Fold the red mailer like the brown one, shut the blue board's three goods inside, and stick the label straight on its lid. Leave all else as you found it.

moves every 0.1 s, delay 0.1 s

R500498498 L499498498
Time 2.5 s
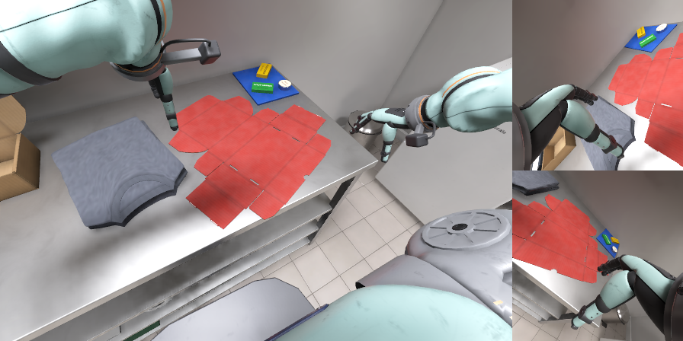C552 R567590340500600500459500591081t513490603i518589604m503590605e606500269 L462562333500600500541500409081t513510603i518411604m503410605e406533279 E475549

B500497501
R499498499 B499490505
B498481510
L504499500 B497472514
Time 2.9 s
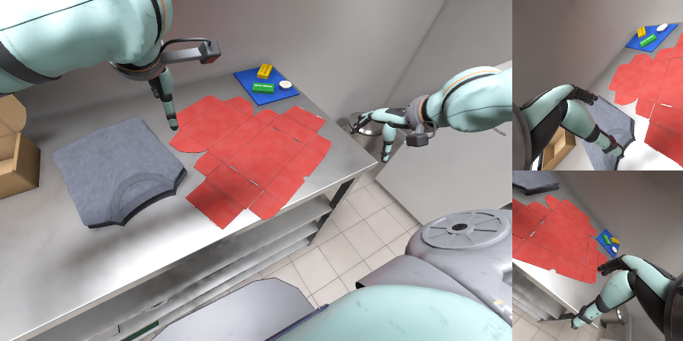C552 R568590340500600500459500591081t513490603i518589604m503590605e606500269 L462562333500600500541500409081t513510603i518411604m503410605e407533280 E475549

L506499501 B496463518
B495455522
B494448525
B494443528
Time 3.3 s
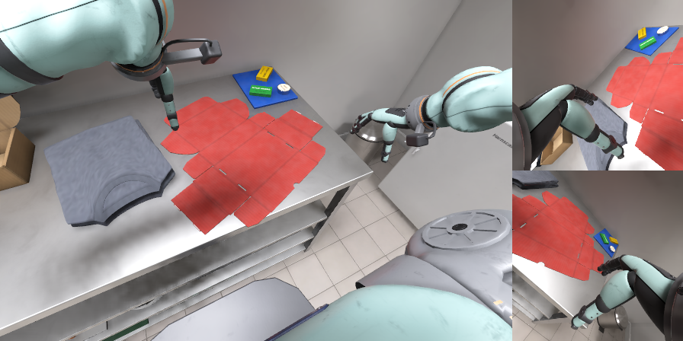C552 R568590340500600500459500591081t513490603i518589604m503590605e604500268 L462562333500600500541500409081t513510603i518411604m503410605e404533279 E475549

B494439531
B494436532
B494434533
R500499499 B494433533
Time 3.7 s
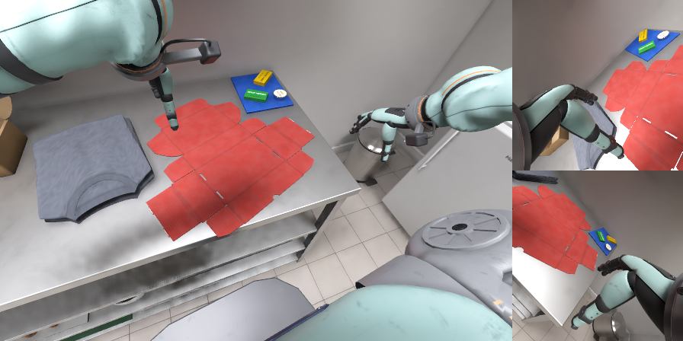C552 R567590340500600500459500591081t513490603i518589604m503590605e603500267 L462562333500600500541500409081t513510603i518411604m503410605e403533279 E475549

B494434532
B494436531
B494441530
B495446527
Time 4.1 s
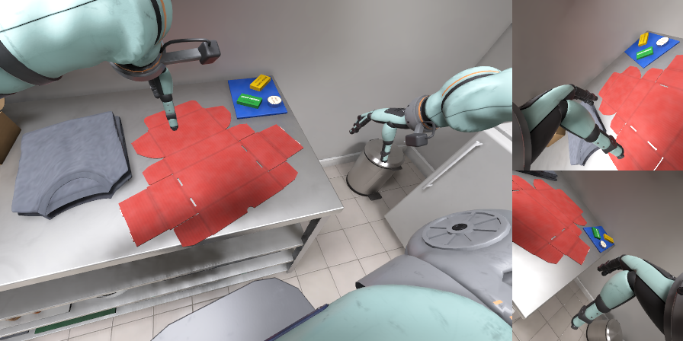C552 R567590340500600500459500591081t513490603i518589604m503590605e604500269 L461562333500600500541500409081t513510603i518411604m503410605e404533279 E475549

B495452523
B495459520
B496468516
B498477512
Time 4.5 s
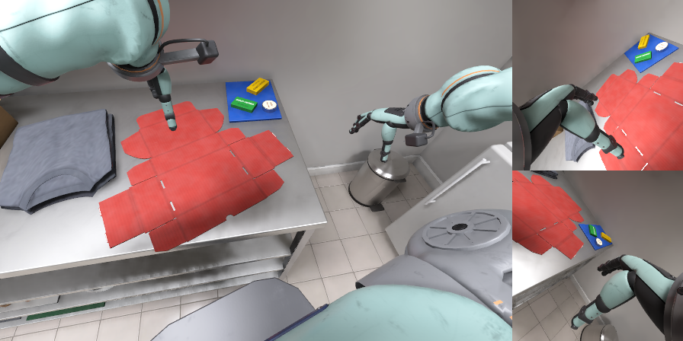C552 R567590339500600500459500591081t513490603i518589604m503590605e603499268 L461562333500600500541500409081t513510603i518411604m503410605e402533278 E475549

B499486507
hold
hold
hold
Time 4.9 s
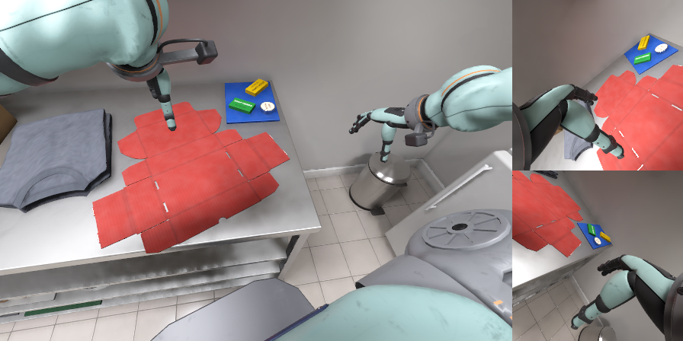C552 R566590339500600500459500591081t513490603i518589604m503590605e604499269 L461562333500600500541500409081t513510603i518411604m503410605e404533278 E475549

hold
hold
hold
hold
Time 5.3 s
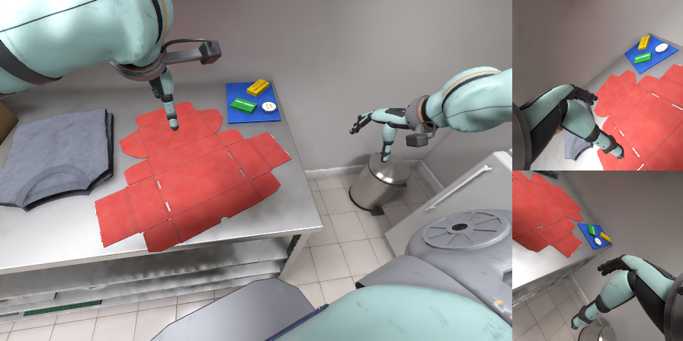C552 R567590340500600500459500591081t513490603i518589604m503590605e606500269 L462562333500600500541500409081t513510603i518411604m503410605e406533279 E475549

hold
hold
hold
R482505511t500503501i500497501m500497500 L487512501503503501500t500497501i500503501m500503500
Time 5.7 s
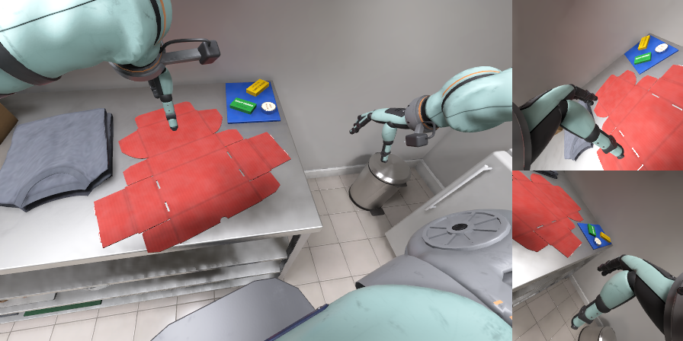C552 R567590340500600500459500591081t513490603i518589604m503590605e606500269 L462562333500600500541500409081t513510603i518411604m503410605e406533279 E475549

R464512524t500509501i500491501m500491500 L475525504506506502500t500492501i500509501m500509500
R457513530t500512501i500489501m500488500 L469530507507508503500t500488501i500511501m500512500
R456512530t500512500i500488500m500488500 L468530507507508503500t500488500i500512500m500512500
R456512528t500511500i500490500m500488500 L468530505507507503500t500489500i500511500m500512500
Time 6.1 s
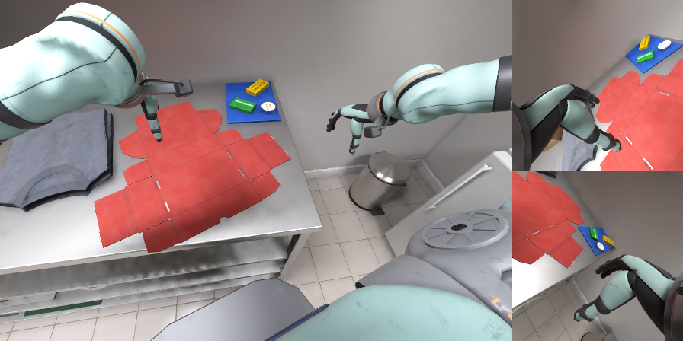C552 R550596352500600499459501591064t513501605i518577606m503578605e612519289 L450574336497599510531510405065t513499605i518422606m504422605e395551273 E475549

R457511527i500495500m500493500 L469529504507507503500t500492500i500505500m500507500
R457512527503497501500t500506500i500497500m500497500e486560544 L470529503507507503500t500494500i500503500m500503500
R457512527505493503500t500502500m500498500e480550537 L470529504507507503500t500498500i500501500m500502500e490517484
R457513527508489505500t500503500i500496500m500496500e478543529 L469529505507507503500t500499500i500501500m500501500e484527472
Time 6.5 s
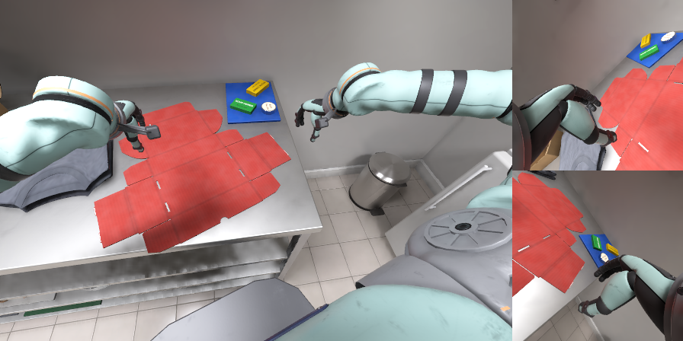C552 R532602365498600502455497589050t513509605i518572605m503572605e608544308 L436588340494598520520521404051t513491605i518428606m504428605e386563262 E475549

R458514527510485506500i500499500m500499500 L468529505508508502500t500494500i500504500m500503500
R458512527511483507500t500508500i500495500m500497500 L468528505508508502500t500498500i500501500
R459513527511482507500t500500499i500499500m500499500 L470530505507507503500t500498500i500501500m500501500
R459513527512482507500t500505500i500496500m500497500 L470530505507507503500t500493499i500505499m500504499
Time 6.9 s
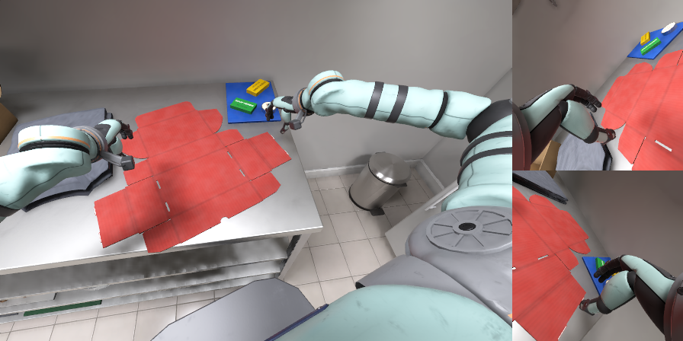C552 R514608378487598514436480574042t513513605i518568606m503569605e598560318 L423601343493595531508532405045t513489605i518431606m504431605e380574249 E475549

R459514527512483508500t500498500i500499500m500499500 L470530505507508502500t500498500i500501500m500501500
R459516527511483508500 L472531505507508502500t500501500i500501500m500501500
R461519525511482507500i500501500 L475532504508507502500
R472525519511483507500e466527508 L483533502507506502500
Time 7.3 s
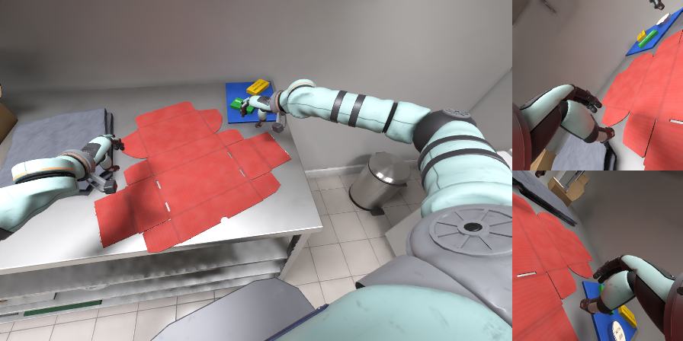C552 R495616391471593523422463550043t513512605i518567606m504568605e583569325 L410616346494591542495542409043t513487604i518432605m504432605e378580240 E475549

R484531514511486506500e469552492 L491534500506506502500
R493526507508491505500e476548488 L497524499505505502500
R499512501504496503500 L500509499
hold
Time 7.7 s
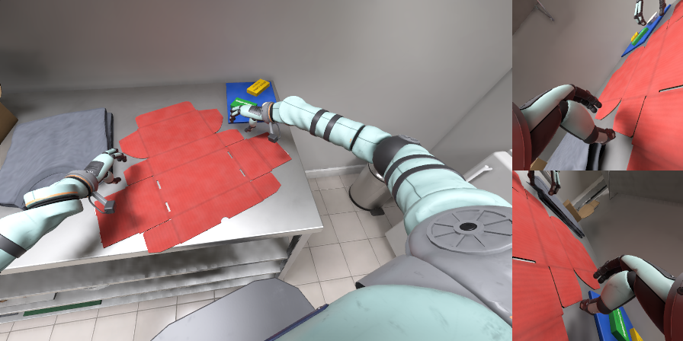C552 R491627395462588528418454534043t513512605i518568606m504568605e575584323 L408627347495588548488547413044t513488604i518432605m504432605e380586237 E475549

hold
hold
hold
hold
R500497498 L501497499
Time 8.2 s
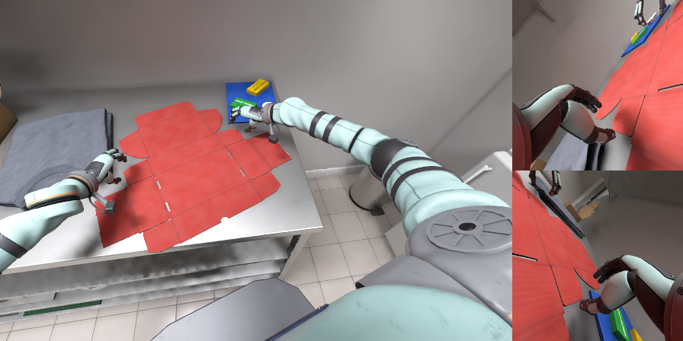C552 R491627395461588528418453533043t513512605i518568606m504568605e574585322 L408627347495588548488547413044t513488604i518432605m504432605e381586238 E475549

L501496499
hold
hold
hold
Le504506499
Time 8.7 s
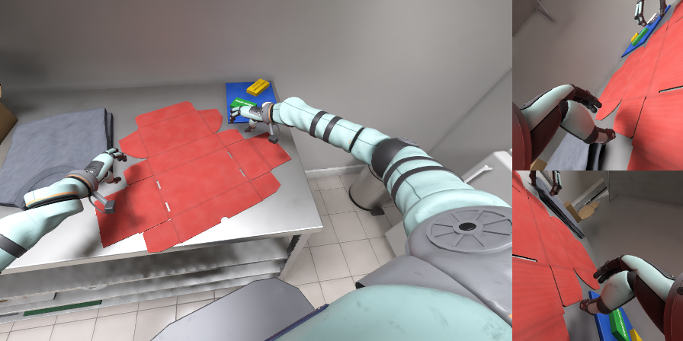C552 R491626395461588528418453533043t513512605i518568606m504568605e574585322 L408626347495588548488547413044t513488604i518432605m504432605e380586238 E475549

Le511520495
Le519530493
Le524534493
Le529535495
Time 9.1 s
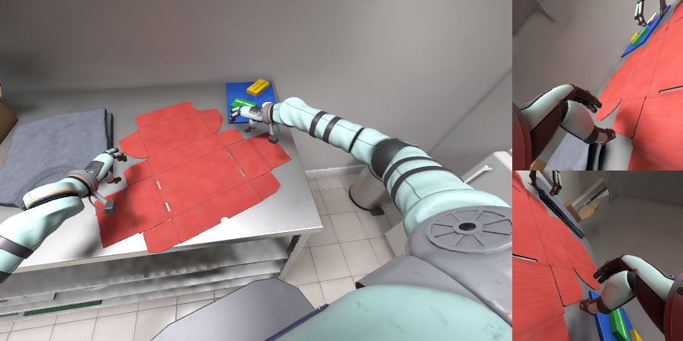C552 R491626395461588528418453533043t513512605i518568606m504568605e574585322 L408626347495588548488547413044t513488604i518432605m504432605e387597235 E475549

Le534535498
Le539533500
Le544530504
Le542523506
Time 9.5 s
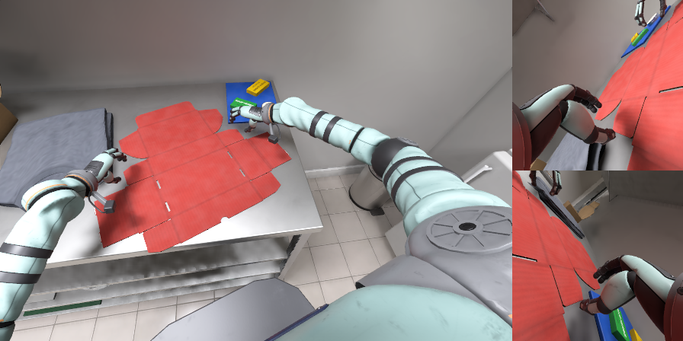C552 R491626395461588528418453533043t513512605i518568606m504568605e574585322 L408626347495588548488547413044t513488604i518432605m504432605e404611234 E475549

hold
R500498498 Le509503503
hold
hold
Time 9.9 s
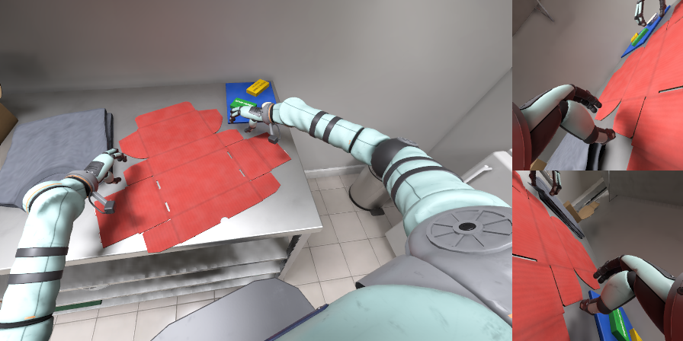C552 R491626395461588528418453533043t513512605i518568606m504568605e574585322 L408626347495588548488547413044t513488604i518432605m504432605e410615235 E475549

hold
Re496507498
Re493515493
Re490520491
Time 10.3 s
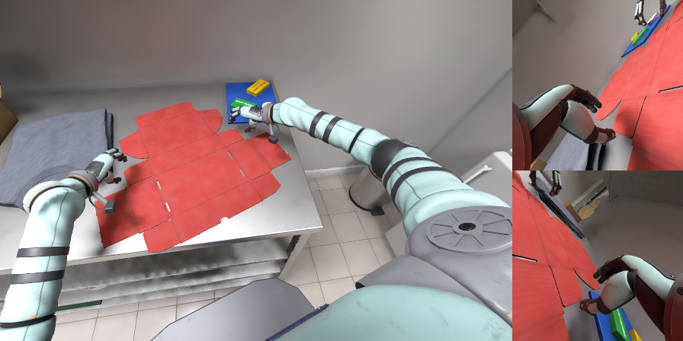C552 R491626395461588528418453533043t513512605i518568606m504568605e574586322 L408626347495588548488547413044t513488604i518432605m504432605e411615235 E475549

Re488522490
Re485522489
Re486516492
hold
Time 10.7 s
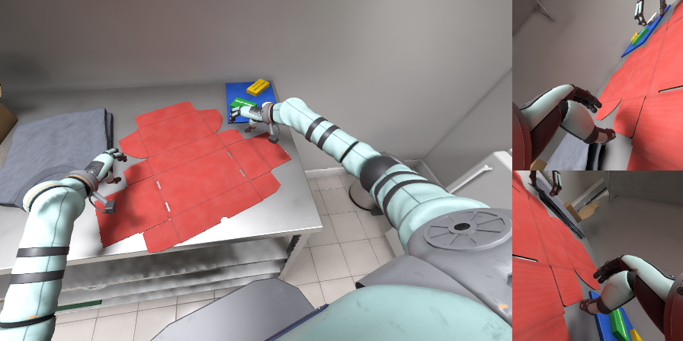C552 R491626395461588528418453533043t513512605i518568606m504568605e568596316 L408626347495588548488547413044t513488604i518432605m504432605e410615235 E475549

hold
hold
R500503498 L500504498
R500508498 L500509498
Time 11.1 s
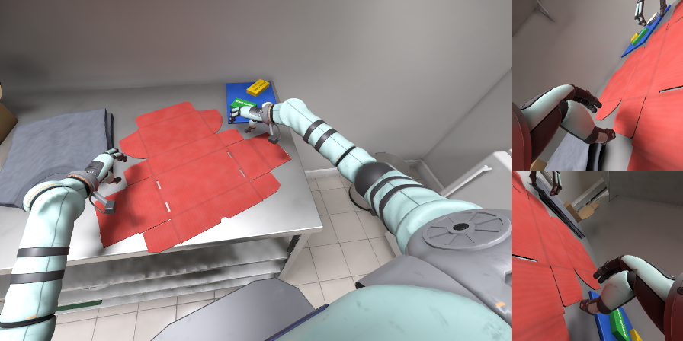C552 R491627395461588528418453533043t513512605i518568606m504568605e568597316 L408626347495588548488547413044t513488604i518432605m504432605e411615234 E475549

R501510498 L500511497
R501509497 L502510497
R499504493 L506505497
R498500489 L509500496
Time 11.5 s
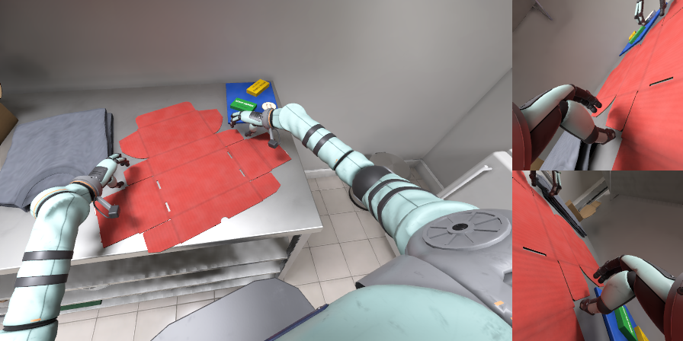C552 R491631394461588528418453533043t513512605i518568606m504568605e567599314 L409631346495588548488547413044t513488604i518432605m504432605e412616233 E475549

R499498484500501500500 L505498493500501500500
R501498480500503500500 L499498492500503500500
R501498479500504500500 L496499491500504500500
R501498479500504500500 L495499491500504499500
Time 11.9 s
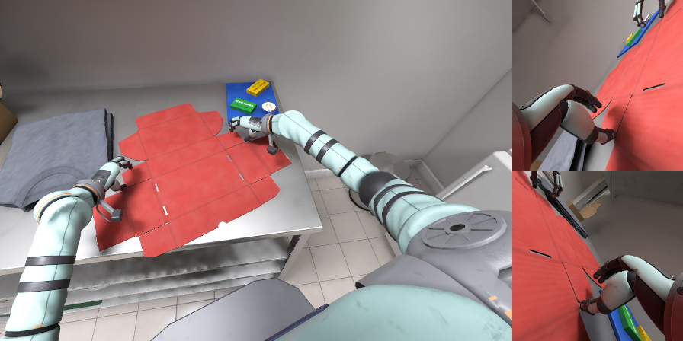C552 R490631387462588530419453536043t512512604i518568606m504568605e573601310 L410631344496588548486547413044t513488604i518432605m504432605e410616230 E475549

R501499479500504500500t501499500 L495499491500504500500t500501500
R501499480500503500500 L495499491500504500500
R501499483499503501500t501498500 L496499493500504500500
R501499488 L498498495
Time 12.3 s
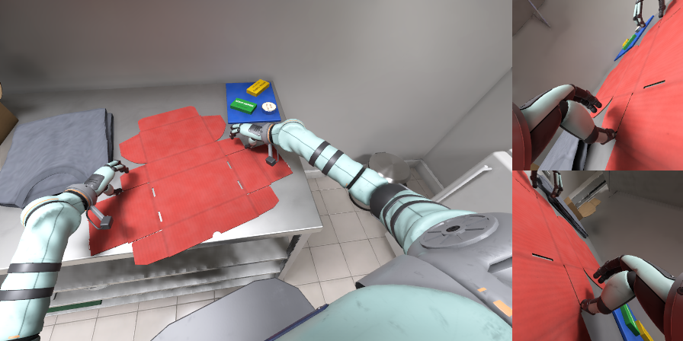C552 R491631380464588532421453540043t512512604i518568606m504568605e577604306 L408632341499588548481547414043t513488604i518432605m504432605e406614228 E475549

R500499493500501500500t501497500 L499498497500501500500
hold
Rt502497500
hold
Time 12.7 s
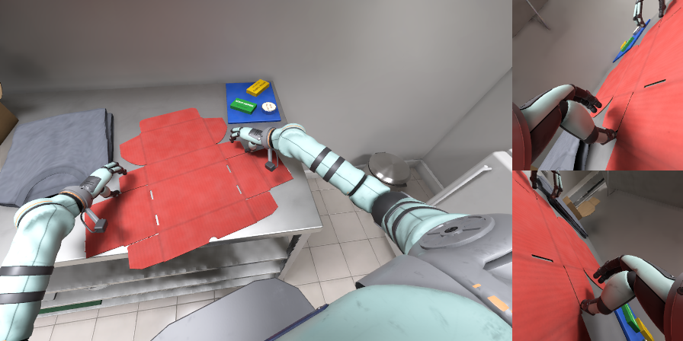C552 R491631377464588532422453542043t512512604i518568606m504568605e577606303 L407632340500588548479547414044t513489604i518432605m504432605e404614227 E475549

R499497499500499499500 L501498499500501500500
R495486497500495496500 L500494499499508500500
R488475495499490492500 L499490499498515501500
R477480491498488489500t499501500 L498488500498517502500
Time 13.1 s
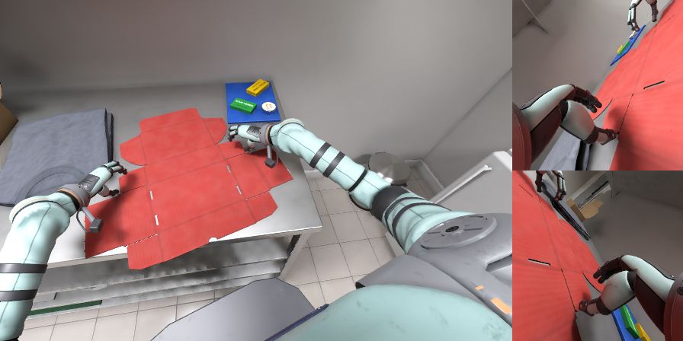C552 R488626376468590529416459536045t514510604i518568606m504568605e577601308 L407630340505588546469545417044t513489604i518432605m504432605e397609228 E475549

R469490488499488489500 L498488500498517501500
R465496486499488489500 L499487501497518501500
R465497486498488489500 L500487502497518502500
R466498486498488489500 L502489504498518501500
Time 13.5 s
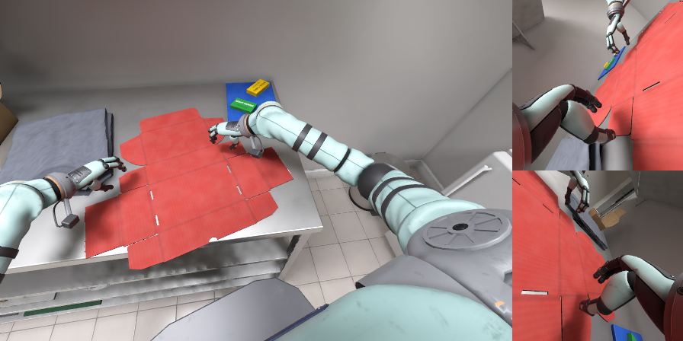C552 R476625371478595522406473522044t513511604i518568606m504568605e570597316 L407626340513590541449542425044t513489604i518432605m504432605e390601232 E475549

R467501486498488490500e463491514 L502492506498517501500
R474511489499488490500e465495508 L501499504498517501500
R483520492499488490500 L501506502497518502500
R492518496499493494500 L501508501497518502500
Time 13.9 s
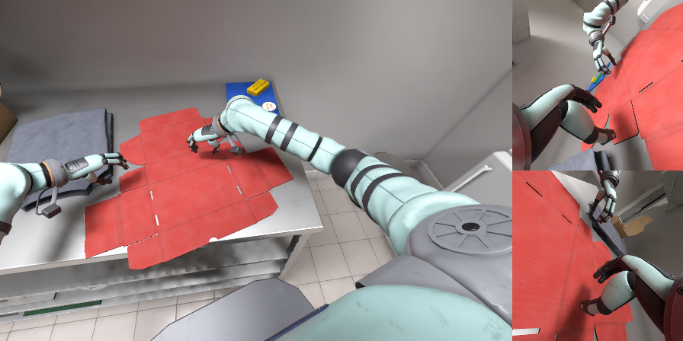C552 R463630366492598516400491503044t513511604i518568606m504568605e552592322 L408625342522592533428538442044t513489604i518432605m504432605e391594245 E475549

R499511498 L501507500498516501500
R502508499 L501503499499509501500
R501507499
R501505498
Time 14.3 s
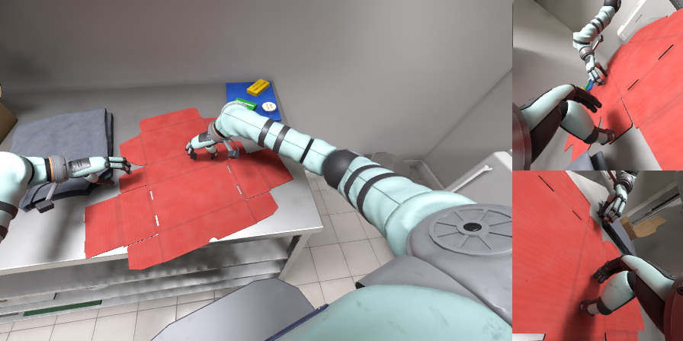C552 R462634366493598516400493501044t512511604i518568606m504568605e550593322 L408628342525593527419536453044t513489604i518432605m504432605e392591251 E475549

R501505499 L500499500500500500500
Rt502500501 L500500501
Rt503500501
Rt503501501
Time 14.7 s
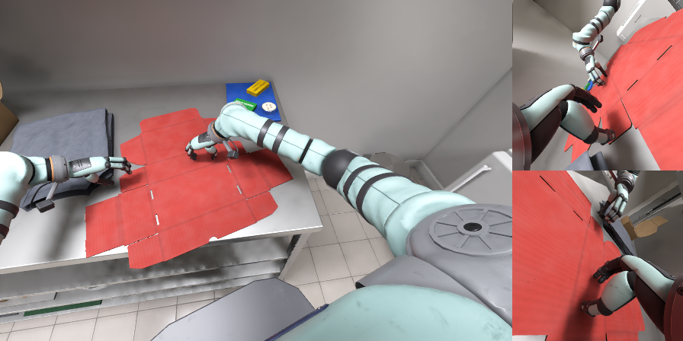C552 R462634366494599516400493501045t511510604i518568606m504568605e550593323 L408628343525593527419536453044t513489604i518432605m504432605e393591252 E475549

hold
Rt503501501 L501504500
L501513501
Rt504501501 L504514503499501501500
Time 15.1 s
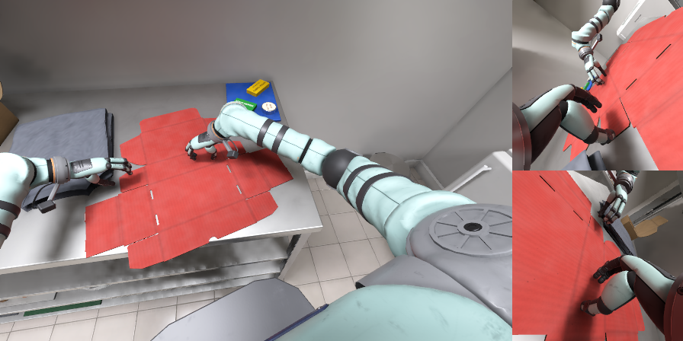C552 R462634366494599516400494501044t511511605i518568606m504568605e550593323 L408631343525593527419536453044t513489604i518432605m504432605e394592253 E475549

Rt504501500 L510506505
L512500505
Rt504501500 L509499504
L506497502t501498500
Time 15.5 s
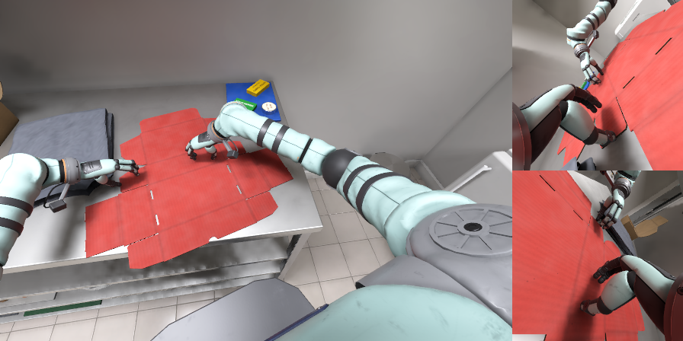C552 R462634366494599516400494501044t512511604i518568606m504568605e550593323 L411632344524593526418534454047t512492604i518432605m504432605e395592255 E475549

Rt505501500 L504494501t501495500
L504487502t502493500
L507478503t502492500
L510474504t502490500
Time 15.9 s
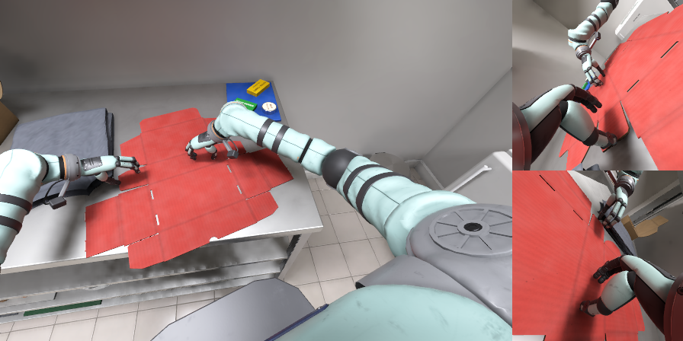C552 R463634366494599516400494501045t512510604i518568606m504568605e550593323 L413629345524593526418534453051t512496604i518432605m504432605e395592254 E475549

Rt505503501 L513475505t502488500
L517478507t503487500
L521481509t503486500
L506491503t503484499
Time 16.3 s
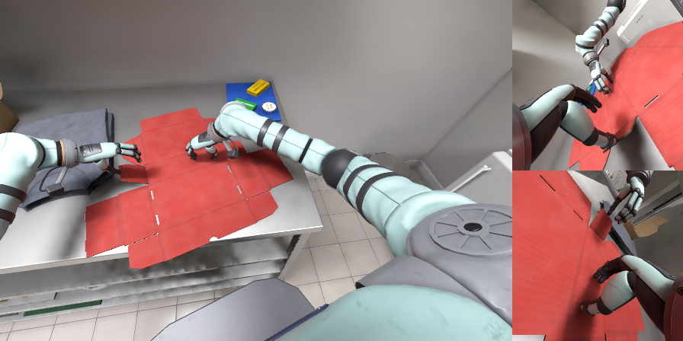C552 R463634367494598516400494501045t512510605i518568606m504568605e550593323 L419618348524594526418534453050t511495604i518432605m504432605e394588256 E475549

Rt506503500 L477504489t504484499
L464521483t503488499
R500505499500500501500t506502500 L473537487t500501500
R500505499 L487536493t498507501
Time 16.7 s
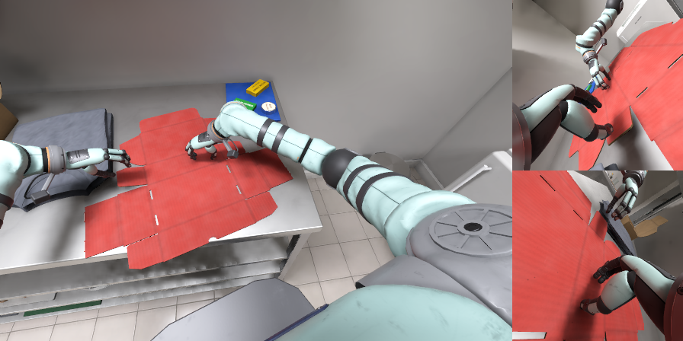C552 R462634366494598516400494501044t512511604i518568606m504568605e550593323 L408627343525593526419535454035t515480604i518432605m504432605e392590253 E475549

L496517497t498509501
hold
hold
hold
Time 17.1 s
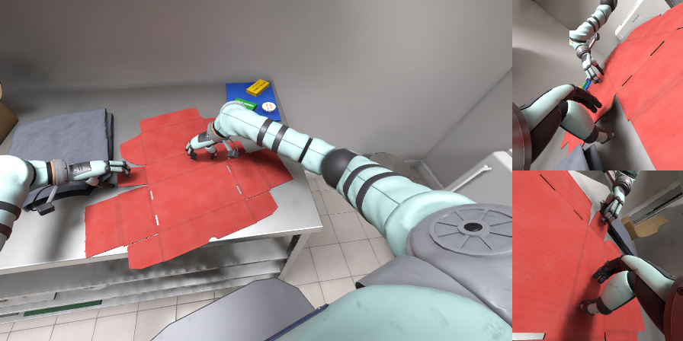C552 R462634366494598516400494501044t513511604i518568606m504568605e550593323 L406631342525593526419535454043t513488605i518432605m504432605e393592253 E475549

L508498504501499500500
L516496507
L519487508
L519478508
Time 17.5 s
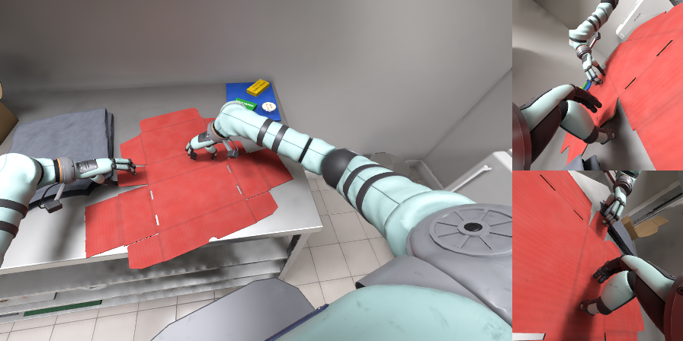C552 R462634366494598516400494501044t513511604i518568606m504568605e550593323 L412629344524593527419535453044t513489605i518432605m504432605e395592253 E475549

L521476509
L523479510
L525484512
L528489513
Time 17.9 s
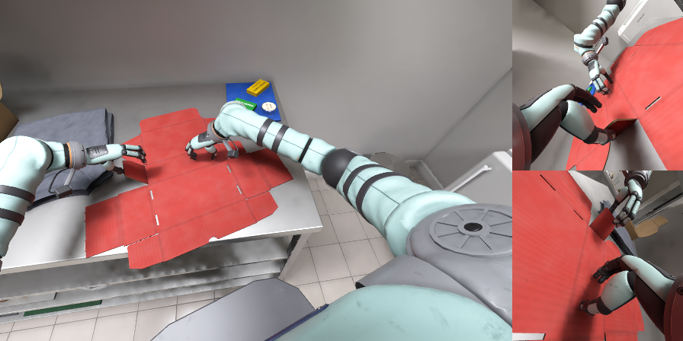C552 R462634366494598516400494501044t513511604i518568606m504568605e550593323 L422620349524593527419535453045t513490605i518432605m504432605e396590257 E475549

L529496513
L528503513
L526511512
L523517510t500498499
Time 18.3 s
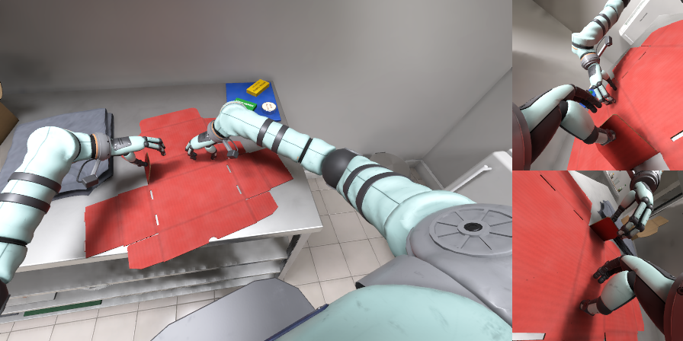C552 R462634366494598516400494501044t513511604i518568606m504568605e549593323 L434622354525593527419535453045t513490605i518432605m504432605e402591262 E475549

L518522508
Rt505502501 L513524506
L507516503
R501503498 L503503497t500499500
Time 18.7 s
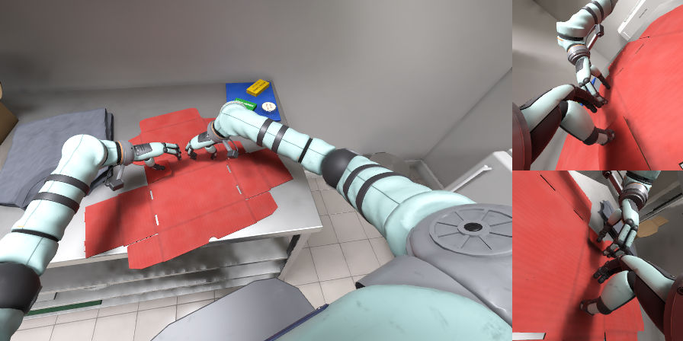C552 R462634366494598516400494501044t513511605i518568606m504568605e549593323 L440630357525593527419535453044t512489604i518432605m504432605e408593265 E475549

R503492493498500501500 L506493478500501499500
R506481486 L509483459500502499500t502500501e472515463
R511481475498500500500t500499500 L502479448499502498500
R515490466t496499500 L490482445499503498500
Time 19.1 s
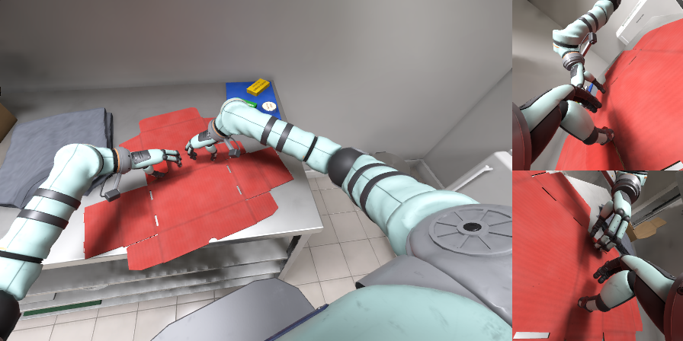C552 R464629361494599514400494501042t517513605i518568606m504568605e553592322 L442626345525593527418535454043t512488604i518432605m504432605e402597255 E475549

R516496463498500500500t496498499 L474490453499503498500t500501500
R515500465497500499500t497499499 L460498462499503498500
R513506469497500499500 L453501467499503499500
R511511474497500499500 L451502468498503499500
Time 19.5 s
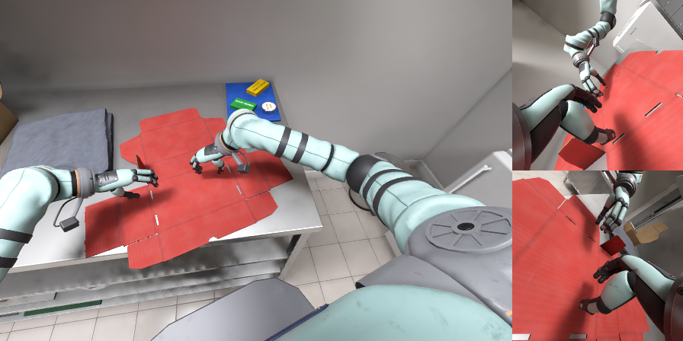C552 R470629347495599512400495501044t513511604i518568606m504568605e563594320 L429623327528593525418537457044t513489604i518432605m504432605e390598239 E475549

R507511484 L451502467498503499500
R503509494 L452502467499503499500
R501509498 L453507469499503499500
R501508499 L457513473
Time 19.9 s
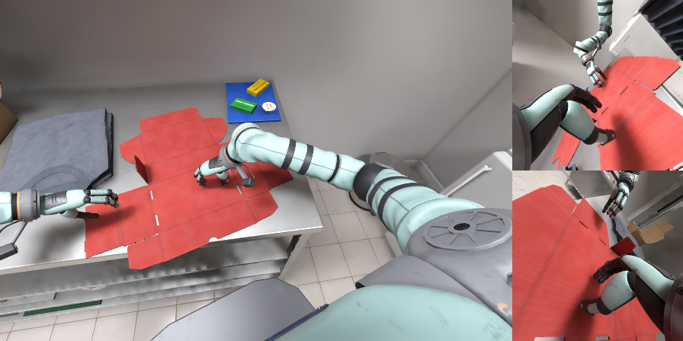C552 R473634341495599510400495501044t513511604i518568606m504568605e567598316 L405626312531592522416538460044t513489604i518432605m504432605e382594224 E475549

R501506500 L474517483499501500500
L493517495
L507510504
L513503507
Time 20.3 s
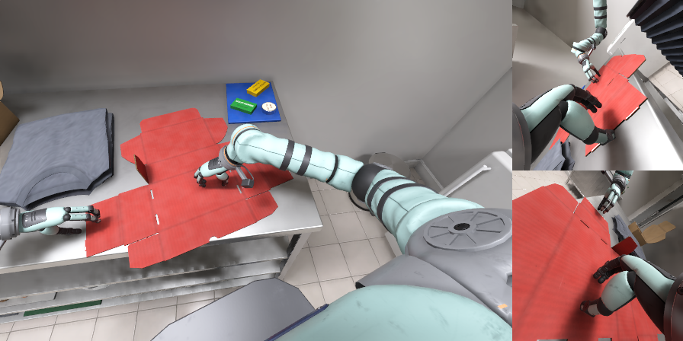C552 R473634342496599510400496501045t512510604i518568606m504568605e567598317 L399632309532592521416538461044t513489604i518432605m504432605e382595223 E475549

Rt501501501 L511499505
Rt501501501 L507498503
L505495502
L504490502t501496501
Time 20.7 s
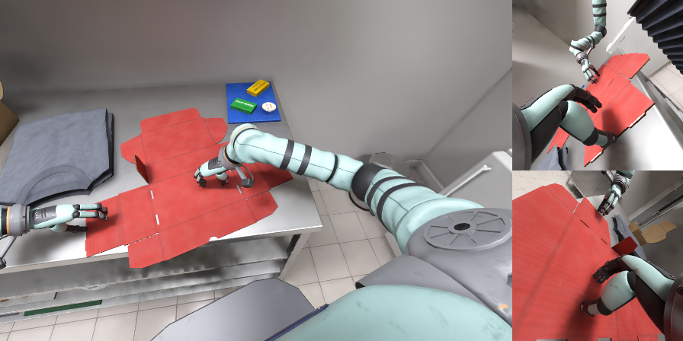C552 R473634342497599510400497501045t512510604i518568606m504568605e566598317 L402632311531593521416537460048t512493604i518432605m504432605e383596225 E475549

Rt502502501 L505482502t502494501
L508476503t501492500
L511474505t501491500
L513475506t502488500
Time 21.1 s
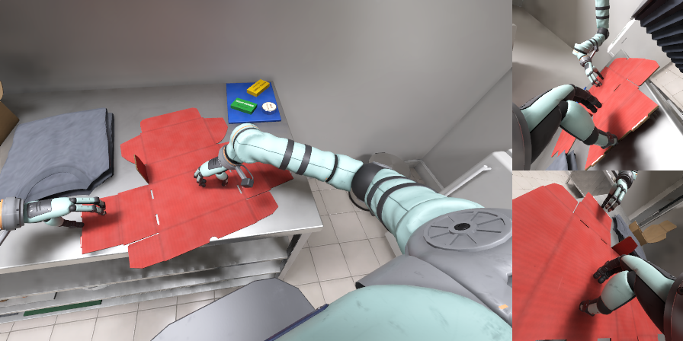C552 R473634342497599510400497501045t512510605i518568606m504568605e567598317 L404625311531593521416537460052t512496605i518432605m504432605e381594224 E475549

L516478507t502486500
Rt502503500 L520481509t502485499
L523484510t502484499
L519490508t502484499
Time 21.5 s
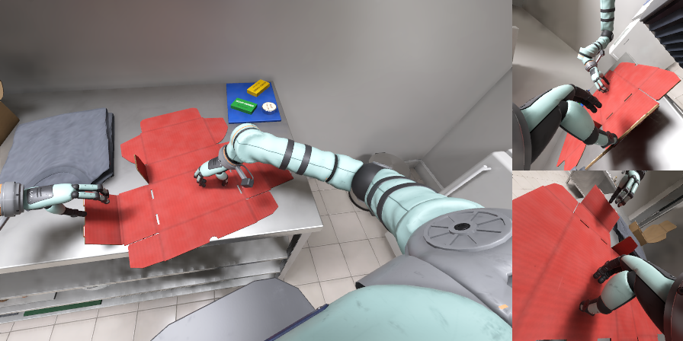C552 R473634342497599510400497501045t512510605i518568606m504568605e567598318 L411615315530593521416536460047t512492605i518432605m504432605e380590228 E475549

L490503495t502485499
L460517481t502490499
L460535481t501500500
L476546488t499508501
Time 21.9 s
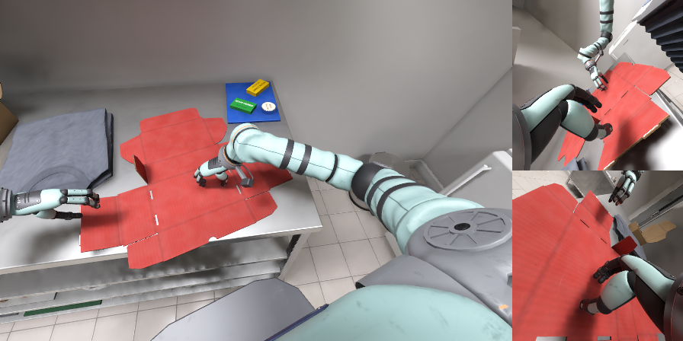C552 R473634341497599510400497501044t513511604i518568606m504568605e566597317 L400623310532593521416538461034t514479604i518432605m504432605e379592223 E475549

L490532495t499510501
L498511499
L501500500
hold
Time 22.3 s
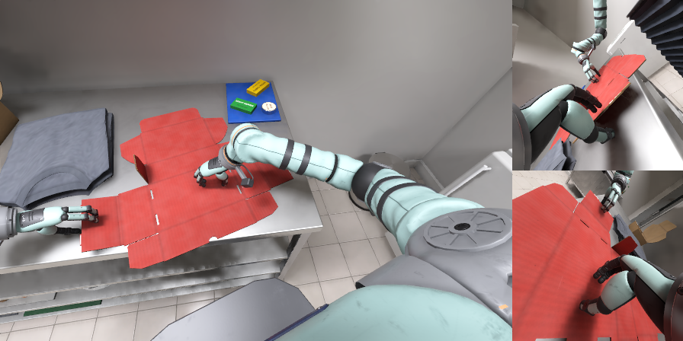C552 R473634341497599510400497501044t513511604i518568606m504568605e566597317 L398631308532592521416538461043t513488605i518432605m504432605e381595223 E475549

L504498502
L521498512500501500500
L536495521500502500500
L530483517
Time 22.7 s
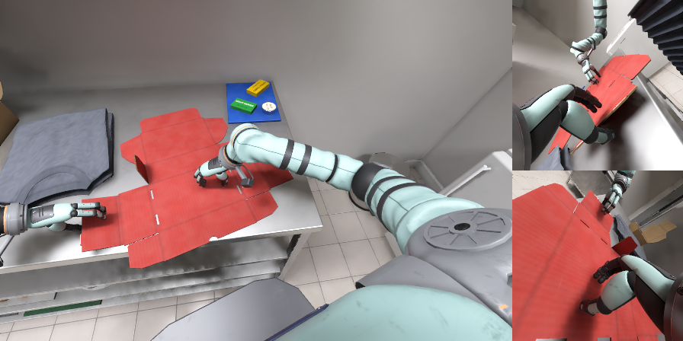C552 R473634342497599510400497501044t512511605i518568606m504568605e567597317 L406631313532593521416538462044t513489605i518432605m504432605e383596227 E475549

L518472508
L513468505
L515469507
L519473509
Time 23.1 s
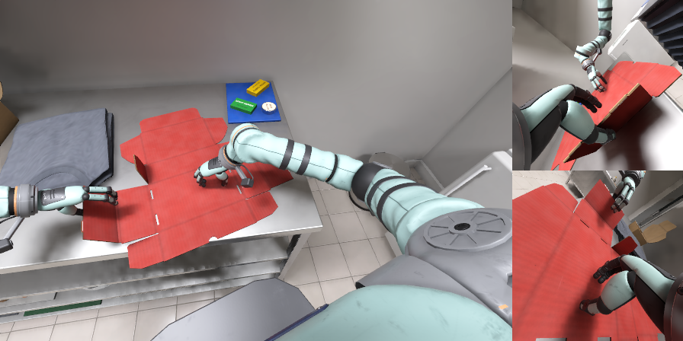C552 R473634341497599510400497501044t513511604i518568606m504568605e566597317 L412620316532593521415537462044t513489605i518432605m504432605e382593228 E475549

L522477510
L526482511
Rt502503500 L529487513
L531495514t500497500
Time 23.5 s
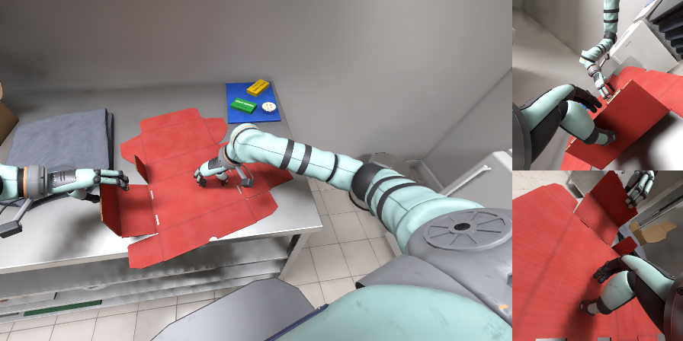C552 R473634341497599510400497501044t513511605i518568606m504568605e566597317 L422611320532593521415537462046t513491605i518432605m504432605e381591233 E475549

L528501510
L511502490500499500500t500496500
L493500469501498501500
L488500458501497501500t502496500
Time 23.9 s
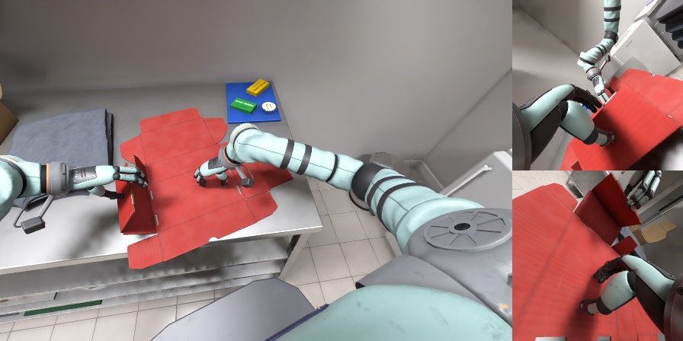C552 R473634341497600509400497501044t514511604i518568606m504568605e566597317 L428611317530593521416536461045t511490604i518432605m504432605e381592231 E475549

L492501455501497500500
L499503455501498500500t502497500
R502503498 L504507457500498501500t502498500
R506491490499501501500 L507516463500497501500
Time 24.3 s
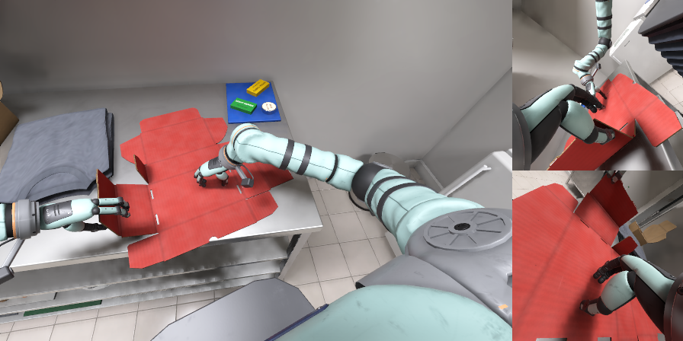C552 R473634341497599510400497501044t512511604i518568606m504568605e567597317 L427612300529593524417537458043t512488605i518432605m504432605e379592215 E475549

R510479479497501500500 L508525471501497501500t501500500
R516481466497500500500t500499500e517499495 L506533487501498501500t500502500
R520493457498500499500t499498500e521506487 L503537501500498501500t499502500
R520504457497500499500 L500531503
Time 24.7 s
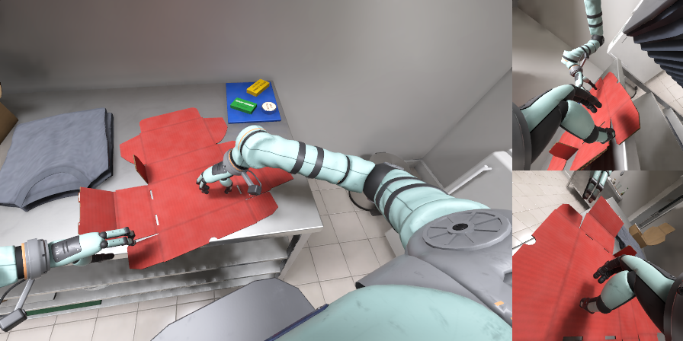C552 R479628327498600506400497502042t514513604i518568606m504568605e574597314 L429626291526593527418536455043t513488605i518432605m504432605e384599201 E475549

R517511463497500499500 L497522500
R510512478498500499500t499499500 L496518498500500501500
R504509492 L495516497
R501508498 L497509498
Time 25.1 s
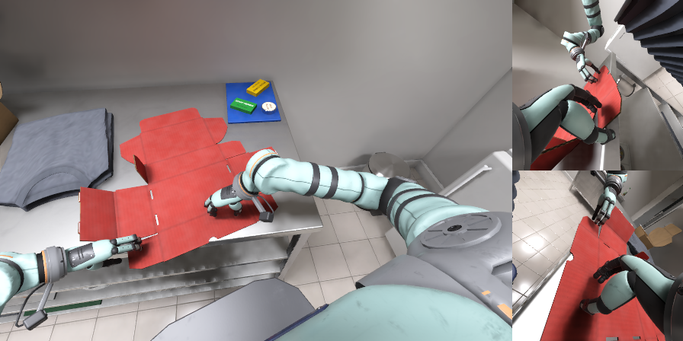C552 R483633317499600503400498502043t513511604i518568606m504568605e579601309 L427636291525593527418535454044t513489605i518432605m504432605e387602199 E475549

R500508500
R501505500 L501499499
R501505500
hold
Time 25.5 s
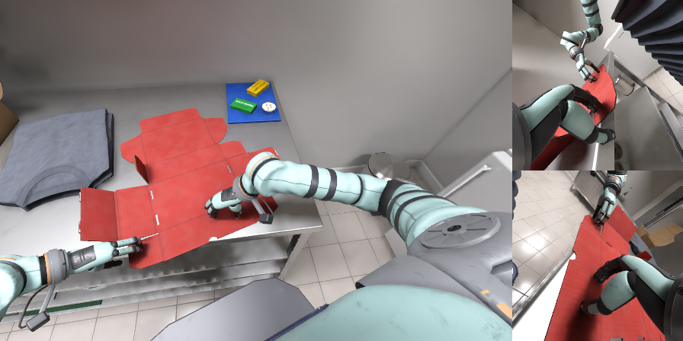C552 R483635317499600503400499502044t512511604i517568605m504568605e578601309 L427637291525593527418535454044t513489605i518432605m504432605e387602200 E475549

hold
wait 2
L511497505500499500500
L521494509
Rt500501501 L518485507
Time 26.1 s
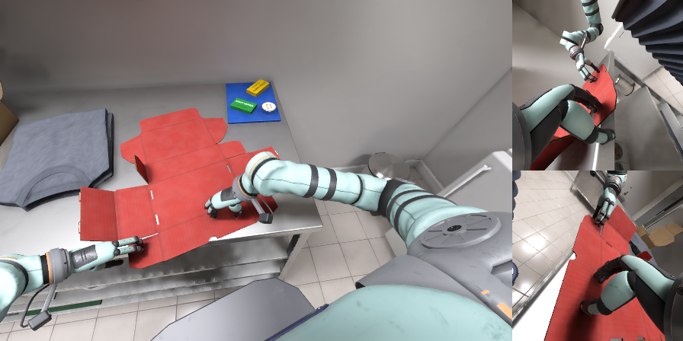C552 R483634317499600503400499502044t513510604i517568605m504568605e578601309 L429636292525593527419535454044t513489605i518432605m504432605e388603201 E475549

Ri501500500 L512475505e496497507
L513473506
L518475509
Rt500502500 L522478510t501496500
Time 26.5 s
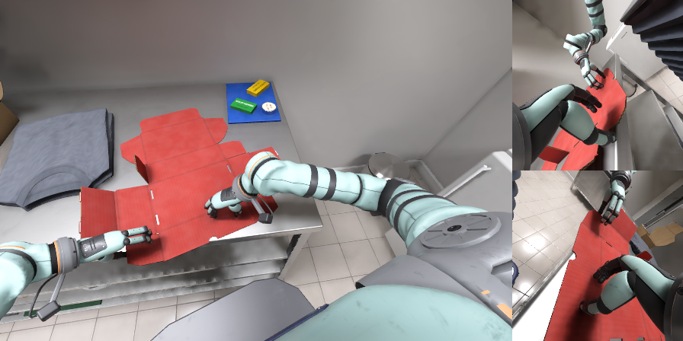C552 R483635317499600503400499502045t513510605i518567605m504568605e578601309 L435628295525593527419535454047t512492604i518432605m504432605e387602205 E475549

L525480511t501496500
L527485512t501496500
Rt500502500 L527491512t501496500
L527498512e514512520
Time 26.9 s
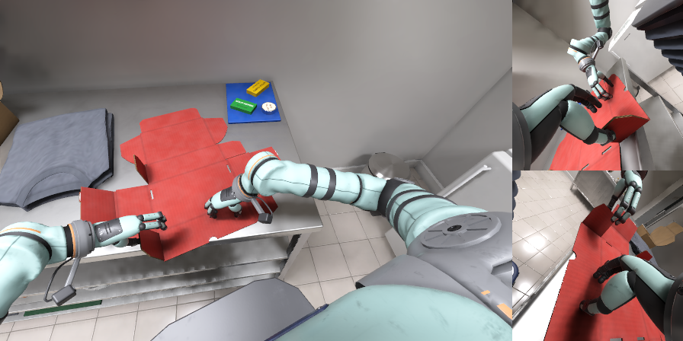C552 R483635317500600503400499502044t513511605i518568605m504568605e578601309 L447620300525593527419535454045t513490605i518432605m504432605e387603217 E475549

Ri499500500 L527504512
L526511511
L522517510
L517522508
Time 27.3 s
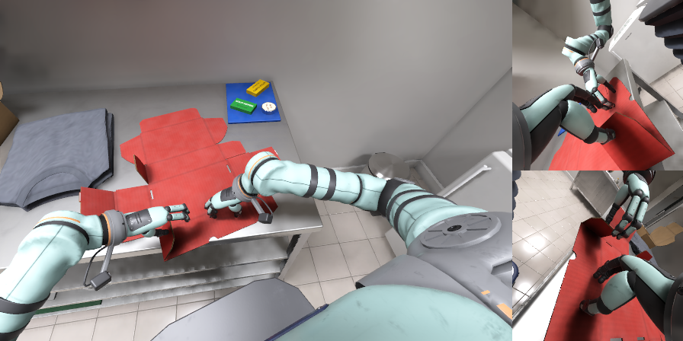C552 R483635317499600503400499502044t513511605i518568605m504568605e578601309 L458624305525593527419535454043t513488605i518432605m504432605e395609223 E475549

Ri500499500 L513524505
L507515502
R501502502500500502500 L500502503500499500500
R502488511500497504500 L493492515499496502500t502500500
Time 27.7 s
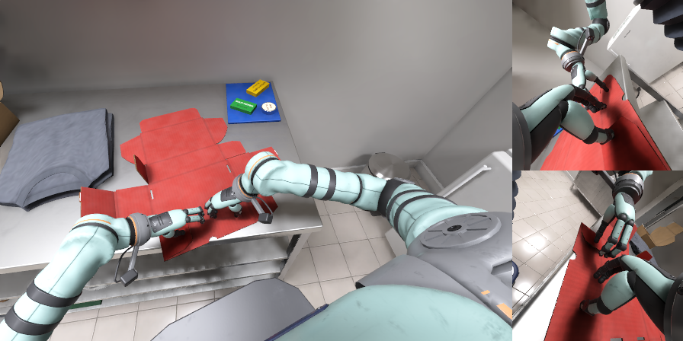C552 R483635317499600503400499502044t512511604i518568605m504568605e578601310 L463630307525593527419535453042t512487604i518432605m504432605e399612225 E475549

R504474524500494507500 L486481530497493505500e496490528
R505476539500493509500t500499500e509483510 L478483541496491506500t500501500e497486536
R506488549501493509500e505488507 L474492547497491507500t500501500e499484537
R507493552501493508500e499491507 L472496549497491507500t499502500e501483538
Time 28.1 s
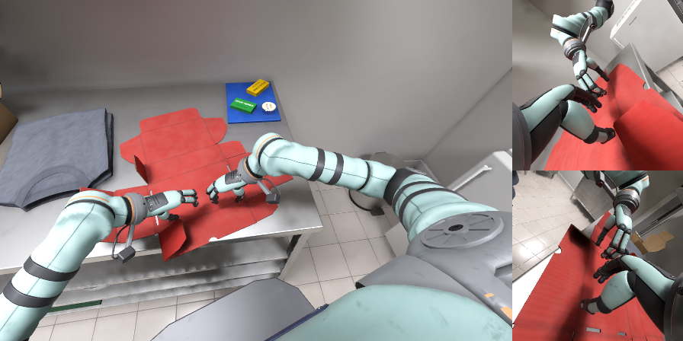C552 R484627327491600503401491495042t513512605i518567605m504568605e581595312 L457626318516596524421528445042t513487604i518432605m504432605e398608234 E475549

R507495552501493508500 L471497549497491507500e504481538
R506495553501494508500 L470497550497491507500e507480539
R505496553501494508500 L471500549497491507500
R506496553501493507500 L476512542497491507500
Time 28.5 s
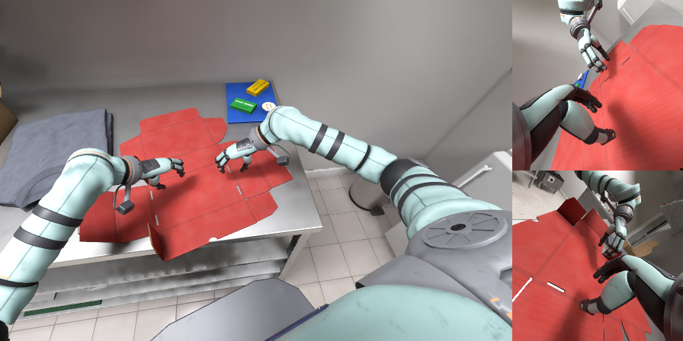C552 R487625354477597502404477484043t513511605i518567605m504568605e577592317 L442625343502598520428515432044t513489604i518432605m504432605e401597255 E475549

R506497552502493507500 L482522531497491507500
R505505547502493507500 L489519516
R504515537502494507500 L496512504
R501518519501496504500 L499509499501499501500
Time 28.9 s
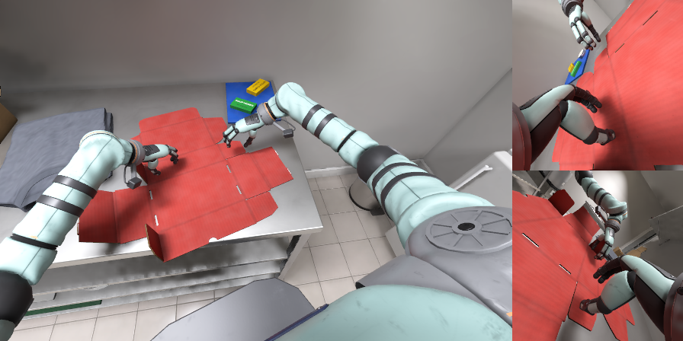C552 R490626376465594499410466473044t513511605i518567605m504568605e561589323 L436633355493599515434507426044t513489604i518432605m504432605e406594260 E475549

R498517503 L500507498
R493511495 L499508498
R488504494 Lt502500501
R489501496
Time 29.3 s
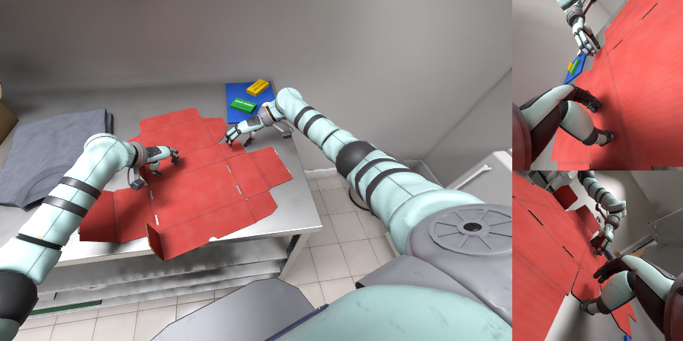C552 R488632379463593499411464471044t512511605i518567605m504568605e555589325 L436634356492598516434507425044t510489604i518432605m504432605e406595262 E475549

R491500497 Lt504500501
R494497498500500500500
R495492498t501505500
R494483497t501507500 Lt504499501
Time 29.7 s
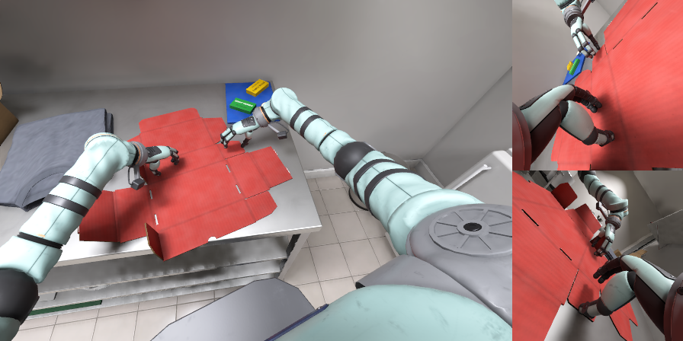C552 R486632378463593500411465471049t512506605i518567605m504568605e555590325 L436634356492598515434506425045t511490604i518432605m504432605e406594263 E475549

R492476496t501509500 Lt504499501
R488475494t501511500 Lt504499501
R484476492t501512500 Lt505498501
R481480491t501514499
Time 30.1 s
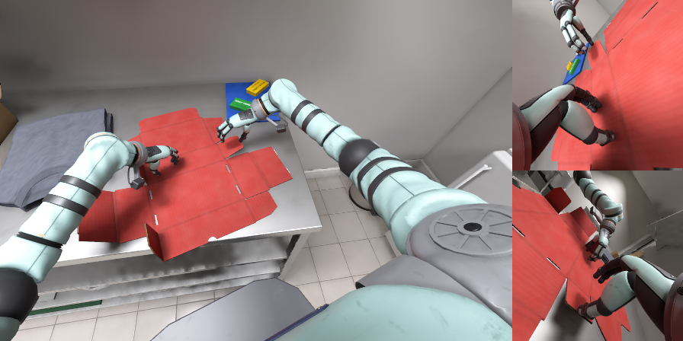C552 R482622376463593500411465471051t512504604i518567605m504568605e557587326 L436634356491598515434506425045t511490604i518432605m504432605e406594262 E475549

R483486492t502516499
R507498503t502517499 Lt506498501
R532513515t502516499
R532530516t501505500 Lt506499500
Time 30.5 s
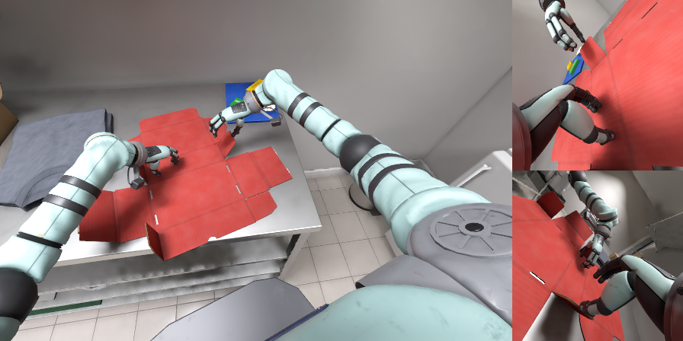C552 R481618376464593500411465471041t513514604i518567605m504568605e558586327 L436634356492598515434506425044t512488605i518432605m504432605e406594263 E475549

R520540509t500495501 Lt505500500
R508528503t499492501
R501509500t499492501
hold
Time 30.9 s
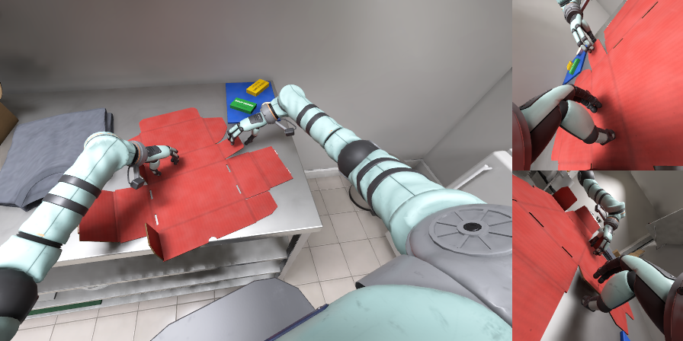C552 R491631380462593499411464471040t513514605i518567605m504568605e557589325 L436634356491598515434506425044t512489605i518432605m504432605e406594262 E475549

hold
Lt506500500
hold
R499499501
hold
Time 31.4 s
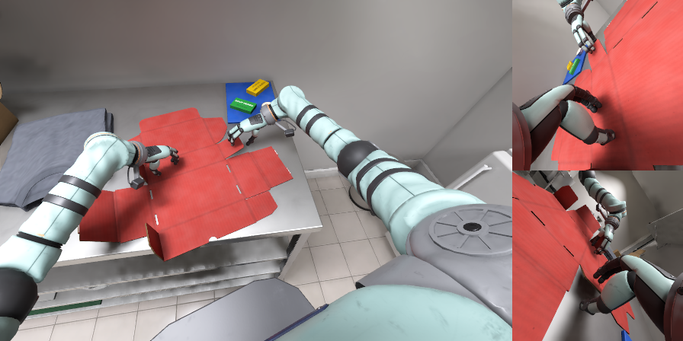C552 R491631380463593499411464471044t513511605i518567605m504568605e557589325 L436634356491598515434506425044t512489604i518432605m504432605e407594262 E475549

Lt506499501
hold
hold
R491498496
R482495492
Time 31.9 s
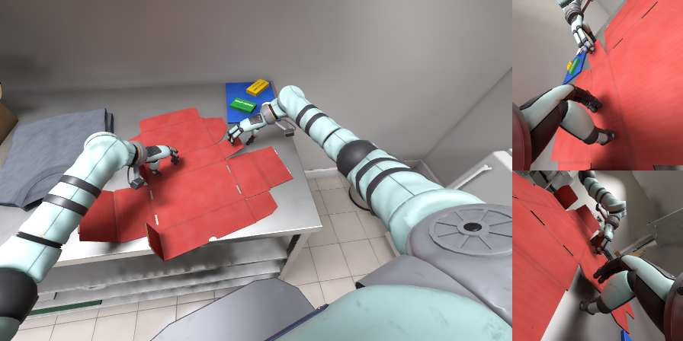C552 R491631380463593499411464471044t513511605i518567605m504568605e556589325 L436634356491598515434506425044t512489604i518432605m504432605e407594262 E475549

R480487490
R481479491
R479477490
R477479489t500501499e498494503
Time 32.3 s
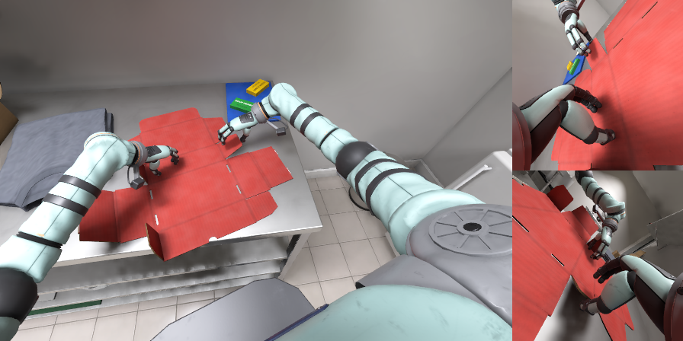C552 R482625376463593500411465471044t513510605i518567605m504568605e556589325 L436634356491598515434506425044t512489604i518432605m504432605e407594262 E475549

R474484488500500500500
R472489487
R471496486
R471503487 Lt507499501
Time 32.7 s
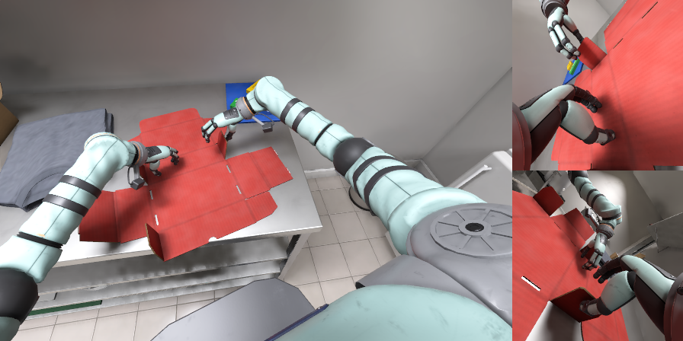C552 R471620371463593500411465471045t512510604i518567605m504568605e552588326 L436634356491598515434506425044t512489604i518432605m504432605e407594262 E475549

R473511488t500502500
R476517489
R482523491t501503500
R487525494 L499508498
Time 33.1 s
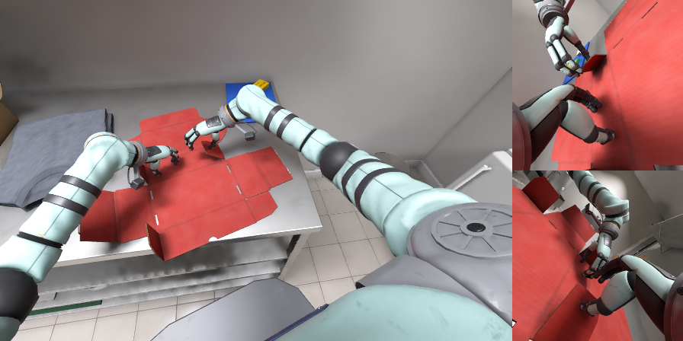C552 R460626366463593499411465471045t512510604i518567605m504568605e545591324 L436634356491598515434506425044t513489605i518432605m504432605e407594263 E475549

R493516496
R500503496 L500506497
R511495482499499500500t501502501 L502494493500500498500t507501500
R524485467t503501501 L505483487499500497500
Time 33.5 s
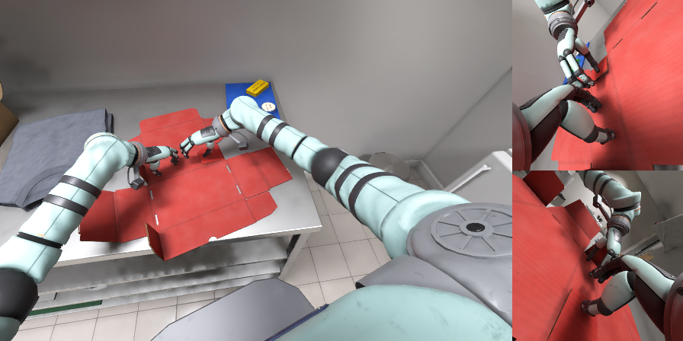C552 R458630364464593500411465471042t511512604i518567605m504568605e547594322 L436634355492599515434506425043t513488605i518432605m504432605e406595262 E475549

R538479464499498501500t502500501 L511481476499500498500t501501500
R548481472498497501500 L516489465499500499500t495500499
R553490489498497501500t500498500 L517496462498500499500
R555498506498497500500 L516500464498500498500
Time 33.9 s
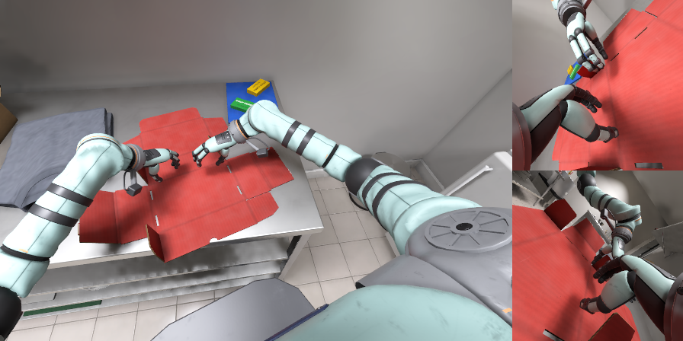C552 R475623351463593498412464469042t514513605i518567605m504568605e570596316 L441628343494599513434506425044t516489605i518432605m504432605e401598253 E475549

R556501515498497500500 L514507469497500498500t498500500
R556502517498497500500 L512512474
R556502516498497499500 L507512484
R556502515498497499500 L502510494
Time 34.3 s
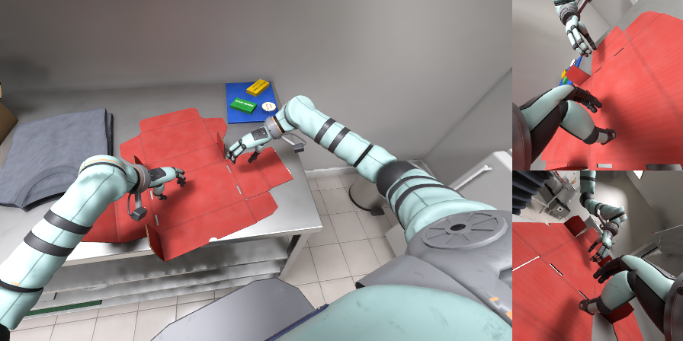C552 R496624356462593494413463467044t513511605i518567605m504568605e580593314 L447631332495599510434505425044t513489604i518432605m504432605e400602247 E475549

R553506516499497500500 L500509498
R548513515499498500500 L500508499
R529517509 L499507499
R507517502500499499500 L498507499
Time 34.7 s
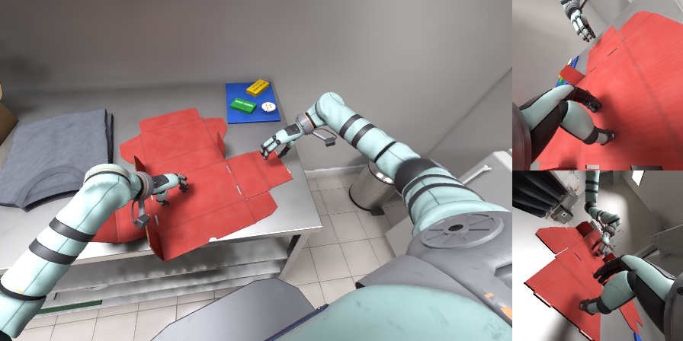C552 R519628363462592491415462465044t513511605i518567605m504568605e586590314 L447634331495599510434505425044t512489604i518432605m504432605e400603246 E475549

R493510497
R487502495 L498507499500500499500
R489501494 Lt502500501
R493500496
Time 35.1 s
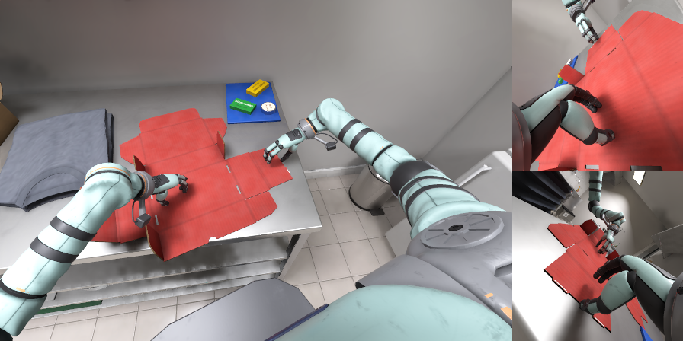C552 R519632363463593491415462464044t513510604i518567605m504568605e584591314 L447635331495599509434503425044t511489604i518432605m504432605e400603247 E475549

R495497497t500503500 Lt503500501
R495492498t501505500 Lt504500501
R494483498
R492475496t501509500 Lt504499501
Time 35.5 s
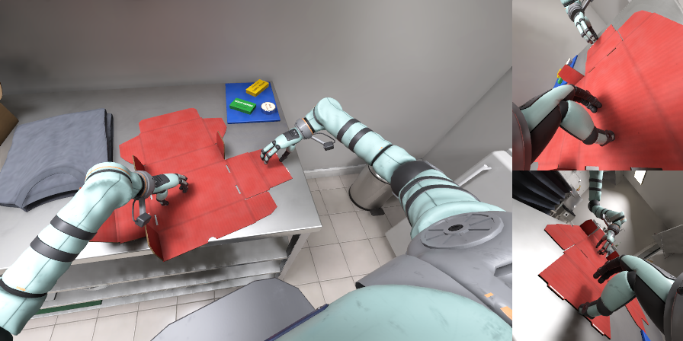C552 R517630362464593491414463464050t512505604i518567605m504568605e584590313 L447634331495599509434503425045t511490604i518432605m504432605e399603247 E475549

R489474494t501511500
R486475493t501513500e504490504
R484478492t501516500 Lt505498500
R481481491t501517499
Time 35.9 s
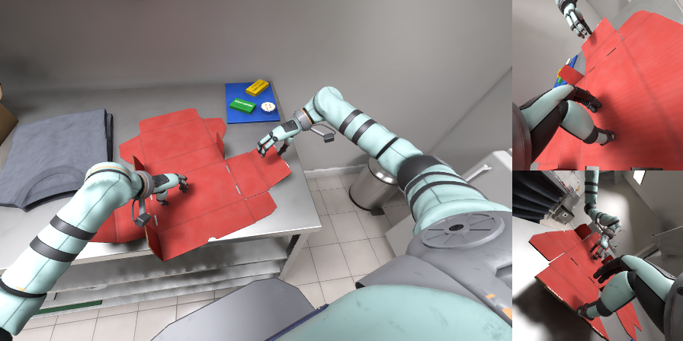C552 R513621360464593491414463464052t512503604i518567605m504568605e586587315 L447634331494599509434503425045t511490605i518432605m504432605e399603247 E475549

R478484489t501518499
R481490491t501519499
R510504505t501518498 Lt506499501
R540518519t501512499 Lt506499501
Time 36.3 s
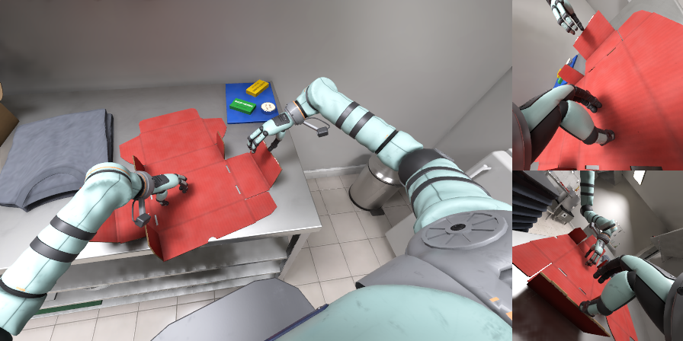C552 R506614358464593491414464464042t512513604i518567605m504568605e586585317 L446635331494599509434503425044t512489604i518432605m504432605e399603247 E475549

R540536518t501504500
R525547510t500492501
R511532504t499489501
R503510500t499488501
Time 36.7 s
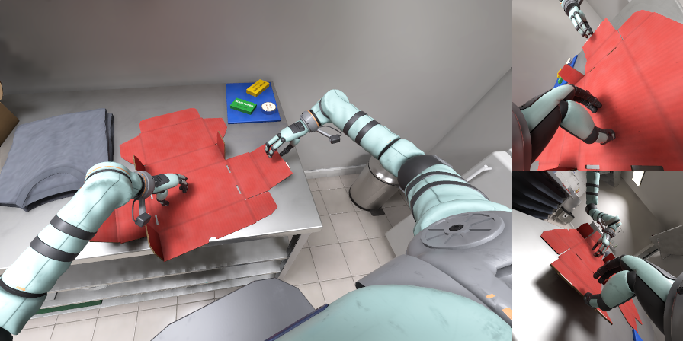C552 R521629364463592490415462464033t513522603i518567605m504568605e585589314 L447634331494599509434503425044t512489605i518432605m504432605e400603247 E475549

hold
Rt500497500
L499507499
hold
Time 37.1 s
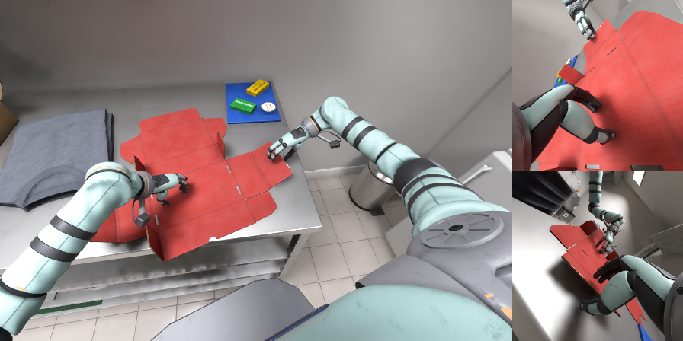C552 R522632364463592491415462464044t512511604i518567605m504568605e585590314 L447634331494599509434503425044t512489605i518432605m504432605e400603247 E475549

R487498495
R466498485
R462490482 Lt506499500
R476477488
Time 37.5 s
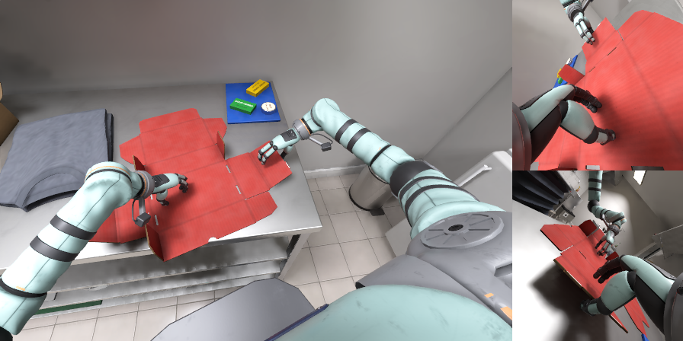C552 R511630359463593491415463464044t512511604i518567605m504568605e583592313 L447634331495599509434503425044t513489605i518432605m504432605e400603247 E475549

R486470493
R487469494
R484471492
R479474490t500501501
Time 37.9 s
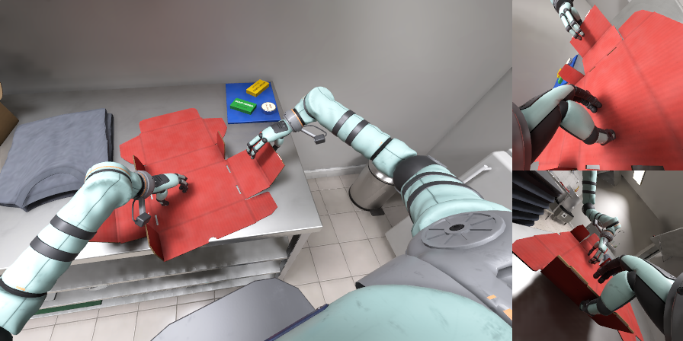C552 R505617356463593491415463464045t513510604i518567605m504568605e585588315 L447635331494599509434503425045t513489604i518432605m504432605e400603247 E475549

R475479488
R472484487
R470491487t501504500
R470499486t501505500
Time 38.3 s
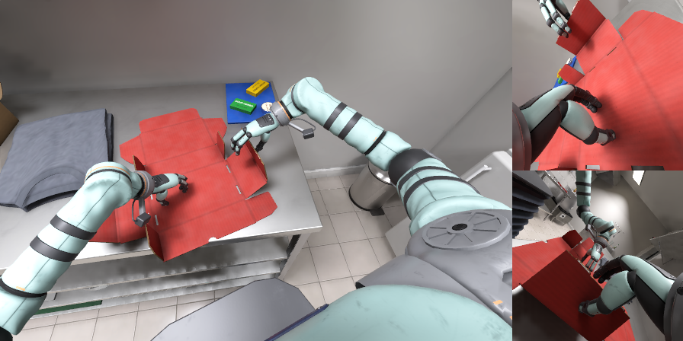C552 R495611352464593491415463464047t513508605i518567605m504568605e582587318 L447635331494599509434503425044t513489604i518432605m504432605e400603247 E475549

R486502485500501500500
R514501485501502500500t500505500
R534500484501502500500
R539500481501502501500t502504499 Lt504499501
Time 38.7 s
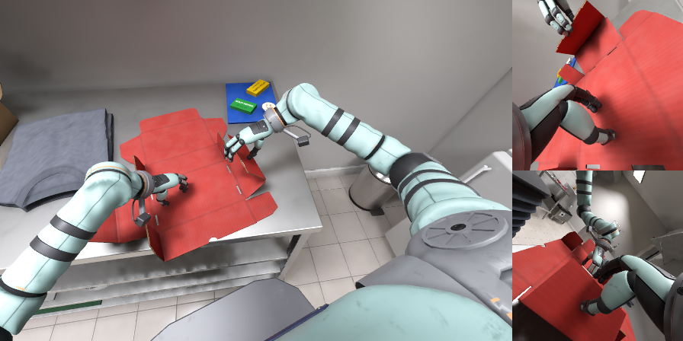C552 R495611346464593493414464465044t512511605i518567605m504568605e583588316 L447635331495599509434503425044t513489604i518432605m504432605e400603247 E475549

R537502476501503501500
R533505472501503500500
R526511472501502499500 L501499493t505498501e501505494
R519521475501502499500 L505486485499500498500e496502493
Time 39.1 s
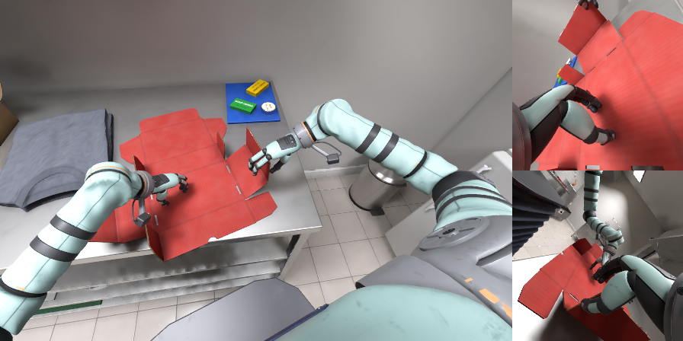C552 R510614334463593497412464468041t513514604i518567605m504568605e602587300 L447634330495599508434503425043t514488605i518432605m504432605e400603246 E475549

R510530483501502500500t500498500 L510479475498500497500e493501491
R499536494501503500500 L516486464498500498500t497501500
R494534500t499497501 L518498459498500498500t496501499
R496526500 L517508460497500498500
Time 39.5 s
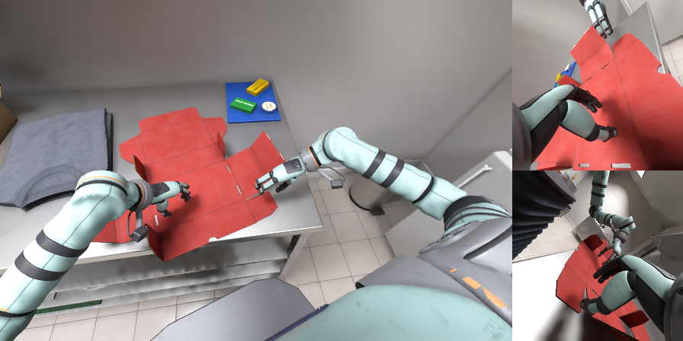C552 R512629330463593499411464471043t513512604i518567605m504568605e602595292 L454629316498600506434503425043t515488605i518432605m504432605e397605239 E475549

R495516497 L512512471
R490506495 L506511487t499501500
R488501494 L501509497
R491501496t502500500 L499509500
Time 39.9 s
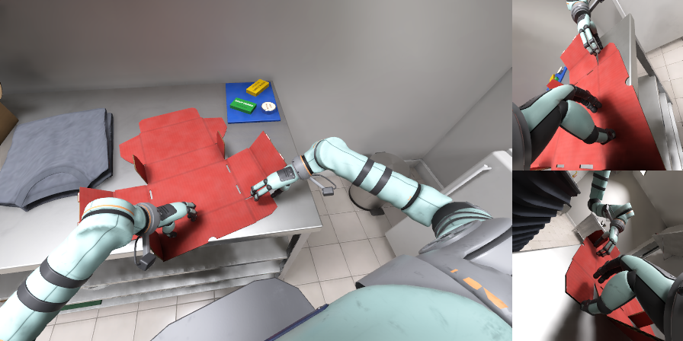C552 R509632329464593499411465471044t511511605i518567605m504568605e600597292 L457634309498600504434502424044t513489604i518432605m504432605e398608235 E475549

R494498497 L499507500
R496495497
R496487498 Lt500499500
R494478498t502503500 L498506499
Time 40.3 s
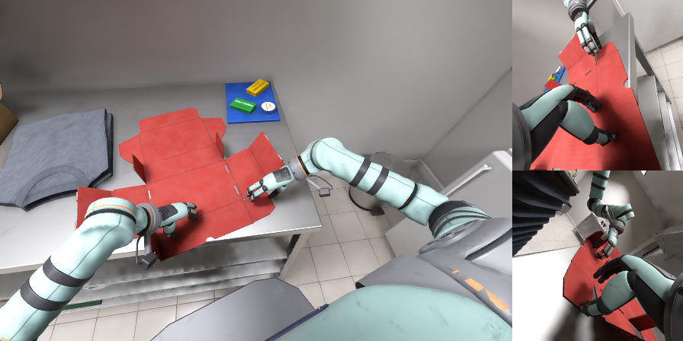C552 R507631328464593499411465471046t512508605i518567605m504568605e599597293 L457634309498600503434501425045t513490604i518432605m504432605e398608235 E475549

R491475496 Lt500498500
R488476494t502505499
R484478492t502507499
R480481490 Lt500497501
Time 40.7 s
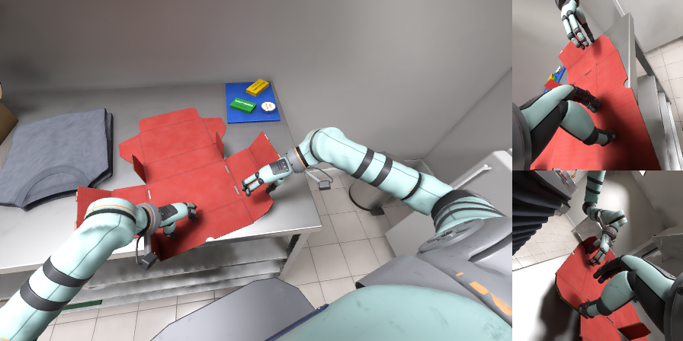C552 R503621327464593500411465471049t512506604i518567605m504568605e600594297 L457634309498600503434501425045t513490604i518432605m504432605e398608235 E475549

R495490498t502510500
R525504511t503512500
R537520517t501505500
R527537512t499499500
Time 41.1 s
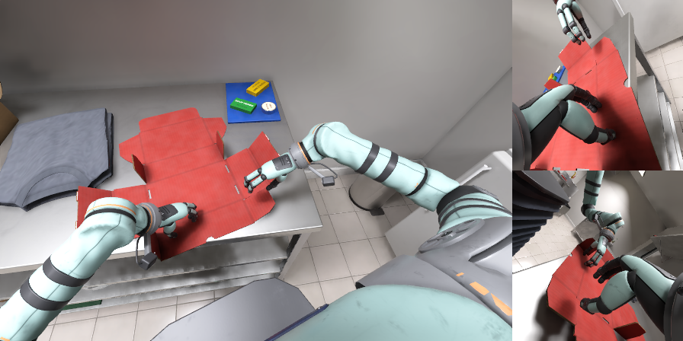C552 R508620329463593499411465471040t514514604i518567605m504568605e602591298 L457634309498600503434501425044t513489605i518432605m504432605e398608235 E475549

R513536506t499496501
R503517501
R499503500
Lt500497500
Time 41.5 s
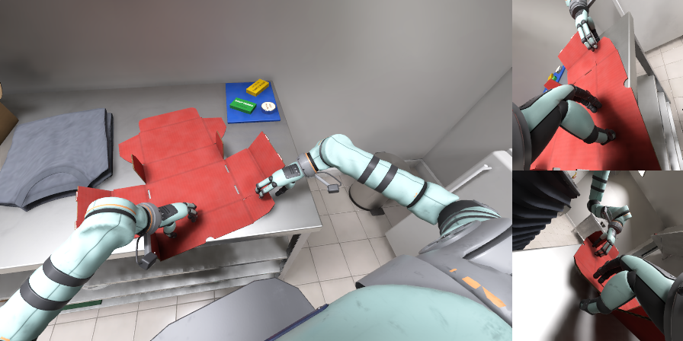C552 R513632331463593499411464471044t513511605i518567605m504568605e602595292 L457634309498600503434500425044t513489605i518433605m504432605e398608235 E475549

hold
R493498497
R483497492501501500500
R477491490
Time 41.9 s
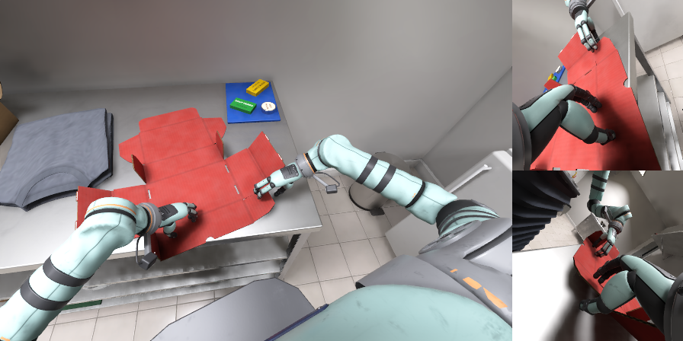C552 R511631330463593500411465471044t513511605i518567605m504568605e601595293 L457634309498600503434501425044t513489605i518433605m504432605e398608235 E475549

R478481490 Lt500497500
R479476490
R478477490
R475482489t500501499
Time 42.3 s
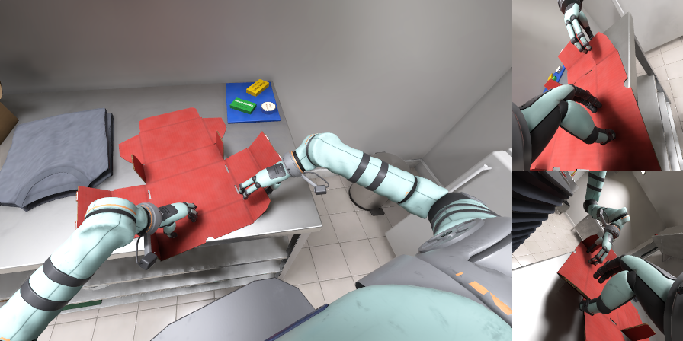C552 R501624326463593501411465472045t513510605i518567605m504568605e599595297 L457634309498600503434501425044t513489604i518432605m504432605e398608235 E475549

R472486488
R471493487
R470500487t499502500
R472507487t499503500
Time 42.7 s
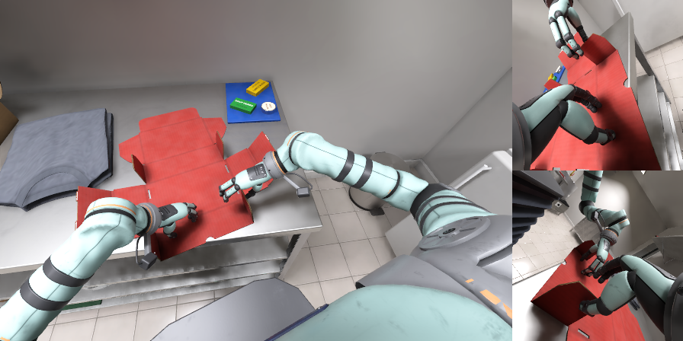C552 R489620321463593500411465472045t513510604i518567605m504568605e593596303 L457634309498600503434501425044t513489604i518432605m504432605e398608235 E475549

R474513488e478518497
R479520490t500503500e480520492
R484525492
R490521496
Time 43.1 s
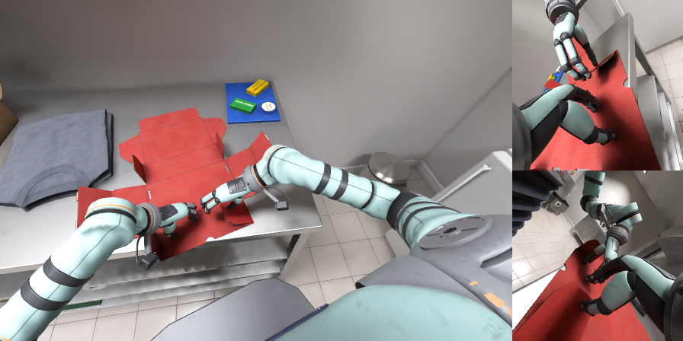C552 R478629316463593500411465472043t512511604i518567605m504568605e582605301 L457634309498600503434501425044t513489604i518432605m504432605e398608235 E475549

R496510498
R498497499502500498500t501506501i500494500m500494500 L497494503500503499500t500494500i500506500m500505500
R497481500505500496500t502511501i500489500m500489500 L492472510499508498500t501489500i500511500m500511500e489484517
R497467500508499495500t501511500i500488500m500488500 L485459521499511498500t500489500i500512500m500512500e486473528
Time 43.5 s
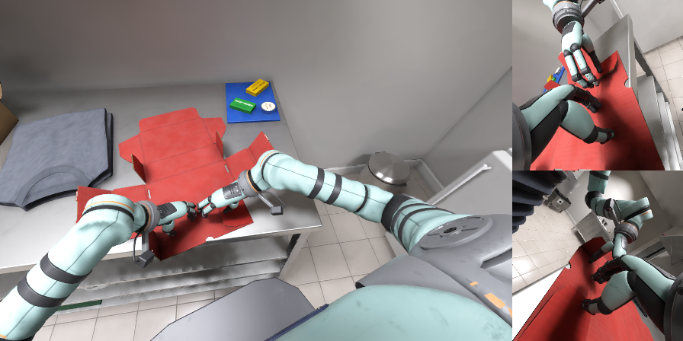C552 R477628316466594503410468471038t512514604i518565605m504565605e580605302 L456632310498600502432500427039t512486605i518435605m504435605e397607236 E475549

R500462498509498494500t501504499i500498499m500499499 L477464533499511499500t500497500i500502500m500501500e489469533
R507465499509498494500t501509498i500495499m500497499 L472472542499511499500t500492498i500505499m500502499e495470535
R516473505508498494500t501513497i500492498m500496499 L470476545498512499500t500498500i500503500m500503500e502471536
R524484511508498493500t500499501i500500501m500498501 L467480544498512499500t500498500m500503500
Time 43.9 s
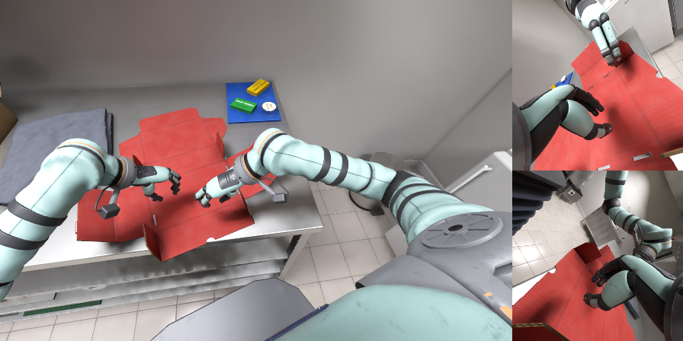C552 R480614316475596515408481465020t513524604i518556605m504558605e580597311 L446618325501600499420500440022t513477604i518443605m504441605e394594249 E475549

R529496514508499493500t499496501i500502501m500501501 L463484542499511499500t501495499i500505499m500503500
R531503514509499493500t500501500i500499500m500499500 L457491535499511499500t500501500i500501500m499500500
R531504514509498493500t500498501i500499500m500499500e522487494 L450499526499511500500t500496499i500503499m500502499
R524503511506498495500i500499500m500498500 L458503516499508500500t500502501i500498501m500501500
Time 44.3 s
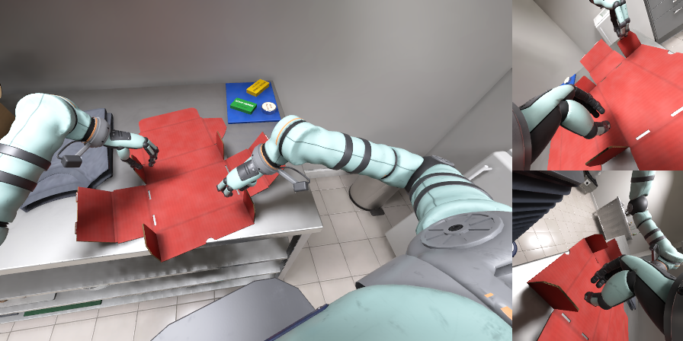C552 R494613324485595528408497461015t513527604i518553605m504555605e591586312 L425613344503600496410501457016t513475604i518447605m503445605e398578267 E475549

R511501504 L480502505500504501500t500498500i500501500
R502499500501500499500i500501500 Lt500502501i500498501
hold
hold
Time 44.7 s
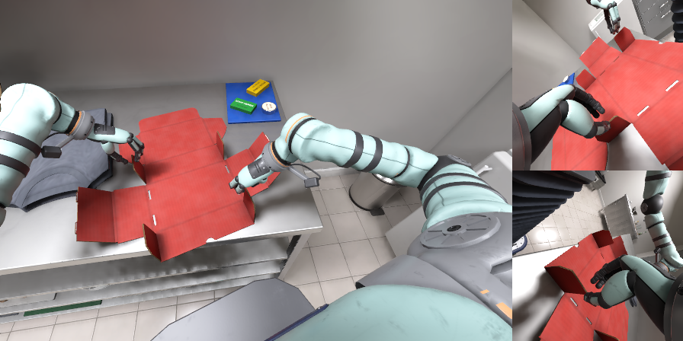C552 R497614325487594530408500461018t513524605i518554605m504555605e593585311 L420614346502600495408500461016t513475604i518447605m503445605e400576269 E475549

Li500499500
hold
R500499498 L500500497
hold
R500499498
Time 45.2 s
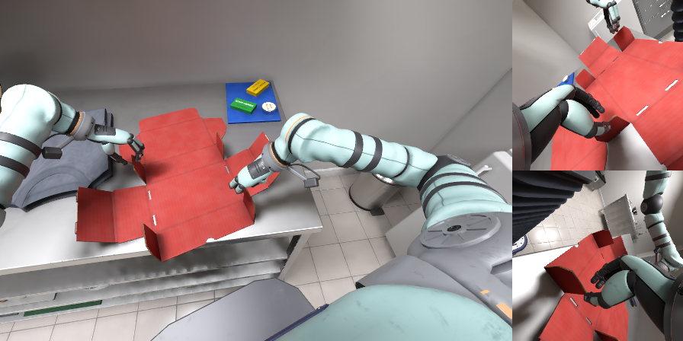C552 R497614325487594530408500461018t513524605i518555605m504555605e593585311 L420614346502600495408500460018t513476605i518445606m503445605e399576269 E475549

hold
hold
R501504499 L500504498
R502509499t500504500i500498501m500497500 L501508498t500497500i500504500m500502500
R502510498t500506500i500496501m500495500 L501509498t500495500i500506500m500504500
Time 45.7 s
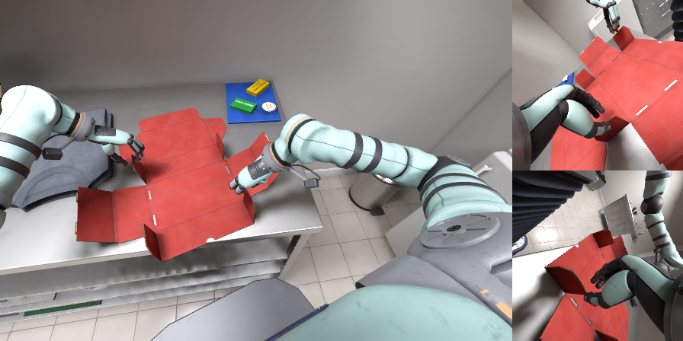C552 R497615325487594530408500461018t513524605i518555605m504555605e593586310 L420615346502600495408500460018t513476605i518445606m503445605e400577269 E475549

R501509498t500506500i500495500m500495500 L500509498t500495500i500506500m500504500
R500510499t500506500i500493500m500494500 L500510499t500495500i500506500m500505500
R499509499t500506500i500493500m500494500 L501509499t500495500i500506500m500505500
R497505498t500506500i500494500m500494500 L502505499t500495500i500507500m500505500
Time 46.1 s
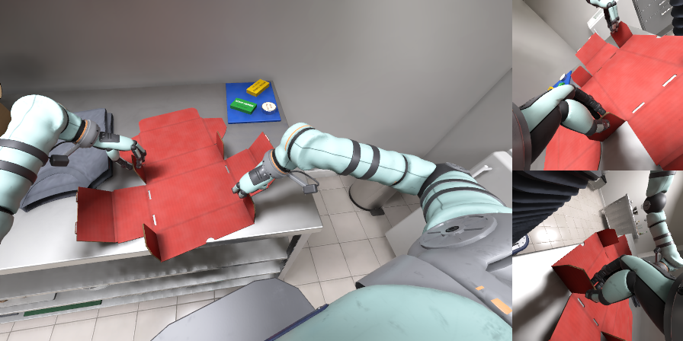C552 R498620325487594530408500461005t513531605i518549606m504548606e594589308 L421621346502600495408500461006t513470605i518452606m503450605e401579269 E475549

R496500497t500506499i500494499m500494499 L503500500t500495500m500505500
R497499497t501514495i499490496m500496498 Lt500499500i500503499m500505500
Rt503526486i498483491m500493495 L501499499t500493498i500507498m500501500
Rt505535478i498478487m501489493 Lt502479491i499514494m500504497
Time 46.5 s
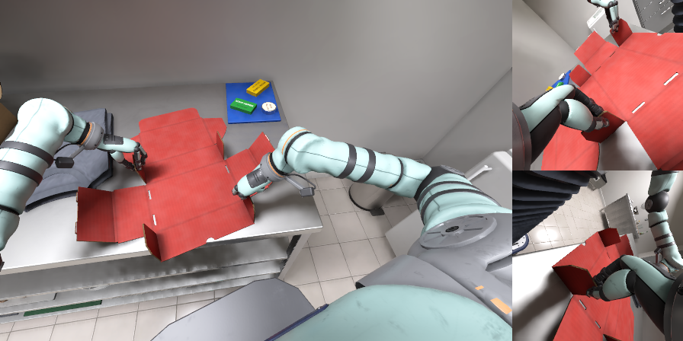C552 R497621324487594530408500461000t513533605i518544606m503545606e593590308 L421621346502600495408500460000t513469605i518457606m503456605e402579269 E475549

R500498499t505533479 Lt504467482i498521490m501508495
Rt505533480i497477487m501488494 Lt505464478i498524487m501509494
Lt506465479i500525486m501510494
Rm499488493 Lt505466480
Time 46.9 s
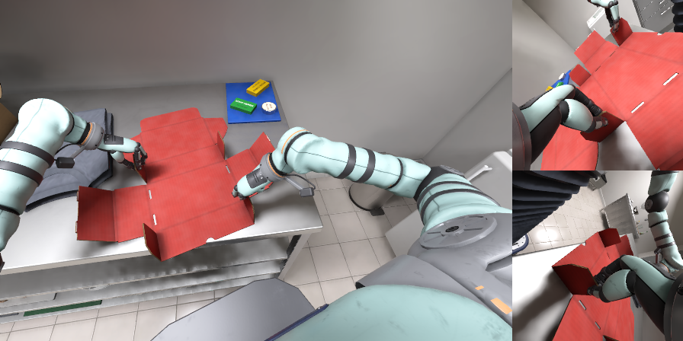C552 R497621324487594530408500461000t513535604i518544605m506545605e593590308 L422622346502600495408500460000t512466604i516457606m505456604e402579269 E475549

R500501500499500500500 L500500497
R499504501498500499500 L501503496501500500500
R497503504494500497500 L502504493506500503500
R496502509488500494500 L503503490512500506500
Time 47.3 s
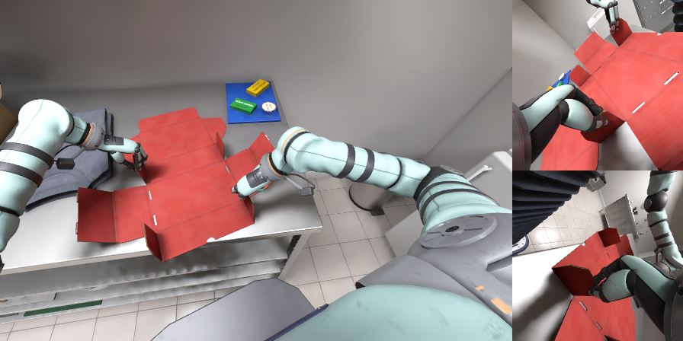C552 R496622325488595527408500460000t512535604i518544605m501544604e591589310 L422622346501600498408500460000t513467605i518458606m507457604e400582267 E475549

R494501513484501492500 L504504488515500507500
R494502514483501492500e479494518 L504505487516501507500
R494503514483500492500 L504506487516501507500
R494504513483500492500 L505506487516500508500t506465479i497524487
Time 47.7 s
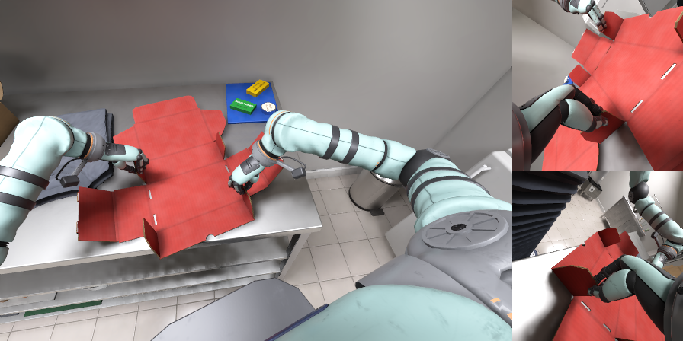C552 R495621329497600508408500461000t512535604i518544605m501544604e585586317 L423621343492598518408500460000t513467605i518458606m507457604e395589258 E475549

R495505513485501493500 L505507487514500507500
R495506513490501495500 L505508487509501504500t505466480i497524486m497508496
R495508514494500497500 L505509487504501502500
R494510514 L506510486500500500500
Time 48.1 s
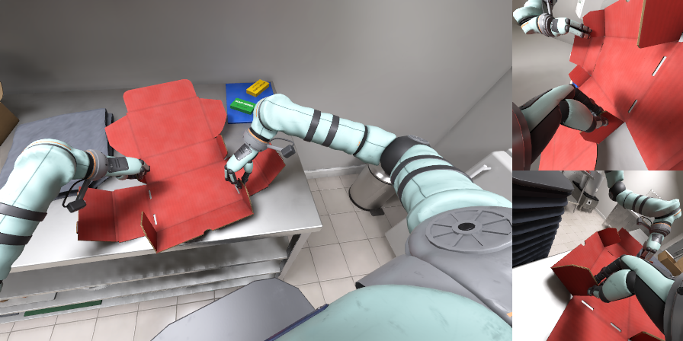C552 R493621334506599486408500461000t513535604i518544605m501544604e577583323 L425622338484591538408500460000t513467605i518458606m506457604e392596247 E475549

R494512514 L506512486498500499500
R495514513 L505514487497500499500e503510490
R495515512 L505516488497500499500
R495516511 L505516489497500499500
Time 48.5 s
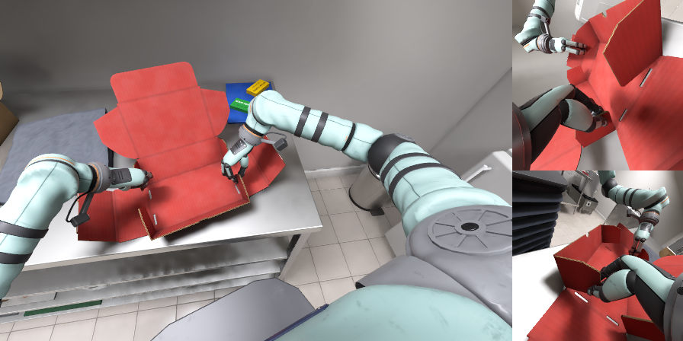C552 R490625340507598483408499460000t513535604i518544605m501545605e570584325 L428626332484591538408501460000t511466604i518458606m503457603e393601240 E475549

R496516509 L503516490497500499500i497525486m501509495
R497515507 L502515492497500499500
R499511505t504533480m503487492 L502513494500500502500
L502508496504498507500
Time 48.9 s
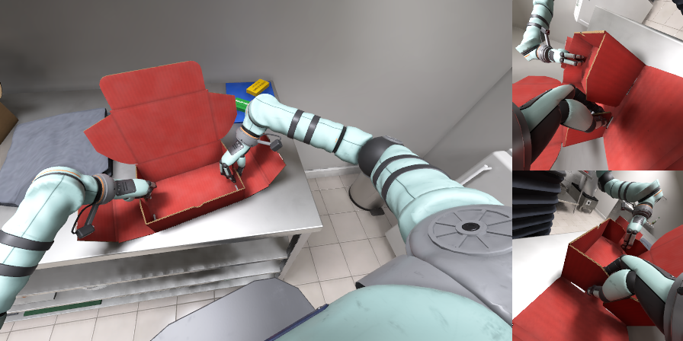C552 R488630343507598483408500460000t513535604i518544605m501545605e567586325 L429631328485592536408501460000t511466604i518458606m503457603e393602237 E475549

R500502500 L502506497506497510500
Rt503533480m500489494 L503505498507497510500
L502505498508496510500
L501504498508496511500
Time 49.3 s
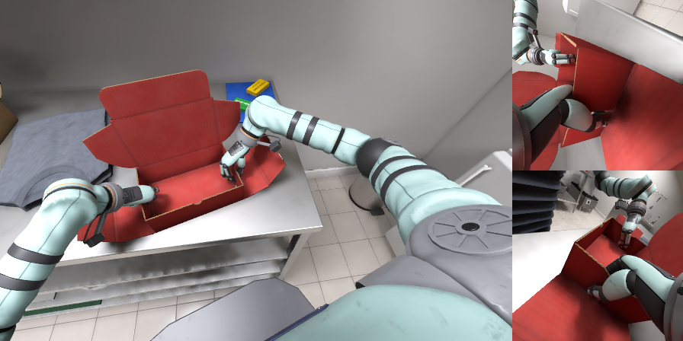C552 R488631344507598483408500461000t514535604i518544605m507544605e567586324 L430633328473586543410493457000t511466604i518458606m503456603e396606234 E475549

L501503499506497508500
hold
hold
hold
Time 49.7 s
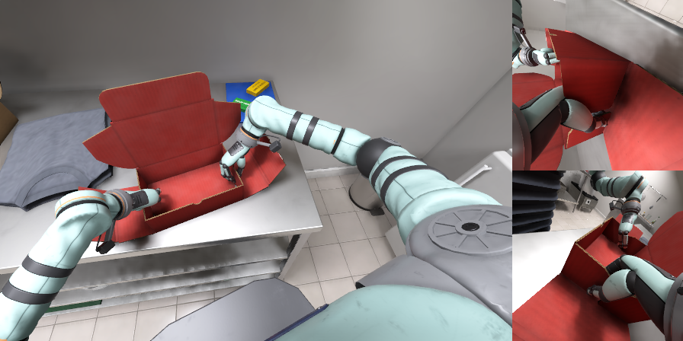C552 R488631344507598483408500461000t514535604i518544605m507544605e567586324 L430633328463579549413489452000t511467604i518458606m503456604e398609231 E475549

Rt503532481i498478488
Rt501517493i499489495m498494497
Rt500499500i501500500m501500500
Ri500501500m500501500
Rt500499500i499502500m501502500
Rt500499500i499502500m500503500 Li497526485m501510495
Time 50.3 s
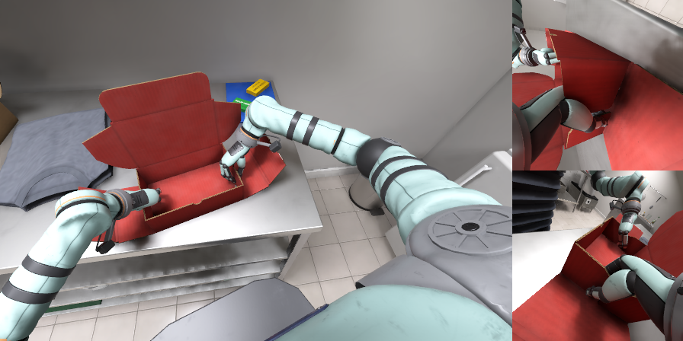C552 R488632344507598484408500461001t514532605i519545606m508545605e567587324 L430633327463579549413489452000t511467604i518458606m503456603e398609231 E475549

R500500499t500497500i500504500m501504500
Rt499494499i500506499m499505500 Lm502511494
Rt499495500i500505500m498504501 Lm503513493
Rt499497500m497502500
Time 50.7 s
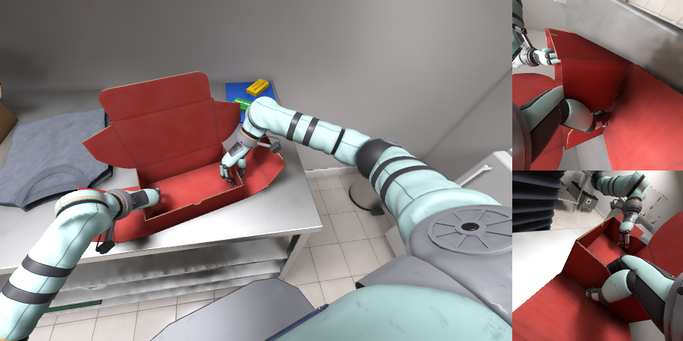C552 R488632344507598484408500461008t514529604i519549605m508550605e567587324 L430633327463579549413489452000t511467604i518458606m502457604e398609231 E475549

Rm497501500 Lm502511494
R499485500i499500500 Lm500509495
R498464502
R501453505500500503500t500495500i499506500m499506500
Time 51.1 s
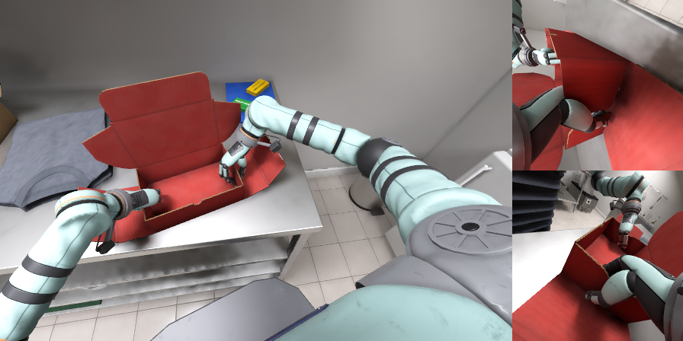C552 R488628344507598484408500461012t513527605i518552605m504551605e567583326 L430633327463579549413489452000t511467604i518458605m502457604e398609231 E475549

R507451508500500508500t500491500i500509500m499509500 Lt506465480m503513492
R519459513500500511500t500492500
R532472518500501512500
R541483522500501513500 Lm501510495
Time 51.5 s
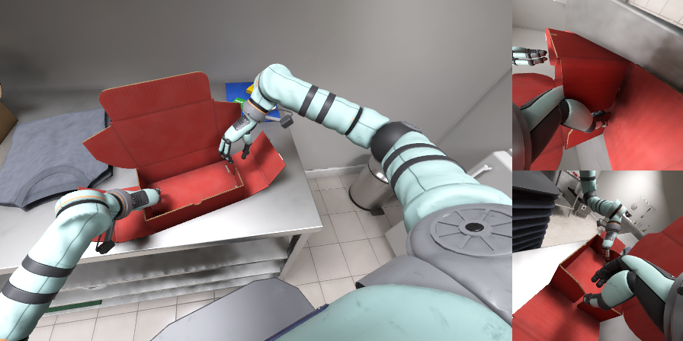C552 R492610348497599485409491461026t513520605i518559605m503559605e574577327 L430633327463579549413489452000t511467604i518458605m503457604e398609231 E475549

R545490523500500513500 Lm500508496
R546497523500500513500
R545503522500500512500 Lm502512493
R541513519501500512500 Lm501510495
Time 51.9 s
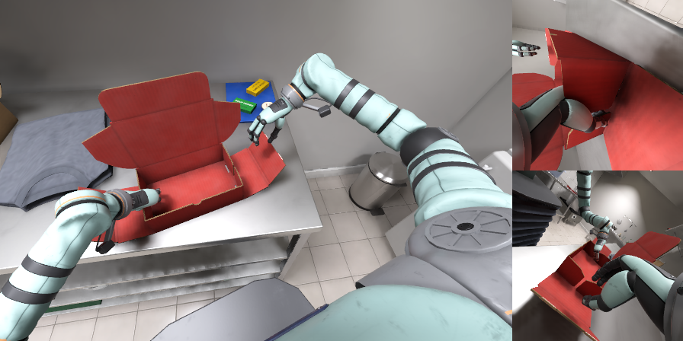C552 R510605358477596485412473461030t513518605i518561605m503560605e586577321 L430633327463579549413489452000t511467604i518458605m504457604e398609231 E475549

R537525516501500512500
R525536510500500512500 Lm501511494
R509545503500500512500e482535490 L498503499m503514491
R500536499500500509500e481530492 Lm502512492
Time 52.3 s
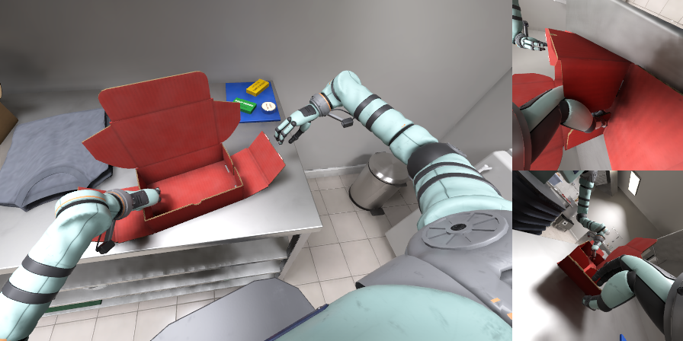C552 R526615365458590486419456461030t513518605i518561605m503560605e588583316 L430633327463579549413489452000t510467605i518458605m502457604e398609231 E475549

R498517498 Lm500508496
hold
hold
hold
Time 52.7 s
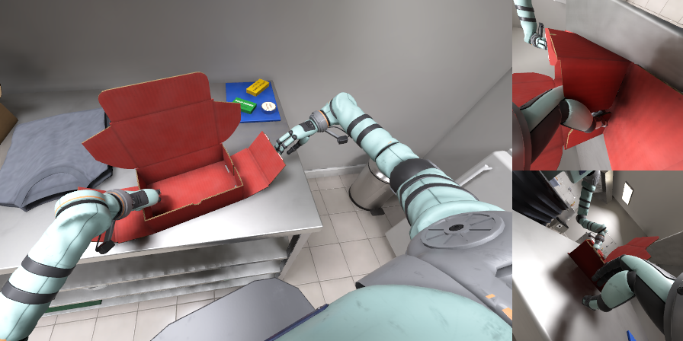C552 R526625365451586486423450461030t513518605i518561605m503560605e584591314 L430633327463579549413489452000t511467605i518458605m504457604e398609231 E475549

R496498498
R481494492501500501500
R466490485500500504500
R463488483499500506500
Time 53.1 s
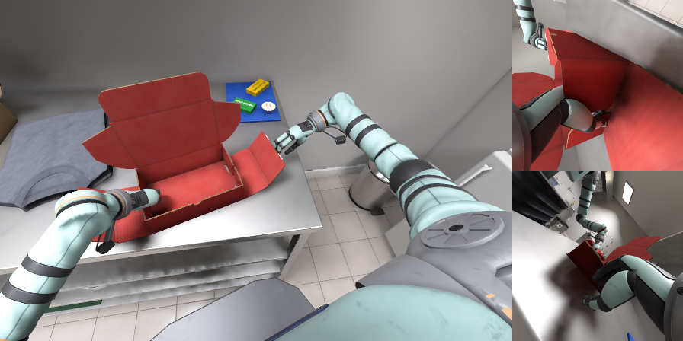C552 R520624363450586487423449461030t513518605i518561605m503560605e583593313 L430633327463579549413489452000t511467605i518458605m505457604e398609231 E475549

R466488484499500506500
R470488486499499506500
R473489487498499507500t500498500i500502500m500503500
R473491487498499507500t500492500i500508500m501510500
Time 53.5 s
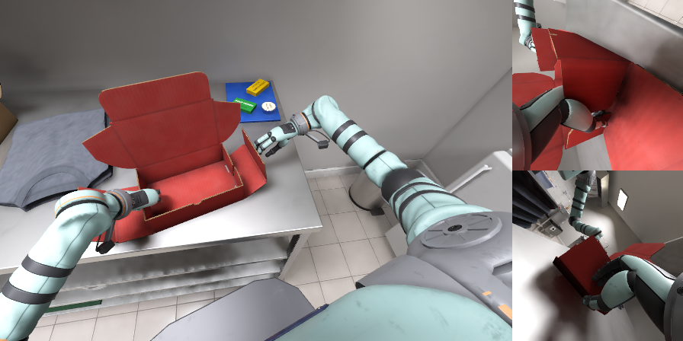C552 R507619357443581485428443461029t513518605i518561605m503560605e580596312 L430633327463579549413489452000t511467605i518458605m505457604e398609231 E475549

R474494487499499507500t500487500i500516500m500514500
R474496487499499506500i500518500m500511500
R474498488499500505500i500515499
R475500489500500503500i500509499
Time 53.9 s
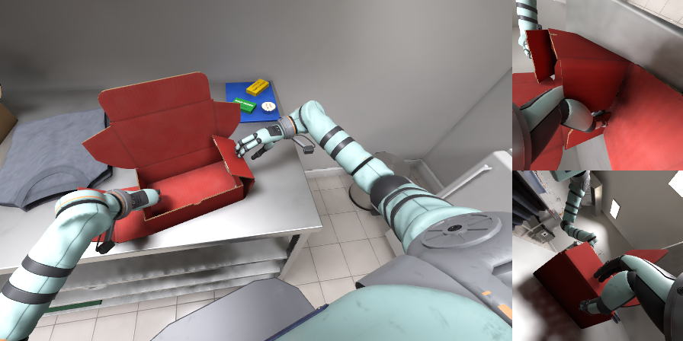C552 R496616352436574483435435462051t513508605i517572605m503572605e575601310 L430633327463579549413489452000t511467605i518458605m505457604e398609231 E475549

R477501489501500501500
R482502491502500499500i500497501
R486504493503501497500i500494501
R489506495504501495500i500494501
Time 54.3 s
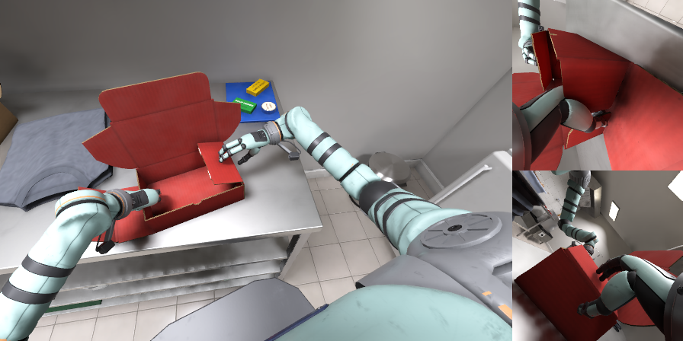C552 R485618348434574484436434461059t513505605i517579605m503574605e570604309 L430633327463579549413489452000t511467605i518458605m505457604e398609231 E475549

R493507496504501495500
R496505498503501497500i500497500
hold
hold
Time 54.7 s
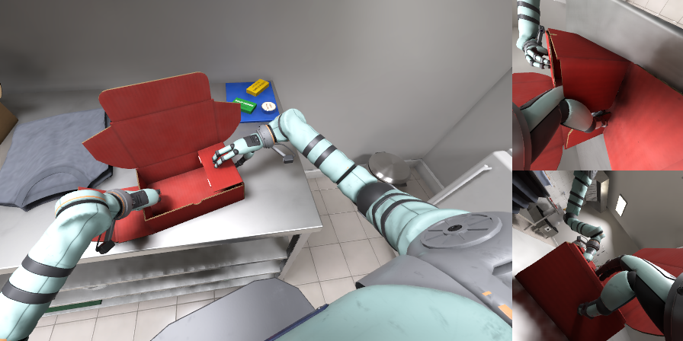C552 R483620347438578488432439459057t513505605i517575605m503574605e570605309 L430633327463579549413489452000t511467605i518458605m505457604e398609231 E475549

R500499499
R500500499500500499500t500502500m500497500
R501503496502500497500t500504500i500499500m500495500
R502507494504501495500t500504500m500495500
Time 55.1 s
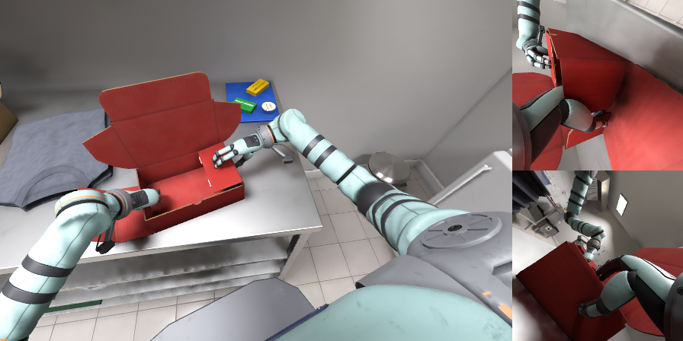C552 R483621347439578488431440459056t513505605i517574605m503573605e570605309 L430633327463579549413489452000t511467605i518458605m505457604e398609231 E475549

R502508495505502494500t500504500m501500500
R501507498505501493500t500504500m500501500
R500507499504501493500t500504500
R500507500504502493500t500504500
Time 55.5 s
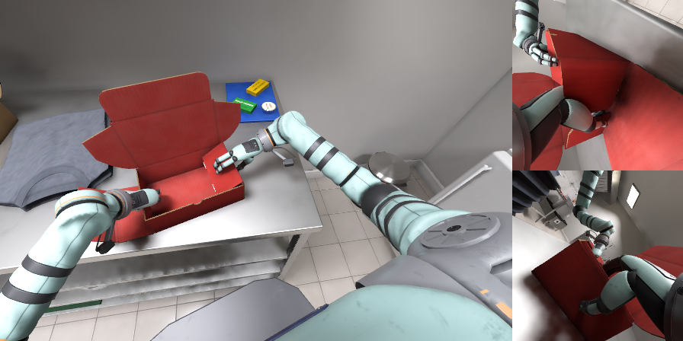C552 R484624346447584495425450456051t513510605i517574605m503572605e572605308 L430633328463579549413489452000t511467605i518458605m505457604e398609231 E475549

R500506499505502494500t500504500
R500505499506501494500t500504500 Lt507465480m500509495
R500504499507501494500t500504500
R501502500507502495500t500504499i500495500m500498500 Lm499507496
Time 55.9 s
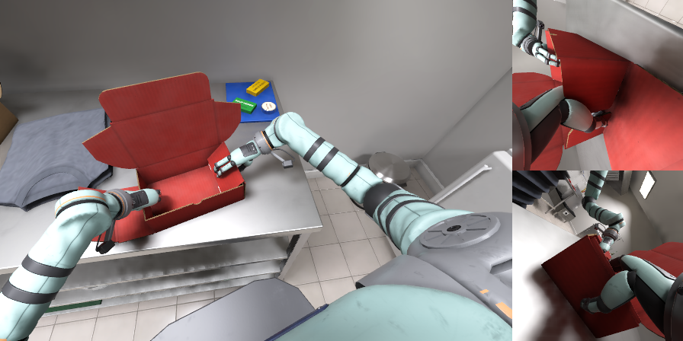C552 R485627346455589503420461454047t513514605i517574605m503573605e573604308 L430633328463579549413489452000t511467605i518458605m506457604e398609231 E475549

R501501499507502496500t501513497i500489500m500494499 Lm497504498
R500501499507502495500t502522494i500482499m501491499
R500501500507502495500t502522494i500482499m501492499 Lm499509495
R501500499507502496500t502523493i500483497m500491499 Lm500511494
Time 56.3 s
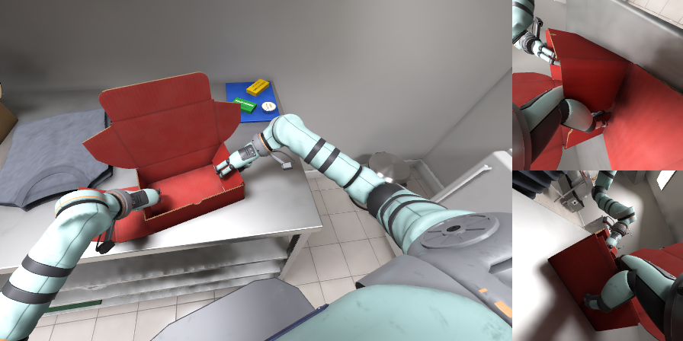C552 R485629347463592516415474454026t514525603i518563605m504565604e575603307 L430633327463579549413489452000t511467605i518458605m503457604e398609231 E475549

R500500499507502496500t502521493i500486497m500491499 Li498526485m501512493
R499500499507502496500i500485496m500492499
R499500498507503495500t502519493i499484496m500493499 Lm499507496
R500500499507503496500t502520492i499485496m500493498
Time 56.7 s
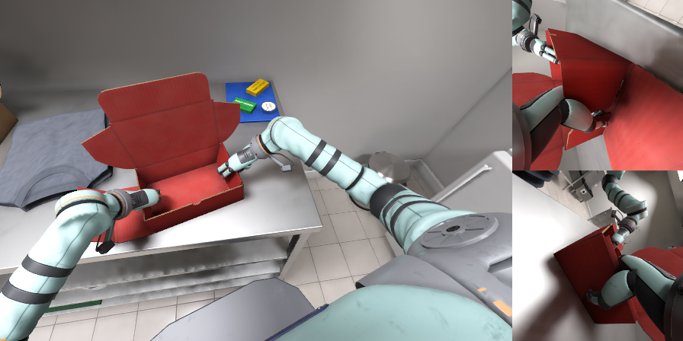C552 R486630347470592527412484455017t513529602i518559604m504558604e576603307 L430633327463579549413489452000t511467605i517458605m505457604e398609231 E475549

R500500499505502497500i499486496
R499501499503501498500t503519492i499486496m500494498 Li498525486m500508495
R499503500t503519492m500494499
R499504501501500500500
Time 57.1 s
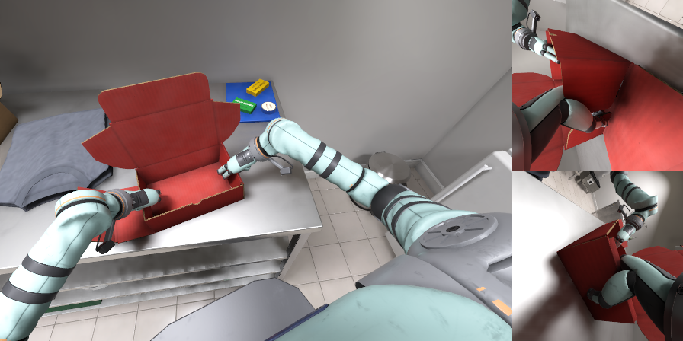C552 R486630347473591532411489456012t512532602i517556604m504556603e577604306 L430633328463579549413488452000t511467605i517458605m506457604e398609231 E475549

R498506501 Li498525485m498506497
R498507500 Lm498505497
R498508500
R498509501 Lm500509494
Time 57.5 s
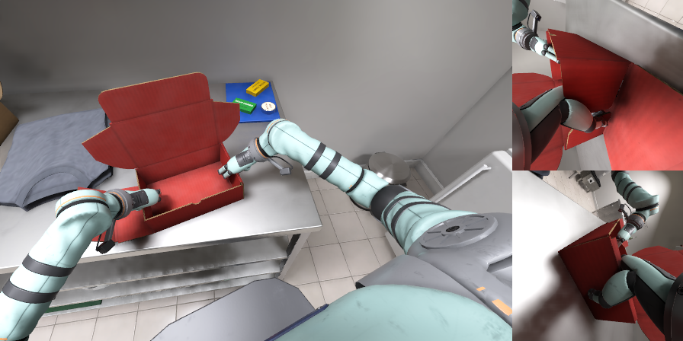C552 R486631348474591533411490456009t512532602i517554603m504554604e576604307 L430633328463579549413489452000t511467605i517458605m504457604e398609232 E475549

R498510501t504518492i500490497m500497499
R498511501
R498512501 Lt507465479m498506497
R498514501 Lm498505498
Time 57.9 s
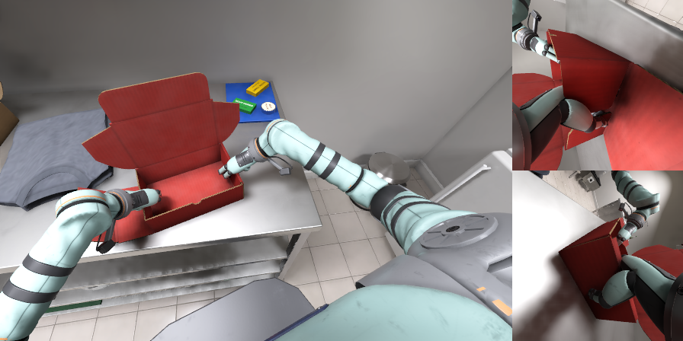C552 R486631348474591533410490457006t511533602i517551603m503552603e576604307 L430633328463579549413489452000t511467605i517458605m506457603e398609232 E475549

hold
Lm500509495
hold
hold
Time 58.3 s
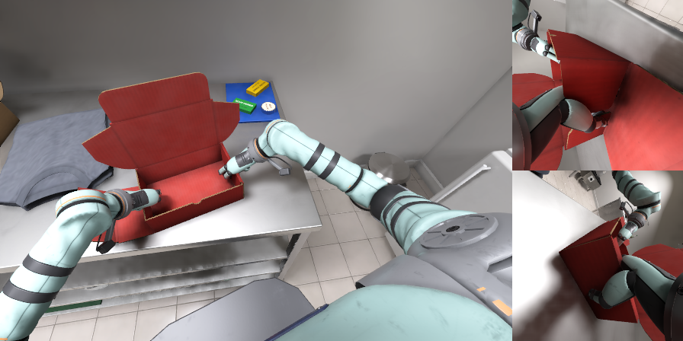C552 R486631348475591533410491457005t511532602i517549602m504551603e576604308 L430633328463579549413489452000t511467604i517458606m506457604e398609233 E475549

Lm499507497
hold
Rt504515494i500497499m500501500 Lt506470484i498522488m498505498
R499513501t504513496i500498500 L499502501t505474487i498520490m498504498
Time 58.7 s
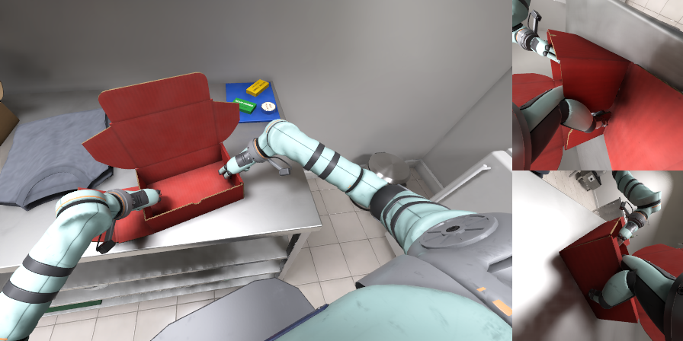C552 R486631348475591533410491457005t510532602i517549602m504551603e576604308 L430633328462579549413489452000t511467604i517458606m505457604e398609232 E475549

Rt504511496i500499500m500502501 L499501501t505477489i499518491
R499514502t504511497i501500500m500502501 Lt505479491i498517492m500505497
Rt504511497i500501500 Lt505480492i499516493
Rt504510497 Lt504481493i499514494
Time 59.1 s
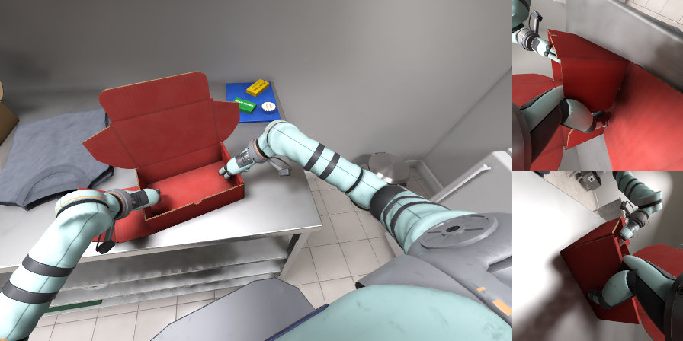C552 R486632348475591533410491457008t511531603i518549603m503553603e576604307 L430633328462579549413488452000t511468605i517458606m504457604e398609232 E475549

Rm500501500 Li499513494m500503498
Ri500501500 Lt504481493i500511495m500503499
Rt503510497 Lm500502499
Rt503507498i500503501m500502501 Lt504481493i501509496
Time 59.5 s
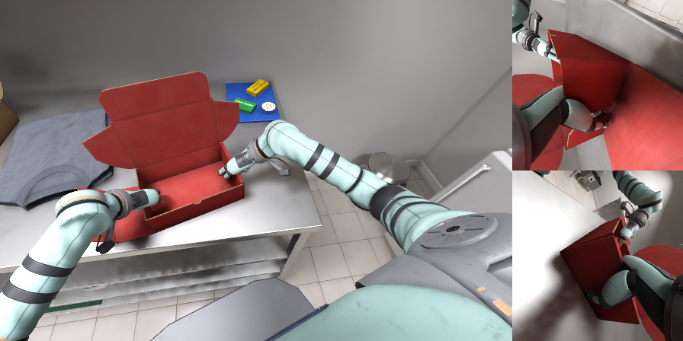C552 R486632348475591532410491457009t511530603i517550603m503554603e576604307 L430633328462579549413488452000t511469605i515459605m504457604e398609232 E475549

R500513501t503504499i500504501 Li502508497
R500514502t503503499i500504501m500502501 Lt504482493i501509496
R500514502t502502500i500503501m500502501 Li499512495
Rt502502500i500503501m500502500
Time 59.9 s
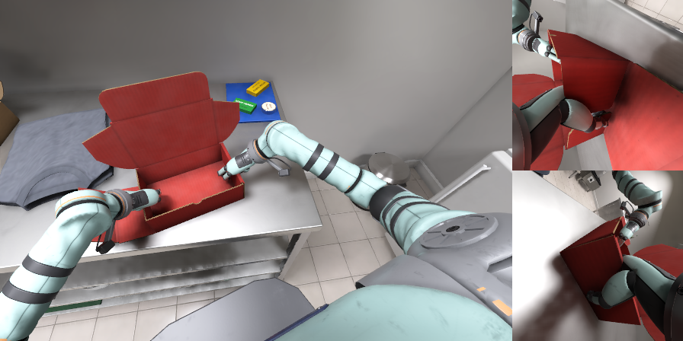C552 R486633348475591532410491457014t511528603i517555604m503556605e576604308 L430633328462578549413488452000t511468605i519457606m504456604e398609233 E475549

Rt502502500 Li497513494
Rm500501500
Rt502503499i500501500 Li494513494
Rt502503499
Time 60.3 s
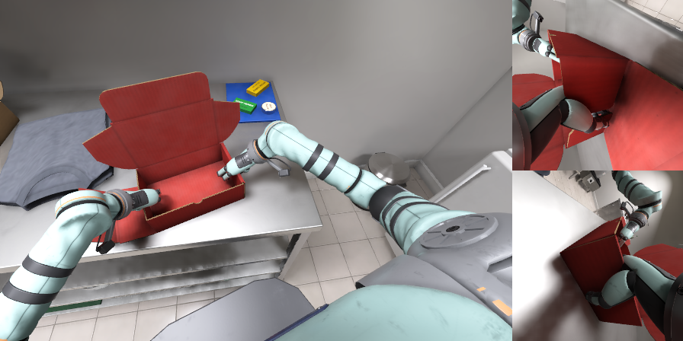C552 R486633348475592531410490456018t512527604i517556605m503558605e576604307 L430633328462578550413489452000t512469605i522460605m504457604e398609232 E475549

hold
Ri500501500
Rt501503500 Lt504482493i497512495
hold
hold
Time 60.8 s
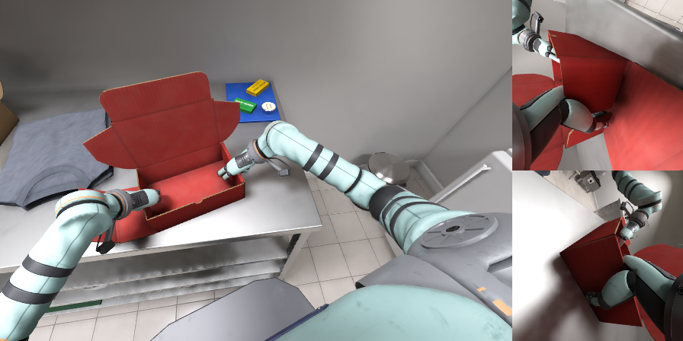C552 R486633348475592531411490456019t512526604i517558605m503558605e576604307 L430633328462578549413488452000t512469605i519459605m504457604e398609232 E475549

hold
hold
hold
hold
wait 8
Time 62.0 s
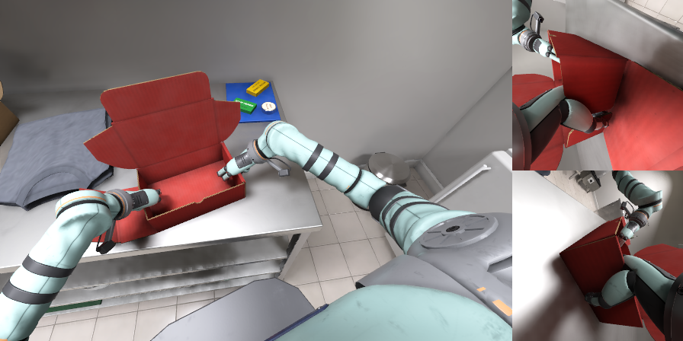C552 R486633348475592531411490456020t511525605i517558605m503558605e576604307 L430633328462578549413488452000t512469605i520459605m504457604e398609232 E475549

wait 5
R500509501504501498500t502506498i500499500 Lt504479492i496514494m500503499
R499507501506503494500t502512496i500495499m500498499 Lt503483494i496512495
R498505500506504492500t503518494i500490498m500495499 Lt501494499i499504499m500501500
R498502500506504493500t503518493i500491497m500495498 L499498500t500501500i500499500m500499500
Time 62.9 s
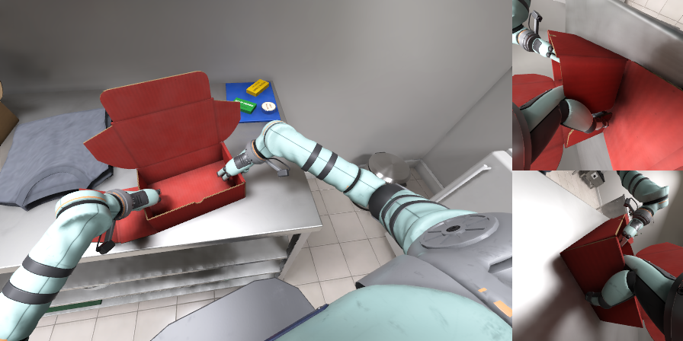C552 R486633348481592535409497458018t512527604i517557605m503558605e575604308 L430633328462578549413488452000t512469605i520459605m504457604e398609232 E475549

R498501499504502496500t503518494i500493498m500496499 L500480498i499497501m500498500e497496504
Ri500496499m500497499 L500458496500501499500t500498499i499500500m500499500e491489509
Ri500495499 L497449493498503494500t500499499i499500500e482480510
Ri500493498m500497500 L491450489496504487500t500503499i500498500m500496500e475475505
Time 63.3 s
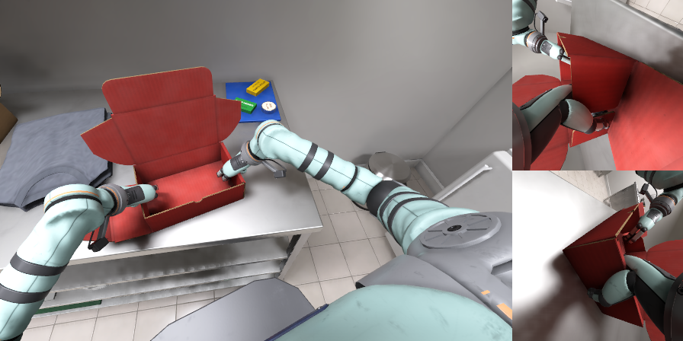C552 R486633348489591539408506462005t513534602i518551603m503553603e575603308 L430621326464579549412490453002t512470605i520457606m504456604e394604234 E475549

Rt502513495i500492498 L477461484495505483500t500509499i499488499m500489500e472476491
Rm500496499 L463473479495505482500t500513499i499481500m500483501e473479477
Rt502514494i499492497 L456482476495505482500t501510500e477482471
Rt502515494i499492497m500496499 L453490475494505482500i499491500m499493501e482485472
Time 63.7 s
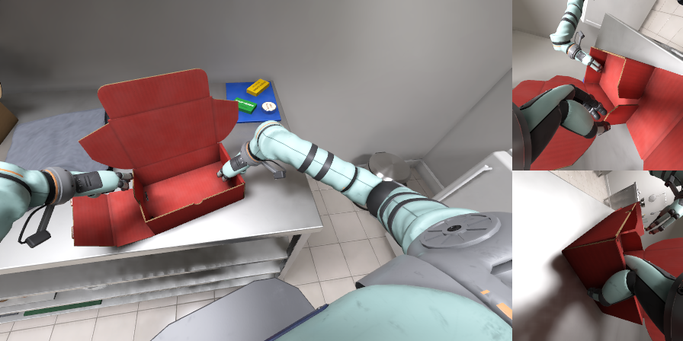C552 R486633348489591540408506462005t513533603i518550604m503552604e575603308 L419607319488589545409508460023t512479604i519445606m504443604e383595226 E475549

L452498476494505482500e488490476
L453505478495506482500
L457516480495505482500i499500500
L463528484495505482500t500499500
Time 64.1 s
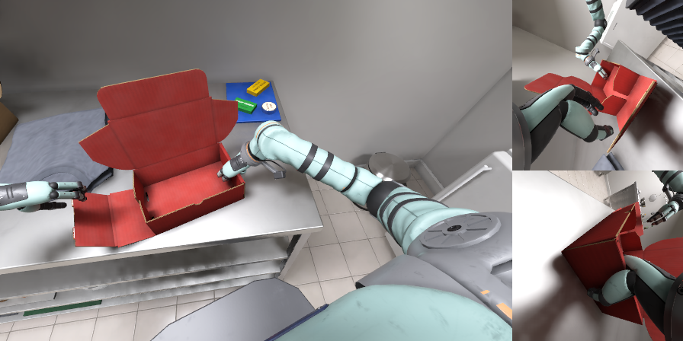C552 R486633348489591540408506462005t512533603i517550603m503551604e575603308 L399608309517592537411530466031t513483604i518439605m503439605e379592218 E475549

L478540491495505482500
L493544498495505484500
L501528501496503491500
L502509500
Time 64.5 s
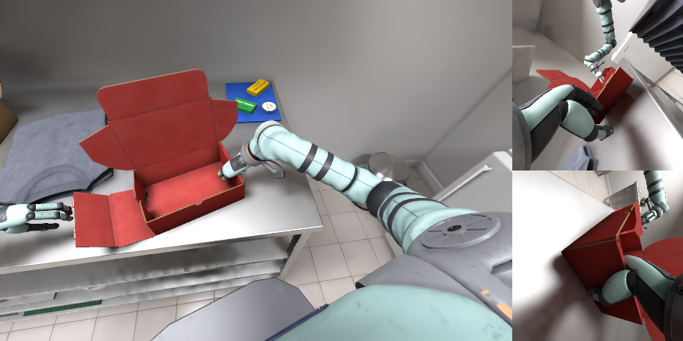C552 R486633348490591540408506462005t512533603i517550603m503551604e575603308 L392623306541587529418548469030t513482604i518439605m503439605e382595223 E475549

hold
L501498499500500500500
hold
hold
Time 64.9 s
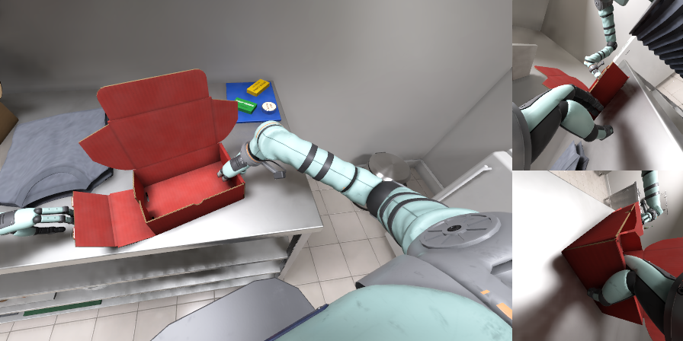C552 R486633348490591540408506462005t512533603i517550603m503551604e575603308 L392625306543586527419550469030t513482604i518439605m503439605e382595224 E475549

hold
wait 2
L502498501
hold
hold
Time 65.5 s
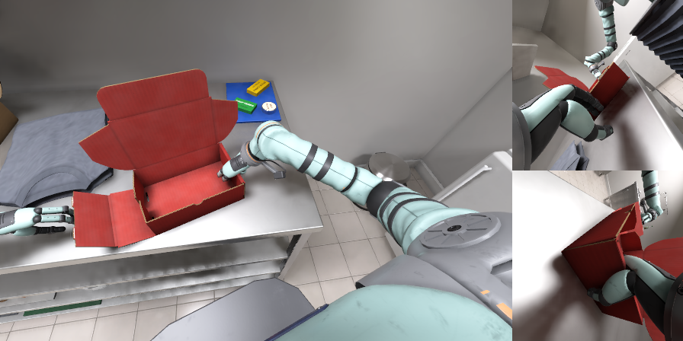C552 R486633348490591540408506462005t512533603i517550603m503551604e575603308 L392625306543586527419550469030t513482604i518439605m503439605e383595224 E475549

hold
R501501500501500500500 L520495500501497499500
Rt502514495i500494499 L539491502503495498500
R501501499501500499500t502513495 L540488507504496496500
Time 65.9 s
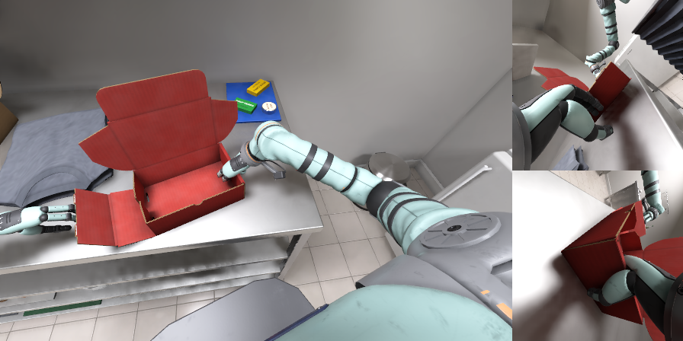C552 R486633348490591540408507462005t512533603i517550603m503551604e575603308 L401623307543585530421552467030t513482604i518439605m503440605e385599220 E475549

L533487512505499495500
L529488515505501495500
L527489515504501494500t500503500i500497500m500496500
L526491513504501494500t500508500i500492500m501489500
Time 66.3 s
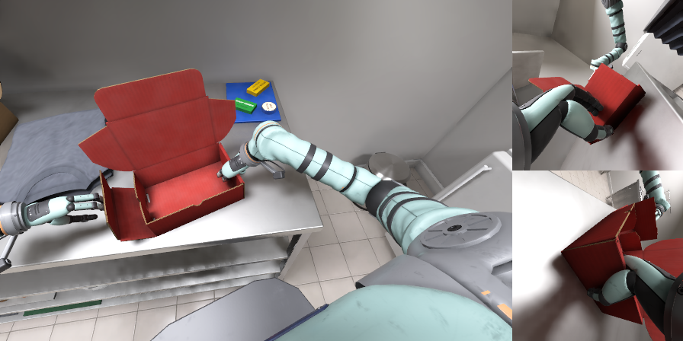C552 R486633348491591541408508463005t512533603i518550604m503551604e574603309 L414618313550579536426560470030t513482604i518440605m503439605e389603223 E475549

L526494512505501495500t500513500i500485500m500485500
L526496513504501496500i500483500m500490500
L525498513503501497500i501486499
Rt502512496m501497499 L524500512503500498500
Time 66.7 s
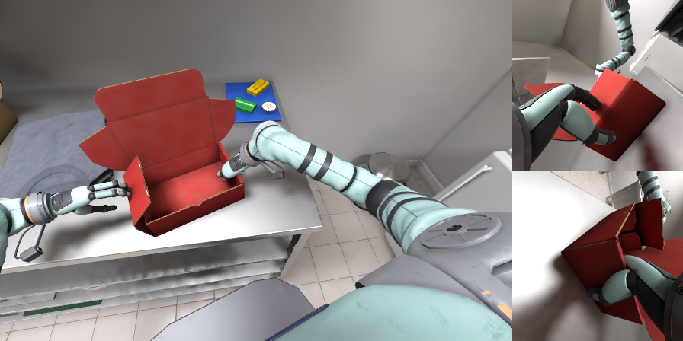C552 R486633348491591541408508463005t512533603i518550604m503551604e574603309 L425616318556573539430567475056t513494604i517424605m503427605e395607227 E475549

L522501511502500500500
L518503509500500503500i500501500
L514504507499499504500i500505501
L510506505499499505500i500506501
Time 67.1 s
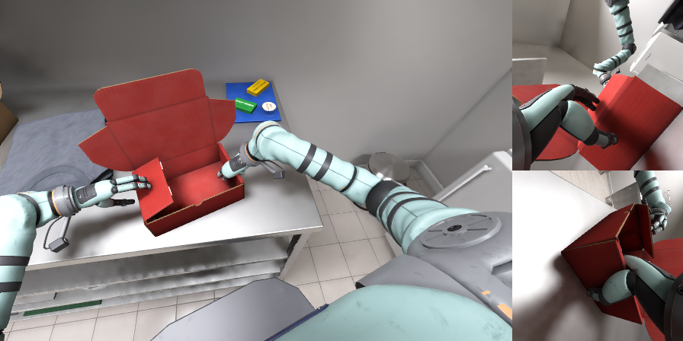C552 R486633348491591541408508463005t512533604i518550604m504551604e574603309 L432618322553574540428565475058t513495604i518422605m503426605e398609230 E475549

L507507503499499506500
L504504501499499504500m500500501
L502501500i500502500
hold
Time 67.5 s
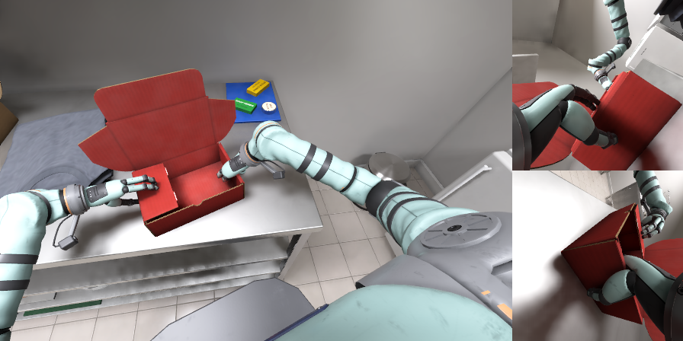C552 R486633348491591541408508463005t512533604i518550604m504551604e574603309 L434620323549577540425561474057t513495604i518425605m503426605e398609231 E475549

Li499502500
hold
L501500499500500501500t500497500i500501500m500503499
L502504496499499504500t500495500m500505499
L503508494498498507500t500495500
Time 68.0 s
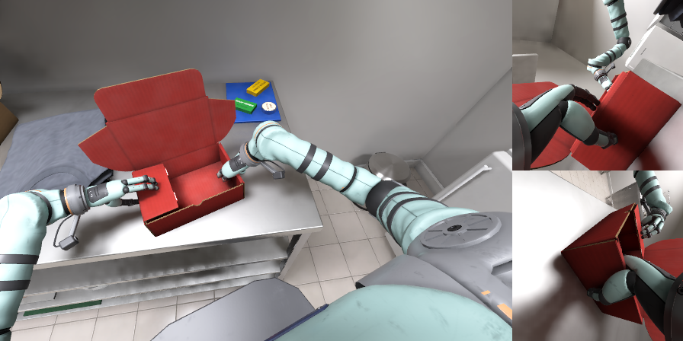C552 R486633348491591541408508463005t512533604i518550604m504551604e574603309 L434620323548578540425560474055t513494604i517426605m503427605e398609230 E475549

L503508495497498508500t500495500m501500500
L501507497497499508500t500495500m500499500
L500507499498499507500
L500507500498499507500t500496500
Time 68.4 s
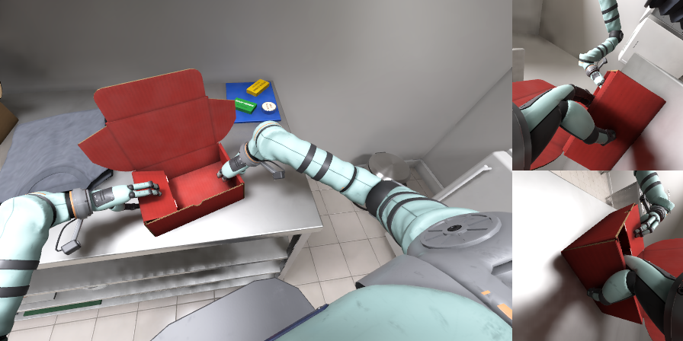C552 R486633348491591541408508463005t512533604i518550604m504551604e574603309 L434624321538584538419550470049t513488604i518426605m503428605e397609229 E475549

L501506500498498508500t500496500
L501504499499498508500
L500503498499499509500t500501500
L500502499500499509500t500492499i500508500m500504500
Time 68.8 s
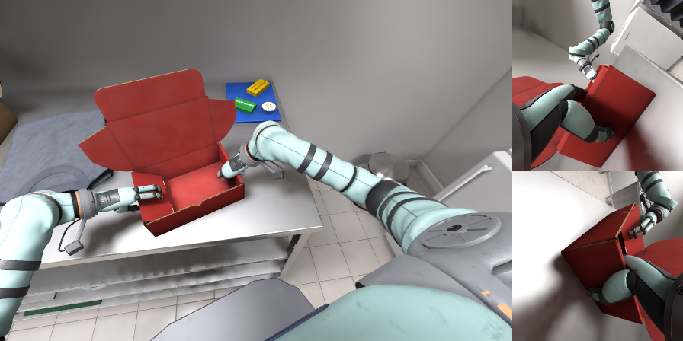C552 R486633348491591541408508463005t512533604i518550604m504551604e574603309 L434627321528588538415541467046t513485604i518425605m503427605e396608228 E475549

L500502499501498508500t501482496i500515499m501507499
L500502499501498508500t502475493i499519499m501509499
L500501499500498509500
L501500499500498509500t502478493i499515497m500509499
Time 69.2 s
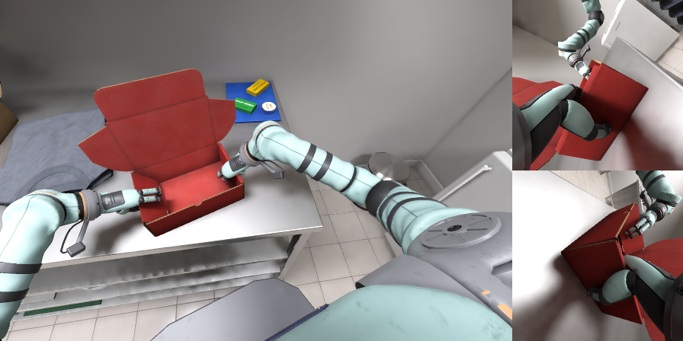C552 R486633348491591541408508463005t512533604i518550604m504551604e574603309 L433629321515591539411530465030t513476603i518435605m504433604e395608228 E475549

L501500499501497508500t502480493i500513497m500509499
L501500499501497508500i500514496m500508499
L501500500501498508500t503481492i500514496m500506499
Rt503512495i500495498 L501500500501498508500t503480492i500514496m500506499
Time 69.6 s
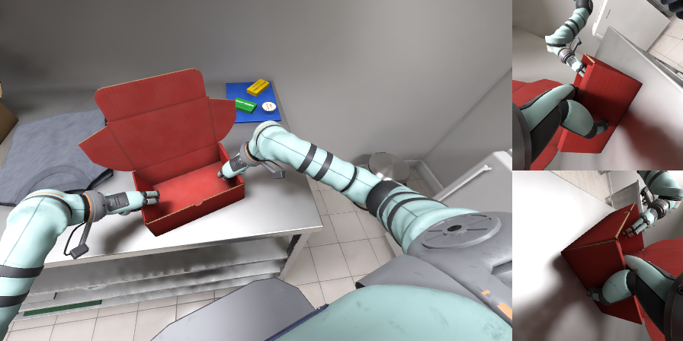C552 R486633348491591541408508463005t512533604i518550604m504551604e574603309 L433629321502592540410519462017t512470602i517441604m504441604e395607227 E475549

L501500499501498506500
L501501499501499504500i499513497m500505499
L500503500t503480492i499513497m500506499
L500505501e506504500
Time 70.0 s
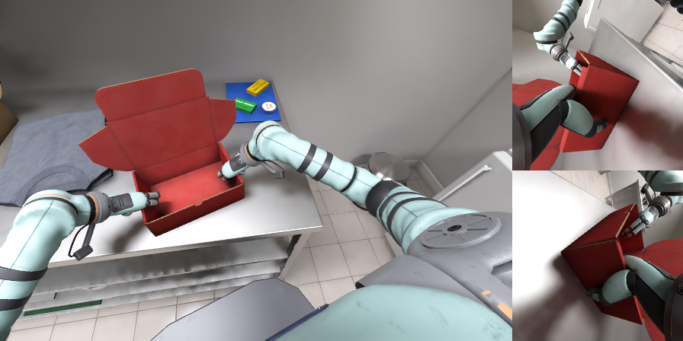C552 R486633348491591541408508463005t513533604i518550604m504551604e574603309 L432630320492591542409511460011t512468602i517444604m504444604e395607227 E475549

L500506501
L501507502
L501508502
L500509502500500500500
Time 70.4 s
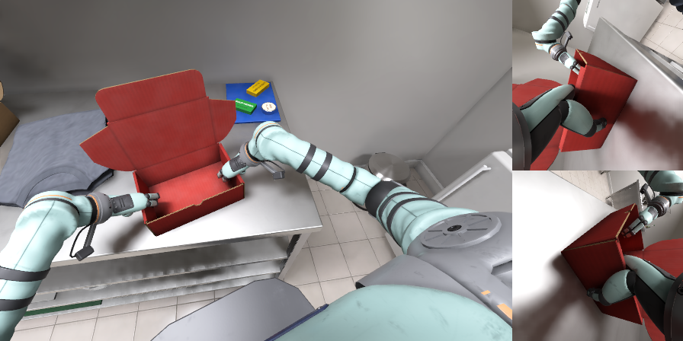C552 R486634348491591541408508463005t513533604i518550604m504551604e574603309 L432631321492591542409511459008t511467602i517447604m504446604e395608228 E475549

L500510502
L501511502
L500512502i500510497m500503499
L500514502i500509497
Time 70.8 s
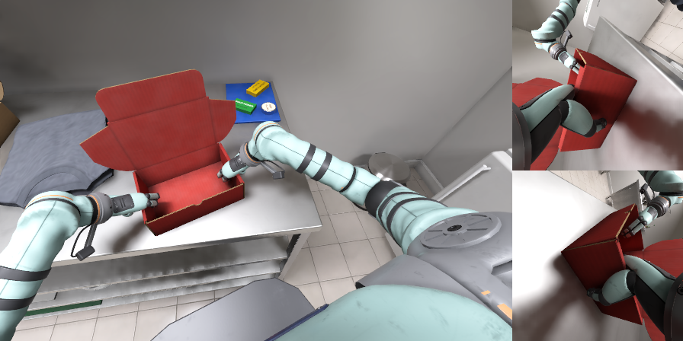C552 R486634349491591541408508463005t513532604i518550604m504551604e573603310 L432631321492591541410511458007t510467602i517448603m504447603e395608228 E475549

hold
hold
hold
hold
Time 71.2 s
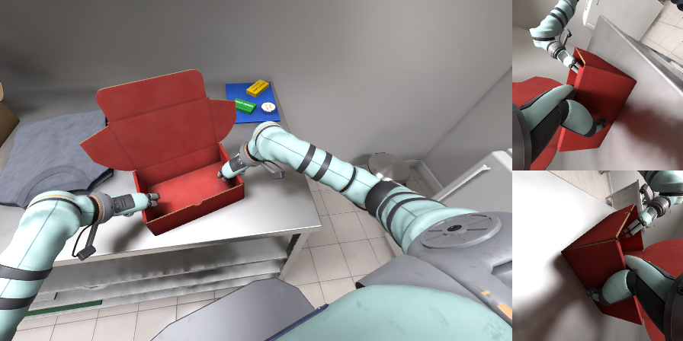C552 R486634348491591541408508463005t513533604i518550604m504551604e573603310 L431631321491591540410510458005t510467602i517451603m504449603e395608228 E475549

hold
Lt505483493i500505499
Lt505485494i500503499m500499500
Rt503512496 L499513502t505487495i500502499
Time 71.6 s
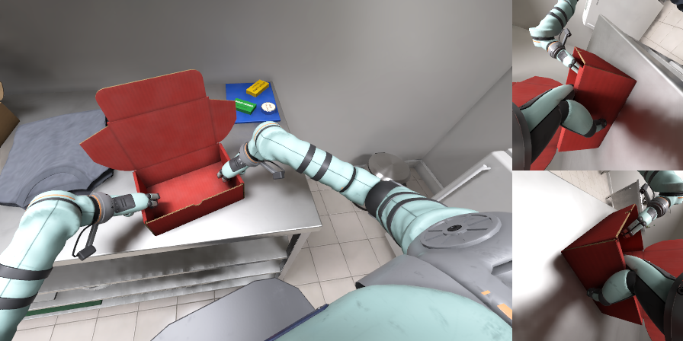C552 R486634348491591541408508463005t513533604i518550604m504551604e573603310 L431632321491591540410509458005t510467602i517451603m504449603e395608228 E475549

Lt504488496i500501500m500498501
L499513502t504489496
Lt504490497i500501500
Li500500499m500499500
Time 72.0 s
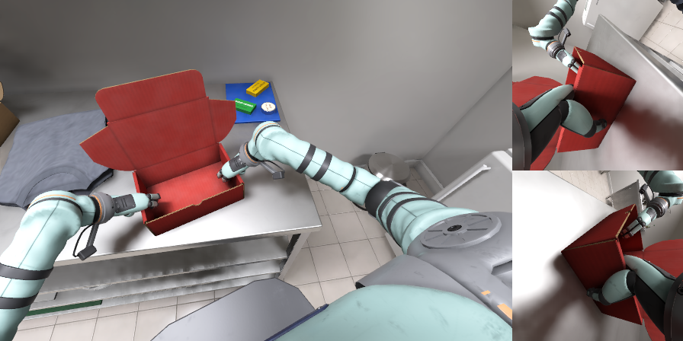C552 R486634348491591541408508463005t513533604i518550604m504551604e573603310 L431632321491591540410509458007t510468602i517451603m504447604e395608228 E475549

Lt504490497
Li500499500
Lt504491497i500498501m500499500
L499511501t503494498i500497501m500498500
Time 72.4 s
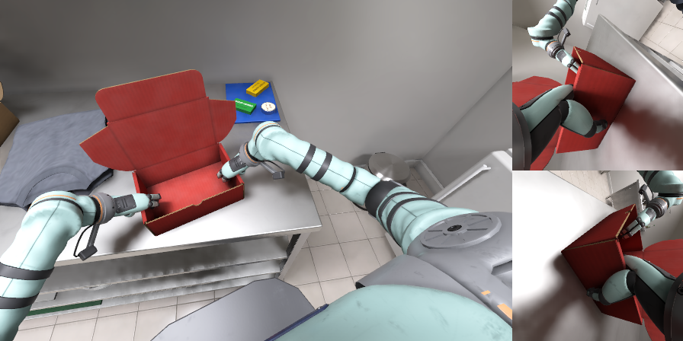C552 R486634348491591541408508463005t513533604i518550604m504551604e573603310 L432632321491591540410509458009t510469603i517450603m504447604e395609228 E475549

L499512501t503496499i500496501m500497501
L498513501t503497500i500496501
Lt503497500
Lt503497500i500498501
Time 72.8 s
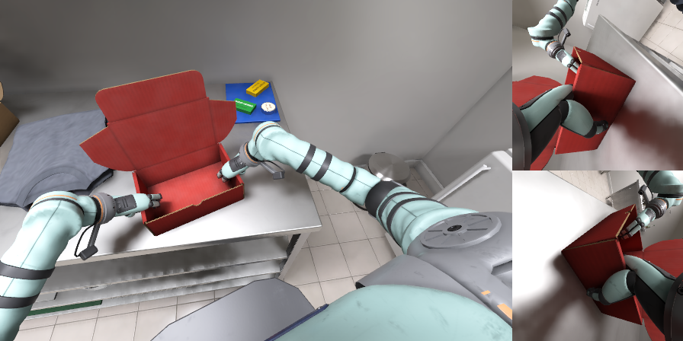C552 R486634348491591541408508463005t513533604i518550604m504551604e573603310 L432633322492591540410510458014t511472604i517446604m504444604e396609228 E475549

Lm500499500
Lt502497499i500498500
Li500499500
hold
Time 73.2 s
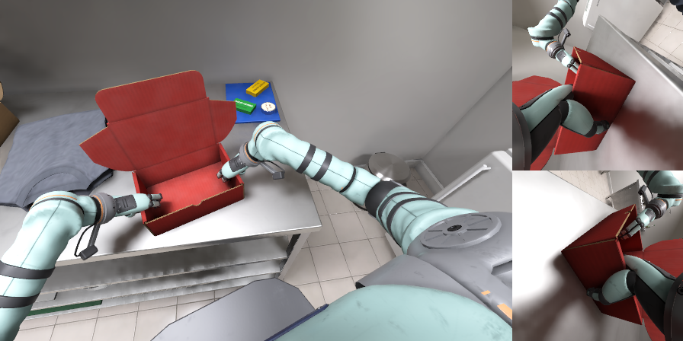C552 R486634348491591541408508463005t513533604i518550604m504551604e573603310 L432633322492591540410510458017t512472604i517443604m504443604e396609228 E475549

Lt502497499
hold
hold
L497511500
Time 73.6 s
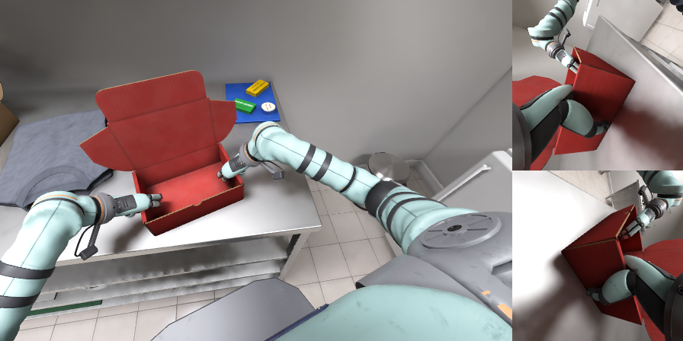C552 R486634348491591541408508463005t513533604i518550604m504551604e573603309 L432633322492591540410510458017t512473604i517443605m504443604e396609228 E475549

Lt501498500
hold
Lm500499500
hold
Lt501497499
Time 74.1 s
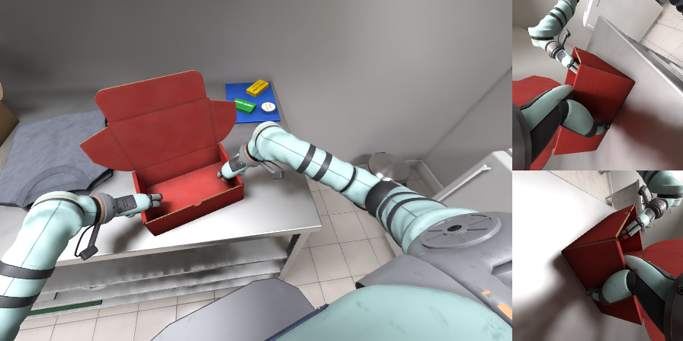C552 R486634348491591541408508463005t513533604i518550604m504551604e573603309 L432633321492592540410510458018t512473604i517443605m504442604e396609228 E475549

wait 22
Rt502510496i499496499m499497498
hold
hold
Rt502512496i500494498m500496498
hold
hold
hold
hold
hold
hold
hold
hold
hold
hold
Rt501506498i500497499m500498499 L498508501t501498500i500499500
Rt500501500i500499500m500499500 L498506500t501505501i500496501m500497501
Rt500499500i500501500m500501500 L498504500t501511501i500493501m500494501
R500500501t500498500i500502500m500502500 L498500500t501513500i500492500m500493500
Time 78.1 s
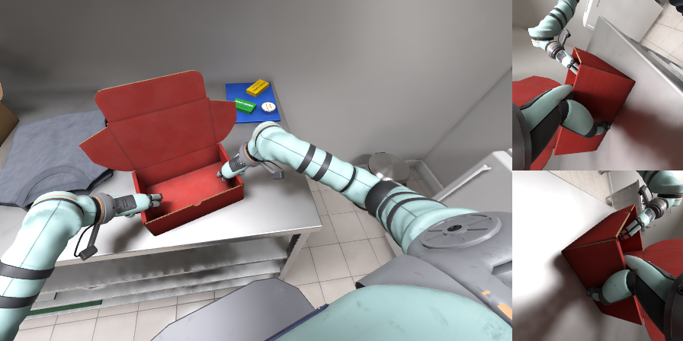C552 R486634348491591541408508463007t513532604i518551604m503552604e573603309 L432633321492591540410510459025t512477605i517440605m504440605e396609228 E475549

R500488499t500498500i500503500m500503500 L499488498m500495500
R501474496t500497500i500503500m500503500 L500475497502500500500i500497500
R502466494498501501500t500488500i500510501m500509501 L502467495500498499500
R503466493495503503500t500484500i500514501m500513501 L503467493498495498500e491490506
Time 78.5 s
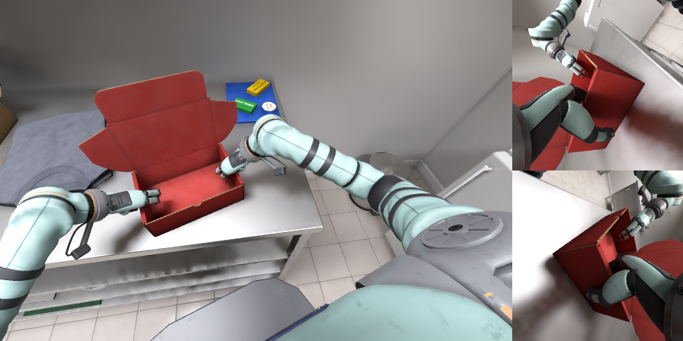C552 R486626346491591540407508463013t513529604i518554604m503555604e575601310 L432626320492591541410510458039t513486604i517434605m504435605e394607227 E475549

R504467493492506505500i500511501m500510501 L502467492495491496500e491490507
R507467494489508506500t500491500i500505500 L500468491493488495500
R512469495487509506500 L498470488492487494500
R514474494488509506500 L498474485492487494500
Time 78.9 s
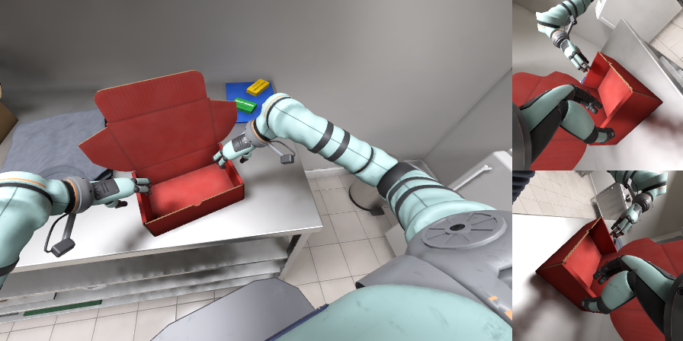C552 R489610343487595527404494474039t512514604i518566605m503566605e581592314 L432610315492595530419511442040t513487604i517434605m504435605e387599230 E475549

R510484495493506504500e509497497 L498485489495492497500
hold
L500499499
hold
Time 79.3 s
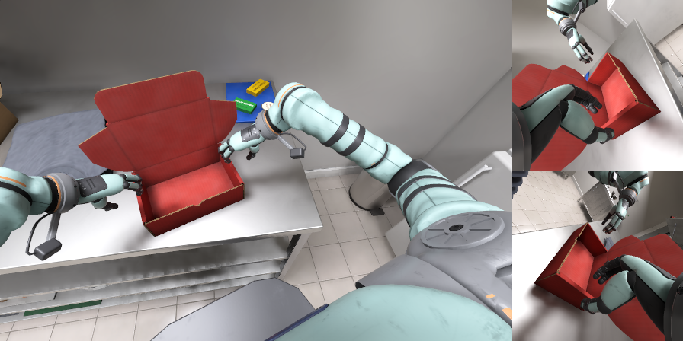C552 R492606342485596522403489480040t512513604i518565605m503566605e583592314 L432606313492597525424511436040t513487604i517434605m504435605e385596230 E475549

hold
hold
hold
L500499498
hold
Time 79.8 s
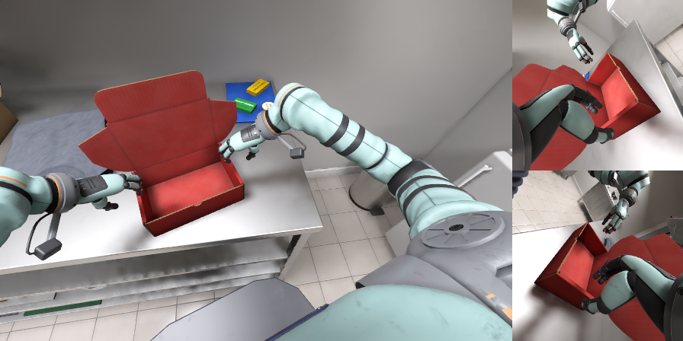C552 R492607342485596522403489480040t512513604i518565605m503566605e583592314 L432607313493597525424511436040t513487604i517434605m504435605e385596230 E475549

hold
hold
B498498504
B495494511
B491489519
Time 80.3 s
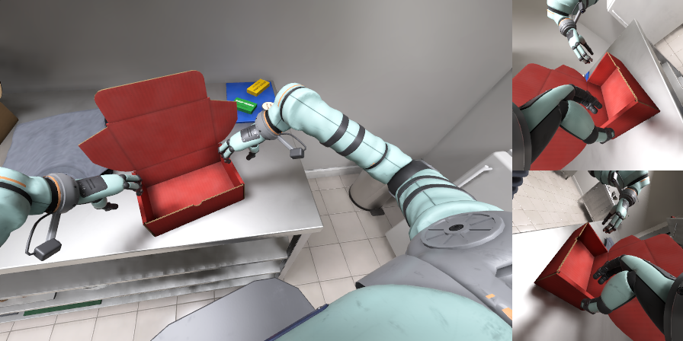C552 R492607342485597521403489480040t512513604i518565605m503566605e584592314 L432607312493597525424511436040t513487604i517434605m504435605e386596229 E475549

L503498498 B488485526
B484480533
B481476540
B478472547
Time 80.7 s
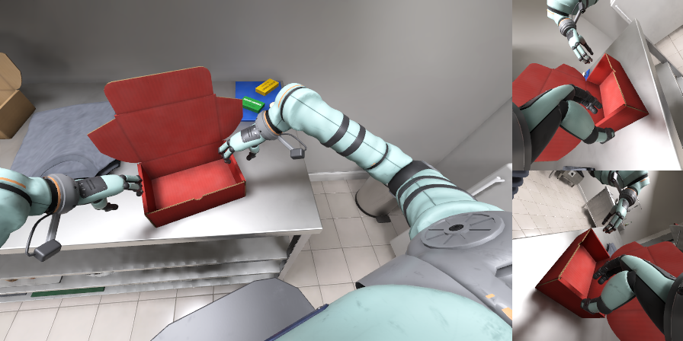C552 R492607342485596522403489480040t512513604i518566605m503566605e584592313 L432607312493597525424511436040t513487604i517434605m504435605e386596230 E475549

B476469553
B474466559
B472462564
B469459569
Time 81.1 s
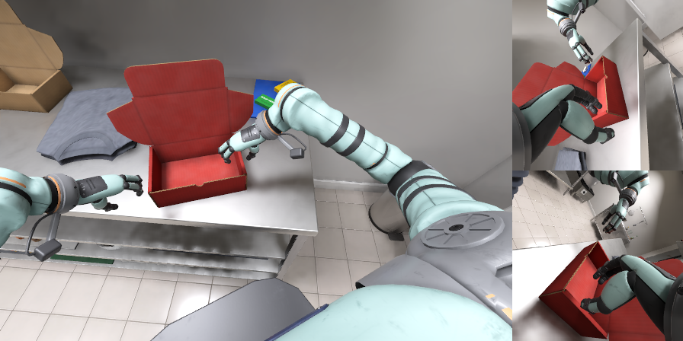C552 R492607342485596522403489480040t512513604i518565605m503566605e584592314 L432607312493597525424511436040t513487604i517434605m504435605e385596230 E475549

L503498500500500500500 B467457573
B466455576
B466453578
B465452580
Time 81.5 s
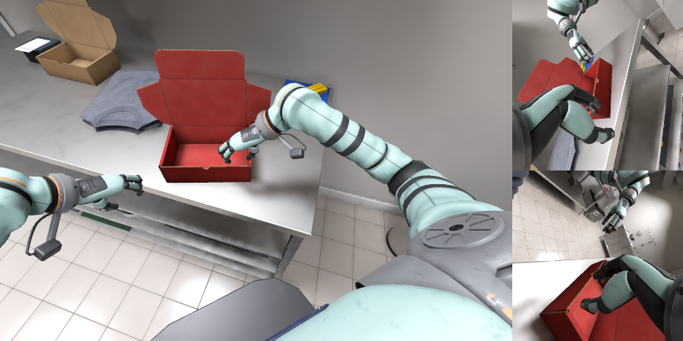C552 R492607342485596522403489480040t512513604i518566605m503566605e584592316 L432607313493597525424511436040t513487604i517434605m504435605e388596226 E475549

B465452581
L501499500 B464451581
B464451581
B465452580
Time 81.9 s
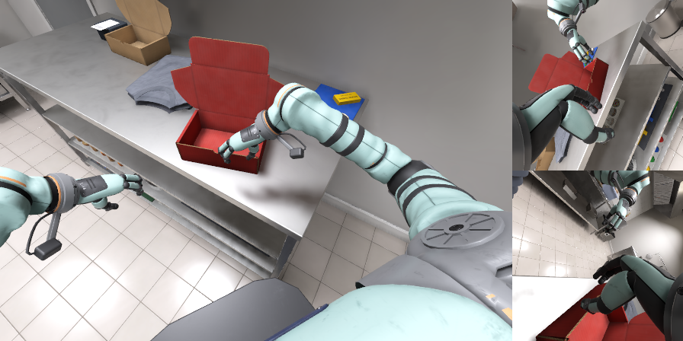C552 R492607342485596522403489480040t512513604i518566605m503566605e584592316 L432607313493597525424511436040t513487604i517434605m504435605e388596226 E475549

B466454578
B467455576
B468457572
B470459568
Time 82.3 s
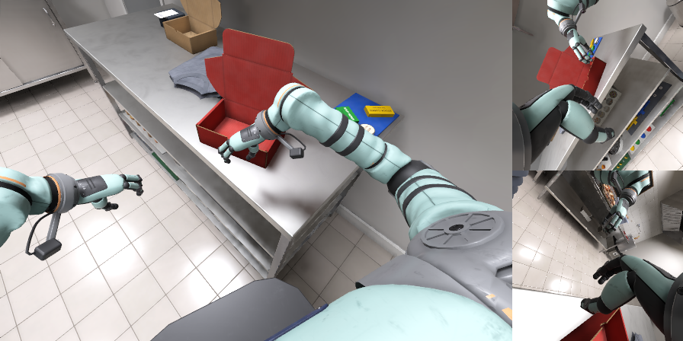C552 R492607342485596522403489480040t512513604i518566605m503566605e583592314 L432607313493597525424511436040t513487604i517434605m504435605e385597231 E475549

B472462564
B474466558
B476469553
B478472547
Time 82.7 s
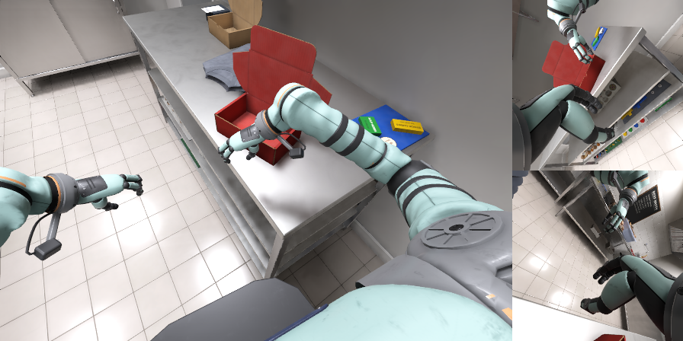C552 R491607342485596522403489480040t512513604i518566605m503566605e582592314 L431607313493597525424511436040t513487604i517434605m504435605e384596230 E475549

B481477540
B485481533
B488485526
B491489518
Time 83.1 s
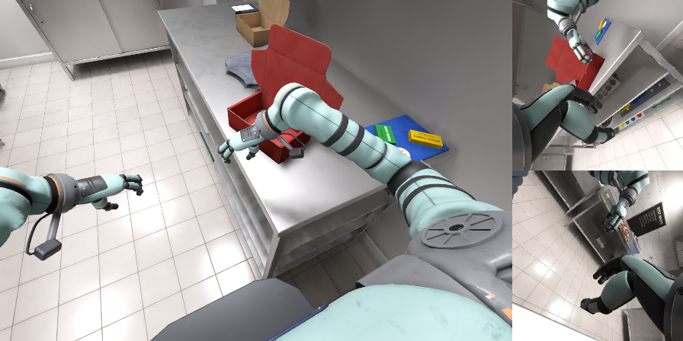C552 R491607342485596522403489480040t512513604i518566605m503566605e582592314 L431606313493597525424511436040t513487604i517434605m504435605e384597231 E475549

B495494510
hold
hold
R525499505499510500500t500499500i500501500
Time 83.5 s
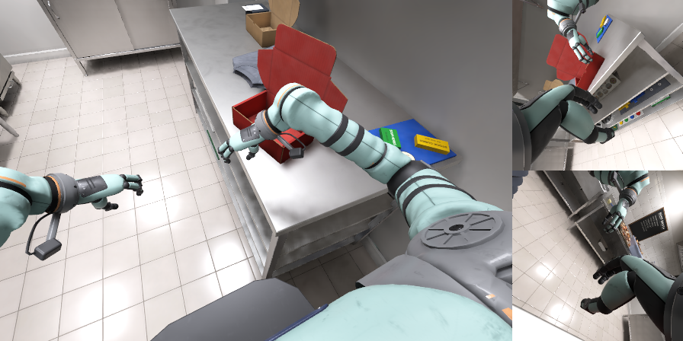C552 R491607342485596522403489480040t512513604i518566605m503566605e582592314 L431606313493597525424511436040t513487604i517434605m504435605e384596230 E475549

R553500512497520501500t500493500i500507500m500506500e545495472
R564500513497523502500t500488500i500512500m500512500e547494464
R565500513497523502500t500486500i500513500m501513500e543492463
R564501515497523501500e537490463
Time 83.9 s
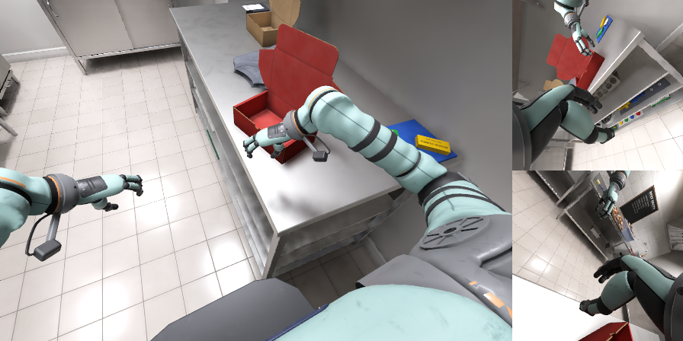C552 R510607346488597521401487503050t512508605i518571605m503571605e598590303 L432607312493597525424511436040t513487604i517434605m504435605e385596230 E475549

R561501516497524501500e531491463
R561500515497524501500m500502500e526492464
R562501515497523500500e521493467
R562501515497523500500e516494470
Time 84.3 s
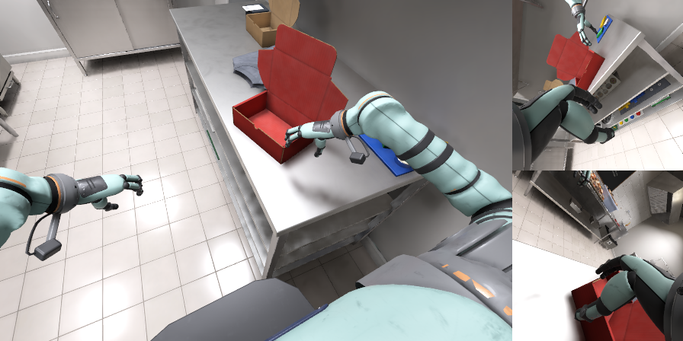C552 R538608353492598520409485538069t512498604i518580605m504580605e612586286 L432607313493597525424511436040t513487604i517434605m504435605e385596230 E475549

R563500515497524501500e512495473
R563501515497524501500e509497477
R563501514497524500500e507497482
R562501515497524500500
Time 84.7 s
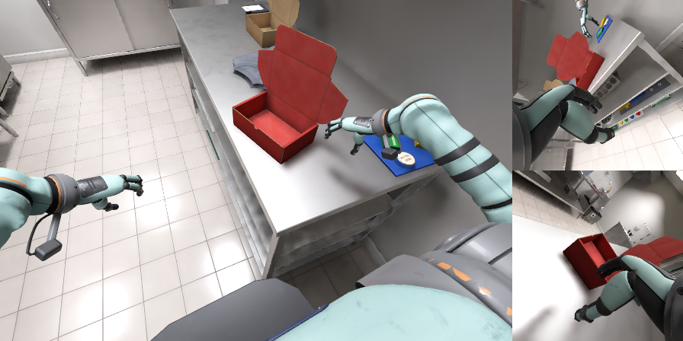C552 R565609359497599517428486568070t512498604i518580605m504580605e617584274 L432607313493597525424511436040t513487604i517434605m504435605e385597230 E475549

R562500515497524501500
R563500515497524501500
R563500515497524501500
R563500514497524500500e501496504
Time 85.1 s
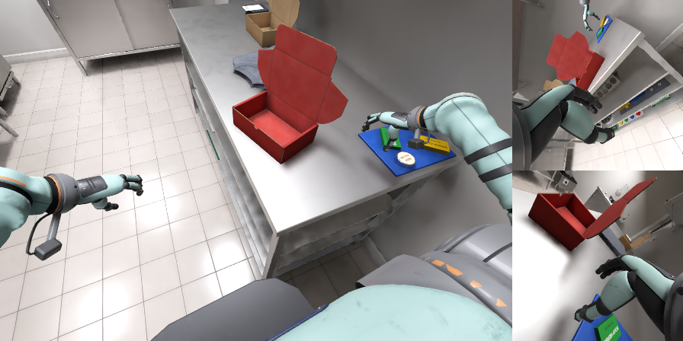C552 R596610366500599511461490591070t512498604i518580605m504580605e620580270 L432607313493597525424511436040t513487604i517434605m504435605e385597230 E475549

R563500514498524500500
R562500515498524501500
R563500515497524501500
R563500515497524500500
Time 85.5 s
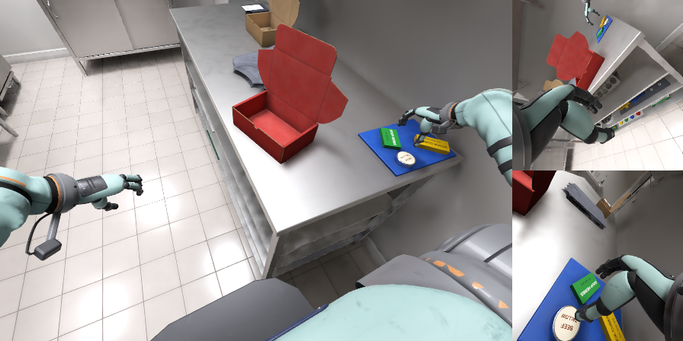C552 R624610372500600506495494600070t512498604i518580605m504580605e620577276 L431607313493597525424511436040t513487604i517434605m504435605e384596230 E475549

R562501515497524500500
R559506514497524500500
R552510512497522500500
R531507506499514500500
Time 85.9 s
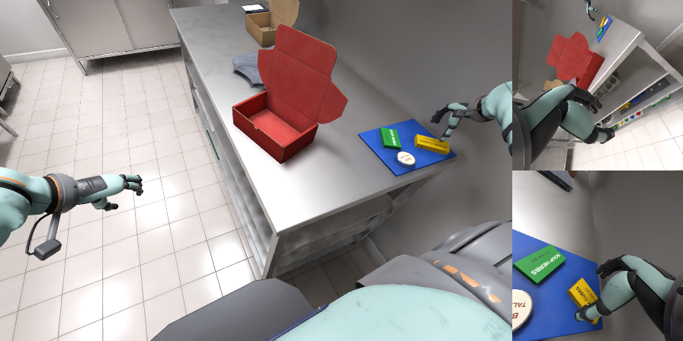C552 R648612378500600501526499597070t512498604i518580605m504580605e618573286 L431607313493597525424511436040t513487604i517434605m504435605e384596230 E475549

hold
R501498498
R500498498500500499500
hold
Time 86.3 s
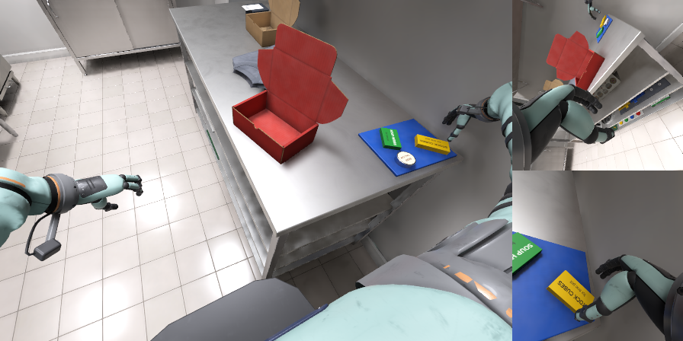C552 R656614379500600500538500593070t512498604i518580605m504580605e615572292 L431607312493597525424511436040t513487604i517434605m504435605e384596230 E475549

hold
hold
hold
R499497498
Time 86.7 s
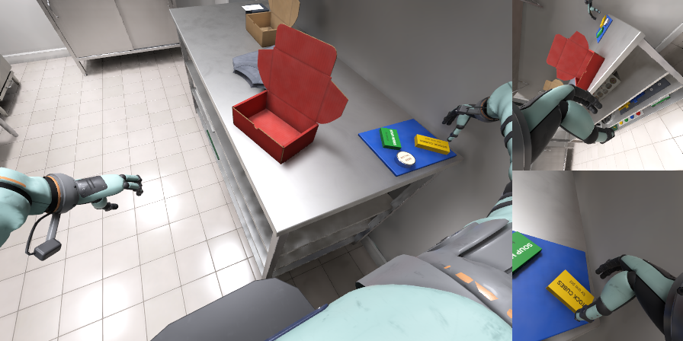C552 R656615380500600500538500593070t512498604i518580605m504580605e615572292 L431607312493597525424511436040t513487604i517434605m504435605e384596230 E475549

hold
hold
hold
R499510500
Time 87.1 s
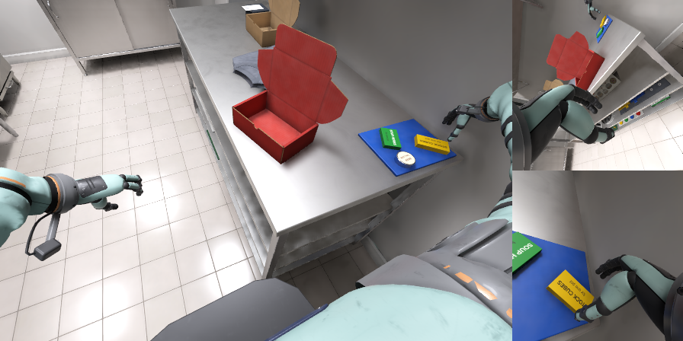C552 R656614380500600500538500593070t512498604i518580605m504580605e615572292 L431607312493597525424511436040t513487604i517434605m504435605e384596230 E475549

R498523502
R498527503
R499525503
R499519501
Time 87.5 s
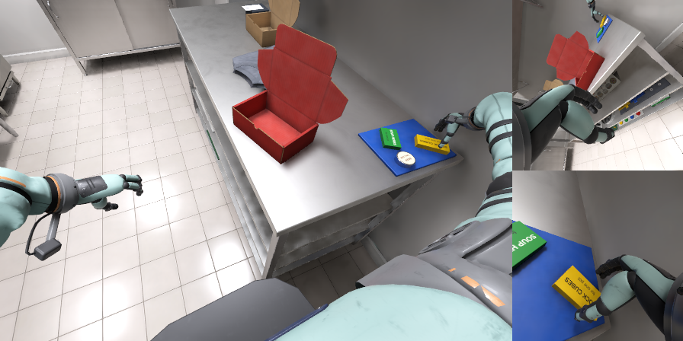C552 R656625381500600500538500593070t512498604i518580605m504580605e612575295 L431607312493597525424511436040t513487604i517434605m504435605e384596230 E475549

R499513499
R500509499
R500509498
hold
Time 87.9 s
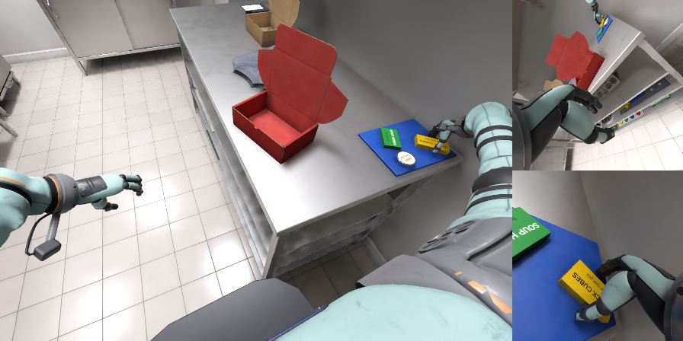C552 R656632382500600500537500593070t512498604i518580605m504580605e609578299 L431607312493597525424511436040t513487604i517434605m504435605e384596230 E475549

R499500499
hold
Rt500505500i500494500m500495500
hold
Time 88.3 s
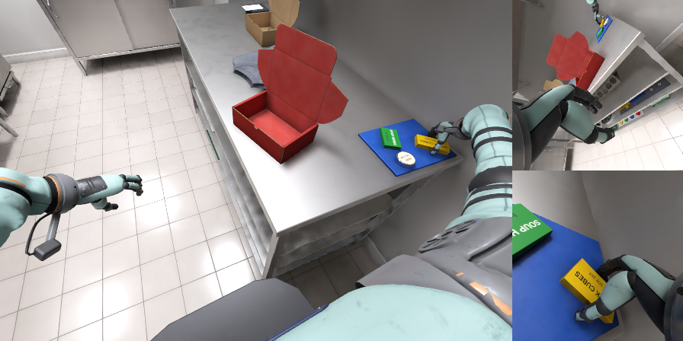C552 R656633382500600500538500593069t512498604i518580605m504580605e609578299 L431607312493597525424511436040t513487604i517434605m504435605e384596230 E475549

Rt500505500i500494500m500495500
Rt500505500i500494500m500495500
Rt500505500i500494500m500495500
Rt500505500i500494500m500495500
Rt500505500i500495500m500495500
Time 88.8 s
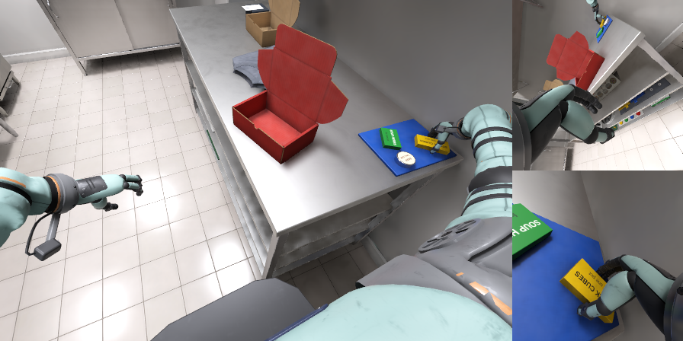C552 R656632382500600500538500593054t513505604i518571605m504573605e609578299 L431607312493597525424511436040t513487604i517434605m504435605e384596230 E475549

Rt500505500i500495500m500495500
Rt500499500i500500501m500495500
Rt500499500m500495500
Rt500504500i500498500m499500500
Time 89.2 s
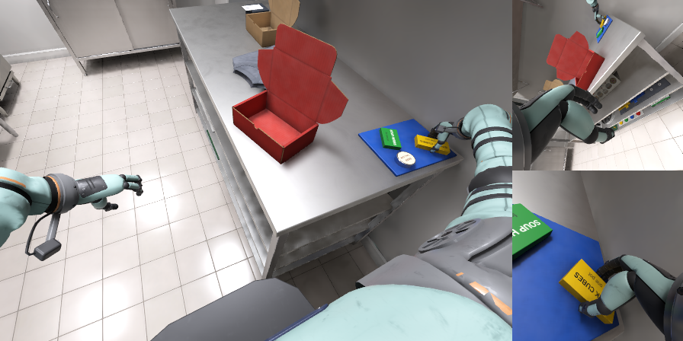C552 R656632382500600500538500593048t512507604i518568606m504567605e609578299 L431607312493597525424511436040t513487604i517434605m504435605e384596230 E475549

R499498498t501510500i500495499
Rt501515499i500492498m500499499
Rt501512499i500493499m501497499
Rt500511499i500492499m501495499
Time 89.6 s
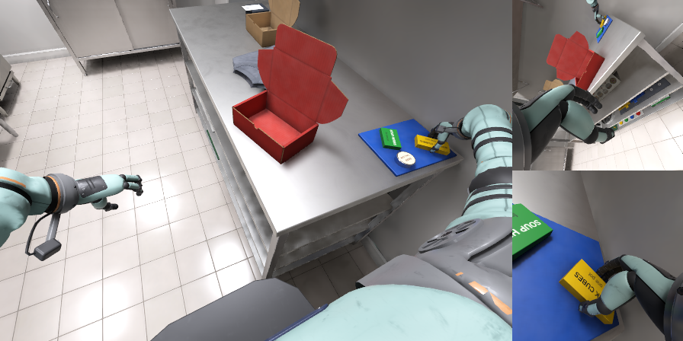C552 R656632381500600500538500593045t513509605i518567605m503568605e609578299 L431607312493597525424511436040t513487604i517434605m504435605e384596230 E475549

Rt500511499
hold
hold
hold
hold
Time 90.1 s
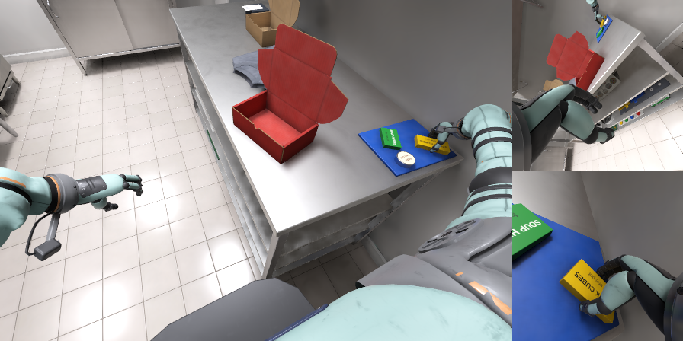C552 R655633381500600500538500593045t512510605i518567605m504567605e609578299 L431607312493597525424511436040t513487604i517434605m504435605e384596230 E475549

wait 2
R499470498
R496444497500499500500
R481443491500495500500
R463455484500491500500
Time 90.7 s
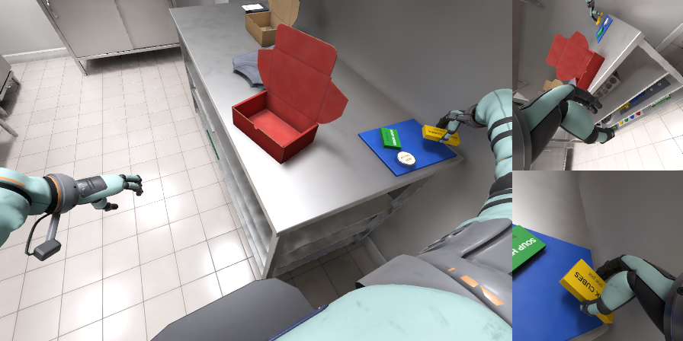C552 R654618381500600500536500593045t512510605i518567605m504567605e613574294 L431607312493597525424511436040t513487604i517434605m504435605e384596230 E475549

R450472478500489500500
R443487475500489501500
R439494474499489501500e508507469
R439496474499489501500
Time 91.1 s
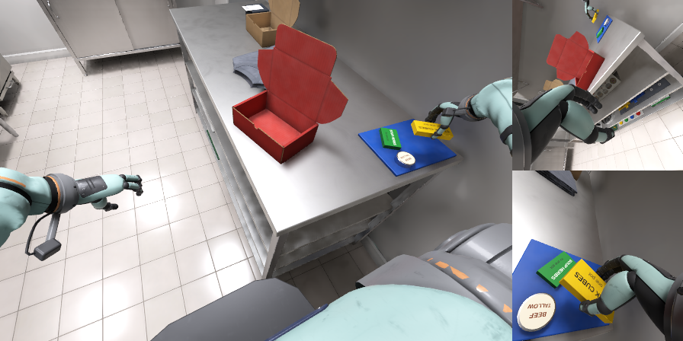C552 R628608371501600500519499598045t512510605i518567605m504567605e621574275 L431607313493597525424511436040t513487604i517434605m504435605e384596230 E475549

R439496474500489501500
R439495474500488501500
R439495473499488501500
R439495473499489501500
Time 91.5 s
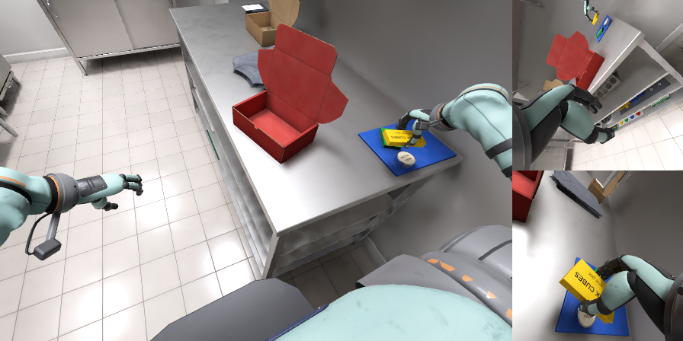C552 R602607361502600501502499600045t512510605i518567605m504567605e623574267 L431606313493597525424511436040t513487604i517434605m504435605e384596230 E475549

R439495474499489501500e500500499
R439495475499488502500
R439495476500488501500
R438496481500489501500
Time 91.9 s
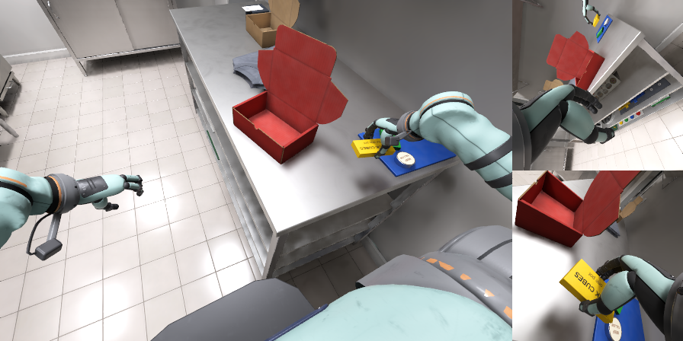C552 R579606352501600500488500599045t512510605i518567605m504567605e623574268 L431607313493597525424511436040t513487604i517434605m504435605e385597230 E475549

R439496498499489501500
R442496518499488501500e483494555
R450497535500489501500e475501557
R455497545500489501500e469508554
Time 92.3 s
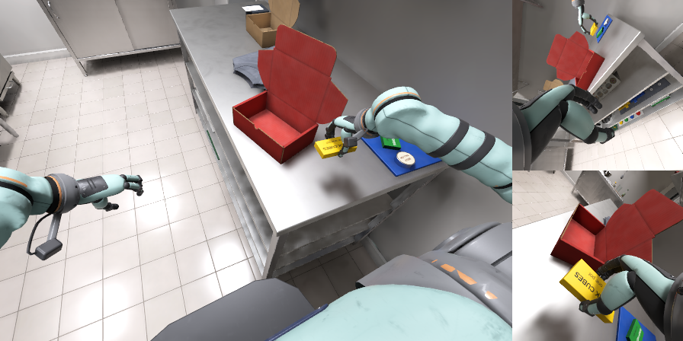C552 R551606358501600500470501595045t512510605i518567605m504567605e617570291 L432607313493597525424511436040t513487604i517434605m504435605e385597230 E475549

R458496548500489501500e461516550
R458496548501489501500t502511499i499492499
R457497548501488501500
R457497548501488501500
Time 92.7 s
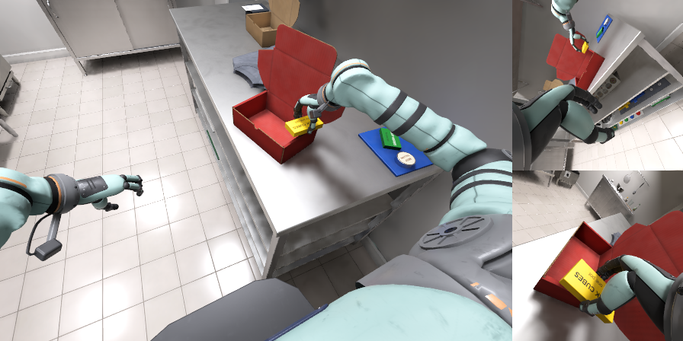C552 R535606377501600499456501590045t513509605i518567605m504567605e603575307 L432607312493597525424511436040t513487604i517434605m504435605e385597230 E475549

R457497549501489501500
R457498549502489500500
R460503546502489500500
R465507540501490501500
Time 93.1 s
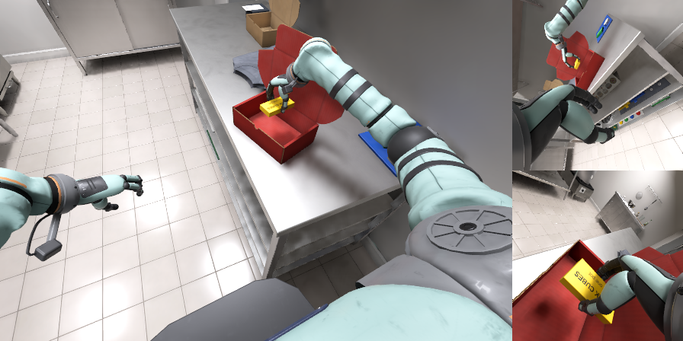C552 R518606399501600499441501581045t514509605i518567605m504567605e580578323 L432607312493597525424511436040t513487604i517434605m504435605e385597230 E475549

R478505523502494500500
R492500506502498500500t499511499
hold
hold
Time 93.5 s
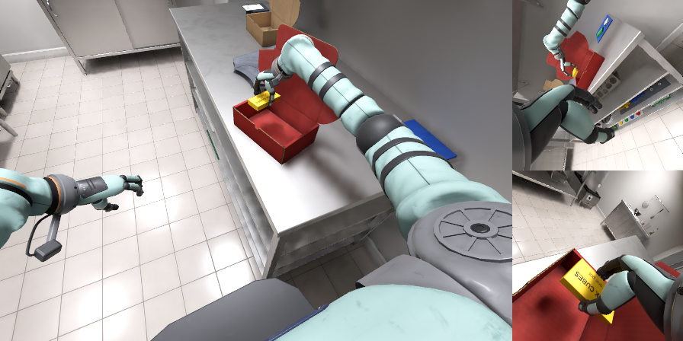C552 R511609408500600499435501576045t513509605i518567605m504567605e565576329 L432607312493597525424511436040t513487604i517434605m504435605e385597229 E475549

R501498499501500500500
hold
R499506499
R500519499
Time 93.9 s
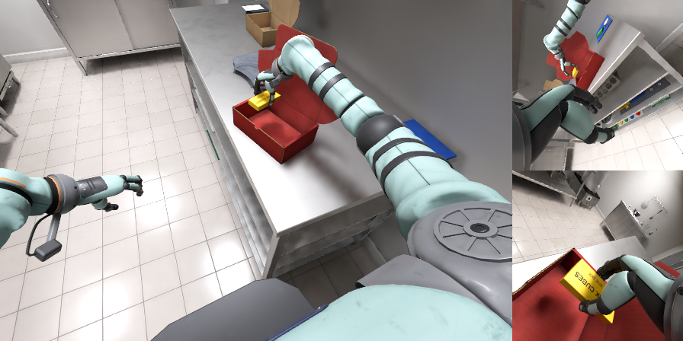C552 R511609408500600500435500576045t513509605i518567605m504567605e565576329 L432607312493597525424511436040t513487604i517434605m504435605e385597230 E475549

R501529499
R501531500
R502532500
R502532499
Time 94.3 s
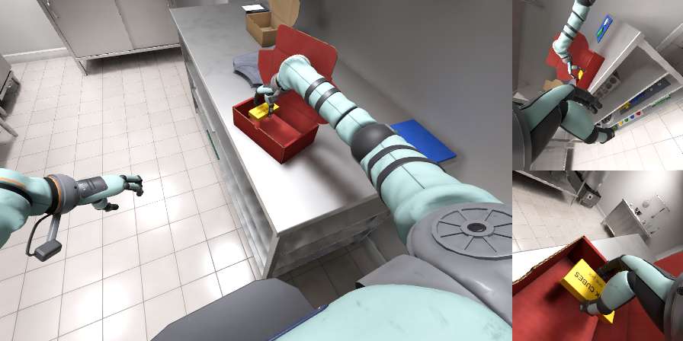C552 R511624408500600500435500576045t513509605i518567605m504567605e562582327 L432607312493597525424511436040t513487604i517434605m504435605e385597230 E475549

R501525499
R500515499
R501508499
R500506498
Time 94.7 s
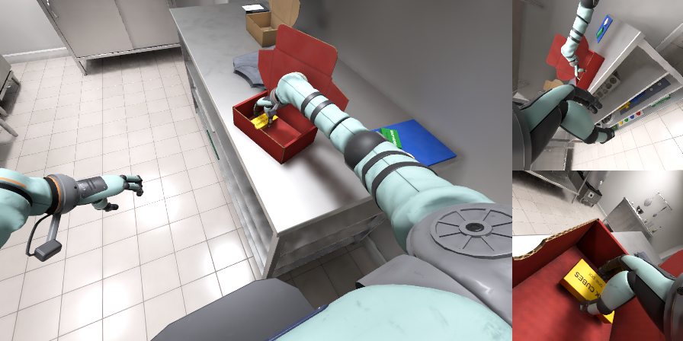C552 R511633409500600500435500576045t513509605i518567605m504567605e560584326 L432607312493597525424511436040t513487604i517434605m504435605e385597230 E475549

R500504498t500506500i500496500m500498500
Rt499500500i500499500m500499500
Rt500499500i500501500m500501500
Rt500499500i500502500m500502500
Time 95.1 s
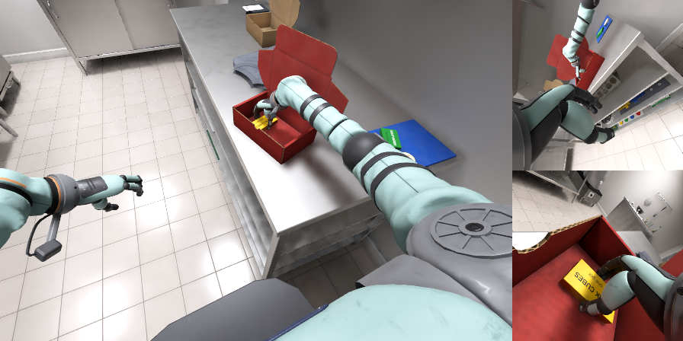C552 R511634409500600500435500576046t512508605i518567605m504567605e560585327 L432607312493597525424511436040t513487604i517434605m504435605e385597230 E475549

Rt500499500i500503500m500503500
Rt500498500i500504500m500504500
Rt500495500i500508500m500507500
Rt500494500i500508500m500508500
Ri500508500m500507500
Rt500498500
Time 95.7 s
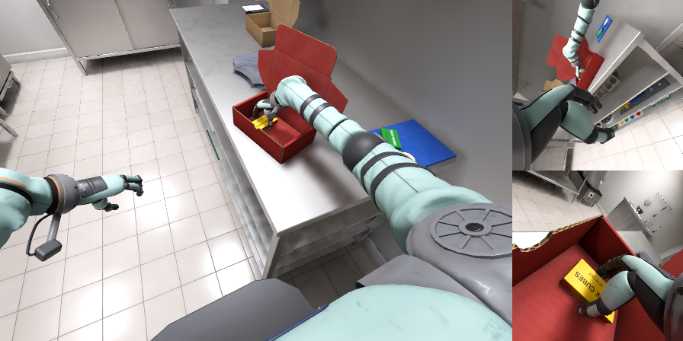C552 R511635409500600500435500576059t512503605i518575605m504574605e560585326 L432607312493597525424511436040t513487604i517434605m504435605e385597230 E475549

Rt500501500i500501500m500502501
Rt500503500i500497500m500499500
Rt501508500i500493500m500497500
Rt501511500i500491500m500495500
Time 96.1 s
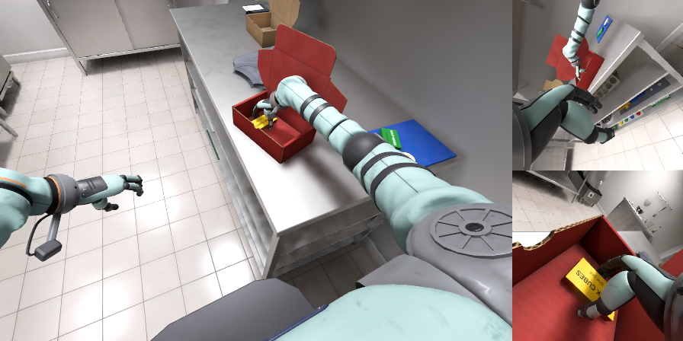C552 R511635409500600500435500576060t512503605i518576605m504576605e560585326 L432607312493597525424511436040t513487604i517434605m504435605e385597230 E475549

Rt501511500i500492500
Rt500507500i500496500m500498500
Ri500496500m500495500
R500487499t500502500i500497500m500496500
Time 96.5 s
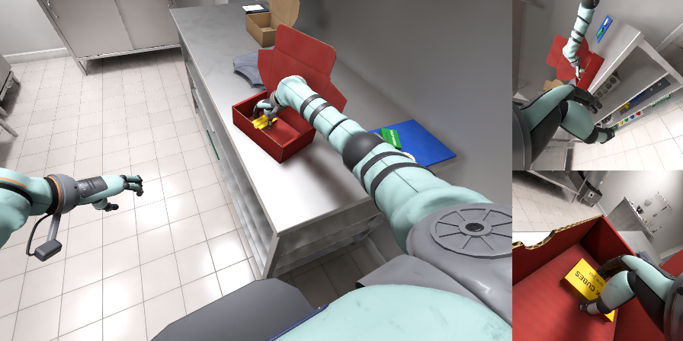C552 R511634409500600500435500576048t513510605i518570605m504571605e560585327 L432607312493597525424511436040t513487604i517434605m504435605e385597230 E475549

R500465499t500501500i500498500
R501448498500503500500i500499500m500499500
R502444496500507501500t500501500i500501500m500502500
R507448489501513501500t500499500i500502500m500503500
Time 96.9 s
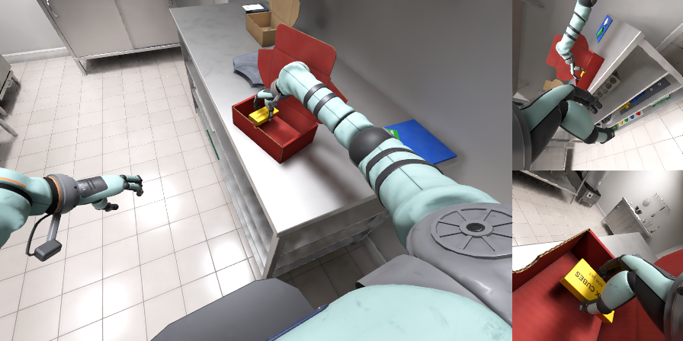C552 R511622408500600500437500578048t513509605i518569605m504569605e563581327 L432607312493597525424511436040t513487604i517434605m504435605e385596229 E475549

R517457479501519502500i500503500m500503500
R526472468501522502500t500498500i500503500m500503500
R532487461501524502500t500492500i500508500m500507500
R535496458500524502500t500488500i500511500m500511500e541506477
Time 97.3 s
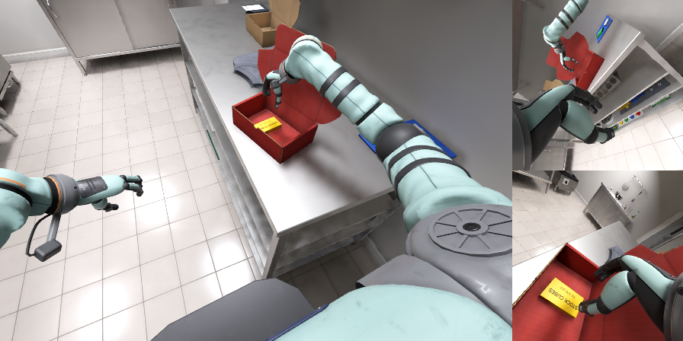C552 R518604400498600502459497591051t513508605i518572605m504572605e577578325 L432607312493597525424511436040t513487604i517434605m504435605e385597230 E475549

R535499457500524503500m500509500
R534500457500524502500
R535499457500524502500
R535500457500524502500
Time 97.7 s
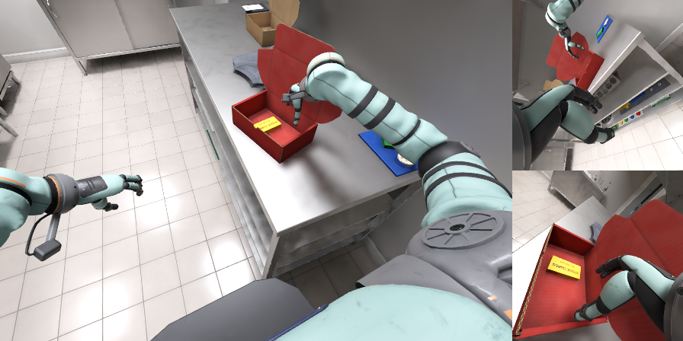C552 R532603382496600506495494600073t513497605i518583605m504582605e595579314 L432607312493597525424511436040t513487604i517434605m504435605e385596230 E475549

R535500457500524501500
R535499457500524501500e526487477
R535499457500524502500e525484476
R538500462500524502500e524479476
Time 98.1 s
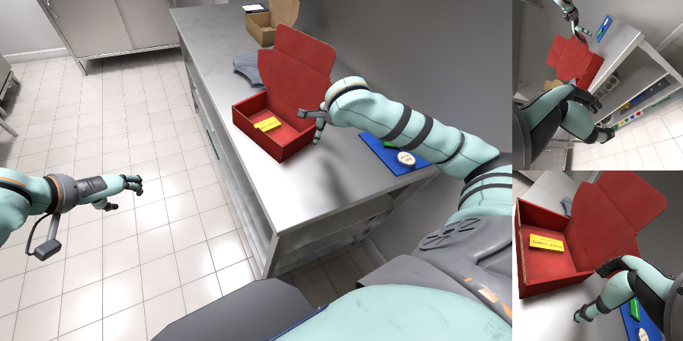C552 R547603363495599509531493595074t513496605i518583605m504583605e608574302 L432607312493597525424511436040t513487604i517434605m504435605e385596230 E475549

R543502470500524501500e522477475
R547503486500525501500e518481477
R548504507500525501500e510491485
R548505522500525501500
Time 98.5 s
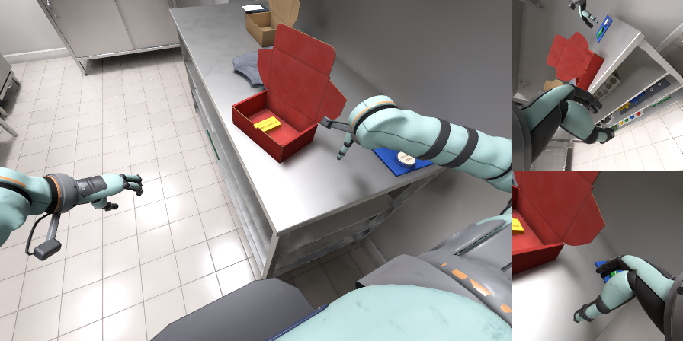C552 R565604351495599513563493577074t513496605i518583605m504583605e618565291 L432606313493597525424511436040t513487604i517434605m504435605e385596230 E475549

R546506528501525502500
R545506530501524502500
R545505531501524501500
R545505530502525501500e491509513
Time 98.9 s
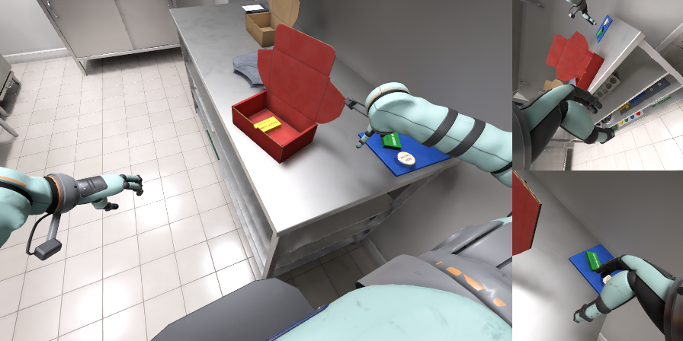C552 R588607364497599515589496545074t513496605i518583605m504583605e618565291 L432607313493597525424511436040t513487604i517434605m504435605e385597230 E475549

R544505530502524501500
R544506530502524502500
R544505530502525502500
R542508529501524501500
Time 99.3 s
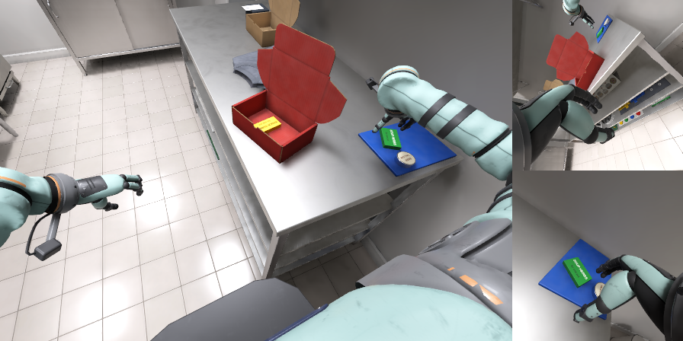C552 R607609378500598518599498510074t513496605i518583605m504583605e612569300 L432607312493597525424511436040t513487604i517434605m504435605e385596230 E475549

R539514527501524501500
R528513519502519501500
R513506507
R503500499501502499500
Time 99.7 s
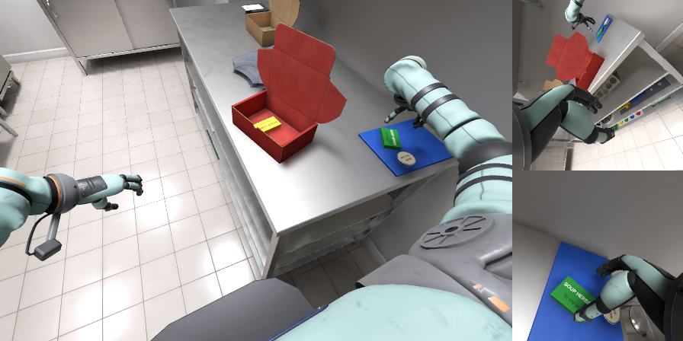C552 R622614387503598518598500480074t513496605i518583605m504583605e603572309 L432607312493597525424511436040t513487604i517434605m504435605e385596229 E475549

R500499497
hold
R500506499
R500518500
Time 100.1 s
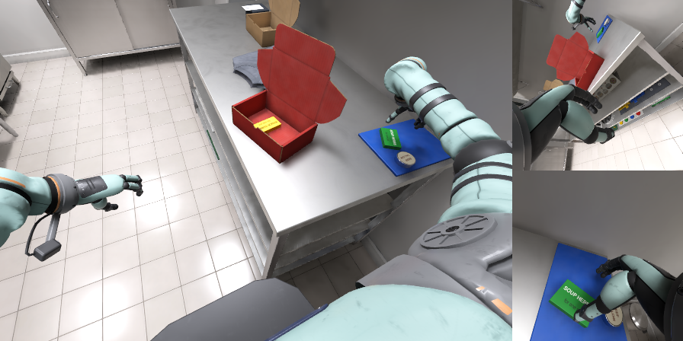C552 R622615388504598519598500479074t513496605i518583605m504583605e603573309 L432607312493597525424511436040t513487604i517434605m504435605e385596230 E475549

R500526500
R500528499
R500525499
R499521498
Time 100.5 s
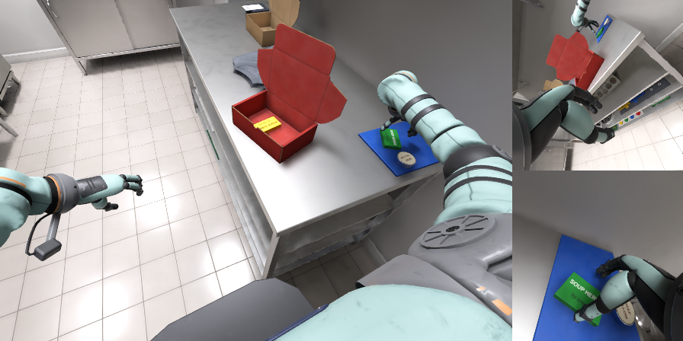C552 R623627388504598518598500479074t513496605i518583605m504583605e600577310 L432607312493597525424511436040t513487604i517434605m504435605e385596230 E475549

R499513498
R499505498
hold
Rt500502500i500498500m500497500
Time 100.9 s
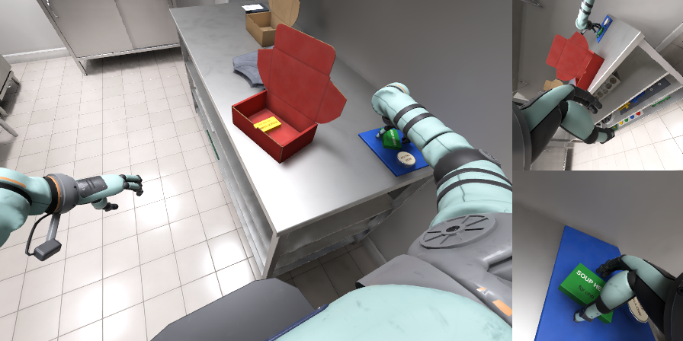C552 R622632388504598519598500479074t513496605i518583605m504583605e599579310 L432607312493597525424511436040t513487604i517434605m504435605e385596230 E475549

Rt500504500i500495500m499495500
R500498499m499494500
Rt500503500i500496500
Rt500503500i500496500m500495501
Rt500503500i500496500m500494501
Rt500503500i500496500
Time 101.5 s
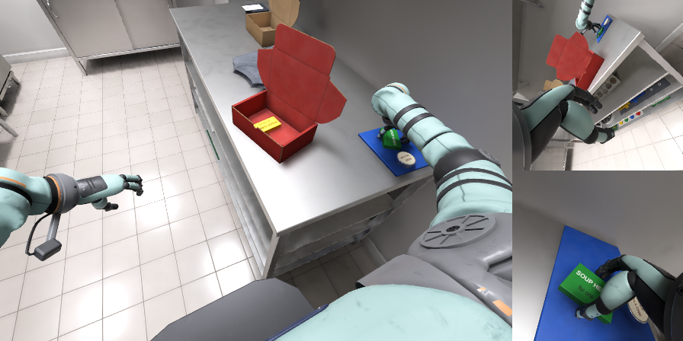C552 R623632388505598519598499479064t513501605i518577605m503578605e599579310 L432607312493597525424511436040t513487604i517434605m504435605e385596230 E475549

Rt500503500i500496500m500495500
Rt500503500i500495500m500495500
Rt500503500i500495500m500495500
Rt500503500i500495500m500495500
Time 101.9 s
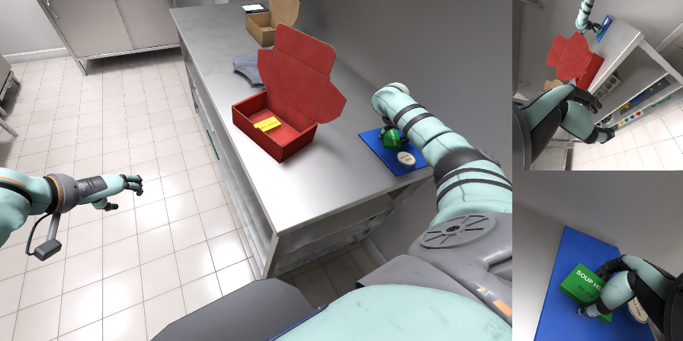C552 R623632388505598519598499479054t513505605i518570605m504572605e599579310 L432607312493597525424511436040t513487604i517434605m504435605e385596230 E475549

Rt500498500i500501500m500495500
Ri500501500m500495500
Rm500495500
Rt500502500i500498500m500499500
Rt500507500i500495500
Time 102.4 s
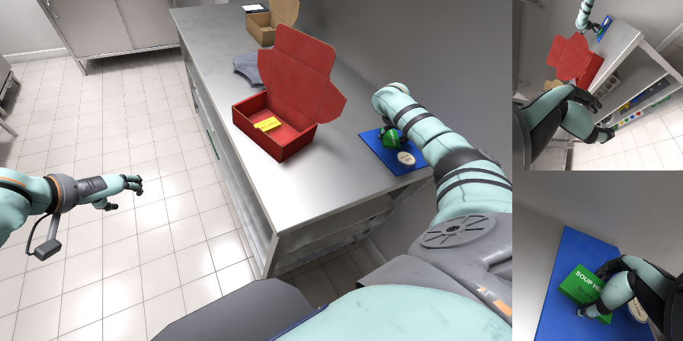C552 R623632388505598519598499479054t513502605i518571605m504568605e599579310 L432607312493597525424511436040t513487604i517434605m504435605e385596230 E475549

Rt500512500i500493500m500498500
hold
Rt500511499i500493499m500495499
hold
Ri499492499
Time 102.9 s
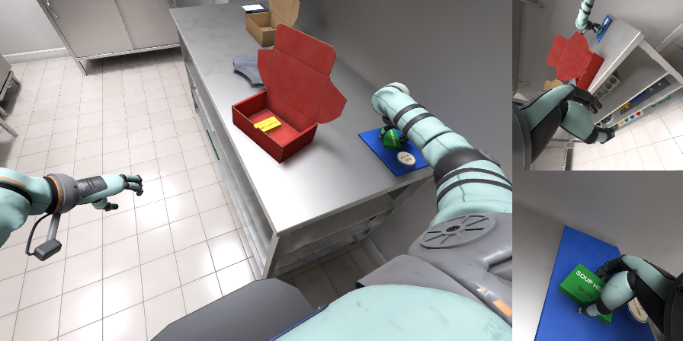C552 R623632388504598519598499479050t513506605i518568605m504569605e599579310 L432607312493597525424511436040t513487604i517434605m504435605e385596230 E475549

Ri499493499
hold
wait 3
R499474499
R498450497500498501500
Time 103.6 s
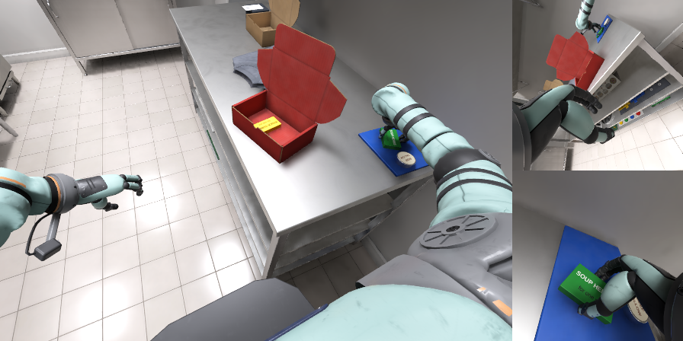C552 R622631388504598518598500479050t513505604i517567605m503568605e599579310 L432607312493597525424511436040t513487604i517434605m504435605e385596230 E475549

R489446490500491501500
R478453482500483500500
R466469473500478500500e529482472
R457484468500476500500
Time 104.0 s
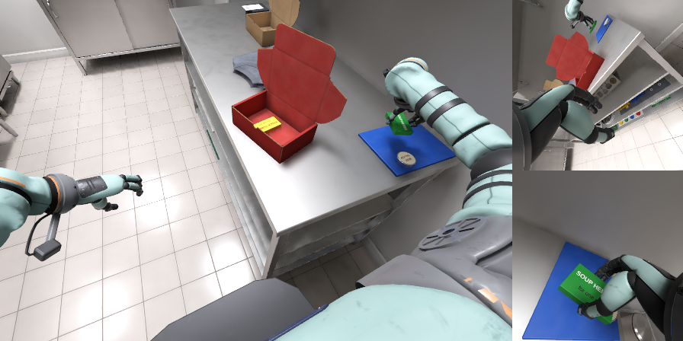C552 R616610383501598520600500497050t513505604i517567605m503568605e608572304 L432607312493597525424511436040t513487604i517434605m504435605e384596230 E475549

R454492465499476500500
R453495465499477501500
R453495465499477501500
R453495465499477501500e508498485
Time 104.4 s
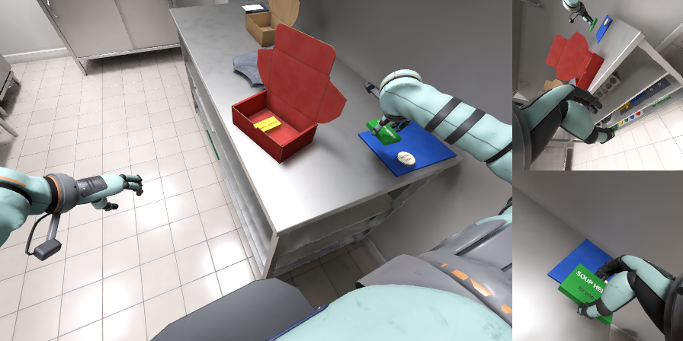C552 R593607367494598519593499536050t513505604i517567605m503568605e618565290 L432607312493597525424511436040t513487604i517434605m504435605e385596230 E475549

R453495465499476501500e506502487
R453495465499476501500e504502491
R452495468499477501500e501502498
R451495474499477501500e496503506
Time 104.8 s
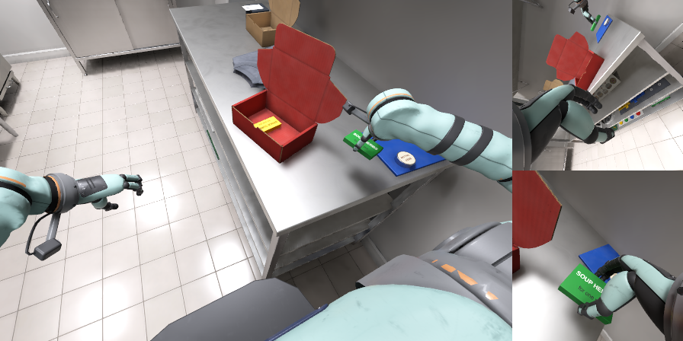C552 R574606355489598515577499563050t513505604i517567605m503568605e620565286 L432606312493597525424511436040t513487604i517434605m504435605e385596230 E475549

R451496495499476501500e489508518
R452496517500476501500e480517528
R457497534500476501500t501511500i500494500e476523529
R463498543500476501500e473523528
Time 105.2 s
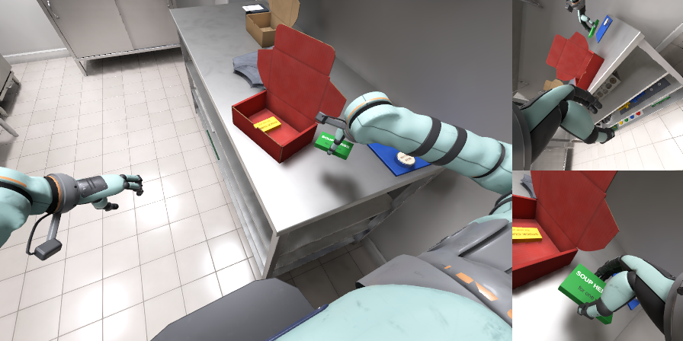C552 R552605359484598509547500588050t513505604i517567605m503568605e613572297 L432607313493597525424511436040t513487604i517434605m504435605e385597230 E475549

R466498546500476501500e471521527
R467498546501476501500
R466497547501476501500
R466499546501476501500
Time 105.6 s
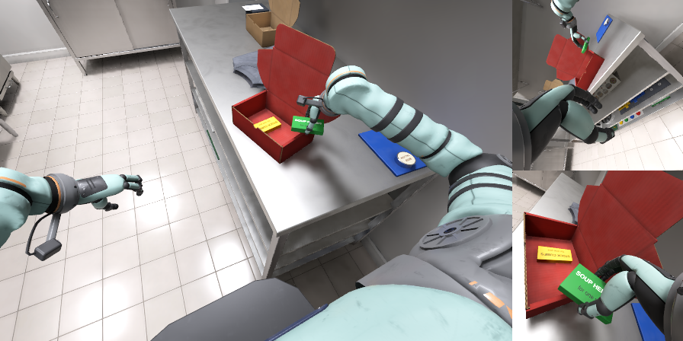C552 R539605377482598502517501599050t513505604i518567606m503568605e603578306 L432607312493597525424511436040t513487604i517434605m504435605e385596230 E475549

R468504544501477501500
R472508539502478501500
R482505523502486501500
hold
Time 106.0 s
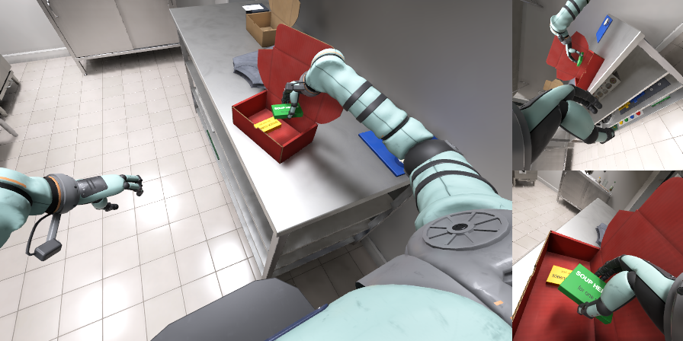C552 R527608395481598496483501599050t513505604i518567606m503568605e586581318 L432607312493597525424511436040t513487604i517434605m504435605e385596229 E475549

hold
hold
hold
hold
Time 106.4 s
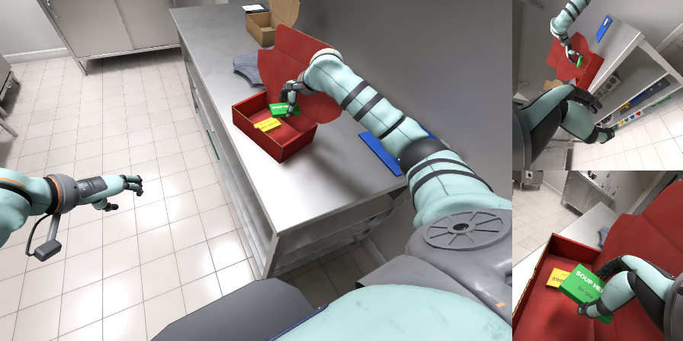C552 R526608396481598497483500599050t513505604i518567606m503568605e586581319 L432607312493597525424511436040t513487604i517434605m504435605e385597230 E475549

R500499500
hold
hold
hold
R493510504500496500500
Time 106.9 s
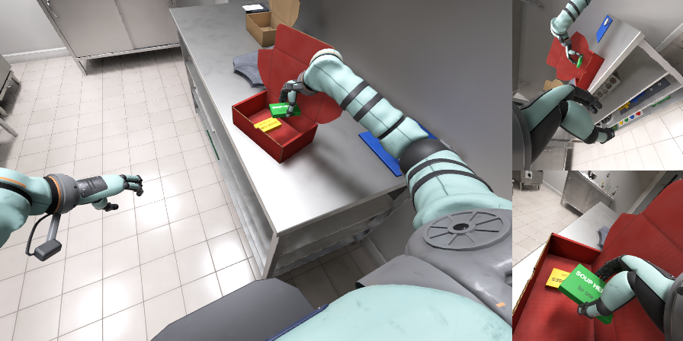C552 R527608396481598497483500599050t513505604i518567606m503568605e586581318 L432607312493597525424511436040t513487604i517434605m504435605e385596230 E475549

R485522509500492499500
R481526511500491500500
R481527511500491500500
R482526510501491500500
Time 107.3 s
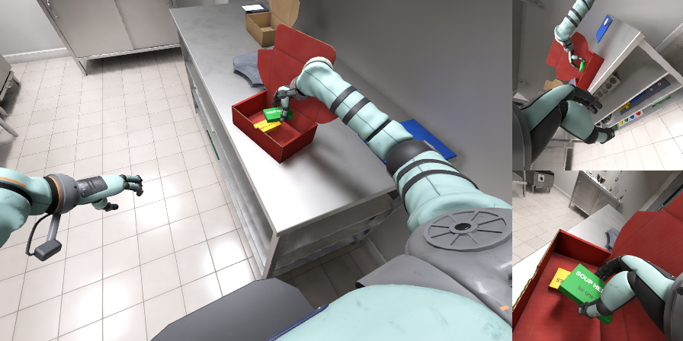C552 R520618400482598494472501596050t513505604i518567606m503568605e577585321 L432607312493597525424511436040t513487604i517434605m504435605e385597230 E475549

R484524509501491500500
R490517505
R497509501
R500507498
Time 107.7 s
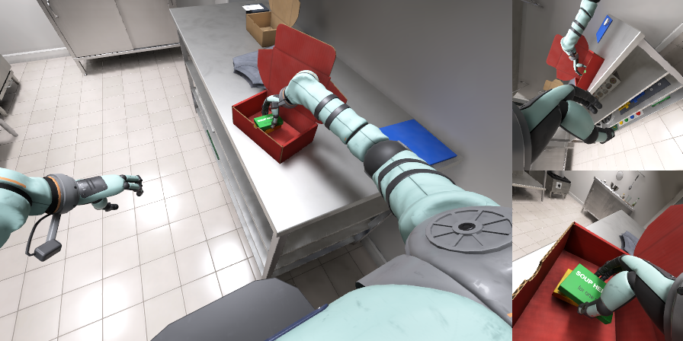C552 R515628404483598492462501593050t513505604i518567606m503568605e570587322 L432607312493597525424511436040t513487604i517434605m504435605e385596230 E475549

R500506498t500508500i500495499m500497500
R500503499t500503500i500498500m500499500
Rt500499500i500501500m500501500
Rt500499500i500502500m500502500
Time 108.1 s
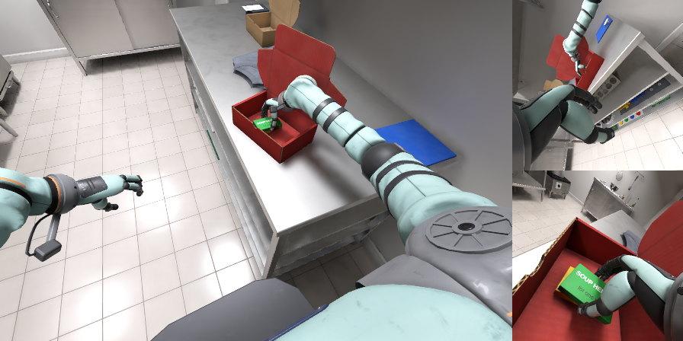C552 R515630404482598493463500593050t513505604i518567605m503568605e570588322 L432607312493597525424511436040t513487604i517434605m504435605e385597230 E475549

Rt500499500i500502500m500503500
Rt500498500i500503500m500504501
Rt500495500i500507500m500510501
Rt500495500i500508500m500512501
Rt500497500i500506500m500513501
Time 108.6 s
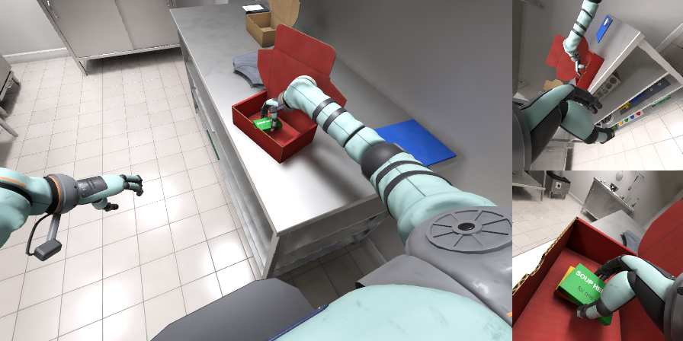C552 R515630404482598493463500593059t513500604i518573606m504570604e570588322 L432607312493597525424511436040t513487604i517434605m504435605e385597230 E475549

Rt500502500m500506500
Rm500500501
Rm500497500
hold
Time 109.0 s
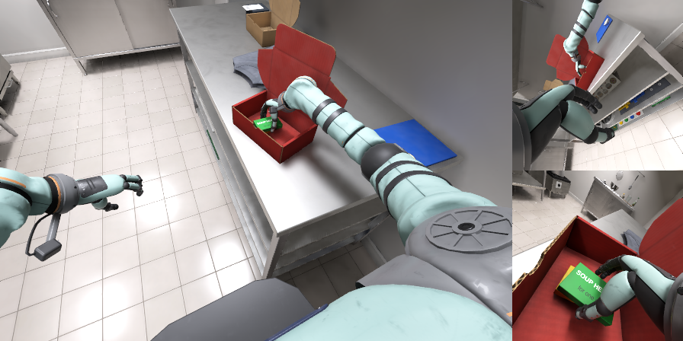C552 R515631403483598493463500593066t513500604i518577606m504580605e570588322 L432607312493597525424511436040t513487604i517434605m504435605e385596230 E475549

hold
hold
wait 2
R500497498
hold
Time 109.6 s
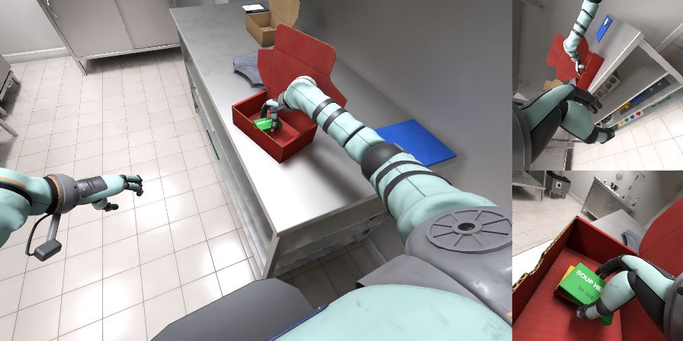C552 R515630403483598493463500593064t513500604i518577606m504577605e570588322 L432607312493597525424511436040t513487604i517434605m504435605e385596230 E475549

hold
hold
R501471499
R501444498t500498500i500503500m500503500
R503436494t500495500i500506500m500506500
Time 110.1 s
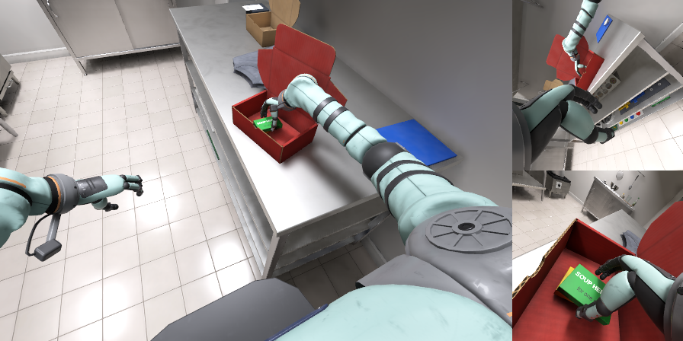C552 R515622403483598493463500593064t513500604i518577606m504577605e573584323 L432607312493597525424511436040t513487604i517434605m504435605e385596230 E475549

R508440488500499499500
R520456475501500498500
R532474461501500498500
R538488453500500498500
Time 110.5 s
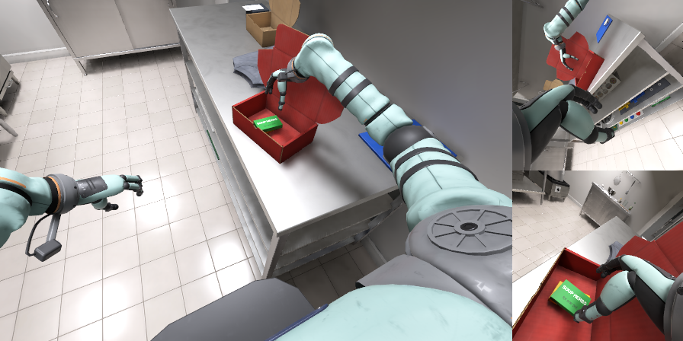C552 R520602398484599494463499593075t513496604i518583605m504583605e581578323 L432607312493597525424511436040t513487604i517434605m504435605e385597230 E475549

R541495450500500498500e550494466
R541498450500500498500
R540500450499500498500
R539500450499500498500e542484454
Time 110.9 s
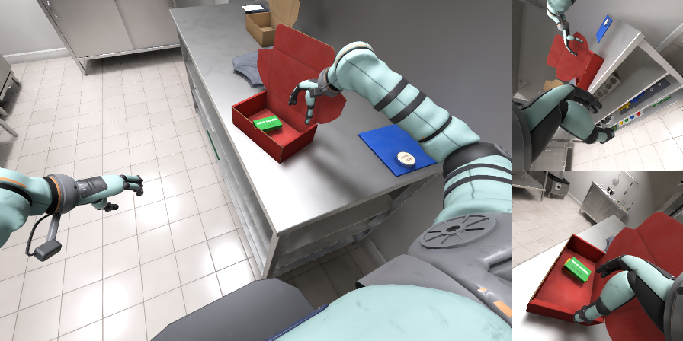C552 R538599374487599496463499593075t513495604i518583606m504583605e608572303 L432607312493597525424511436040t513487604i517434605m504435605e385597230 E475549

R540499450500500498500e536489449
R543500453500500497500e530497445
R546502459500500497500e522506444
R553505475500500497500e514512449
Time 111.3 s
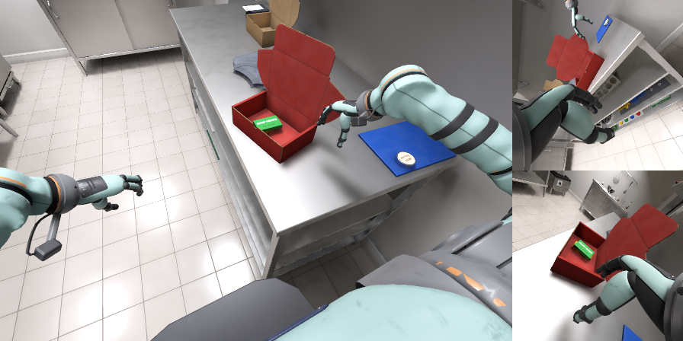C552 R556599354490600497463499593075t513495604i518583606m504583605e621571278 L432607313493597525424511436040t513487604i517434605m504435605e385597230 E475549

R559508492e506514460
R561510506500500497500e501512475
R561512514e499509487
R560512516501501497500e498508495
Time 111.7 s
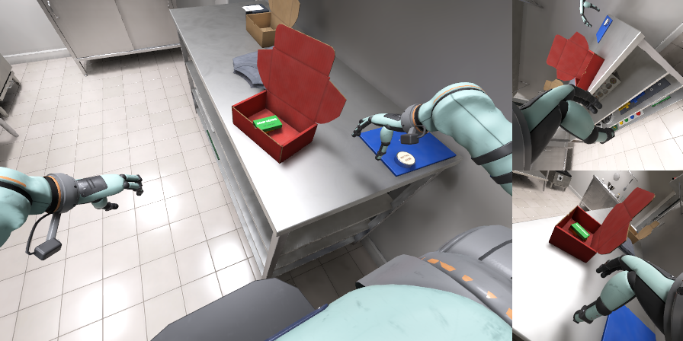C552 R578602351493600498463499593075t513495604i518583606m504583605e622576267 L431607313493597525424511436040t513487604i517434605m504435605e385597231 E475549

R560511516501501497500e497507500
R561511516501500497500e496507506
R560512515501501496500
R556517515501501496500
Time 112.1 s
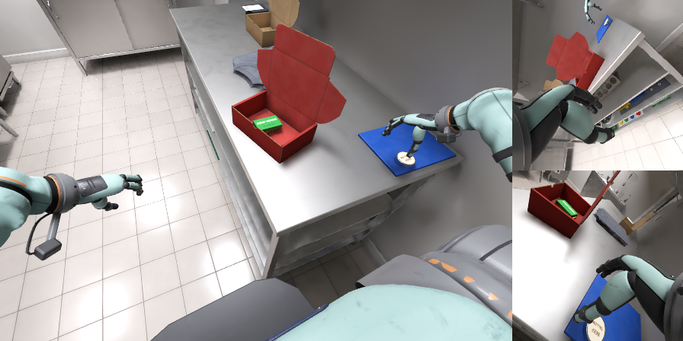C552 R608609359496600499463500593075t513495604i518583606m504583605e621580268 L432607313493597525424511436040t513487604i517434605m504435605e385597230 E475549

R549519513
R530513507501501498500
R511504501
hold
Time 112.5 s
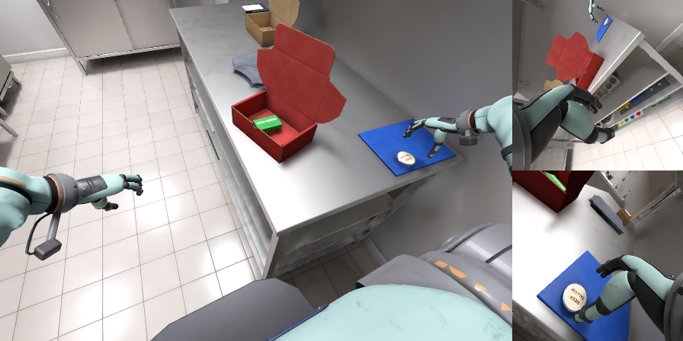C552 R624615363499600499464500593075t513495604i518583606m504583605e619581273 L431607313493597525424511436040t513487604i517434605m504435605e384597230 E475549

hold
R499510499501500499500
R499522500
R500525500
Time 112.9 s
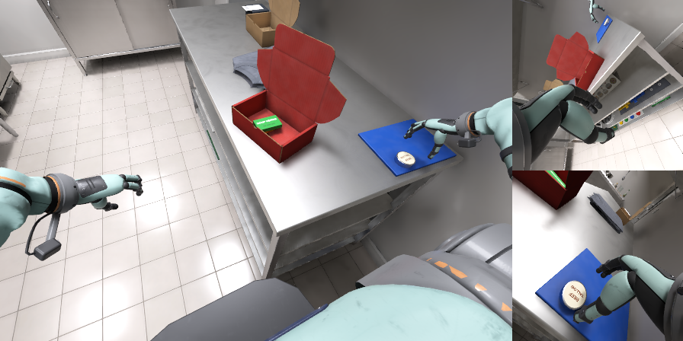C552 R625617364500600500464500593075t513495604i518583606m504583605e619582273 L431607313493597525424511436040t513487604i517434605m504435605e385597230 E475549

R500524499
R499518499
R499513499
R499510499
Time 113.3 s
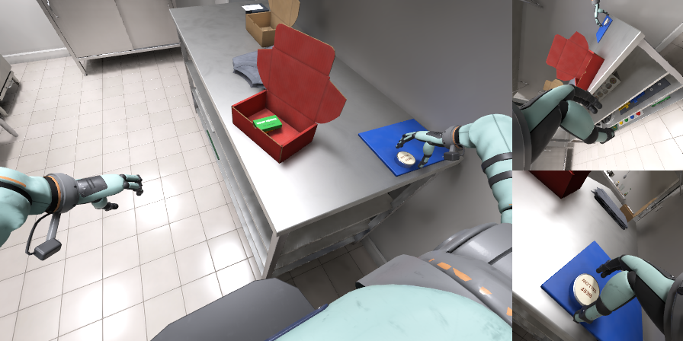C552 R625628364500600500464500593075t513495604i518583606m504583605e616587273 L431607313493597525424511436040t513487604i517434605m504435605e384596230 E475549

R500509499
R500505499
hold
hold
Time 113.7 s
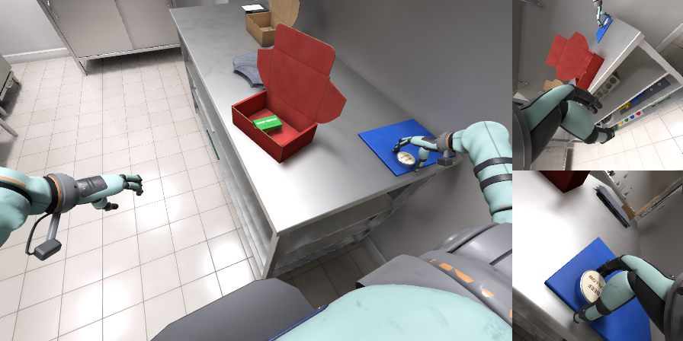C552 R625632364500600500464500593075t513495604i518583606m504583605e614589274 L431607313493597525424511436040t513487604i517434605m504435605e384596230 E475549

Rt500504500i500498500m500497500
Rt500506500i500496500m500495500
Rt500506500i500496500m500495500
Rt500506500i500496500m500495500
Rt500506500i500496500m500495500
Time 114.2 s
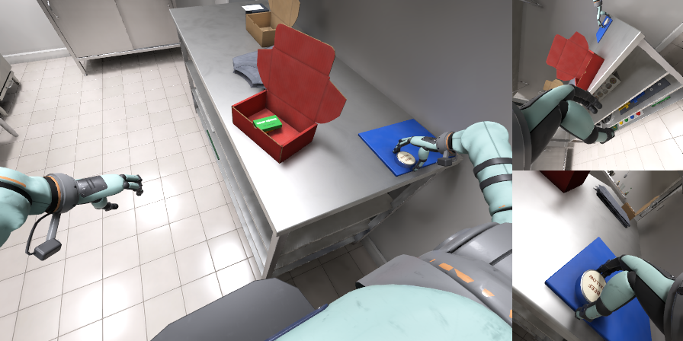C552 R625633364500600500464500593065t513501604i518579606m504579605e614590274 L431607313493597525424511436040t513487604i517434605m504435605e384597230 E475549

Rt500506500i500496500m500495500
Rt500506500i500496500m500495500
Rt500505500i500496500m500495500
Rt500505500i500496500m500495500
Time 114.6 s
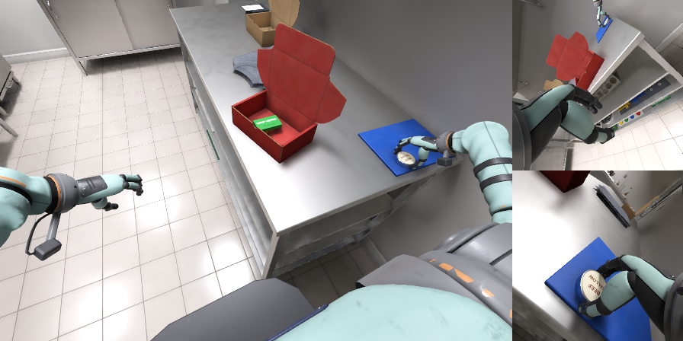C552 R625632364500600500464500593054t513507604i518575606m504573605e614589274 L431607313493597525424511436040t513487604i517434605m504435605e384596230 E475549

Rt500501500i500501500m499500500
Rt500505500i500498500m500499500
Rt500510500i500496500m500498500
Rt500512499i500493500m500497500
hold
Ri500492500m500495499
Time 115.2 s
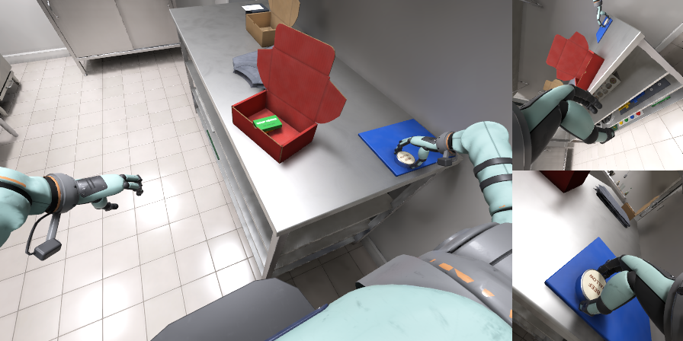C552 R625632364500600500464500593050t513510604i518574605m503572605e614589274 L431607313493597525424511436040t513487604i517434605m504435605e384597230 E475549

Rt500510499
hold
hold
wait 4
R499471498
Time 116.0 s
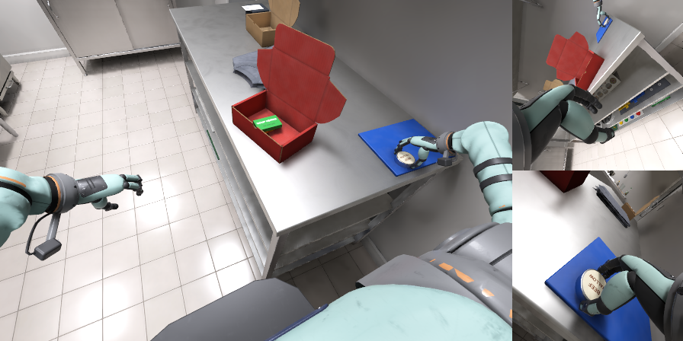C552 R625633364500600500464500593050t513510604i518573605m503572605e614589274 L431607313493597525424511436040t513487604i517434605m504435605e384596230 E475549

R496446497500501499500e514478496
R482445493500504499500
R466455489500508500500
R453472484500509501500
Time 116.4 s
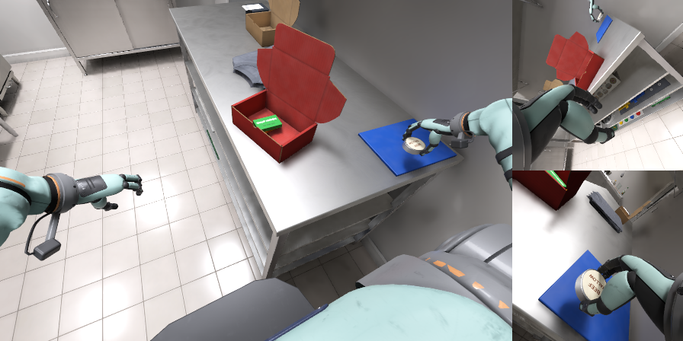C552 R617611362501600500470500595050t513510604i518573605m503572605e620580269 L431606312493597525424511436040t513487604i517434605m504435605e384596230 E475549

R444487481500509501500
R441494481500510501500e502499490
R440495481500510501500e500500498
R440495480500509501500e500497506
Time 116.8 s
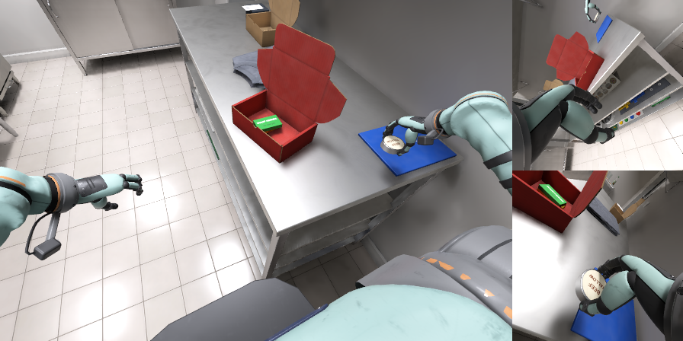C552 R596608356502600500483500599050t513510604i518573605m503572605e622578264 L432606313493597525424511436040t513487604i517434605m504435605e384596230 E475549

R440494481500509501500e500493515
R439494485500509501500e498489529
R438495491500509501500e494486544
R443497509500509501500e485485560
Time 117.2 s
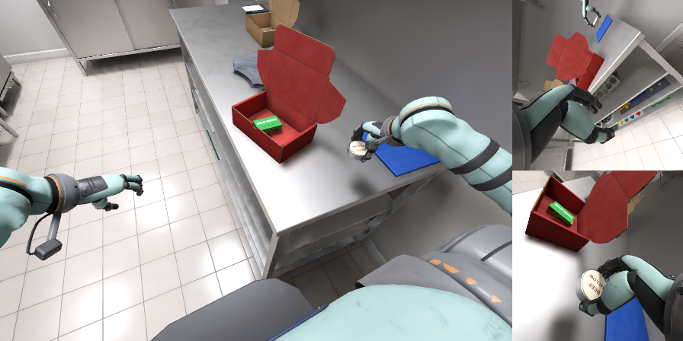C552 R565606349501600501499499600050t513510604i518573605m503572605e621574277 L431607313493597525424511436040t513487604i517434605m504435605e385597231 E475549

R450496528500510501500e474491567
R458496542500510501500e463504563
R462497548500509501500e455515555
R463497549500509501500e450519548
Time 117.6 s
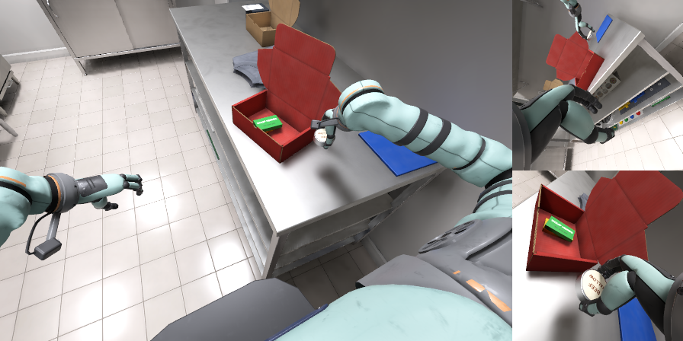C552 R549606363501600500512500599050t513510604i518573605m503572605e612572298 L432607312493597525424511436040t513487604i517434605m504435605e385596230 E475549

R463498549501509501500t501511499i498492500m501495500
R464503547501509500500
R468507541501509500500
R480505524
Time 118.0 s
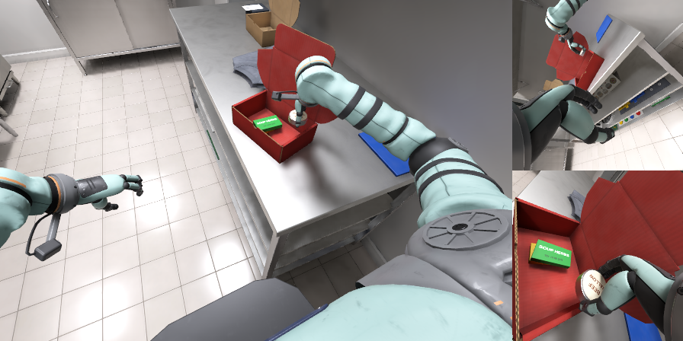C552 R533608387501600499528500596050t513510604i517573605m503571605e584580320 L432607312493597525424511436040t513487604i517434605m504435605e385596230 E475549

hold
hold
R501498498501500500500
hold
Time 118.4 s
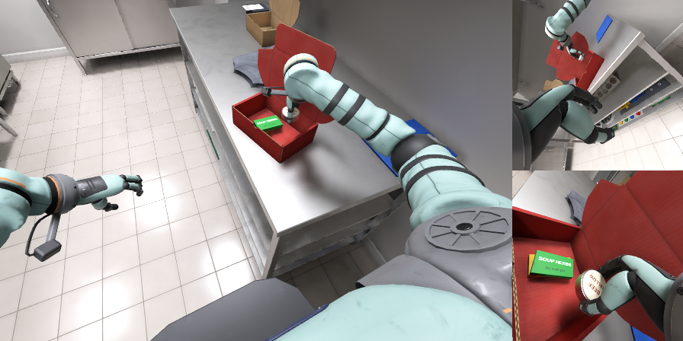C552 R531608389501600500529500596050t513510604i517573605m503571605e582581321 L432607312493597525424511436040t513487604i517434605m504435605e385596230 E475549

R499501500
R499513500
R500525499
R500531498
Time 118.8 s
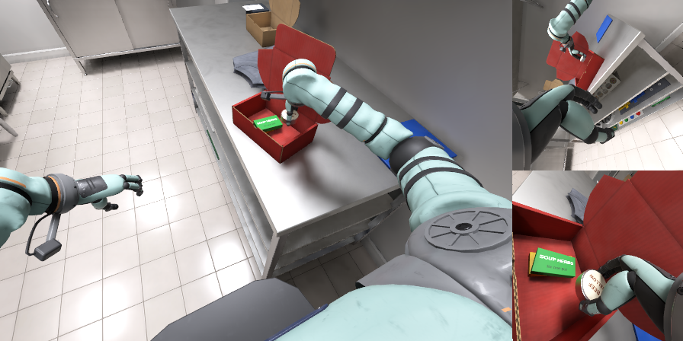C552 R531613389501600500529499596050t513510604i517573605m503571605e582582321 L432607312493597525424511436040t513487604i517434605m504435605e385596230 E475549

R500532498
R501532499
R500530499t499511499i500493500
R500520499
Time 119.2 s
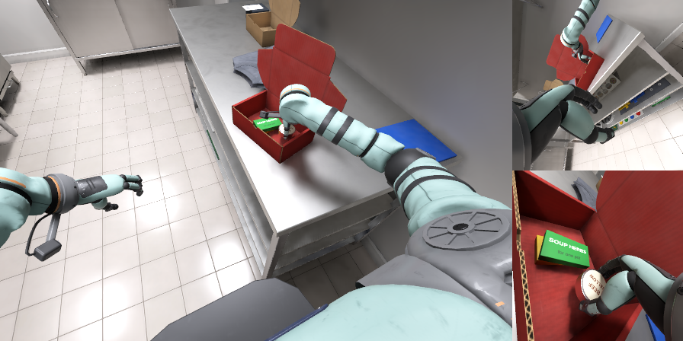C552 R531628389501600500529500596050t513510604i517573605m503571605e581587318 L432607312493597525424511436040t513487604i517434605m504435605e385596230 E475549

R500511498
R500507498
R500505499t500508500i499495500m501497500
R500502499500501500500t500503500i500498500m500499500
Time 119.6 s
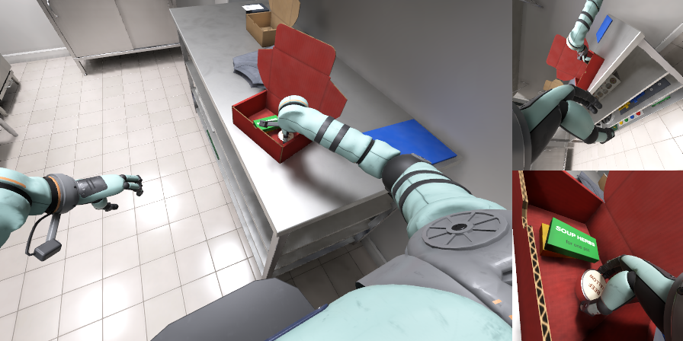C552 R531634389501600500529499596050t513510604i518573605m503571605e580590316 L432607312493597525424511436040t513487604i517434605m504435605e385596230 E475549

R500500499t500499500i500501500m500501500
Rt500499500i500501500
Rt500498500i500502500m500502500
Rt500497500i500503500m500503500
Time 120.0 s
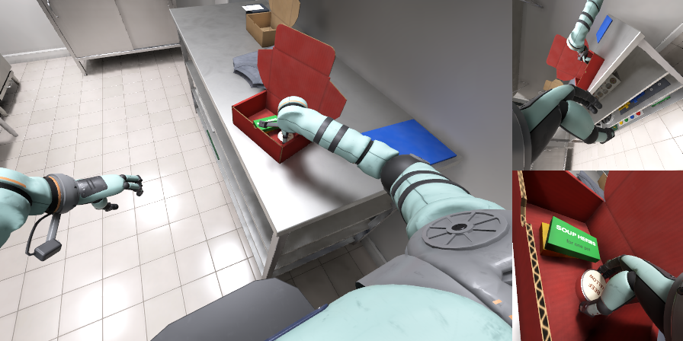C552 R531634389501600500530499595053t512508604i518575605m503573605e580590317 L432607312493597525424511436040t513487604i517434605m504435605e385597230 E475549

Rt500492500i500506500m500507500
Rt500491500i500505500m500507500
Rt500490500i500502500m500507500
Rt500493499i500498500
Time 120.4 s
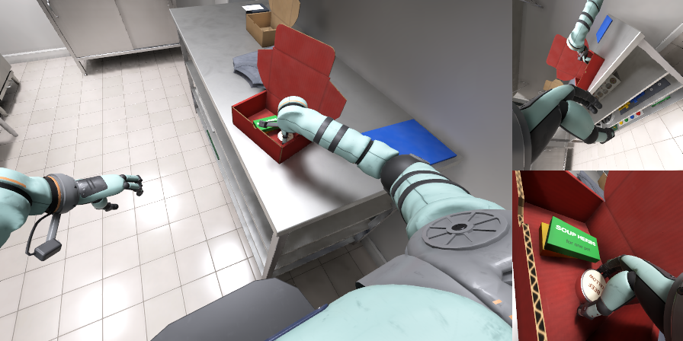C552 R531634389501600500530499595066t512501605i518580606m503578605e580590316 L432607312493597525424511436040t513487604i517434605m504435605e385597230 E475549

hold
Rt501500500i500501500m500500501
Rt500506501i500498500m500497500
Rt500511501i500495500m500495500
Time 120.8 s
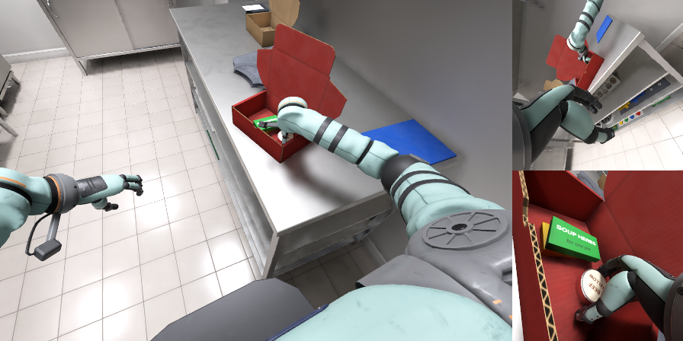C552 R531634389501600501530499595068t513498604i518579606m503580605e580591316 L432607312493597525424511436040t513487604i517434605m504435605e385597230 E475549

Rt500513501i500493501m500494500
Rt500512500i500494500
Rt501507500i500497500m500499500
Rt501503500i500499500
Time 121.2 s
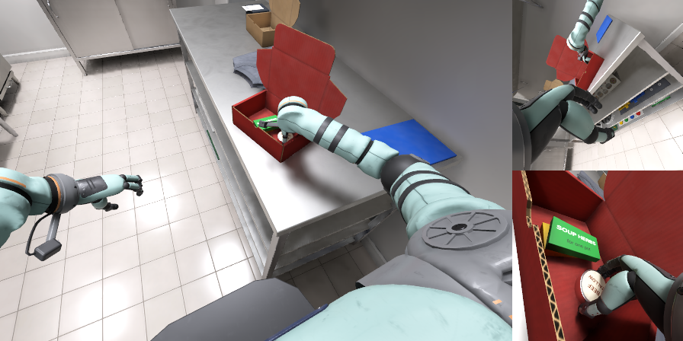C552 R531634389501600500530500595055t512507605i518573606m503574605e580590317 L432607312493597525424511436040t513487604i517434605m504435605e385597230 E475549

Rt501498500i500502500m500503500
Rt500492500i500507500m500507500
Rt500487500i500510500m500509500
Rt500487499i500510499
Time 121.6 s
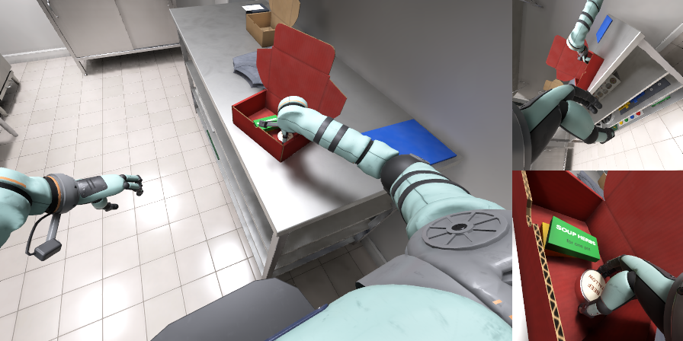C552 R531634389501600500530500595065t512502605i518580606m503580605e580590316 L432607312493597525424511436040t513487604i517434605m504435605e385597230 E475549

Rt500489498i500505499m500506500
R501497499m500505500
R501485499t500498500m500504500
R500469499t500505501i500496500m500497500
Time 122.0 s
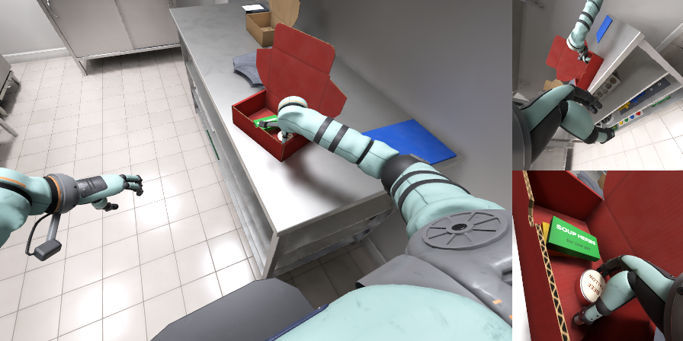C552 R531634389501600500530499595080t512492604i518585605m503585605e580590316 L432607312493597525424511436040t513487604i517434605m504435605e385596230 E475549

R499453499t500512501i500491500m500490500e503483509
R498442498t500514500i500487500m500488500e503478512
R494439492500498501500t500511500i500488500m500488500
R488443485501495502500t500510500i500487500m500488500
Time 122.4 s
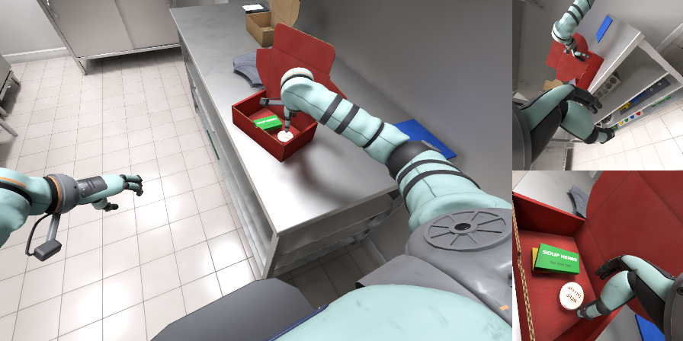C552 R529609387500600501529499596056t513505605i518572605m503574605e582582321 L432607312493597525424511436040t513487604i517434605m504435605e385596230 E475549

R478453475501490504500t500512500i500487500m500488500
R468464466502484506500t500512500i500488500m500488500
R463471460502482506500t500511500i500490500m500488500
R462474458502482506500t500510500i500495500m500495500
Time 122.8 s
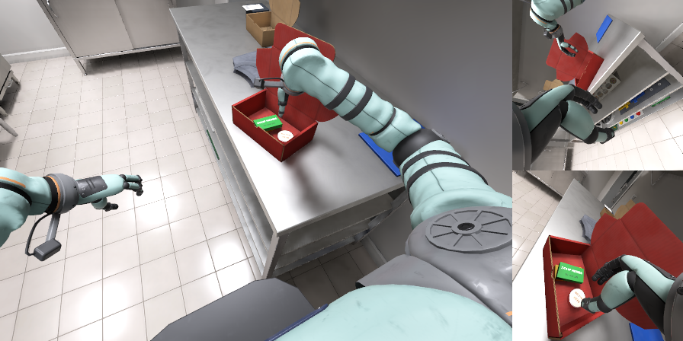C552 R517592374493600504508497600029t512517605i518558605m503560605e582578323 L432607312493597525424511436040t513487604i517434605m504435605e385596230 E475549

R461475458502481507500t500503500i500497500m500495500
R461476458502481508500t500504500m500497500
R461476458502481508500t501503499i500497500m500498500e483502506
R461476457502481507500t500502500i500499500m500499500e478502508
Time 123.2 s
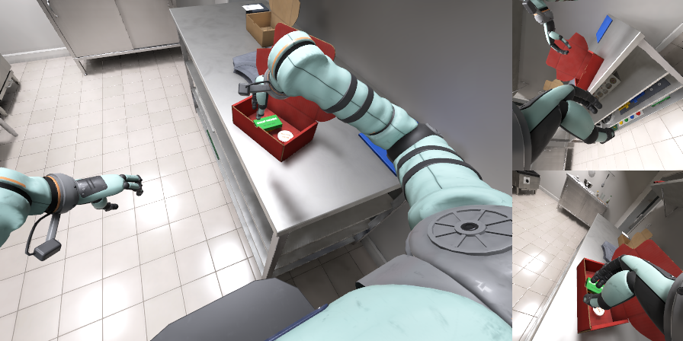C552 R499582357481598505481492598019t513523605i518555605m503555605e577577325 L432607312493597525424511436040t513487604i517434605m504435605e385596230 E475549

R461475457502481507500e475500509
R464477460502482507500e474499508
R477485475501489505500
hold
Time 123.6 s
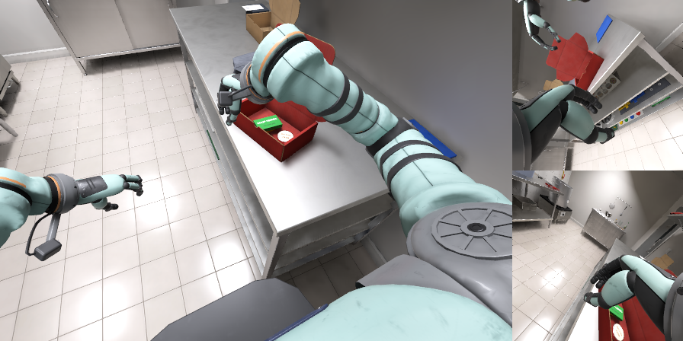C552 R485574343473596503461486591018t513524605i518554605m503555605e569576328 L432607312493597525424511436040t513487604i517434605m504435605e385596230 E475549

hold
R501499499
hold
B501502497
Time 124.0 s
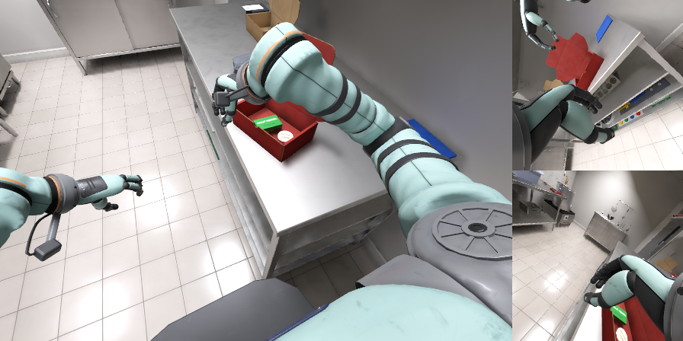C552 R484574342471596502460486590018t513524605i518554605m503555605e568576329 L432607312493597525424511436040t513487604i517434605m504435605e385597230 E475549

B504506489
B508511481
B512515473
B516519465
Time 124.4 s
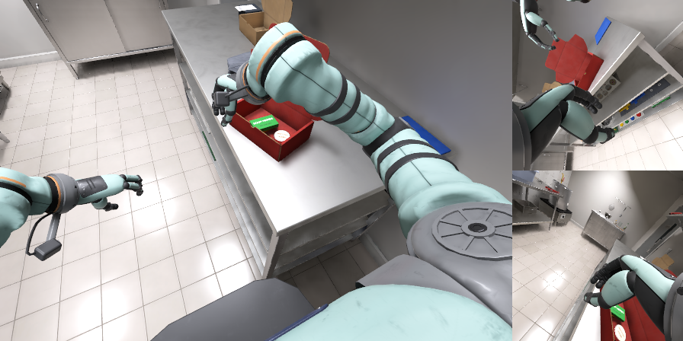C552 R484574342471596502460486590018t513524605i518554605m503555605e567576330 L431606313493597525424511436040t513487604i517434605m504435605e385597229 E475549

B519523458
B522527452
B524530445
B527533439
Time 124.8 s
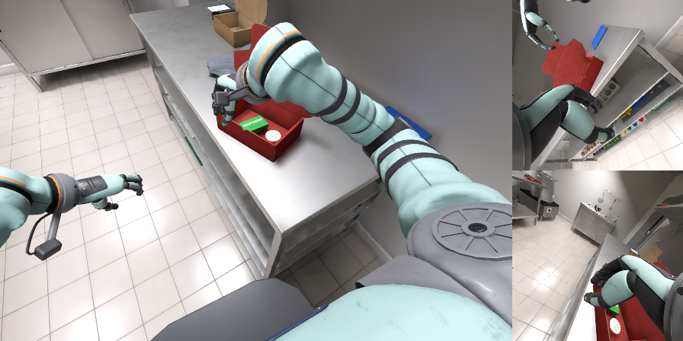C552 R484574342471596502460486590018t513524605i518554605m503555605e567576329 L432607313493597525424511436040t513487604i517434605m504435605e385597230 E475549

B530536434
B532538430
B533540426
B535541424
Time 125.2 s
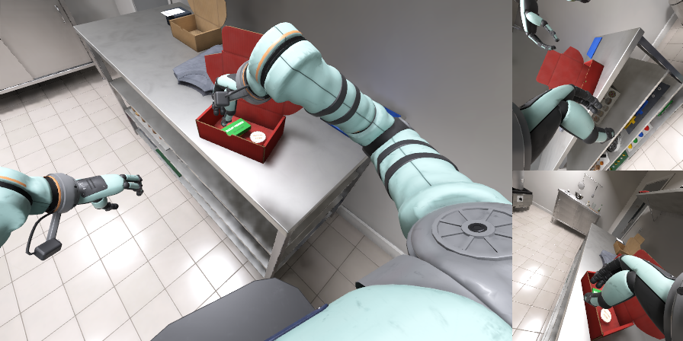C552 R484574342471596502460486590018t513524605i518554605m503555605e567577331 L432607313493597525424511436040t513487604i517434605m504435605e388597227 E475549

B537542421
B537543419
B537544419
B537544419
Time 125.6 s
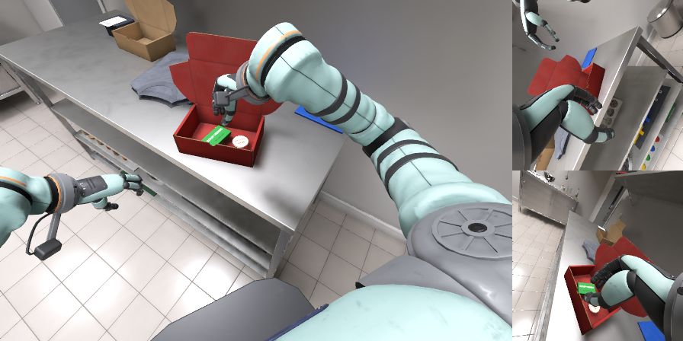C552 R484574342471596502460486590018t513524605i518554605m503555605e568577329 L432607313493597525424511436040t513487604i517434605m504435605e385597230 E475549

B537543420
B536542422
B535540425
B533539427
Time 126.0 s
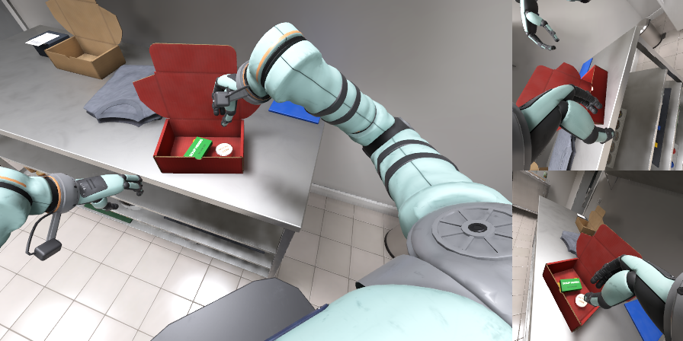C552 R484574342472596502460486590018t513524605i518554605m503555605e568576329 L432607313493597525424511436040t513487604i517434605m504435605e386597231 E475549

B531537431
B529535436
B526532442
B523529447
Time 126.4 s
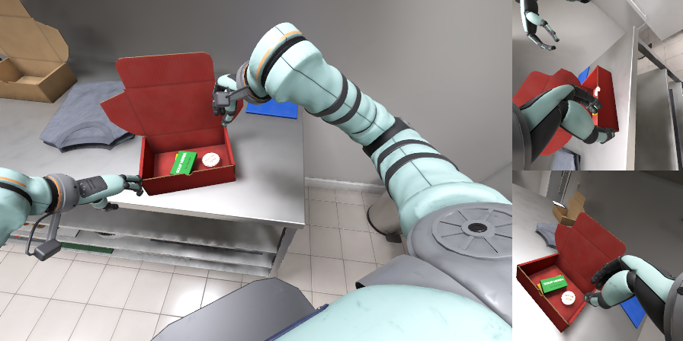C552 R484574342472596502460486590018t513524605i518554605m503555605e568576330 L432607312493597525424511436040t513487604i517434605m504435605e388596227 E475549

B521525454
B518521461
B514518468
B510514475
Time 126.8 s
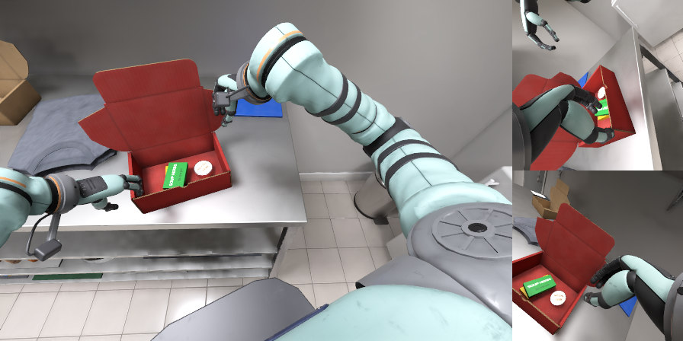C552 R484574342472596502460486590018t513524605i518554605m503555605e569576329 L432607312493597525424511436040t513487604i517434605m504435605e387596228 E475549

B507509483
B504505492
hold
hold
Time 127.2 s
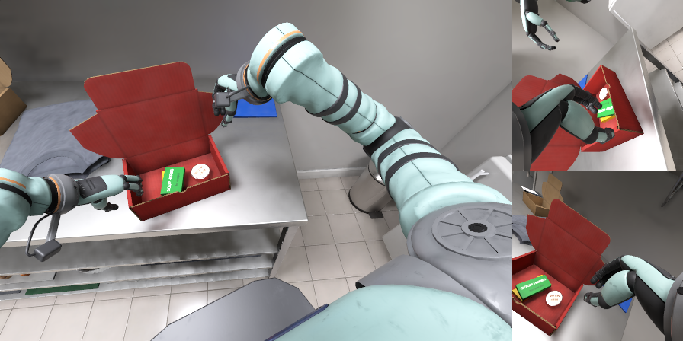C552 R484574342472596502460486590018t513524605i518554605m503555605e568576329 L432607312493597525424511436040t513487604i517434605m504435605e385596230 E475549

hold
R483488516 L494498506507506497500t500494500i500506500m500505500
R463476531 L487498513514513493500t500489500i500511500m500511500
R453468528e450480512 L482500515517515492500t500488500i500512500m500512500
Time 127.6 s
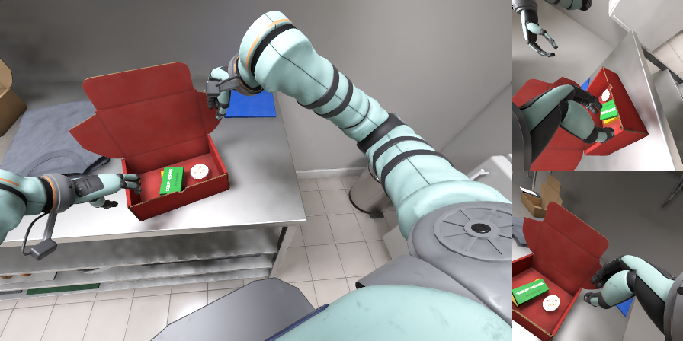C552 R476569349472596501460487590018t513524605i518554605m503555605e559573332 L429606316501594535419521445031t513482604i517439606m504439605e386599228 E475549

R451465519e447476509 L482500515517514492500t500499500i500502500m500501500
R449467512e447475505 L484499514517514492500t500497499i500503499m500501499
R448473510e447477499 L485500514517515493500t500498500i500504500m500503500
R447486517501500502500 L486503514517515493500
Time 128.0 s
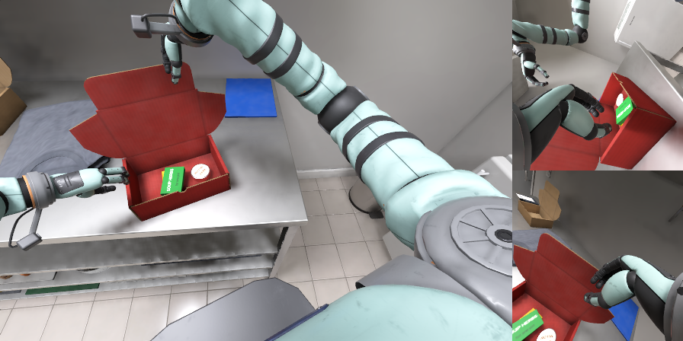C552 R458557356472596501459487591018t513524605i518554605m503555605e543564335 L424606322520583552414541469021t513477604i517444605m504443605e390603226 E475549

R450499522 L488508513517514493500
R469502515 L492515508517514493500t500501500m500501500
L497518503516513493500t500497499i500503499m500501499
R501499500 L501511500510508496500t500499500i501500500m500501500
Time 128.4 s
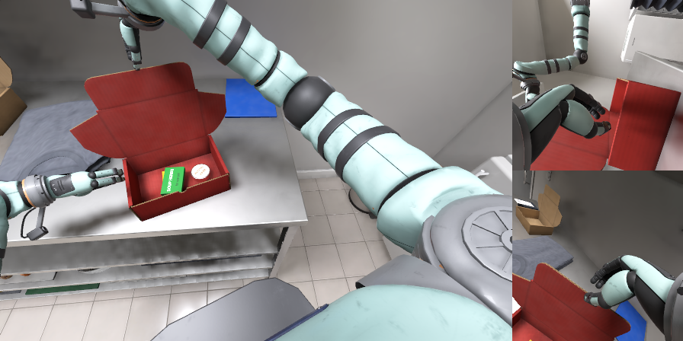C552 R441557363472596501459487590018t513524605i518554605m503555605e525558332 L420613327545561565418557503014t513475604i517449605m504448605e398607233 E475549

R503498499 Lt500498500i500501500m500501500
L502499499501500501500t500498500i500501500
Li500502499m500501499
Lt500500501i500499500m499500500
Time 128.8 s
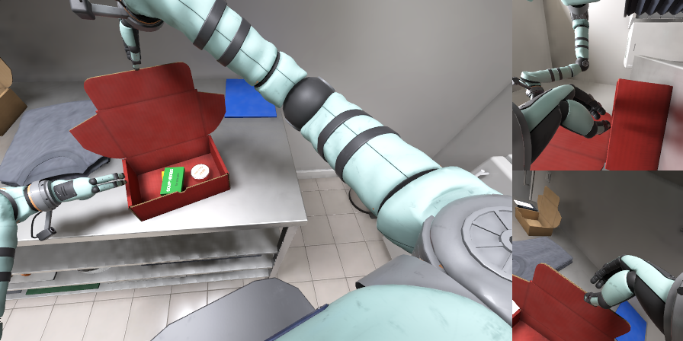C552 R441556364471596502460486590018t513524605i518554605m503555605e525559332 L420613328547559566418557507011t513473604i518450605m504449605e399608234 E475549

hold
Lm500499501
R503498499
L502497499
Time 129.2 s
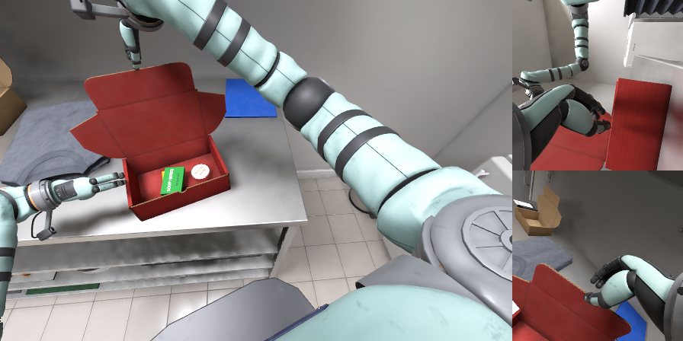C552 R441556364471596502460486590018t513524605i518554605m503555605e525559332 L420613328546559566418557507012t513473605i518449605m503448605e399608234 E475549

hold
R502499500
hold
hold
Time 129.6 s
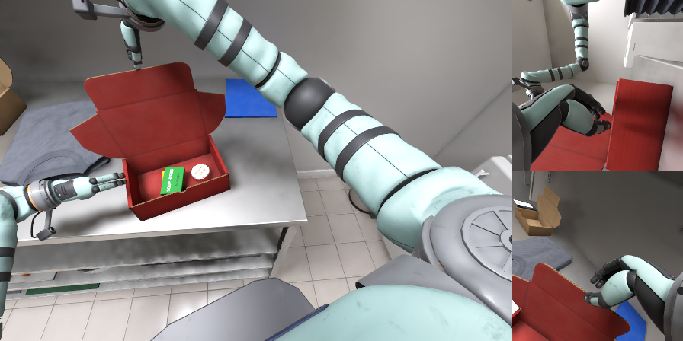C552 R441557364471596502460486590018t513524605i518554605m503555605e525559332 L420613328546559566418557507012t513473605i518449605m504448606e399608234 E475549

R500504497500501500500 L501502499
R499511496t500504500i500497500m500497500 L501505499
R500518497501500500500t500504499i500498500m500499500 L500506499500501500500
R501524498502500501500t501514495i500491497m500495498 L500506499
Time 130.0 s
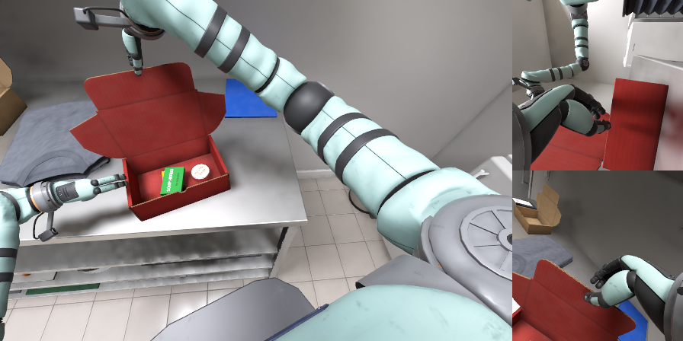C552 R440560363471596502460486591016t513525605i518553605m504554605e525561332 L420615328547559566418557507012t513473605i518449605m504448606e399608234 E475549

R501528498502500501500t500502500i500497500m500497500 L501505499
R502526498502500501500t501507498i500495499m500497499 L501504499
R502515499t501513495i499492497m500496498 L501503499
Rt503525487i499484492m500491496
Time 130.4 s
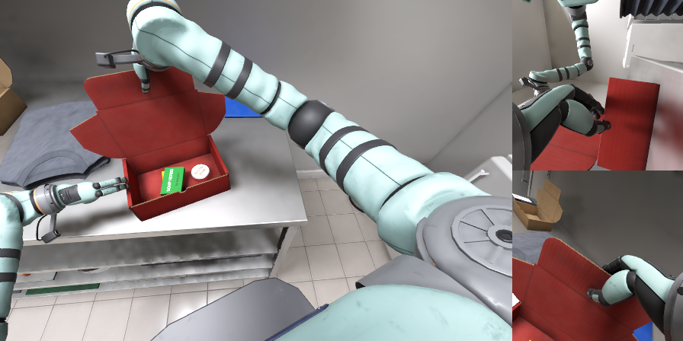C552 R441572363470595505461483590004t513533603i518548604m504550604e528569331 L419617327547559566418557508013t513473605i517448606m504448606e400608234 E475549

Rt503524487i499483492 L501501499
Rt503522488
Ri498483491m501494497
R501499499501500501500t503522488i499482491m501493497
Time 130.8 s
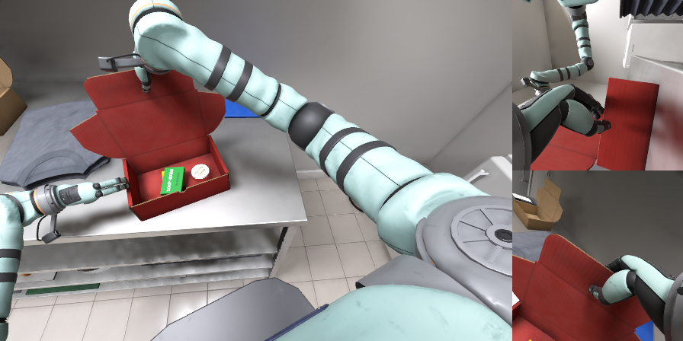C552 R440572363470595505461483590000t513537601i517547604m503547603e529570331 L419618328547558566418557508013t513473605i517447606m504448606e400608234 E475549

R502500497508500504500i500481491 Li501503499
R503501495515500507500
R504502494518500508500
R504503495519500508500 Li501503499
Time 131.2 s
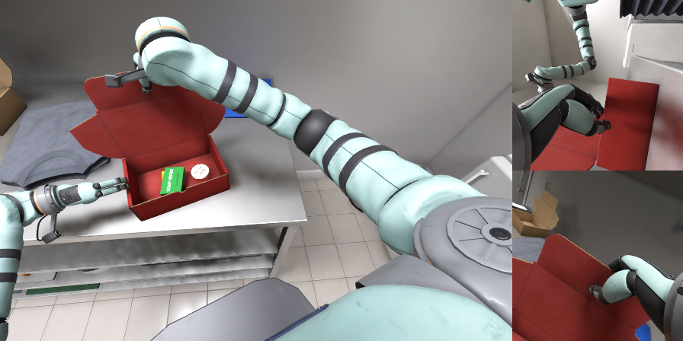C552 R441573362462590523463463585000t514537602i517547604m504547603e533576330 L419618328547558566418557508013t513474605i518448605m504448606e399608234 E475549

R503503495519500508500
R503504495519500509500
R503505494519500509500 Li500504500
R503506494519500508500e515514495
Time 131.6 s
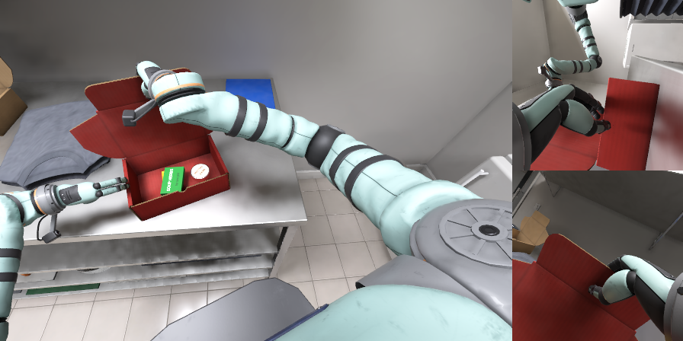C552 R441573361453577543469439573000t514537602i517546604m504547603e538582328 L419618328547558566418557508013t513474605i518448605m504448606e399608234 E475549

R503506495519500509500e515513495
R503507496519500509500e513515494
R503509495520500509500e511516492
R503511495520500509500e509515491
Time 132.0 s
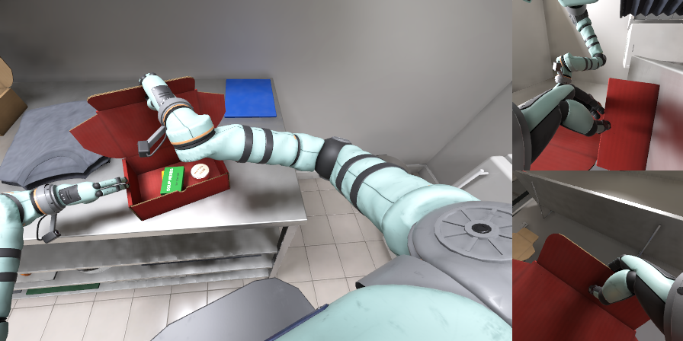C552 R442575359444552565479415549000t514538601i517547605m504547603e545589325 L419617328547558566418557508013t513474605i518448606m504448606e399608235 E475549

R503513496519500508500e507514491 Li501504499
R502516497519500508500t502520489i499480489m500491496e504514491
R501520499519500508500e501513490 Li500504498
R500521501517500508500t503520488i499480490m500491496e498511491 Li500504498
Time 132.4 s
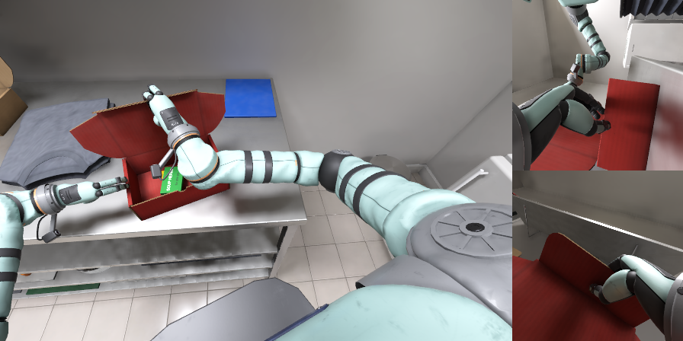C552 R443579357439523576491403522000t514540601i518549605m504549604e546595322 L419617328547558566418557508013t513474605i518448606m504448606e399608235 E475549

R500516501510500504500
R500508501502500500500t502516491i499485493m500492497
R500499502491500496500t501506497i500495498m500497499
R500492502483500492500t500500499i500501500m500499500
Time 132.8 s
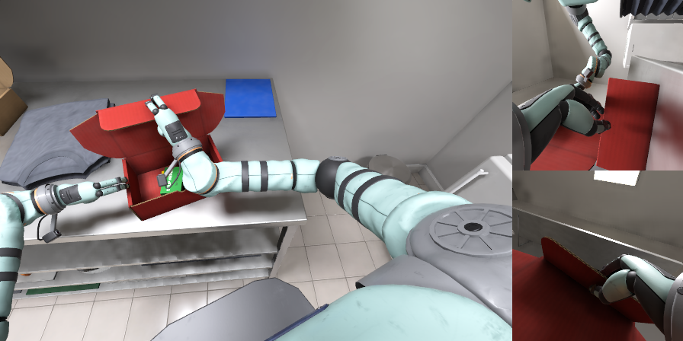C552 R443581357439518577493402518000t513538602i518549605m503550605e546596320 L419618328547558566418557508013t513474605i518448605m504448606e399608235 E475549

R500487502480500491500t500499500i500501500m500501500
R499486503480500491500t500499500i500501500m500501500e497489508
R498486504480500491500t500498500i500502500m500502500e493485510
R500485504482498491500t500492501i500505500m500505500 L500500499t500502500i500502500m500498500
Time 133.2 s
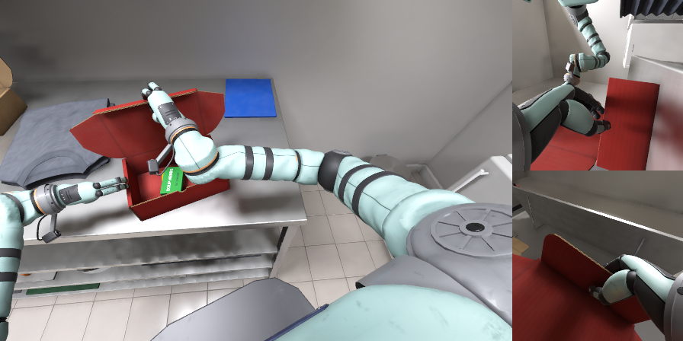C552 R443576358443548567481413546002t513537602i518552605m503552605e545592323 L419617328547558566418557508013t513474605i518448605m504448606e399608234 E475549

R511480497492491490500t500484502i499511500m500511500 L500494498502500501500t500508500i501495500m500492500
R523477491502484489500t500482502i500511500m500511500 L499488498504500502500t500511500i501490500m500489500
R530476490506480489500t499485502m500507500 L499484499505501503500i500488500
R532478490507479489500i500503500 L498484500505501502500i500492500
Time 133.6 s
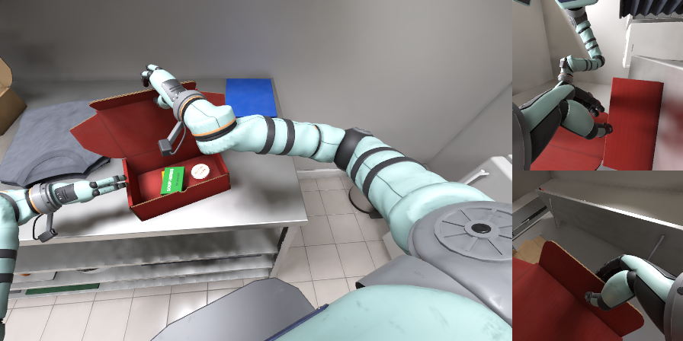C552 R450568355440560553457420542030t513520604i518563605m503563605e559578330 L419614327546557568417555511031t513482605i519440605m504439606e399608233 E475549

R534485495507479489500e556446506 L495485501505500502500
R536492501507479489500t500498500e555446497 L492486502506500502500
R536501507506480489500e547448491 L491488504506501502500i499500500
R534507511506479489500e537451488 L490489504505501502500
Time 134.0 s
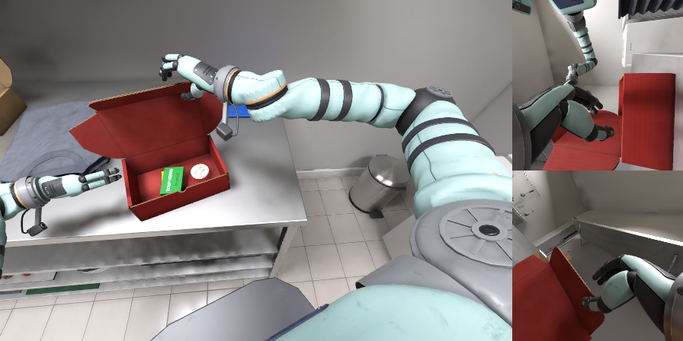C552 R465565354436565541435426517035t512516604i518563605m503563605e582556329 L415608329545552573416551516035t513485605i518436605m504437606e397606235 E475549

R533510513506479489500 L489489504505500502500
R534510514507479489500 L489489505505500502500
R534511515507480489500 L490490505505500502500
R534511515507481490500 L490490505505500502500
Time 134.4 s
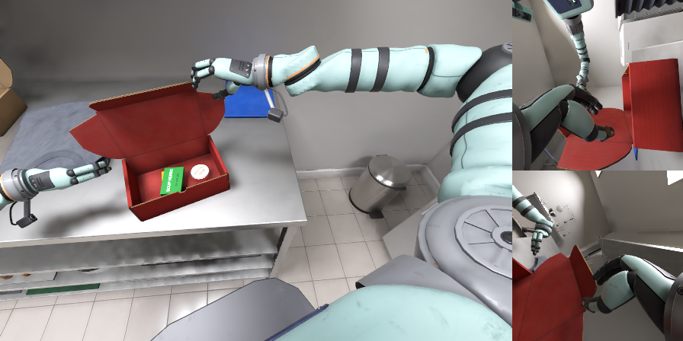C552 R477570359436571529424436491035t513516604i518563605m503563605e589541325 L411604331545548576415548520036t513485605i517436605m504437606e395604238 E475549

R532510513511483495500 L489491505506500502500
R529510511516486502500 L489490505506501502500
R522514513518488507500 L490490505505501502500
R514518516518488508500 L490490505505500502500
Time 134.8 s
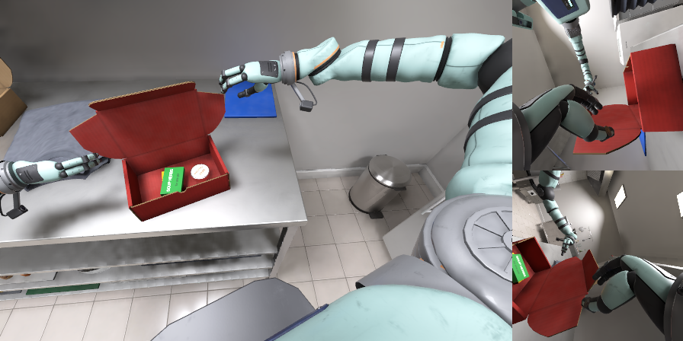C552 R490574365431567528428443461035t513516604i518563605m503563605e592536322 L406600334544543579414544525036t513485605i517436605m504437606e394601241 E475549

R505521516518488508500 L489491505505500502500
R497522516518488508500 L488491505505500502500
R493522516518488508500 L488491505505500502500
R491522515519488508500 L488491505505500502500
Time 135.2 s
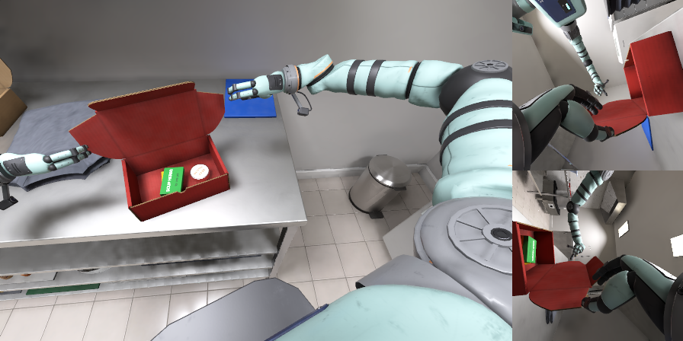C552 R491583373419550530445450433035t513516604i518563605m503563605e588548326 L401596337543538582412539528036t513485605i517436605m504437606e393597245 E475549

R491521515519489508500 L489490505506500502500
R492520514517490507500 L490491504505501502500
R495511507511494504500 L494493502503500501500
R498502501504498502500
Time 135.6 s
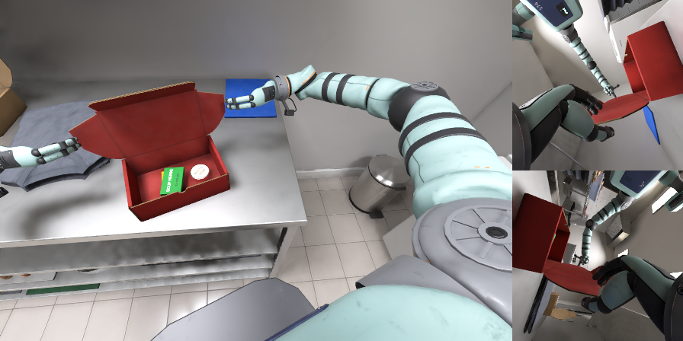C552 R487593379409533526463465414035t513516604i518563605m503563605e573561331 L396593340543532584412535532036t513485605i517436605m504437606e392592249 E475549

R500498498
hold
hold
hold
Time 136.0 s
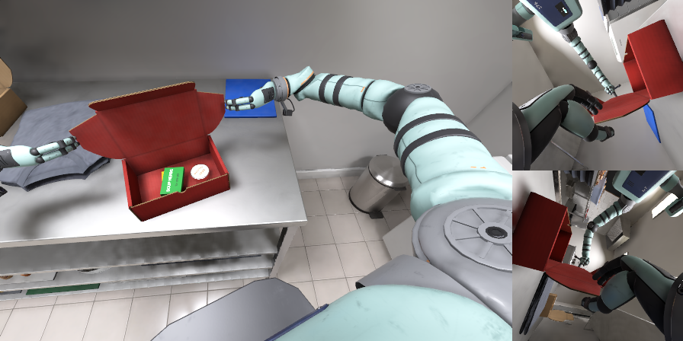C552 R487593379409532526464466413035t513516604i518563605m503563605e572561332 L396593340543532585412534531036t513485605i517436605m504437606e392592249 E475549

R499499499 L500499499
hold
L500499498
hold
hold
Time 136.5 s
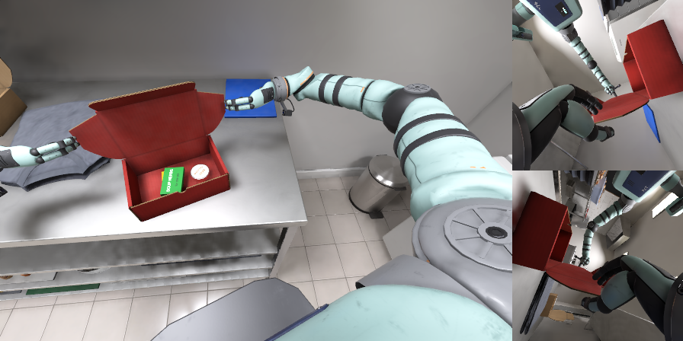C552 R487593379409532526463466414035t513516604i518563605m503563605e572561332 L396593340543532585412534531036t513485605i517436605m504437606e392592249 E475549

hold
R488501501 L505501507
R477504503500499499500t500502500i500497500m500498500 L511503514t500495499i500502500m500503499
R478503500t500504500i500495500m500495500 L514502513500499501500t500493499i500504500m500506499
R483500494500501499500t500504500 L515500508500498501500m500505500
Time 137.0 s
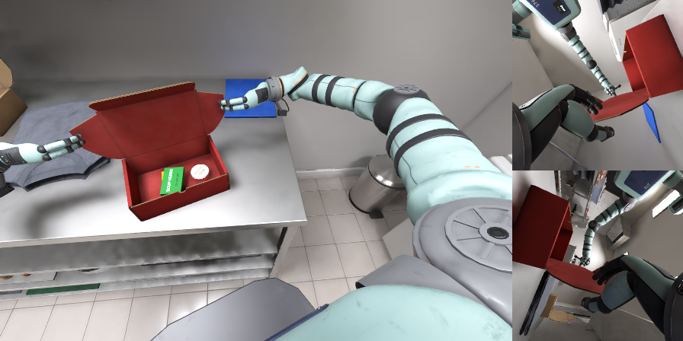C552 R482594381409532525464466413035t513516604i518563605m503563605e566563333 L398594343543532585412535532035t513484605i517437605m504437605e393591252 E475549

R485498490501502499500t500504500i500495500m500495500 L517498504500498501500t500496500i500504500m500502500
R487497489501503499500t500504500i500495500m500495500 L517497503500497502500t500497500i500504500m500498500
R492497489502508496500i500495500m500495500 L513498499498492504500t500497500i500504500m500497500
R497498489504514493500t500499500i500495500m500501500e525487496 L510498495497487506500t500502500i500504500
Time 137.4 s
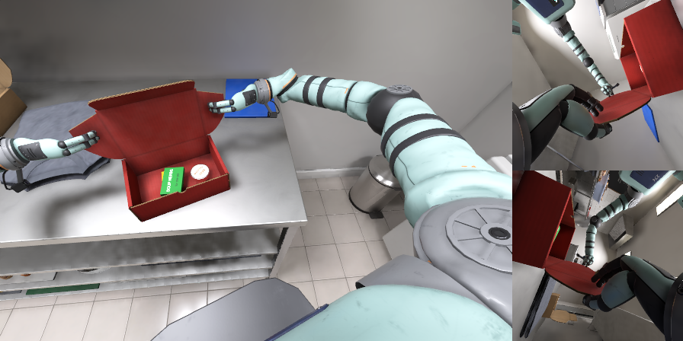C552 R474594377411534529459467415024t512519604i518556605m503557605e569562333 L406594346537534586409532527025t513479604i517442605m504440605e397597250 E475549

R499497488504516493500i500495500 L509498493497484508500i500504500
R500497488504517492500i500495500 L508498493497483508500i500504500
R499497489504517492500t500501500i500495500 L508498494496483508500i500504500
R498497490504517492500i500495500 L509498495496483508500t500499500i500504500
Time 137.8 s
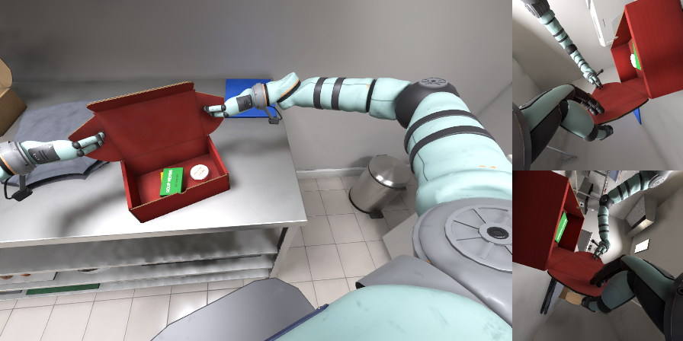C552 R474594374425542552436478426026t513515605i518550605m503559605e579556330 L408594344511542590402521502028t513483605i517447605m504438605e398604240 E475549

R496498491504517492500t500502500i500495500 L509498496497483508500i500504500e506511491
R495498491504517492500i500494500 L509498497497483508500t500493499i500503499m500502500e508510495
R494498491504517491500t500508499i500496498m500498499 L510498498496483508500t501479495i500510496m500506499e509508499
R494497491504517491500t501523495i499488494m500494498 L511498498496483508500t503467488i499517492m500510497e512506503
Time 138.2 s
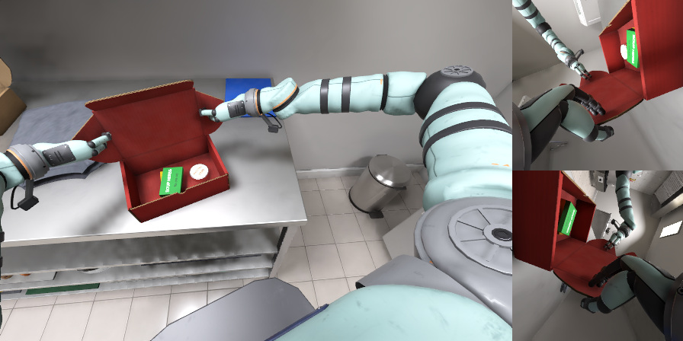C552 R474594371447546571417491444025t513514605i518545606m503558605e580548330 L411594342482546587403509476024t513482604i517451605m504439605e401608237 E475549

R494497491504517492500t503534488i498482489m500490496 L510499499496483508500t503468486i499517491m500510496e516507507
R493498492504517492500t503533487i498482489m500490497 L510499499496483508500t503477489i500517492m500509497e519507511
R493498493504517491500t502524490i498479488m500491497 L509499500496483508500i501519491m500506498e522506514
R493498494505517491500t502521491i497477487 L509499501496483508500t502479490i499520490m500505499
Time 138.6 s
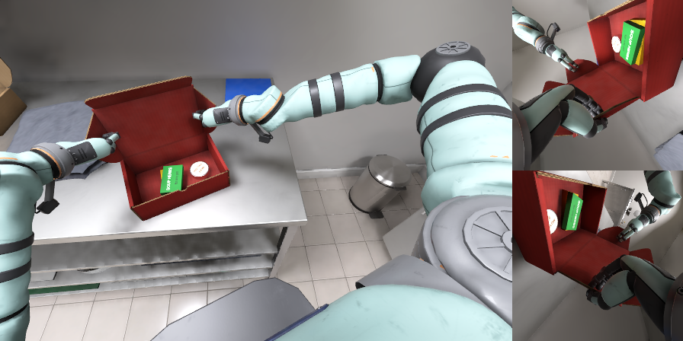C552 R472594368472547584406504467002t514530602i518542604m503548602e571542333 L415594342456546577412496452001t514467601i517456603m504451601e409611240 E475549

R493498494505517491500t502521490i497475486m500496499 L509499502495483509500t502477489i499521489m500504500e521502517
R493499495504517491500t502523489i497474485m500496499 L508499502495482509500t502476488i498523488m500504499e511496517
R492498496504518491500t502523490 L508499503496482508500e503491518
R493499495505517491500 L507499501497484508500i498525486m500504498e501491516
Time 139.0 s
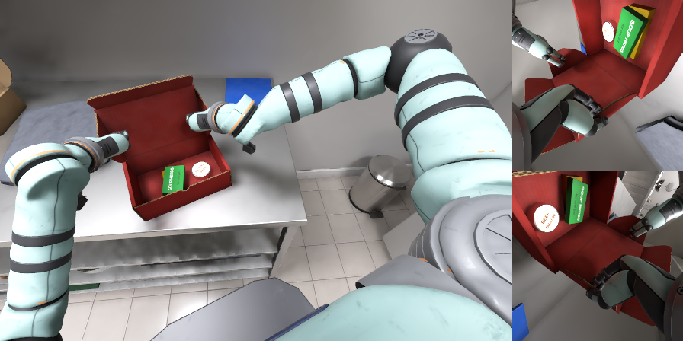C552 R469594366496545589402516488000t514530602i518542605m503544601e561541335 L418594343435544562426484434000t514466602i517455604m503453602e414611245 E475549

R500504489506511496500 L506505492501490507500
R507509483508504501500t501523489i497475485 L507510482505496505500
R511513480509501503500 L508514478507499505500t501476487i498523487m501502500
R511515480509500503500 L507519478508500505500
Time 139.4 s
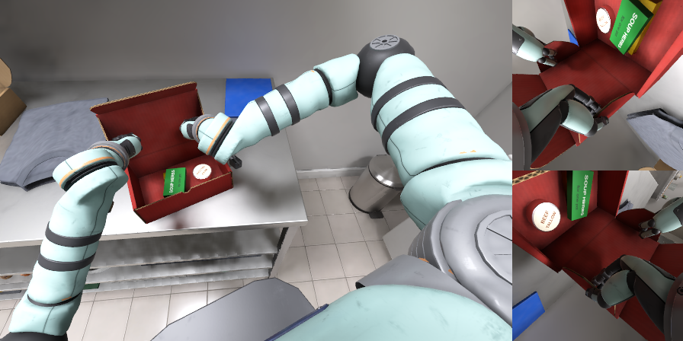C552 R470597360512536593402520505000t515531603i518542605m503542600e552548337 L422596339423535553439481423000t515467602i518456605m503455601e415614242 E475549

R510518483508500503500 L505522481507500504500i498524486
R508520486508500503500t499522490i497473484 L503524483506500504500
R507518489507497504500t498522490i497474485 L501522487506504503500
R506515493505493504500 L498519491505507501500t503476488i499523487
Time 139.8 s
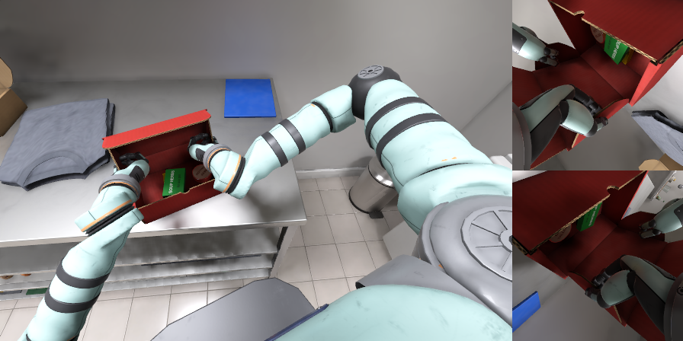C552 R473604354508524597401513505000t516531602i517542606m503542600e554559336 L425604332423523559438488423000t513467602i517455605m504454602e411617229 E475549

R505513495503492503500i497472483 L497517493504508500500i498525485
R505513496503491503500 L497517494503509500500
R505513497503491503500e509501499 L496517495503509501500
R504512498503491503500 L496516496503508501500
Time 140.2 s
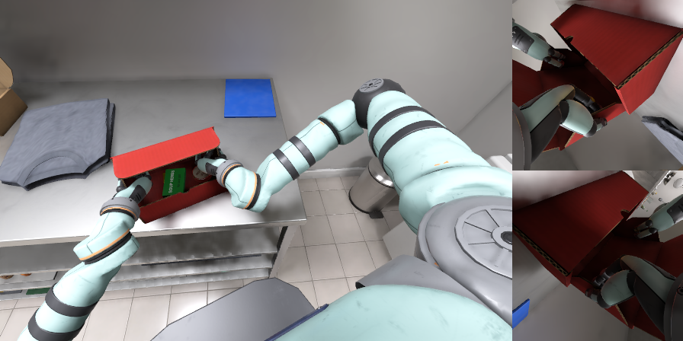C552 R474610352493518598401506492000t515530603i517540605m503542600e558561336 L425609329432517571427495432000t511467602i517456605m504455602e403615220 E475549

R502507498t498524488i497475484 L497511497501505500500
hold
R500498499500500499500 Lt506476487
R499498499
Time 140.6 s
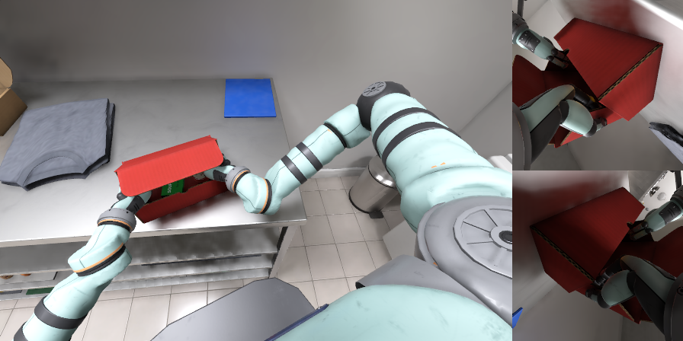C552 R475613351486515598401504485000t515529603i517540605m503542600e560562335 L425612328436514576423497436000t511467602i518457604m504456601e402615217 E475549

hold
R500499500t498518493i498481490 L498503500
R501499501t499507498i499494497
R503498500t500499500i500501500m500501500
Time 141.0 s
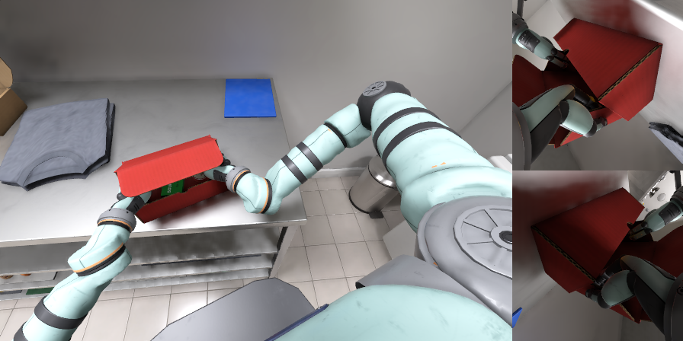C552 R475613351486515598401504485000t514529603i517540605m503542600e560561335 L425612328436514576423497436000t512467602i518457604m504456601e402615217 E475549

R506498497497498498500t500499500m500502500
R510498491494496497500t500498500i501500500m500502500 Lt507476488i498524485
R513497483489493497500t500497500i500499499m500502500
R515496476485491496500t500494500i500506500m500506501e517473499
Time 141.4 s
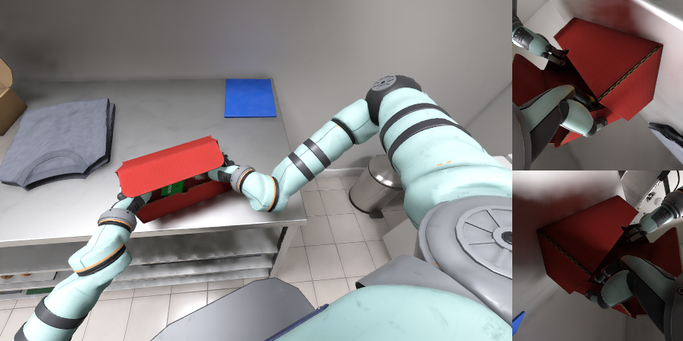C552 R479613347480525595403506478005t514528603i518546606m503546601e565556335 L426612328436514576423497436000t512467602i517457604m504455601e402615217 E475549

R516496474483491495500t499489501i500516498m500514503e517470498
R515496475483491495500t499491501i500516497m500517503e518470497
R515497482481494493500t499495501i500512498m500511503
R516496491478497491500i500504501m500503502
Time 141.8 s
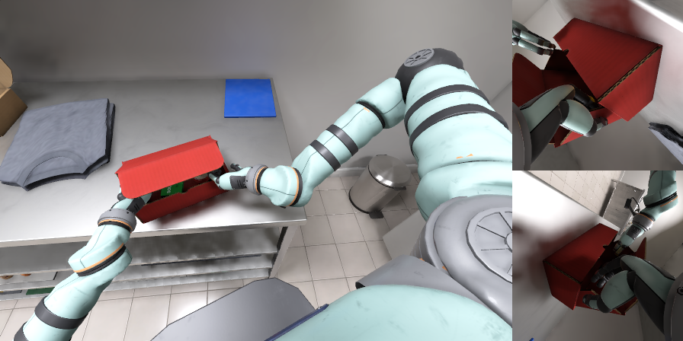C552 R485612336472550582407506465030t513518604i518561604m503561604e572543333 L425612328436514576423496436000t513467602i517457604m504456601e402615217 E475549

R516494501477498490500i500500501
R517493509478499491500t500496500i500502501m500502500
R520488518479506498500t500491500i500508500m500509500
R523482524480513505500t500485500i500514500m500514500
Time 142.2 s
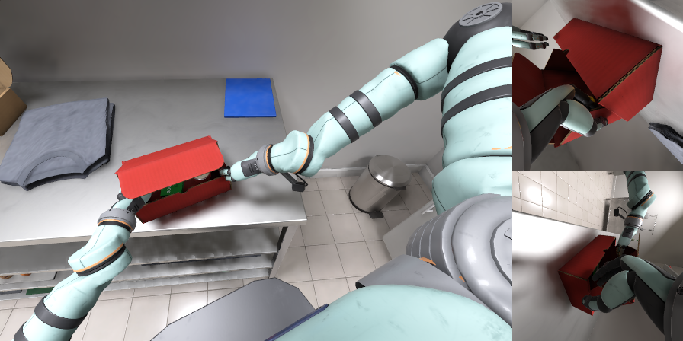C552 R494610340479576561406502465036t513515604i518564605m503564605e580529328 L426612328436514576423496436000t513467602i517457604m504456601e402615217 E475549

R522477525482516507500t500486500i500514500m500514500
R516473523483517507500
R503467518482517507500 Lt507473487i497528484m500504499
R490463511482517507500
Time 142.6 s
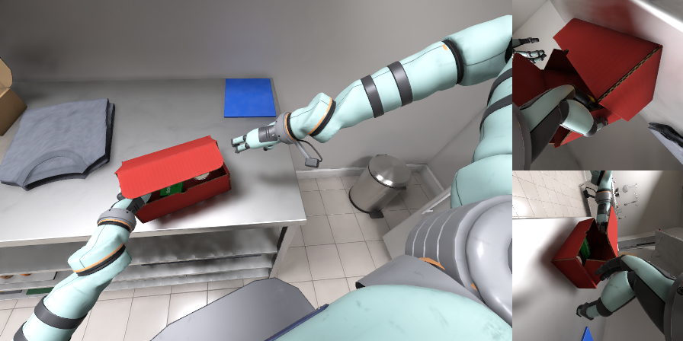C552 R500599349482589543402484491062t513502604i518577605m503577605e588521320 L425612328436514576423496436000t513467603i517457605m504456601e401615217 E475549

R482463506483517507500
R477466502483517507500
R473471497483517507500e478479501 Lt507472484i497527482
R469478492483516507500
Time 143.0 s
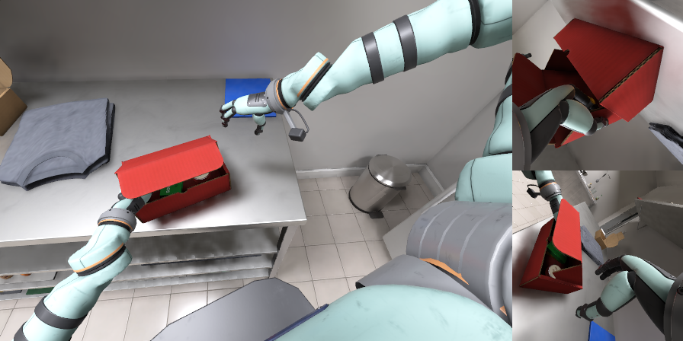C552 R491585350480595523406475523063t513501604i518578605m503577605e581510319 L425612328436514576423496436000t513468604i518458605m504457602e401615217 E475549

R467488487483516507500
R466498483483517507500
R467503481483517508500
R467505479483516508500
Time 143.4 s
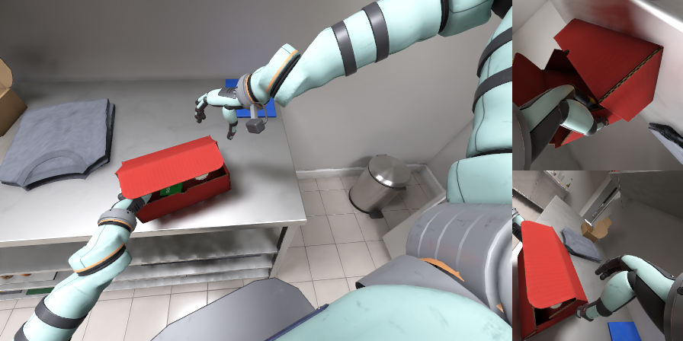C552 R476583343473596503419475552063t513501604i518578605m503577605e572513326 L426612328437515576423496436000t513468603i518458605m504457602e402615217 E475549

R467506479483516508500
R468506479483517508500e472518514
R468506479483517508500e470516512
R467507479483516508500 Lt506478490i498522488m500502499
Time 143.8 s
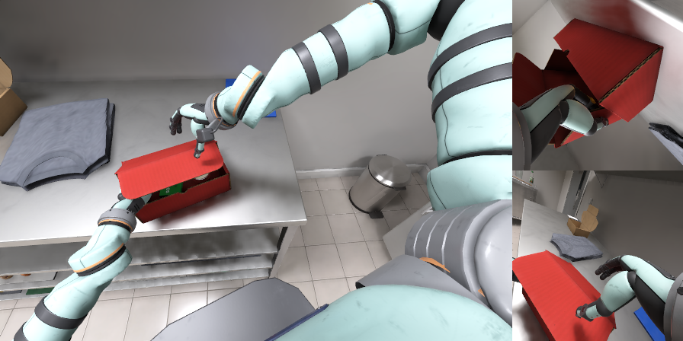C552 R461587333460591487438484577063t513501604i518578605m503577605e560521332 L426612328437515576423496436000t513468603i518458605m504457602e402615217 E475549

R468507479483516508500 L497499499t502492498i499508497m500501500
R471507480484516507500 L498497498t500501500i500499500m500499500
R482507488490510505500 L500497494497499499500t500501500m500499500e495497501
R494506495 L504498488494499497500t500502500i500498500m500498500
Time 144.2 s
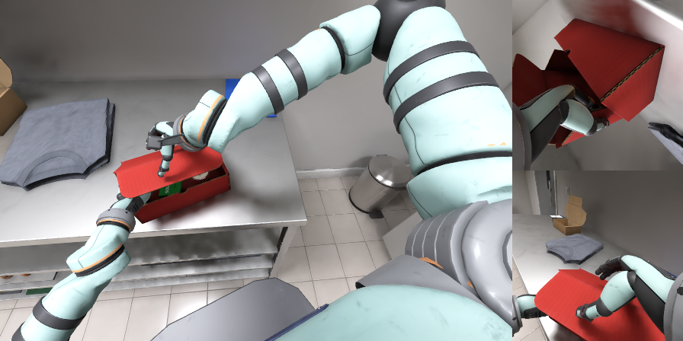C552 R449590326448582478456497590063t513501604i518578605m503577605e549529335 L426612327436517575423496436002t513470604i517456606m504456602e401614217 E475549

R501503498 L509497479491503494500t500502499i500498499m500497500
L514497472488508491500t500505500i500492500m500494501
L514497469486510490500i500491500m500494502
R500499499 L512497470486510489500t500503501m499495502
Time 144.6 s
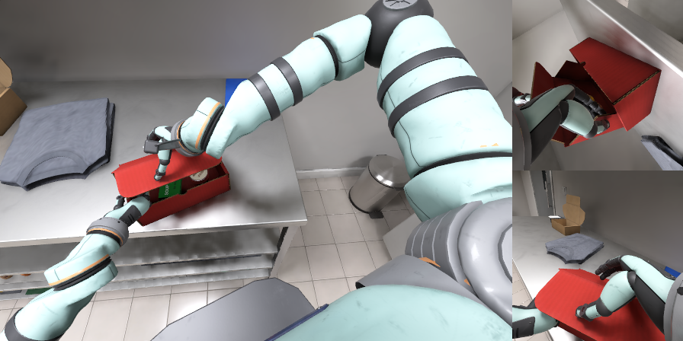C552 R449591326447582478457497590063t513501604i518578605m503577605e548530335 L430612318444533576418495442009t513473603i517452605m504452603e396611214 E475549

L506497477489512488500m499497502
Rt499500500 L500498484491513486500m499498502
L494497488492514485500m500498501
L490496491493514486500
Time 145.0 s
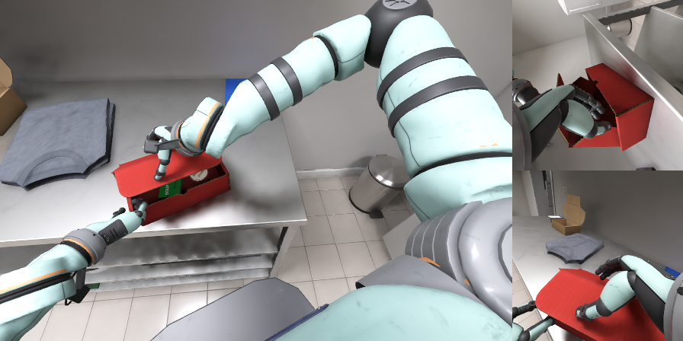C552 R449591326447582477456497590064t513501604i518578605m503577605e548530336 L432612309467554577409502459016t513475604i517446606m503447605e384599210 E475549

L488496493493514486500m500499500
Rt499500501 L487496496493513486500
L489495499496507491500e479440513
L494496501e489459513
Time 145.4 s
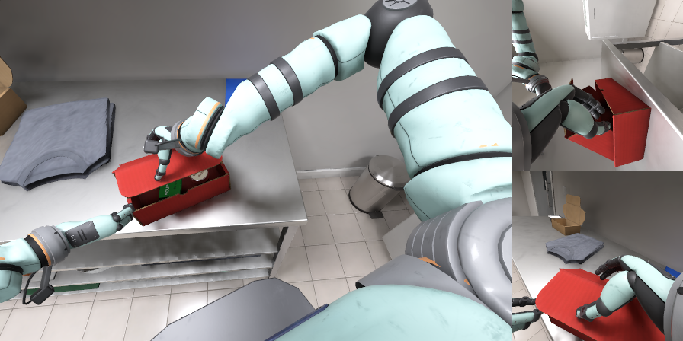C552 R449591326447582478456497590064t513501605i518578605m503577605e549530335 L428611306494567574405518476016t513475604i517446606m504446605e368568210 E475549

Le495475512
R502499499500500500500 Le497481511
Le498485510
Rt500500499 L500498500500501499500t500499500i500502500m500501500
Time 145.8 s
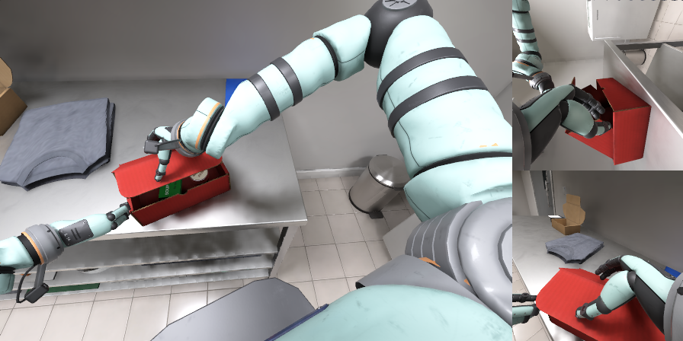C552 R449591326447582477456497590064t513501605i518578605m503577605e548531335 L427611306494567574405519476016t513475604i517446606m504446605e367561213 E475549

L492500504500505494500t500497499i500503499
L480502510500510487500t500499500i500501500e499471521
L477503520500512483500t500496499i500503499m500501499
L485504526499514482500t501491497i500506498m500503498
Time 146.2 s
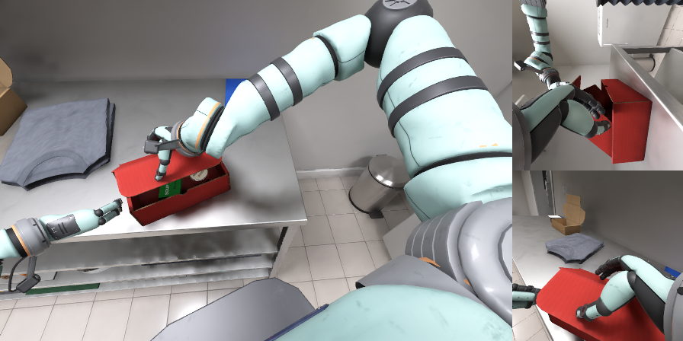C552 R449591326448582478456497590064t513501604i518578605m503577605e548530336 L421612311515566574407535488013t513473604i517448605m504447605e366551222 E475549

L492503531499514482500t501484495i500511496m500505498
L496504532500514483500
L499502522500509488500t499508503i500495502m500497502
R501498499t500501501 L501499508500503495500t499510503m500497502
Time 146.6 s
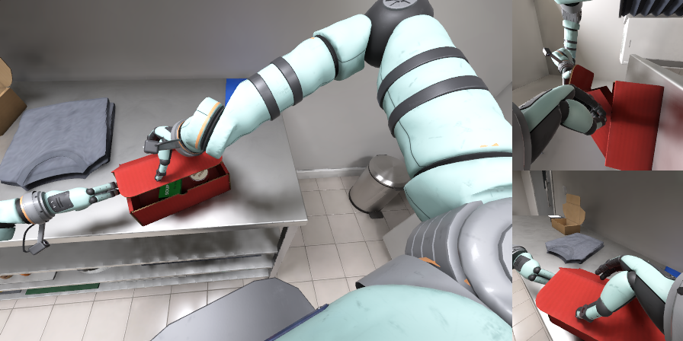C552 R449591325448582477456497590065t513500604i518578605m503577605e549530335 L419614323544560567417556505000t513464602i518454603m504451604e371557239 E475549

Li500494502
Lt500504501
hold
hold
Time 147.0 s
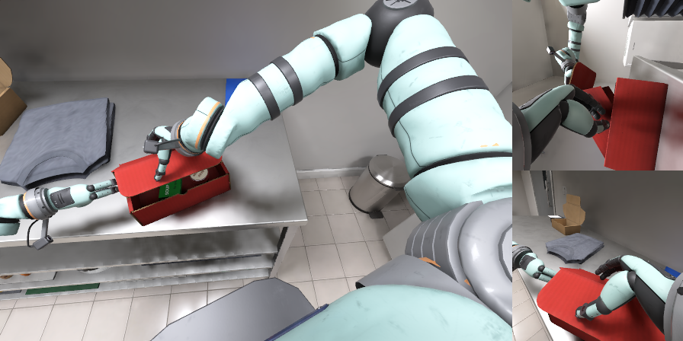C552 R449591325447582478456497590064t513501605i518578605m503577605e548530335 L419614324545559567418556505012t512473604i518449605m504449605e371557239 E475549

Rt500500499
R502500501 L502498501
L502498500
hold
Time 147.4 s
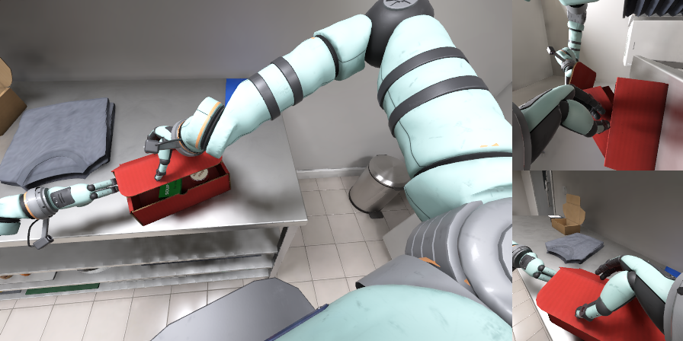C552 R449591326448582477456497590064t514501604i518578605m503577605e549530335 L420614324544559567418556505012t513473604i518448605m504449605e371557239 E475549

Rt499501500
hold
Rt498501500 L502500499m500499500
L502504499500499500500
R501499499502500501500 L503507498
R499500498508499504500e499508502 L504508498500499499500
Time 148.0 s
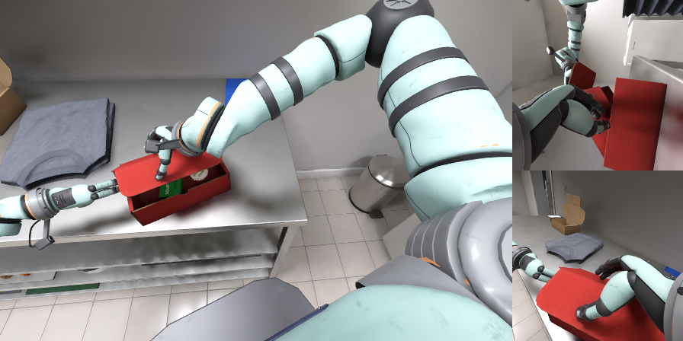C552 R449591326447582478457496590064t513501604i518578605m503577605e549531335 L420615324544559568418557504012t513473604i518448605m504449605e372559239 E475549

R498502497513497507500t499501501 L504507499500498499500
R500504497515498508500e502531504 Lm500498501
R502505498516500509500e505541504 L502502499
R502505499516500509500e506544502 Li501502500
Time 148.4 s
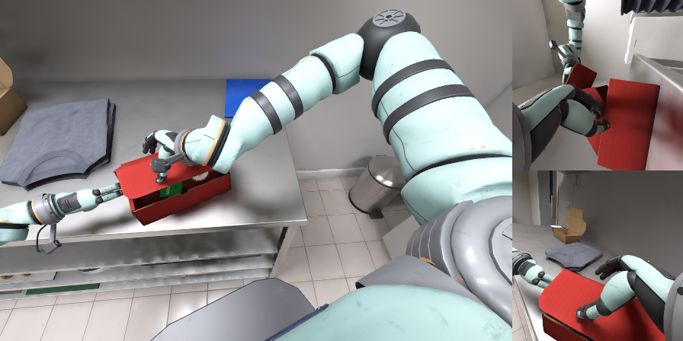C552 R448593326440580492455475586064t512501605i518578605m503577605e550543337 L420617324544558569419558503013t513473604i517447605m504449605e372561239 E475549

R501507500514500508500e505543499
R499509503511500507500e504535498
R498511506506500504500e503527497 Li501503499
R496514509498500499500e501516498
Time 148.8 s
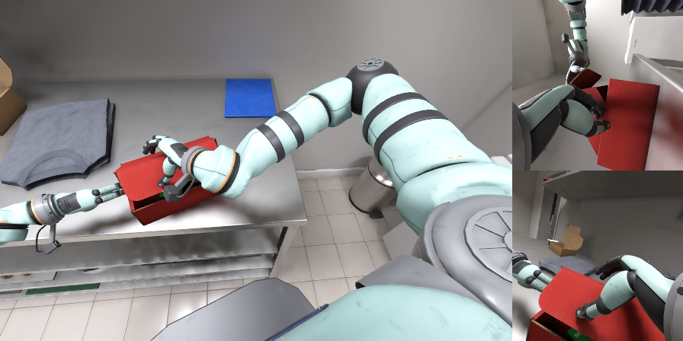C552 R447596327433574506459456580064t512501605i518578605m503577605e551557337 L420617323544558569419558503013t513473604i517447606m504448605e371561239 E475549

R494514512491500495500t500501499 Li501504499
R494513514487501493500t499502499
R495512512488501494500
R499514504497500498500 Li501505499m499498501
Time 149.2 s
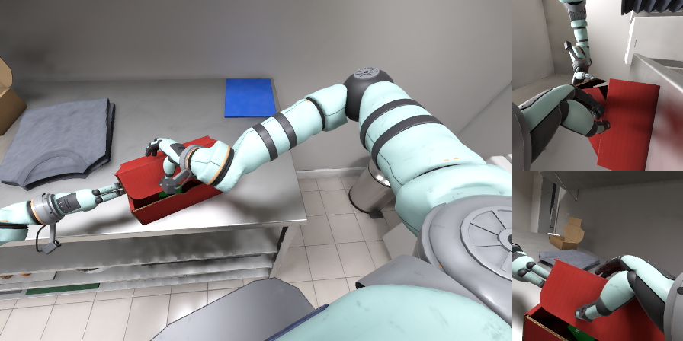C552 R445602331438579496456471585066t514499604i518578605m503577605e550555337 L420617324544558569419558503013t513473604i517447606m504449605e372561239 E475549

R503517497505500503500t498503500e500520497
R505520493509500505500
R504518493509500505500t497503500 Li501506499m500499500
R502510496505500503500
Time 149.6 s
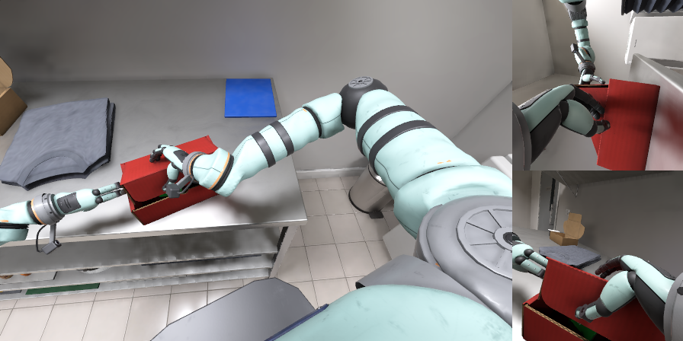C552 R446609331436577499457465583066t514500604i518578605m504581605e550562336 L420617324544558569419558503013t513473604i518447606m503448606e372561239 E475549

R501504499t498504501m499495501
Rt498504501m499493501 Li501506498
hold
Rm499496501
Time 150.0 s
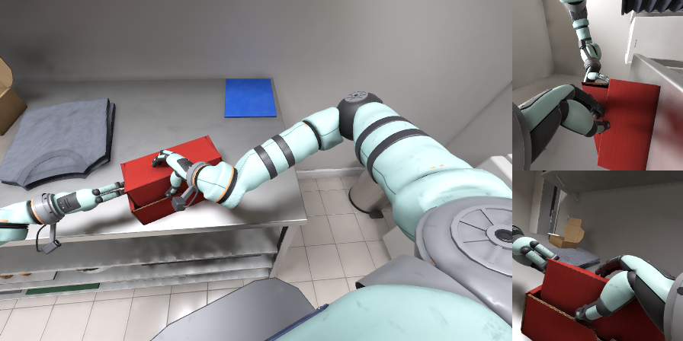C552 R446611330434575503458460581068t513499604i518578605m504582605e551567335 L420617324544558569419558503013t513473604i518447606m503448605e371561239 E475549

R500500499497500499500t500509501i500496501
R501497498491500495500t500510501i500495501 Li500507498
R503495495487500493500t500506500i500497500m499497500
R506497489491500495500t500499500i500501500m500498500e499487503
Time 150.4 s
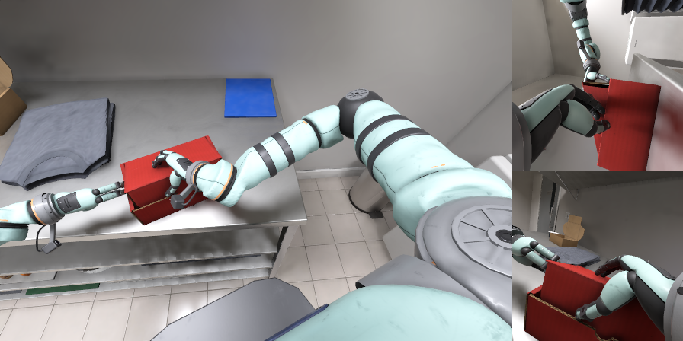C552 R446610329437578497457468585066t513501605i518575606m504584605e551563336 L420617324544558569419558503012t513473604i518448606m503448605e371561239 E475549

R509501484499500498500t500496500i500503500m500498500e501499500
R510507486506501499500t500493499i500504499m500498500e500512497
R510512490511502500500t500495500i500503500m500498501e499520495 L501500500m501500500
R510515492513503500500t500495500i500503500m499498501e498523494 L500495499
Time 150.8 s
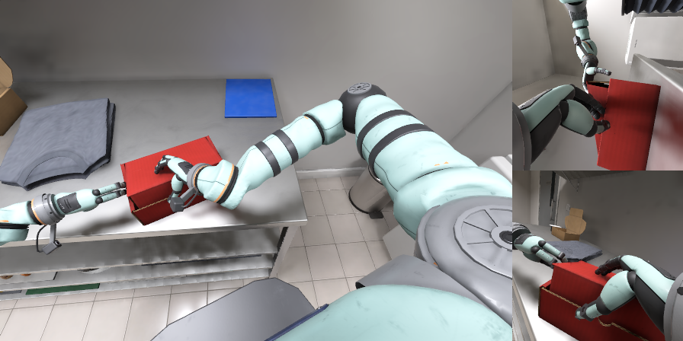C552 R450612324440580500457468584073t512498605i518579605m505588604e551567335 L420617324544558569419558503013t513473604i518448606m503448605e372561239 E475549

R510515492513503499500t500497500m499497501 L498488496i500508498m500501500
R509514492513503499500m498495501 L495482488
R509514491513503500500e501531488 L492479480i500497501
R510514491514503500500i499500500m498494501e504534486 L492479477i500494502
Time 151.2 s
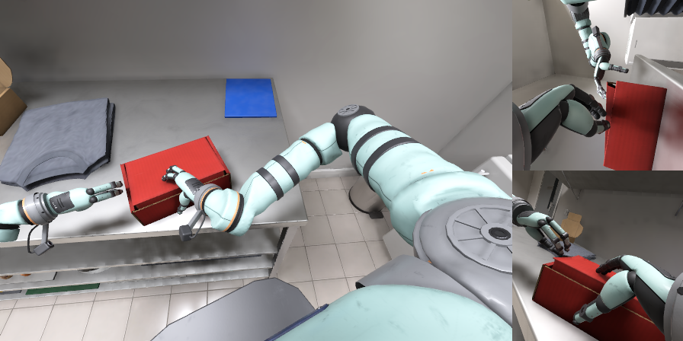C552 R453618322441579516460454579079t512495605i519583605m505590605e550574332 L419613321543559568418558502009t513473604i518455604m504448605e370557235 E475549

R509512492512503500500i499499500m499493500 L492479477
R506506496507502500500 L492480478
Ri500499500m499494500 L493483481
R501500500 L497490490500501500500
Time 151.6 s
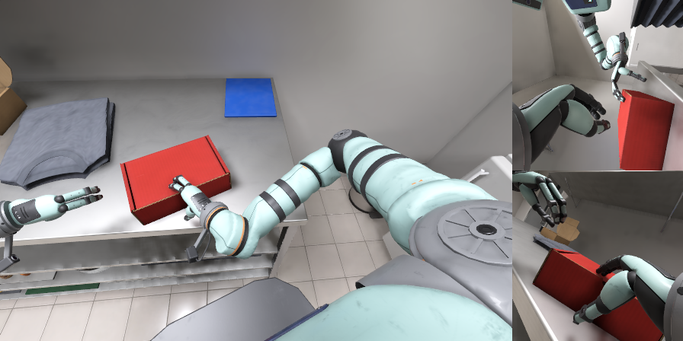C552 R456623320442575531462441572077t512495604i518582605m504587605e551585328 L415604311543559569418557502011t513473604i518449606m503448605e367549225 E475549

Rm499495501 L500496497
hold
hold
E504500
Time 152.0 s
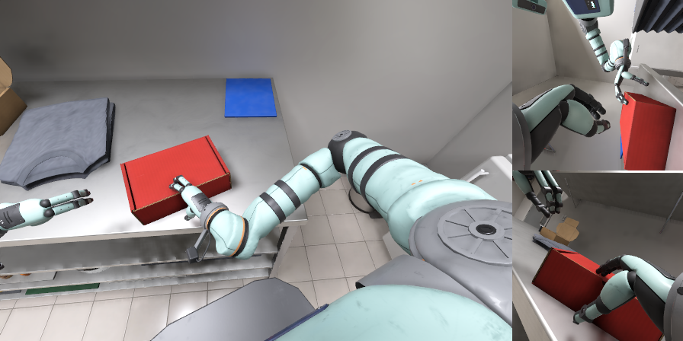C552 R456623320442575532462441571076t512495604i518581605m504586605e551585328 L413602309544559568418557503011t513473604i518449606m503448605e366547223 E475549

E523498
E554496
E588494
E612493
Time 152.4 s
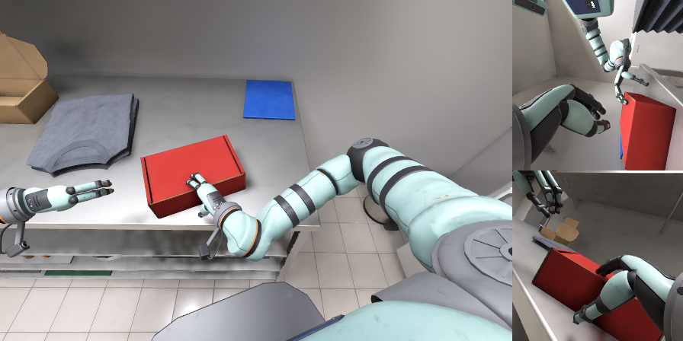C552 R473623326449575542476441577076t512495604i518581605m504586605e568585315 L429602323556559559420557518011t513473604i518449606m503448605e367547247 E486548

E621492
Rm500495501 E611492
E585494
hold
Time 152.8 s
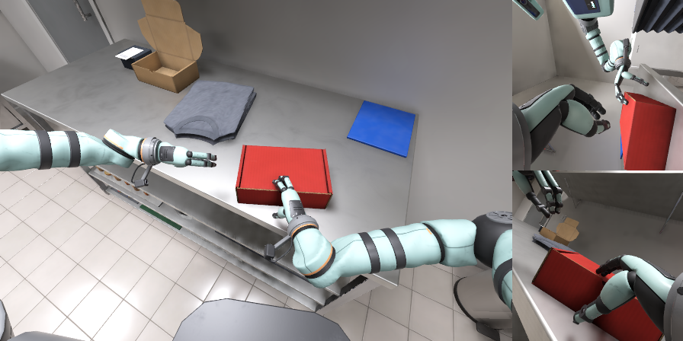C550 R520623326475575561515441579076t512495604i518581605m504586605e599585272 L480603344577559526438557553011t513473604i518449606m503448605e389547306 E513546

hold
hold
hold
hold
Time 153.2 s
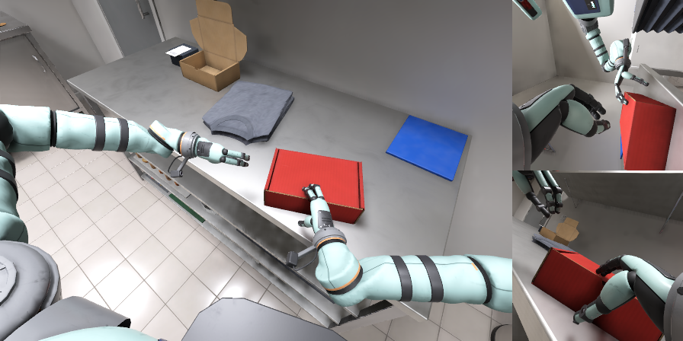C550 R527623324479575563521441578076t512495604i518581605m505586605e602585264 L488603345578559520442557558011t513473604i518449606m503448605e395548314 E518546

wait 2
Li499498500
Rm499494501 Lt500506501i499492501m500503497
Lt500518502i498479502m501513484
Lt500530501i497469500m502516469
Lt500532498i496470497m501510467
Li498481496m500502475
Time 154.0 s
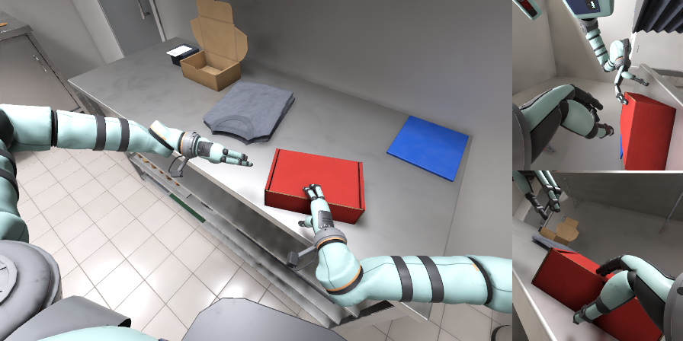C550 R527623324479575563521441578076t512495604i518581605m504586605e602585264 L488603345578559520442557558030t513488607i516430608m504461590e395548314 E518546

Lt500512497i498491497m501500487
Li499497499
Lm501500496
R500496499t500504500i500497500m499497501 L498498502499497499500t500496501i499504501
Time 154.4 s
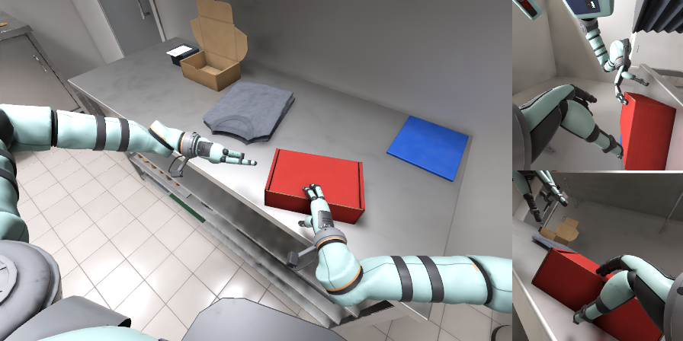C550 R527623324479575563521441578076t512495604i518581605m504586605e602585264 L488603345578559520442557558059t512510603i513412604m505464565e395548314 E518546

R500485499t500510500i500491500m499499500 L488498512497490496500t500490501i499511501
R502474501499500500500t500512500i500489500e505487503 L480498520496483492500t500488501
R506472504496500500500t500511500i500489500e508479506 L477498523495480491500t500488500i500512500
R512475509494501499500t500511500i500489500m500501500e510474506 L476499524495480491500t500490500i500511500e491507490
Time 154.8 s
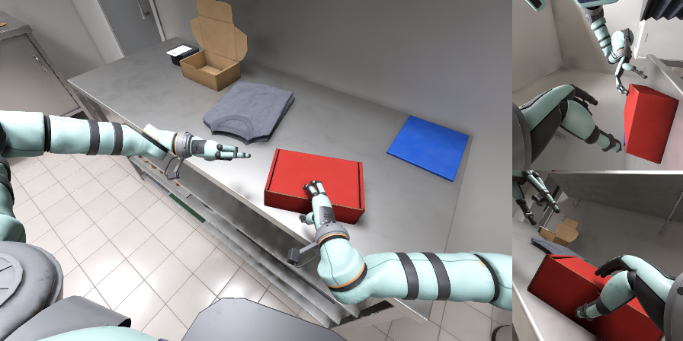C550 R528616324479576561521443579061t513504605i518572606m504584605e604580265 L482602352578554531438565544045t513500605i512422605m506463562e390550309 E518546

R518480514492501498500t500512500i500488500e511470505 L477499524495480491500t500489500i500512500e492507492
R521485517490501497500t500511500i500495500e511467505 L478498524495479490500t500487500i500512500e493507492
R522489518489501497500t500508500i500495500e509468504 L478498524495479490500i500512500e493508492
R522490518489501497500t501503499i500495499m500495500e508469503 L477498524495480491500t500491500i500511500
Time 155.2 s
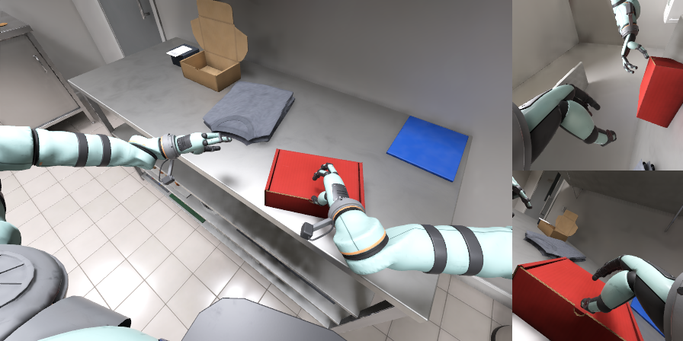C550 R536609331483585550521453586044t513517605i518561606m503585605e609567267 L472602364573547550438577518025t513487605i512436605m506463562e387553306 E518546

R522491518489501497500t500498500i500498500m500499500e506470502 L477498523495480491500t500491500i500506500
R523492518489501497500t500501500i500499500m500495500e504472502 L478497523494480491500t500499499i500503499
R523492518489502497500m500491500e502474502 L479497524494480491500t501489497i502513496m500500498
R523492518490501496500m500488500e500476503 L479498524495479491500t500498500i500501500m499500500
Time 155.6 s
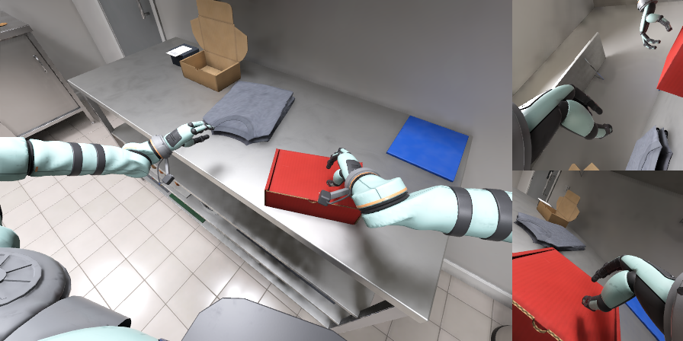C550 R546606339487593535521468592039t513518605i518559605m504582605e611554268 L461601376561543566448585493013t513479604i513445605m506463562e385556304 E518546

R523492519490501496500m500488500 L479497524495479490500t501492499i501507499m499500500
R522493518489501497500m500488500 L479497524495479490500t501483495i502514495m500500498
R522491518489501497500m500488500 L479496525495479491500t500501501i500496501m500500501
R523491518490502497500t501508499i500495499m500498500 L479497524495480491500i499492502
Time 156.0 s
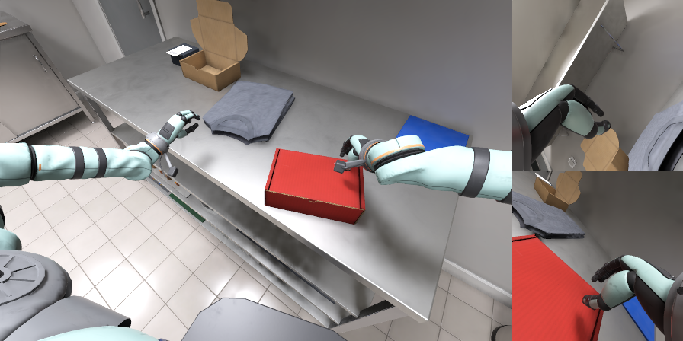C550 R556604347492598519521483596030t513520605i518559605m504567605e610545269 L451601388544542580466590472000t514467602i514457602m505463561e385559303 E518546

R523492518490502497500t500499500i500499500m500501500 L479496524495480491500
R520493516491501498500t500499500i500501500m500496500 L482496521495482492500
R511495509495500499500 L491497511497490495500
hold
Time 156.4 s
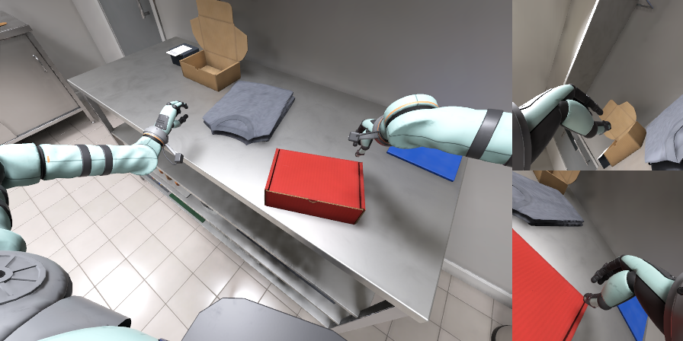C550 R565601354495600505522496597027t513521604i518558605m504563606e607541271 L441601398527544586486590458008t513475605i513446605m505463563e387561304 E518546

L502497499501499500500
hold
hold
hold
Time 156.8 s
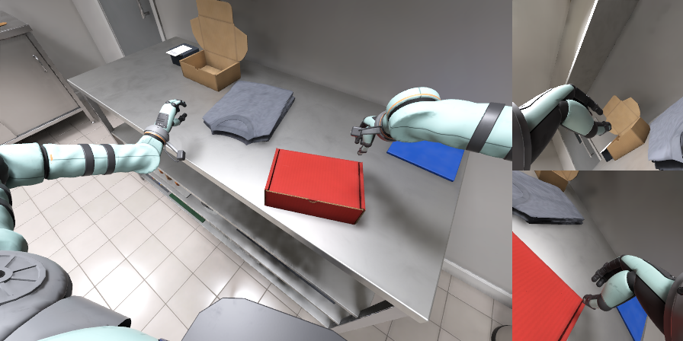C550 R565601354496600505522496597026t513520605i518559605m504559605e607541272 L442601398526544586487590458009t513476605i513446605m505463563e387561305 E518546

hold
L501497499
hold
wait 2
B501502499
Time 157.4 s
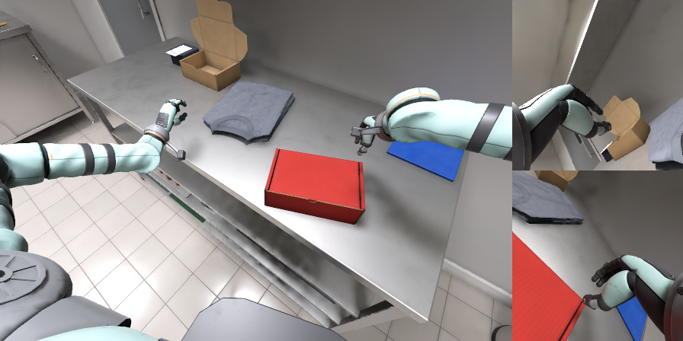C550 R565601354496600505522496597026t513520605i518559605m504559605e607541272 L442600398526544586487590458009t513476605i513446605m505463563e387561305 E518546

B502507498
L500498499 B503513496
B505519494
B507526492
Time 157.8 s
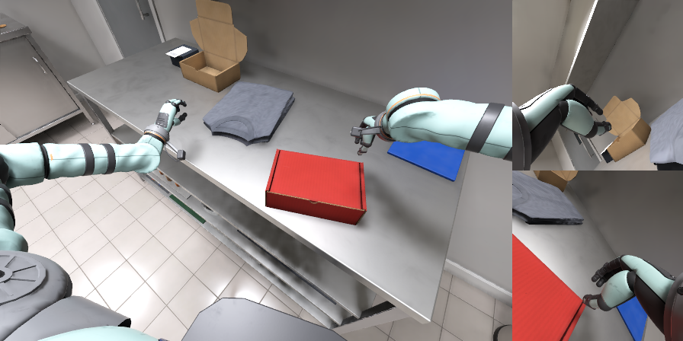C549 R564601354495600505522496597026t513520605i518559605m504559605e606541272 L441600399526544586487590458009t513476605i513446605m505463563e386561305 E518546

B508532491
B510536490
B511541488
B512546486
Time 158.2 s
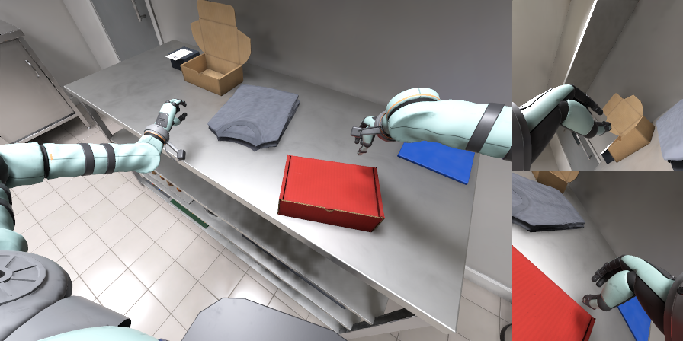C550 R565601354496600505522496597026t513520605i518559605m504559605e605541273 L442600399526544586487590458009t513476605i513446605m505463563e385561307 E518546

B514551485
B515555484
B516559483
B517561482
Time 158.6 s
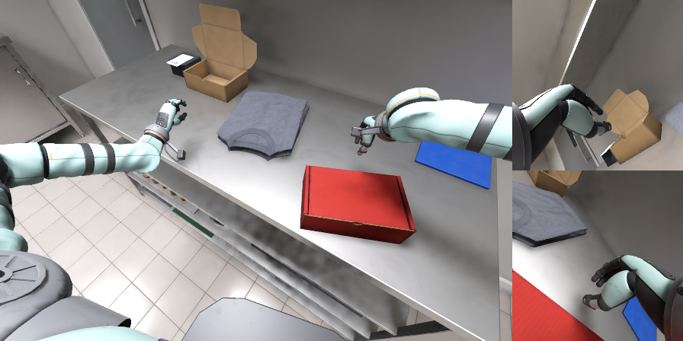C549 R565601354496600505522496597026t513520605i518559605m504559605e607541272 L442600399526544586487590458009t513476605i513446605m505463563e387561305 E518546

B517564481
B518566480
B519568480
B519569480
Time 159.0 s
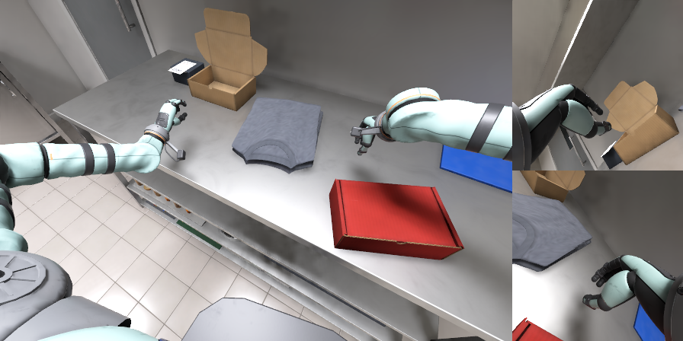C550 R565601354496600505522496597026t513520605i518559605m504559605e607541272 L442600398526544586487590458009t513476605i513446605m505463563e387561305 E518546

L500499500 B519569479
B519569479
B519568480
B518567480
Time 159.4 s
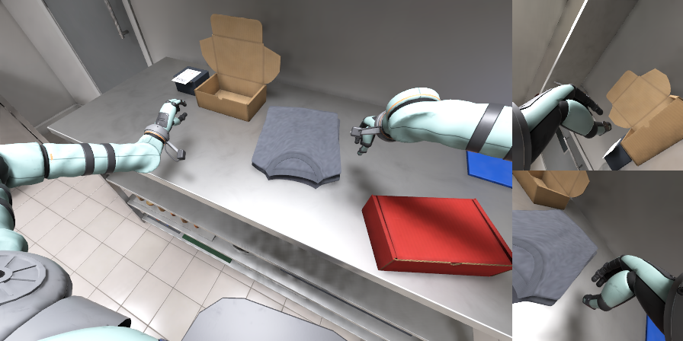C550 R565601354496600505522496597026t513520605i518559605m504559605e605541273 L442600398526544586487590458009t513476605i513446605m505463563e385561308 E518546

B518565481
B517563481
B516560482
B515557483
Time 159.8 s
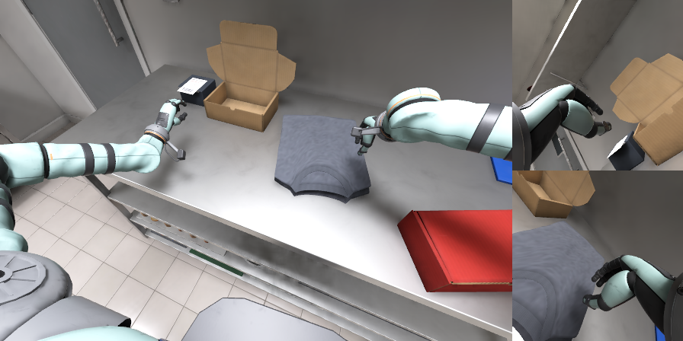C550 R565601354496600505522496597026t513520605i518559605m504559605e608541271 L442600398526544586487590458009t513476605i513446605m505463563e388561305 E518546

B515553485
B513549486
B512544487
B510539488
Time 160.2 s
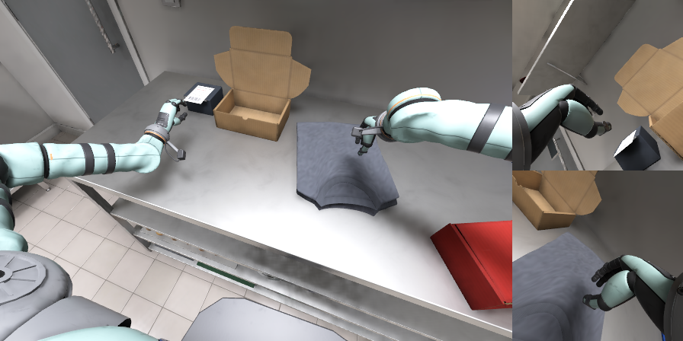C550 R565601354496600505522496597026t513520605i518559605m504559605e608541271 L442600398526544586487590458009t513476605i513446605m505463563e388561304 E518546

B509534490
B508528492
B506522493
B504516495
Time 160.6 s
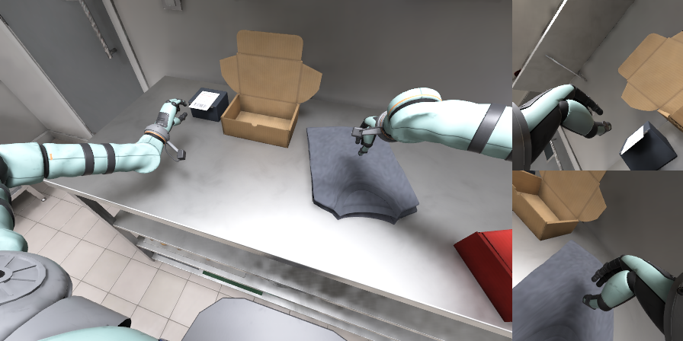C550 R565601354496600505522496597026t513520605i518559605m504559605e608541271 L442600398526544586487590458009t513476605i513446605m505463563e387561305 E518546

B503511497
hold
hold
hold
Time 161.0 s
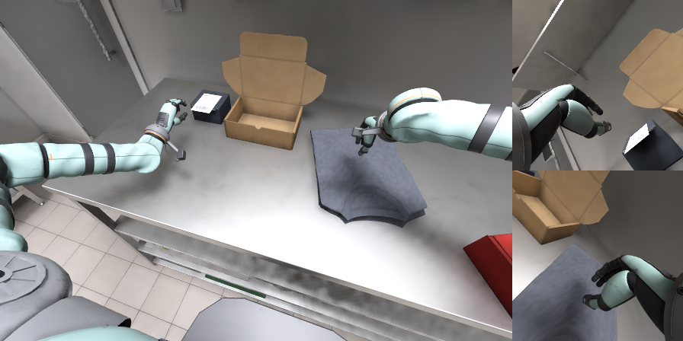C550 R565601354496600505522496597026t513520605i518559605m504559605e608541271 L442600398526544586487590458009t513476605i513446605m505463563e388561304 E518546

hold
hold
hold
L499512509
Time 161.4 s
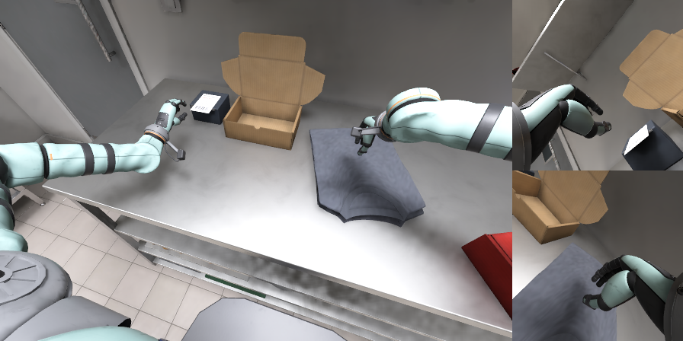C550 R565601354496600505522496597026t513520605i518559605m504559605e607541272 L442600398526544586487590458009t513476605i513446605m505463563e387561305 E518546

L500526518500501500500
L501530522
L502528523500501500500
L504525526
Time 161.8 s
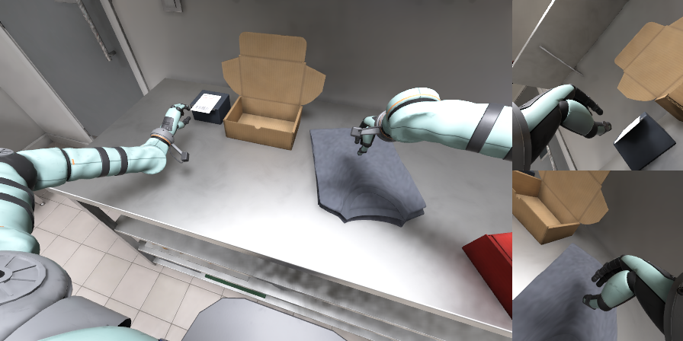C550 R565601354496600505522496597026t513520605i518559605m504559605e607541272 L442611407527543586487590459009t513476605i513446605m505463563e396572310 E518546

L506520527
L506510516
hold
L500498499
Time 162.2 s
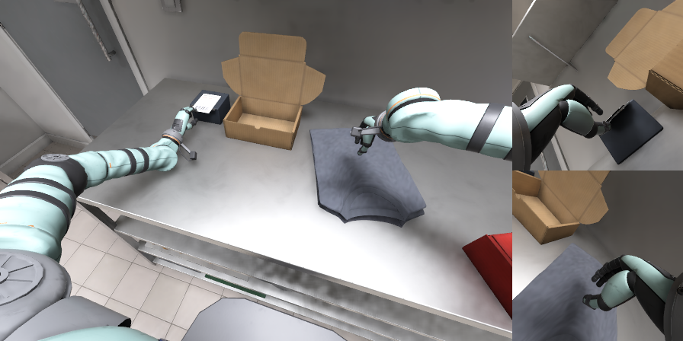C550 R565601354496600505522496597026t513520605i518559605m504559605e607541271 L444619416528544586487590459009t513476605i513446605m505463563e405578314 E518546

hold
hold
hold
hold
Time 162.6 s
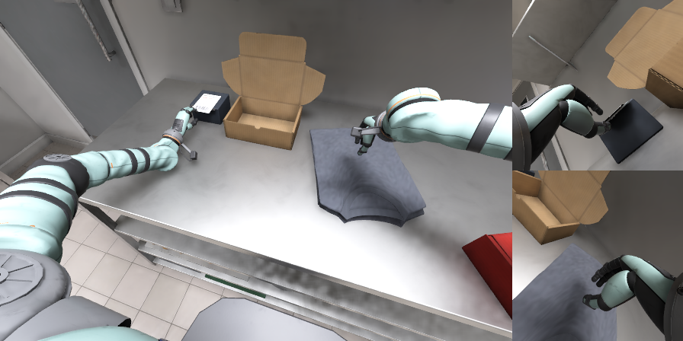C550 R565601354496600505522496597026t513520605i518559605m504559605e607541272 L444619416528544586487590458009t513476605i513446605m505463563e406578314 E518546

L501498498
L501497497500501500500
hold
L500498498
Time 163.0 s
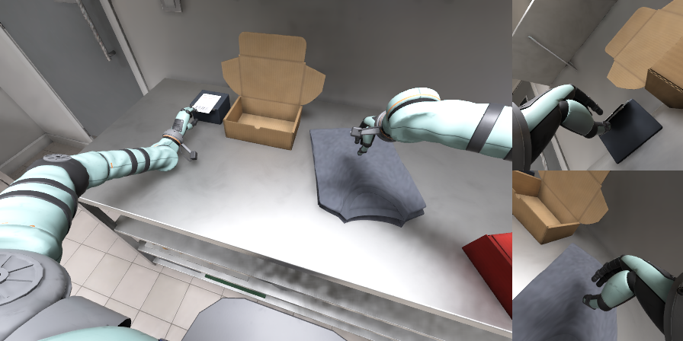C550 R565601354496600505522496597026t513520605i518559605m504559605e607541271 L444619416528544585487590458009t513476605i513446605m505463563e405578314 E518546

hold
hold
L503498507t500497500i500501500
L505498515t500493499i500505499m500500498
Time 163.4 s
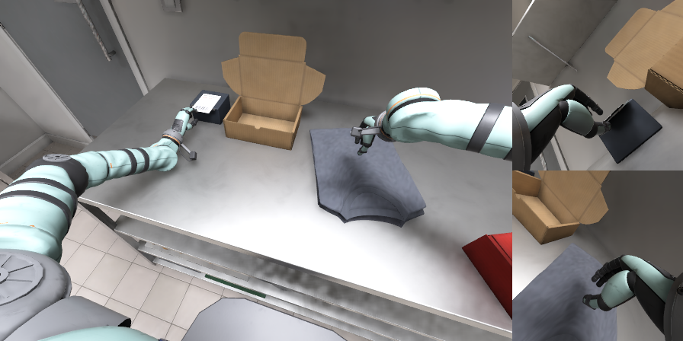C550 R565601354496600505522496597026t513520605i518559605m504559605e607541271 L444619416528544585486590458009t513476605i513446605m505463563e405578314 E518546

L505498515t500497500i500501500m500500499
L505498511t500494499i500505499m500500498
L504499509500499501500t500501500i500500501m500500501
L503497508
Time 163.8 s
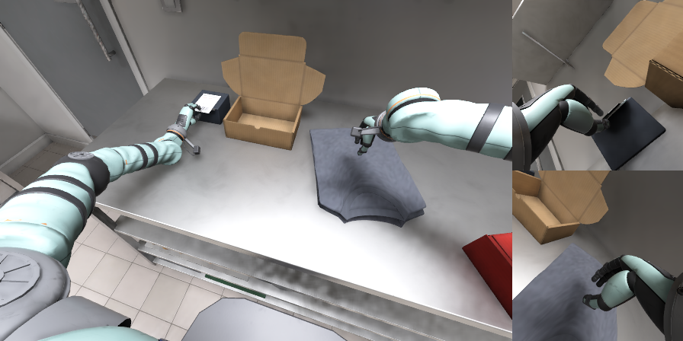C550 R565601354496600505522496597026t513520605i518559605m504559605e607541271 L446619423528544585486590458001t513470604i513450605m505463561e415581318 E518546

L502497504
Li500499500
hold
Lt500498500i501504500
Lt500495500i501506500
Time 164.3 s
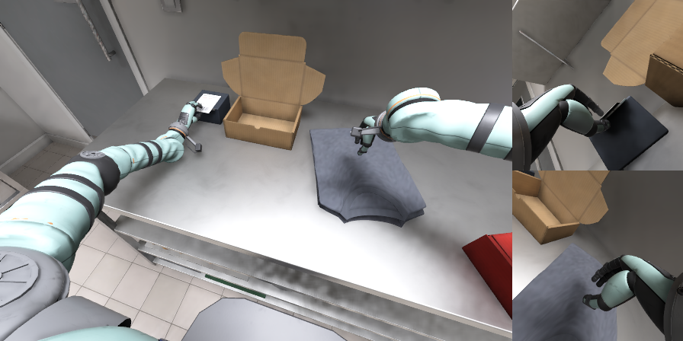C550 R565601354496600505522496597026t513520605i518559605m504559605e607541271 L446619425528544585486590458004t513472604i513449606m505463562e418581319 E518546

hold
Lt499496500i500506499
Lt499496500i500505499
Lt500496500i500501500
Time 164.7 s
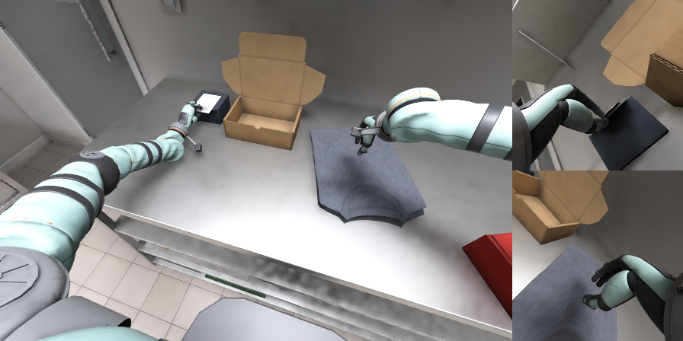C550 R565601354496600505522496597026t513520605i518559605m504559605e607541271 L446619425528544586486590458000t513468605i514454606m505463562e417581319 E518546

Lt500499499i500502499
Lt501495498i501507498m500500498
L501497497m500500497
L499495493
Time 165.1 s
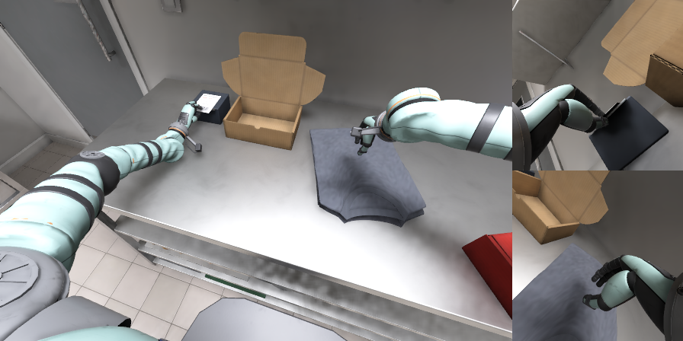C550 R565601354496600505522496597026t513520605i518559605m504559605e607541271 L446619425528544586486590458000t513467604i514454606m505463562e418581319 E518546

L498492489m500500497
L498487488m500500497
L498481489t500495499i501507498e484486498
L499476494
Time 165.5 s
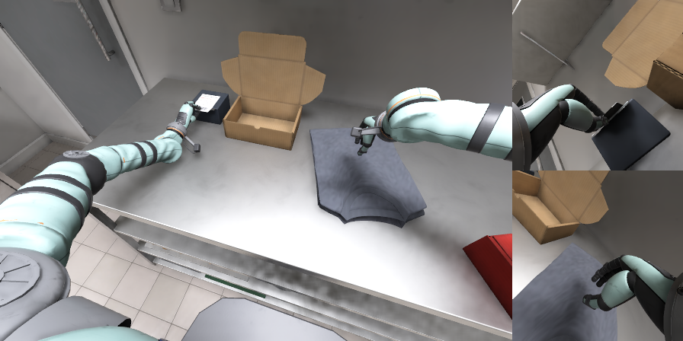C550 R564601353496600505522496597026t513520605i518559605m504559605e607541271 L445616422527544586486590458000t513466604i514456606m505463558e409576316 E518546

L501474498m500500498
L502473500
L501472500
L501472498
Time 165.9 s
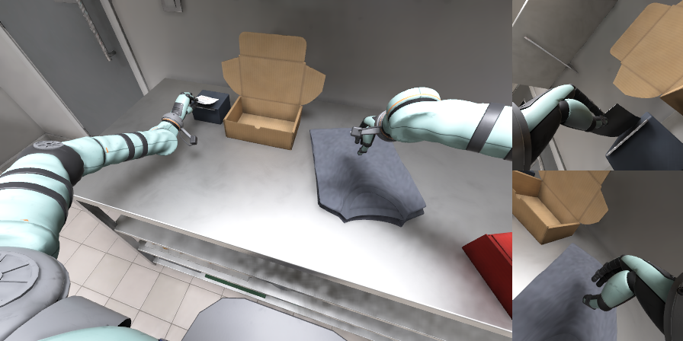C550 R565601354496600505522496597026t513520605i518559605m504559605e607541272 L445606422527544586486590458000t513466605i514457606m505463556e405571316 E518546

L501473497
L500482498
hold
L501498499
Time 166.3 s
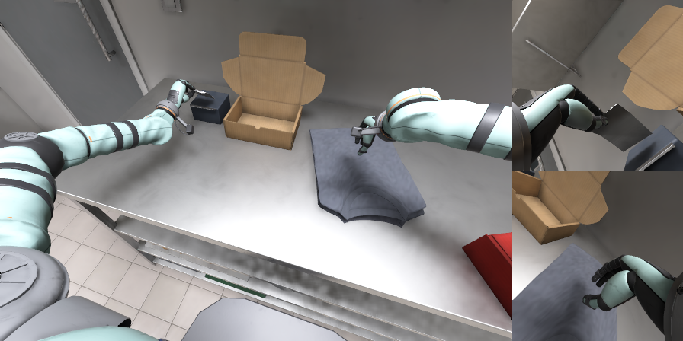C550 R565601354496600505522496597026t513520605i518559605m504559605e607541272 L445597421527544586486590458000t513466605i514457606m505463556e401566316 E518546

hold
L502496494
L506488474499500500500e484487491
L512481454e473478483
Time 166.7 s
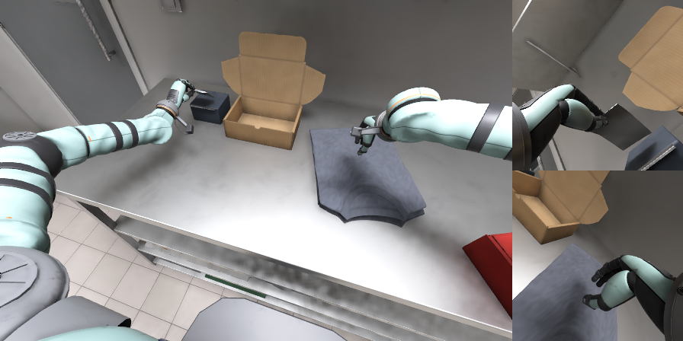C550 R565601354496600505522496597026t513520605i518559605m504559605e607541271 L445596421527544585486590458000t513466605i514457606m505463556e400566315 E518546

L522481447499501500500
L533485450499501501500
L543490458499501501500
L549495464498501500500
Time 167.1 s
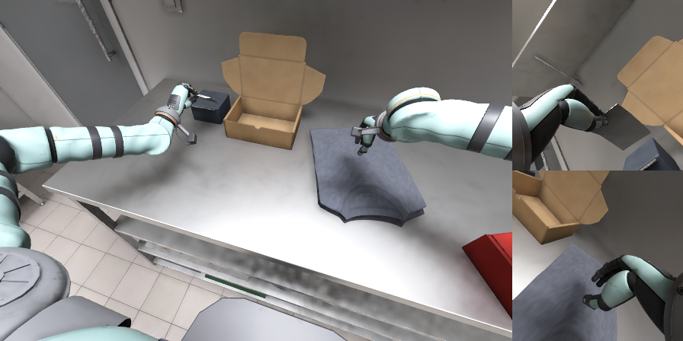C550 R565601354496600505522496597026t513520605i518559605m504559605e608541272 L457589398527546585485589456000t513466605i514457606m505463556e391558309 E518546

L552496467
L553496467499501501500e521512516
L553497467499500501500
L553497467499500500500
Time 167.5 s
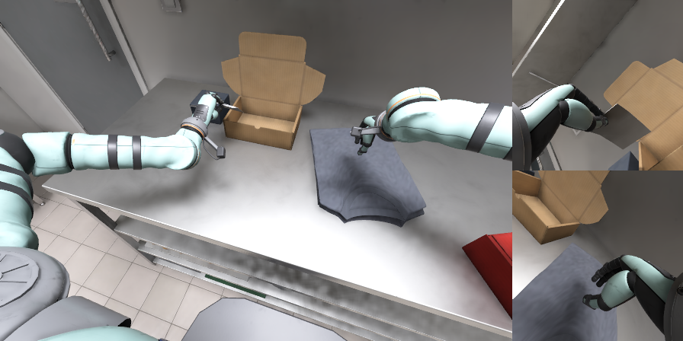C550 R565601354496600505522496597026t513520605i518559605m504559605e607541271 L479588383527548583485588454000t513466605i514457606m505463556e398563314 E518546

L552497467499501500500t501495498i501505498
L552497468498501501500
L552497468
L552497467499501500500e548520513
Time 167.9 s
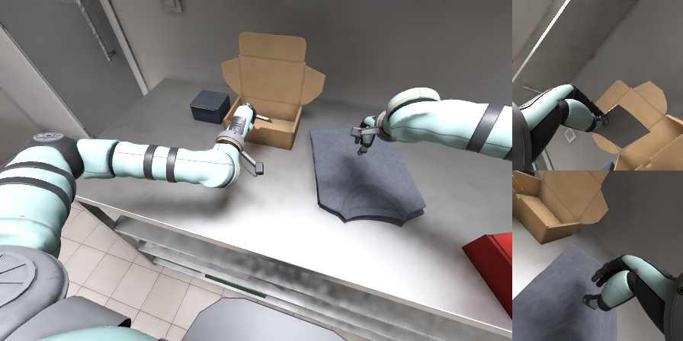C550 R565601354496600505522496597026t513520605i518559605m504559605e607541272 L502588369527550582484586452000t513467605i514458605m505463556e415574321 E518546

L552497468499501500500i500502499
L552498468499500501500
L552497467498500501500
L548497469e553512498
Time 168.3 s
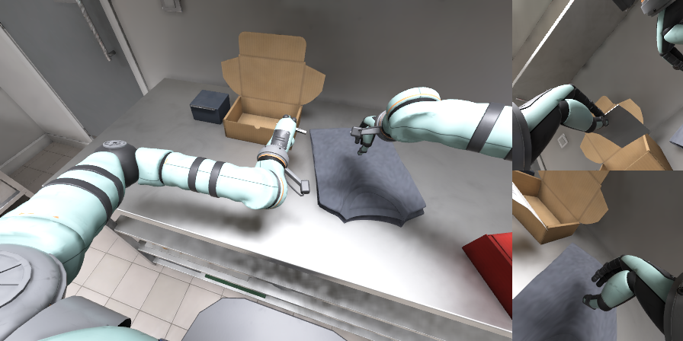C550 R565601354496600505522496597026t513520605i518559605m504559605e607541271 L525588354527552581483585451000t513467605i514458605m505463556e439582323 E518546

L528498481
L508499493
hold
hold
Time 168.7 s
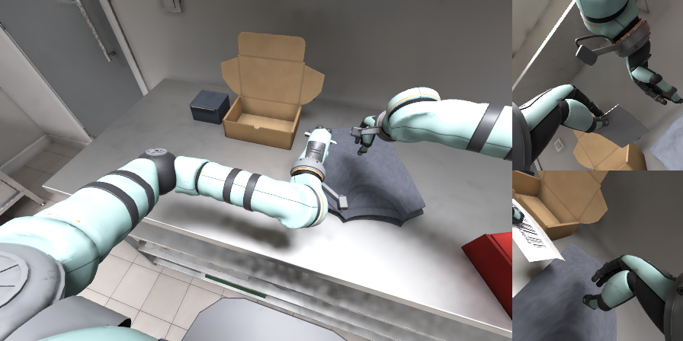C550 R564601354496600505522496597026t513520605i518559605m504559605e606541272 L535587348527553580483585450000t513467605i514458605m505463556e447584322 E518546

L498498500
hold
L499498499
L498499500
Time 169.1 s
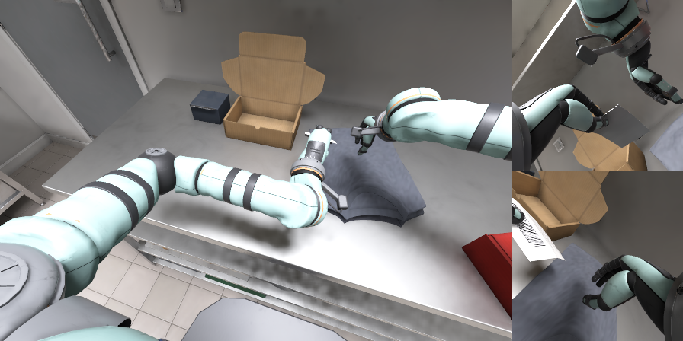C550 R565601354496600505522496597026t513520605i518559605m504559605e607541272 L535587348527553580483585450000t513467605i514458605m505463556e447584322 E518546

hold
hold
hold
hold
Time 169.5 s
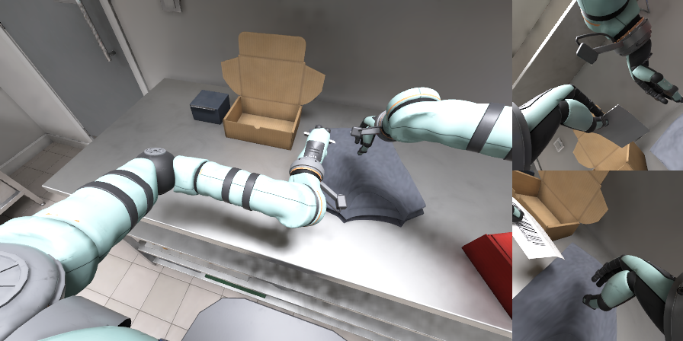C550 R565601354496600505522496597026t513520605i518559605m504559605e607541272 L535587348527553580483585450000t513467605i514458605m505463556e447584322 E518546

B500499500
Lt502493498 B498495502
L500498498 B496489504
B494483505
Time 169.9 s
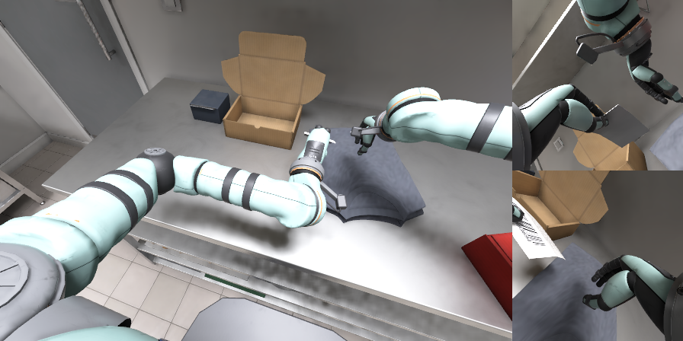C550 R565601354496600505522496597026t513520605i518559605m504559605e608541271 L535588348527553580483585450000t513467605i514458605m505463556e448584321 E518546

B493477507
L503498497 B491472509
B489467511
B487461512
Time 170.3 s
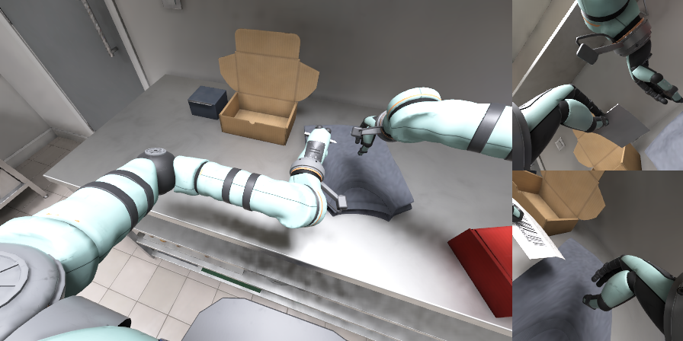C550 R565601354496600505522496597026t513520605i518559605m504559605e607541271 L535587348527553580483585450000t513467605i514458605m505463556e447584322 E518546

B486456513
B485453515
B484449517
B483445518
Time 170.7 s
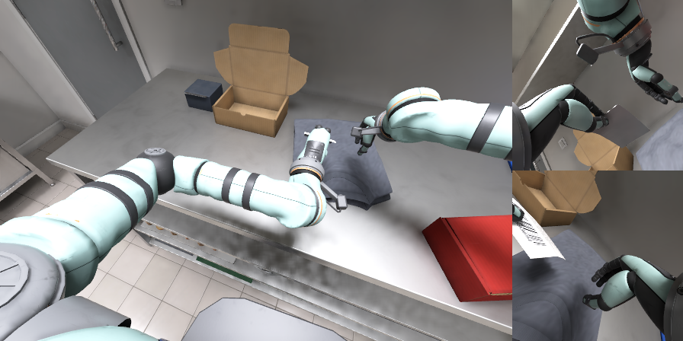C550 R565601354496600505522496597026t513520605i518559605m504559605e607541271 L535587348527553580483585450000t513467605i514458605m505463556e447584322 E518546

B481441518
B480438519
B480436520
B480434521
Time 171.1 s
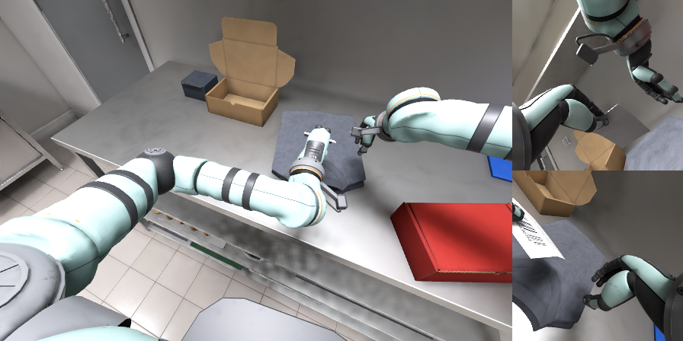C550 R565601354496600505522496597026t513520605i518559605m504559605e607541272 L535587348527553580483585450000t513467605i514458605m505463556e447584322 E518546

B479433521
B478432522
B478432522
B479432521
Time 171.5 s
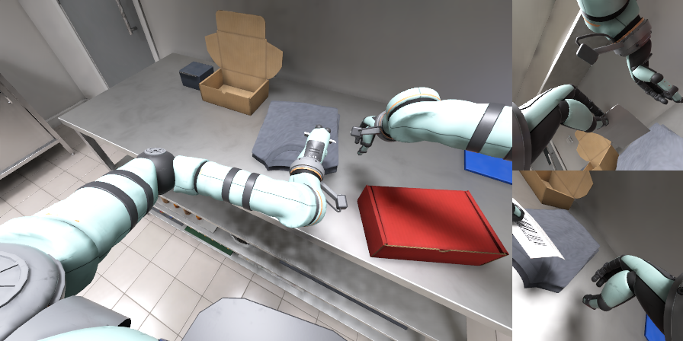C550 R565601354496600505522496597026t513520605i518559605m504559605e607541272 L535587348527553580483585450000t513467605i514458605m505463556e447584322 E518546

B479432521
B479433521
B479434521
B480437520
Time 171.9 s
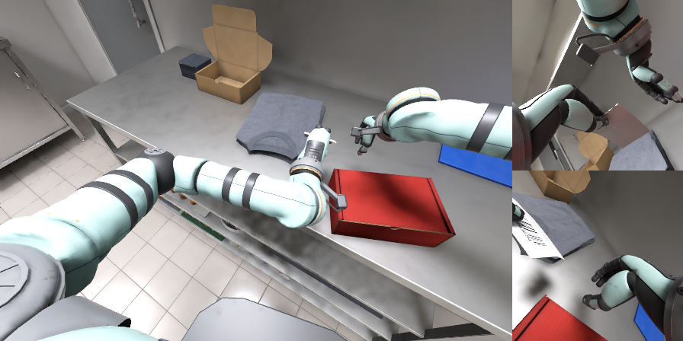C550 R564601354496600505522496597026t513520605i518559605m504559605e607541272 L535587348527553580483585450000t513467604i514458605m505463556e446584322 E518546

B481440519
B482442518
B483445518
B484450516
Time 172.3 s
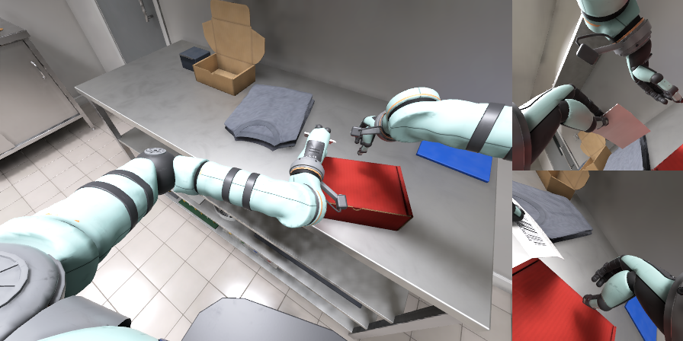C550 R564601354496600505522496597026t513520605i518559605m504559605e607541272 L535587348527553580483585450000t513466604i514458605m505463556e446584323 E518546

B485454515
B486458513
B488463512
B490468510
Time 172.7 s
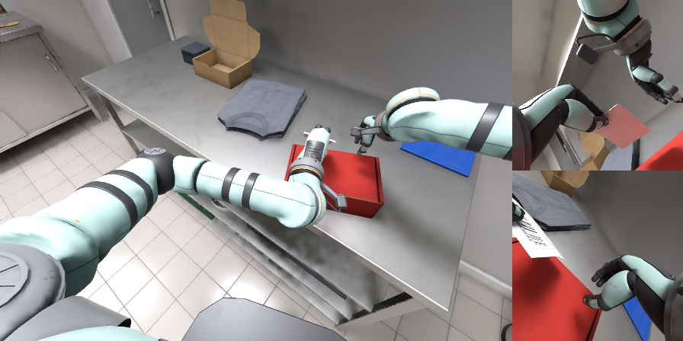C550 R564601354496600505522496597026t513520605i518559605m504559605e605541273 L534587348527553580483585450000t513466604i514458605m505463556e445584324 E518546

B491473508
B493479507
B495485505
B497490503
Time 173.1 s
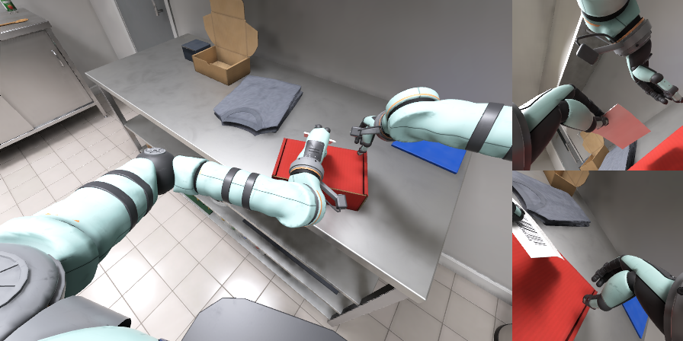C549 R564601354495600505522496597026t513520605i518559605m504559605e606541272 L534587348527553580483585450000t513466604i514458605m505463556e445584323 E518546

hold
hold
hold
hold
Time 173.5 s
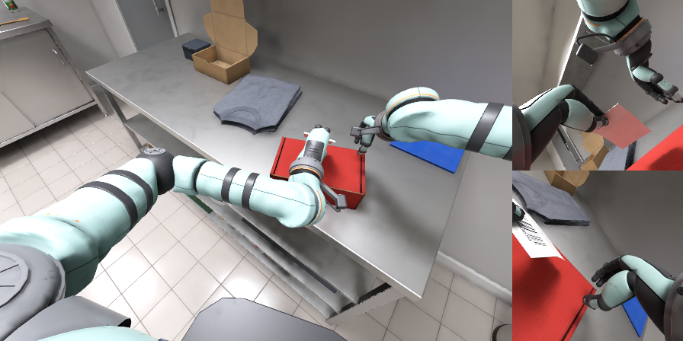C550 R564601354496600505522496597026t513520605i518559605m504559605e607541272 L534587348527553580483585450000t513466604i514458605m505463556e446584322 E518546

hold
hold
L503507496502499498500
L505515495504498495500
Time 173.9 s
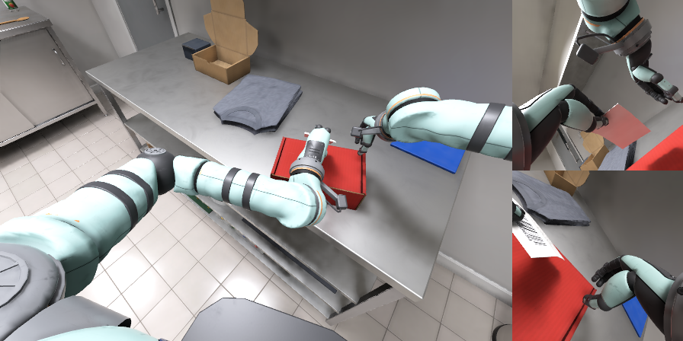C550 R564601354496600505522496597026t513520605i518559605m504559605e607541272 L535588348527552581483585450000t513466604i514457605m505463556e446584322 E518546

L505518495505497494500
L505518494505497494500
L505519494504497495500
L505519494504497495500
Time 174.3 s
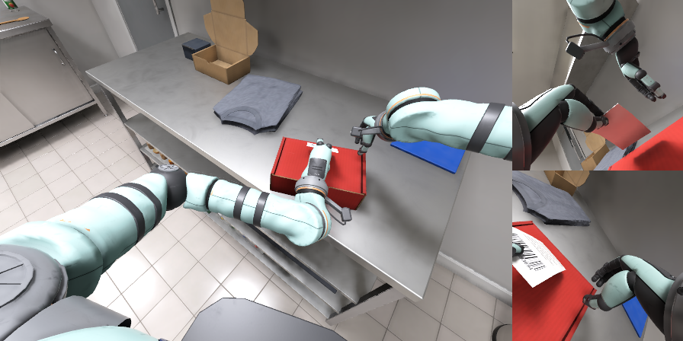C550 R564601354496600505522496597026t513520605i518559605m504559605e607541272 L537596346528544585493589456000t513466604i514457605m505463556e451591317 E518546

L503519495
R498499499 L500521497501500499500e504505496
R494503500 L499521498
R491507501 L498520498499500500500
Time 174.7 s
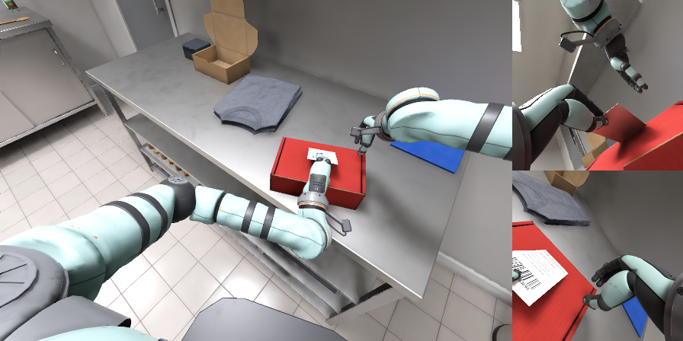C550 R563602354496600505522496597026t513520605i518559605m504559605e606541272 L539607345528540587497591459000t513466604i514457605m505463556e454597313 E518546

R489509502500499500500 L498515498497500501500
R488510501 L498509497495500502500
R488510501 L499506497493500502500
R489508501 L499505497493500501500
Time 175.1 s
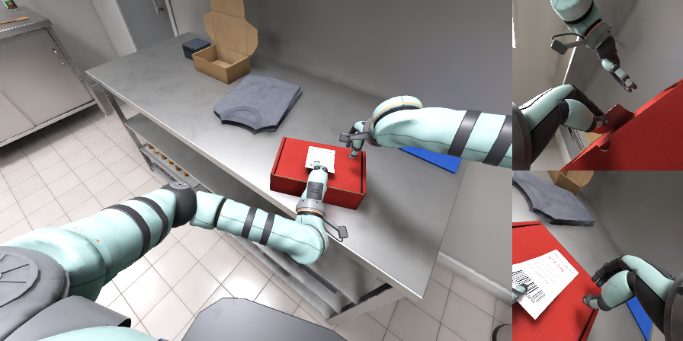C550 R559607355496600505521496598026t513520605i518559605m504559605e603545275 L538613344526547584495588452000t513466604i514457605m505463556e454598311 E518546

R493504500 L499502497496500501500
hold
R500499499501499500500
hold
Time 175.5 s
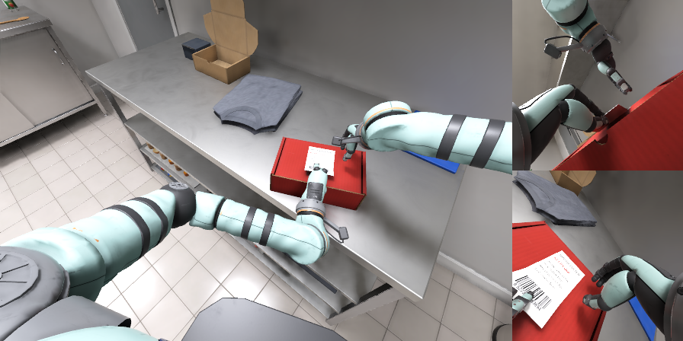C550 R557608356496600505521496598026t513520605i518559605m504559605e602546276 L538614343526550582494586449000t513466604i514457605m505463556e454598311 E518546

R499498498500500500500
hold
Lt500494498
hold
hold
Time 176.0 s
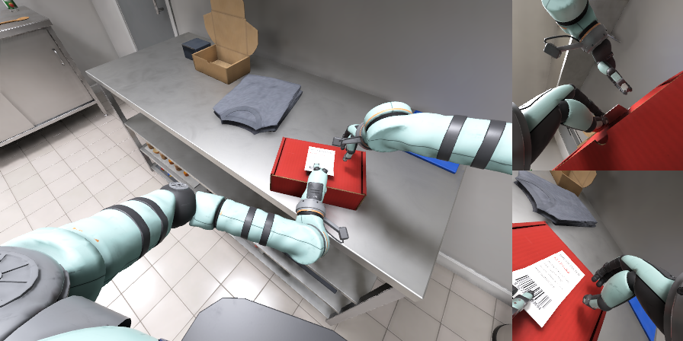C550 R557608355496600505521496598026t513520605i518559605m504559605e603546276 L538614343526550582494586449000t513466604i514457605m505463556e454598311 E518546

R499498499
hold
R498498499
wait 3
R485498505493500501500
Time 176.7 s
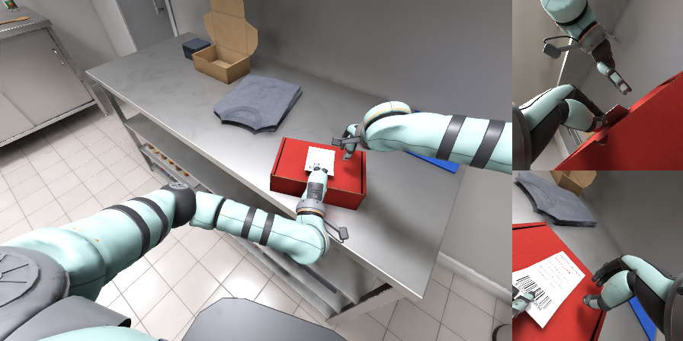C550 R557608355496600505521496598026t513520605i518559605m504559605e602546276 L538614343526550582494586449000t513466604i514457605m505463556e453598311 E518546

R471500512485500502500
R469506513483500503500
R474511511485500503500
R485510505491500502500
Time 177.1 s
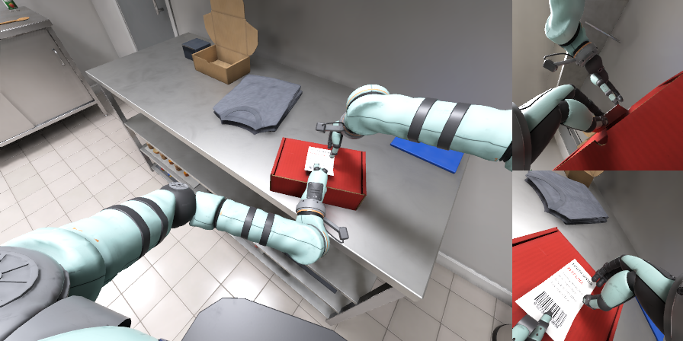C550 R547610360492598484520517596026t513520605i518559605m504559605e587547286 L538614343526550582494586449000t513466604i514457605m505463556e454598311 E518546

R495508500
R500506498500500500500
R501505498 Lt501495498i501502499
Lt500498500i500501500
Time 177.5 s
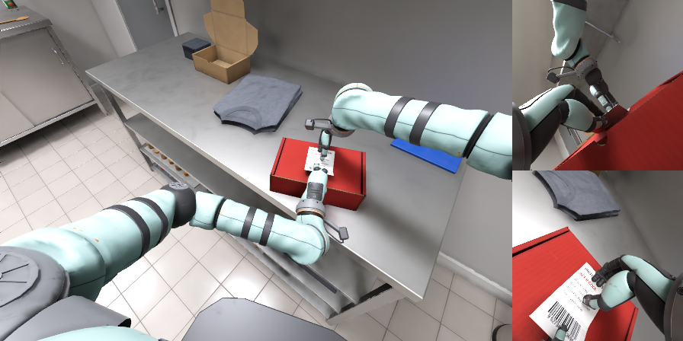C550 R544614361490597479520523595026t513520605i518559605m504558605e585549287 L538614343526550582494586449000t513466604i514457605m505463556e454598311 E518546

L500497500t500501500i500499500
L500496500t500501500
Rm500502501 L500496499t500502500i499497501
L499496498t500502500i499496501
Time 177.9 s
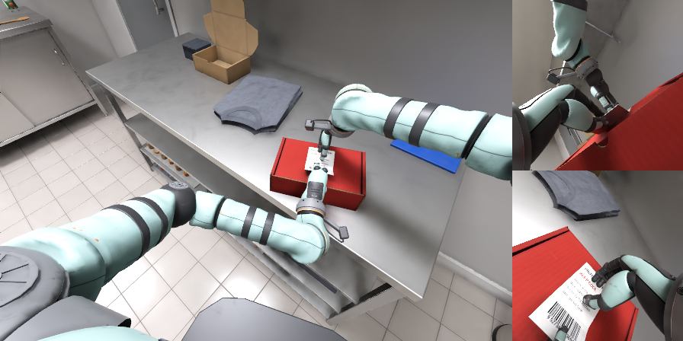C550 R544614361490597480520522595025t513520605i518558605m504557605e585550287 L538613344526550582494586449000t513468605i514458605m505463556e454598312 E518546

L499496496t501505499i499490500m500500501
Ri500502501 L498497492t500507499i499490500m500500504
Rm500504501 L496497488t500506499i499493500m500500505e498502498
L495496484t500504499i499496500e497503497
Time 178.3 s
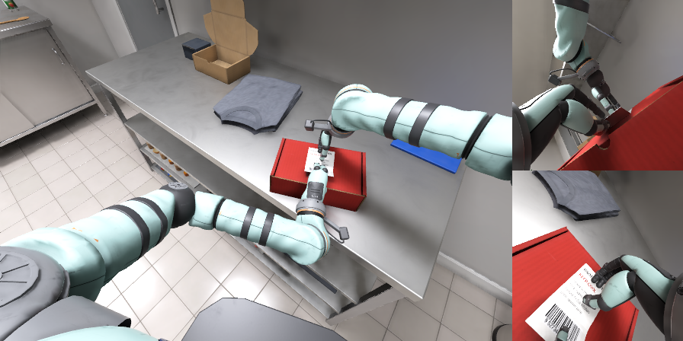C550 R544614361490597479520522595023t513520605i518555605m504556604e585550287 L538613342526550583494586449006t513475605i513450605m505463558e453599311 E518546

Ri500505501m499505501 L495495482i500499500m500501503e497506495
Ri500506501m499505501 L496496488m500500502
Ri500507501m499505502 L498498495t500499499
Ri501507501m500506502 Lt500498500
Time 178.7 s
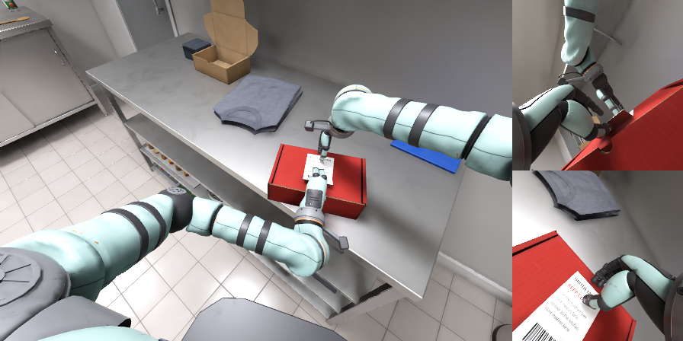C550 R544615361490597479520522595024t513520605i517555605m503557604e585550287 L536612337526550583494586449011t513479604i513448606m505464561e452601310 E518546

Ri501508501 Lt500497500
Lt500496500
R501498499 L500498500
R501494499i500507501 L501499502
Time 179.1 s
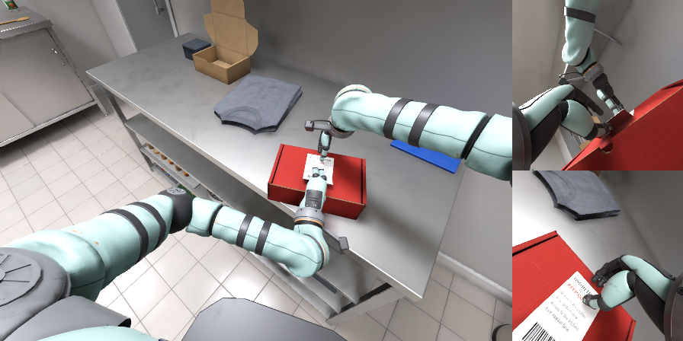C550 R544614361490597479520522595026t513520605i518558605m503558605e585550287 L536612337526550583494586450009t513477604i513448606m505463562e452601310 E518546

R500494500 L502499507t500498500
Ri500498500m500499500 L503499511t499499500
Ri500495499m500497499 L503498511
R500499498m500496499 L503498509t500501501
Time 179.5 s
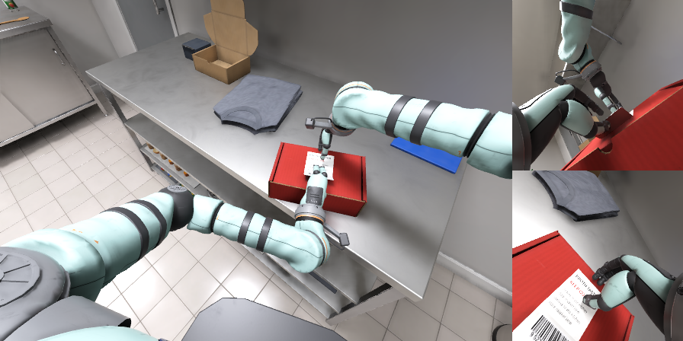C550 R544613361490597479520523595030t513520605i518564606m503563606e585549287 L537612340526550582494586449006t513474604i513448606m505463562e453599311 E518546

R500502498 L501499505t500502501
R500506499 Lt500500501
R500506499 Lt500499500
R500506498
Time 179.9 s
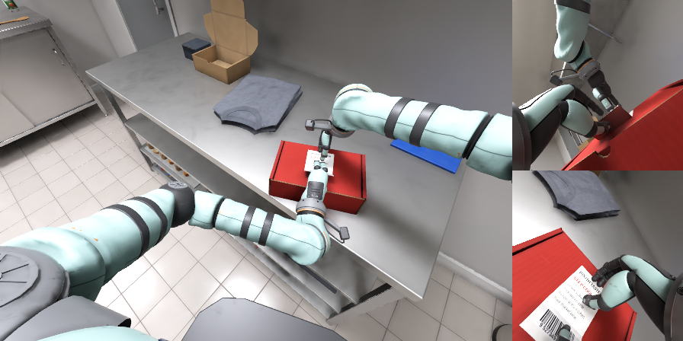C550 R544614361490597479520522595026t513520605i518558605m503558605e585550287 L538612343526550582494586449007t512475605i513448606m505463562e453598312 E518546

Ri500501501
L500499500
Rm501502501
R499506497
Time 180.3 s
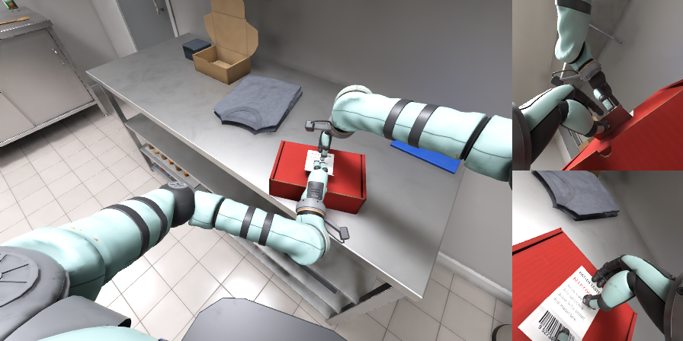C550 R544615362491598480520521596025t513520605i518557605m503557604e585550287 L538612343526550582494586449006t513474605i513448606m505463562e453598312 E518546

Rm501503502
Ri500503502
Rm500504502
L500499500
Ri500504501
Rm500504501
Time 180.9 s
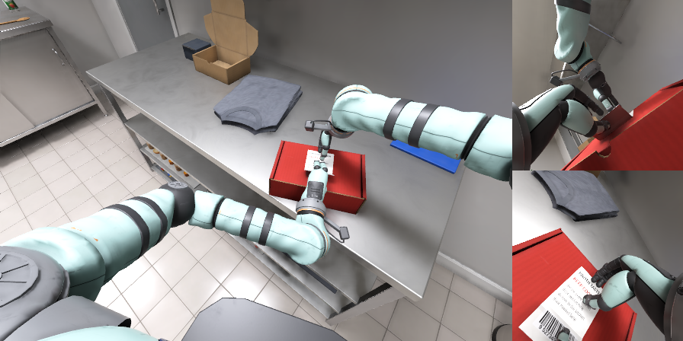C549 R544614362491598481520521596025t513520605i517557606m504558605e585550287 L538612343526550583494586449006t513474605i513448606m505463562e453598312 E518546

Rm499504501
Ri500505500m499505501
L500498498
L499497496
L498495494
Rm500505502 L497493491
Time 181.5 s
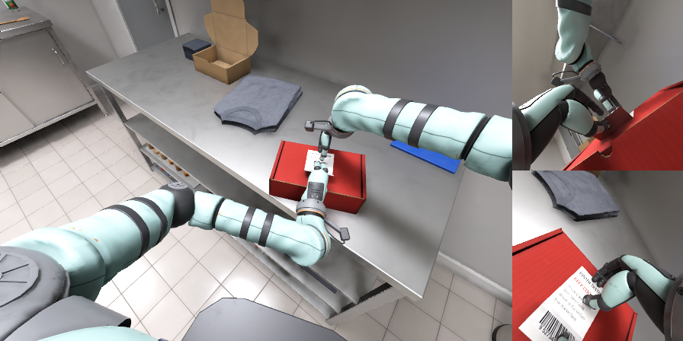C549 R544615362491598481520521596025t513520605i517558605m503558604e585550287 L538611342526550582495586449006t513474605i513448606m505463562e453598312 E518546

L497493489e499501499
Ri501505502 L496493487
L497493489
hold
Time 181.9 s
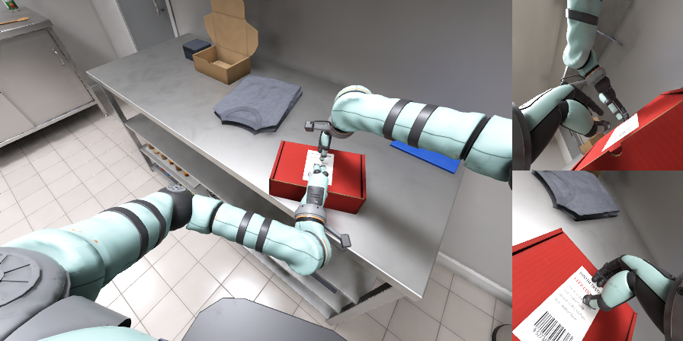C549 R544614362491598481520521596026t513520605i517558605m503558605e585550288 L536608337526550582494586449006t513474605i513448606m505463562e452600311 E518546

Rm500505502
Ri501505501m500505502
R500507498
Ri501506501
hold
L500500500
hold
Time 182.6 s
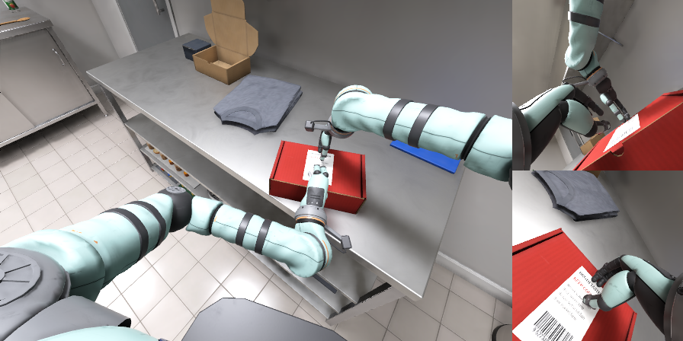C549 R544614362491598481520521596026t513520605i518558605m504558605e585550288 L536608337526550583494586449006t513474605i513448606m505463562e452600311 E518546

hold
hold
Ri501507501 L490497489t500505500i500495500
L480495479t500510500i500490500
L472494486500503500500t500515500i499485500
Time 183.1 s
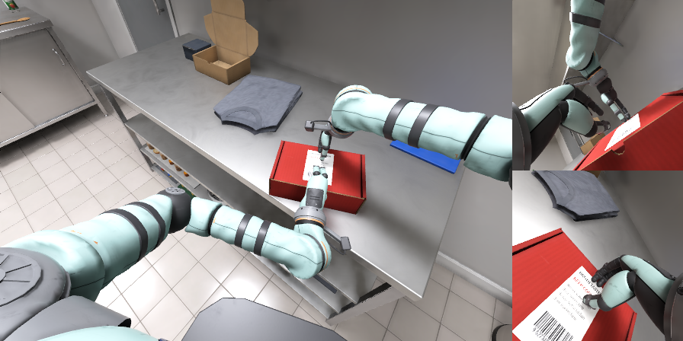C549 R544614362491598481520521596025t513520605i518558605m504558605e585550288 L533608333526550582494586449009t513476605i513446606m505463562e448603308 E518546

R500506497500500500500 L466494497501506501500t500518500i499482500e462489511
R498500494506500498500 L464494506501508502500t500519500i500481500e457475519
R496495487512499497500m499505503 L465494511500509503500t500519499i500481499e456466520
R489496470515499497500m499503502 L466493513500510503500t500518498i500484498e455460518
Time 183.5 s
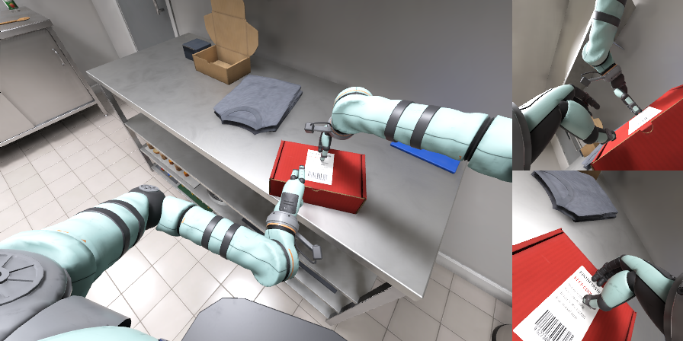C550 R544614361492599485521516596028t513520605i518561606m504561606e587549287 L521606332532550580489586450035t512493605i512427606m505463562e435598313 E518546

R484499456516499498500i499496499m500498499 L466493512501510502500i500490498e456456514
R489504467510500499500i499495499m500495498 L466493512501510502500
R496508487503500500500i499495499 L466493513500510503500
R499508498 L467495516500510503500
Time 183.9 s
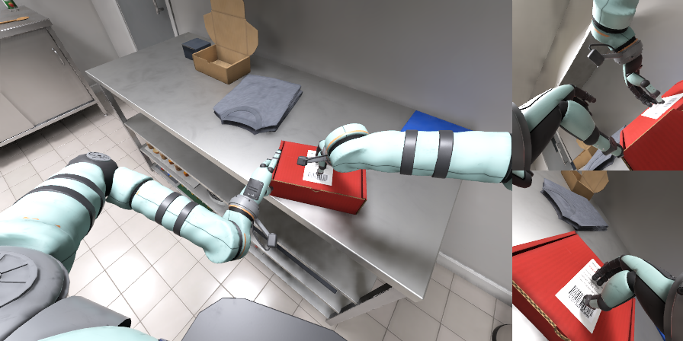C550 R539614348496600506520495598029t513520605i518561606m503561606e595547282 L506603338543551575478586454060t512510603i512411604m505463562e415579319 E518546

R500502500 L468495517500510502500
R498497500i500499500m501499500 L468495516500507502500
R495492500 L470495515500504501500
R488491503 L482496508
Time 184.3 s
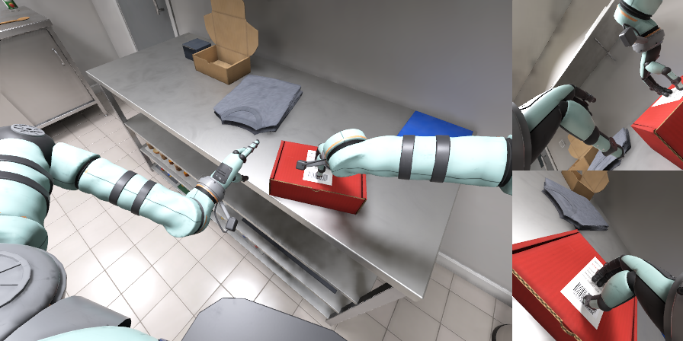C550 R538615348496600505520495598027t513520605i518559605m503559606e594547282 L490601346551553568468585458061t512511603i513411604m505463562e396558314 E518546

R482496504e483498509
R488504502
R497509500 L501499499
R501507499
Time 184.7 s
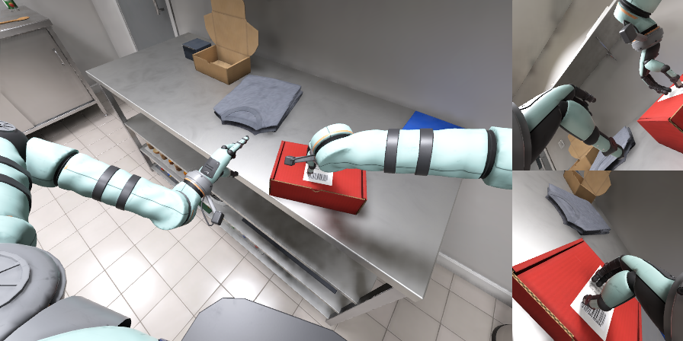C550 R533615349496600505520496598026t513520605i518559605m504559606e590547285 L487601347552553567468585458061t512511603i513411604m505463562e395557313 E518546

R502502499
R502496501
R503491506m499500500
R506491518
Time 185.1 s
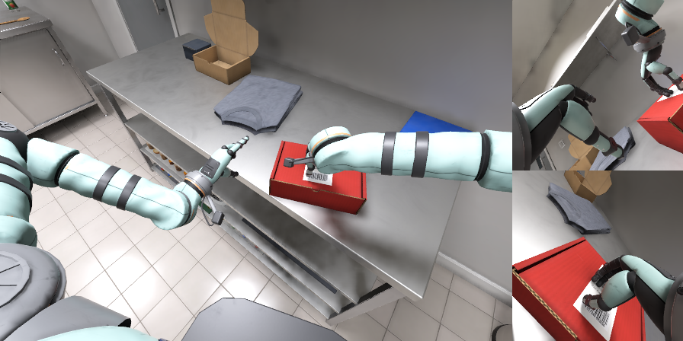C550 R533615350496600505519496598026t513520604i518558605m504559605e589548285 L487601347551553567468585458061t512511603i513411604m505463562e395557313 E518546

R509496525
R506503517
R502508505
R501506499
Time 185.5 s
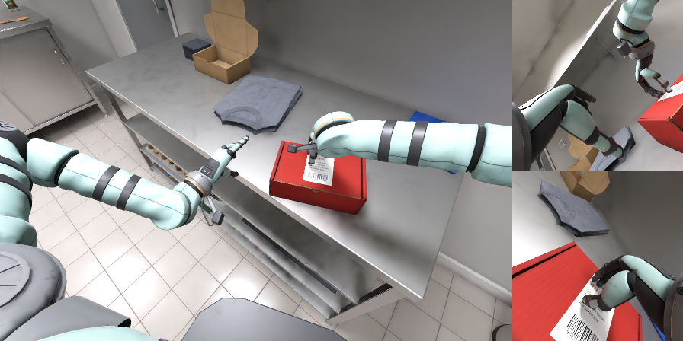C550 R536615358496600505519496598026t513520605i518558605m503558605e587550286 L487601347551553567468585458061t512511603i513411604m505463562e395557313 E518546

R502502497
R505497497
R511491496m501500500
R526491492 L501498499
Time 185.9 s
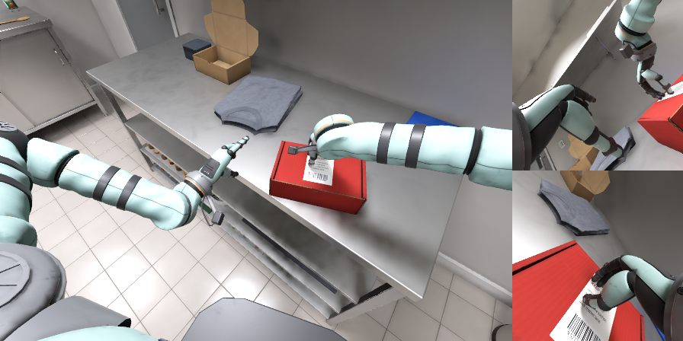C550 R537615358496600505519496598025t513520604i518558605m503559605e588550286 L487601347551553567468585458061t512511603i513411604m505463562e395557313 E518546

R537496487e528493485
R527504489
R509509495
R501507499
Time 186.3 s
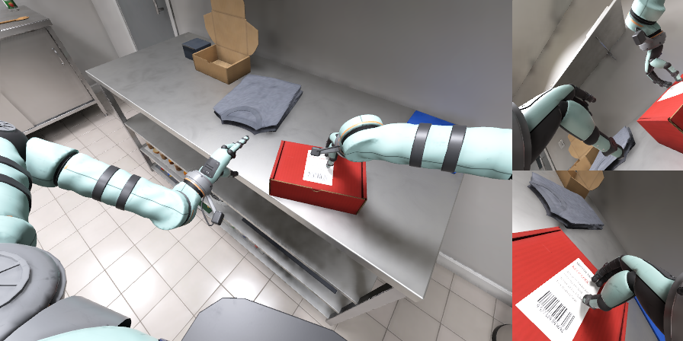C550 R548614354496600506520495598026t513520604i518558605m504559605e597547280 L487601347551553567468585458061t512511603i513411604m505463562e395557313 E518546

R499502499m499500500
R499497497
R498491493
R495491481
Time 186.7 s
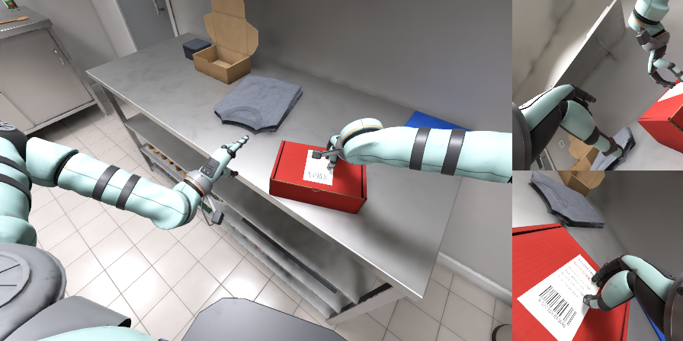C550 R548615354496600505520496598025t512520604i518558605m503559605e598548280 L487601347551553567468585458061t512511603i513411604m505463562e395557313 E518546

R493497471
R495505479
R498510492
R500507498
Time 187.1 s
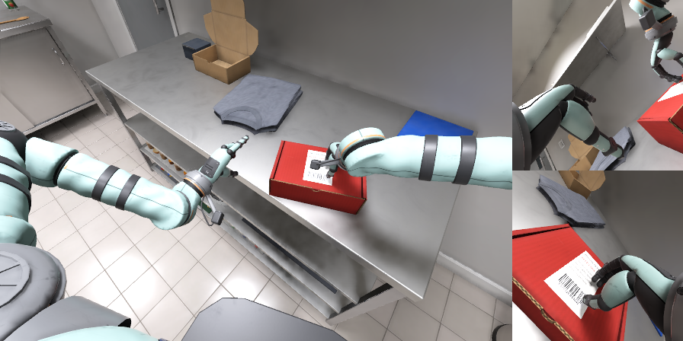C550 R545615346496600506520495598026t513520604i518558605m503558605e600548279 L487601347551553568468585458061t512511603i513411604m505463562e395557313 E518546

R501503500
hold
hold
Rm501501500
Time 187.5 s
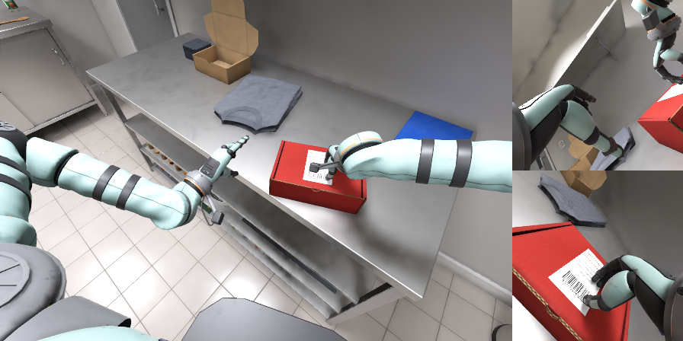C550 R545616346496600505520496598026t513520604i518558605m503558605e600548279 L487601348551553567468585458061t512511603i513411604m505463562e395557314 E518546

hold
Rm501501501
L502498499
hold
Rm500501501
hold
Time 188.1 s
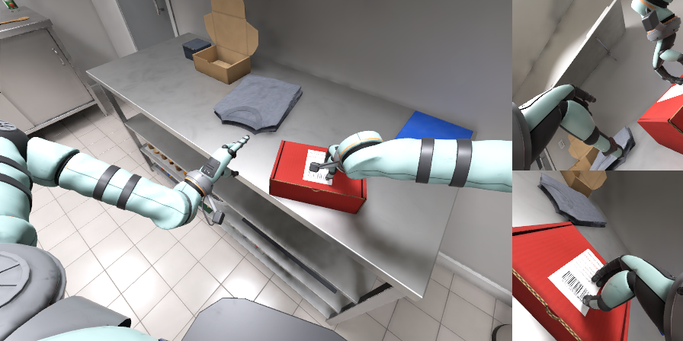C550 R545616346496600505520496598026t513519604i518558605m504558605e600548279 L488601347551553567468585458061t512511603i513411604m505463562e395557314 E518546

hold
R500491499t500495500i500506500m499508500
R501479499t501487500i500512500m499515500
R505472497501499500500t500483500i500516500m499517499e507480494
R510474492501497500500t500482500i500518500m500517500 L500498498
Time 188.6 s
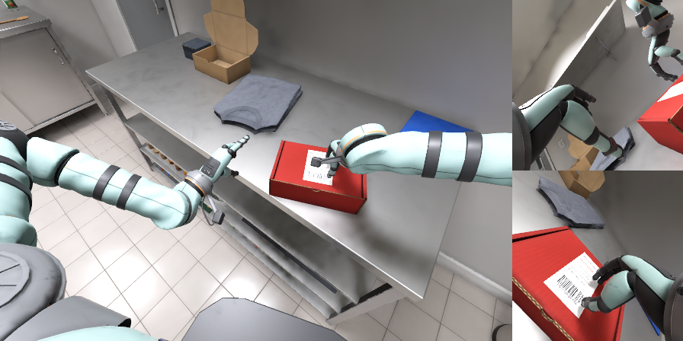C550 R546609345496600506519495598047t513510605i518569606m503571605e601542277 L487601347551553567468585458061t512511603i513411604m505463562e395557313 E518546

R517480489501494499500t500482500i500518500m500516500
R522486487502492499500t500485498m500514500
R524490486502492499500i500509499
R525493486502492499500t500495499
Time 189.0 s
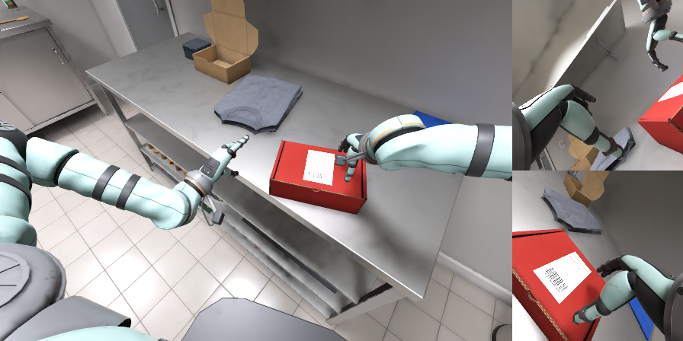C550 R555602340497600508508492599081t513491603i518587605m503588605e610538268 L487600347551553567468585458061t512511603i513411604m505463562e395557313 E518546

R525495486501492499500
R525495486501492499500
R525494486502492499500
R525494486502491499500
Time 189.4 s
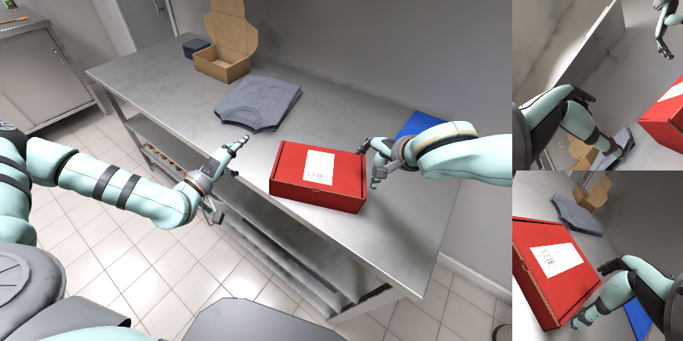C550 R564601335497599510497490599081t513489603i518587605m503589605e617537259 L487601347552553567468585458061t512511603i513411604m505463562e395557313 E518546

R525494486502491499500e514492473
R525495485502492499500
R524494486502492499500
R522495487501492499500
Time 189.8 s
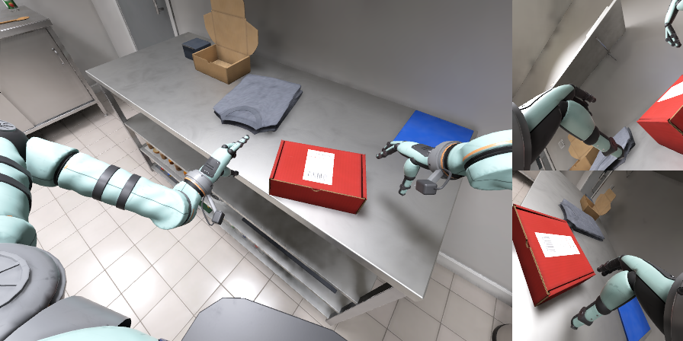C550 R576598328497599514482486597081t513489603i518587605m503589605e624534244 L487600347551553567468585458061t512511603i513411604m505463562e395557313 E518546

R514496492
R504497497500499500500
R500499499
hold
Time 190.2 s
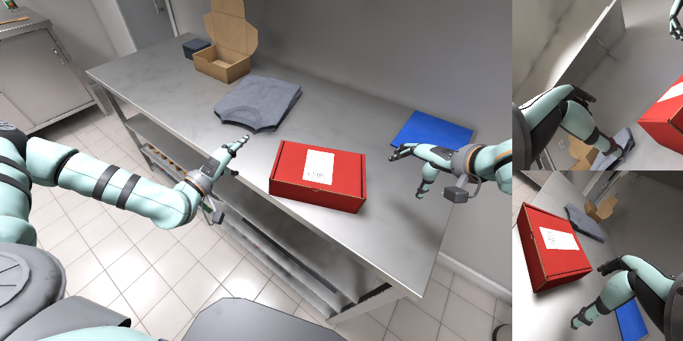C550 R580598326497599514478486597081t513489603i518587605m503589605e625533240 L487600347551553567468585458061t512511603i513411604m505463562e395557313 E518546

hold
hold
hold
hold
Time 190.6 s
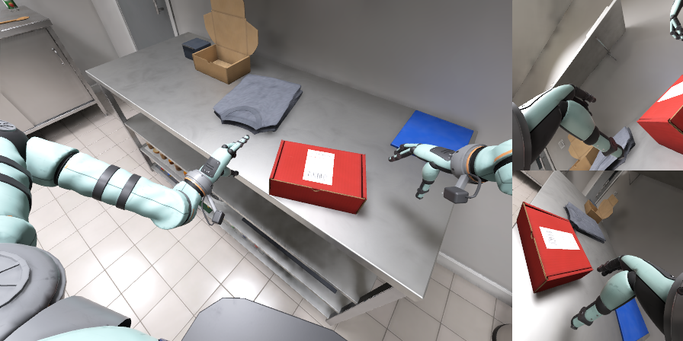C550 R580598326497599514478486597081t513489603i518587605m503589605e625533240 L487600347551553567468585458061t512511603i513411604m505463562e395557313 E518546

hold
hold
hold
hold
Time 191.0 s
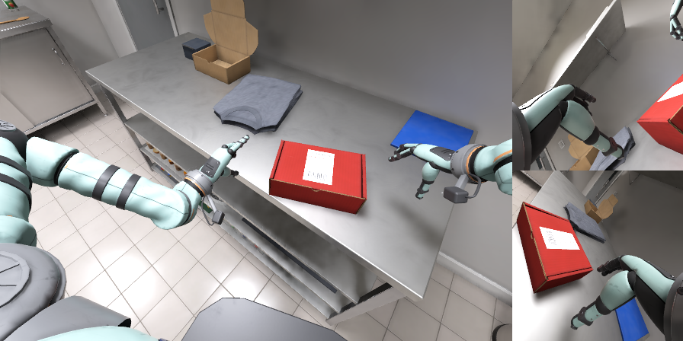C550 R580598326497599514478486597081t513489603i518587605m503589605e625533240 L487600347551553567468585458061t512511603i513411604m505463562e395557313 E518546

hold
hold
hold
hold
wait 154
done
